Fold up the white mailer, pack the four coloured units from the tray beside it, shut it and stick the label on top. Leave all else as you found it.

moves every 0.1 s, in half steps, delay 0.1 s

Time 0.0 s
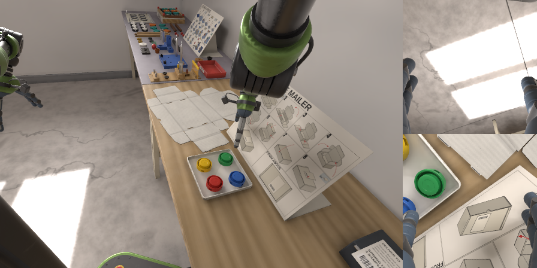C542 R551627393500600500521500598126t500425646i512574647m488574647e535540332 L360627391500600500479500402126t500575645i512426647m488426647e401549333

R501498497 L501498497
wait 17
R500498500503498501500t500501500i500499500m500499500 L504496498502502499500t500499500i500501500m500501500
R495488509510488502500t500509500i500491500m500491500 L515476499509512500500t500491500i500509500m500509500
R492476520520476504500t500512500i500488500m500488500 L529456501518524500500t500488500i500512500m500512500
R488466526527466505500t500511499i500489499m500489499 L541440503523534502500t500489500i500511500m500511500
R489462528529460504500t500510499i500490499m500490499 L547434502526538503500t500489500i500511500m500511500
R488462526529458504500t500511500i500489500m500489500 L552434502524540504500t500489500i500511500m500511500
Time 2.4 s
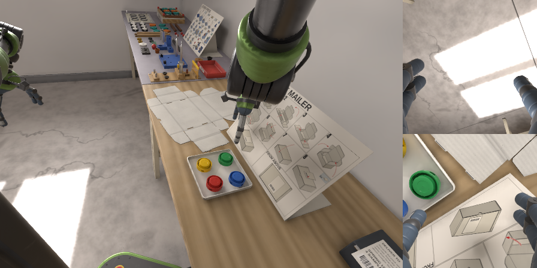C542 R550625396498600508511493599108t500437646i512562647m488562647e533542328 L363622392500600507469507405109t500564646i512438647m488438647e405551327

R486464527528458502500i500494500m500494500 L553436504522542505500t500489500i500511500m500511500
R485464525528458502500t500508501i500494501m500494501 L554440505521542508500t500498500i500501500m500501500
R484464521525456501500t500503500i500497500m500497500 L554442507520542508500t500489500i500508500m500508500
R484464519524456500500t500505500i500495500m500495500 L555446505518544509500t500499500i500501500m500501500
R485464514523454498500t500516499i500488500m500488500 L555448505516544510500t500489500i500509500m500509500
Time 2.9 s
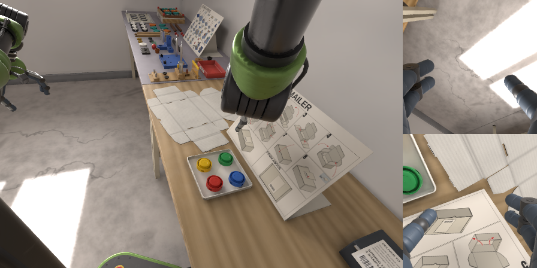C542 R547617402490596525483474595085t500449646i512551647m488551647e531546321 L373610393500597522443518420086t500551646i512449647m488449647e412553313

R485464510522454496500t500502500i500498500m500498500 L555450505515544513500t500500499i500500499m500500499
R483464506522454494500t500497500 L556454506515544513500t500502500
R484466503521454492500 L557458508512544512500t500504500i500498500m500498500
R485466501519454493500 L557460508509546514500
R484466499518454491500 L557462508507546514500
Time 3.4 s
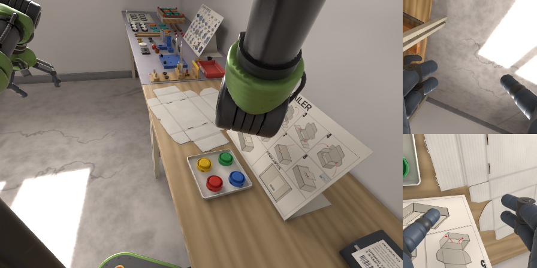C542 R544610404483592535454461580078t500452646i512547647m488547647e528549314 L385600395500595532420519443079t500548646i512452646m488452646e415553303

R485466496517454490500 L557466508507546514500
R485466492516454488500 L557468508504546513500
R488466488514454487500 L556470506504546513500
R489466485513454485500 L557470508502546514500
R490468483512454483500 L557472508502546514500
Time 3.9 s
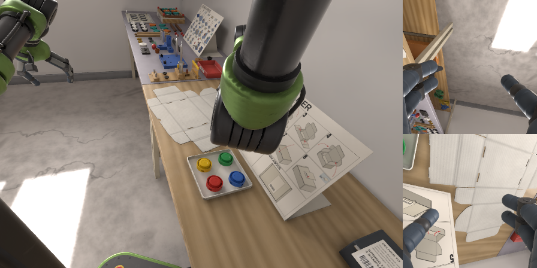C542 R540604404477589539429457555079t500451646i512548647m488548647e526551307 L396593398502594535405512472079t500549646i512452647m488452647e415553298

R491468480512454483500 L557474508502546513500
R493466477511454481500 L557474508500546513500
R494466474508456480500 L557476508499546512500
R496464473508456479500 L557476508499546512500
R497464470507456477500 L557474508499546512500
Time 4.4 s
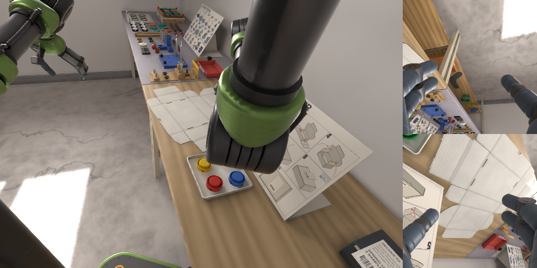C542 R539597400475589538411464526079t500451646i512548647m488548647e524553299 L408588400504594534400502504079t500549646i512452647m488452647e413553296

R501462469508456474500 L557474508499546512500
R502460466505458473500 L555474509500546509500
R504458463504458471500 L555474509500548509500
R506454462503460470500 L555472509502548508500
R507454459503460470500 L557472508502548508500
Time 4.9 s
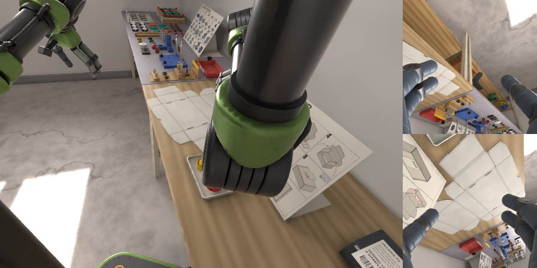C542 R539590394480591535402480496079t500451646i512548647m488548647e523553290 L419583402507595532407495535079t500549646i512452647m488452647e412553297

R509450458502462468500 L557470508501548506500
R512446456502462466500 L557468508501548506500
R514442456502464466500 L557466508503546505500
R517442456500466467500 L553466508504544505500
R511456468500476476500 L537474504504532503500
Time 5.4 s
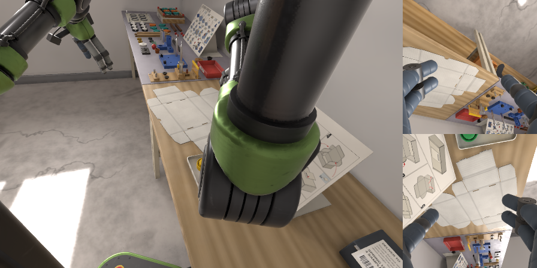C542 R542580386491594533405502470079t500451646i512548647m488548647e522554280 L431577404512595529424490564079t500549646i512452647m488452647e412553299

L521484501
R503490492
hold
hold
hold
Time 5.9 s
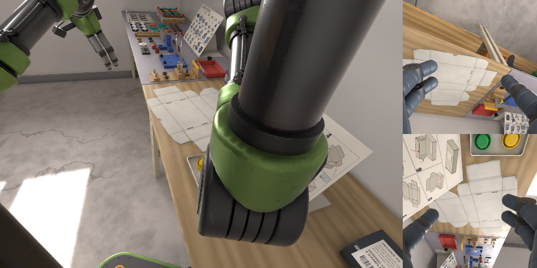C542 R544574382498595532409512460079t500451646i512548647m488548647e522553276 L436574405515595528434488574079t500549646i512452647m488452647e412553300

hold
hold
R497498495 L500498496
hold
L498498496
hold
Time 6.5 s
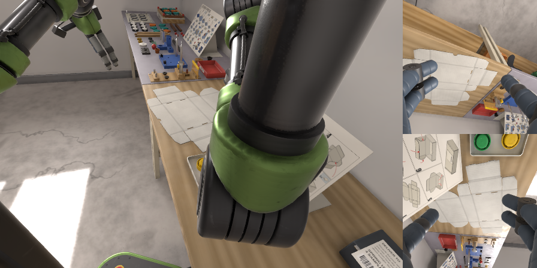C542 R543574382498595532409512460079t500451646i512548647m488548647e522553276 L436574405515595528434488574079t500549646i512452647m488452647e412553300

hold
B501502498
B502507493
L499500498 B504515486
B507523479
B510530472
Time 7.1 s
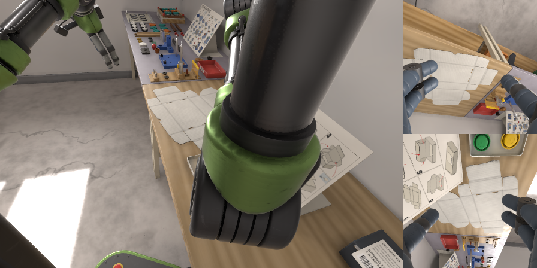C542 R543574381499595532408511462079t500451646i512548647m488548647e519553276 L437574407515595528436488576079t500549646i512452647m488452647e409553303

B513537465
B515544458
B517549453
B518554448
B520558444
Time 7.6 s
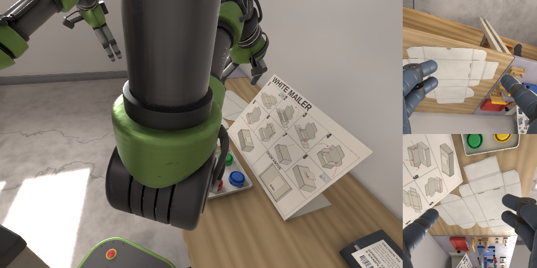C542 R537574381504595532403512477079t500451646i512548647m488548647e500553281 L436574424519595525448488584079t500549646i512452647m488452647e395553322

B522561441
B523563439
B523565437
B524566436
B524566436
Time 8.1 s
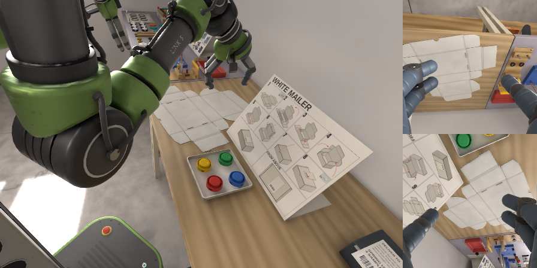C542 R530574383511595530401512499079t500451646i512548647m488548647e471553293 L440574447525595520468488594079t500549646i512452647m488452647e378553356

B523565438
B522562440
B521559443
B520555446
B518551451
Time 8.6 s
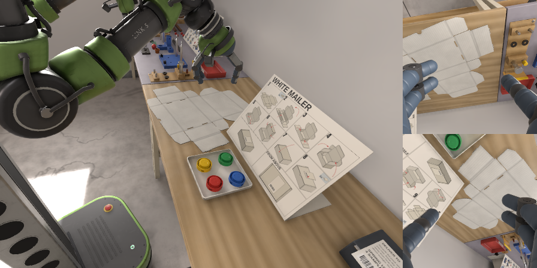C542 R522574386518595527403512521079t500451646i512548647m488548647e445553312 L450574469529595514490488599079t500549646i512452647m488452647e369553395

B516546456
B513540462
B510533469
B508525476
B506518482
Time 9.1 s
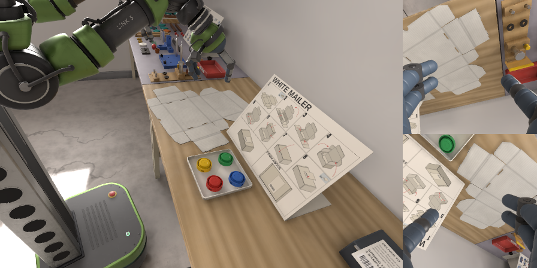C542 R518574390521595524407512535079t500451646i512548647m488548647e430553328 L458574482530595509505489599079t500549646i512452647m488452647e368553422

B503510489
hold
hold
hold
hold
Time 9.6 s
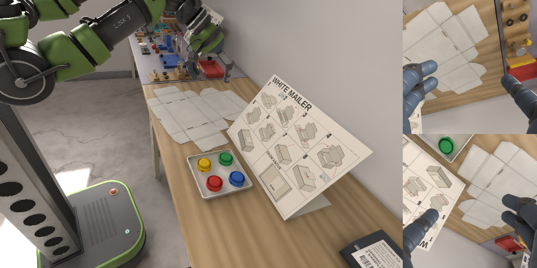C542 R518574389522595524408512538079t500451646i512548647m488548647e427553332 L461574483531595509507488599079t500549646i512452647m488452647e368553428

hold
hold
R498500501 L498502501
R497510499e500512500 L497510499e500512500
R496526497e500528500 L496526497e500528500
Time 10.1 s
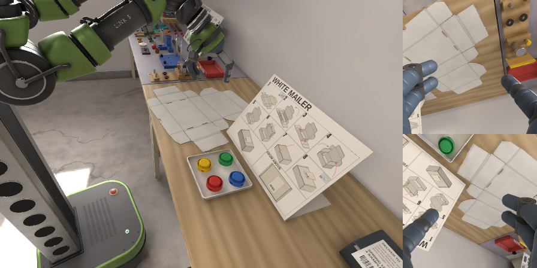C542 R518574389522595523408512538079t500451646i512548647m488548647e427553332 L461574483531595509507488599079t500549646i512452647m488452647e368553428

R496544497e500544500 L496544497e500544500
R499560498e497552499 L499560498e497552499
R499564498e497554499 L499564498e497554499
R500564500e497554499 L497562499e497554499
R497558499e499554498 L497556499e497554499
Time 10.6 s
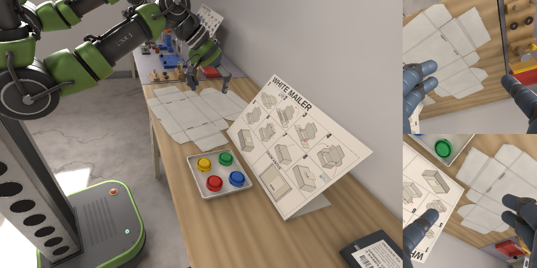C542 R518585389522595524408512538079t500451646i512548647m488548647e426561332 L461585483531595509507488599079t500549646i512452647m488452647e368561428

R497552499e500554500 L497552499e500554500
R497550499e500554500 L497552499e503554501
R497550499e501554502 L499550498e503554501
R499550498e501554502 L499550498e503554501
R499548498e503554501 L500546500e503554501
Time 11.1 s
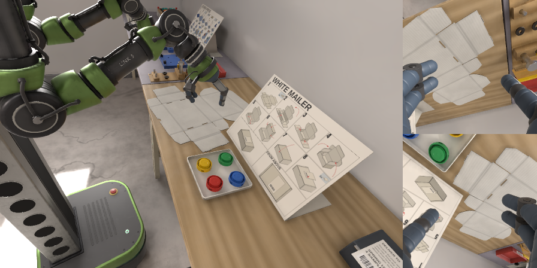C542 R518596389522595524408512538079t500451646i512548647m488548647e426572331 L460596483531595509507488599079t500549646i512452647m488452647e367572428

R499536498e504552505 L497536499e505552502
R497522499 L497522499
hold
hold
hold
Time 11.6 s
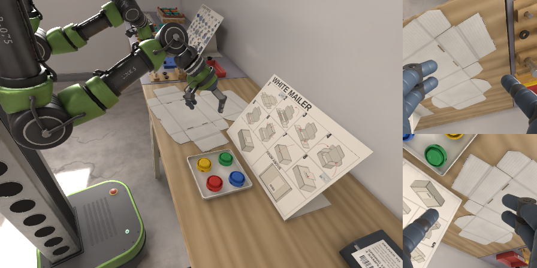C542 R518601389522595524408512538079t500451646i512548647m488548647e427580332 L461601483531595509507488599079t500549646i512452647m488452647e368580428

R502504504500502500500i500499500m500499500 L503504501500498500500
R517520525501510506500t500508494i500491493m500491493 L528520507495490503500t500492494i500509493m500509493
R536538552501518511500t500511489i500488489m500488489 L558540514489482505500t500489489i500512489m500512489
R550552572500528518500t500513485i500487485m500487485 L578554520484472508500t500487485i500514485m500514485
R554560581501534521500t500512489i500489490m500489490 L588562522480466509500t500488489i500511490m500511490
R555562582500538524500t500511494i500490495m500490495 L586564523478462510500t500489494i500511495m500511495
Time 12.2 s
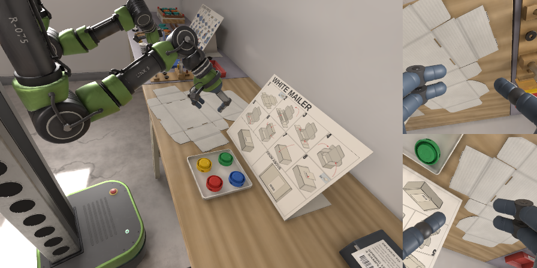C542 R523608397518596522412506547051t500465633i512533634m488533634e434581338 L469608485527596506497494600051t500535633i512467634m488467634e376581432

R552564577500538524500t500501500i500501500m500501500 L584566522478460510500t500499500i500499500m500499500
R549566574500540524500t500508496i500494497m500494497 L579566522478460510500t500492496i500506497m500506497
R548570572502540523500t500503499i500498499m500498499 L577568521478460510500t500497499i500502499m500502499
R547574571502540523500t500509496i500493497m500493497 L574574520478460510500t500491496i500507497m500507497
R544580565502540523500t500502501i500498501m500498501 L569580518478460510500t500498501i500502501m500502501
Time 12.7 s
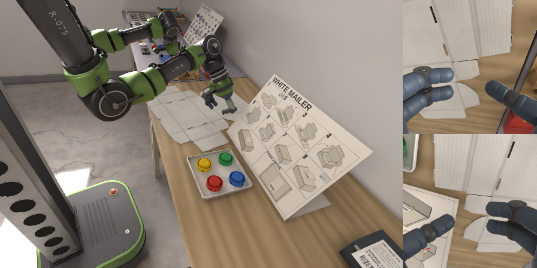C542 R533622413507598519428492569034t500475629i512525630m488525630e452577355 L486622490520598497470509595034t500525629i512475630m488475630e399577441

R537590555501536521500t500503499i500497500m500497500 L559590516480462509500t500496499i500503500m500503500
R530592543501532520500t500507497i500494498m500494498 L545592512485466510500t500502501i500499501m500499501
R517570525500522513500t500499501i500500501m500500501 L528568507489478505500t500502501i500500501m500500501
L510538502495488503500
Rt500495503
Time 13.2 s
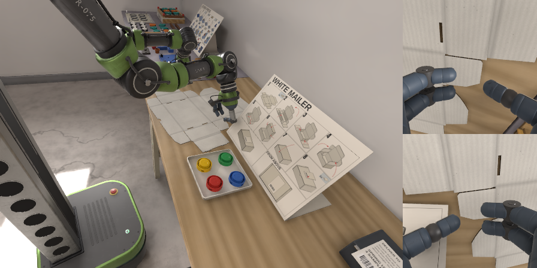C542 R540638423497598518447483583024t500480628i512521630m488521630e468568369 L497638493515598489449517584030t500524629i512477631m488477631e417569449

R497502499i500501500m500501500 L496502497
hold
hold
hold
hold
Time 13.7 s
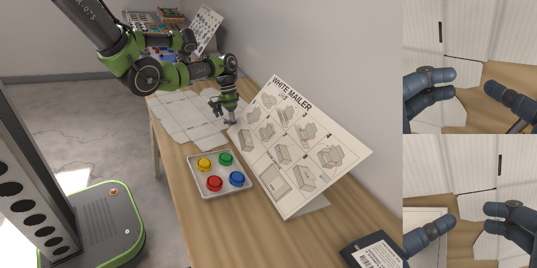C542 R540639423497598518448483584030t500476630i512523630m488523630e469567370 L496639493515598489448517584030t500524629i512477631m488477631e418568450

hold
R499496498 L499498498
L500498500
R500498500
L500498500
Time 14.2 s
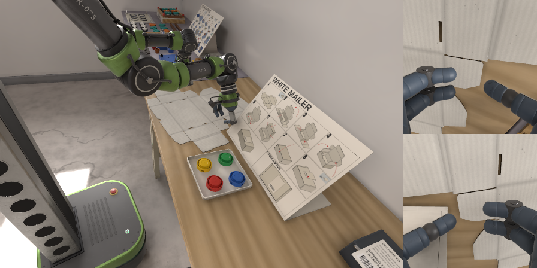C542 R540639423497598518448483584030t500476630i512523630m488523630e469567370 L497639493515598489448517584030t500524629i512477631m488477631e419568450

hold
hold
hold
R497526499 L498526496
R496554500 L498552496
R496564500 L498562496
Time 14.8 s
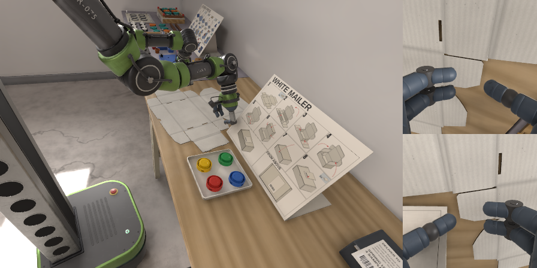C542 R540640424497598518448483584030t500476630i512523630m488523630e470567371 L497640493515598489448517584030t500524629i512477631m488477631e419568450

R496554502 L498554496
R496536502 L498536496
R496522500 L498522496500500500500
R494510505502500499500 L502510490
R490504511 L506504484
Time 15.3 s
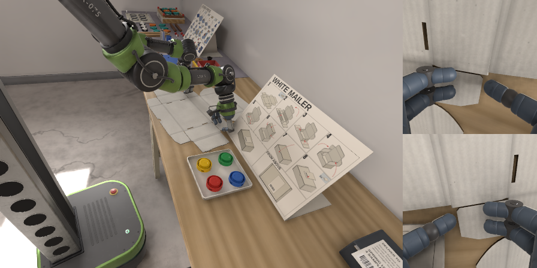C542 R540650424497598518448483584030t500476630i512523630m488523630e472565373 L497650493515598489448517584030t500524629i512477631m488477631e421567451

R488500517 L510500480
R486498518 L510498480
R488498517 L507498483
R489496514 L507498486t500498500
R492492511t500504499 L505494487t500495499
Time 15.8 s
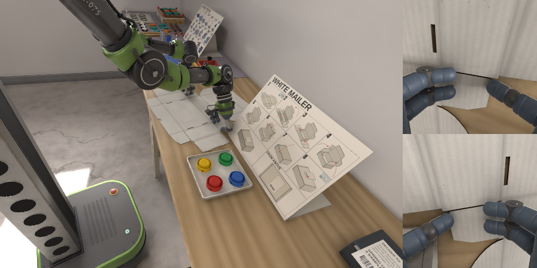C542 R538651426497598518448483584033t500472631i512523630m488523630e472564374 L499651490515598489448517584034t500528630i512477631m488477631e423566450

R493488508t500507498 L504488489t500493499
R494484505t500509497 L503484492t500491498
R494482505t500511496 L503482492t500489497
R494480505t500512496 L501478493t500487496
R494478505t500513495 L500478491t500486495
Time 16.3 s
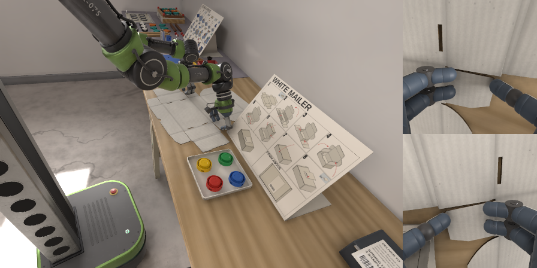C542 R538649427497598518448483584036t500469632i512523630m488523630e471565374 L499649489515598490448517584037t500531632i512477631m488477631e423566450

R492474506t500514495 L502474490t500485494
R491472509t500514494 L506474488t500485494
R488470512t500514495 L507470483t500486494
R486470518t500514495 L510470480t500486495
R484470521 L512470474t500487495
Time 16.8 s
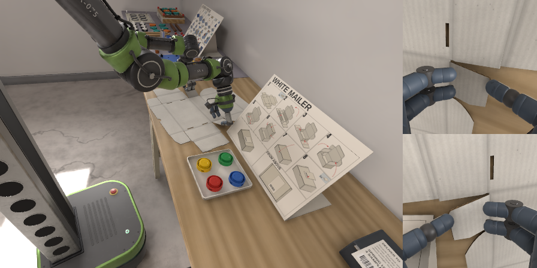C542 R538643428498598518448483584031t500474629i512523630m488523630e470566373 L499643489515598490448516584032t500526629i512477631m488477631e421567449

R481474525 L515472471
R482480527 L515480471t500493498
R483486526t500503500 L514486473t500498501
R482488527t500499502 L516488473t500502503
R481488529t500496504 L517488470t500504504
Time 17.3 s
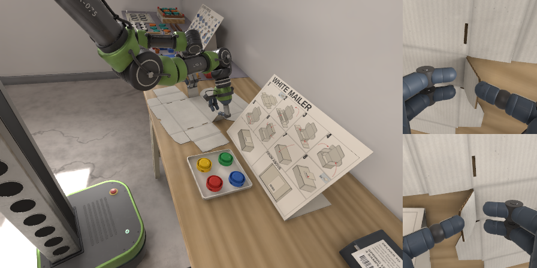C542 R535637432497598518448483584020t500486624i512523630m488523630e469566375 L502637485515598490448517584020t500514624i512477631m488477631e422567448

R478488533503496501500t500494505 L519490465497504499500t500506504
R474492534504492503500t500493505 L519492462495508498500t500507504
R471496536509484505500t500493504 L520496457493516495500t500507504
R469500537512476506500t500493504 L521500455489524492500t500507504
R466510536516466506500t500493503 L518510454487532486500t500507504
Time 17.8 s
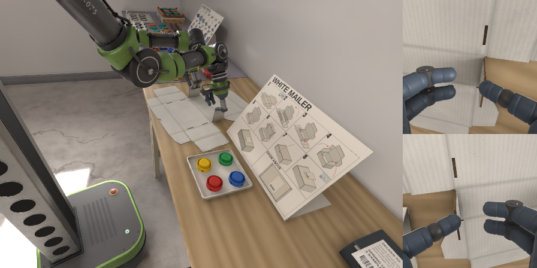C542 R531635438496598520445481581025t500481628i512523630m488523630e468565377 L506635478515598487451519585025t500519627i512477631m488477631e424566446

R467520533520460506500t500493503 L514520456484538485500t500507504
R471532527525458506500t500493503 L509530463484542481500t500508504
R476540518525458506500t500492503 L503540470484544481500
R480544509527458505500t500491504 L499546479483544479500t500510504
R485546501526458503500t500489505 L493548486485542478500t500512505
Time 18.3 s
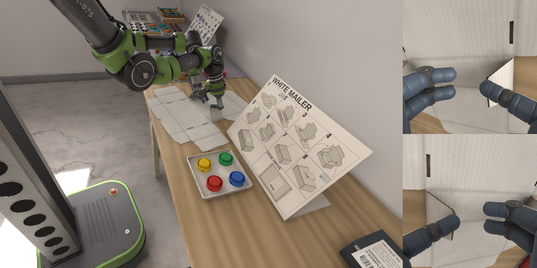C542 R525637446486594531427469561025t500481627i512523630m488523630e465567374 L510637470521594474476531592025t500519628i512477631m488477631e420569444

R488536503529460500500t500494502 L497536488486540476500
R488530499526464499500t500497501 L493530490488536475500t500502500
R489528496521472499500t500499500 L492528493491526480500t500500499
R494526496t500501499 L494526496494516487500t500498499
R496518497506492499500t500503499 L496518497t500497499
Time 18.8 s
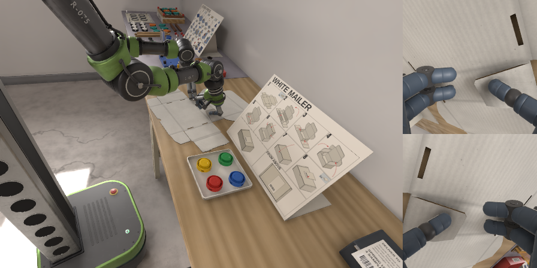C542 R522645446475588541415460534036t500470632i512523630m488523630e463571368 L509645467526588460506540591036t500529632i512477631m488477631e414572445

Rt500504499 Lt500497499
Lt500497499
R497496499t500503499 L499498498
R499464498496504500500 L497464499503496505500t500498500
R502426495490510498500 L495424504506490508500
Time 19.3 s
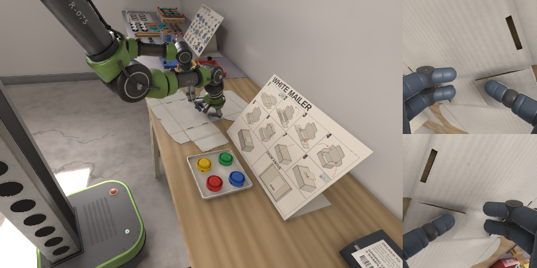C542 R522647446474587542414459530031t500475630i512523630m488523630e463571367 L509647467527587458510541591031t500525629i512477631m488477631e413572445

R505396487483518497500t500501500 L491396513511484513500
R509394473479524497500 L482392522512476516500
R527420449479530497500 L469420546513470518500
R544454426477534498500 L455454573516466519500
R557480406476536496500t500499500 L445480593516464519500
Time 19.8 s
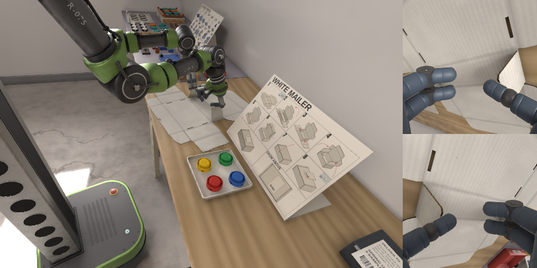C542 R524631442480591536417465544029t500476630i512523630m488523630e461572367 L507631471524591466496535593030t500524630i512477631m488477631e412572444

R561492400476536496500 L442492601516464519500
R556500395478536495500 L435500600513464518500
R549508394480536494500 L429508594514464515500
R540518390482536495500 L422518586513464514500
R532528390482534495500 L417528577513466514500
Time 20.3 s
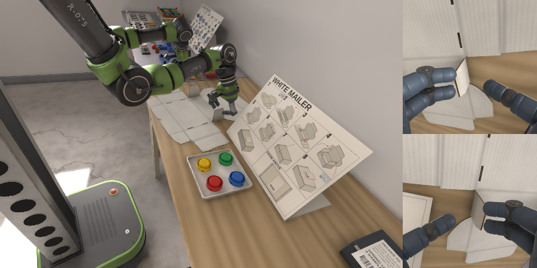C542 R537629423491596525431476568030t500476630i512523630m488523630e464572364 L495629490518596481469524592030t500524630i512477631m488477631e411572448

R522546398485532496500 L421546567511468513500
R516560413487528495500 L431560555510472511500
R507550441 L453550536
R503530470495510498500
L489510505503496501500
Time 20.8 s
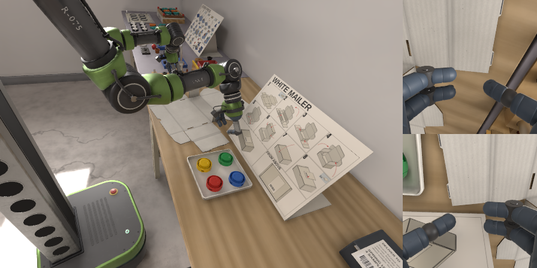C542 R542638404498599517446485583030t500475630i512523630m488523630e463573359 L480638503514599491449515585030t500524630i512477631m488477631e407574450

hold
hold
hold
R500528500 L502528499
R503554501 L504554500
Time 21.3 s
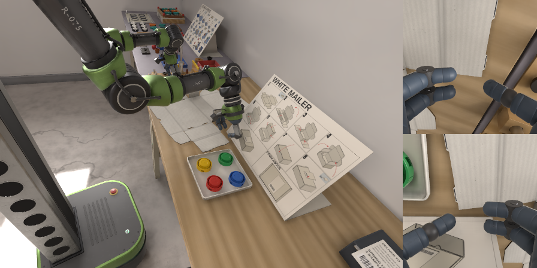C542 R542640403499599516448486584030t500475630i512523630m488523630e464573359 L479639504513599492447514584030t500524630i512477631m488477631e406574450

R503564501 L504564500
R500554500 L504554498
R497538499 L501536497
R496522500 L500522496
R494510505 L501510493
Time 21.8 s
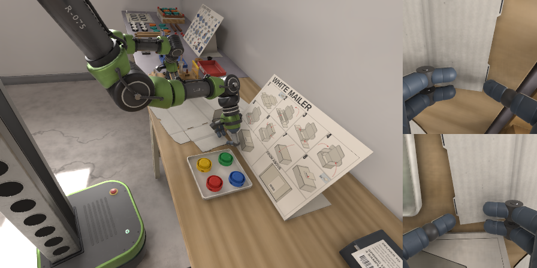C542 R543650403498599516448486584030t500475630i512523630m488523630e466572360 L480650504513599492447514584030t500524630i512477631m488477631e409573451

R492504511 L505504487
R490500516 L509502482
R489500519 L510500480
R488498517 L511498481
R490498516t500504499 L509498482
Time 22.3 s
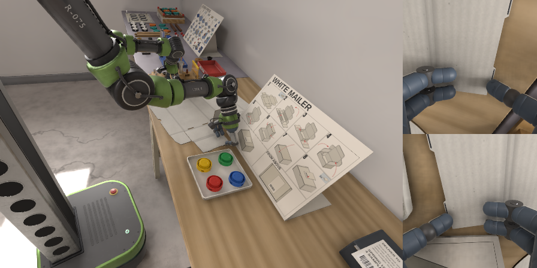C542 R542651405499599515448486584035t500471631i512523630m488523630e466572361 L481651502513599492447513584034t500528631i512477631m488477631e410572450

R491494513t500507498 L507494486t500494498
R494490510t500510497 L504490489t500491497
R493486508t500513496 L505486491t500488496
R492482506t500515496 L503482492t500486496
R492478506t500516495 L503478492t500484495
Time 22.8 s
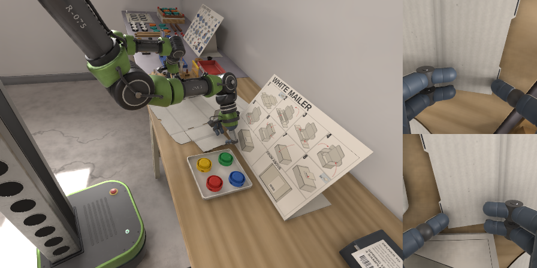C542 R541649406499599515448487584038t500467632i512523630m488523630e465572361 L482649501513599492447513584039t500533632i512477631m488477631e410573450

R492476506t500517494 L502476490t500483494
R493474508t500518493 L504474489t500481493
R492474511t500519493 L505474487t500481493
R489472514t500519493 L507474483t500481492
R487474519t500518493 L509474478t500481492
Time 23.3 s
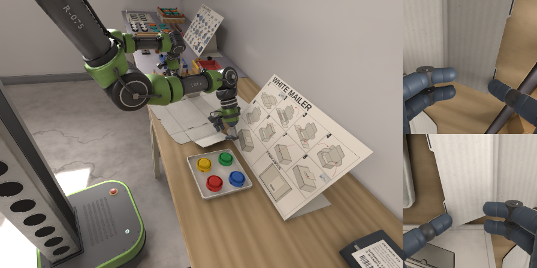C542 R541644406499599515448487584034t500472631i512523630m488523630e464572361 L482644501513599493447513584034t500528631i512477631m488477631e409573449

R484476523t500518493 L512476474
R484480523504500503500t500516493 L512480474t500483494
R494486510507500505500 L504486489492502497500t500486495
R505494491512500507500t500510497 L494496510486500493500t500491498
R517510470517500512500t500503501 L481510529482500491500t500497501
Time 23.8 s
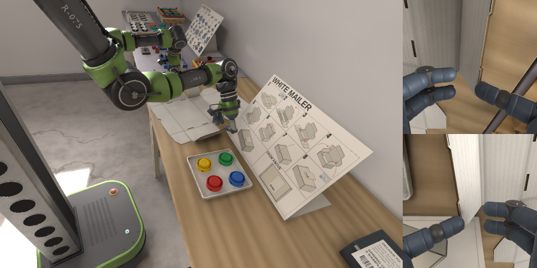C542 R540638408498599516448485584019t500487623i512523630m488523630e464572361 L483638499513599492448514584018t500512623i512477631m488477631e409573449

R522522458519500513500t500499503 L474522539481500487500t500502503
R520536457521500512500t500490505 L472536540480500485500t500510505
R516546464521500512500t500488504 L477546531481500487500t500512505
R509550478518500509500t500490503 L484548519484500490500
R505544491512500506500 L493544508488500493500t500505502
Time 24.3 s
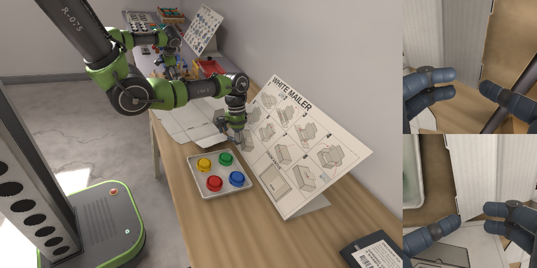C542 R544645402490595529450469581026t500480628i512523630m488523630e466573357 L479644505521595478450530581027t500520629i512477631m488477631e406573453

R495530504 L502532495
R490516516 L507518483
R482506527497500499500 L515506471503500501500t500501500
R475502536493500495500 L519500462509500505500
R472502540483500488500 L523500456519500511500
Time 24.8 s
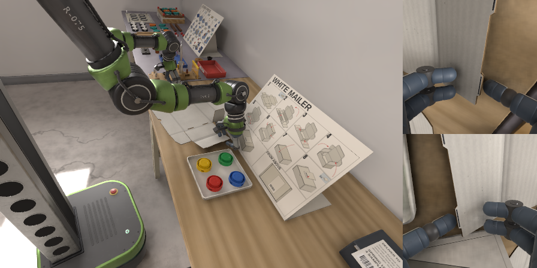C542 R542650404488594532450466580029t500476629i512523630m488523630e467572357 L481650503523594475450534580030t500524630i512477631m488477631e407572454

R471504542474500483500 L523504456527500516500
R474504539469500482500 L522506458533500518500
R480502536468500480500 L520504464533500518500
R481502529472500482500 L517504470530500517500
R483502524474500483500 L515502475526500517500
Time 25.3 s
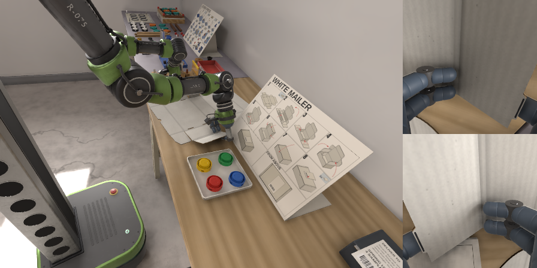C542 R538651412499599515448487584030t500476629i512523630m488523630e465572363 L485651496513599493448513584030t500524630i512477631m488477631e411572449

R484500521476500487500 L513500476523500516500
R485498520478500486500t500500501i500501501 L512496479522500514500i500499500
R486494518479500488500t500500501 L508494480521500512500t500499499i500499500
R488492517481500489500 L509492482518500509500
R488490517485500492500 L507492483515500508500
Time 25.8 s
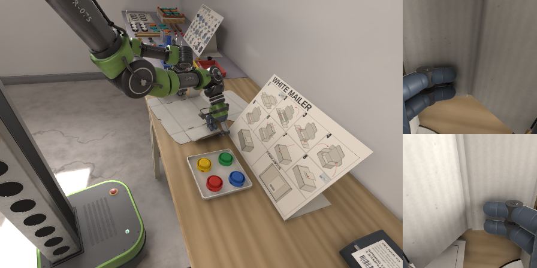C542 R535651415509600499447506585032t500473631i512523631m488523630e465569370 L487651492502600509447494585032t500526630i512477631m488477631e417570446

R488492517488500493500t500504499 L509492482512500507500
R491494513t500506498 L507494483t500494498
R492496511t500508497 L507494486
R493486508503500501500t500509496 L504486489497500499500t500491497
R494474505506500504500t500509496 L503474492494500496500t500491497
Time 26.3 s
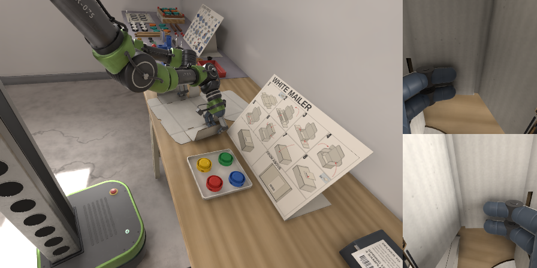C542 R534649417513599492448514584034t500472631i512523631m488523630e465567374 L489649490498599515447486584034t500528630i512477631m488477631e420569444

R493460508512500506500t500508496 L504460489489500492500t500491497
R492450511515498508500t500508497 L505450487485500492500
R486444518519498511500 L510442480481502489500t500493498
R483440524522498514500 L514440473476502487500
R480444532525500515500 L518444467475500485500
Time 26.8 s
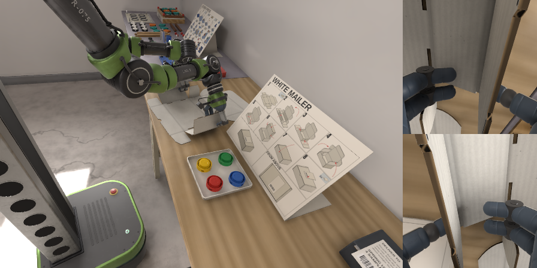C542 R533641420508600501447504585028t500478628i512523631m488523630e463570371 L490641488504600507447496585028t500522629i512477631m488477631e416571444

R478450533523500516500t500503499 L519450465475500485500t500497499
R480462527519500513500t500501500 L516462468481500487500t500499499
R485472520516500510500 L511474477485500492500
Rt500499500 L507484486t500501500
Rt500499500
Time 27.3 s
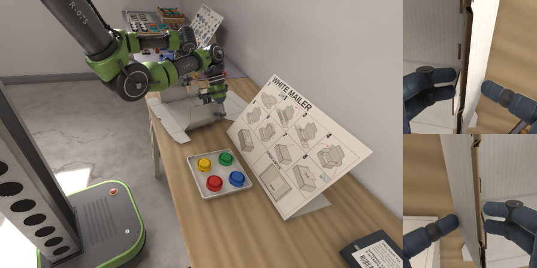C542 R529633425499599515448487584026t500479628i512523631m488523630e462571368 L494633482512599493447512584027t500521628i512477631m488477631e414572444

R496496502t500498501 Lt500501501
Lt500501501
Lt500501500
Lt500501500
Rt500499500
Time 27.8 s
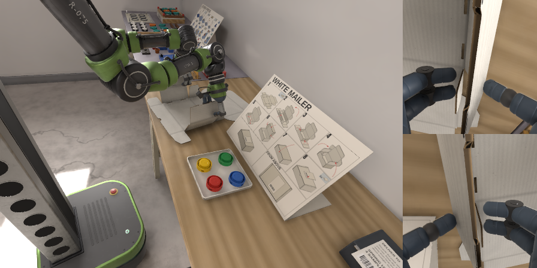C542 R529632426498599516448486584029t500476630i512523631m488523630e462571368 L494632481513599492447514584030t500523629i512477631m488477631e414572444

hold
R506488484 L488488512
R521472457t500501500 L472472538
R526454434 L454454553
R518442423 L441440553
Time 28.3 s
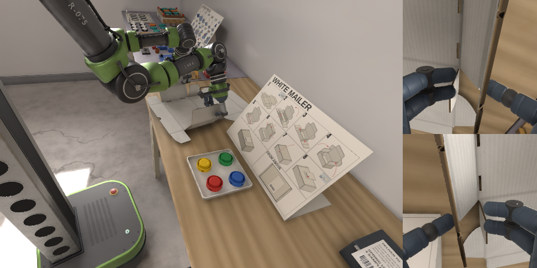C542 R531630423498599516448486584031t500475630i512523631m488523630e462571367 L492630484513599492447514584030t500524630i512477631m488477631e413572444

R488446424t500501499 L430444525498500501500
R450462433499500503500 L417462489496500502500
R419482441498500505500 L410480456495502503500
R403494446499500507500t500499500 L407494440495502503500
R398504449499498507500 L408504433495502503500
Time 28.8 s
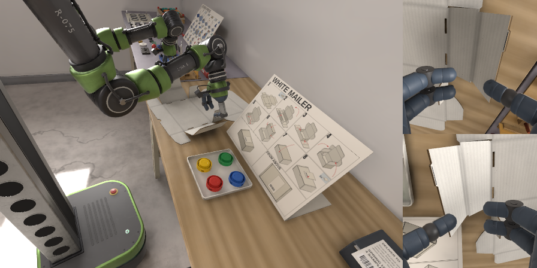C542 R525622409497599516448485584029t500477629i512523631m488523630e456576358 L477622485512599490448515584030t500524629i512477631m488477631e402576443

R397514452501498506500 L409514430495500503500
R401530456501498506500 L415528434495500503500
R414544464501500506500 L426542442495500503500
R434562474498500505500 L444562453495500504500
R456584488498500505500 L467584467
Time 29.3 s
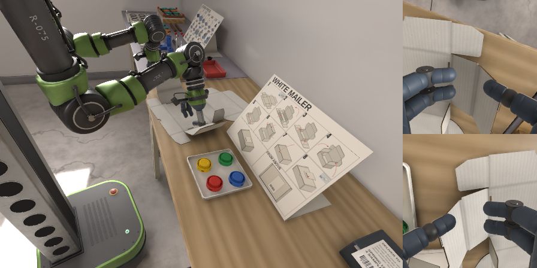C542 R506627400493598516448483584030t500476629i512523631m488523630e442580345 L461627472511598487448517584030t500524629i512477631m488477631e385580435

R474582497 L484582481497500504500
R488558499 L493558490
hold
L499508498
hold
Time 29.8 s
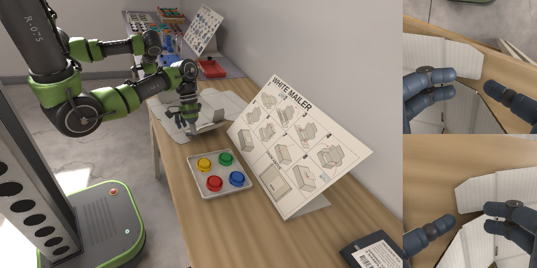C542 R502639399491598515448482584030t500476629i512523631m488523630e438581342 L458639469509598485447517583030t500524629i512477631m488477631e381581433

hold
R497528499 L499528498500502500500
R497554499 L501554497
R496564502 L500564496
R496554502 L500554496
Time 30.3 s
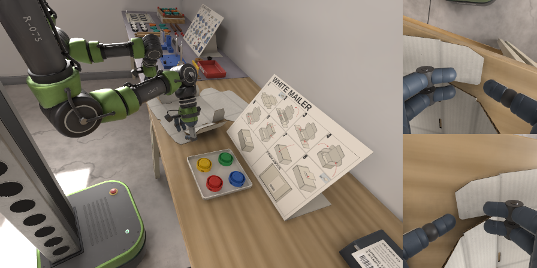C542 R501644399491598515448482584030t500476629i512523631m488523630e438581342 L458644468509598485448517584030t500524629i512477631m488477631e381581433

R496536502 L498538496
R496522502 L498524496
R494512505 L503512492
R491504513 L507504486
R488502517 L511500481
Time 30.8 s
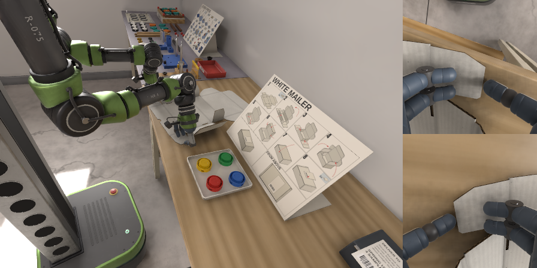C542 R501651400491598515448482584030t500476629i512523631m488523630e439580343 L458651468509598485448517584030t500524629i512477631m488477631e382581433

R487500519 L510500480
R490498516 L509498482
R491496513t500502500 L507496483
R492492511t500505500 L506494488
R495488507t500508499 L503488492t500493498
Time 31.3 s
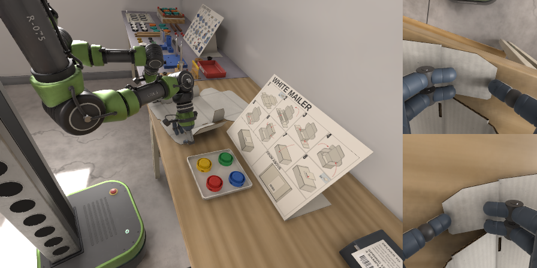C542 R499650402491599515448483584036t500470631i512523631m488523630e439580344 L460650465509599486448517584036t500530631i512477631m488477631e383580433

R495486507t500510498 L503484492t500491497
R495482504t500512496 L501482493t500489497
R495480504t500514496 L501480493t500488496
R495478504t500515495 L501478493t500487496
R495476507t500516494 L503476492t500486495
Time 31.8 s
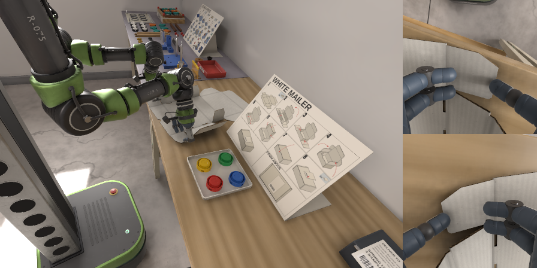C542 R499647402491599514448483584037t500469632i512523631m488523630e439580344 L460647465509599485448517584037t500531631i512477631m488477631e382581433

R494474510t500516494 L505474491t500485495
R491470513t500516493 L507472486t500485494
R488468517t500516494 L509468482t500485494
R484468523t500515494 L513468476
R482472528 L516472473t500488496
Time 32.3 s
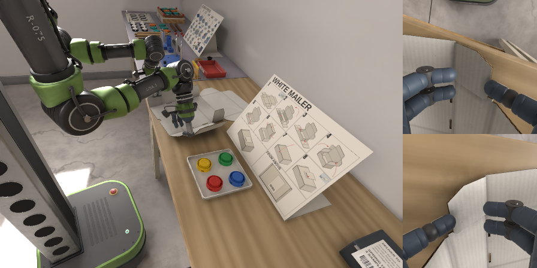C542 R498641403492599514448483584029t500477628i512523631m488523630e439580344 L461641463509599486448516584029t500523628i512477631m488477631e383580433

R482480528t500509497 L516480473
R483486526t500504500 L514486473t500496501
R483488526t500499503 L514488473t500501503
R481488529t500495505 L517488470t500504504
R478488533503496501500t500493505 L519488465499504498500t500507505
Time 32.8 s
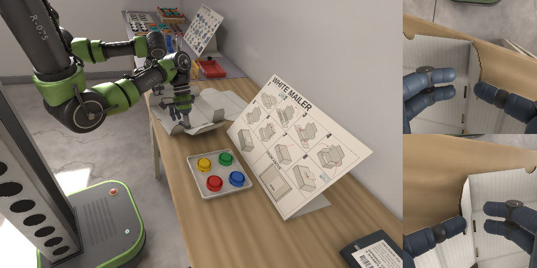C542 R495637409491599515448483584018t500487624i512523631m488523630e440580345 L464636459509599485448517584020t500513625i512477631m488477631e384580433

R477490535505492502500t500491505 L519490462496508495500t500508505
R473494537511484504500t500491505 L520494457492516493500t500508504
R470500539515476504500t500491504 L519500456489524487500t500508504
R469510537521468503500t500492504 L516510455488532484500t500508503
R469520533526462503500t500492504 L514520456486538480500t500508503
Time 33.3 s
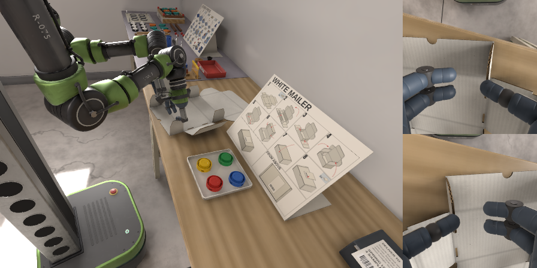C542 R490635416488597519441478578026t500480628i512523631m488523630e440580347 L469634451512598481457522587026t500520628i512477631m488477631e385580433

R471530527528460502500t500491504 L510530460484540476500
R474538519529458501500 L504538467483542475500t500509504
R480544509529458500500t500489505 L498544477483542475500t500510505
R485546501530460499500t500486506 L493548486485540474500t500513506
R489538501532462498500t500493503 L495540489486538471500t500509503
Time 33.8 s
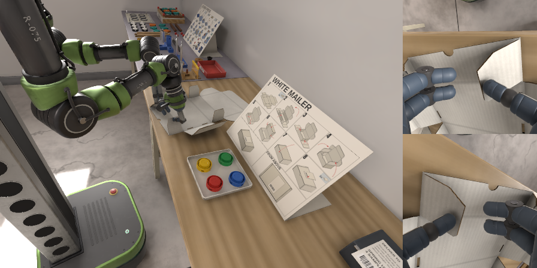C542 R485641421480593532423465553033t500473631i512523631m488523630e436581341 L471640444519593468487535593032t500526631i512477631m488477631e378581432

R488532499530466497500t500498501 L494532492489534472500t500504501
R490530498522474496500t500501500 L494528492492524479500t500501500
R493526499514484498500t500502499 L496526495496516487500t500498500
R497520499t500503498 Lt500497499
Rt500504498 Lt500496499
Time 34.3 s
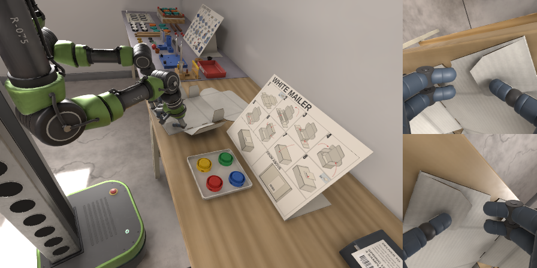C542 R483646421474587542414459531035t500471632i512523631m488523630e432581335 L470646442526587458510541591036t500530632i512477631m488477631e371581430

Rt500503499 Lt500497499
Rt500503500 L496506497t500497499
Rt500502500 L496504497t500497499
hold
R497478499497502499500 L497480499501496502500t500509500i500491500m500491500
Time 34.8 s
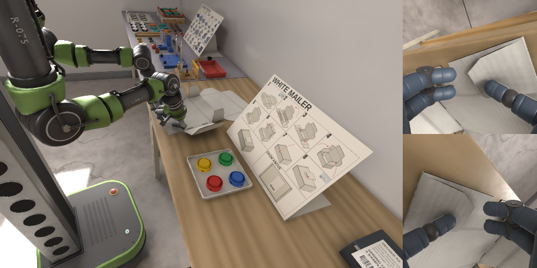C542 R483647421474586543414459530030t500476629i512523631m488523630e431581334 L470647442526587458511541591030t500524629i512477631m488477631e371581430

R501440497493508499500 L499440503505492506500t500521512i500483511m500483511
R508406494486514498500 L501406511509488509500t500531517i500481515m500481514
R513392489482522495500 L504390518512484512500t500526514
R515410486484526494500 L516406519515492508500t500514507i500493505m500493505
R512444483489528492500 L535436517516510501500t500499501i500495502m500495502
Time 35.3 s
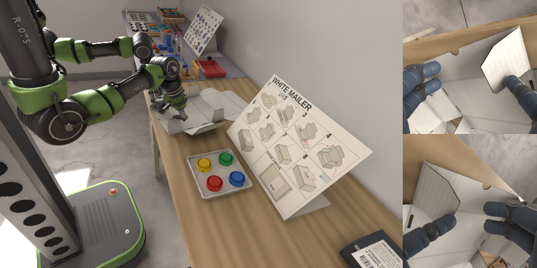C542 R485634420479590538416463540030t500476630i512523631m488523630e432581335 L471634444524590464503537593083t500556646i512456645m488456645e371581430

R511476481495528489500 L552464515517528494500t500493499
R508494480496528487500 L561482513517538490500t500493499m500498501
R508502480498528486500 L566488513518542487500t500496499
R507504481499528485500 L566490513517544485500
R507504481499528485500 L566494513517544485500
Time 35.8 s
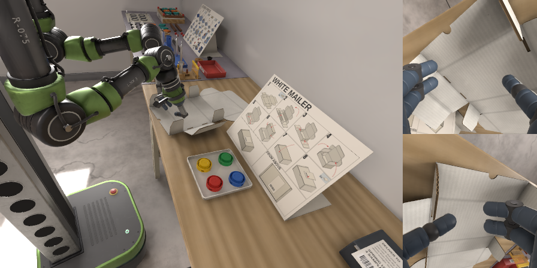C542 R488630417493592538423471557030t500476630i512523631m488523630e431581334 L481627448522593470523525594080t500550646i512452646m488452646e380581432

R507504481499530485500 L566504513517544485500
R508504479499532483500 L563522512517544485500
R511504477499536480500 L563538512517544485500
R510504475499540479500 L563552512517542485500
R510506475499540479500 L563558512517542485500
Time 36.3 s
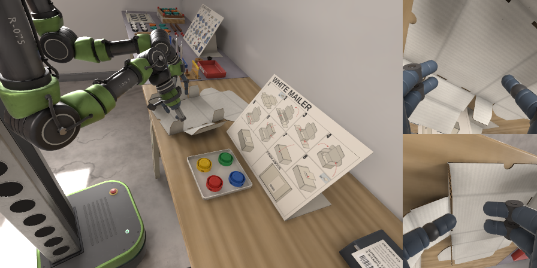C542 R490631413513592537435480573030t500476630i512523631m488523630e430580330 L495631451522594474553511584080t500549645i512452646m488452646e388580434

R509504478500534482500 L553550510515536486500
R507502486499522489500 L532532507
L515514504
R498500496
hold
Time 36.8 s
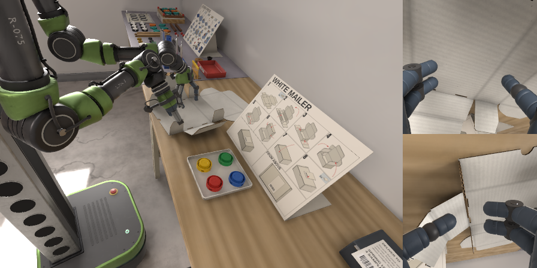C542 R492631410527591532448486584030t500476630i512523631m488523630e429580329 L503639453523595478568501573080t500549645i512452646m488452646e393579435

hold
hold
hold
R498518501t500505500i500495500m500495500 L497520499
R498536501 L497538499
R498550501t500505500i500495500m500495500 L497548499
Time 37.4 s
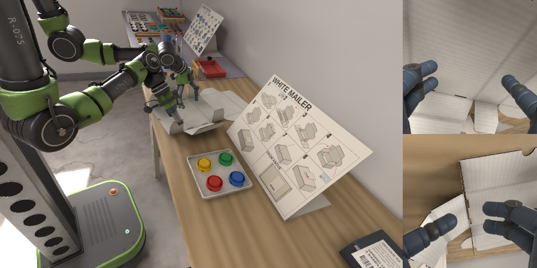C542 R492633409528591532448486584025t500478630i512521631m488521630e429580329 L503640453524595478568500573080t500549645i512452646m488452646e394579435

R497550499t500505500i500495500m500495500 L497546499
R499544498t500505500i500495500m500495500 L497538499
R499534498t500505500i500495500m500495500 L497530499
R499524498t500505500i500495500m500495500 L499522498
R498514501t500505500i500495500m500495500 L497524499i500501501
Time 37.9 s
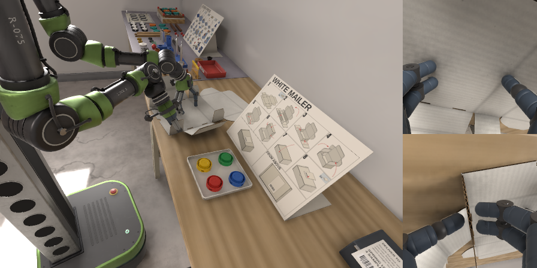C542 R492642409528591532448486584010t500486630i512514631m488513630e430580329 L503647453523595477568501573081t500549645i512451645m488452646e395579435

R500508500t500505500i500495500m500495500 L497524499i500501502
Rt500505500i500495500m500495500
R505496502493498512500t500505500i500495500m500495500 Li500503503
R512492506485496525500t500502498i500498499m500498499 Li500503504
R516488510481494534500t500507494i500495496m500494496 Li500504504
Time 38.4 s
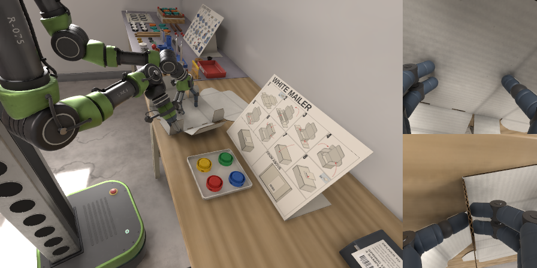C542 R492643409525592531448486584000t500491630i512508632m488508631e430580330 L504647453522595476569503573081t500549645i512450644m488452646e397578436

R519486513478494537500t500512489i500491492m500491493 Li500504504
R522486514476494538500t500513490i500490493m500490494 Li500504504
R525484515478494537500t500513491
R530484517484496527500t500512492 Li500505503
R536486520492498515500 Li500505503
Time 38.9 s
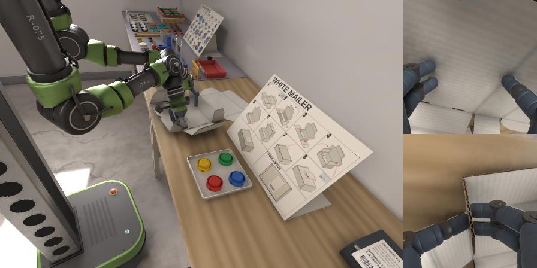C542 R495641411500599517448486584000t500493628i512507630m488507629e438580344 L504647453521595476569503573081t500549645i512450646m488452646e397578436

R543490526497500504500 Li500505503
R549496528 Li500505503
R550504531503500496500
R551512533i500491496m500489493 L492526497505500496500
R548524530503500496500 Li500499502
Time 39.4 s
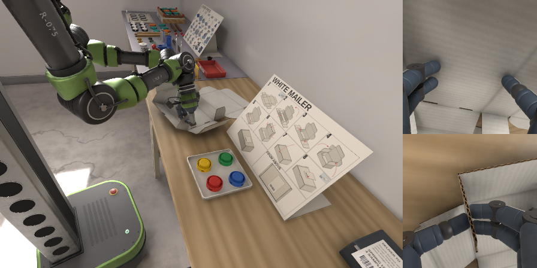C542 R502640416497599514448486584000t500493627i512506628m488508631e444579353 L504647453522594476568503573078t500549645i512456647m488452646e397578436

R544536528 L492526497i500498502
R531544518503502496500t500510496m500487491 Li500496501
R519546511
R506540504t500509496m500488492 Li500495501
Li500495502
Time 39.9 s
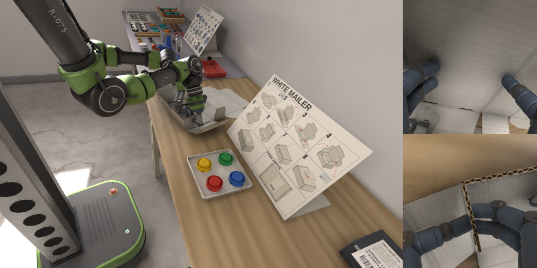C542 R510644421498599516448485584000t500495624i512508629m488510631e449577358 L504647453522594476569503573078t500549645i512456646m488452646e397578436

Li500494502
R493522495 Li500494502
Li500493502
hold
R491518495t500504499i500494498m500493497 Li500492502
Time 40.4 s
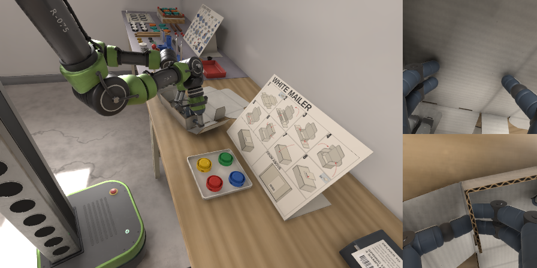C542 R510645421498599517448485584000t500496623i512508629m488510631e450577359 L504647453522594476569503573079t500549645i512455646m488452646e397578436

R491514495t500499500i500499500m500499500
R490508498t500498500i500501500m500501500 L489520496i500491502
R489500501t500497501i500503500m500502500 L489512496i500491502
R490476507499500498500t500497501i500504500m500503500 L489500496i500490502
R492448511t500491502i500509500m500508499 L489486496
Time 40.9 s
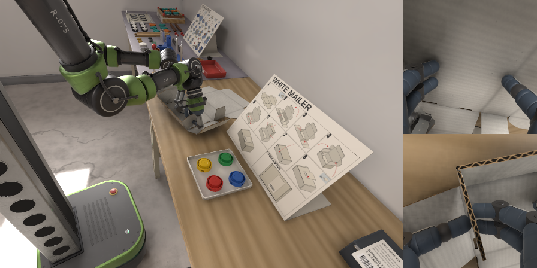C542 R509646421498599516448485584001t500493624i512510629m488513632e450577358 L504647453522594476569503573079t500549645i512455647m488452646e397578436

R502426513t500487504i500510501m500509499 L486478493i500490500
R522412518t500489504 L481472489
R549418528t500493503m500503500 L478476486i500504499
R576438539499500503500 L473488484i500507499
R596462547t500498501 L476500487
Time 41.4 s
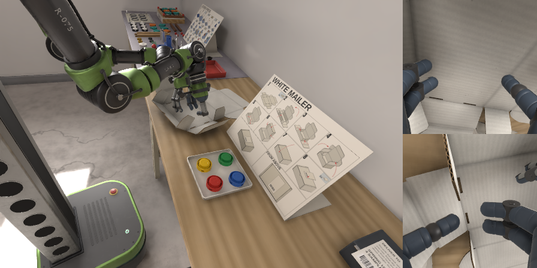C542 R513631425499599516448486584024t500480628i512520630m488521631e451576361 L501643451523595477569501573083t500549645i512447647m488452646e392579435

R605484554 L481510489
R608502555t500499501 L487512491
R605518554500500500500 Li500501500
R586520541500500500500 L494504496
R552514526
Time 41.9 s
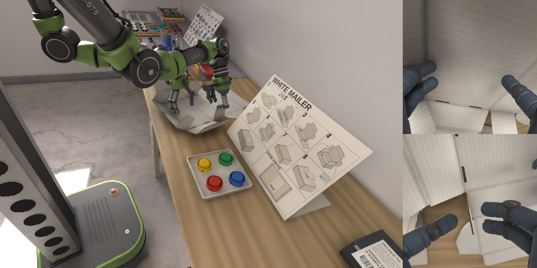C542 R534630436497599515448486584026t500478629i512520630m488521631e468565376 L498644450523595477569501573080t500549645i512451647m488452646e389580434

hold
R505502502
hold
hold
R504518513500492500500t500504500i500496501m500496500 L501510502500492500500
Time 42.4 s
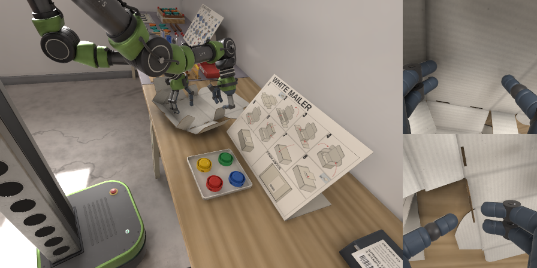C542 R539632438497599515448486584026t500478630i512520630m488521631e474559382 L498644450523595477569500573080t500549645i512452647m488452646e388580434

R509536529500484500500t500505500m500495500 L504518505500484500500
R507548528500484500500t500505500i500495500m500495500 L504524505
R504550518t500505500i500495500m500495500 L502524504500490500500
R500544504t500505500i500495500m500495500 L498522501
R500534500t500505500i500495500m500495500 L497524499i500503501
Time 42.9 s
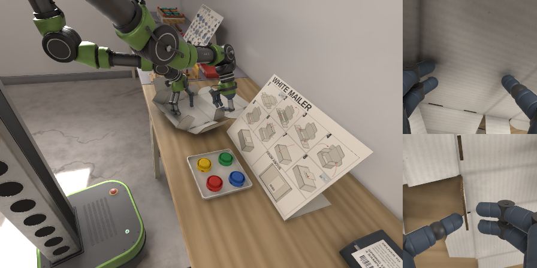C542 R540639443496599514442486580014t500484630i512515631m488515631e478553387 L499647451525595478563501577081t500549645i512449646m488452646e390580434

R499524498t500505500i500495500m500495500 L496524497
R500514500t500505500i500495500m500495500 Li500505502
Rt500505500i500495500m500495500
R500502500501500497500t500505500i500495500m500495500 Li500506502
R496498495506502490500t500502498i500498498m500498498 Li500507503
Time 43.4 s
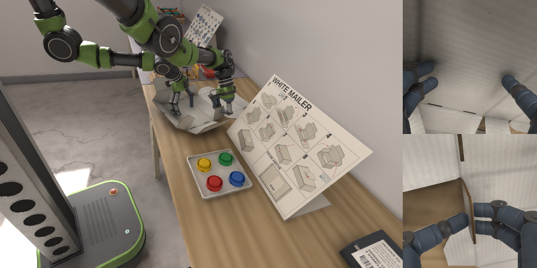C542 R540643443496599515442486580000t500491630i512508631m488508631e480549390 L499647451524595478563502578082t500549645i512449645m488452646e391579434

R492492493513504481500t500507494i500494496m500494496
R486490489518504473500t500512490i500490493m500491493 Li500508503
R482486486521504470500t500513490m500490493 Li500509503
R480484485523506469500t500513491i500490494m500490494
R477484484521506470500 Li500510504
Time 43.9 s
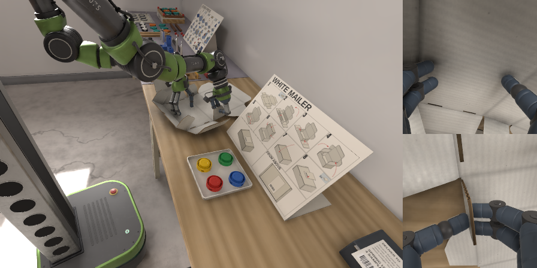C542 R539642441510596524442486580000t500493628i512507630m488507630e470562380 L499647451523595477563503577081t500549645i512449645m488452646e391580434

R473484480512504483500 Lt500501501i500511504
R468486475502500499500 Lt500501501
R462490472493498512500 Li500512503
R456496468485496520500 Li500513502
R453504467483496524500 Lt500502500i500506501
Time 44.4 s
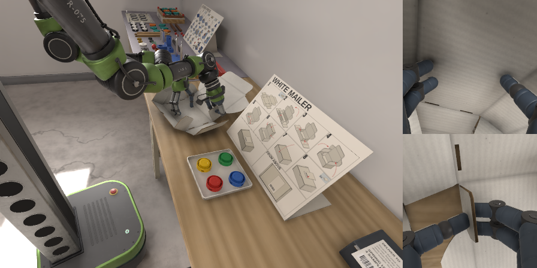C542 R533640437517594529442486580000t500493628i512507631m488507629e460571370 L499647450523595477564503577081t500547646i512447647m488452646e391579434

R451514468482496527500i500489491 Lt500497499i500504500m500503500
R452524470482496527500 Lt500493499i500506500m500506500
R456536472483496526500 Li500508501
R465542479487496519500t500511494i500486490m500492497 Lt500497500m500502500
R475544485 Lt500499501i500509502m500499500
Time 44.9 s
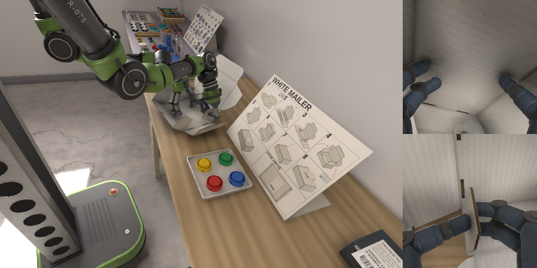C542 R526642431502598518442486580000t500494625i512510633m488507629e460571370 L499647451524595478564502577077t500545645i512444645m488457646e391579434

R485538492t500509497i500484488 Lt500501501i500507502m500497500
Rt500510495i500486491m500490495 Lt500501500
Lt500501500i500505502
Lt500501500m500498500
Lt500501500
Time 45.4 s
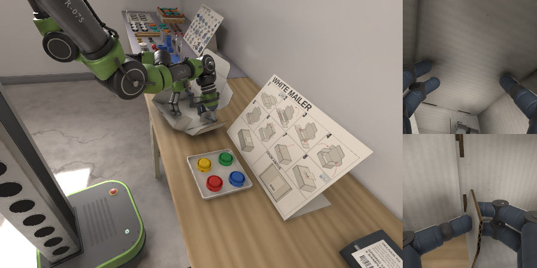C542 R523645430499599517442486580000t500495624i512511633m488507629e460571370 L499647450524595478563502577079t500546645i512446645m488455646e391579434

Lt500502500i500504502
L496516500t500492500i500508502m500507500
L496506500t500483498i500515502m500514499
L496488500t500473495i500523501m500521498
L498468501t500476494i500525500m500519497
L499446503503494496500t500485493i500521499m500513495
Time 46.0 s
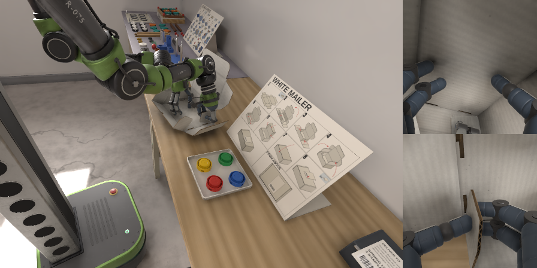C542 R523645430499599517442486580000t500495624i512510633m488507629e460571370 L498647450524595478563502578054t500531643i512452646m488466646e391580434

L495432503498484496500t500494493i500511498m500507494
L495446503t500520497i500492494m500485496
L495470503499488498500t500514493i500497486m500491490
L498488501t500503494i500499487m500496491
L500498500500498500500t500496495i500505492m500504493
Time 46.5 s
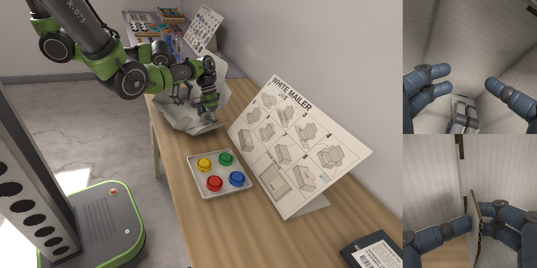C542 R523646430499599517442486580000t500495624i512510633m488507629e460571370 L498637451527594480557501582043t500529635i512468639m488470638e388580433

Lt500496498i500503499m500502499
L500500500t500491496i500504498m500503498
R500500500500500500500 Lt500486493i500507496m500507496
Lt500485492i500510495m500509495
Lt500491495i500509497m500508497
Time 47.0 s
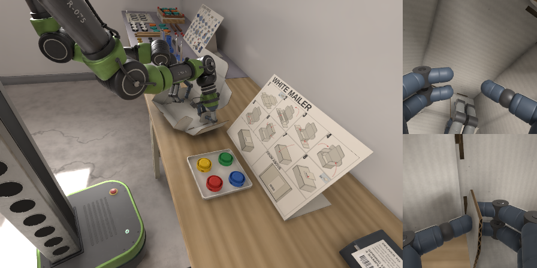C542 R523645430499599517442486580000t500495624i512510633m488507629e460571370 L498637451527594480557501582026t500518627i512475630m488476630e388580433

Lt500497498i500507498m500506498
Lt500500501i500505499m500505499
Lt500514507i500494504m500494504
Lt500514507
hold
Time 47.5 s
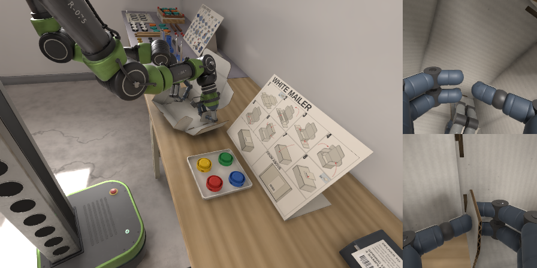C542 R524645430499599517442486580000t500495625i512510633m488507629e460571369 L498637451527594480557501582012t500513625i512484627m488484627e388580433

L496494500499492498500
L494486501497484499500
L490480503496478500500
L490476503495474498500
L487472504495468498500
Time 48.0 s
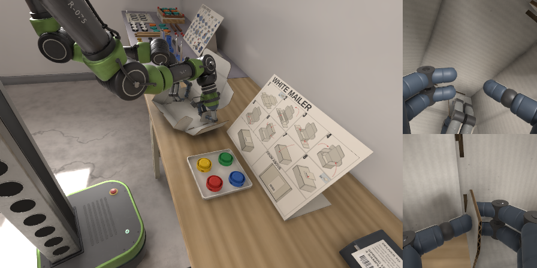C542 R524645430499599517442486580000t500495625i512510633m488507629e460571369 L497635451529594481551502586029t500524629i512478631m488477631e387580433

L483470506493460499500
L479470508491456500500
L476470509490454498500
L474472510490452498500
L470474512490452498500
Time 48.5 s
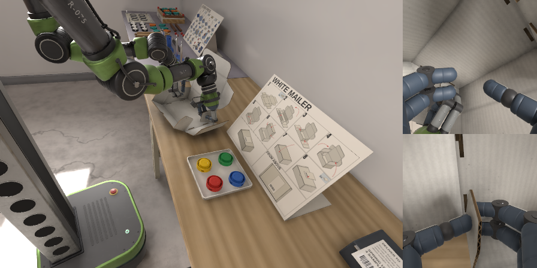C542 R524645430499599517442486580000t500495625i512510633m488507629e460571369 L494629452535592484527507596029t500524629i512477631m488477631e385580432

L470476512490452498500
Ri500487492 L468478513491452500500
L466480512491452500500
L464482513491452500500
L464486513490452498500
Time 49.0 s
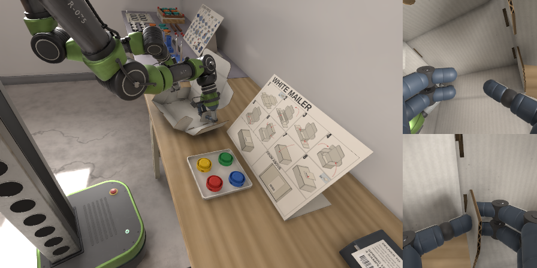C542 R524645430499599517442486580000t500495625i512510633m488507629e460571369 L488625455540591491494513599029t500524629i512477631m488477631e382581432

L465488515490452498500
L463490515490452498500
L463492515491452500500
L463498515491452500500
L467502514491454500500
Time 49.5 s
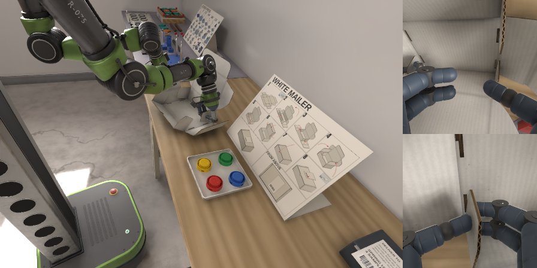C542 R524645430499599517442486580000t500495625i512510633m488507629e460571369 L481622458543590498462520590029t500524629i512477631m488477631e379581432

L474504510493464499500
hold
hold
hold
hold
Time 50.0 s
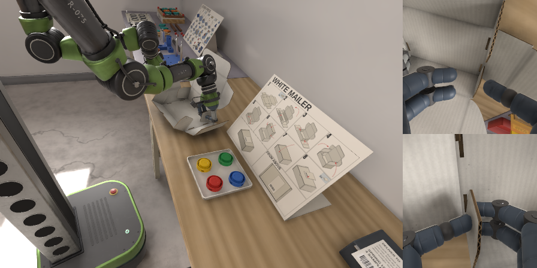C542 R524645430499599517442486580000t500495625i512510633m488507629e460571369 L477623460544590504443524579029t500524629i512477631m488477631e378581432

Rt500510494i500487493 Lt500500505i500506503m500507503
Lt500495506i500507503
Lt500496506i500512496m500512496
Lt500501506i500513493m500513493
Lt500506506i500513493m500513493
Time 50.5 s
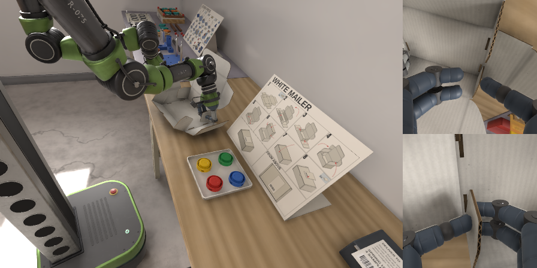C542 R524645430499599517442486580000t500495625i512510633m488507629e460571369 L477623460544590504443524578017t500521636i512487631m488487630e378581432

Lt500508506i500511495m500511495
Lt500509505i500510495m500510495
Lt500509504i500510495m500510495
Lt500506503i500509495m500509495
Li500509496m500509496
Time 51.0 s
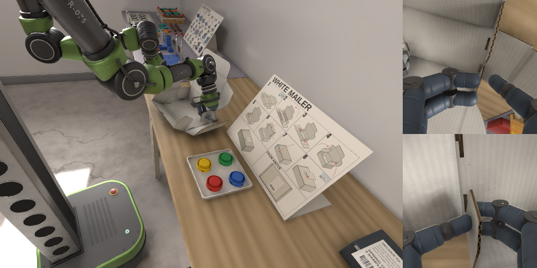C542 R524645430499599517442486580000t500495625i512510633m488507629e460571369 L477623460544590504443524579013t500533644i512503622m488503622e378581432

Li500509495m500509495
Li500509495m500509495
Li500509494m500509494
Li500507495m500507495
L500514500498500501500
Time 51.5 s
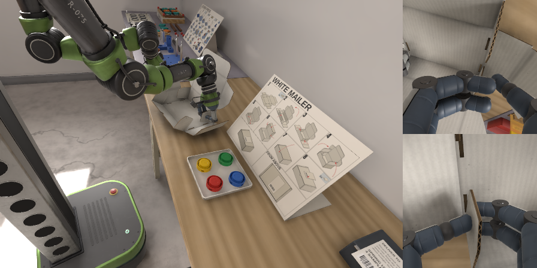C542 R524645430499599517442486580000t500495625i512510633m488507629e460571369 L477623460544590504443524579002t500535645i512516615m488516615e378581432

L500538500495502504500i500502498
L500558500493502508500
L499566498493502508500
L504558503491502509500
L513540509491504509500
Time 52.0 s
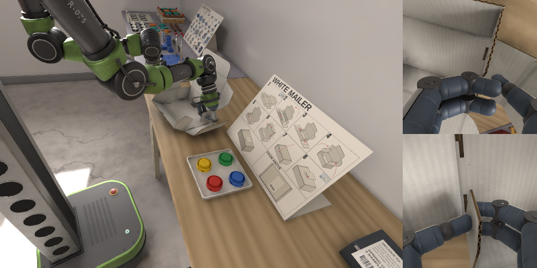C542 R524645430499599517442486580000t500495625i512510633m488507629e460571369 L477632460540592501443525578000t500535645i512519612m488519612e379581432

L523524516486504509500
L527520520486504509500i500499504
L530522521484504508500i500497508
L530526521484504508500i500494510
L529530519484504508500i500491512
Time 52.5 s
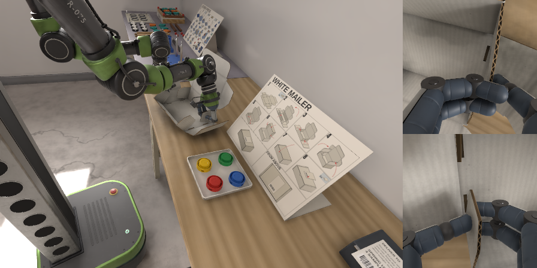C542 R524645430499599517442486580000t500495625i512510633m488507629e460571370 L482636464535593491443528577000t500535645i512523605m488519612e387580434

L526536517484506508500
L519538513486506507500i500491512
Rt500511493i500488493m500489493 L516542510486504507500
L512532507488502503500i500496508
Li500501504
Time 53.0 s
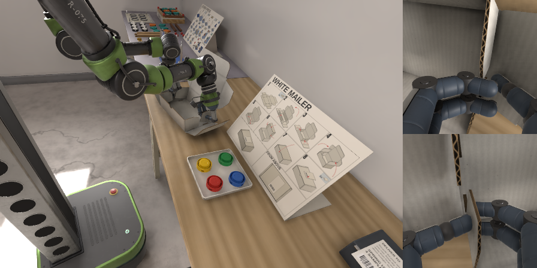C542 R524645430499599517442485580000t500496624i512510633m488508630e460571369 L487641467529594481444533576000t500535645i512515612m488521608e398578438

Li500506500m500497508
L502518499i500507499m500494511
Li500507499m500491512
Lt500501500i500505501
Li500500506m500491512
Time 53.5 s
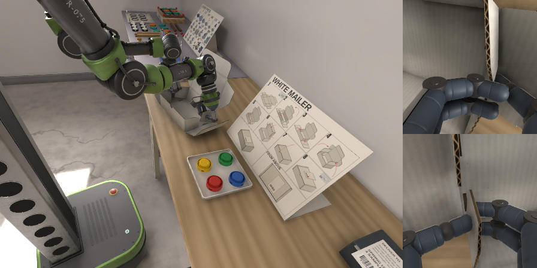C542 R524645430499599517442485580000t500496624i512510632m488508630e460571370 L487642468528594479444534576000t500535645i512525606m488520609e400577439

Ri500489495 Li500493512m500493510
hold
hold
hold
R496506495t500505497i500494498m500494497
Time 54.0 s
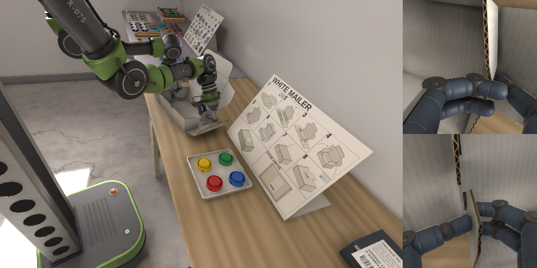C542 R524645430499599517442485580000t500496624i512510632m488508630e460571370 L487642468528594479444534576000t500536645i512523609m488517611e400577439

R496502495t500500501i500499500m500499500
R496498495t500498500i500501500m500501500
R495492498t500497500i500502500m500502500
R495474503t500496500i500503499m500503499
R494452505t500491502i500509499m500508500 Lt500499500i500495503m500508494
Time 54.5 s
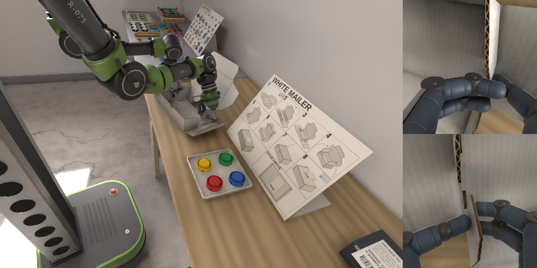C542 R524644430498599517442486580001t500493625i512512633m488510630e460571369 L488642468528594479444534576001t500536645i512522610m488514618e400577439

R488426503t500490503i500507498m500508500 Li500492505m500507493
R488412497t500492504i500504499
R490430494 Li500491509
R495458494501500502500 Li500494510
Rt500499501 Li500499505
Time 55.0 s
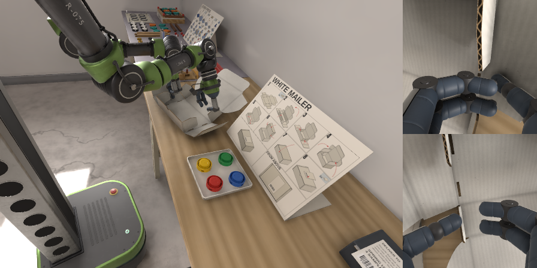C542 R522630430499599517442486580019t500482629i512519631m488518630e458572368 L488643467528593478444534576001t500535645i512514615m488520612e400577439

Lt500501500i500505497
Rt500499500 Lt500502500i500506494
R499498498
R507478481504500500500 Lt500503501
R516452459512498503500 Lt500503501
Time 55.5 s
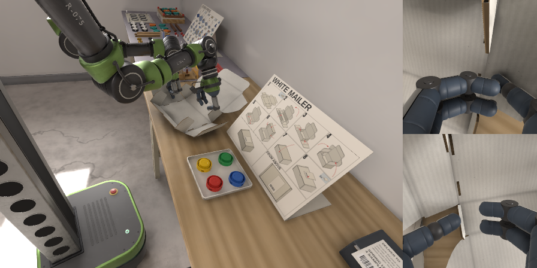C542 R522629430498599517442485580020t500481629i512519631m488518630e458572368 L488643467528593478444535576000t500535645i512519613m488520612e400577439

R531442430520496506500 Lt500503501i500501499
R542450407526496508500
R550466392528494509500
R553480384528494509500 Lt500501500
R555492383528494509500 Lt500500499
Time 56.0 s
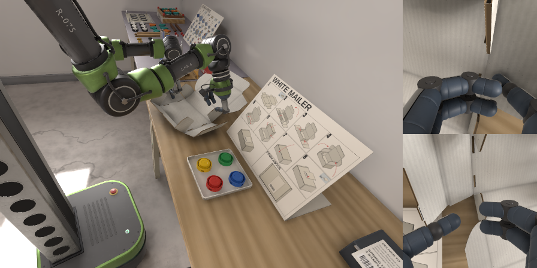C542 R529620415493595532441470575020t500481629i512519631m488518630e457575358 L488643467528593478444535576000t500537646i512520612m488520612e400577439

R556502385526496508500 Lt500499499
R544506410520496506500 Lt500498499
R527504445 Lt500498499
hold
R501500493 Lt500500501
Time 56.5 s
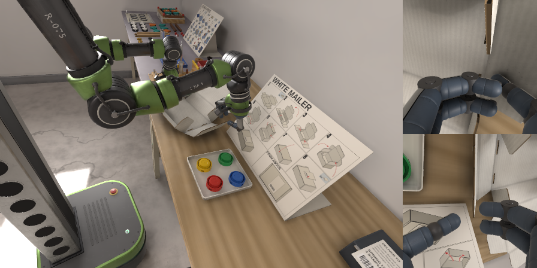C542 R539620398487588545441457568020t500481629i512519631m488518630e458577349 L488643467528593478444534576000t500534645i512520612m488520612e400577439

L498498501t500501501
Lt500502501
Lt500504501
Lt500505501
Rt500496504i500503503m500503504 Lt500505501
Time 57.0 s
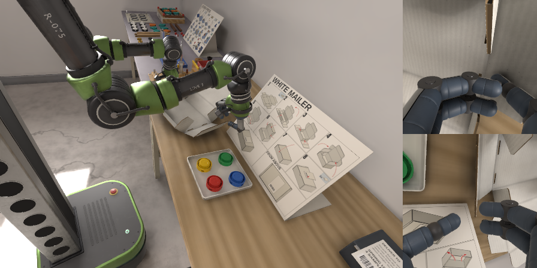C542 R539620397487588545441457568020t500481629i512519631m488518630e458577349 L488643467528593478444535576000t500535646i512520612m488520612e400577439

Rt500482514i500517513m500517514 Lt500505501
Rt500462518i500537517m500538518 Lt500503500
Rt500456512i500548511m500548511 Lt500502499
Rt500464503i500534503m500534503 Lt500499498
Rm500517498 Lt500497498
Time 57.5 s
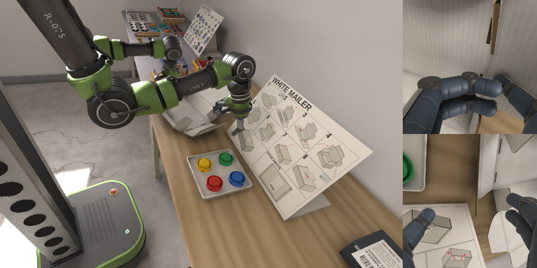C542 R539620397487588545441457568105t500439648i512561649m488561649e458577349 L488643467528593478444534576001t500538646i512520612m488520612e400577439

Rt500491498i500508498m500509498 Lt500496499
hold
Rt500498499i500504499 Lt500499501
Rt500501500i500498500m500497500 Lt500501501
Rt500503500i500494501m500495501
Rt500518505i500481505m500481505
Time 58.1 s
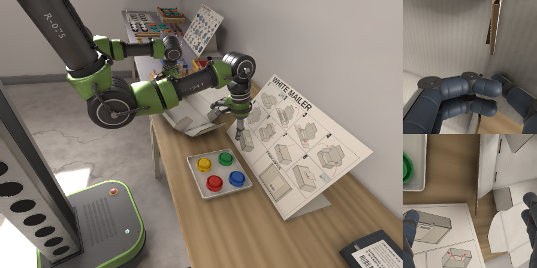C542 R539620397487588545441457568126t500426646i512571647m488572647e458577349 L488643467528593478444535576000t500534645i512520612m488520612e400577439

Rt500521505i500481505m500481505 Lt500502501
Rt500520503i500481503m500481503 Lt500503501
Rt500514500i500486501m500486501 Lt500504501
Rt500511499i500490500m500490500 Lt500504501
Rt500511498i500491499m500491499
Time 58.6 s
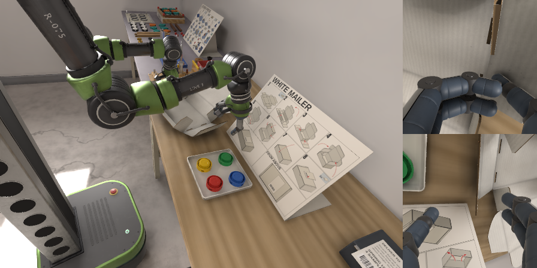C542 R539620397487588545441457568078t500452650i512547652m488548651e458577349 L488643467528593478444534576000t500536646i512520612m488520612e400577439

Rt500511498i500493499m500492499
Rt500511497i500494498m500493498 Lt500501499
Rt500509497i500494498m500493498 Lt500500499
Ri500494498m500494498 Lt500498498
Ri500494498m500494498 Lt500497498
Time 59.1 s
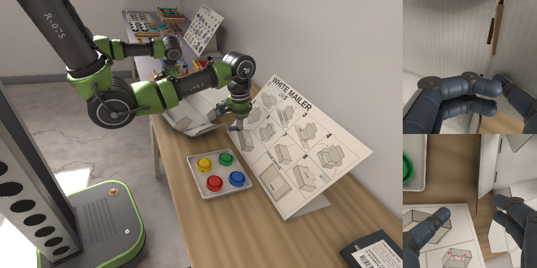C542 R539620397487588545441457568051t500468646i512536649m488536649e458577349 L488643467528593478444534576000t500537645i512520612m488520612e400577439

Ri500494498m500494498 Lt500497499
Ri500496498 Lt500500501
Rm500498499
hold
Lt500501501
Lt500502501
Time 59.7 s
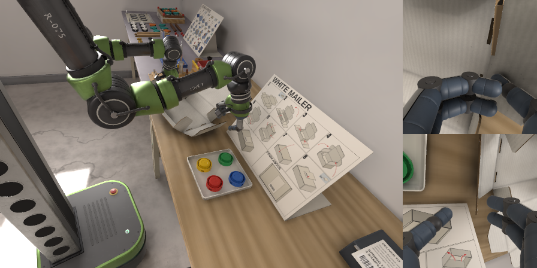C542 R539620397487588545441457568043t500469646i512529646m488529647e458577349 L488643467528593478444535576000t500535645i512520612m488520612e400577439

hold
Lt500503500
Lt500503500
hold
R496498500
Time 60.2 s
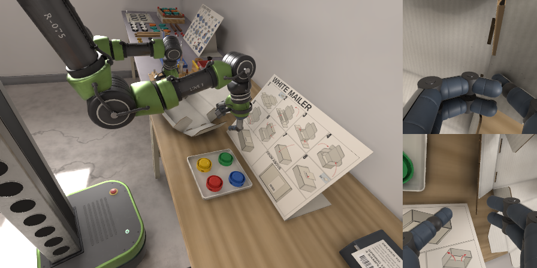C542 R539620397487588545441457568043t500469646i512529646m488529647e458577349 L488643467528593478444534576000t500536646i512520612m488520612e400577439

Lt500502500
R494498512497500499500t500505500i500495500m500495500 L496498497t500501499
R490492545490502498500 L497492488
R485490580482504495500t500505500m500495500 L501486475t500500499
R478490606475506494500t500502500i500499500m500499500 L512482455t500499500
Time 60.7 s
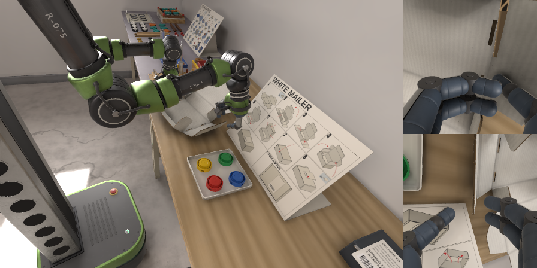C542 R538620401488590543441459569035t500473646i512525646m488525647e458577349 L488643466528593478444534576000t500537645i512520612m488520612e399577439

R476496618472506491500t500508498i500495499m500494499 L519484442502504499500t500499501
R475502620469506490500t500501500i500500501m500499500 L520488444506512495500
R475510620469506490500t500506498i500495499m500495499 L514494451513522489500
R476520616472504491500t500499501i500499501m500500501 L509498458517528485500
R478526602476504492500i500499500 L503500461519530484500
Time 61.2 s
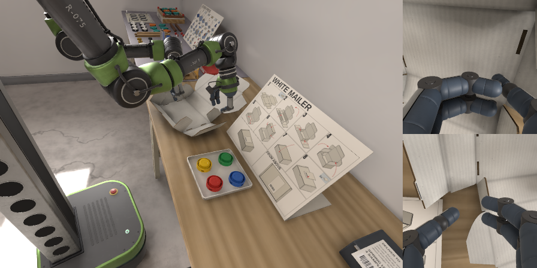C542 R534621423494597524442477578025t500479644i512522646m488521646e463572363 L491641457530593480451533581000t500536646i512520612m488520612e399578436

R484520568m500501500 L504500463519530484500
R490510536492502497500 L504502463519532484500
L506500462521532483500
L503500461521532483500
L503500461520532482500
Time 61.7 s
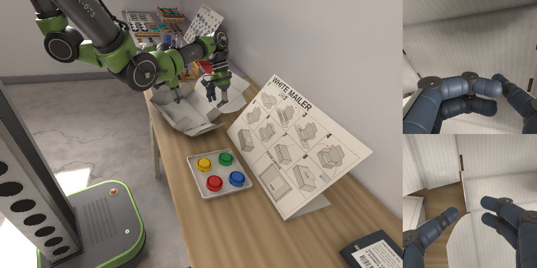C542 R531624434498599515443487581027t500477646i512522647m488522646e466567375 L493641450536592486473524593000t500536646i512520612m488520612e392579433

L503502465517528485500
L502500477513520489500
hold
hold
hold
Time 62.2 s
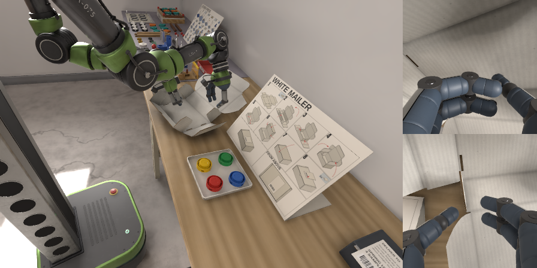C542 R531624434498599515443486581028t500477646i512522647m488522646e466567375 L494641445541591490489516598000t500536646i512520612m488520612e387580431

hold
R497518499t500505500i500495500m500496500 L497506499
R495536498 L498516501
R495550498t500505500i500495500m500496500 L496526502
R497550499t500506500i500495500m500496500 L498530501
R497544499t500505500i500495500m500496500 L497530499
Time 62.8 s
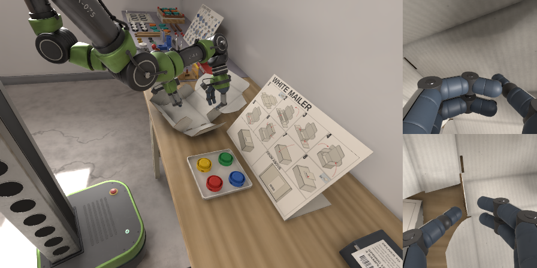C542 R531629434498599515443486581019t500482646i512517647m488518646e466567375 L494643445541591490489516598000t500536646i512520612m488520612e386580431

R499534498t500506500i500495500m500496500 L499524498
R499524498t500506500i500495500m500496500 L499518498
R499514498t500506500i500495500m500496500 L497518499498502501500
Rt500506500i500495500m500496500 L497518499t500502501
Ri500495500m500496500 Lt500503501
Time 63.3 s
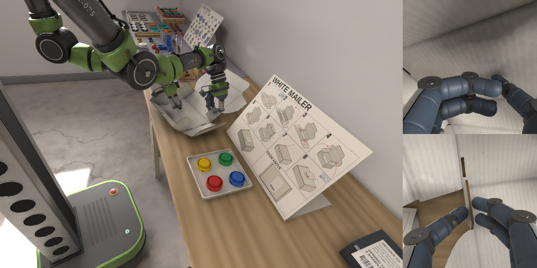C542 R531635434498599515443486581004t500490646i512510647m488513646e466566375 L494646445542590491489515598000t500534645i512520612m488520612e387580431

R493500495t500500499i500500499m500496500 Lt500505502
R483500488m500495500 Lt500507503
R471500481t500506498i500495498m500498499 Lt500509503
R462502476t500515494i500488496m500492496 Lt500510503
R456510472t500523489i500482493m500486493 L498518496t500512502
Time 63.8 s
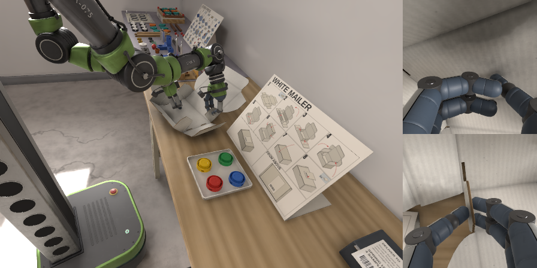C542 R529636433498599515443486581000t500492646i512509646m488509647e465568374 L494646445541591491490514598000t500534646i512520612m488520612e387580431

R455516471t500523486i500480490m500484492 Lt500513502
R458526471t500522487i500479489 Lt500514501
R460534472 Lt500514500
R470538479i500478488 Lt500514499
R479538488t500520489 Lt500514499
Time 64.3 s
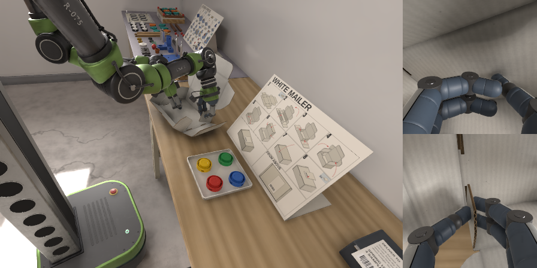C542 R522639427499599516443486581000t500495644i512510648m488509646e458573367 L494646444541591491489514598000t500536646i512520612m488520612e387580431

R488530493 Lt500513500
Lt500511501
Rt500518490i500476487 Lt500509503
Lt500505503
Lt500502504
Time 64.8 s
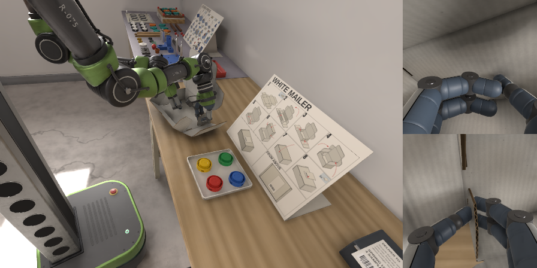C542 R519642426499599516443486581000t500496644i512510648m488509646e456574365 L494646444542591491490515598000t500537645i512520612m488520612e388580431

hold
hold
Lt500505501
Rt500517491i500475486 Lt500506500
L497512499494500501500t500508499
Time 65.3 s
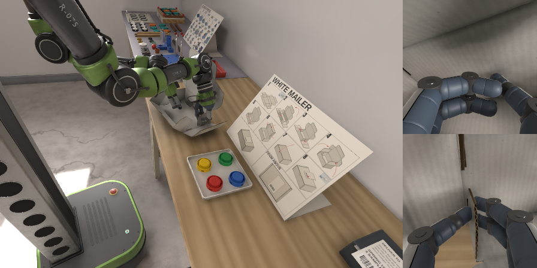C542 R519642426499599516443486581000t500496644i512510648m488509645e456574365 L493646445542591492490514598000t500534647i512520612m488520612e387580431

L495488503t500509498
L488464512492494502500t500509498
L478450528486484502500
Rt500520489i500479489 L468448540482472504500t500497500
L461456548480464505500t500494501
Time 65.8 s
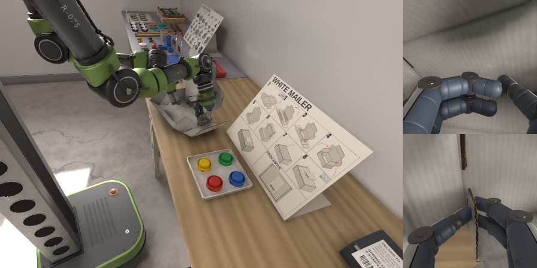C542 R519642426498599516443486581000t500496643i512510648m488509645e456574365 L492641447541590489485519597006t500543644i512520612m488520612e386580432

R497512499 L459462553481460507500t500493501
L457466563484460508500
L458472573486462509500
L465484581490470507500
L483494581494478505500
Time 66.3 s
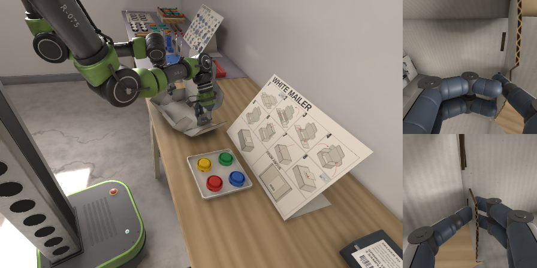C542 R519642426498599516443486581000t500497643i512511648m488509645e456574365 L483634459540591489459529587000t500536645i512520612m488520612e383580433

L513508569
L537516549
L544518514496500500500
L545510483494502496500
L541502460488504493500
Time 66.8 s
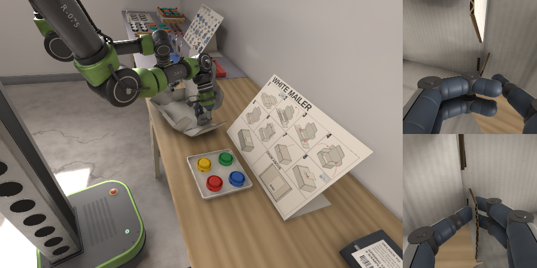C542 R519642426498599516443486581000t500497643i512511648m488509645e456574365 L487636470540591488453531583000t500536645i512520612m488520612e390580436

L538498451484506490500
L538496453481506487500
L537494458481506487500
L535494466483506488500t500499501
L525496477489504492500
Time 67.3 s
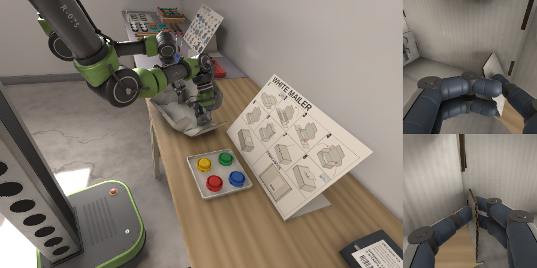C542 R519642426498599516443486581000t500497643i512511648m488509645e456574365 L495635461546586477459543580000t500536645i512520612m488520612e393579436

L506498495496502497500
L488498512504498503500t500498500
L471496527512496507500
L458492533519494513500t500499499
L452478534523492516500t500500499
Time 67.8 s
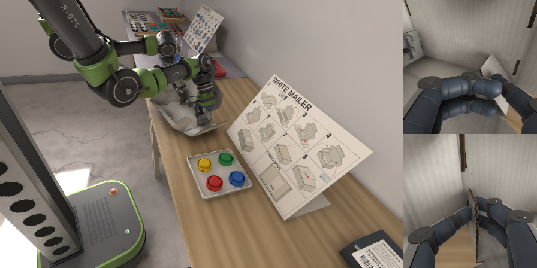C542 R519642426498599516443486581000t500497643i512511648m488509645e456574365 L494635462546586478459543580000t500534646i512520612m488520612e394579436

L447464523525490515500t500501500
L437448499521486508500
Rt500519490i500477489 L425448474520484499500t500501500
L414472455518480496500
L416498449515482495500
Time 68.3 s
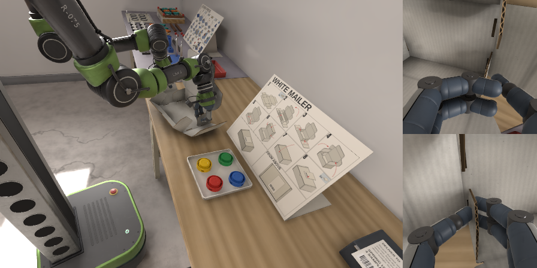C542 R519643426498599516443486581000t500497643i512511648m488509645e456574365 L482627463541591495449528582000t500535646i512520612m488520612e386580434

L441510464511488495500
L468508480505494497500
hold
hold
hold
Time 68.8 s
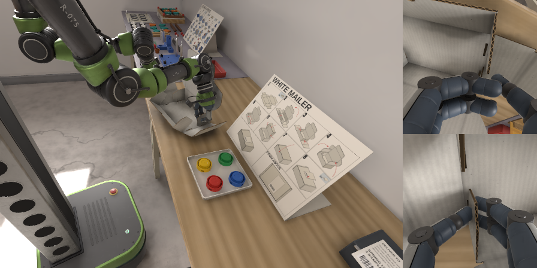C542 R519643426498599516443486581000t500497643i512511648m488509645e456574365 L473628457543590503444524579000t500535645i512520612m488520612e373581431

L501514502497502504500
L500528504496506506500
L500542504495506509500
L500548504494506510500
L510538506491504509500
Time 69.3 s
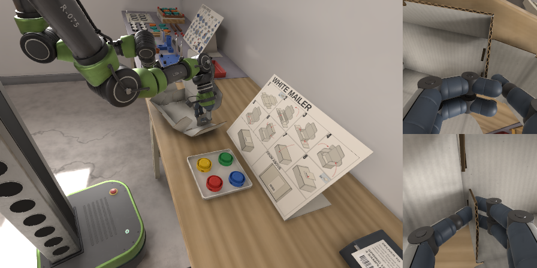C542 R519643426498599516443486581000t500497643i512511648m488509645e456574365 L473632458540591500445524580000t500535645i512520612m488520612e374581431

L519526513488504508500
L527518516486504509500i500499503
L529518519485504510500i500496508
L532522520485504510500i500494510
L531526518484504508500i500491512
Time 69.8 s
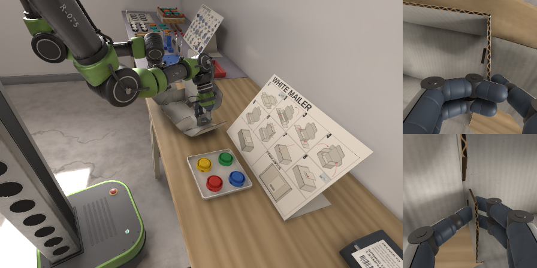C542 R519643426498599516443486581000t500497643i512511648m488509645e456574365 L477636461535593491446527580000t500535645i512522606m488520612e382581433

L530532517484504508500i500491512
L525536515484504508500i500491512
L519538511486504507500
L514538507487504506500i500495508
L509526505i500500505
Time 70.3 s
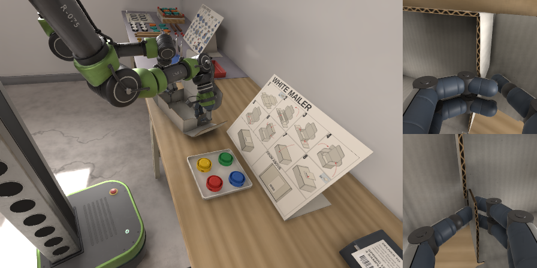C542 R519643426498599516443486581000t500497643i512511648m488510646e456574365 L483641465529594480447533578000t500535645i512516613m488520612e393579436

Li500505501
L497516499i500507499m500499501
Li500507499m500499503
Li500507499m500498505
Li500506499m500497507
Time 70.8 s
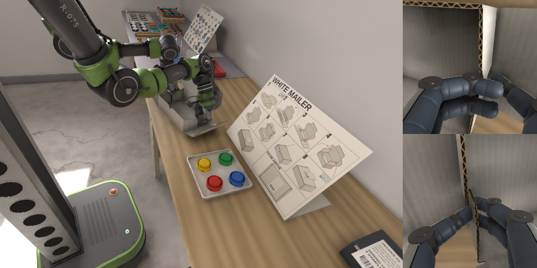C542 R519643426498599516443486581000t500497643i512511648m488510646e456574365 L485642465528594478447533578000t500535645i512521610m488521610e397578438

Li500503502m500496508
Li500499505m500496508
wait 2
R498506501t500509496i500488495m500491497
R498502501t500501500i500499500m500499500
R500498500t500499500i500501500m500501500
R500492500t500497500i500503500m500502500
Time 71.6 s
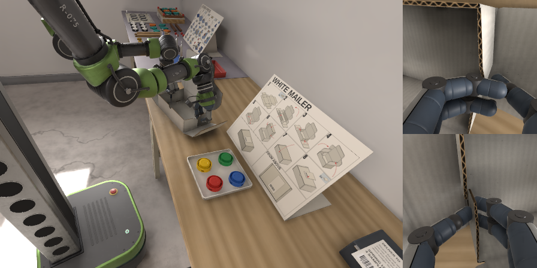C542 R519642426498599516443486581000t500496644i512512649m488510646e456574365 L484642465528594479447533578000t500535645i512524611m488520612e396578438

R499472503t500497499i500503499m500503499
R497450504t500490500i500508499m500508500
R494430501t500481501i500513498m500516500
R493420495503502501500t500480502i500514499m500516501
R500416473508500503500t500485501m500510500
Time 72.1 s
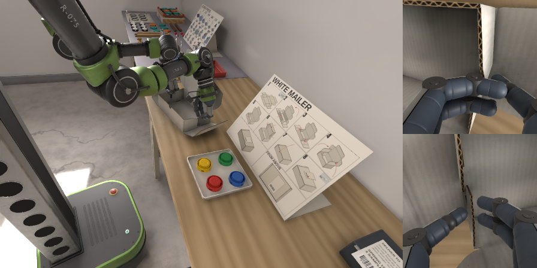C542 R519636426498599515443486581018t500485644i512520648m488519646e456574365 L484642465528594479447533578000t500535645i512524611m488520612e396578438

R513418449515500504500
R527434423523498507500m500501500
R538452402528498507500
R543472391530496508500
R546486387530496508500
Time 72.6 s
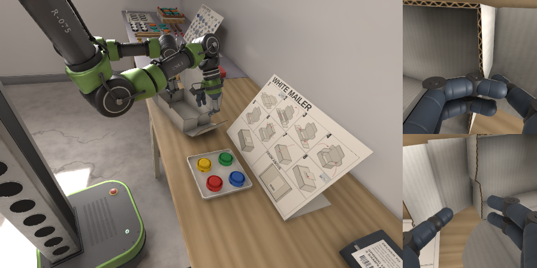C542 R522621416494596526443476579042t500470645i512529647m488529646e453577356 L484642465528594479447533578000t500535645i512524611m488520612e396578438

R548498386528496509500
R547506393525498506500
R536508423517500503500
R520506457510500502500
hold
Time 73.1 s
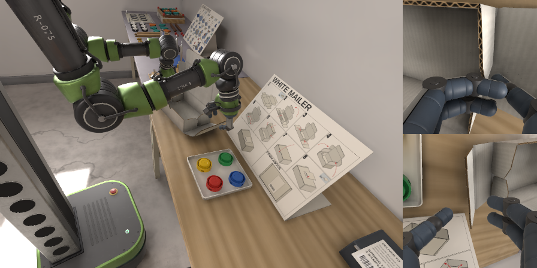C542 R531620395489589544444458571042t500470645i512530647m488529646e452579346 L484642465528594479447533578000t500535645i512524610m488520612e396578438

hold
hold
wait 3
R499500503
hold
hold
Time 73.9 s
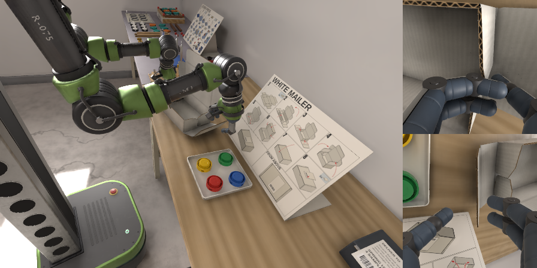C542 R533621393488588545444457570042t500470645i512530647m488529646e452579345 L484642465528594479447533578000t500535645i512524610m488520612e396578438

R499500503
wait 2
R517530499501494502500
R529558495503488501500
R529578495504488503500
R515578499505492502500
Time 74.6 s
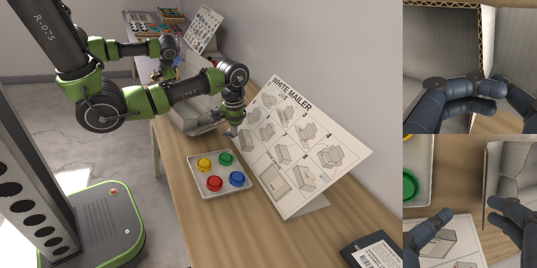C542 R535626393486588545441456568042t500470645i512530647m488529646e454578346 L484642465528594479447533578000t500535645i512524610m488520612e396578438

R500560509509496505500
R485538520511496508500
R469512541514496511500
R453492560517496512500i500500499
R442476570523496516500
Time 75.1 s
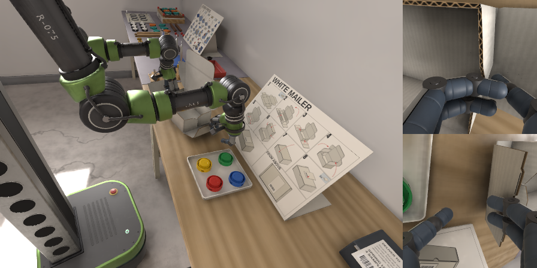C542 R534635397479584551442448562042t500470645i512529647m488529646e456578346 L485642465528594479447533578000t500535645i512524610m488520612e396578438

R440468573527496518500
R441470572527494520500
R441478572528494522500
R443490571530492521500i500500501
R443500567530494521500i500501501
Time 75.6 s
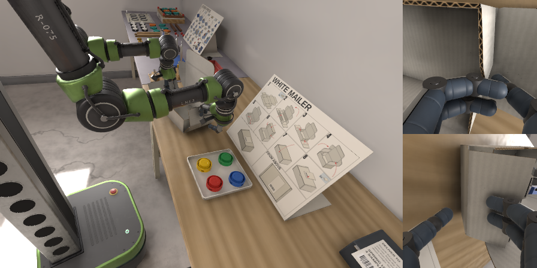C542 R522630411467570563448431550041t500470645i512528646m488529646e453578347 L484642465528594479447533578000t500535645i512524610m488520612e396578438

R448510554527494520500
R451518537521496516500i500503501
R463520524504498505500
R473518517487502491500
R483512515472506478500
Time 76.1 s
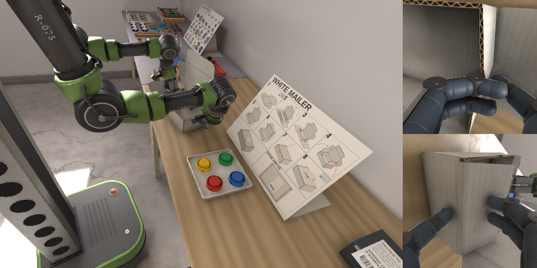C542 R512632420458557571454420538042t500470645i512530647m488529646e452578347 L485642465528594479447533578000t500535645i512524610m488520612e396578438

R487508515465508473500
R489508514461508470500t500500501i500500501
R490508516461508470500
R491512513459510471500
R492514515459510471500i500498500
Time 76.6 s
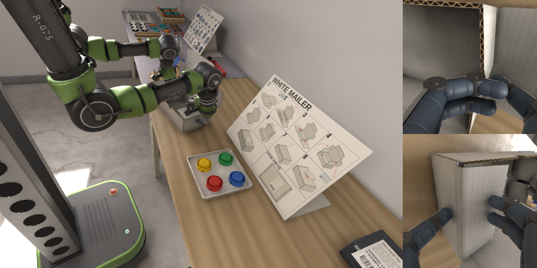C542 R510634421474579556444441557044t500469646i512531647m488529646e447579347 L485642465528594479448533578000t500535645i512524610m488519612e396578438

R493516514461508470500
R494516512465508473500
R497512508474506479500i500497499
Rt500502499
hold
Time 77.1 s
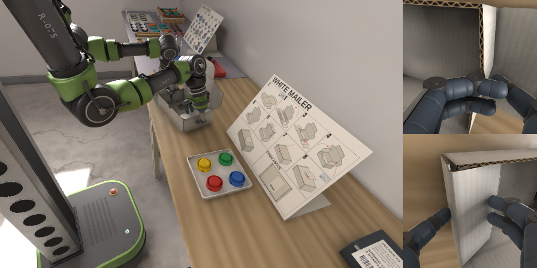C542 R510637423492592537439466571044t500469646i512530647m488529646e446579351 L485642465528594479448533578000t500535645i512524610m488519612e396578438

Rt500503499
Rt500503500
hold
R501504502496500497500t500500501i500499500m500496500
R501510502493502495500i500500501
R501516502491502491500m500496500
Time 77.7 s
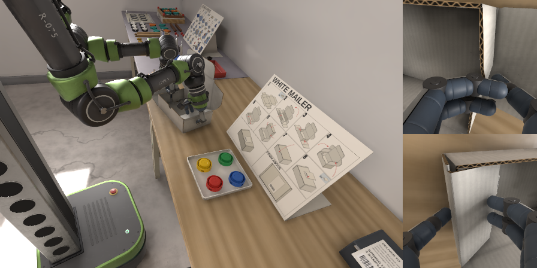C542 R510637423493593536438468572043t500469646i512529646m488528646e446579351 L485642465528594479447533578000t500535645i512524610m488519612e396578438

R502520499491502486500t500500499m500496500
R503524496494502483500i500499499m500496500
R502526495497504479500t500506499i500495499m500498500
R502526495500504478500t500508499i500495499m500498500
R504524494500504478500
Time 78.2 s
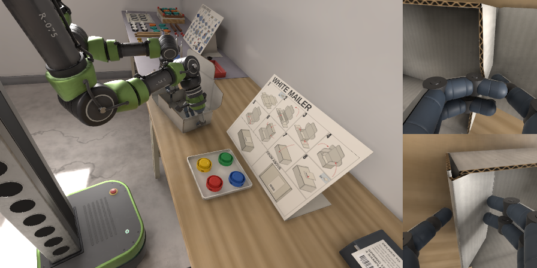C542 R510641423502595532437476574039t500470645i512529646m488523646e444579351 L485642465528594479447533578000t500535645i512524611m488519612e396578438

R503524492502504477500t500503499
R503520492503502479500t500503499i500495499m500496499
R503516492505502478500t500504499i500494499m500495499
R505510491506502480500t500504499m500495499
R505508491505502482500t500504499i500494499m500495499
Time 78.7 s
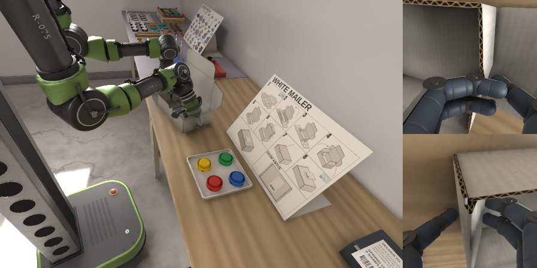C542 R511645422516593534436484575029t500478644i512525646m488522646e440580347 L485642465528594479448533578000t500535645i512524611m488519612e396578438

R504504494506502484500t500503499m500494499
R504504494505502487500t500503499i500493499
R502502495503502488500t500503499i500492499m500493498
Rt500504499m500493498
R505502496499502494500i500491499m500492498
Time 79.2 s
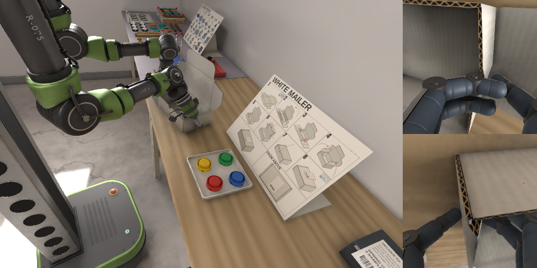C542 R511645421526589537435487575024t500482643i512525645m488521646e437581343 L484642465528594479448533578000t500535645i512524611m488519612e396578438

Rt500504499i500490498m500491497
Rt500505499m500491497
Rt500507498i500487498m500488497
Rt500508497i500487497
Rt500509497i500486497m500487496
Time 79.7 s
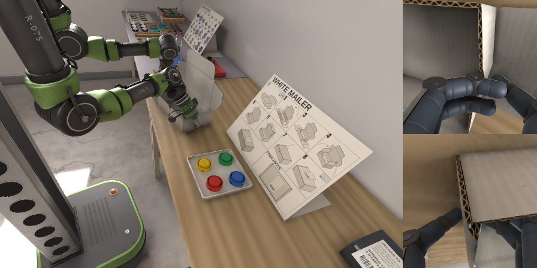C542 R511645421528588537436488576021t500484643i512524646m488520646e437581343 L484642465528594479448533578000t500535645i512524611m488519612e396578438

Rm500487496
Rt500509496i500486496m500487495
Rt500510496m500486495
Rt500511496i500486496
Rt500512495i500484495m500484494
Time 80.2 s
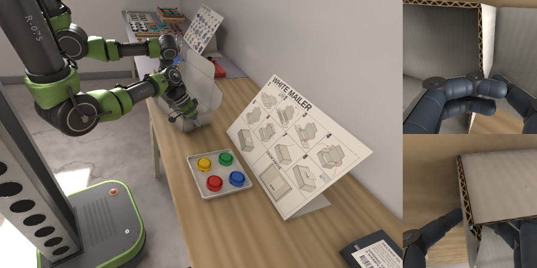C542 R511645421528589537436488576018t500485642i512522646m488518646e437581343 L484642465528594479448533578000t500535645i512524611m488519612e396578438

Rt500513495i500483495m500483494
R504498498t500514495i500483495
Rt500514494i500483494m500483493
hold
Rt500516493i500481494m500481492 L496516495
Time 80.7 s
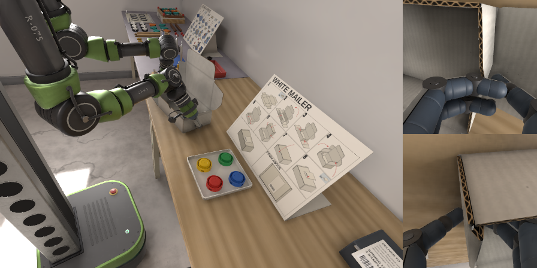C542 R511645421528589537436489576016t500486642i512520646m488517646e437581343 L485642465528594479448533578000t500535645i512524611m488519612e396578438

L496506495
L496490495
L496466495i500495501m500501499
Rt500517492i500482493m500481492 L499442494496500500500i500492501m500503495
L515430480490500494500i500495499m500502495
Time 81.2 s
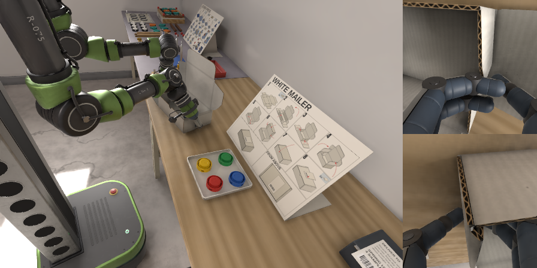C542 R512646421528589537436489576014t500486642i512518646m488515646e437581343 L484640465528594478447534578000t500535645i512522613m488518616e396579438

L529434464484502485500i500499499m500501498
L532454460481502484500i500502499m500500501
L522474472i500502500
L509488487493502495500
hold
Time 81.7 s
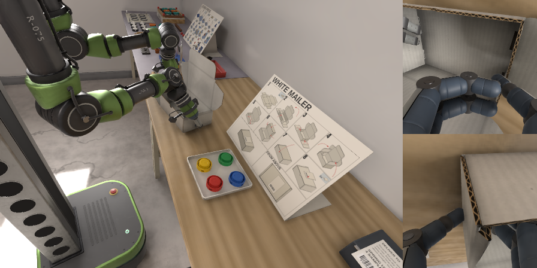C542 R511645421528589537436489576013t500487642i512518646m488515646e437581343 L489629460534589470451544575000t500535645i512519612m488520612e396578438

L499498498
L499500498499500498500
hold
hold
L509492487492500493500
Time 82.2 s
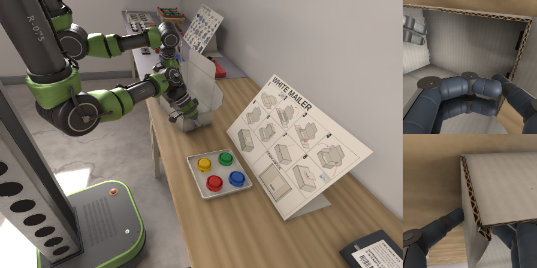C542 R512645421528589537436489576013t500487642i512518646m488515646e437581343 L490629459535588469452545575000t500535645i512519612m488520612e396578438

L523484474484502485500
L537476460474504477500
Rt500516494i500482493 L543474451469504473500
L547472446466504470500
L548474444463504469500
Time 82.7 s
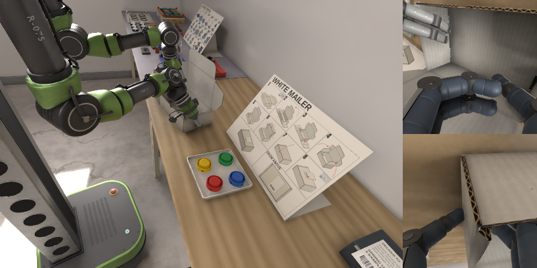C542 R512645421528589537436489576012t500487642i512518646m488514646e437581343 L496625453544578457459561568000t500535645i512519612m488520612e396578438

L550476443462504467500
L550476443462504467500
L552478442462504467500
L552478442463504469500
L551482440465504468500
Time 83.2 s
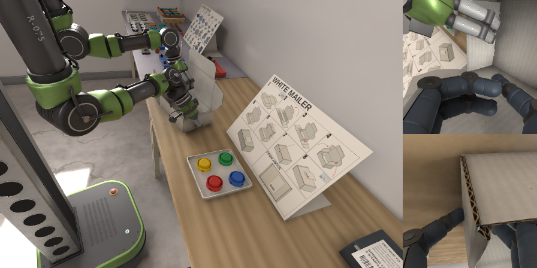C542 R512645421528589537436489576012t500487642i512518646m488515646e437581343 L507620441558553438478583551000t500535645i512519612m488520612e397578438

L553482439466504470500
L557482433473504475500
L562482426481502483500
L567486417
L565490418
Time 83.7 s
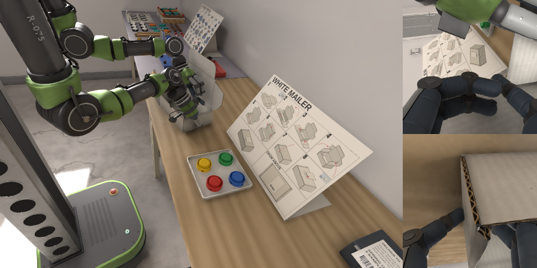C542 R512645421528589537436489576012t500487642i512518646m488515646e437581343 L519616428563530429494594534000t500535645i512519612m488520612e401577439

L548496437
hold
hold
hold
L497498499
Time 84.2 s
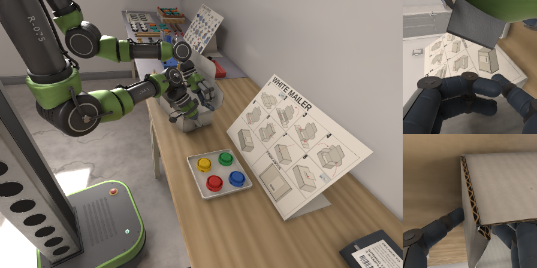C542 R512645421528589537436489576012t500487642i512518646m488515646e437581343 L527616419564528428495594533000t500535645i512519612m488520612e407575437

hold
hold
L498512501
L496526502
L495536503
L495536503
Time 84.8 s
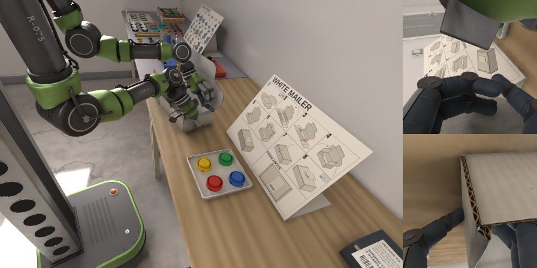C542 R512645421528589537436489576012t500487642i512518646m488515646e437581343 L527617419564528428495594533000t500535645i512519612m488520612e408575437

L496536500
R497500499 L497534499
R497502499 L496530497
Rt500512495i500484493m500486493 L495532498t500508501
R498504501t500515494i500484493m500485493 L494532496t500518502
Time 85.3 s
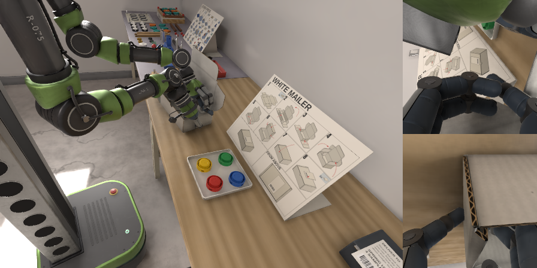C542 R512646421529588537436489576010t500487642i512516646m488512646e437580343 L527623419564529429495594534000t500527644i512519612m488520612e408575437

R498504501i500485493m500487494 L494532496t500526502
R498504501t500517493i500485493m500486494 Lt500526502
Rt500517493i500488495 Lt500526502
Lt500526502
Ri500487494 Lt500527502
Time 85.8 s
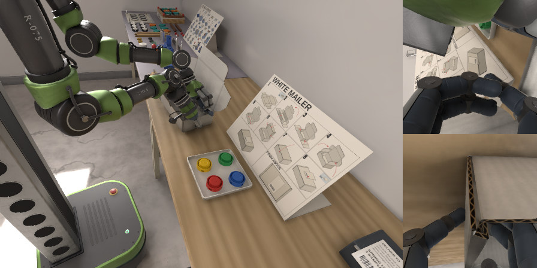C542 R512646420529588537436489576004t500489642i512511644m488508644e437580343 L527624419564530430495593535000t500526645i512519612m488520612e409574437

Lt500526501
Lt500524501
Lt500521500
Lt500519499
L492532497t500517499
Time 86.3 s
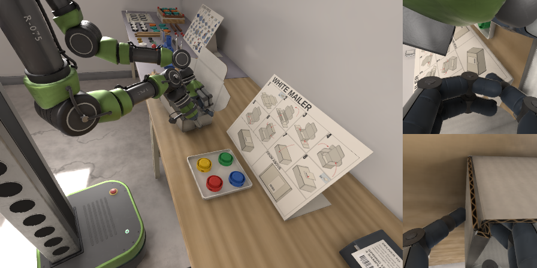C542 R512646420529588537436489576004t500489642i512511644m488509644e437581343 L527624419564531430494593536000t500528647i512519612m488520612e409575437

L492538497t500516499
L491540495t500519500
Lt500523502
Lt500526504
Lt500526504
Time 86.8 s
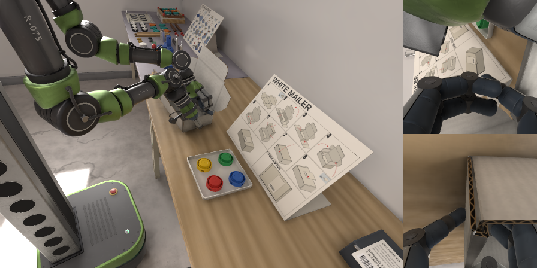C542 R512646420529588537436489576004t500489642i512511644m488508644e437581343 L527625419564531430495593536000t500520643i512519612m488520612e409574437

hold
hold
Rt500512495i500490495m500492496
Rt500509497i500492497m500494498 Lt500526504
Rt500507498i500493497m500496498
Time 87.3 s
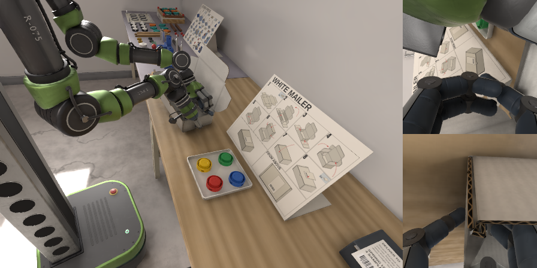C542 R512646420529588537436489576004t500489642i512511644m488508644e437581343 L527625419564531430495593536000t500520644i512519612m488520612e409574437

Rt500506498i500494498m500497499
Rt500506498i500495498m500498499
Rt500506498i500496498 Lt500525503
Ri500497498m500499499 Lt500524503
Ri500497499 Lt500523502
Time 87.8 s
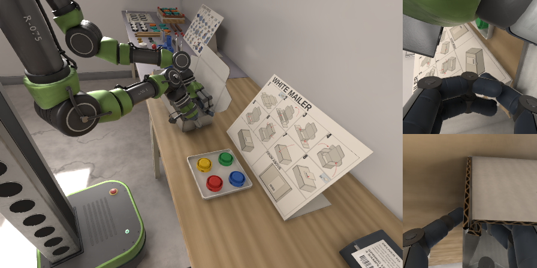C542 R512646420529588537436489576006t500487643i512511645m488508645e437581343 L527625419564531430495593536000t500520646i512519612m488520612e409574437

Rm500499500 L490534498t500521502
Ri500498499m500500501 L490540498t500520502
L490542498t500519501
Rm500497499 Lt500519502
L488538499t500520503
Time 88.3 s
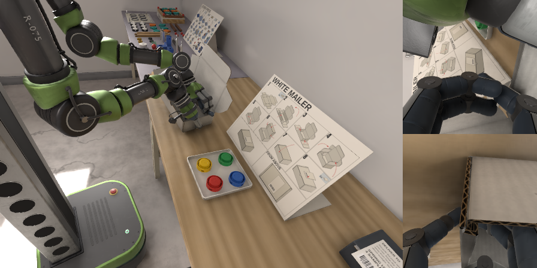C542 R512646420529588537436489576007t500487644i512512645m488509645e437581343 L527626418564530430495593536000t500515644i512519612m488520612e410574437

Rm500498499 Lt500522504
Rm500499499 Lt500524505
Ri500499499 Lt500526505
Ri500499500 Lt500526505
L489528501t500526505
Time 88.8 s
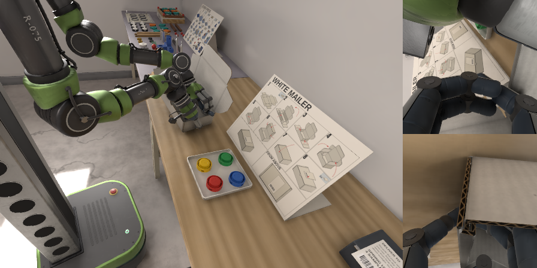C542 R512646420529588537436489576007t500486644i512512644m488508645e437581343 L527626418564530430495593536000t500513644i512519612m488519612e410574437

L489520501
L489512501
R498502505 L491506500t500523503
L491500500t500520502
R497500504 L492496497t500517501
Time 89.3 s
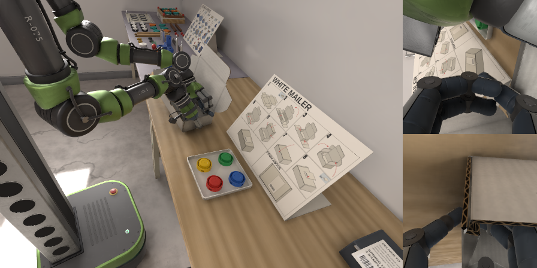C542 R512646420529588537436489576006t500487643i512512645m488508645e437581343 L527625419564530429495593535000t500519647i512519612m488520612e409575437

Rt500507497i500497499m500497499 L494492496t500514499
R499498503t500507498 L494490496t500511497
L496486495t500509496
Rm500496499 L496484495t500511497
R498498501i500496499m500494498 Lt500514498
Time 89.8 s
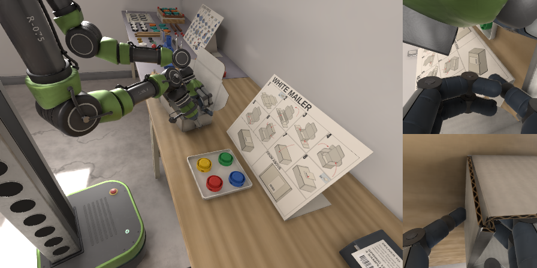C542 R512646421528589537436489576006t500489643i512513645m488510645e437581343 L526623419564530429495594534000t500533644i512519612m488520612e408575437

Rt500502500i500498500m500495499 L496492497t500512501
R497498499 Lt500506504
Rt500503499i500497499
Rt500504499i500496499m500494498 Lt500501502
hold
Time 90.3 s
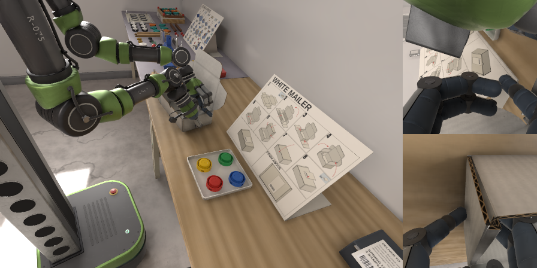C542 R512645421528589537436489576006t500488644i512513646m488510646e437581343 L526621419564529428495594533009t500546646i512519612m488520612e407575437

hold
hold
R498500496m500494498
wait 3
Ri500497499m500495498 L497490499
Rt500501500i500499500m500498500 L498480501
R497498499t500499500i500501500m500501500 L495468504
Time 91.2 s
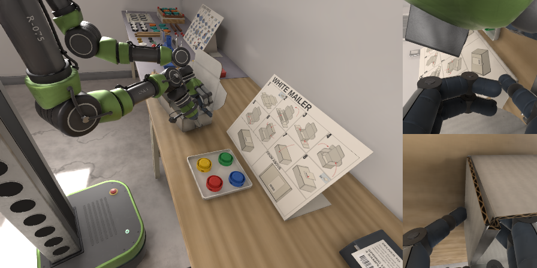C542 R512645420528588537436489576006t500489644i512513646m488511647e437581342 L526621419564529428495594533009t500546646i512519612m488520612e407575437

Rt500498500i500502500m500502500 L489464514
Rt500496500i500503500m500503500 L471470545
Rt500495500i500504500m500504500 L448480578
R498500501500506500500t500487501i500512500m500514500 L431490602503500501500
R496498502500510500500t500480501i500520500m500521499 L421498613505500502500
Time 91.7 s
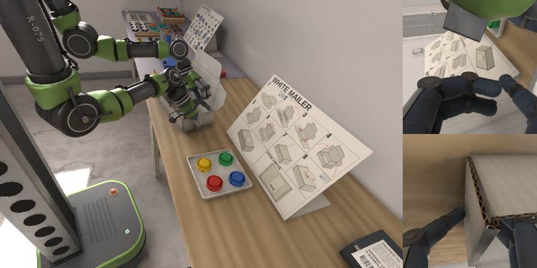C542 R512645420528589537436489576013t500485644i512516646m488514647e437581342 L522615424564529428495594533009t500546646i512519612m488520612e404576438

R497498504500516500500t500481501i500518500m500520500 L419500614513500509500
R496496502500516500500 L417502615523500516500
R499490503496512506500t500494500m500506500 L418502612529500519500
R501482502493506512500 L418504612533498522500
R503468501487502519500 L417506610533498522500
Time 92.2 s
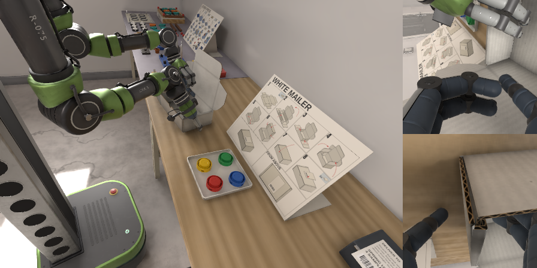C542 R511645421531589534442489581056t500463646i512536646m488536647e438580344 L506616447561540432489590543009t500546646i512519612m488520612e396578441

R503454501485500525500 L417508610534498524500
R503440501484500527500 L417508610534498524500
R501430502485500529500 L418508612534500524500
R497424508494498529500 L418508612534500524500
R491424513505496529500 L418510612534500524500
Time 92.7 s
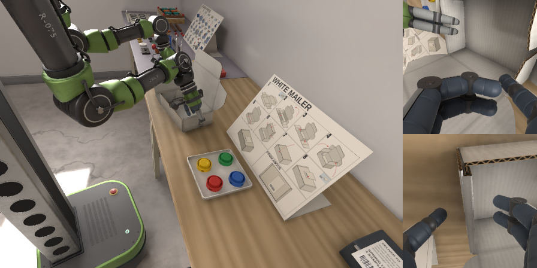C542 R512636421516595525445488583058t500462645i512537646m488537647e443579351 L489618470554563444475575561009t500546646i512519612m488520612e392579442

R485436520517494527500 L417510610535498523500
R482450522527494525500 L421510609535498523500
R484468519528494522500 L431510593529498519500
R488482512527494520500 L445510575524498517500
R492490511525494519500 L455510564520500515500
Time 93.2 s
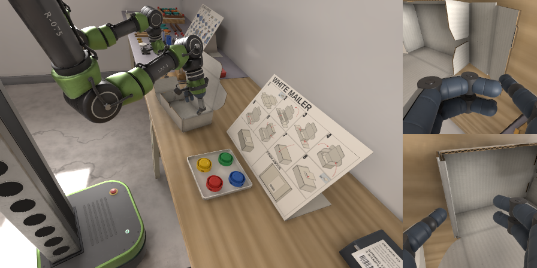C542 R509624425498594535446470579058t500462645i512537646m488537647e446579353 L473621492543581461464555575009t500546646i512519612m488520612e391579444

R495494507522496518500 L461510554519500511500
R496500506515496513500 L472508538513500509500
R498508501
R497520499
R497526499
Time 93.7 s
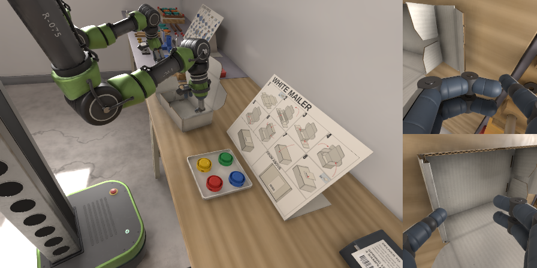C542 R507623427486588546448454572058t500462645i512537646m488537647e447579352 L466623502536588470460544580009t500546646i512519612m488520612e390579445

R499528498
R499526498
R499524498
R498524501t500496501
Rt500494502
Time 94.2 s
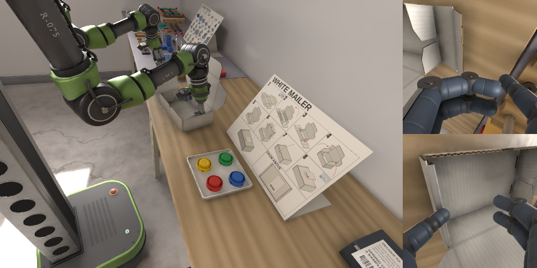C542 R508627427487588546448454572053t500467644i512537646m488537647e447579351 L465623502536588470460543581009t500546646i512519612m488520612e390578445

Rt500491502
Rt500490503
Rt500488503
Rt500487503
Rt500486503
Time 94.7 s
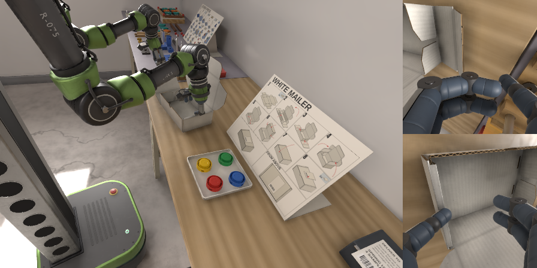C542 R508627427487588545448455572052t500468644i512537646m488537647e447579352 L465623502536588470460543581009t500546646i512519612m488520612e391578445

R495518503t500485502
Rt500484502
Rt500483502 L503500501
Rt500483502
Rt500482502
Rt500481502 L501500502
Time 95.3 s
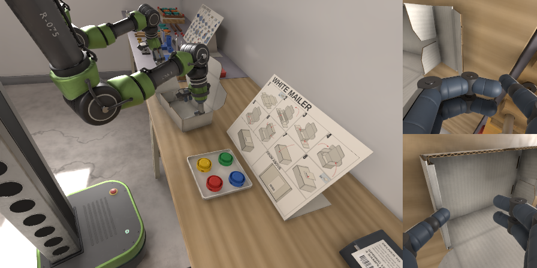C542 R508627427487588545447455572054t500466645i512537646m488537647e447579352 L465623502536588470460543580009t500546646i512519612m488520612e391578446

Rt500481502
Rt500480502
Rt500480501
Rt500479501 Lt500502500i500498504m500497504
Rt500479501 Lt500509502i500482523m500481523
Rt500478501 Lt500517501i500453537m500449537
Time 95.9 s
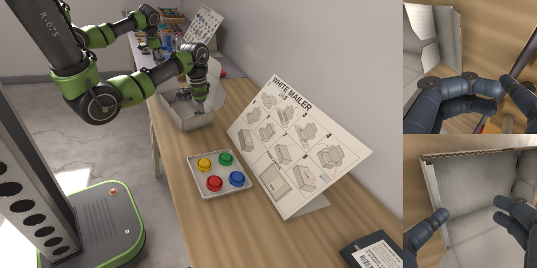C542 R507627427487588545447455572055t500465645i512537646m488537647e447579352 L465623502536588470460544580010t500546646i512519613m488520613e391578446

Lt500523500i500423531m500423531
Rt500477500 Lt500520498i500430514m500427512
Rt500477500 Li500452499m500456499
Rt500476500 Li500475494m500477494
hold
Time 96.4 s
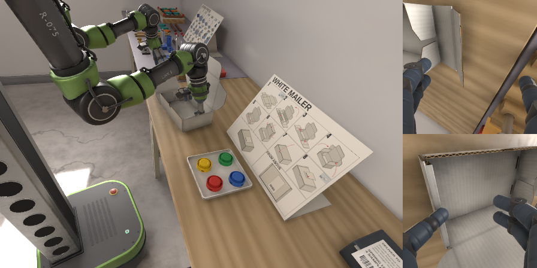C542 R507627427487588545447455572056t500464646i512537646m488537647e447579352 L465623502536588470460544580120t500574646i512438651m488436650e391578446

Rt500476500 Lm500494498
hold
Lt500500498i500502499m500505500
Rt500476499 Lt500490502i500516504m500519505
Rt500475499 Lt500480505i500519505m500519505
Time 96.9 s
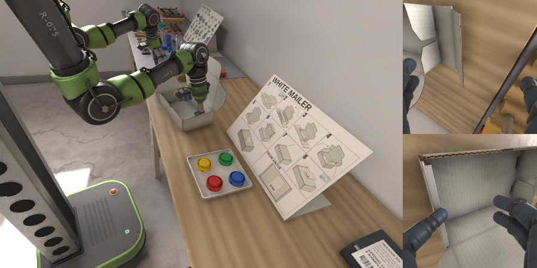C542 R507627427488588545447455572057t500463646i512537646m488537647e447579352 L465623502536588470460544580126t500574645i512429647m488430647e391578446

Lt500477505i500519504m500519503
Lt500480502i500516502m500515501
Lt500486500i500512501m500512500
Lt500488499i500510500m500510500
Lt500489498i500508499m500509499
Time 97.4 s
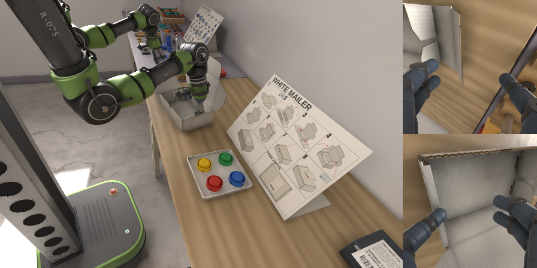C542 R507627427487588545447455572058t500462645i512537646m488537647e447579352 L465623502536588470460544580074t500546650i512454652m488456651e391578446

Lt500490497m500507498
Rt500475500 Lt500491496i500505498m500506498
Lt500494497i500505498m500505498
Li500506498m500506498
L504500498i500506498m500505498
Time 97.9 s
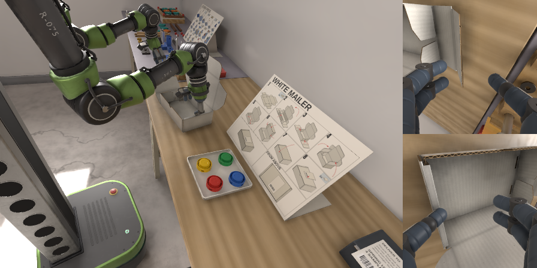C542 R507627427487588545447455572058t500462645i512537646m488537647e447579352 L465623502536588470460544580049t500531645i512464649m488466649e391578446

Li500506497
Li500504498
hold
L504500498
L505500497
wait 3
L500536504499500498500m500501500
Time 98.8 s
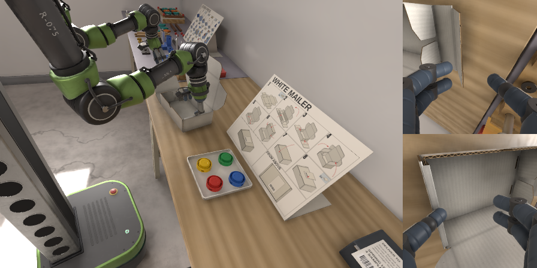C542 R507626428488588545447455572058t500462646i512537646m488537647e447579352 L465623502536588470460544580043t500531645i512470647m488470647e391578446

L495572509496500497500t500499500i500501500
L495592509
L499586503494502496500
L507562492493502495500
L516538477489502492500
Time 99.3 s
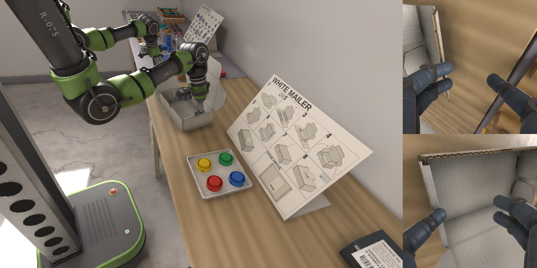C542 R507626428488588545447455572058t500462646i512537646m488537647e447579352 L465634503537587468461546580042t500530645i512471647m488471647e390578446

L529506453485502492500
L539482428481504489500i500499500
L545464414476506487500
L548454411473506484500
Rt500476499 L549458412470506483500
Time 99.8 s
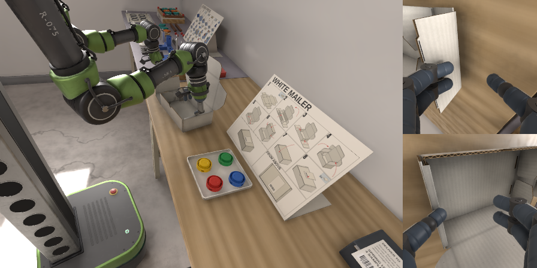C542 R507626428488588545447455573058t500462646i512537646m488537647e447579352 L470636494542580458466557575042t500530645i512471646m488471647e390579445

L550468414469506482500
L548486415469508482500
L544498417469506482500
L533510425470506483500
L518518436476504487500i500498501
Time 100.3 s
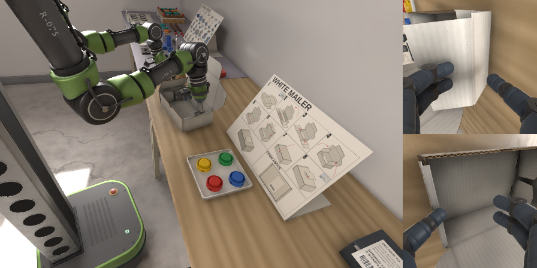C542 R507626428488588545447455573058t500462646i512537646m488537647e447579352 L480630477549564441477575563041t500530645i512472646m488471647e390579443

L511520453495502498500
L509518467515498508500i500498501
L510512480530494517500
L510508484539492521500
L511508486543490524500
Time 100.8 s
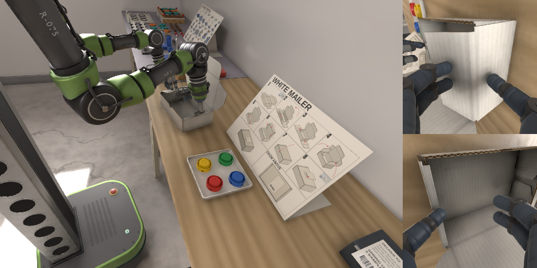C542 R507627428488588545447455572058t500462645i512537646m488537647e447579352 L482633468549562440478576561042t500530645i512470647m488471647e389579441

L511508486543490526500i500501500
L510512489543490526500
L511514490543492526500
L510516493543492524500i500502500
L510518493539492521500
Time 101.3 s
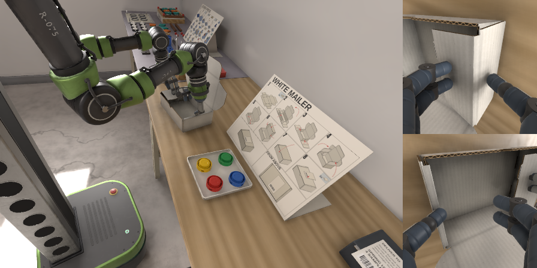C542 R507627428488588545447455572058t500462645i512537646m488537647e447579352 L484635466540584464463551577043t500530645i512469647m488471647e390580438

L506514495527494516500
Li500503499
hold
hold
hold
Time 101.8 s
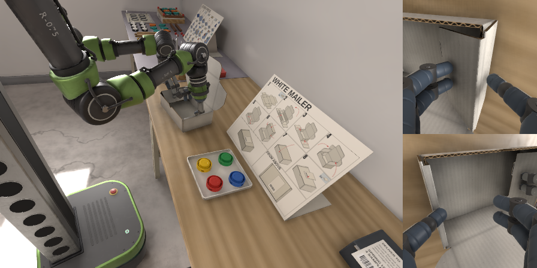C542 R507627428487588545447455572058t500462645i512537646m488537647e447579352 L484637465531593480456533583042t500530645i512471646m488471647e393579436

hold
L504508500506500504500t500496500i500500501m500505499
L504514500512498506500i500499501m500506500
L503520501515498504500t500496500
Rt500476500 L500524500516498501500t500496500m500499500
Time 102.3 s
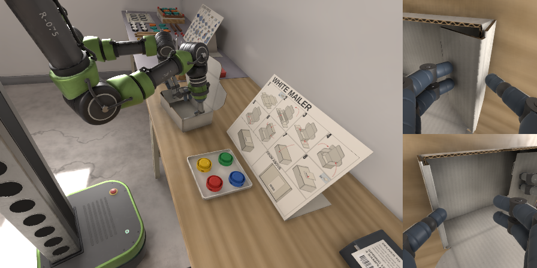C542 R507627428488588545447455572058t500462645i512537646m488537647e447579352 L484638466530594483455530584038t500527645i512471647m488474646e393579436

L498526501518498496500t500496500m500499500
L496526502519496493500t500497499i500504499m500505499
L497526504520496491500t500497499i500506499m500508499
L497526504520496491500t500497499i500506499
L495524504519496489500t500497499
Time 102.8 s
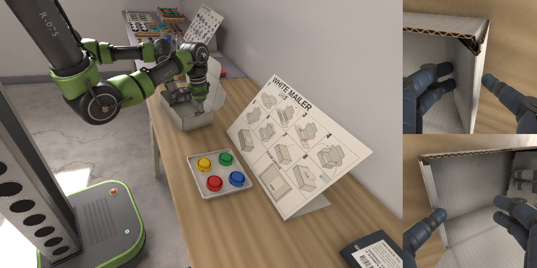C542 R507627427488588545447455572058t500462646i512537646m488537647e447579352 L484642466533594495454521586031t500523645i512473646m488477646e391580435

L495518504516498488500t500496499i500504499m500505499
L496516506515498489500t500496499i500505499m500506499
L496512506512498492500t500496499i500505499
Rt500475499 Lt500496499i500505499m500507498
Li500505499m500507498
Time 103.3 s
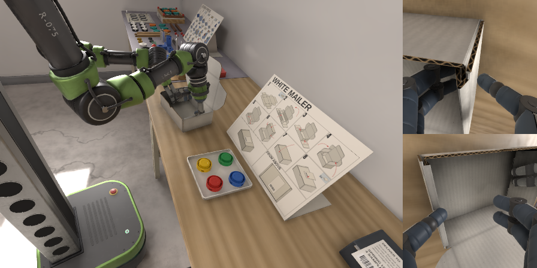C542 R507627427488588546447455572057t500462646i512537646m488537647e447579352 L483645467540591506454515587023t500517643i512476645m488479646e386580433

Lt500496499i500507499m500509498
Lt500495499i500508499m500510498
R503502501500500500500 L503502501500500500500t500495499i500508499m500510498
Lt500494498i500509498m500511497
Rt500475499 Lt500493498i500509498m500512497
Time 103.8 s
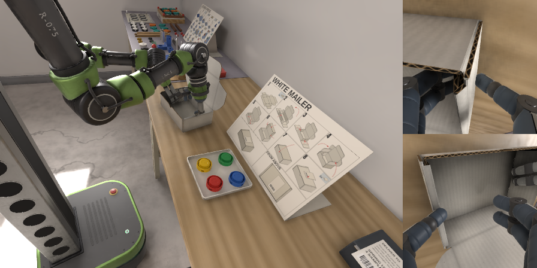C542 R507626428487588545447455572058t500462646i512537646m488537647e447579352 L483645467541591507453514587017t500514643i512479645m488481646e385580433

Rt500479499 Lt500492497i500509498
Rt500483499 L500500500t500491496i500510497m500513496
Rt500511500 Lt500489496
Rt500521500 Lt500488495i500510497m500513495
Rt500519500 Lt500487495
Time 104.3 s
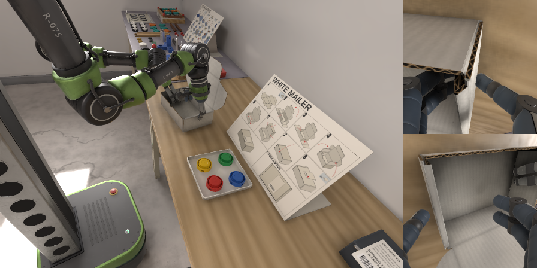C542 R508627428487588545447455572078t500442646i512537646m488537647e447579352 L484645468541591507453514587014t500514643i512481645m488484646e385580433

Rt500512500 L496500500503500496500
Rt500508500 L492502502507498492500t500486494i500511497m500514495
Rt500508499 L494500501509498491500
Rt500507499 L496500500508498494500t500484493i500512496m500516494
Rt500506499 L497500499507498497500
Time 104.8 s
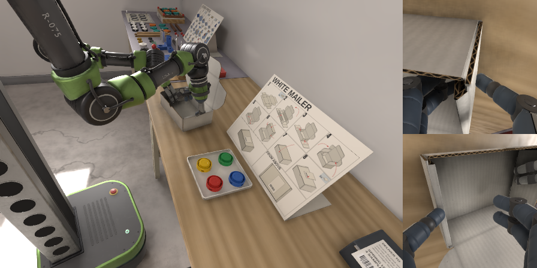C542 R508627427488588545447455572060t500460646i512537646m488537647e447579352 L483645468543590510453512588013t500514643i512482645m488485646e383581432

L497500499504498498500t500482492i500513496m500516494
Rt500505500
Lt500481490i500513495m500516493
hold
hold
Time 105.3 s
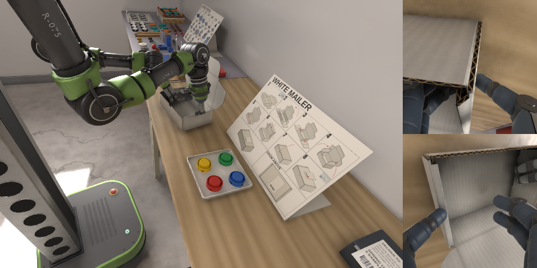C542 R508627427488588545447455572058t500462645i512537646m488537647e447579352 L483646468544589513453511587011t500513643i512484645m488486646e382581432

L501498497
hold
R497498499501500502500
R496496497504500505500
R496484497
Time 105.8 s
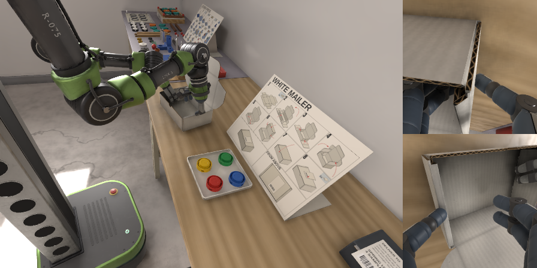C542 R508627427487588545447455572058t500462645i512537646m488537647e447579352 L482646468544589513453511587010t500512642i512484645m488486646e382581432

R496464497504500505500
R495446507507500505500
R491438527513498509500t500503500
R485444547521496512500
R478458566532494516500t500503500
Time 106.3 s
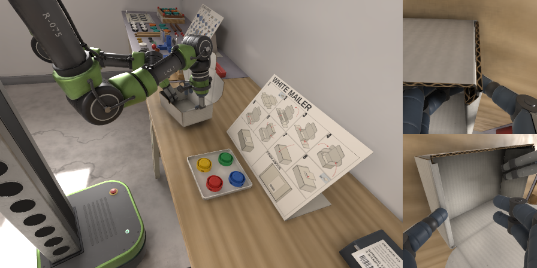C542 R507619429484585550449450570058t500462646i512537646m488537647e448578352 L482646468544589513452511587009t500512642i512485644m488488645e382581432

R473474577538494519500
R467486589544492523500t500512500 Lt500480491i500508498m500510496
R462496596548492526500t500521500 Li500510496m500511495
R456506603551492529500t500532501
R452512609554492530500t500545502 Lt500471488m500506497
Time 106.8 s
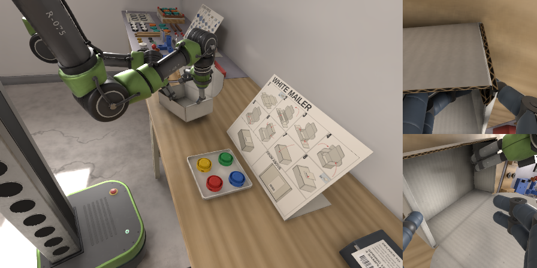C542 R505612441475572565452433556091t500429641i512537646m488537647e451577355 L481645469543589515451509587012t500524645i512493642m488498641e381581432

R446516614558490534500t500558502
R438520621562488537500t500568504 Li500502499m500501500
R498502496496500500500t500562505i500513500m500513500 L503504501497500499500t500456485i500501500
R503502474t500563505 L508504498496502497500
Rt500560503
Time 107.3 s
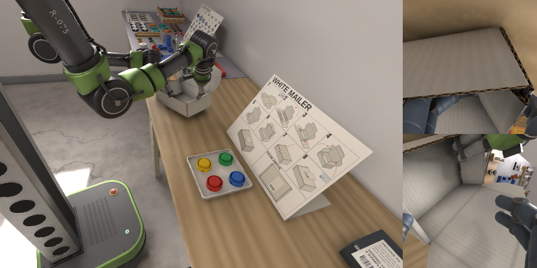C542 R505611449473567570451429550093t500432642i512543647m488543647e453576357 L478644471540590518448506585026t500543647i512497640m488502639e381581432

hold
Rt500527497
Rt500519499
Rt500513500
Rt500507502
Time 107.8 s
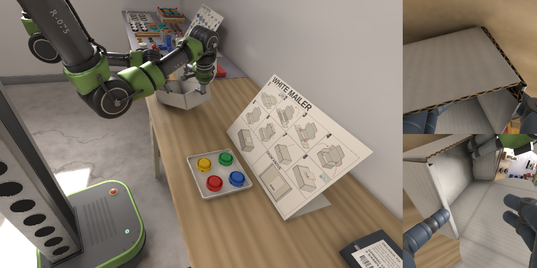C542 R507610445476570567451431553066t500467643i512549646m488549647e453577357 L477645472540590518448507585017t500533647i512496641m488502640e380581432

Rt500504502
Rt500502503
Rt500501502
Rt500503502
Rt500507501
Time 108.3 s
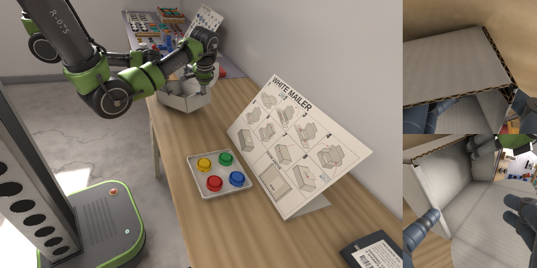C542 R507610445475569568451431553082t500450646i512549646m488549647e453577357 L477645472541590518448506585016t500531647i512495641m488502640e380581432

R485512510
R488512503t500517501 Li500504498
R492512497t500521501
R494510492t500522501
R497508490t500523501
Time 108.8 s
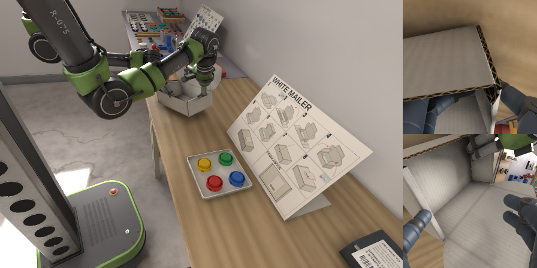C542 R507611444475569568451431553090t500443645i512549646m488549647e453577356 L478645472541590517449507586012t500526646i512493642m488501640e380581432

R498506487t500523501 Lt500468487
R499504489t500522501
R497504490t500519500
R496504495507500505500t500515500
Rt500511500
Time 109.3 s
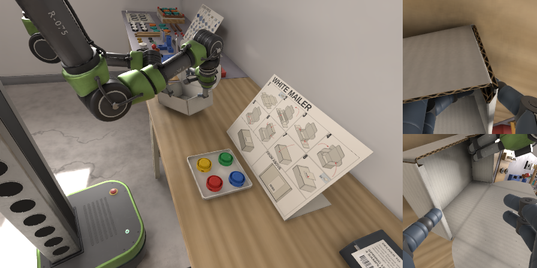C542 R509610441474568568452429552076t500457646i512549646m488549647e453577355 L479645471542589517449508586010t500522645i512491642m488499641e380581432

Rt500507500 Li500507497m500504498
Rt500505500
Rt500503500 L508496494
Rt500502500
Rt500502500 Lt500473488i500508497
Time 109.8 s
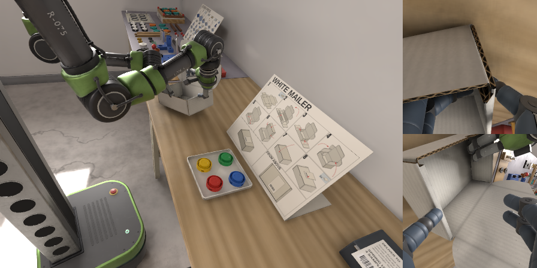C542 R509610440474567569452429552077t500455646i512549646m488549647e452577354 L479645471542589516450508586009t500521645i512491643m488498641e380581432

Rt500502500
Lm500506497
R491506504t500504501
R495508498
R498514492t500505501
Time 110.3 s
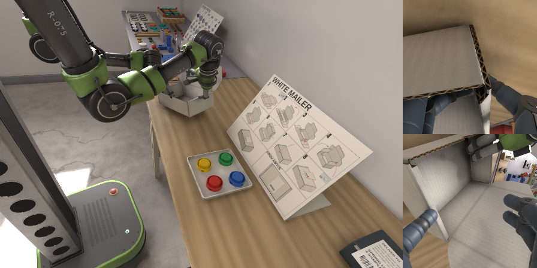C542 R509610440474567569452429551083t500449645i512549646m488549647e452577354 L479645471542589516450508586009t500520645i512490643m488498641e380581432

R501522488 Li500509496
R502528486 Lt500476489
R503534483 Li500510496m500508496
R501538484
R499542485
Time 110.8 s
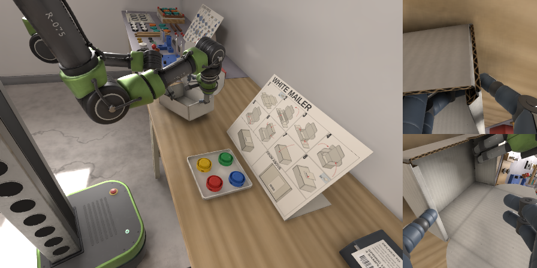C542 R511615437473567570453428551083t500450646i512549646m488549647e452578353 L479645471542589516450508586008t500518645i512490643m488496642e380581432

R499542485
R498542487 Lt500478490m500511494
R497540490t500505500
R497534493
R495528494
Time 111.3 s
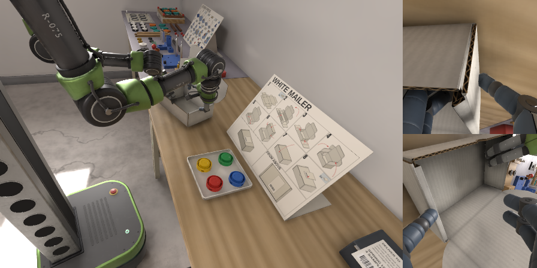C542 R511623435473566570453428551082t500450646i512549646m488549647e451578351 L479645471542589516450508586008t500517644i512490643m488494643e380581432

Rt500504500 Lt500480491i500511495m500514493
R493514499t500501500
hold
Rt500497501
Rt500496501
Rt500494501
R490510503t500493501 Lt500481492i500510495
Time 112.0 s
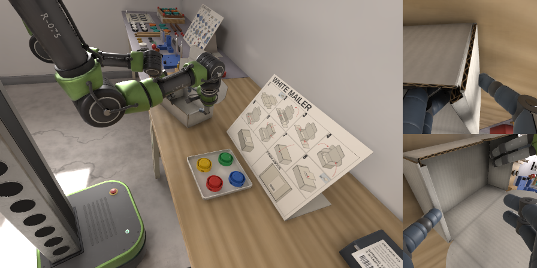C542 R512624434474567570452428551078t500455646i512549646m488549647e450578350 L479645471542589516450508586008t500517644i512490643m488494643e381581432

Rt500492500 Lt500484494i500508496m500511494
Rt500492500 Lt500487496i500506497m500510495
R494508501t500491500 Lt500489497i500504498m500508496
R495504498t500490500 Lt500490497
R497498495t500489500 Lt500490497i500503498m500507496
R499492494t500490499 Lt500491497
R503476492 Lt500492498i500503499m500507497
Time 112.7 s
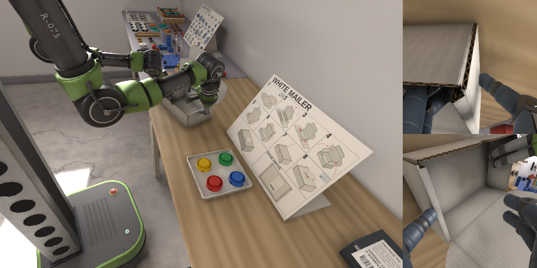C542 R511624434473566570453428551086t500447646i512549646m488549647e450578350 L480645471542589516450508586009t500518645i512489644m488494643e381581432

R503466492t500501500 Lt500491498i500504499m500508497
R502458495t500505500 Lt500493499i500502500m500506498
R501456497t500506500 Lt500494499i500501500m500505498
R501464497
hold
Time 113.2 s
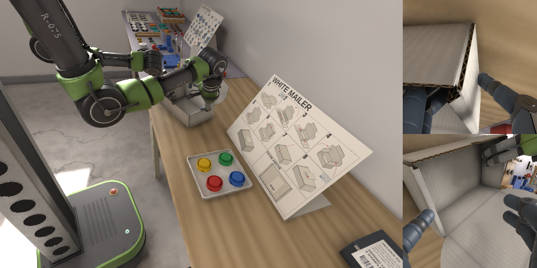C542 R512618433473566570453427550085t500447645i512549646m488549647e451578350 L480645470542589516450508586010t500517646i512487645m488492644e381581432

Lt500493498i500503499m500507498
hold
hold
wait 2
L497500499
L495498498
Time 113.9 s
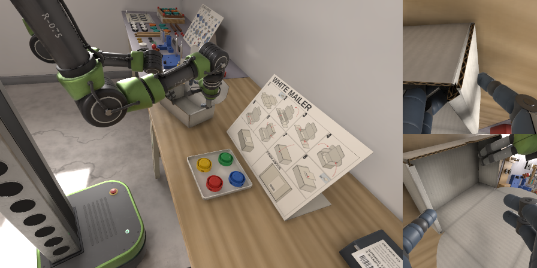C542 R512616432473566570454427550084t500449645i512549646m488549647e451578351 L480645470542589516450508586010t500517646i512487645m488492644e381581432

hold
hold
hold
hold
R486484522504496503500t500507500i500494500m500495500
R475472545508494507500t500513500i500488500m500489500
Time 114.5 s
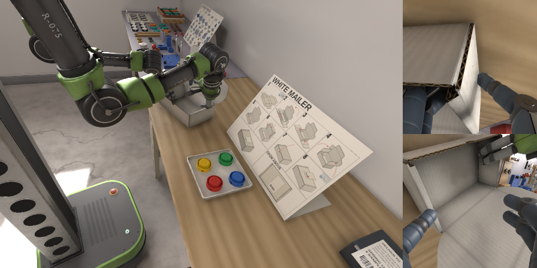C542 R512616432473566570454427550084t500449645i512549646m488549647e451578351 L480645470542589516450508586010t500517646i512487645m488492645e380581432

R466468567514490511500m500489500
R460478579518488514500t500504500i500497500m500497500
R456488585521484516500t500512498i500491499m500491499
R455494586523484516500t500503500i500498500m500498500
R455498586523484516500t500510499i500492499m500492499
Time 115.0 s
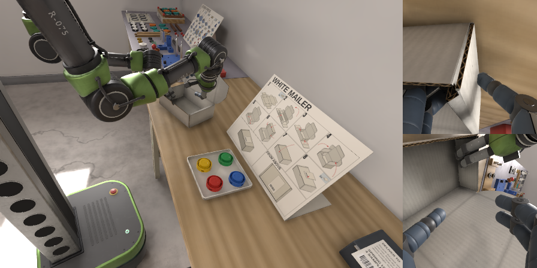C542 R506611445463557573456420541059t500462645i512538646m488539647e454577355 L479645470542589516450508586010t500517646i512487645m488492644e380581432

R453502587523484516500t500496501i500501500m500501500
R453506587523484516500
R453506587524484517500t500494501i500503501
R452508585523486516500
R452508585520486515500
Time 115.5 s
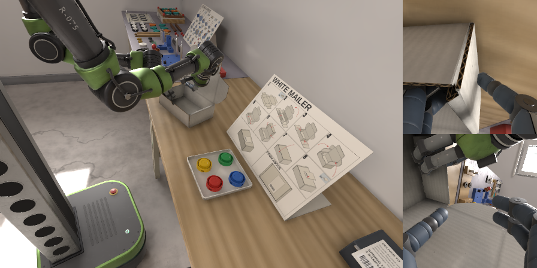C542 R496612463449540576463410522056t500463645i512536646m488536646e458574362 L479645470542589516450508586010t500517646i512487645m488492644e380581432

R451510583514490511500
R448512582510494506500
R446514581
R445514575
R459510553
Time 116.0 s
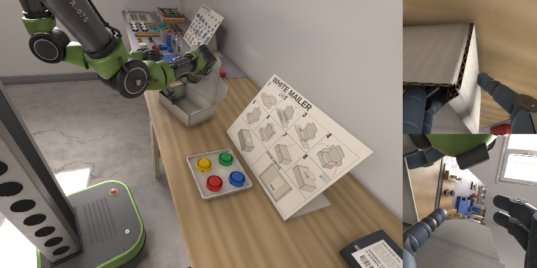C542 R486614480441528576468406511058t500462646i512537647m488537646e460570372 L479645470542589516450508586010t500517646i512487645m488492644e380581432

R476504529
hold
hold
hold
hold
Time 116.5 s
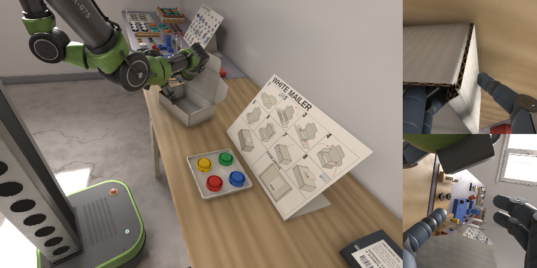C542 R481615487441528576468406511058t500462646i512537647m488537646e460568376 L479645470542589516450508586010t500516646i512487645m488492644e380581432

hold
hold
R500498496
hold
hold
R499498498
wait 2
R499512498
R499524498
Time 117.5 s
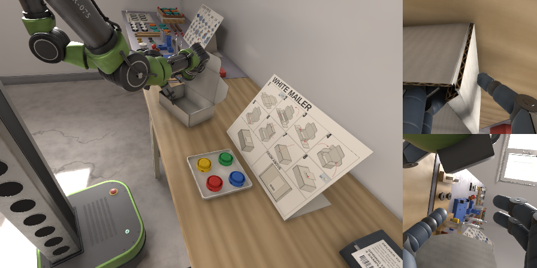C542 R481615486441528576468406511058t500462646i512537647m488537646e460568376 L479645470542589516450508586010t500516646i512487645m488492644e380581432

R499536498
R500538496
R501538493 L497500499
R504536489 L497502499
R503534488 L499504498t500493498i500505498
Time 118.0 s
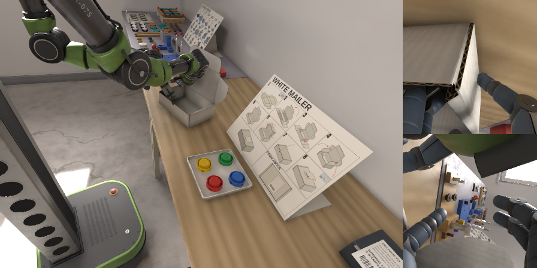C542 R481621486441528576468406511057t500463646i512537647m488537646e461568377 L479645470542589516450508586010t500516646i512487645m488492644e380581432

R503536488t500494500 L500506500t500492498m500508497
R501536488t500489501 L502506499t500492497i500505498m500508496
R498534487t500484501 L502506499t500492497i500501500m500510494
Rt500480501 Lt500492497i500502500m500511494
Rt500476501 L502504499
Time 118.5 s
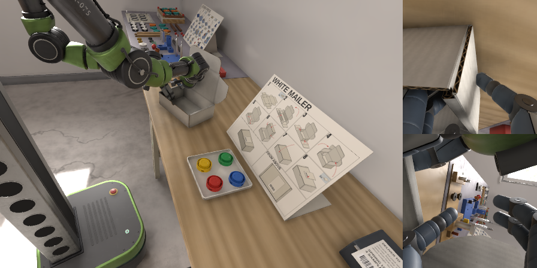C542 R483624485442530576467406511043t500476644i512537647m488537646e462567377 L479646471542589516450508586006t500515645i512489644m488494644e381581432

R496526491t500473501
Rt500470501 Lt500493498
Rt500467500
Rt500465499
Rt500464498
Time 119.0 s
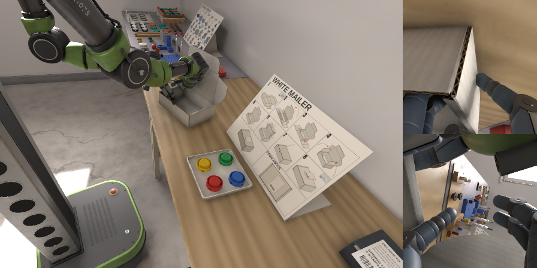C542 R482624485442530576466407511046t500474644i512537647m488537646e462567377 L479646470543589516450508586006t500514645i512489645m488494644e381581432

Rt500463498
Rt500463497
hold
Rt500464497
hold
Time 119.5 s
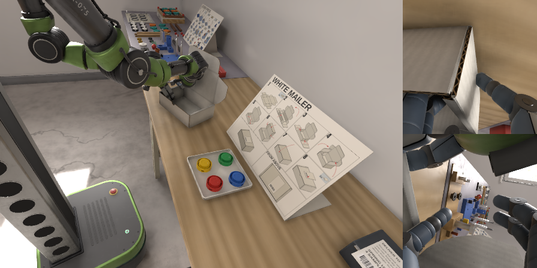C542 R482624485443531576466407512052t500468645i512537647m488537646e461567377 L479646470543589516450508586006t500515645i512489645m488494644e381581432

R500530487t500464497i500501500m500501500
R497524490t500464496
R495516494 L502502499
R494506496501496506500
R492500497 L502500499
R495494498t500471496 L502498499
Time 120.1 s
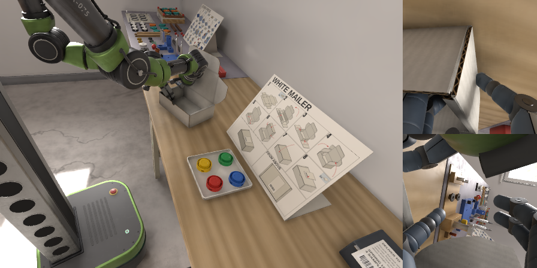C542 R481622486442531576466407512062t500458646i512537647m488537646e461568377 L479646470543589516450508586006t500515645i512489645m488494644e381581432

R496484497503498505500t500476496 L502496499
R505470491t500481497
R516460477t500489498
R539462446t500498499 L499496498
R558468417500500500500t500513502
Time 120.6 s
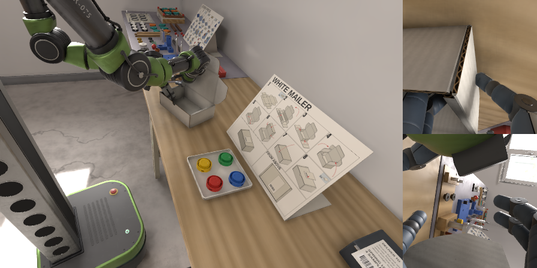C542 R482617485441529575468406511084t500436643i512537647m488538646e460568376 L480646471542589516450508586006t500514645i512489645m488493644e381581432

R568480397496502495500t500521502 L496496497t500494498i500500501m500509495
R570486391489504487500t500520502 Lt500495499i500499501m500507497
R565492396482508480500
R561492400474510473500t500506500 L500500500500502500500i500501500
R556494404467512469500 L503500501500504500500t500494498i500502499m500509496
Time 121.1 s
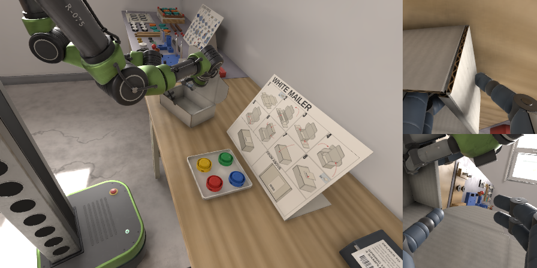C542 R496614466445538575462409518062t500459646i512537647m488538646e460572366 L479645470542589516450508586007t500514645i512487646m488493645e380581432

R554494408464512466500 L505500502500508500500
R552494409464512466500 L505498502500510500500
R552494409465512464500 L508498503500512500500
R552496409465512464500 L509498505500514500500
R552498409465512464500 L511498504499516498500
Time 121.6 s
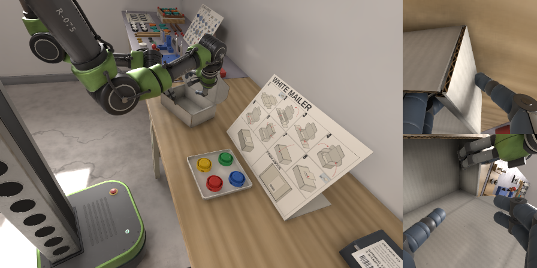C542 R508613447464565566445428541060t500460645i512537647m488538646e456575359 L481645471543589513456508589007t500513645i512487646m488493645e380581432

R553498411464514466500 L511500504499516498500
R552500409464514466500 L511500504499514498500
R553500411464512466500 L508500503500512500500
R552502409465512464500 L506498504500510500500
R550506410465512464500
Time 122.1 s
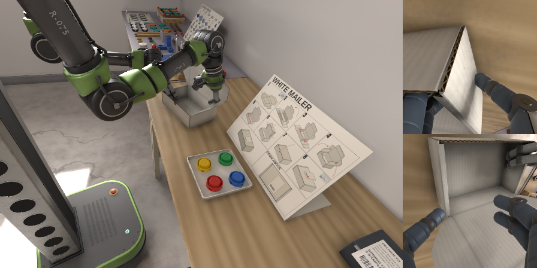C542 R520614429487586550435455561060t500460645i512537647m488538646e453577355 L483645472544589509465509593007t500513645i512487646m488493645e381581432

R551508411465512464500
R552514413464512466500 L499498498502502499500
R547516422467512469500
R532512447478508477500
hold
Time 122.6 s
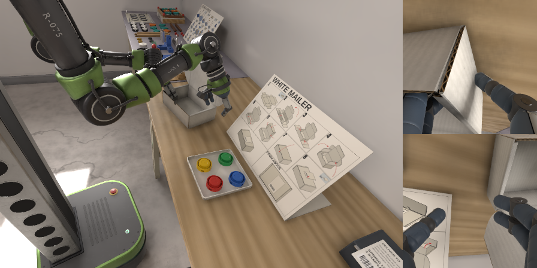C542 R531617411512595529433486573060t500460645i512537647m488538646e450578352 L483645472544589508467508594007t500513645i512487646m488493645e381581432

hold
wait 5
R497500499
hold
hold
R508506461500494500500 Lt500496499i500502500m500506498
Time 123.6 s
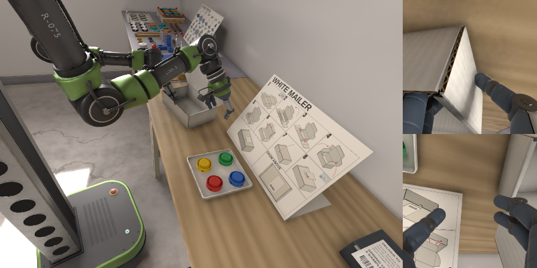C542 R532618409516595526434491574060t500460645i512537647m488538646e449579351 L483645472544589508467508594007t500513645i512487646m488493645e381581432

R521510423497486499500 Lt500499500i500501500m500501500
R530514391497476499500 Lt500501500i500499500m500499500
R533516380497470499500 Lt500502500i500498500m500498500
R534520375497468499500 Lt500504500i500496500m500497500
R534522375496468497500 Lt500506500i500494500m500493500
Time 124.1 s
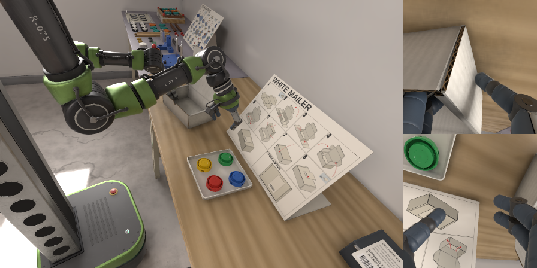C542 R538620393512596527425492565060t500460645i512537647m488538646e445580345 L483645472545589508467508594011t500515646i512485646m488490646e381581432

R534524377498468496500 Lt500511500i500490500m500486500
R534526377498468496500 L498500501500498500500t500509500i500492500m500487501
R533528378496466497500 L501500502497488499500
R532534381496468497500 L503500501496474497500m500495501
R531548388496470497500 L503500501496464497500
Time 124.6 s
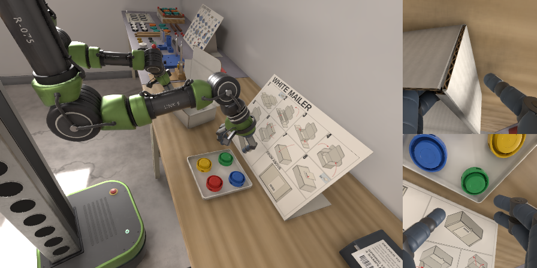C542 R545625369507596528411493546060t500460645i512537647m488538646e442580340 L484645472545589509464509593034t500526646i512475646m488477646e381581433

R528556400496474497500 L503498501496462497500
R518546431 L503492501495472504500
R509526463 L504484503490484511500
R502508486499496498500 L501470502487494519500
L502454504483498524500
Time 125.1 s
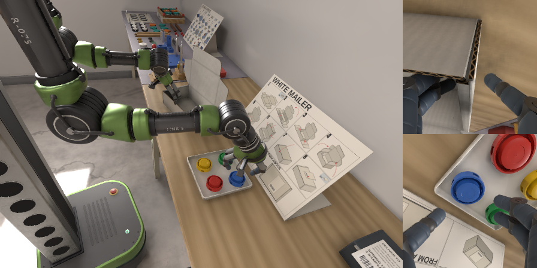C542 R550634353504596528406494534060t500460645i512537647m488538646e445580338 L485644472540591514446511584035t500527646i512475646m488475647e387580433

L502440504482500527500
L502428504480500527500
L500420504482500522500
L496412506485502516500
L493410512493512508500
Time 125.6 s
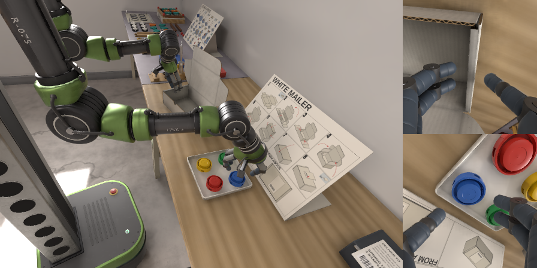C542 R550634353504596528406495533060t500460645i512537647m488538646e445580338 L485631473525597502444513582035t500527646i512475646m488475647e396578436

L487412519501524502500
L481418529506536499500
L477426535510542497500
L474432539512546497500
L473436542512546497500
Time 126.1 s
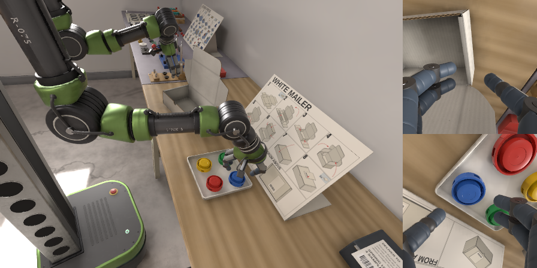C542 R550634353504596528406495533060t500460645i512537647m488538646e444580338 L482615478523597499461511591035t500527646i512475646m488475647e396578437

L472438544512546497500
L471440547512546497500
L470442548513546494500
L470442548513546494500
L467440551511542495500
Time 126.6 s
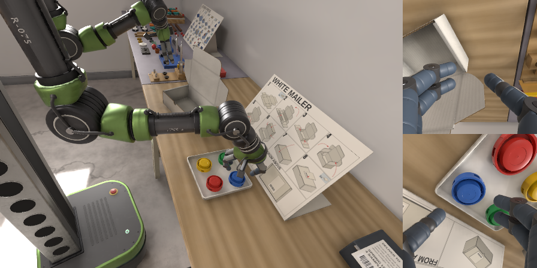C542 R550634353504596528406495533060t500460645i512537647m488538646e444580338 L477603487525597498493504600035t500527646i512475646m488475647e391579438

L467442551510538497500
L474456539508526498500
hold
hold
hold
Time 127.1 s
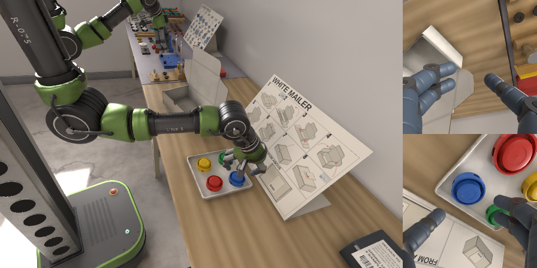C542 R550634353504596528406495533060t500460645i512537647m488538646e445580338 L472594494526596498513498599035t500527646i512475646m488475647e388580439

hold
hold
R498520501t500499500i500502500m500501500
R499542503
R497560504
R499562503m500501500
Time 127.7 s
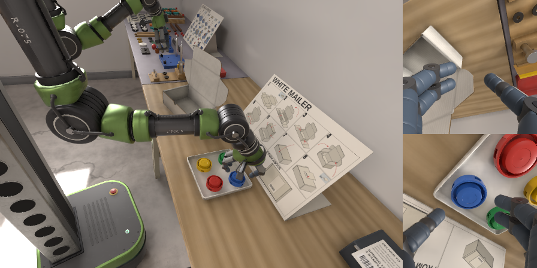C542 R550638354504596528406495533062t500460645i512539647m488538646e445580338 L472594494526596499513498599035t500527646i512475646m488475647e388580439

R498550501
R498534501
R498518501
hold
Rt500498501 L500500500500502500500
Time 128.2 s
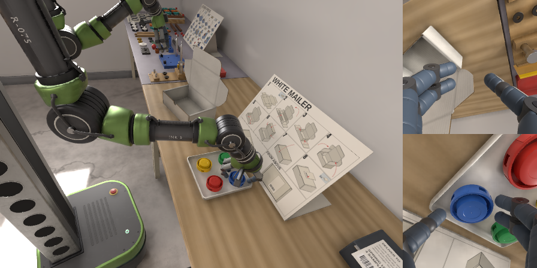C542 R550645354506596527406496533061t500461645i512539647m488539646e445580338 L471594494527596499513498599035t500527646i512475646m488475647e388580439

R496514500
hold
Rt500497501
Rt500504501i500495500m500495500
hold
Rt500505501i500495500m500495500
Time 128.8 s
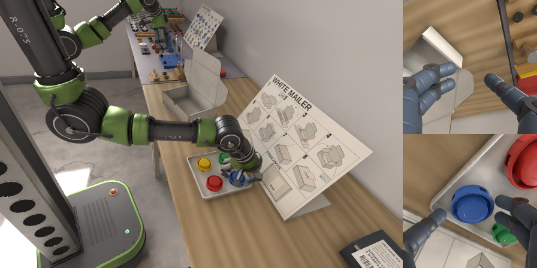C542 R550645354507596527406497533059t500462645i512538647m488538646e445580338 L472594495527596498514498599035t500527646i512475646m488475647e388580439

Rt500505500i500495500m500495500
Rt500505500i500495500m500495500 L497498499
Rt500501500i500499500m500501500
Rt500505499i500498500m500498500
Rt500509498i500494499m500494499
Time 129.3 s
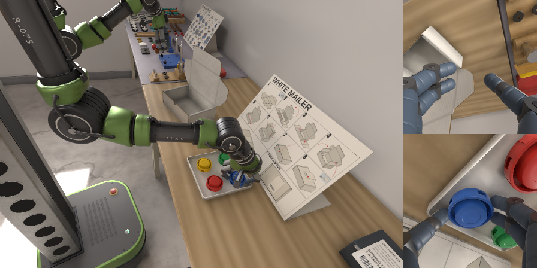C542 R550647354505596527406495533050t500467646i512533647m488533647e445580338 L472594494526596498514498599035t500527646i512475646m488475647e388580439

Rt500512497i500491498m500491498
hold
Ri500490498m500490498
hold
R498494501
R498486501
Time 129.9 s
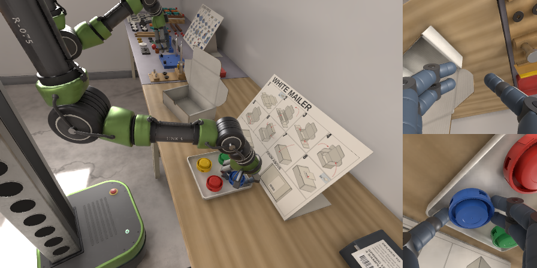C542 R550647354504596528406495533047t500469645i512533647m488533646e445580338 L472594494526596498514498599035t500527646i512475646m488475647e388580439

R498472501
R497456499
R492440515500502500500
R479428545500504500500
R467428580500510500500
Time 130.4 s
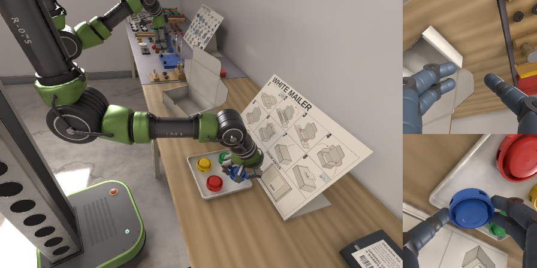C542 R549640355505596527406495533047t500468645i512533647m488533646e445580338 L472594494526596498514498599035t500527646i512475646m488475647e388580439

R456440603500514500500
R450454617500518500500
R449464624500520500500
R448470627500522500500
R446476628502522499500
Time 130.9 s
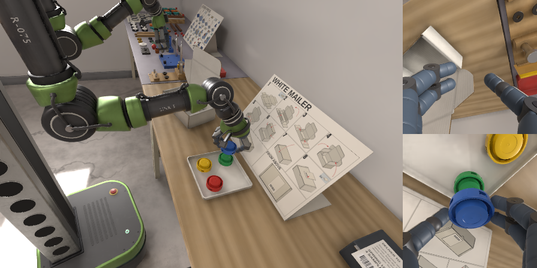C542 R541629376508596526410495543047t500468645i512533647m488533646e440581339 L472594495526596498514498599035t500527646i512475646m488475647e388580439

R446480628503522501500
R447482630503522501500
R447484630501522502500
R445484631500522500500
R445486631500522500500
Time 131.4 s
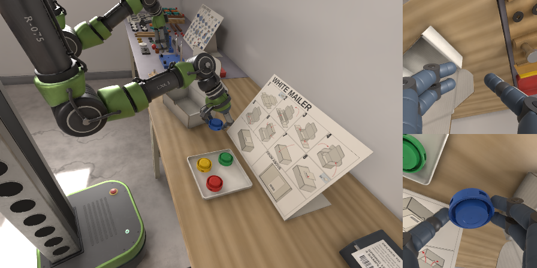C542 R530625402511596525418495557047t500468645i512533647m488533646e441580343 L472594495526596498514498599035t500527646i512475646m488475647e388580439

R445488631502522499500
R447490630502522499500
R446492628503522501500
R444494629501520502500
R444494629501520502500
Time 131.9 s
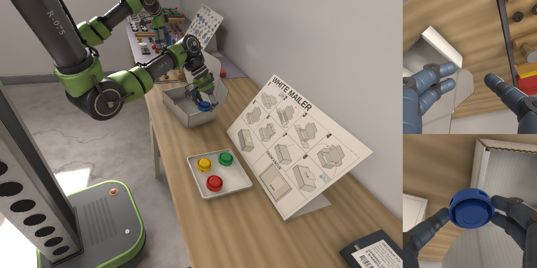C542 R519624428516596523428495569047t500468645i512533647m488533646e447578355 L472594495526596498514498599035t500527646i512475646m488475647e388580439

R445496631500520500500
R447498630500522500500
R446504628500520500500
R447512625501516502500
R455516601501510502500
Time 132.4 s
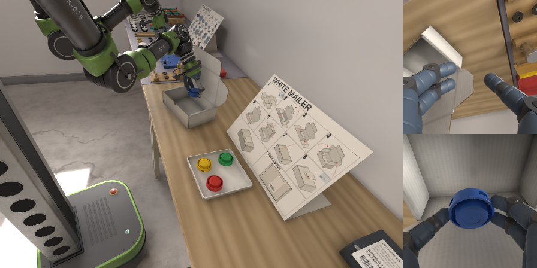C542 R508624454519596520438495579047t500468645i512533647m488533646e451571375 L472594495526596498514498599035t500527646i512475646m488475647e388580439

R470510563
R484504527502502499500
hold
hold
hold
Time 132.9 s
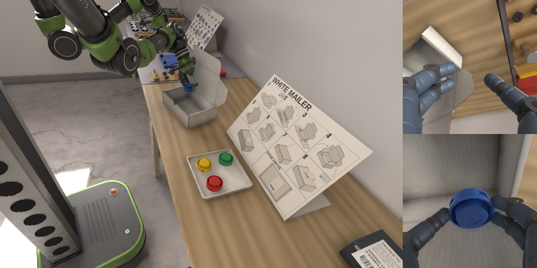C542 R503626465520596520441495581047t500468645i512533647m488533646e452564387 L472594495527596498514498599035t500527646i512475646m488475647e388580439

R501524497
R501548497
R500568496
R500574496
R500574496
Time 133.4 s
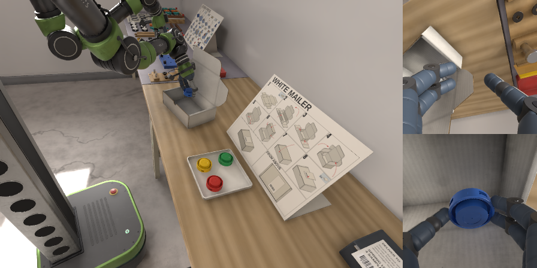C542 R503634465519596520441495581047t500468645i512533647m488533646e452564388 L472594495527596498514498599035t500527646i512475646m488475647e388580439

R500572496
R499556498
R498538496
R499518498
hold
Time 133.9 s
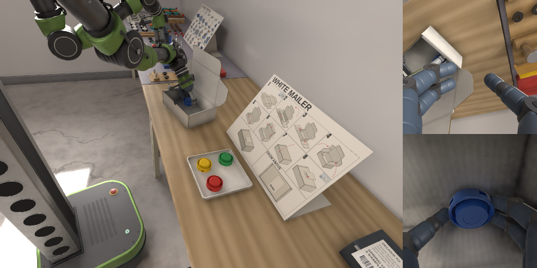C542 R503646465520596520441495581047t500468645i512533647m488533646e453561392 L472594495527596498514498599035t500527646i512475646m488475647e388580439

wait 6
R500498496
hold
hold
hold
Rt500508499i500493499m500493499
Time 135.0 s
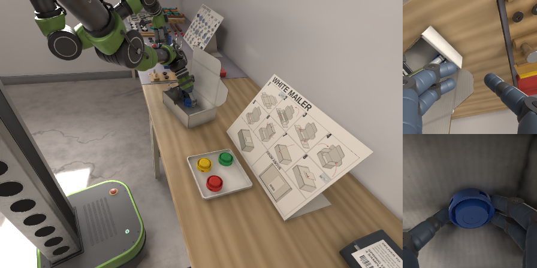C542 R503646465520596520441495581048t500468645i512533647m488533646e454561392 L472594495527596498514498599035t500527646i512475646m488475647e388580439

Rt500503500i500498500m500498500
Rt500499500i500501500m500501500
Rt500498500i500502500m500502500
Rt500497500i500503500m500503500
Rt500496500i500504500m500504500
Rt500494500i500504500m500504500
hold
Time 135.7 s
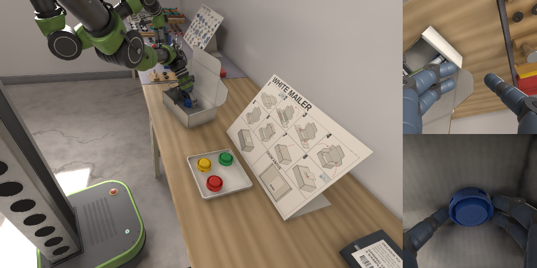C542 R503646465520596520441495581055t500465645i512536647m488536646e454561392 L472594495527596498514498599035t500527646i512475646m488475647e388580439

hold
hold
R499496498
R499494498
R499486498
R498462496
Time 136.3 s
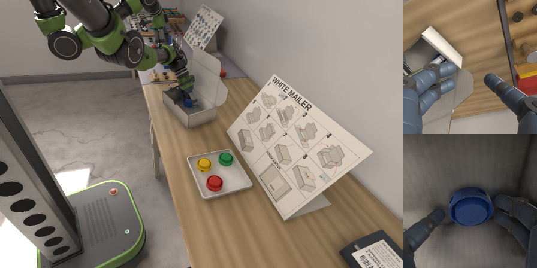C542 R503646465520596520441495581062t500460645i512539647m488538646e454561392 L472594495527596498514498599035t500527646i512475646m488475647e388580439

R498432496
R499400498
R503384492
R514398460500496500500
R530426424500492500500
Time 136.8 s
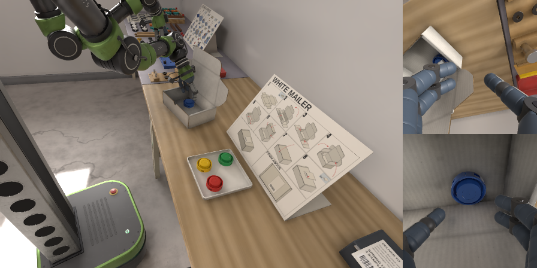C542 R503633465520596520441495581062t500460645i512539647m488538646e452564387 L472594495527596498514498599035t500527646i512475646m488475647e388580439

R541458392498486501500
R549478375500482500500
R552490369500480500500
R552496369500478500500
R552500369500478500500
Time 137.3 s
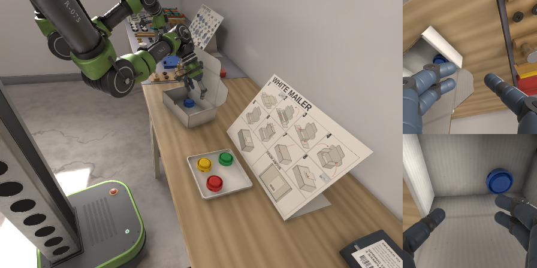C542 R512623446517596522434494575062t500460645i512539647m488538646e450573370 L472594495527596498514498599035t500527646i512475646m488475647e388580439

R552502369499478498500
R551504369499478498500
R551508369499478498500
R551510369499478498500
R552512369499478498500
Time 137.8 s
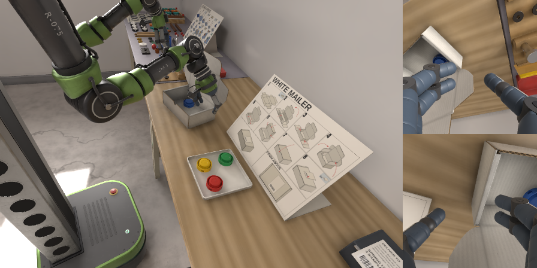C542 R523624420513596525423494563062t500460645i512539647m488538646e446579352 L472594495527596498514498599035t500527646i512475646m488475647e388580439

R552514371499478498500
R552516371500478500500
R550520372500478500500
R550524372499478498500
R548536377499480498500
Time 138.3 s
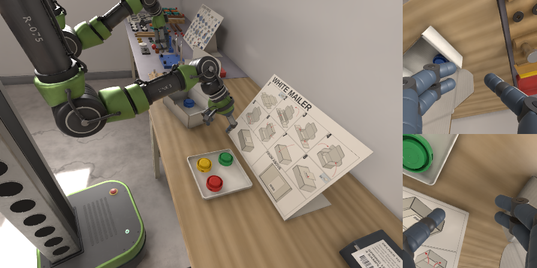C542 R534627395509596527414494550062t500460645i512539647m488538646e441580342 L472594495527596498514498599035t500527646i512475646m488475647e388580439

R542544389499484498500
R529536422
R517522456
hold
hold
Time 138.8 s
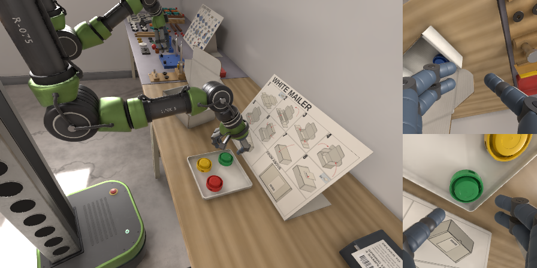C542 R542634375506596527409494541062t500460645i512539647m488538646e441581340 L472594494526596498514498599035t500527646i512475646m488475647e388580439

hold
R497498499
hold
hold
R496498500
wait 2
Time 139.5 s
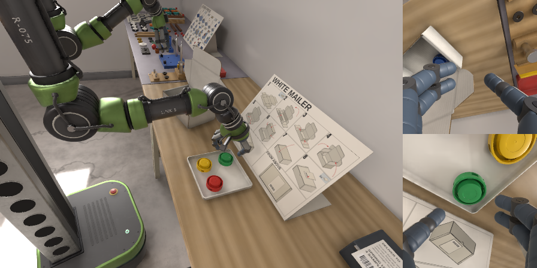C542 R542634375507596527409495541062t500460645i512539647m488538646e440581340 L472594495526596498514498599035t500527646i512475646m488475647e388580439

hold
R496520502
R497542504
R495560504
R497562504
R498550501
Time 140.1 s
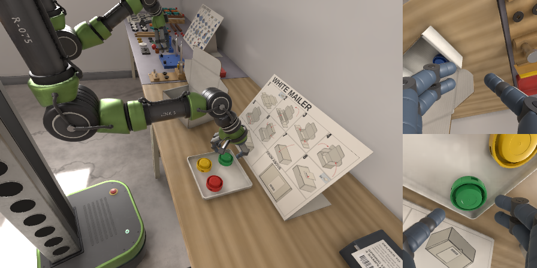C542 R542639375507596527409495541062t500460645i512539647m488538646e440581340 L472594495526596498514498599035t500527646i512475646m488475647e388580439

R497534499
R497518499
hold
hold
hold
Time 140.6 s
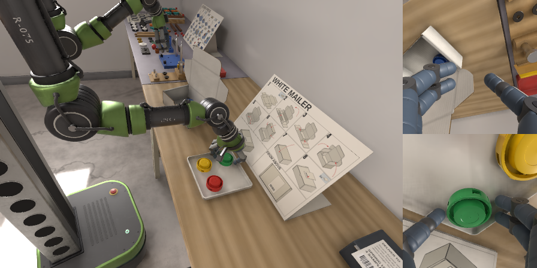C542 R542646376507596527409495541062t500460645i512539647m488538646e441580340 L472594495526596498514498599035t500527646i512475646m488475647e388580439

hold
Rt500505500i500495500m500495500
hold
Rt500505500i500495500m500495500
Rt500505500i500495500m500495500
Rt500505500i500495500m500495500
Rt500499500i500499500m500500501
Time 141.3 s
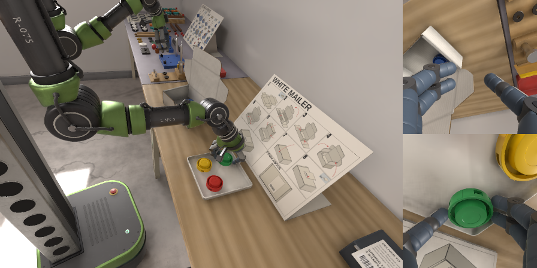C542 R542647376507596527409495541050t500466646i512533647m488533647e441580340 L472594495526596498514498599035t500527646i512475646m488475647e388580439

Rt500504499i500497499m500498499
Rt500509498i500494499m500494499
Rt500512497i500492498m500491498
Rt500511498
Rt500511498i500490498m500491498
hold
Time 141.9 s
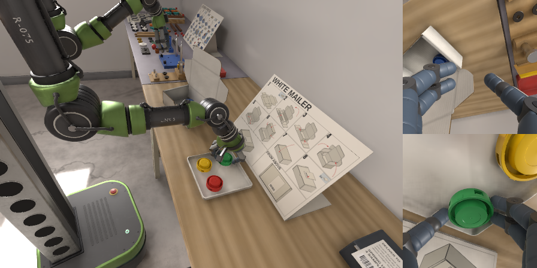C542 R542647376507596527409495541048t500467645i512533646m488532646e441580340 L472594495526596498514498599035t500527646i512475646m488475647e388580439

R499494498
R499486498
R499472498
R498456501
R493438517500502500500
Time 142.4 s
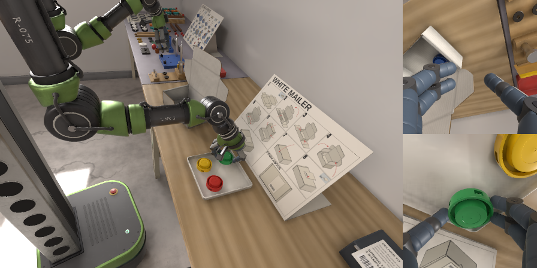C542 R542644376507596527409495542048t500467645i512533646m488532646e441580340 L472594495526596498514498599035t500527646i512475646m488475647e388580439

R482420546500508500500
R471418578500516500500
R460428608500522500500
R453444624500526500500
R451458634500528500500
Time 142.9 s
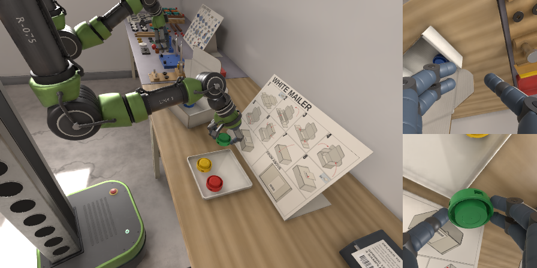C542 R537630388509596526413495549048t500467645i512533646m488532646e440580341 L472594494526596498514498599035t500527646i512475646m488475647e388580439

R448468638500528500500
R448474638500528500500
R446478639502530499500
R447482640503530501500
R447488640503530501500
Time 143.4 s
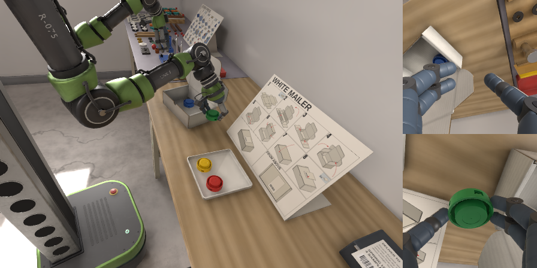C542 R527624416515596523425496566048t500467645i512533646m488532646e446579350 L472594495526596498514498599035t500527646i512475646m488475647e388580439

R447492640501528502500
R448500638500526500500
R449510635500524500500
R458514611500518500500
R471510569
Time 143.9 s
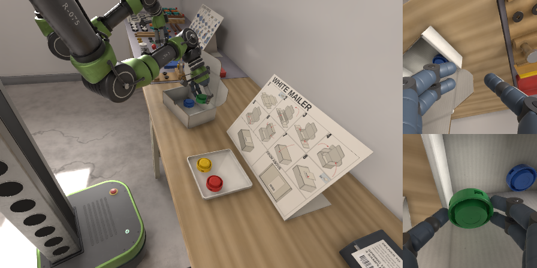C542 R516625443519596520439495579048t500467645i512533646m488532646e452573369 L472594495526596498514498599035t500527646i512475646m488475647e388580439

R486504531
hold
hold
hold
hold
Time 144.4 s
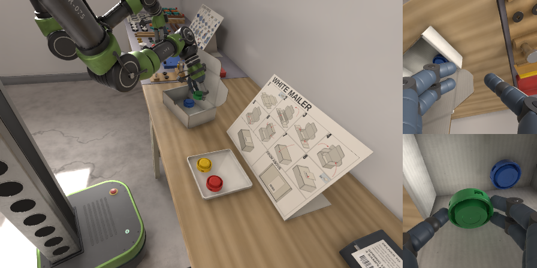C542 R514626450519596520441495581048t500467645i512533646m488532646e453570376 L472594495527596498514498599035t500527646i512475646m488475647e388580439

R499500498
R499512498
R499536498
R498558496
R500570496
R498574496
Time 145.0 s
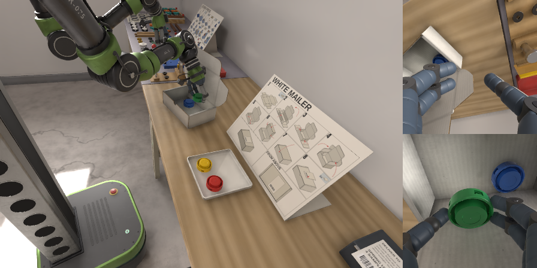C542 R514630450519596520441495581048t500467645i512533646m488532646e453570376 L472594495527596498514498599035t500527646i512475646m488475647e388580439

R499576498
R499566498
R499548498
R499528498
hold
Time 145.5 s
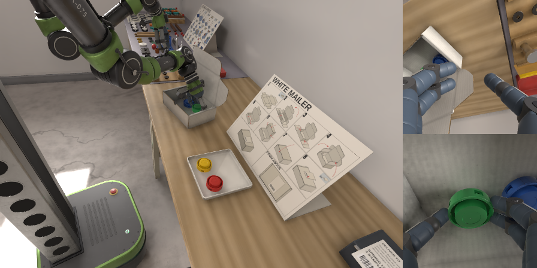C542 R514644450519596520441495581048t500467645i512533646m488532646e454569378 L472594495527596498514498599035t500527646i512475646m488475647e388580439

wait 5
R501498497
hold
hold
Rt500505499i500495499m500495499
Rt500501500i500499500m500499500
Rt500499500i500502500m500502500
Rt500498500i500503500m500503500
Rt500496500i500504500m500504500
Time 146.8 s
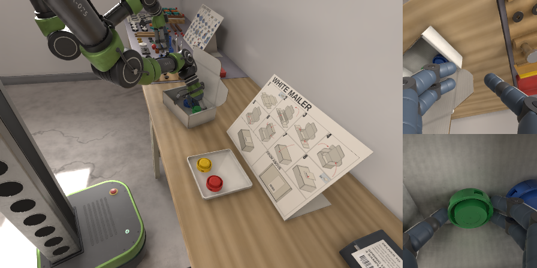C542 R514646450519596520441495581051t500466645i512534647m488533646e455568379 L472594495527596498514498599035t500527646i512475646m488475647e388580439

Rt500495500i500504500m500504500
Rm500504500
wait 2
Ri500501500
hold
R498494496
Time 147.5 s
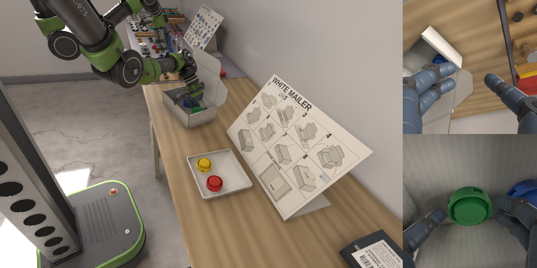C542 R514646450519596520441495581061t500461645i512538646m488539646e455568379 L472594495527596498514498599035t500527646i512475646m488475647e388580439

R498476496
R498448496
R499416498
R499388498
R502388477
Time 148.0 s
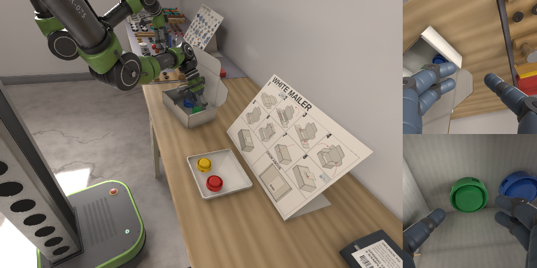C542 R514638449519596520441495581061t500461645i512539646m488539646e454570377 L472594495527596498514498599035t500527646i512475646m488475647e388580439

R509410436500496500500
R514444394500494500500
R516468366500490500500
R517484354500488500500
R518494352500486500500
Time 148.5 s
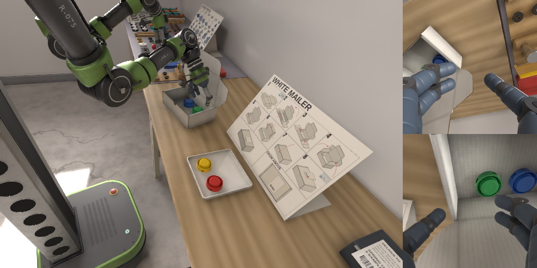C542 R517623434518596521438495578061t500461645i512539646m488539646e450575365 L472594495527596498514498599035t500527646i512475646m488475647e388580439

R518498352500486500500
R519502354499484498500
R519504354499484498500
R519506354499484498500
R518508352500486500500
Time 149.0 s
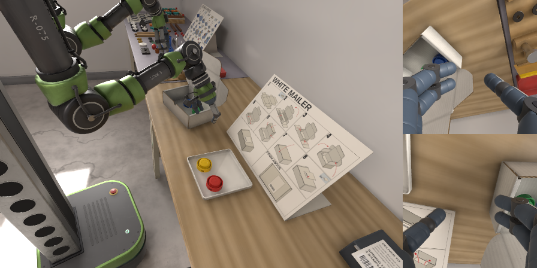C542 R521623405516596523430494571061t500461645i512539646m488539646e441580345 L472594495527596498514498599035t500527646i512475646m488475647e388580439

R518510352499486498500
R517512354499486498500
R517514354499486498500
R518518356497486499500
R518522356497486499500
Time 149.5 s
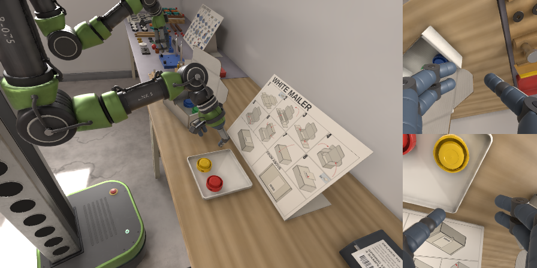C542 R526626376513596525423494563061t500461645i512539646m488539646e429581335 L472594495527596498514498599035t500527646i512475646m488475647e388580439

R517530359499486498500
R515544364499488498500
R512544390
R507530430
hold
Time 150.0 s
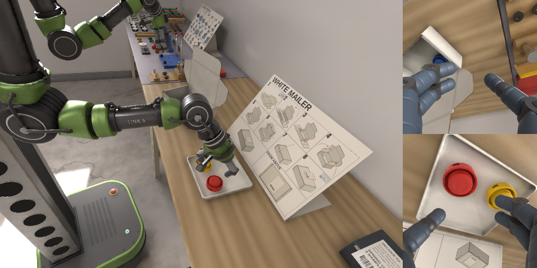C542 R530633350511596526418494557061t500461645i512539646m488539646e423580336 L472594494527596498514498599035t500527646i512475646m488475647e388580439

hold
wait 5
R498500501
hold
hold
hold
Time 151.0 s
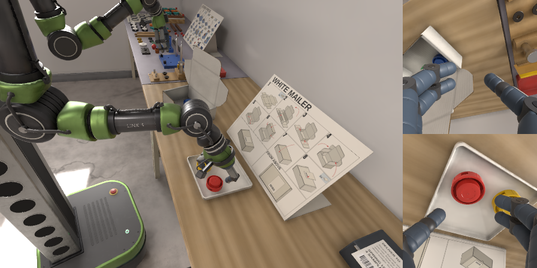C542 R530634348512596525418495557061t500461645i512539646m488539646e423580336 L472594495526596498514498599035t500527646i512475646m488475647e388580439

R498520501
R498540501
R498558501
R500562500
R500550500
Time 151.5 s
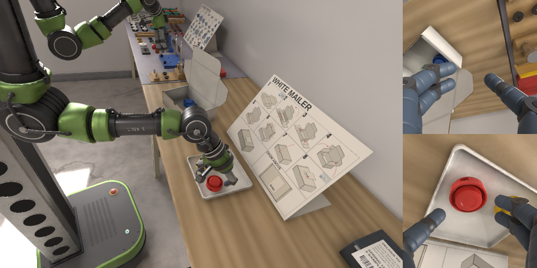C542 R530641348512596525418495557061t500461645i512539646m488539646e423580336 L472594495526596498514498599035t500527646i512475646m488475647e388580439

R499536498
R497518499
R497508499500500500500
hold
hold
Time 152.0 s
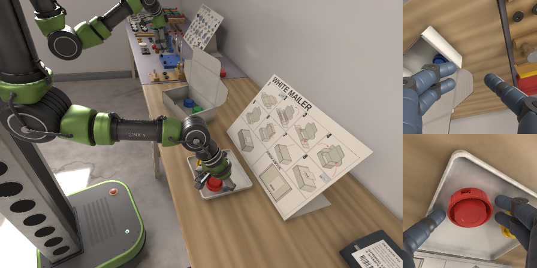C542 R530647348512596525418495557061t500461645i512539646m488539646e424580336 L472594495526596498514498599035t500527646i512475646m488475647e388580439

hold
Rt500504500i500496500m500496500
Rt500505500i500495500m500495500
Ri500495500
Rt500505500i500495500m500495500
Rt500505500i500495500m500495500
Rt500500501i500499500m500495500
Rt500502500i500498500m500499500
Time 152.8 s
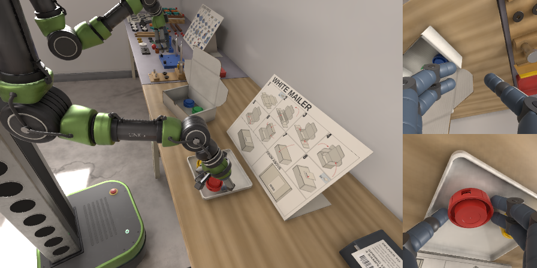C542 R530647348511596525418495557050t500466645i512533647m488533647e424580336 L472594495526596498514498599035t500527646i512475646m488475647e388580439

Rt500507498i500495499m500496499
Rt500512498i500492499m500494499
Rt500511498m500492499
Rt500511498i500491498m500491498
Ri500490498
R500496500
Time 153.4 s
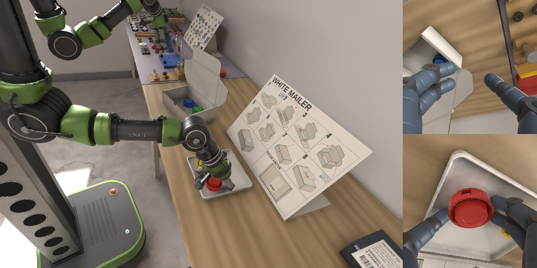C542 R530647348511596525418495557048t500468645i512533647m488533646e424580336 L472594495526596498514498599035t500527646i512475646m488475647e388580439

R500490500m500491499
R500480500
R497464499
R495448504
R487432533
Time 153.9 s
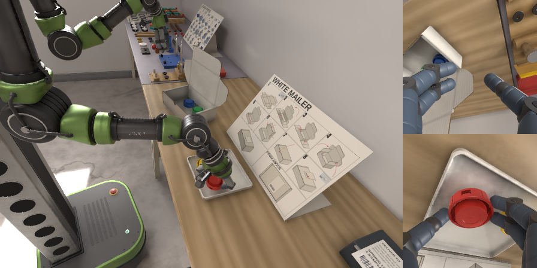C542 R530644348511596525418495557048t500468645i512532646m488532647e424580336 L472594495526596498514498599035t500527646i512475646m488475647e388580439

R476424567500504500500
R463432600500508500500
R455444619500510500500
R453458629500512500500
R453466633502514499500
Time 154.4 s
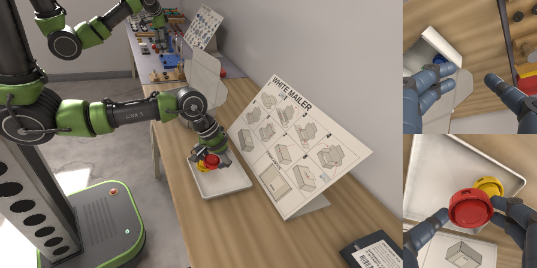C542 R525631361512596524420495559048t500468645i512532646m488532647e421580334 L472594495526596498514498599035t500527646i512475646m488475647e388580439

R453474638502514499500
R451478639503514501500
R451480639503512501500
R451482639501512502500
R449486640501512502500
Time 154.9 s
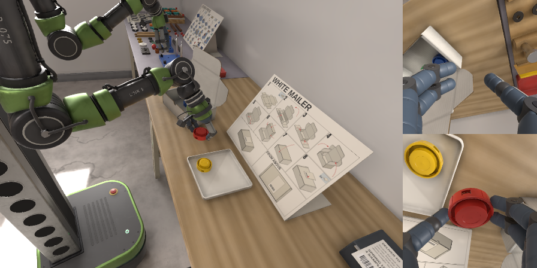C542 R516626388515596523426495567048t500468645i512532646m488532647e428580332 L472594495526596498514498599035t500527646i512475646m488475647e388580439

R449486640501514502500
R449490640503514501500
R449490640502514499500
R448492638500512500500
R448494638500512500500
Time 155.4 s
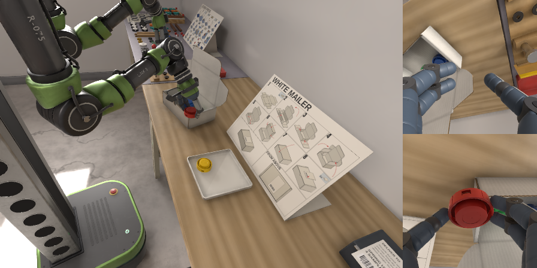C542 R505624416517596522432495574048t500468645i512532646m488532647e438580344 L472594495526596498514498599035t500527646i512475646m488475647e388580439

R449496640501512502500
R451500639501514502500
R452508636501512502500
R454516626
R465514590
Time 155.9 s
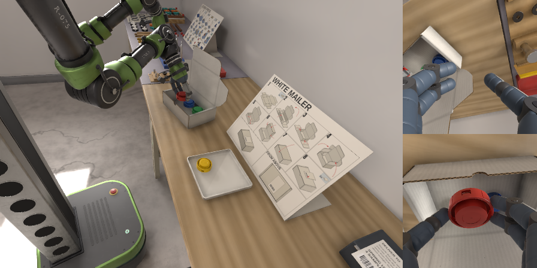C542 R495624444519596520439496579048t500468645i512532646m488532647e444576366 L472594495526596498514498599035t500527646i512475646m488475647e388580439

R479508548502502499500
hold
hold
hold
R501498497501500502500
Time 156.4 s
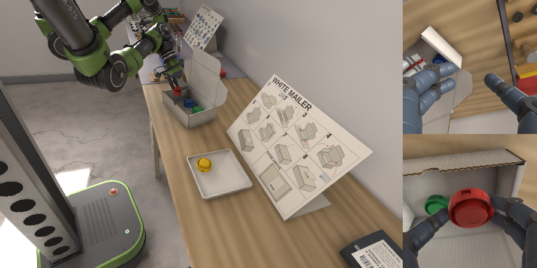C542 R491626456520596520441495581048t500468645i512532646m488532647e445572376 L472594495527596498514498599035t500527646i512475646m488475647e388580439

hold
hold
hold
hold
hold
R500498496
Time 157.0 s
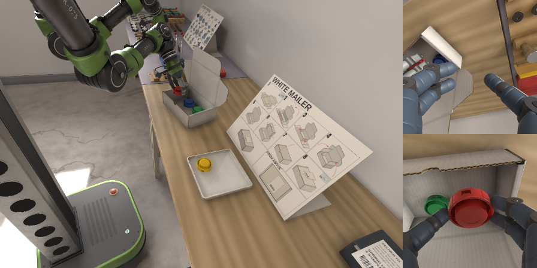C542 R491626456519596520441495581048t500468645i512532646m488532647e445572376 L472594495527596498514498599035t500527646i512475646m488475647e388580439

hold
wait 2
R499524498
R500548496
R500568496
R500574496
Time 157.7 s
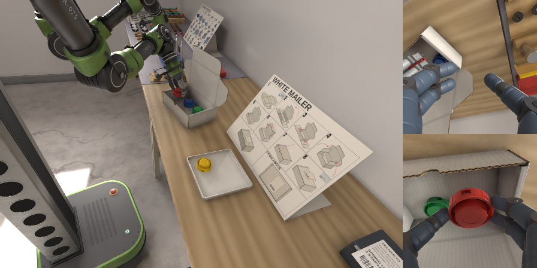C542 R491629456519596520441495581048t500468645i512532646m488532647e445572376 L472594495527596498514498599035t500527646i512475646m488475647e388580439

R498576496
R498572496
R498556496
R499538498
hold
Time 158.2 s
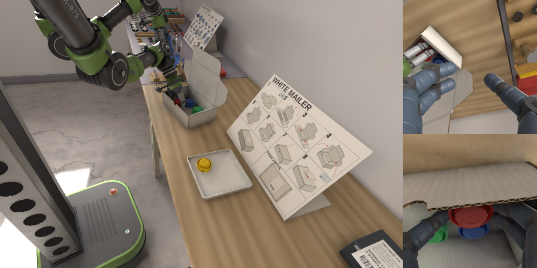C542 R491644455519596520441495581048t500468645i512532646m488532647e446571377 L472594495527596498514498599035t500527646i512475646m488475647e388580439

R499508498
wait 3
Rt500505499i500495499m500495499
Rt500501500i500499500m500499500
Rt500499500i500502500m500502500
Rt500498500i500503500m500503500
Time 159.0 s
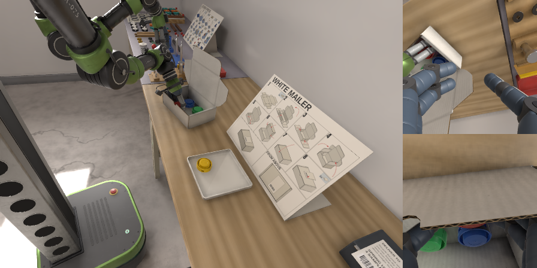C542 R491646455519596520441495581050t500466645i512533647m488533647e446571378 L472594495527596498514498599035t500527646i512475646m488475647e388580439

Rt500496500i500504500m500504500
Rt500494500i500505500m500505500
hold
Ri500502500
hold
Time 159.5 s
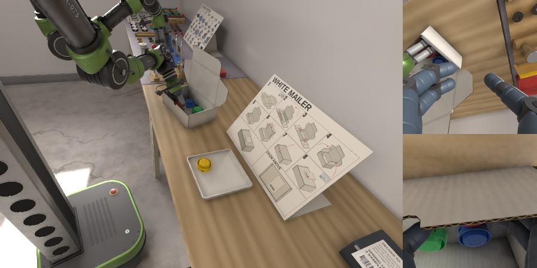C542 R491646455519596520441495581062t500460645i512539647m488539647e446571378 L472594495527596498514498599035t500527646i512475646m488475647e388580439

hold
R499496498
R499492498
R499476498
R499448498
R499416498
R499388498
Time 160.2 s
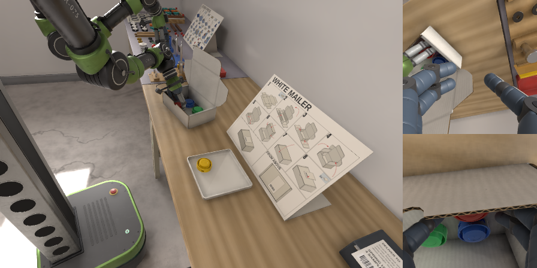C542 R491643455519596520441495581062t500460645i512539647m488539647e445571377 L472594495527596498514498599035t500527646i512475646m488475647e388580439

R505390478500498500500
R516412441500494500500
R529444407500490500500
R535468383500486500500
R539484373499484498500
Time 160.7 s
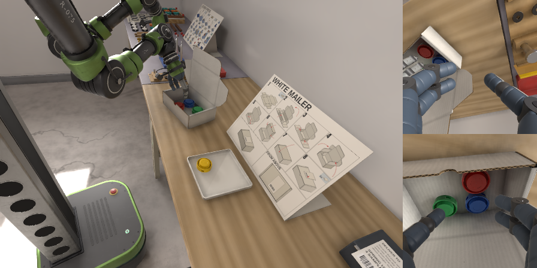C542 R493625449518596521439494579062t500460645i512539647m488539647e444574369 L472594495527596498514498599035t500527646i512475646m488475647e388580439

R540492370499484498500
R540498370499482498500
R540502370500482500500
R540506370499482498500
R540506370499482498500
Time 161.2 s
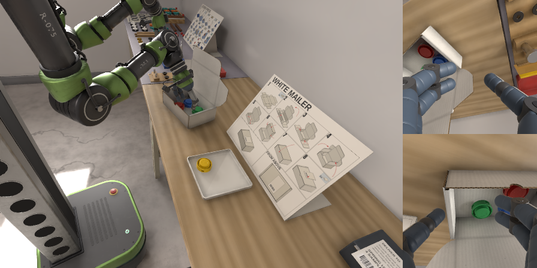C542 R502623424516596523430494571062t500460645i512539647m488539647e440580349 L472594495527596498514498599035t500527646i512475646m488475647e388580439

R538508371499482498500
R538510371499482498500
R538512371499482498500
R538514371499482498500
R539518373499482498500
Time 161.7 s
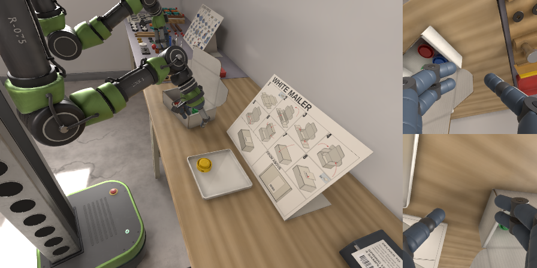C542 R511625398513596525421494561062t500460645i512539647m488539647e430581334 L472594495527596498514498599035t500527646i512475646m488475647e388580439

R539522373500482500500
R539530377499482498500
R534544382499486498500
R528544405499490498500
R515530439
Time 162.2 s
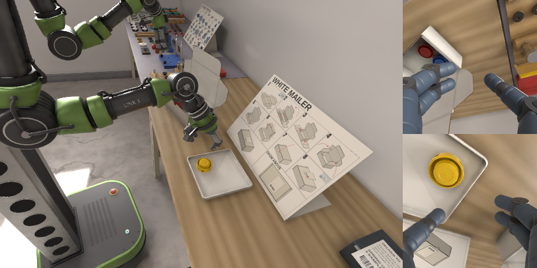C542 R519630374509596527414494551062t500460645i512539647m488539647e421580331 L472594495527596498514498599035t500527646i512475646m488475647e388580439

hold
hold
hold
hold
hold
hold
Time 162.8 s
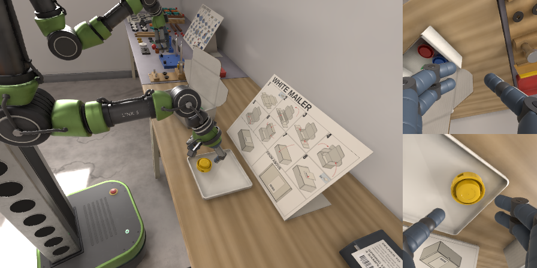C542 R521634366509596527413495549062t500460645i512539647m488539647e419580332 L472594495526596498514498599035t500527646i512475646m488475647e388580439

R498500501
hold
hold
R498498501
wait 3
R498520501
R500542500
R500560500
R500562500
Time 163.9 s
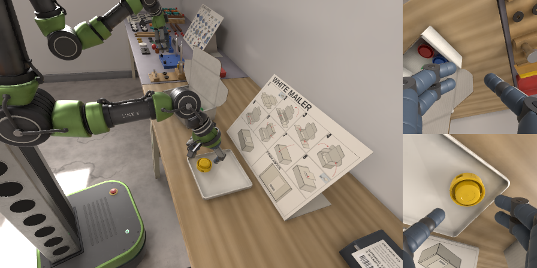C542 R521637367509596527413495549062t500460645i512539647m488539647e419580332 L472594495526596498514498599035t500527646i512475646m488475647e388580439

R500550500
R498536501
hold
R497508499
hold
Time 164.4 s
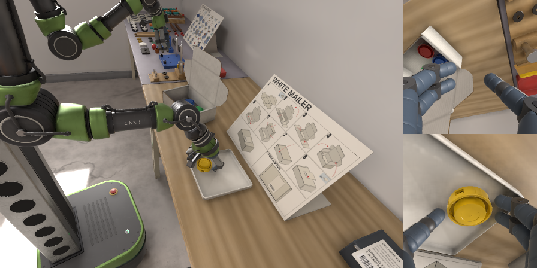C542 R522646367509596527413495549062t500460645i512539647m488539647e420580333 L472594495526596498514498599035t500527646i512475646m488475647e388580439

hold
Rt500504500i500496500m500496500
Rt500505500i500495500m500495500
Rt500505500i500495500m500495500
Rt500505500i500495500m500495500
Rt500505500i500495500m500495500
Rt500500501i500499500m500495500
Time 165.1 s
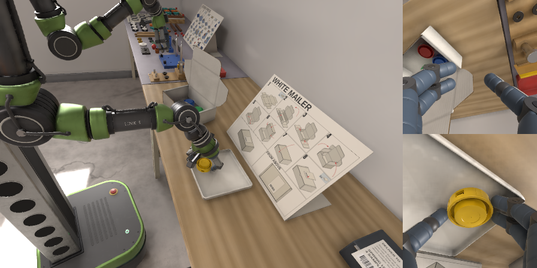C542 R522647367509596527413495549052t500465645i512534647m488534647e420580333 L472594495526596498514498599035t500527646i512475646m488475647e388580439

Rt500501500i500499500m500499500
Rt500506499i500496499m500497499
Rt500511498i500492499m500494499
Rt500512497i500491498m500492498
Rt500512497i500490498m500491498
hold
Rt500511498
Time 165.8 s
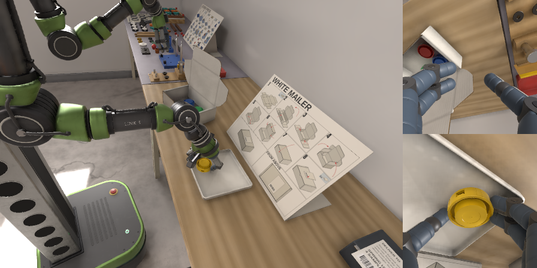C542 R522647367509596527413495549048t500467645i512533647m488532646e420580333 L472594495526596498514498599035t500527646i512475646m488475647e388580439

R499492498
R499482498
R497464499
R497446504
R490428529500504500500
R483418561500510500500
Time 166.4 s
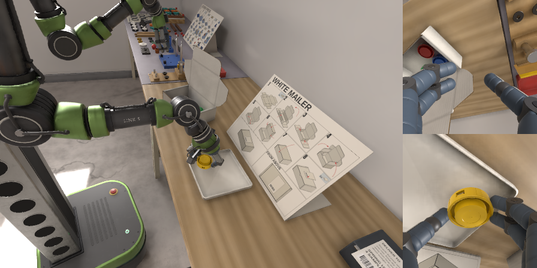C542 R522641367509596527413495549048t500467645i512533647m488532646e420580332 L472594495526596498514498599035t500527646i512475646m488475647e388580439

R476424593500516500500
R471436616500520500500
R466452629500522500500
R464462634500524500500
R464470637501524502500
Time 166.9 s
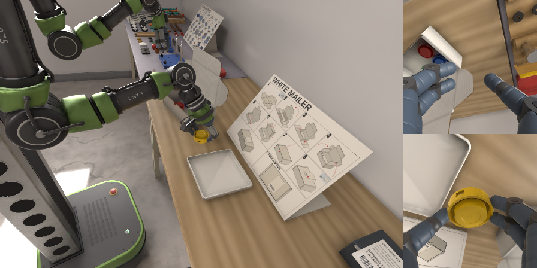C542 R516628387513596525420495559048t500467645i512533647m488532646e425580332 L472594495526596498514498599035t500527646i512475646m488475647e388580439

R462476638501524502500
R463480640501524502500
R463484640500524500500
R463488640502524499500
R463494640502522499500
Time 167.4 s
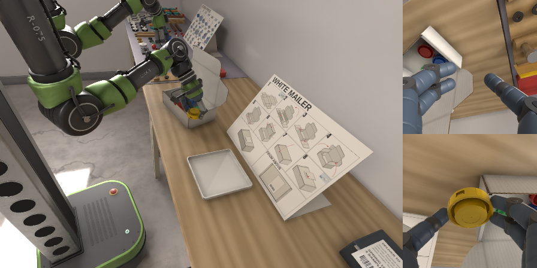C542 R509624415517596522431495572048t500467645i512533647m488532646e438581343 L472594495526596498514498599035t500527646i512475646m488475647e388580439

R464506637503520501500
R465516627501518502500
R474516590
R484508550
hold
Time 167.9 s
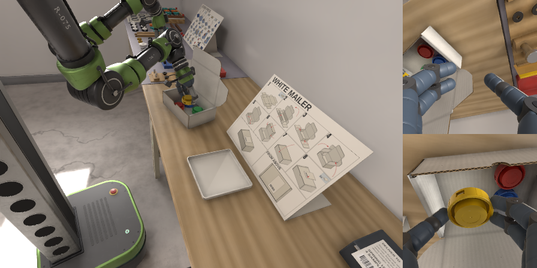C542 R502626439519596520441495580048t500467645i512533647m488532646e445576363 L472594495526596498514498599035t500527646i512475646m488475647e388580439

hold
hold
hold
hold
hold
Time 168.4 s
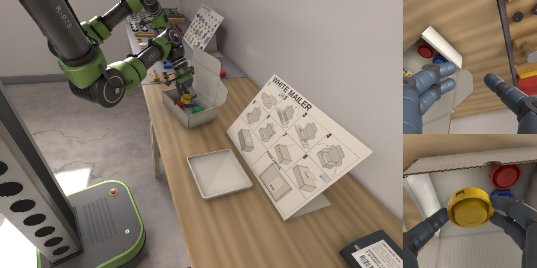C542 R502626441519596520441495580048t500467645i512533647m488532646e446576365 L472594495526596498514498599035t500527646i512475646m488475647e388580439

R501500497
hold
hold
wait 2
R499522498
R499546498
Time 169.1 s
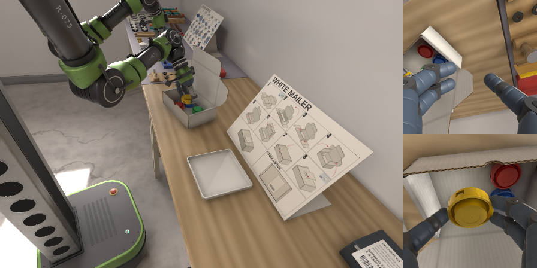C542 R502626441519596520441495580048t500467645i512533647m488532646e446576365 L472594495527596498514498599035t500527646i512475646m488475647e388580439

R498568496
R498574496
R498576496
R499572498
R499558498
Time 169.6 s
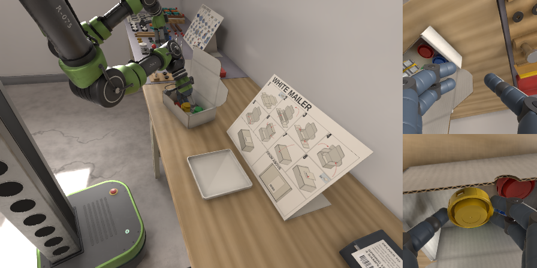C542 R502638440519596520441495580048t500467645i512533647m488532646e446576365 L472594495526596498514498599035t500527646i512475646m488475647e388580439

R499538498
R499520498
hold
hold
hold
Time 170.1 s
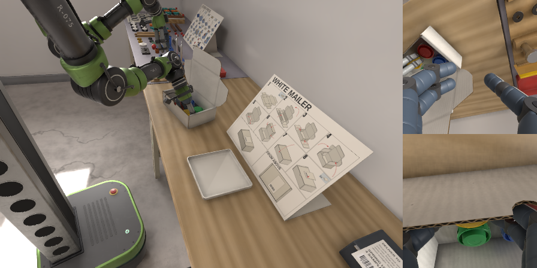C542 R502646440519596520441495580048t500467645i512533647m488532646e446575366 L472594495527596498514498599035t500527646i512475646m488475647e388580439

hold
Rt500505499i500495499m500495499 Lt500498499i500501500m500502499
Rt500501500i500499500m500499500 Lt500493498i500504499m500505499
Rt500499500i500502500m500502500 Lt500498500i500501500m500502500
Rt500498500i500503500m500503500 Lt500494499i500504499m500504499
Rt500496500i500504500m500504500 Lt500500501i500500501m500501500
Rt500494500i500505500m500505500 Lt500502501m500499501
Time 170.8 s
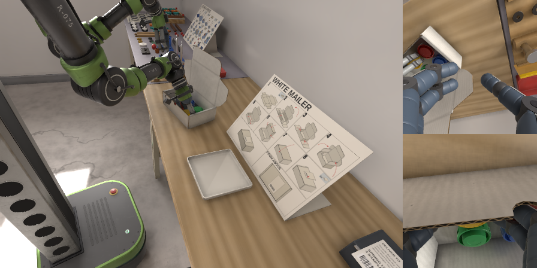C542 R502646440519596520441495580053t500465645i512535647m488534647e446575366 L472594495526596498514498599026t500521645i512478646m488479646e388580439

Lm500498501
Rt500497500i500502500m500503500
hold
hold
R499496498
R499492498
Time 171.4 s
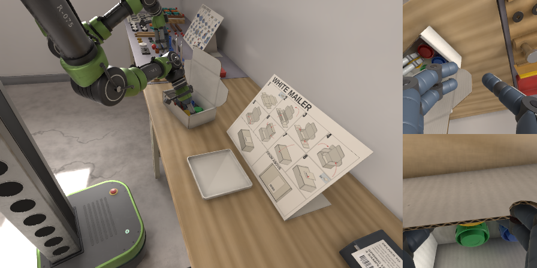C542 R502646440519596520441495580062t500460645i512539647m488539647e446575366 L472594495527596498514498599030t500524646i512477647m488477647e388580439

R499476498
R499448498
R499416498 L510486489502504499500
R497390499 L530466475509512500500
R501390493504498505500 L551450458515524499500
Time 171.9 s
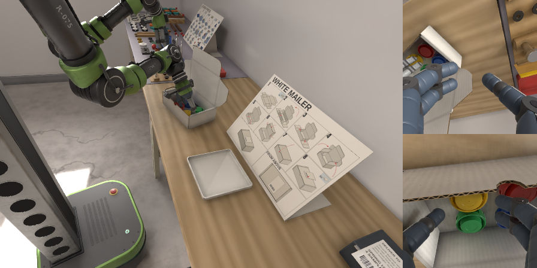C542 R502637440519596520441495580062t500460645i512539647m488539647e446576365 L473593494527596498515497599030t500524646i512477647m488477647e388580439

R509410482514496515500 L565448447522532500500
R519440471521492525500 L574452441525538501500
R525462464526490532500 L577458439527540500500
R528476460528490535500 L579462438527540500500
R530486457531490536500 L579466438526540499500
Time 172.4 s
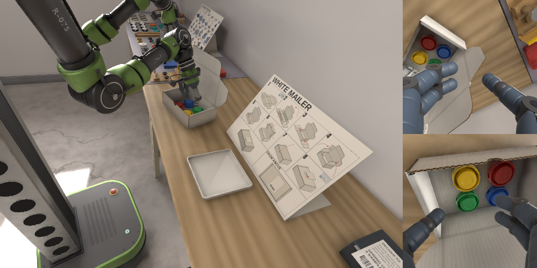C542 R505623437505595531439478576062t500460645i512539647m488539647e447577360 L486584484526596507537483591030t500524646i512477647m488477647e395578439

R530494457531490536500 L578470436527540500500
R530502457530490535500 L578472436527540500500
R525506464525492528500 L580476435527540500500
R515506475 L581478437526540499500
R507502488 L581488437524540500500
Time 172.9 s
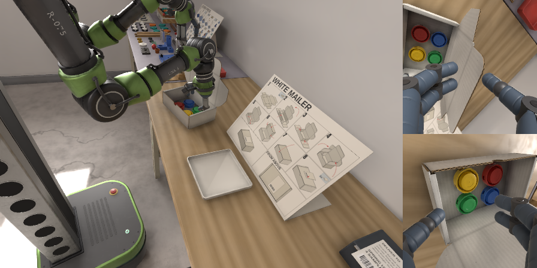C542 R510622429480585548444450566062t500460645i512539647m488539647e450578354 L503578473528594518561468573030t500524646i512477647m488477647e403577437

L579500438521536499500
L565508447517528499500
L541508465
hold
R497498499 L504500494502504499500
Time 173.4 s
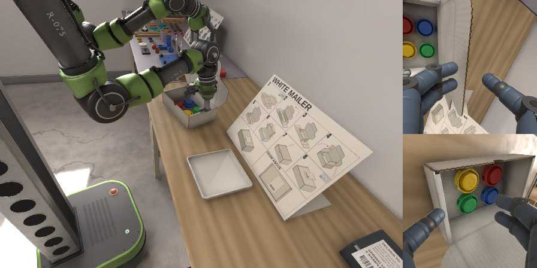C542 R511623429478584549444448564062t500460645i512539647m488539647e451578354 L517579463532592524573460555030t500524646i512477647m488477647e409575434

hold
hold
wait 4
R496498500
hold
hold
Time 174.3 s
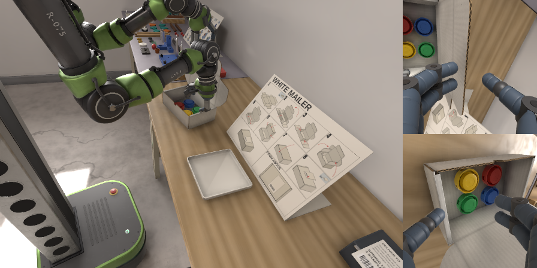C542 R511622428478584549444448564062t500460645i512539647m488539647e451578354 L517579462533591524574460554030t500524646i512477647m488477647e409575434

hold
hold
R501502497500498500500t500508500i500492500m500492500 L498516496500498500500t500494500i500506500m500505500
R502506495t500512500i500488500m500488500 L498534496
R502508495t500512500i500488500m500488500 L497546495t500494500i500506500m500505500
R499512498t500501500i500499500m500499500 L496548497t500494500i500506500m500506500
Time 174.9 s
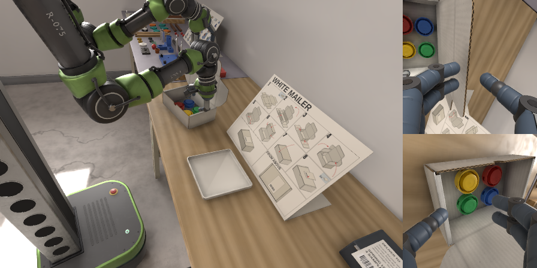C542 R511623428478584549444448564050t500466645i512533647m488533647e451578353 L517581462533592524574460554023t500520646i512481647m488480647e408575434

R497514499t500507499i500494499m500494499 L496540497t500494500i500506500m500505500
R497516499t500503500i500496500m500496500 L497528499t500494500i500506500m500506500
R497518499t500504500i500495500m500495500 L497516499t500494500i500506500m500506500
R499520498t500504499i500496499m500496499 Lt500494500i500506500m500506500
R499520498t500514496i500490497m500490497 Lt500494500i500506500m500506500
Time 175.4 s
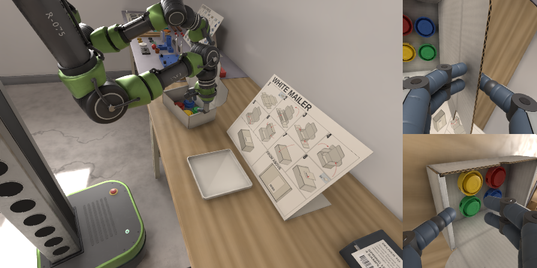C542 R511626428478584549444448564034t500474645i512525647m488525646e450578353 L517588462533591524574460554006t500512646i512489647m488488647e405576433

R499516498t500502500i500498500m500498500 L497500499501500497500t500499499i500501499m500506499
R498510501t500505499i500495499m500495499 L495502498509498487500t500490495i500508496m500507497
Rt500494503i500504502m500504502 L492502497519498475500t500480489i500514493m500513493
Rt500495502 L490502494526500466500t500474484i500519490m500518490
Rt500494502 L488502493528500460500t500475485
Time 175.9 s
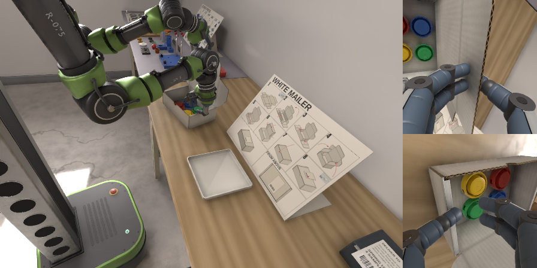C542 R511629428478584549444448564021t500481644i512519645m488519645e450578353 L517589462537589528571454553000t500509646i512492646m488492647e402577433

Rt500494501 L487504491529500459500
Rt500493502i500501500 L487504491529500459500t500476486
L484506490531502459500
Rt500492502 L484510490530502457500
L484512490530502457500
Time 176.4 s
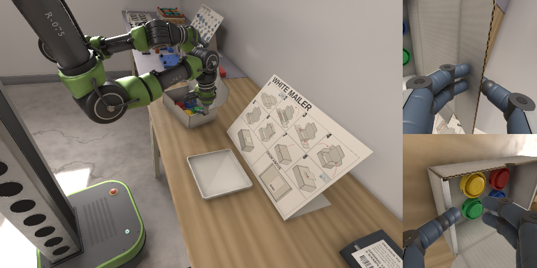C542 R511629428478584549443448564026t500479645i512523647m488522647e450578353 L515590460558569544555428542000t500509645i512492646m488492646e388580431

Rt500491502 L486512489530500457500
Rt500491502 L487514491530500457500
Rt500490502 L489516492532500456500
L490520494532502456500
Rt500490502 L492526493531502459500
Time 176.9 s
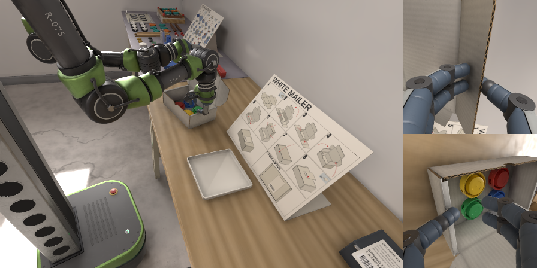C542 R511628428478584550443448564027t500478645i512523647m488522647e451578353 L512592459573541555532409525000t500509645i512492646m488492646e380581431

Rt500489502 L489542492527502463500
L492556493521500470500
Rt500489502 L502570499513500481500
Rt500489502 L510572506
Rt500489502 L513554509503500496500
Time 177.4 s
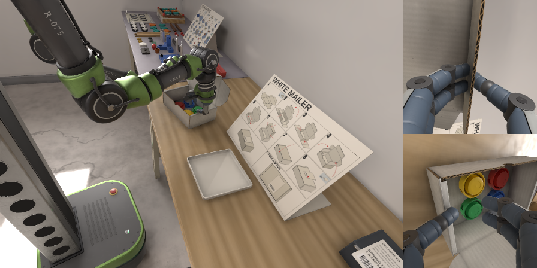C542 R511628429478584550443448564029t500477645i512523647m488522647e451578353 L511599458580513559510401508000t500507644i512493646m488493646e384580431

Lt500479489i500519491m500519491
Rt500488502 L504518503
Lt500480490i500521489m500520489
hold
hold
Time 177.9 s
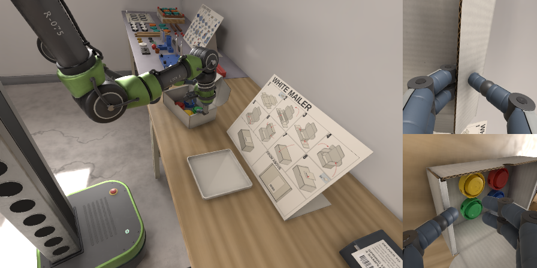C542 R511628429478584549443448564029t500477645i512523647m488522647e451578353 L513605459580509559507400506000t500506643i512492647m488492647e390580430

Rt500498501i500498500m500498500 L493500495t500489495i500511495m500511495
Rt500504499i500495499m500495499 L487490491t500499500i500500501m500500501
Rt500508498i500493498m500493498 L482476486495500509500t500502500i500499500m500498500
Rt500499501i500499500m500501500 L481462489491498513500t500503500i500498499m500498499
Rt500496502i500502501m500503501 L482452491486498518500t500504500i500497499m500496499
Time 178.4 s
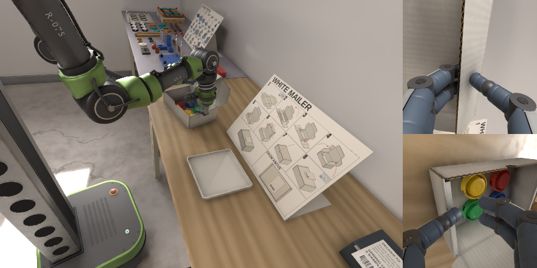C542 R511629428478584549444448564019t500482644i512518646m488518646e451578353 L511603457580512559510401507001t500509644i512491648m488490648e387580430

Rm500503501 L482450491483498524500t500508500i500491499m500491499
Rt500495501 L479452488478500528500t500514501i500489500m500489500
R499498498t500495501 L474456483475500532500t500513501m500492500
R499488498t500495501 L466458476474502534500t500505501i500495500
R498474496t500494502 L458458471474502534500
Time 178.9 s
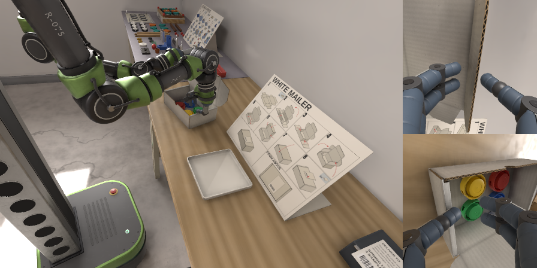C542 R511629428478584549444448564024t500480645i512520647m488521647e450578353 L507595455575534557527406521027t500523645i512480647m488480647e376581431

R502456495 L452460483475502536500
R506444490502498499500t500499500 L447462505474502534500
R516440483504488494500t500502499 L448466536472502529500
R525444477507476486500t500503499 L451470559466502521500
R532450478508466480500 L458474571461502516500
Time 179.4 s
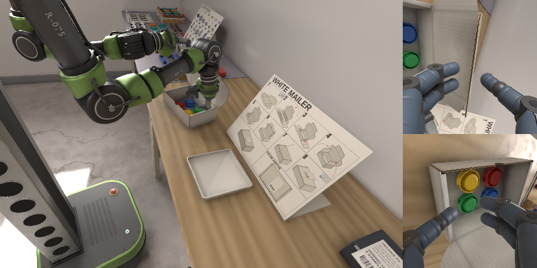C542 R513620426478584549441448562027t500476646i512520647m488521647e451578353 L497588455565560547547420537026t500522645i512479647m488479647e369581432

R533456482508462476500 L466478572456500514500
R536460487509458473500 L473482573453500513500
R536462492511458472500 L480488574453500513500
R539464494511458472500 L485492576453502513500
R539464497511458472500 L488498577453502513500
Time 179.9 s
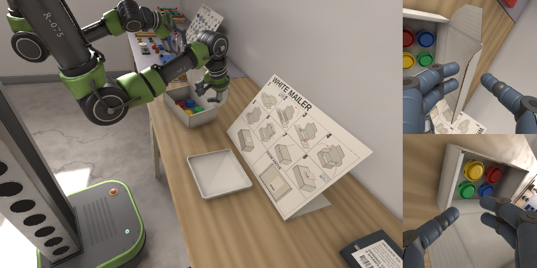C542 R520611424478584549419456539026t500478646i512520647m488521647e452578352 L491585470558577525554440559026t500522645i512479647m488479647e368580430

R539464499509458473500 L492502577451502514500
R540466501511458472500 L496508575451502514500
R541468503511458472500 L500516575451502514500
R541468503511458472500 L503524572453502513500
R542468504511456472500 L506532568453500513500
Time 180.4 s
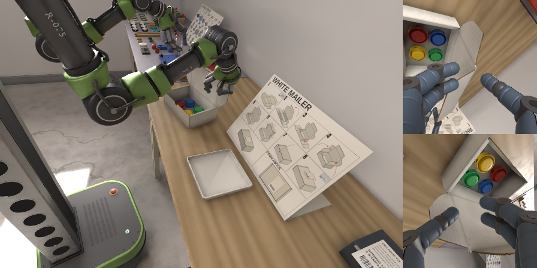C542 R528605424479584549405471509026t500478646i512520647m488521647e454577352 L490587485551586496559468574026t500522645i512479647m488479647e381581434

R543470506512456474500 L508542563453500513500
R544474508512458474500 L505556553456500514500
R546476509510458475500 L504566540460500513500
R547488511510460475500 L502552523473500508500
R547498511508464476500 L501530511
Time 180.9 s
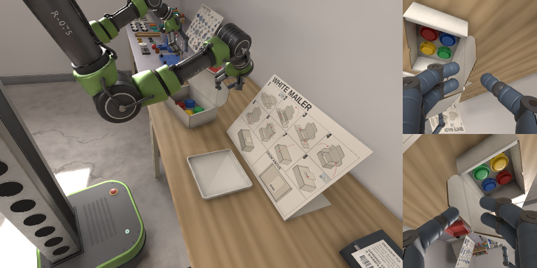C542 R538599426479584549403488478026t500478646i512520647m488521647e460576353 L491597496543585469561498579026t500522645i512479647m488479647e393578445

R534504506507476483500
R519502502 L497502499498500501500
hold
R500498500501498497500
hold
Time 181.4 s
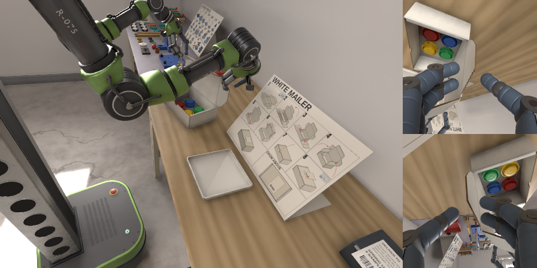C542 R543600427479584550406498465026t500478646i512520647m488521647e464574354 L491600497542584466561502579026t500522645i512479647m488479647e394578447

hold
hold
R498500501500502500500 L504498505502502499500
R498502505502502499500 L508500507
R493516512 L512514501
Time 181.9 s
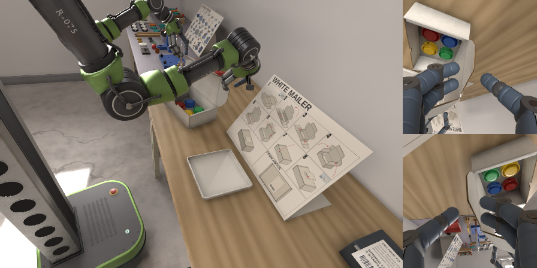C542 R543600428480584550406498465026t500478646i512520647m488521647e464574354 L492600497542584466561502579026t500522645i512479647m488479647e394577448

R487530519 L515530489
R481544525 L517544476
R477550526 L518552472
R478546524 L516546473
R483538519 L511538477
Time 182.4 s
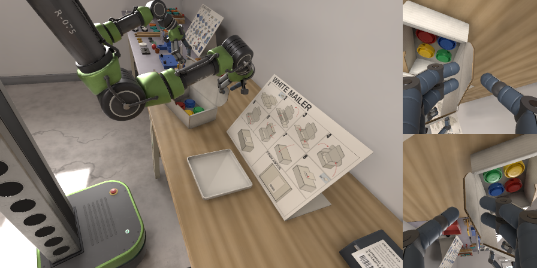C542 R540607432480584551406499465026t500478646i512520647m488521647e462575354 L495607494542584466562502579026t500522645i512479647m488479647e395578447

R488524512 L507524486
L503512492
hold
hold
hold
Rt500504500i500495500m500496500 Lt500496500i500505500m500505500
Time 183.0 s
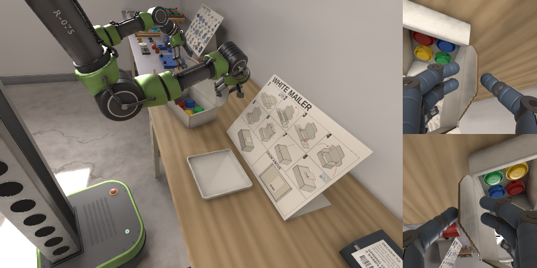C542 R539611434480584551406499465026t500478646i512520647m488521647e460575354 L497611492542584466561501579026t500522645i512479647m488479647e394578446

Rt500505500m500495500 L499500498m500506500
R499500498t500505500i500494500m500495500 Lt500496500i500505500m500506500
Rt500505500i500494500m500495500 Lt500496501i500506500m500506500
Rt500505500i500494500m500495500 Lt500496501i500505500m500506500
Rt500505500i500494500m500495500 Lt500495500i500506500m500506500
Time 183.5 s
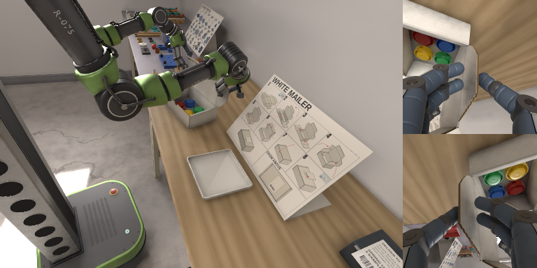C542 R539611434480584551406499465013t500484646i512513647m488515647e460575354 L497612492542584466561501579014t500517646i512486647m488486647e394578445

Rt500505500i500494500m500495500 Lt500494500i500506500m500506500
Rt500505500i500494500m500495500 Lt500494500i500506500m500506500
Rt500505500i500495500m500495500 Lt500499500i500506500m500503500
Rt500505498i500496498m500496498 Lt500494497i500504498m500506497
Rt500513492i500490494m500489494 Lt500485492i500509495m500513493
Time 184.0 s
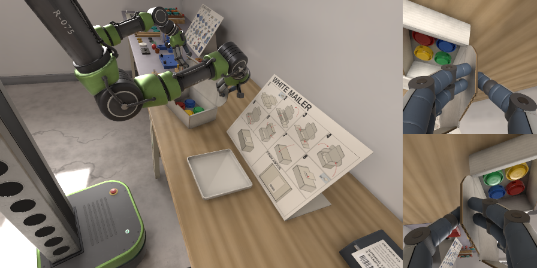C542 R539611434480584551406499465001t500490646i512506647m488510648e460575354 L497611492542584466562501579003t500512646i512494647m488491648e394578446

Rt500521487i500484491m500482491 Lt500477487i500514491m500519490
Rt500522487i500483491m500481490 Lt500477487i500515492m500521489
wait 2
L496498500
R496498497
R496498495 L494498496
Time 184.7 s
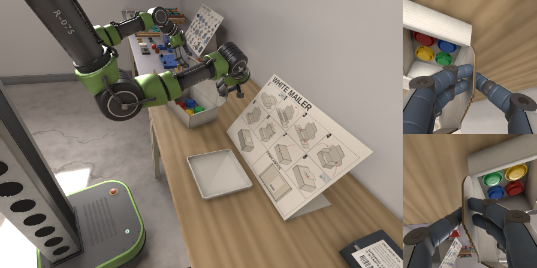C542 R539611434480584551406499465000t500492644i512505646m488508646e460575354 L497612492542584466562501579000t500509644i512496645m488493647e394578446

R492498493 L490498494
R489498492 L489498492
R488498493 L489498492
R488498494 L489498492
R488498494500504500500 L492498493
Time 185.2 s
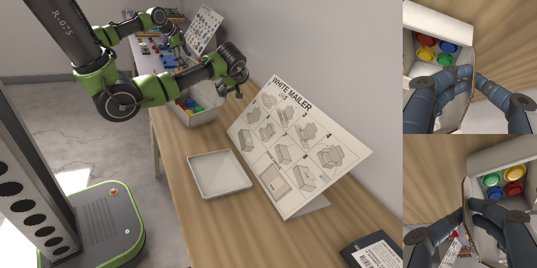C542 R537611433480584551406499465000t500492644i512505646m488508646e459576353 L496611491542584466562501579000t500509644i512496645m488493647e393578445

R487500495500516500500 L490500489499486498500
R482500495502530499500 L490500485501470497500
R479500497501540497500 L489500481501458497500
R474498497503546496500 L487498477503454496500
R473498500503548496500 L489498477503452496500
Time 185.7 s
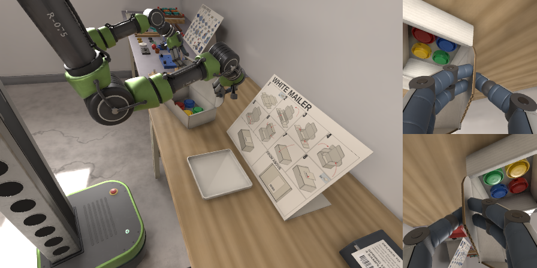C542 R535612432487584553403499477000t500492644i512504646m488508646e454577351 L494612489546584471552501586000t500509644i512496645m488493646e389579441

R474498501504548498500 L491498476503452496500
R474498501504548498500 L493498477501452497500
R475498503504550498500 L496498478500452496500
R476500505503550496500 L496500478500450496500
R475500508503550496500 L498500477502450495500
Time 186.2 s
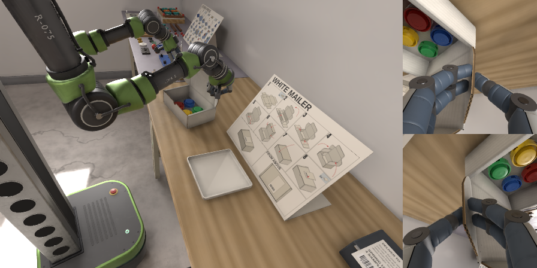C542 R531612431506583555401501511000t500492644i512504646m488508645e445579347 L492612486554583489521499598000t500509644i512496645m488494646e383580435

R475500508505548496500 L497500475502450495500
R476498509505548497500 L500498476502452495500
R477500509505548497500 L500498476500452496500
R477500509504546498500 L500498478500454496500i500516491
R483500506504534498500 L501498484501466497500
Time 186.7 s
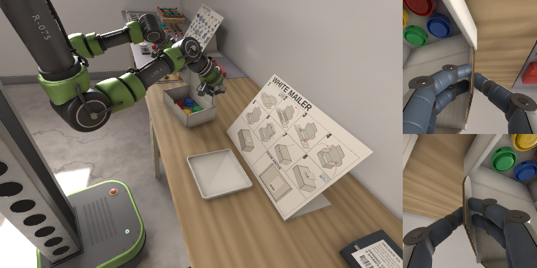C542 R528612432526582551410502543000t500492644i512505646m488507645e442580347 L492612482557582508488499599000t500509644i512495645m488494646e381581433

hold
R495498503
R496498502500502500500
R496498502
hold
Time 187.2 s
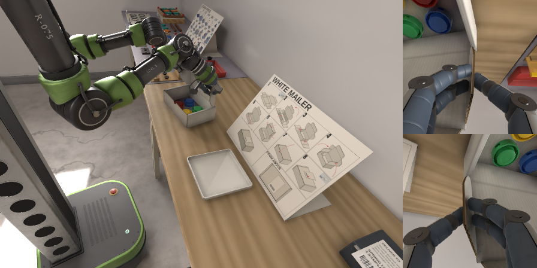C542 R526612433534581548417502556000t500492644i512505646m488507645e441580348 L492612480556581517473498596000t500509644i512495645m488494646e383581433

R492500502504506503500t500517492i500487494m500486494 L500498496496498495500t500483492i500512494m500515493
R484500503513516509500t500514493i500490495m500489495 L500500491487494491500t500486494i500510495m500512494
R475502508522524514500t500512495i500492496m500490496 L502502486480488485500t500489495i500508496m500510495
R471504509527528516500t500510496i500493497m500492497 L503504483475484481500t500490496i500508497m500509496
R470506512531530514500t500509496m500493497 L504506480474480477500t500491496m500508496
R471508514534530510500t500508496i500493497m500494497 L504506476476476474500t500492497i500508497m500507497
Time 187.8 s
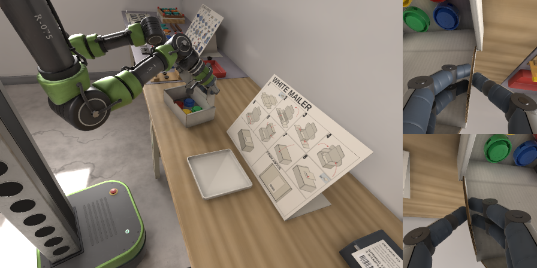C542 R524612434534579551424492564000t500491644i512506646m488507646e441580347 L492612479560579513468509594000t500509645i512494645m488494646e382581433

R472510511535526503500t500508497 L499510474484476470500t500493497i500508496
R471516505534520493500i500493497m500495498 L493516472493480466500m500506497
R470522497533512480500t500507497m500496498 L484522476504488463500t500493498
R468526489531506472500 L476526478514494460500i500508496m500505497
R468532484527502465500t500507498 L471530481520498459500t500494498m500505498
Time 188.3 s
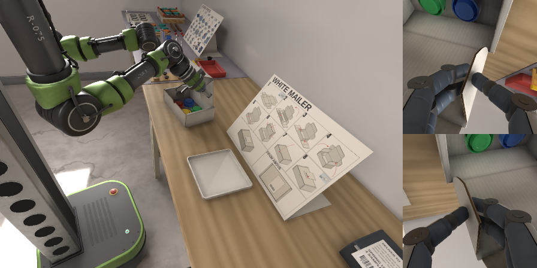C542 R519614435544566561435476572000t500491644i512507647m488507646e436581341 L492614475573566516458525588000t500510644i512493646m488495646e375581431

R471536481527498463500t500506498 L472534482523500460500
R473540482526496461500 L471538485525502459500
R477542480525496459500 L473540486527504458500
R480542481522492458500 L473538491528508462500
R484542481516486459500 L477536493531514467500
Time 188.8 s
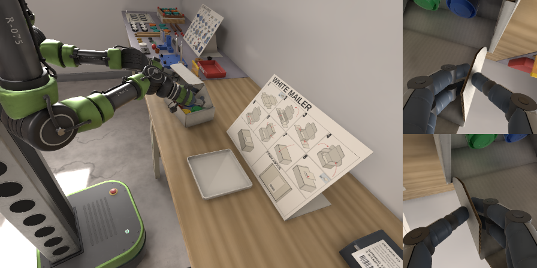C542 R514620431558540571430480569000t500491644i512506646m488508646e429580329 L487620472588540526463521591000t500510645i512494646m488494647e360580429

R487536486510484466500 L482530495526516476500
R491526491
L494508496
hold
L499500498
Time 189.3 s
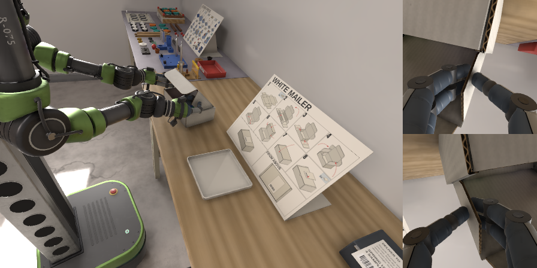C542 R512625429559522578422489562000t500491644i512506647m488508646e427580326 L484625472594522524473511596000t500510645i512494646m488494647e357579428

hold
Lt500496499i500505498m500504498
Lt500499499i500502499m500502499
Lt500501500i500499500m500499500
Lt500502500i500498500m500498500
Lt500503500i500496500m500496500
Lt500504500i500495500m500495500
Lt500510500i500489500m500488500
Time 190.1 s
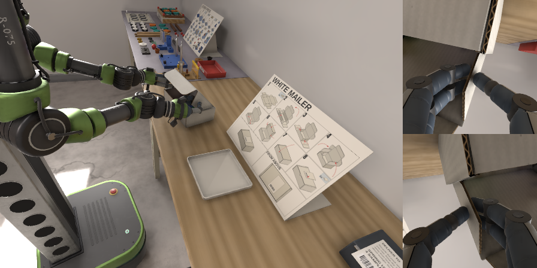C542 R512625429559522578422489562000t500492644i512506647m488508646e427580325 L484625471595522524473511596004t500513645i512492646m488492647e357579428

Lt500511500i500490501
hold
Lt500501501
Lt500497500
Rt500504499m500494497 Lt500497500
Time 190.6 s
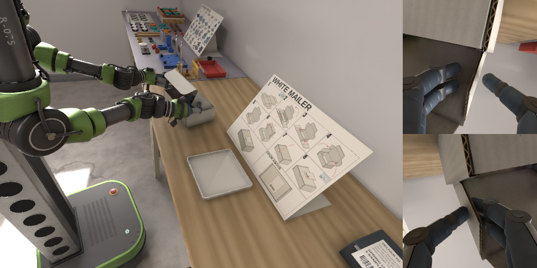C542 R512625429559522578422489562000t500492644i512506647m488508646e427580326 L484625471595522524473511596027t500524645i512481647m488480647e357579428

L495498498
L478494495
L457490489
L435484485
L422480484501500502500
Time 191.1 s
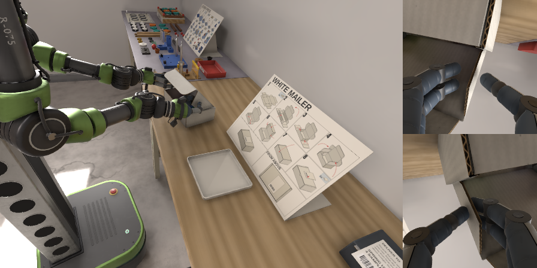C542 R512625429559522578422489562000t500491644i512506647m488508646e427580325 L481625471594522524473511596024t500522645i512481647m488480647e354578428

L422480499495494513500
L433478518490488525500
L449472533483484535500
L465464534481486538500
L485450529475490541500
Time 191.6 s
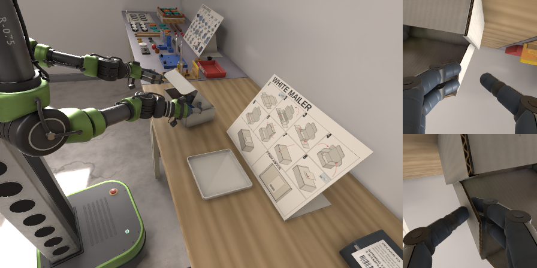C542 R512625429559522578422489562000t500491644i512506647m488508646e427580326 L467621472590533527467512594024t500522645i512481647m488480647e342574425

L507438523472496540500
L528428513467502538500
L546426503466510536500
L561430493465516532500
L575438484464520531500
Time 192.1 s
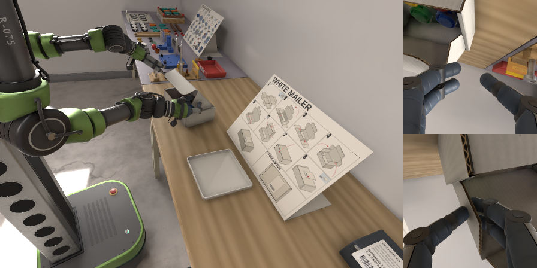C542 R512625429559522578422489562000t500491644i512506647m488508646e427580326 L468610477577560521460520589024t500522645i512481647m488480647e350577423

L584452477464520531500
L593466471464518531500
L599484466465514532500
L603502460465512534500
L601520452466510536500
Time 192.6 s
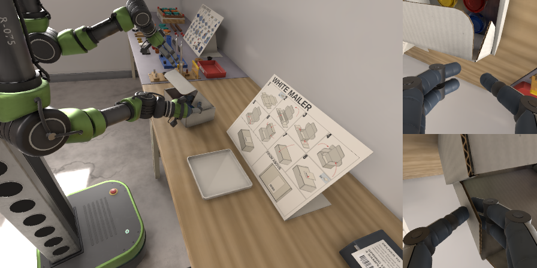C542 R512625429559522578422489562000t500491644i512506647m488508646e427580326 L485601472564577495464535587024t500521645i512481647m488480647e379581432

L598534446467510538500
L591546439467510538500
L578550436471510536500
L548544448479506526500
L517532465
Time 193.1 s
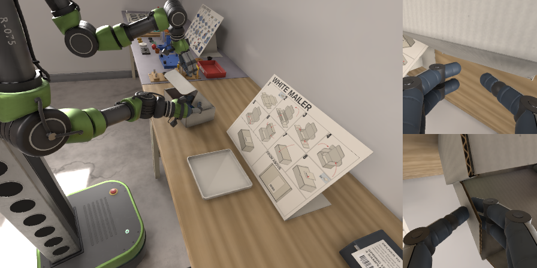C542 R512625429559522578422489562000t500491644i512506647m488508646e427580325 L504609461541587472460545580024t500521645i512481647m488480647e407575440

Ri500491496 L495520480
L489512490
hold
hold
hold
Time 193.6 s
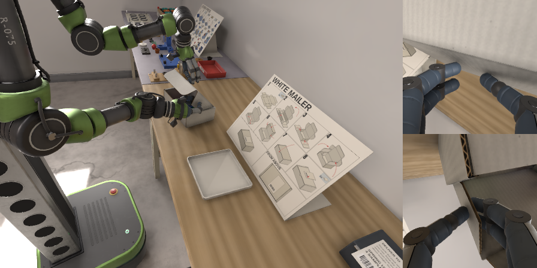C542 R512625429559522578422489562000t500491644i512506647m488508646e427580325 L505613457536587467458547578024t500521645i512481647m488480647e411574440

hold
Rt500503499i500493497m500495498
Rt500501500i500498499m500498500
Rt500499500i500501500m500501500
Rt500498500i500502500m500502500 Lt500500501
Rt500496500i500503500m500503500
Rt500495500i500504500m500504500 Lt500501501
Rt500490501i500511500m500509500
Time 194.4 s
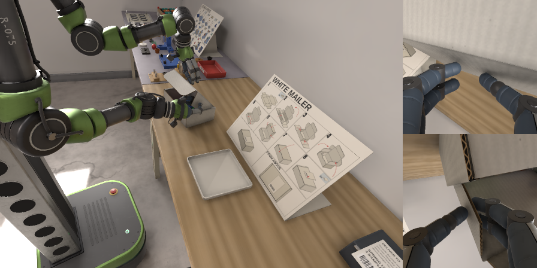C542 R512625429559522578422489562005t500488645i512509647m488511646e427580325 L505614457536587467458546578023t500520646i512481647m488480647e411574440

hold
hold
Lt500502500
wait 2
R496498497
R485494483
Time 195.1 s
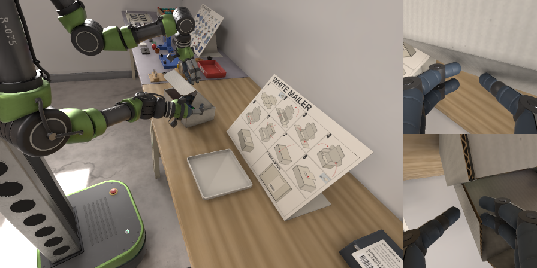C542 R512625429559522578422489562023t500479646i512520647m488519646e427580325 L505614457536587467458547578023t500521645i512481647m488480647e411574440

R470488465
R457484447 Lt500502501
R447480435500498500500
R440480429494496512500 Lt500503501
R433478434487494524500
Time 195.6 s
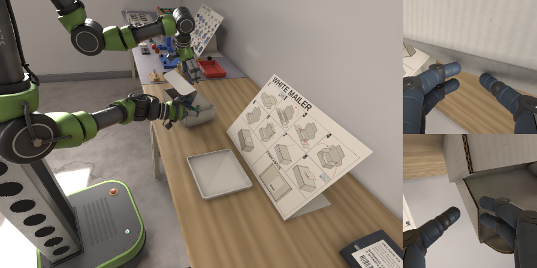C542 R507623422559523578422489562023t500479646i512520647m488519646e423578317 L505614457536587467458547578024t500521646i512481647m488480647e411574440

R425462463485492534500
R417446498485488538500
R422426535486484540500 Lt500502500
R434418561486482540500
R456416579489480541500
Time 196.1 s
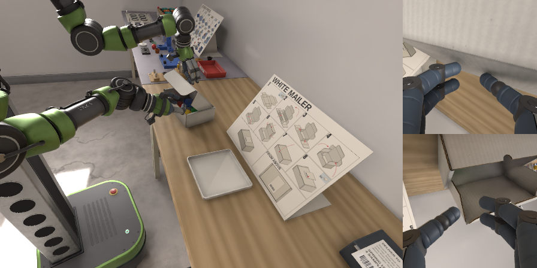C542 R493616415548541578422479559023t500479646i512520647m488519646e420574304 L505614457536587467458546578024t500521646i512481647m488480647e411574440

R474424590489478541500
R487448599489478541500
R496472599488478539500
R498488574491484528500
hold
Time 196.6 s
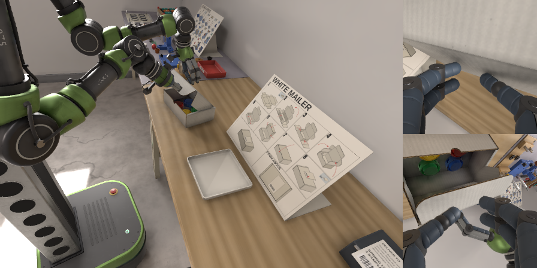C542 R487603433523558578423462551023t500479646i512520647m488520646e426579320 L505614457536587467458547578024t500521645i512481647m488480647e411574440

hold
hold
hold
hold
hold
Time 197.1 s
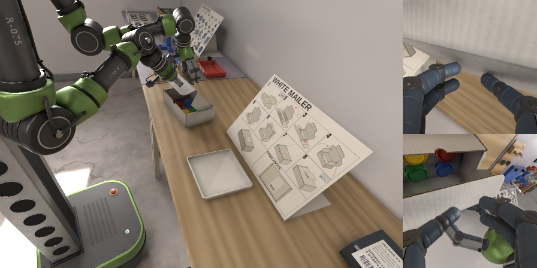C542 R486603438516561578424458549023t500479646i512520647m488520646e429580327 L505614457536587467458547578025t500522646i512481647m488480647e411574440

Lt500500501
R498512501500498500500 L497500499
R497532499 L491500495
R499542498 Lt500499500
R502536499 L491500495
R506528504 L494500496
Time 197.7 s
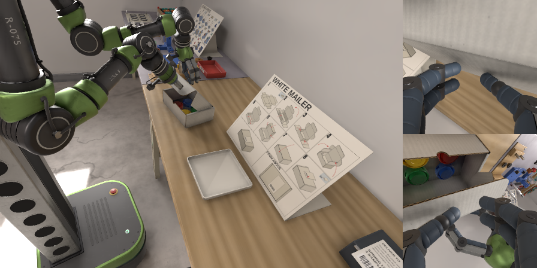C542 R486607438515561578423458548023t500479646i512520647m488520646e428580326 L505614456536587467458547578024t500522646i512481647m488480647e410574440

R510526506t500499500
R513526509 L496502497t500500499
R516524510 L496502495
R516520510 L494504496
R516516510t500498501
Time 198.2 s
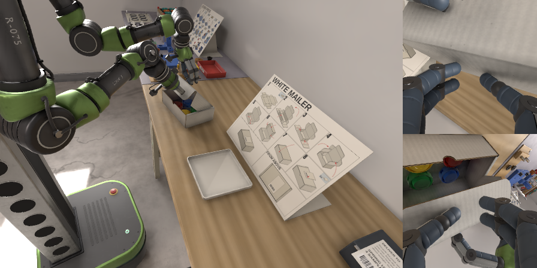C542 R488612439515561578423458548022t500480645i512520647m488520646e429580327 L504614456536587467458546578024t500521645i512481647m488480647e409574440

R511516508t500497501 L490506494
R502520504t500496501 L488510493
R492530497 L483516488
R485540492t500496501 L480522485t500501501
R482544491t500495502 L478526486
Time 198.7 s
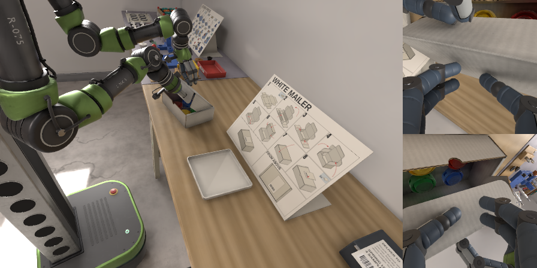C542 R490617440515561578424458548022t500481645i512520647m488520646e429580328 L503615455536587467459546578023t500521645i512481647m488480647e408575439

R484542490 L478528486
R488534493 L481526489
R490526494 L484524490
R494518496 Lt500502501
L493512495
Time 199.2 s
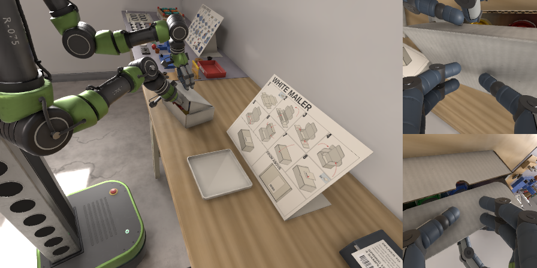C542 R487625438515561578424457548025t500478646i512520647m488520646e428580326 L500620453536587467459546578022t500520645i512481647m488480647e404576438

Rt500498500 Lt500503501
Lt500504501
hold
Rt500499500
R497496499 Lt500505502
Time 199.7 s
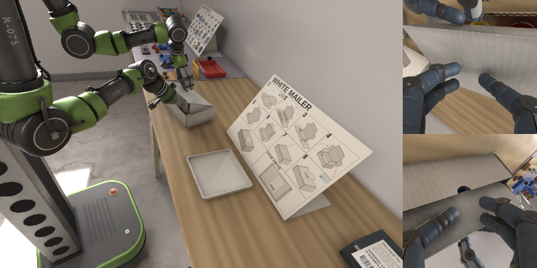C542 R487626438515561578424457548025t500478646i512520647m488520646e428580325 L500621453536587467459546578022t500519645i512481647m488480647e404576438

R490492494 L495506498
R482486486t500499500 L494508496
R479464466 L491514495t500505501
R480444445t500500499 L491520495
R496438431t500501500 L491520495t500505501
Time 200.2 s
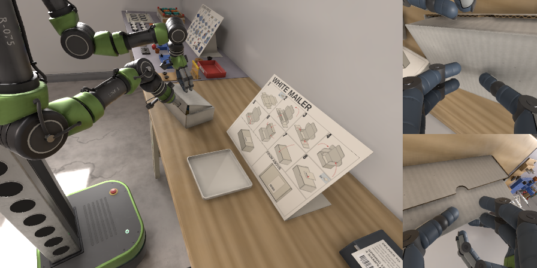C542 R484623435515561578424457548026t500477646i512520647m488520646e427579323 L499622453536587467459546578023t500520646i512481647m488480647e403577438

R511442426 L491520495
R525448426t500501500 L492520497t500505501
R531452430 L492522497
R540456430 L493526499
R546464434 L493528499
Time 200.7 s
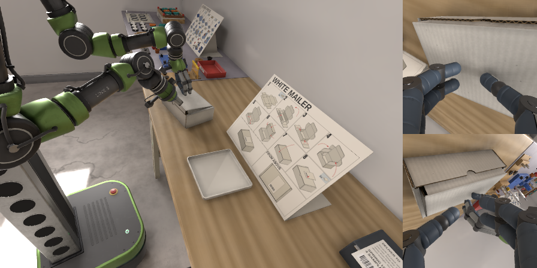C542 R488612420515561578423457548024t500478645i512520647m488520646e419577314 L498626452536587467459547578024t500522646i512481647m488480647e402577437

R537476451 L495528498
R520486473 L496522500
L497516499
Lt500504501
hold
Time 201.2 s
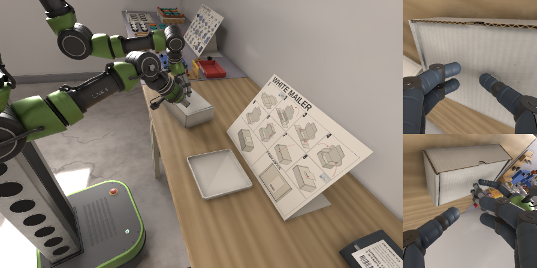C542 R494608413515561578423457548024t500479645i512520647m488520646e413576316 L498629452536587467458546578023t500520645i512481647m488480647e401577437

hold
L498508496498500501500t500506502
hold
Lt500507503
R499500498
R516494483502506504500m500501500 L498502496t500517502i500491500m500492500
R546484456506518508500 L498488496t500525501i500486500m500487500
R574474432510530511500 L493468503t500527501i500488500
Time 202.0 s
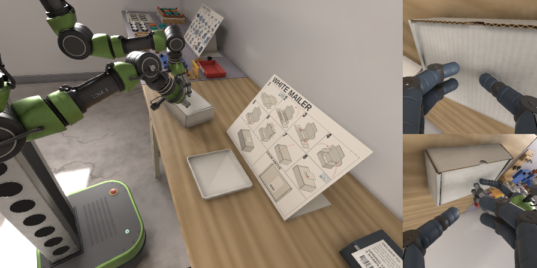C542 R495608412516561578424457549024t500479645i512520647m488520646e413576316 L498629452536587467458546578029t500522645i512476647m488476647e401577437

R586468415512538512500 L484448519t500525501
R588466405513540514500 L478438533504504500500t500517500
R586466401515540513500 L476434538513514498500t500498500
R584470398517540512500 L473442542521526499500t500489500
R584474393517540512500 L473452542528534498500t500487500
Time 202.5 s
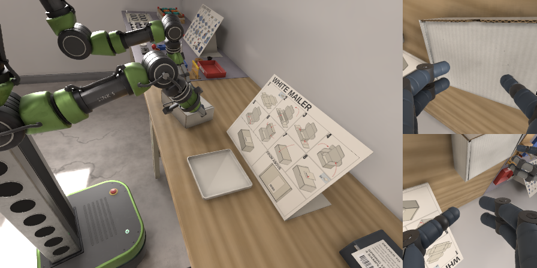C542 R513602395530556577443445561025t500479645i512520647m488520646e410577325 L495619456534589469462544581061t500545646i512467647m488467647e400577438

R583478391519540511500 L474462543532536498500
R583482391519540511500 L472466544532538498500
R581486391520540510500 L471470547532538498500
R581488391520540508500 L471470547532538498500
R577490388520538508500 L471474545534538497500
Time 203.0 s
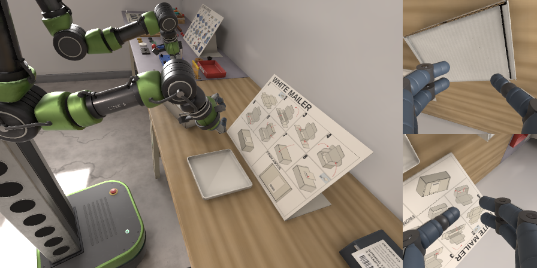C542 R531598374546549574466433566025t500479645i512520647m488520646e415579335 L489612465529594480485525596051t500535646i512467647m488467647e396578437

R577492388521538508500 L471474545534538497500
R575494384523536507500 L468474549532538498500
R574496385523536507500 L468472553531536496500
R573496383523536507500 L471476545525528497500
R571496384525536506500 L481484529
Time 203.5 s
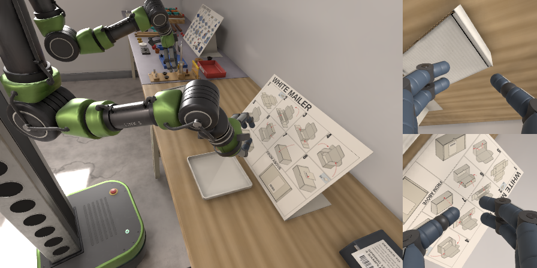C542 R547597351562541567486422560025t500479645i512520647m488520646e426581338 L483607476526596494511503599051t500535646i512467647m488467647e389580436

R571498384524534504500 L489492514509508500500
R571500384526534503500
R573502383526534503500
R574502385526534503500 L497500499500500500500
R575504387526534503500
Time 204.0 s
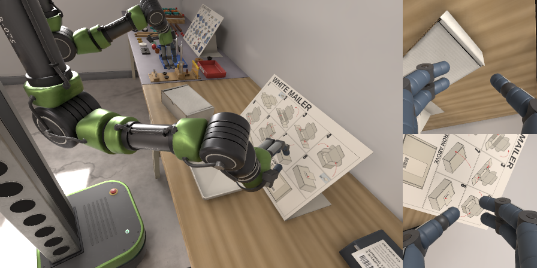C542 R563597328575532558502412547025t500479645i512520647m488520646e441580335 L482605478526596498516498599051t500535646i512467647m488467647e387580435

R575504389526534503500
R578506390524536504500
R581510391524536504500 L498498501
R582512394525538506500
R584514398525538506500
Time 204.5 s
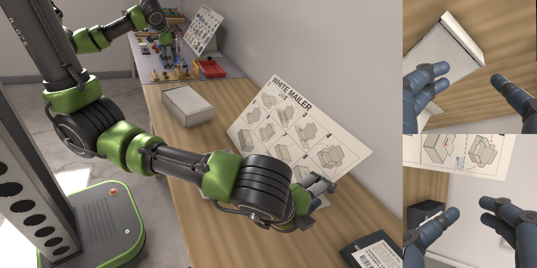C542 R580598306587525543513405528025t500479645i512520647m488520646e456577326 L481605478526596498516498599051t500535646i512467647m488467647e387580435

R584514398523540507500
R584514398524540508500
R569510416519534507500
R541504447513522505500
hold
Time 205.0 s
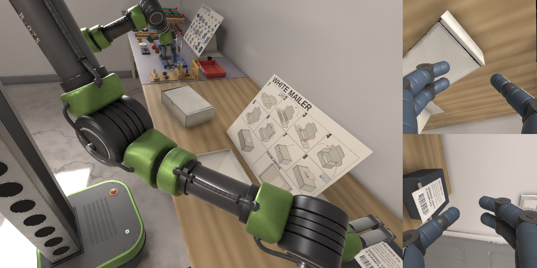C542 R598602286594524524523403508025t500479645i512520647m488520646e472570316 L482605478526596498516498599051t500535646i512467647m488467647e387580435

hold
R497496499
hold
R498498501 L498500501
R498508501e502508499 L498510501e500508500
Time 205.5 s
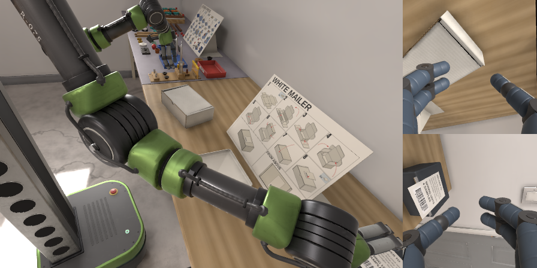C542 R599602284594524522524403505025t500479645i512520647m488520646e474568315 L481605478526596498516498599051t500535646i512467647m488467647e387580435

R498524501e502524499 L498526501e500526500
R498542501e502542499 L496546500e500542500
R498556501e502552499 L496558500e497554499
R498562501e502556499 L498564501e497556499
R496560502e500556500 L498560501e500556500
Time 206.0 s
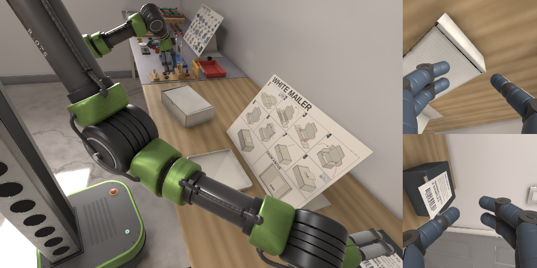C542 R599609284594524522524403505025t500479645i512520647m488520646e475573314 L481613478526596498516498599051t500535646i512467647m488467647e386585435

R496546500e500556500 L498548501e503556501
R496526500e500540500 Le505540502
hold
R498500501
hold
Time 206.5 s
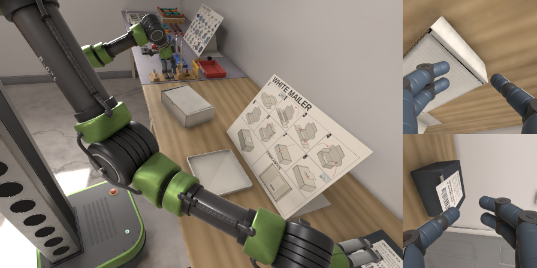C542 R599616284594524522524403505025t500479645i512520647m488520646e475583314 L482620478526596498516498599051t500535646i512467647m488467647e387595435

hold
R500516496500502500500
R501532488500504500500
R501548484
R501552484499504498500
R504560489
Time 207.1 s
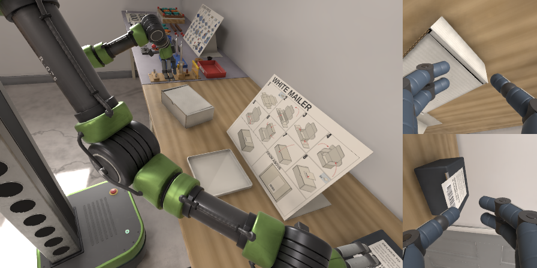C542 R600621283595524521524403505025t500479645i512520647m488520646e475582314 L482620478526596498516498599051t500535646i512467647m488467647e387595435

R505562496
R512552501
R518534505
R525518506
R532506507
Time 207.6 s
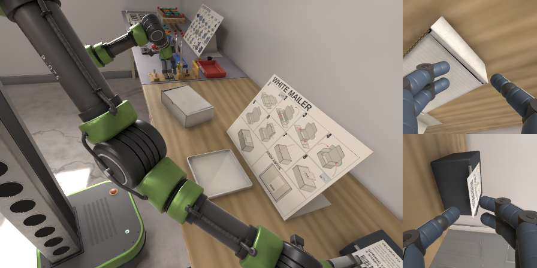C542 R602632282595524520523403505025t500479645i512520647m488520646e479580312 L482620478526596498516498599051t500535646i512467647m488467647e387595435

R537502509
R539498508
R533498509
R526496508
R516496506
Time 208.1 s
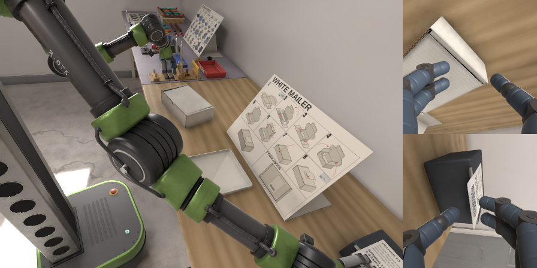C542 R609633283595524520523403505025t500479645i512520647m488520646e487574310 L482620478526596498516498599051t500535646i512467647m488467647e387595435

hold
R501496502
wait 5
R496496500
hold
hold
hold
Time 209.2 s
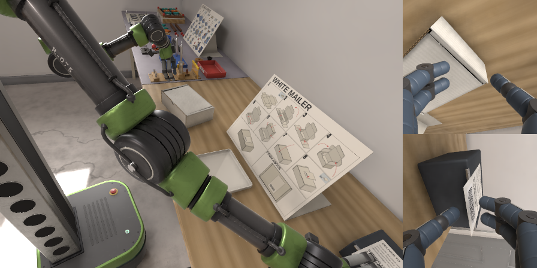C542 R611633283595524520523403505025t500479645i512520647m488520646e490572309 L482620478526596498516498599051t500535646i512467647m488467647e387595435

Rt500504500i500495499m500497500
Ri500494499m500496500
Rt500505500i500495500m500496500
Rt500505500i500496500m500496500
Rt500504500i500496500m500496500
Rt500505500i500495500m500496500
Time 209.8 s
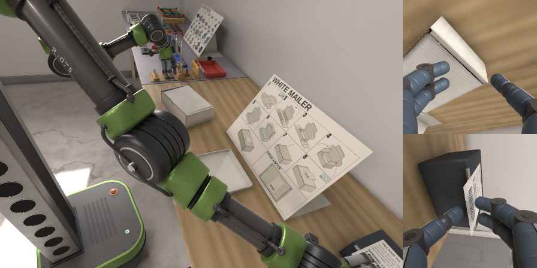C542 R611633283595524520523403505014t500484645i512514647m488516646e490572309 L482620478526596498516498599051t500535646i512467647m488467647e387595435

Rt500505500i500495500m500496500
Rt500505500i500495500m500496500
Rt500505500i500495500m500496500
Rt500505500i500495500m500496500
Rt500502500i500499500m500496500
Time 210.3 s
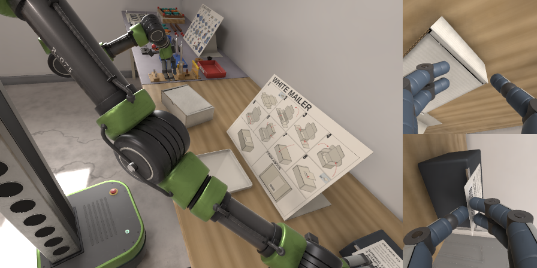C542 R611633283595524520523403505001t500491645i512508647m488510646e490572309 L482620478526596498516498599051t500535646i512467647m488467647e387595435

Rt500499499i500500499m500495500
Rt500502499i500497499m500500499
Rt500507497i500493497m500498498
Rt500513495i500490496m500495497
Rt500514493i500488495m500491496
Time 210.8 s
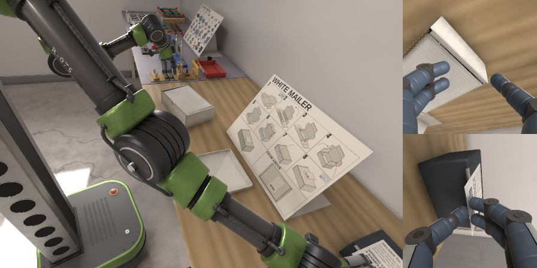C542 R611633283595524520523403505000t500492645i512507647m488508646e490572309 L482620478526596498516498599051t500535646i512467647m488467647e387595435

Rt500513494
hold
hold
Rt500511495
hold
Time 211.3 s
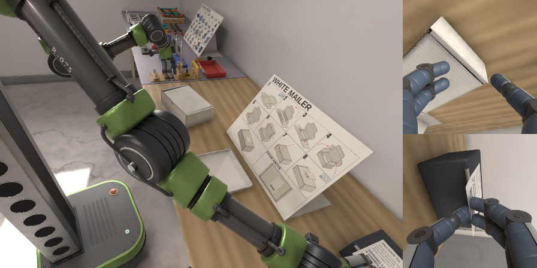C542 R611633283595524520523403505000t500494645i512507647m488507646e490572309 L482620478526596498516498599051t500535646i512467647m488467647e387595435

hold
hold
hold
R496494502
R487480500
R474460497
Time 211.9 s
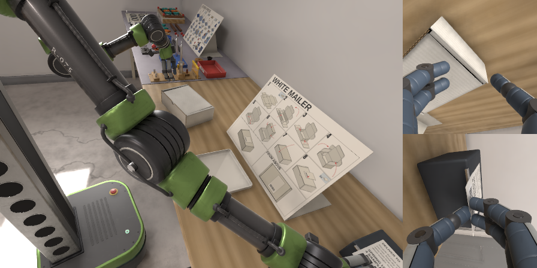C542 R611633283595524520523403505000t500494645i512507647m488507646e490572309 L482620478526596498516498599051t500535646i512467647m488467647e387595435

R457428494
R443396492
R422388499
R401396507500500500500
R386410521500498500500
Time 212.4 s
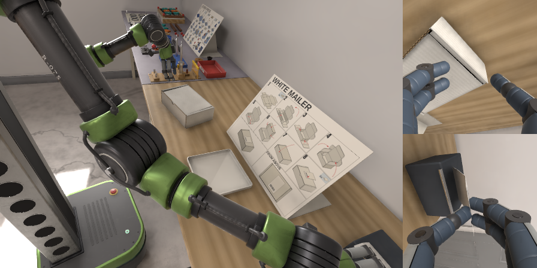C542 R602617282595524519524403505000t500494645i512506647m488507646e479580313 L481620478526596498516498599051t500535646i512467647m488467647e387595435

R380420533500496500500
R382430554
R384442573501494497500
R391454592501492497500
R400466606
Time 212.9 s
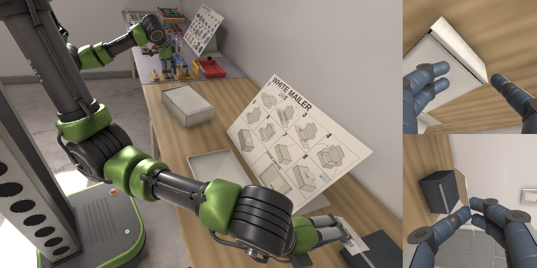C542 R579603291595525521524403506000t500494645i512506647m488507646e459591322 L481620478526596498516498599051t500535646i512467647m488467647e387595435

R410474618502492499500
R420480625502492499500
R427482630
R435484633499492498500
R441484637
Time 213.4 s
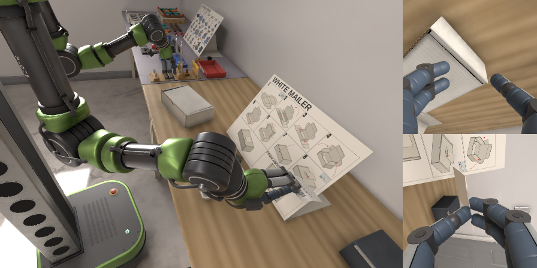C542 R561599315594525525524403506000t500494645i512506647m488507646e441595334 L482620478526596498516498599051t500535646i512467647m488467647e387595435

R446484639499492498500
R452486640
R454488640502492499500
R456492641502492499500
R459494641
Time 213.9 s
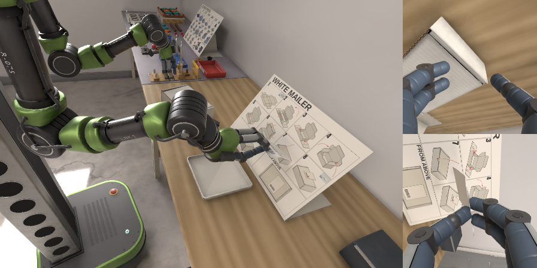C542 R551596343593524529523403508000t500494645i512506647m488507646e424595339 L481620478526596498516498599051t500535646i512467647m488467647e387595435

R459494641500492500500
R456496641
R452498640500492500500
R449500640
R444504638502492499500
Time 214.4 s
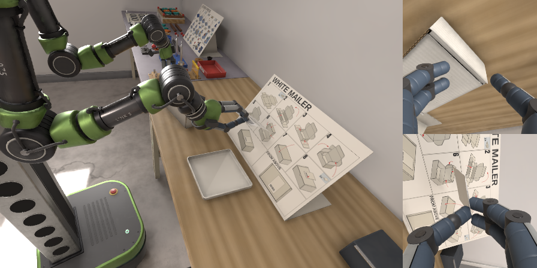C542 R542595371591525532523403509000t500494645i512506647m488507646e417594333 L481620478526596498516498599051t500535646i512467647m488467647e387595435

R438506636502492499500
R435510633502492499500i500488494
R431512630500492500500
R426516628500492500500
R423520626500492500500
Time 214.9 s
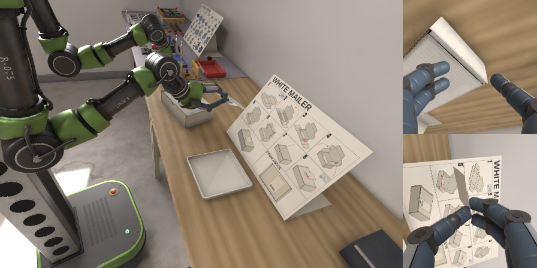C542 R530597398590524536522403509000t500494645i512506647m488507646e420594327 L481620478526596498516498599051t500535646i512467647m488467647e387595435

R421526622500492500500
R418530621
R416534617500492500500
R416538616
R414544612500492500500
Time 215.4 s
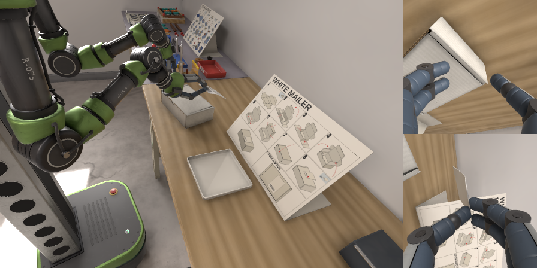C542 R514603422589524540522403511000t500494645i512506647m488507646e428595328 L481620478526596498516498599051t500535646i512467647m488467647e387595435

R411546611
R410548609500494500500
R416548602
R437534572
R463518540
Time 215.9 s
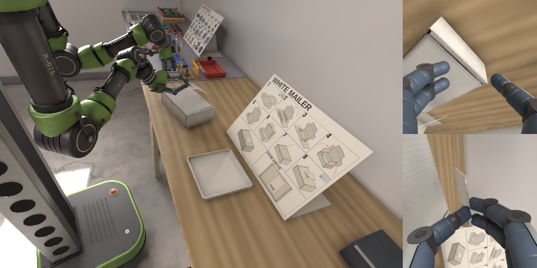C542 R496613444587524542521403511000t500494645i512506647m488507646e434596338 L481620478526596498516498599051t500535646i512467647m488467647e387595435

R485506514501498502500
hold
hold
hold
hold
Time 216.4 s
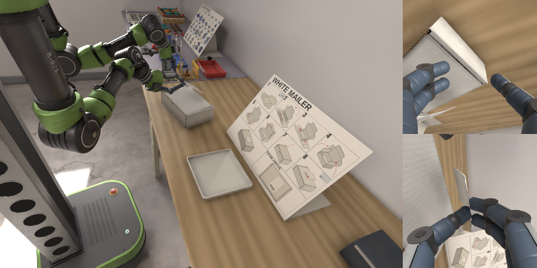C542 R493615447587524543522403511000t500494645i512506647m488507646e434596341 L481620478526596498516498599051t500535646i512467647m488467647e387595435

hold
R501500497
hold
R501500497
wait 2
R503520492496494506500 L515484484489494501500
R507540486493488512500 L530470470478486500500
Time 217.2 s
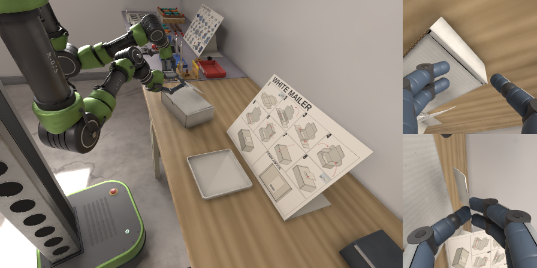C542 R494615447587525543522403511000t500494645i512506647m488507646e434596341 L481620478526596498516498599051t500535646i512467647m488467647e387595435

R503552483485488520500 L544464457467480500500
R497552484483494524500 L548468453461478503500
R490540489484498523500 L549476450460476504500
R490528494488500517500 L549482450460476504500
R494514496492500511500 L549486450459474502500
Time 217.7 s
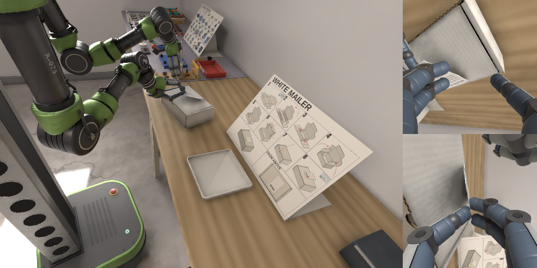C542 R494624445581539545532408521000t500494645i512506647m488507646e434596340 L489615471527594481504518598051t500535646i512467647m488467647e398593439

L550490447457474503500
L550494447457474503500
L549498445457476503500
L550506443461476501500
R497498499t500510496m500490496 L548516444463478502500
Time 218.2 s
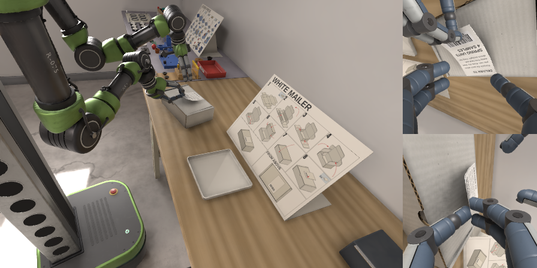C542 R493626445579544543537410524000t500494645i512506647m488507646e435596342 L500613460531586460486546588051t500535646i512467647m488467647e409589442

L535538457474484501500
L519556475
L506562488
L498558496
L497548499
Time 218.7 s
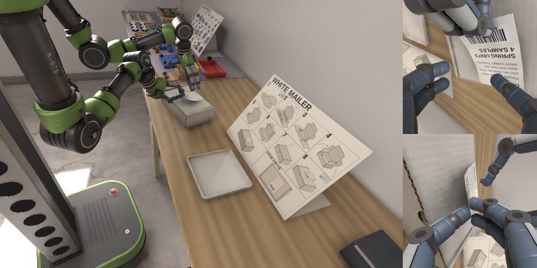C542 R493626445579544543537410524000t500494645i512506647m488507646e435596342 L507621453535579449478560577051t500535646i512467647m488467647e411588442

L497542499
L499534498
L498534496t500502500
L497532495t500506501
L499530494t500509502
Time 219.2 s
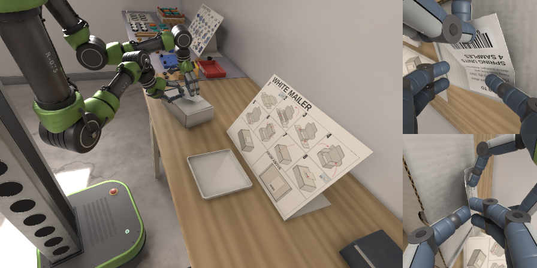C542 R493626445579544543536410524000t500494645i512506647m488507646e435595342 L507628453536579450478559578043t500527644i512467647m488467647e410588442

L498526492t500513504
Lt500517505
Lt500520505
Lt500523505
Lt500526505
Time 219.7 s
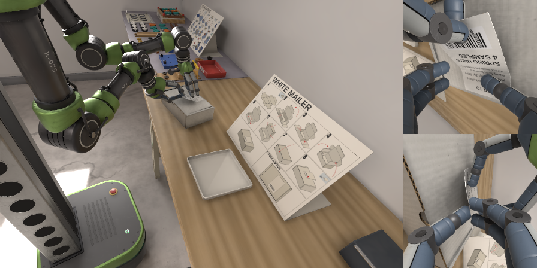C542 R493626445579544543536410524000t500494645i512506647m488507646e435595342 L507629454536579451478559578038t500522642i512467647m488467647e410588442

Lt500528505
Lt500530505
Lt500532504
Rt500505498i500494498m500495498 Lt500534503
Rt500501500i500499500m500499500 Lt500534503
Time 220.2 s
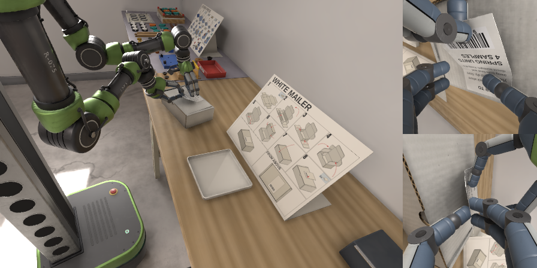C542 R493626445579544543536410524000t500494645i512506647m488507646e435595342 L507628454536579451478559578041t500525644i512467647m488467647e410588442

Rt500498500i500501500m500502500 Lt500535502
Rt500497500i500503500m500503500 Lt500536502
Rt500496499i500504499m500504499 Lt500537501
Rt500491499i500508499m500508500 Lt500537501
Rt500490500i500508500 Lt500538500
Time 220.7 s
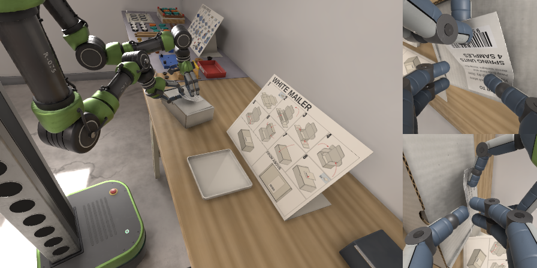C542 R492626444579544543536410524002t500490646i512509647m488510646e435595342 L507628453536579451478559578042t500526644i512467647m488467647e410588442

Rt500491500m500505501 Lt500539500
Rt500494500 Lt500540499
Rt500497499
hold
R503498501t500501499
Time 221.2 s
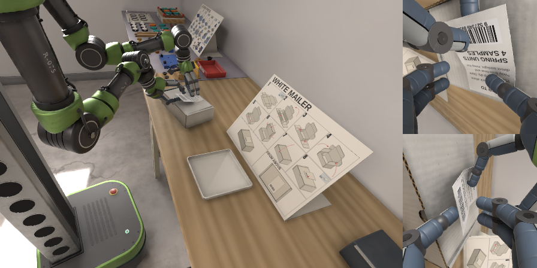C542 R493626444579543543536410524022t500478646i512516647m488516647e435595342 L507627453536579451478559578045t500528644i512467647m488467647e410588442

R499494498t500502500
R493490495t500503500
R481486489t500503500
R470482483t500504499
R455480475t500506498
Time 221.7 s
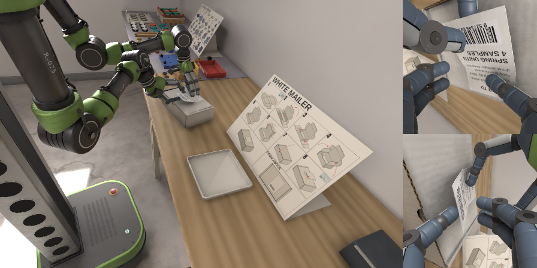C542 R492624444579543544536410524022t500477647i512516647m488516647e434596341 L507627453536579451478559578044t500528644i512467647m488467647e410588442

R442476466t500508497
R455476457t500502500 L496522495
R487484444 L496510497
R519490429 L495492498
R542496420 L493472499
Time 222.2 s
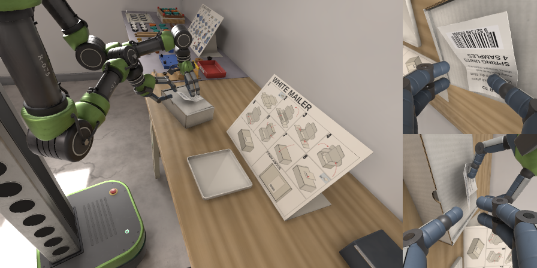C542 R484620437579544544536410524017t500482645i512516647m488516647e433596334 L507627452536579451478559578048t500532644i512467647m488467647e411588442

R554500419 L488460499
R559502419 L480458494t500524498
R561504420 L472464487t500511499
R561502420 L465472479t500488502
R551502431 L468482480t500475502
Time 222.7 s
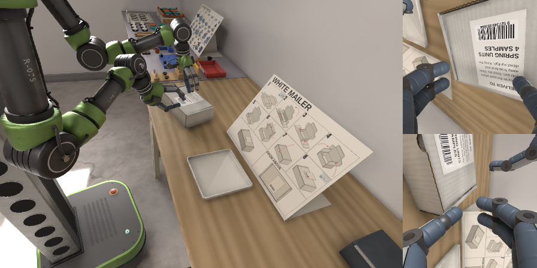C542 R495620421578544544537410525018t500482646i512516647m488516647e428594321 L505620451535579450478559577080t500564644i512467647m488467647e410589442

R532502456 L478492486t500475501
Lt500483500
Lt500492499
hold
hold
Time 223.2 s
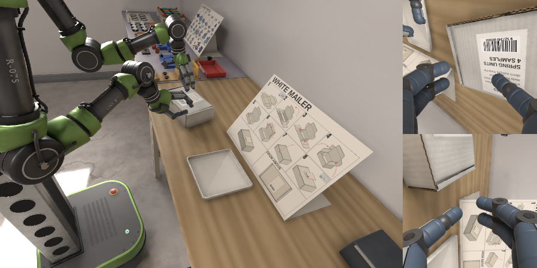C542 R502620413579544544537410524018t500482646i512516647m488516647e423593318 L501618449536579449478560577052t500536646i512467647m488467647e407590440

L509518491
L517538485
L516552483
L507554488
L499550494
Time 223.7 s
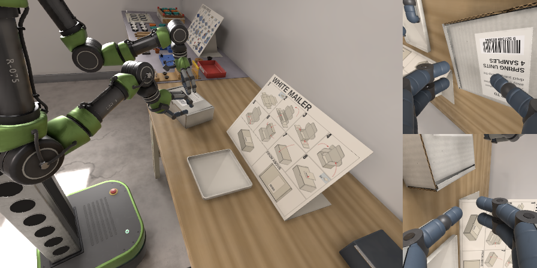C542 R502620413579544543537410524018t500482646i512516647m488516647e423593318 L504623447535579449478560577051t500534645i512467647m488467647e407590440

L496542497
L497534499
L497532495t500506502
Lt500510503
L498520492t500514504
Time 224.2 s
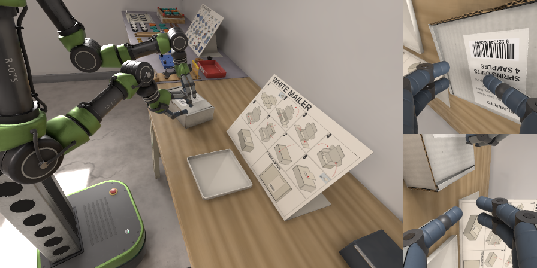C542 R501620413579544543536410524018t500482646i512516647m488516647e423593318 L504629448536579450478559578040t500524642i512467647m488467647e406590440

L499500489t500518505
L497480488t500520505
L494460487t500522505
L487450486t500520503
L471454481t500515501
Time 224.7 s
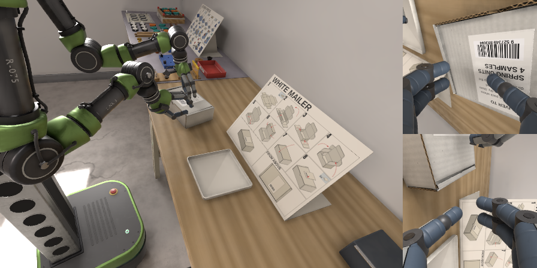C542 R502621413579544543537410524018t500482646i512516647m488516647e423593318 L504626446535579450478559578049t500533646i512467647m488467647e406590439

L458470473t500500499
L457502474t500490498
L465532479t500489498
L481548487t500492499
L490552494
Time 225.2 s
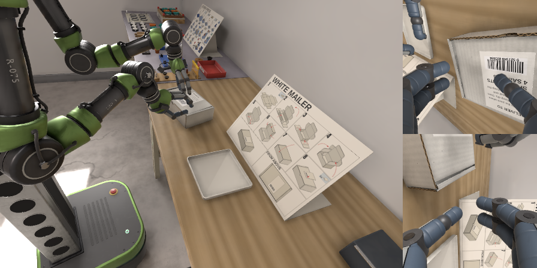C542 R502620413579544543537410524018t500482646i512516647m488516647e423593318 L498623442536579450478559577054t500538646i512467647m488467647e401592437

L495544498
L495536498
L496530495t500506501
Lt500510502
Lt500514504
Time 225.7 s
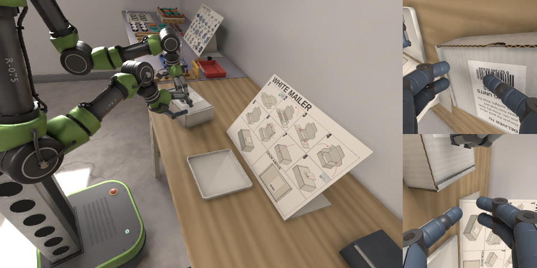C542 R501620413579544543536410524018t500482646i512516647m488516647e423593318 L496629443536579450478559578040t500524643i512467647m488467647e398593437

Lt500517504
Lt500519505
Lt500522505
Lt500524505
Lt500526504
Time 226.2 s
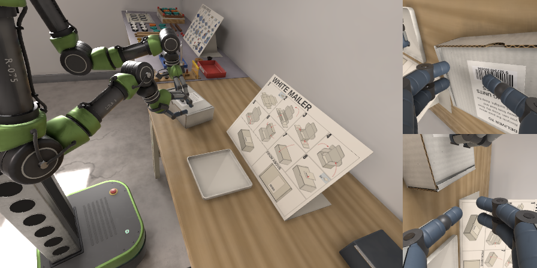C542 R501620413579544543536410524018t500482646i512516647m488516647e423593318 L496629443536579451478559578040t500524643i512467647m488467647e399593437

R502498499t500492500i500508500m500509500 L498514492t500532503i500495500m500495500
R502496499t500484500i500517500m500517500 L498500492t500535502
R502492499t500481500i500520500m500520500 L496480497t500537501
R501490502t500486500 L491458509t500536499
R501488502 L482440531503504501500t500533498
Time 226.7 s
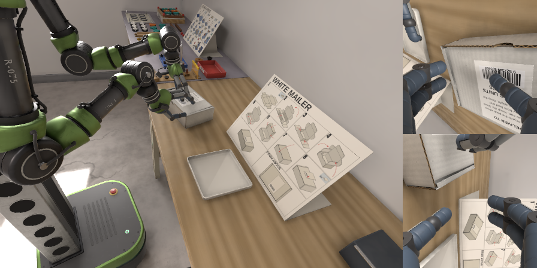C542 R502620412579544543537410524050t500466646i512533647m488533647e423593318 L497626441535579450478559578058t500538646i512463647m488463647e399593437

R499486503 L472434553513510500500t500523497
R496486502 L466434567525516497500t500500499
R496486500 L463442575534520497500t500481501
R496488497 L462450578540524496500t500477501
R499488498 L463458580543526497500t500483501
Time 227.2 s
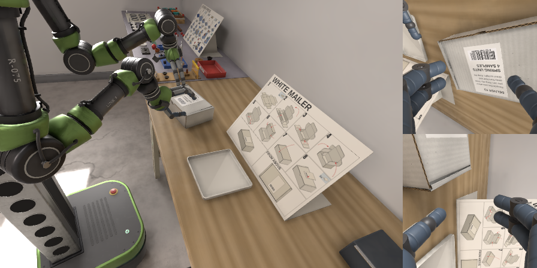C542 R502617413579544543537410524060t500461646i512538647m488538647e423593319 L491614453532585458485548586073t500552645i512462647m488462647e400592438

R499488498 L464462582544526499500t500491500
R500488500 L464464583544524499500
R497488499 L463466584543524497500
R497488499 L463466584543524497500
R497488499 L461468585541524498500
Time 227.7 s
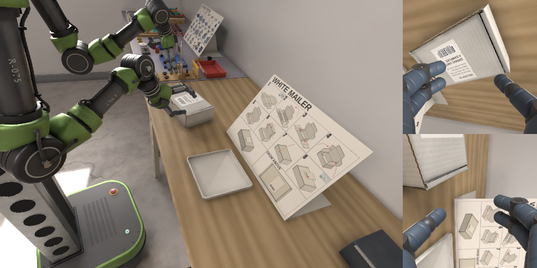C542 R502615413579544543537410524060t500461646i512538647m488538647e423593319 L483607470528594480502520598060t500539646i512462647m488462647e397593439

R497488499 L460468588539522499500
R499490498 L465472575532518498500
L477482549
R500496500
hold
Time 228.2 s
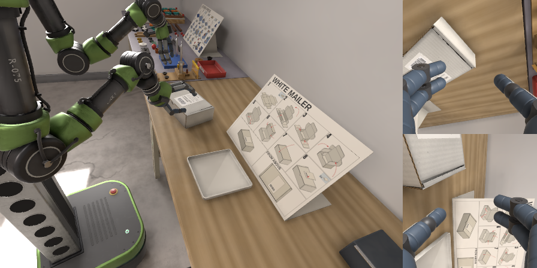C542 R502613413579544543537410524060t500461646i512538647m488538647e424593319 L477602485527596497515499599060t500539646i512462647m488462647e393594439

hold
hold
hold
hold
L497498499
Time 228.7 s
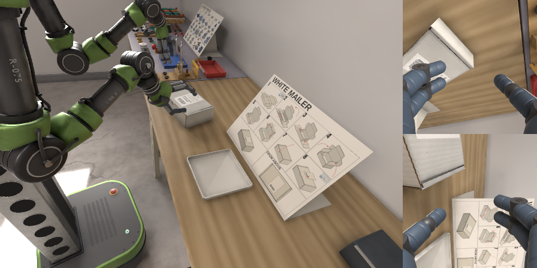C542 R502613413579544543537410524060t500461646i512538647m488538647e424593320 L477602485527596498515498599060t500539646i512462647m488462647e392594439

hold
hold
hold
hold
hold
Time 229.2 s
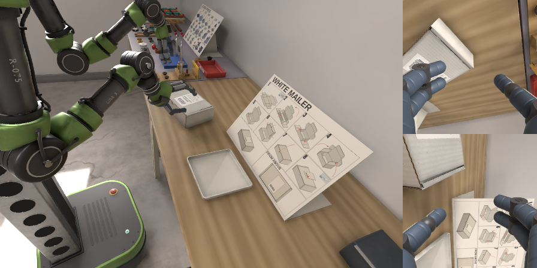C542 R502613413579544543537410524060t500461646i512538647m488538647e424593320 L477602485527596498515498599060t500539646i512462647m488462647e392594439

done
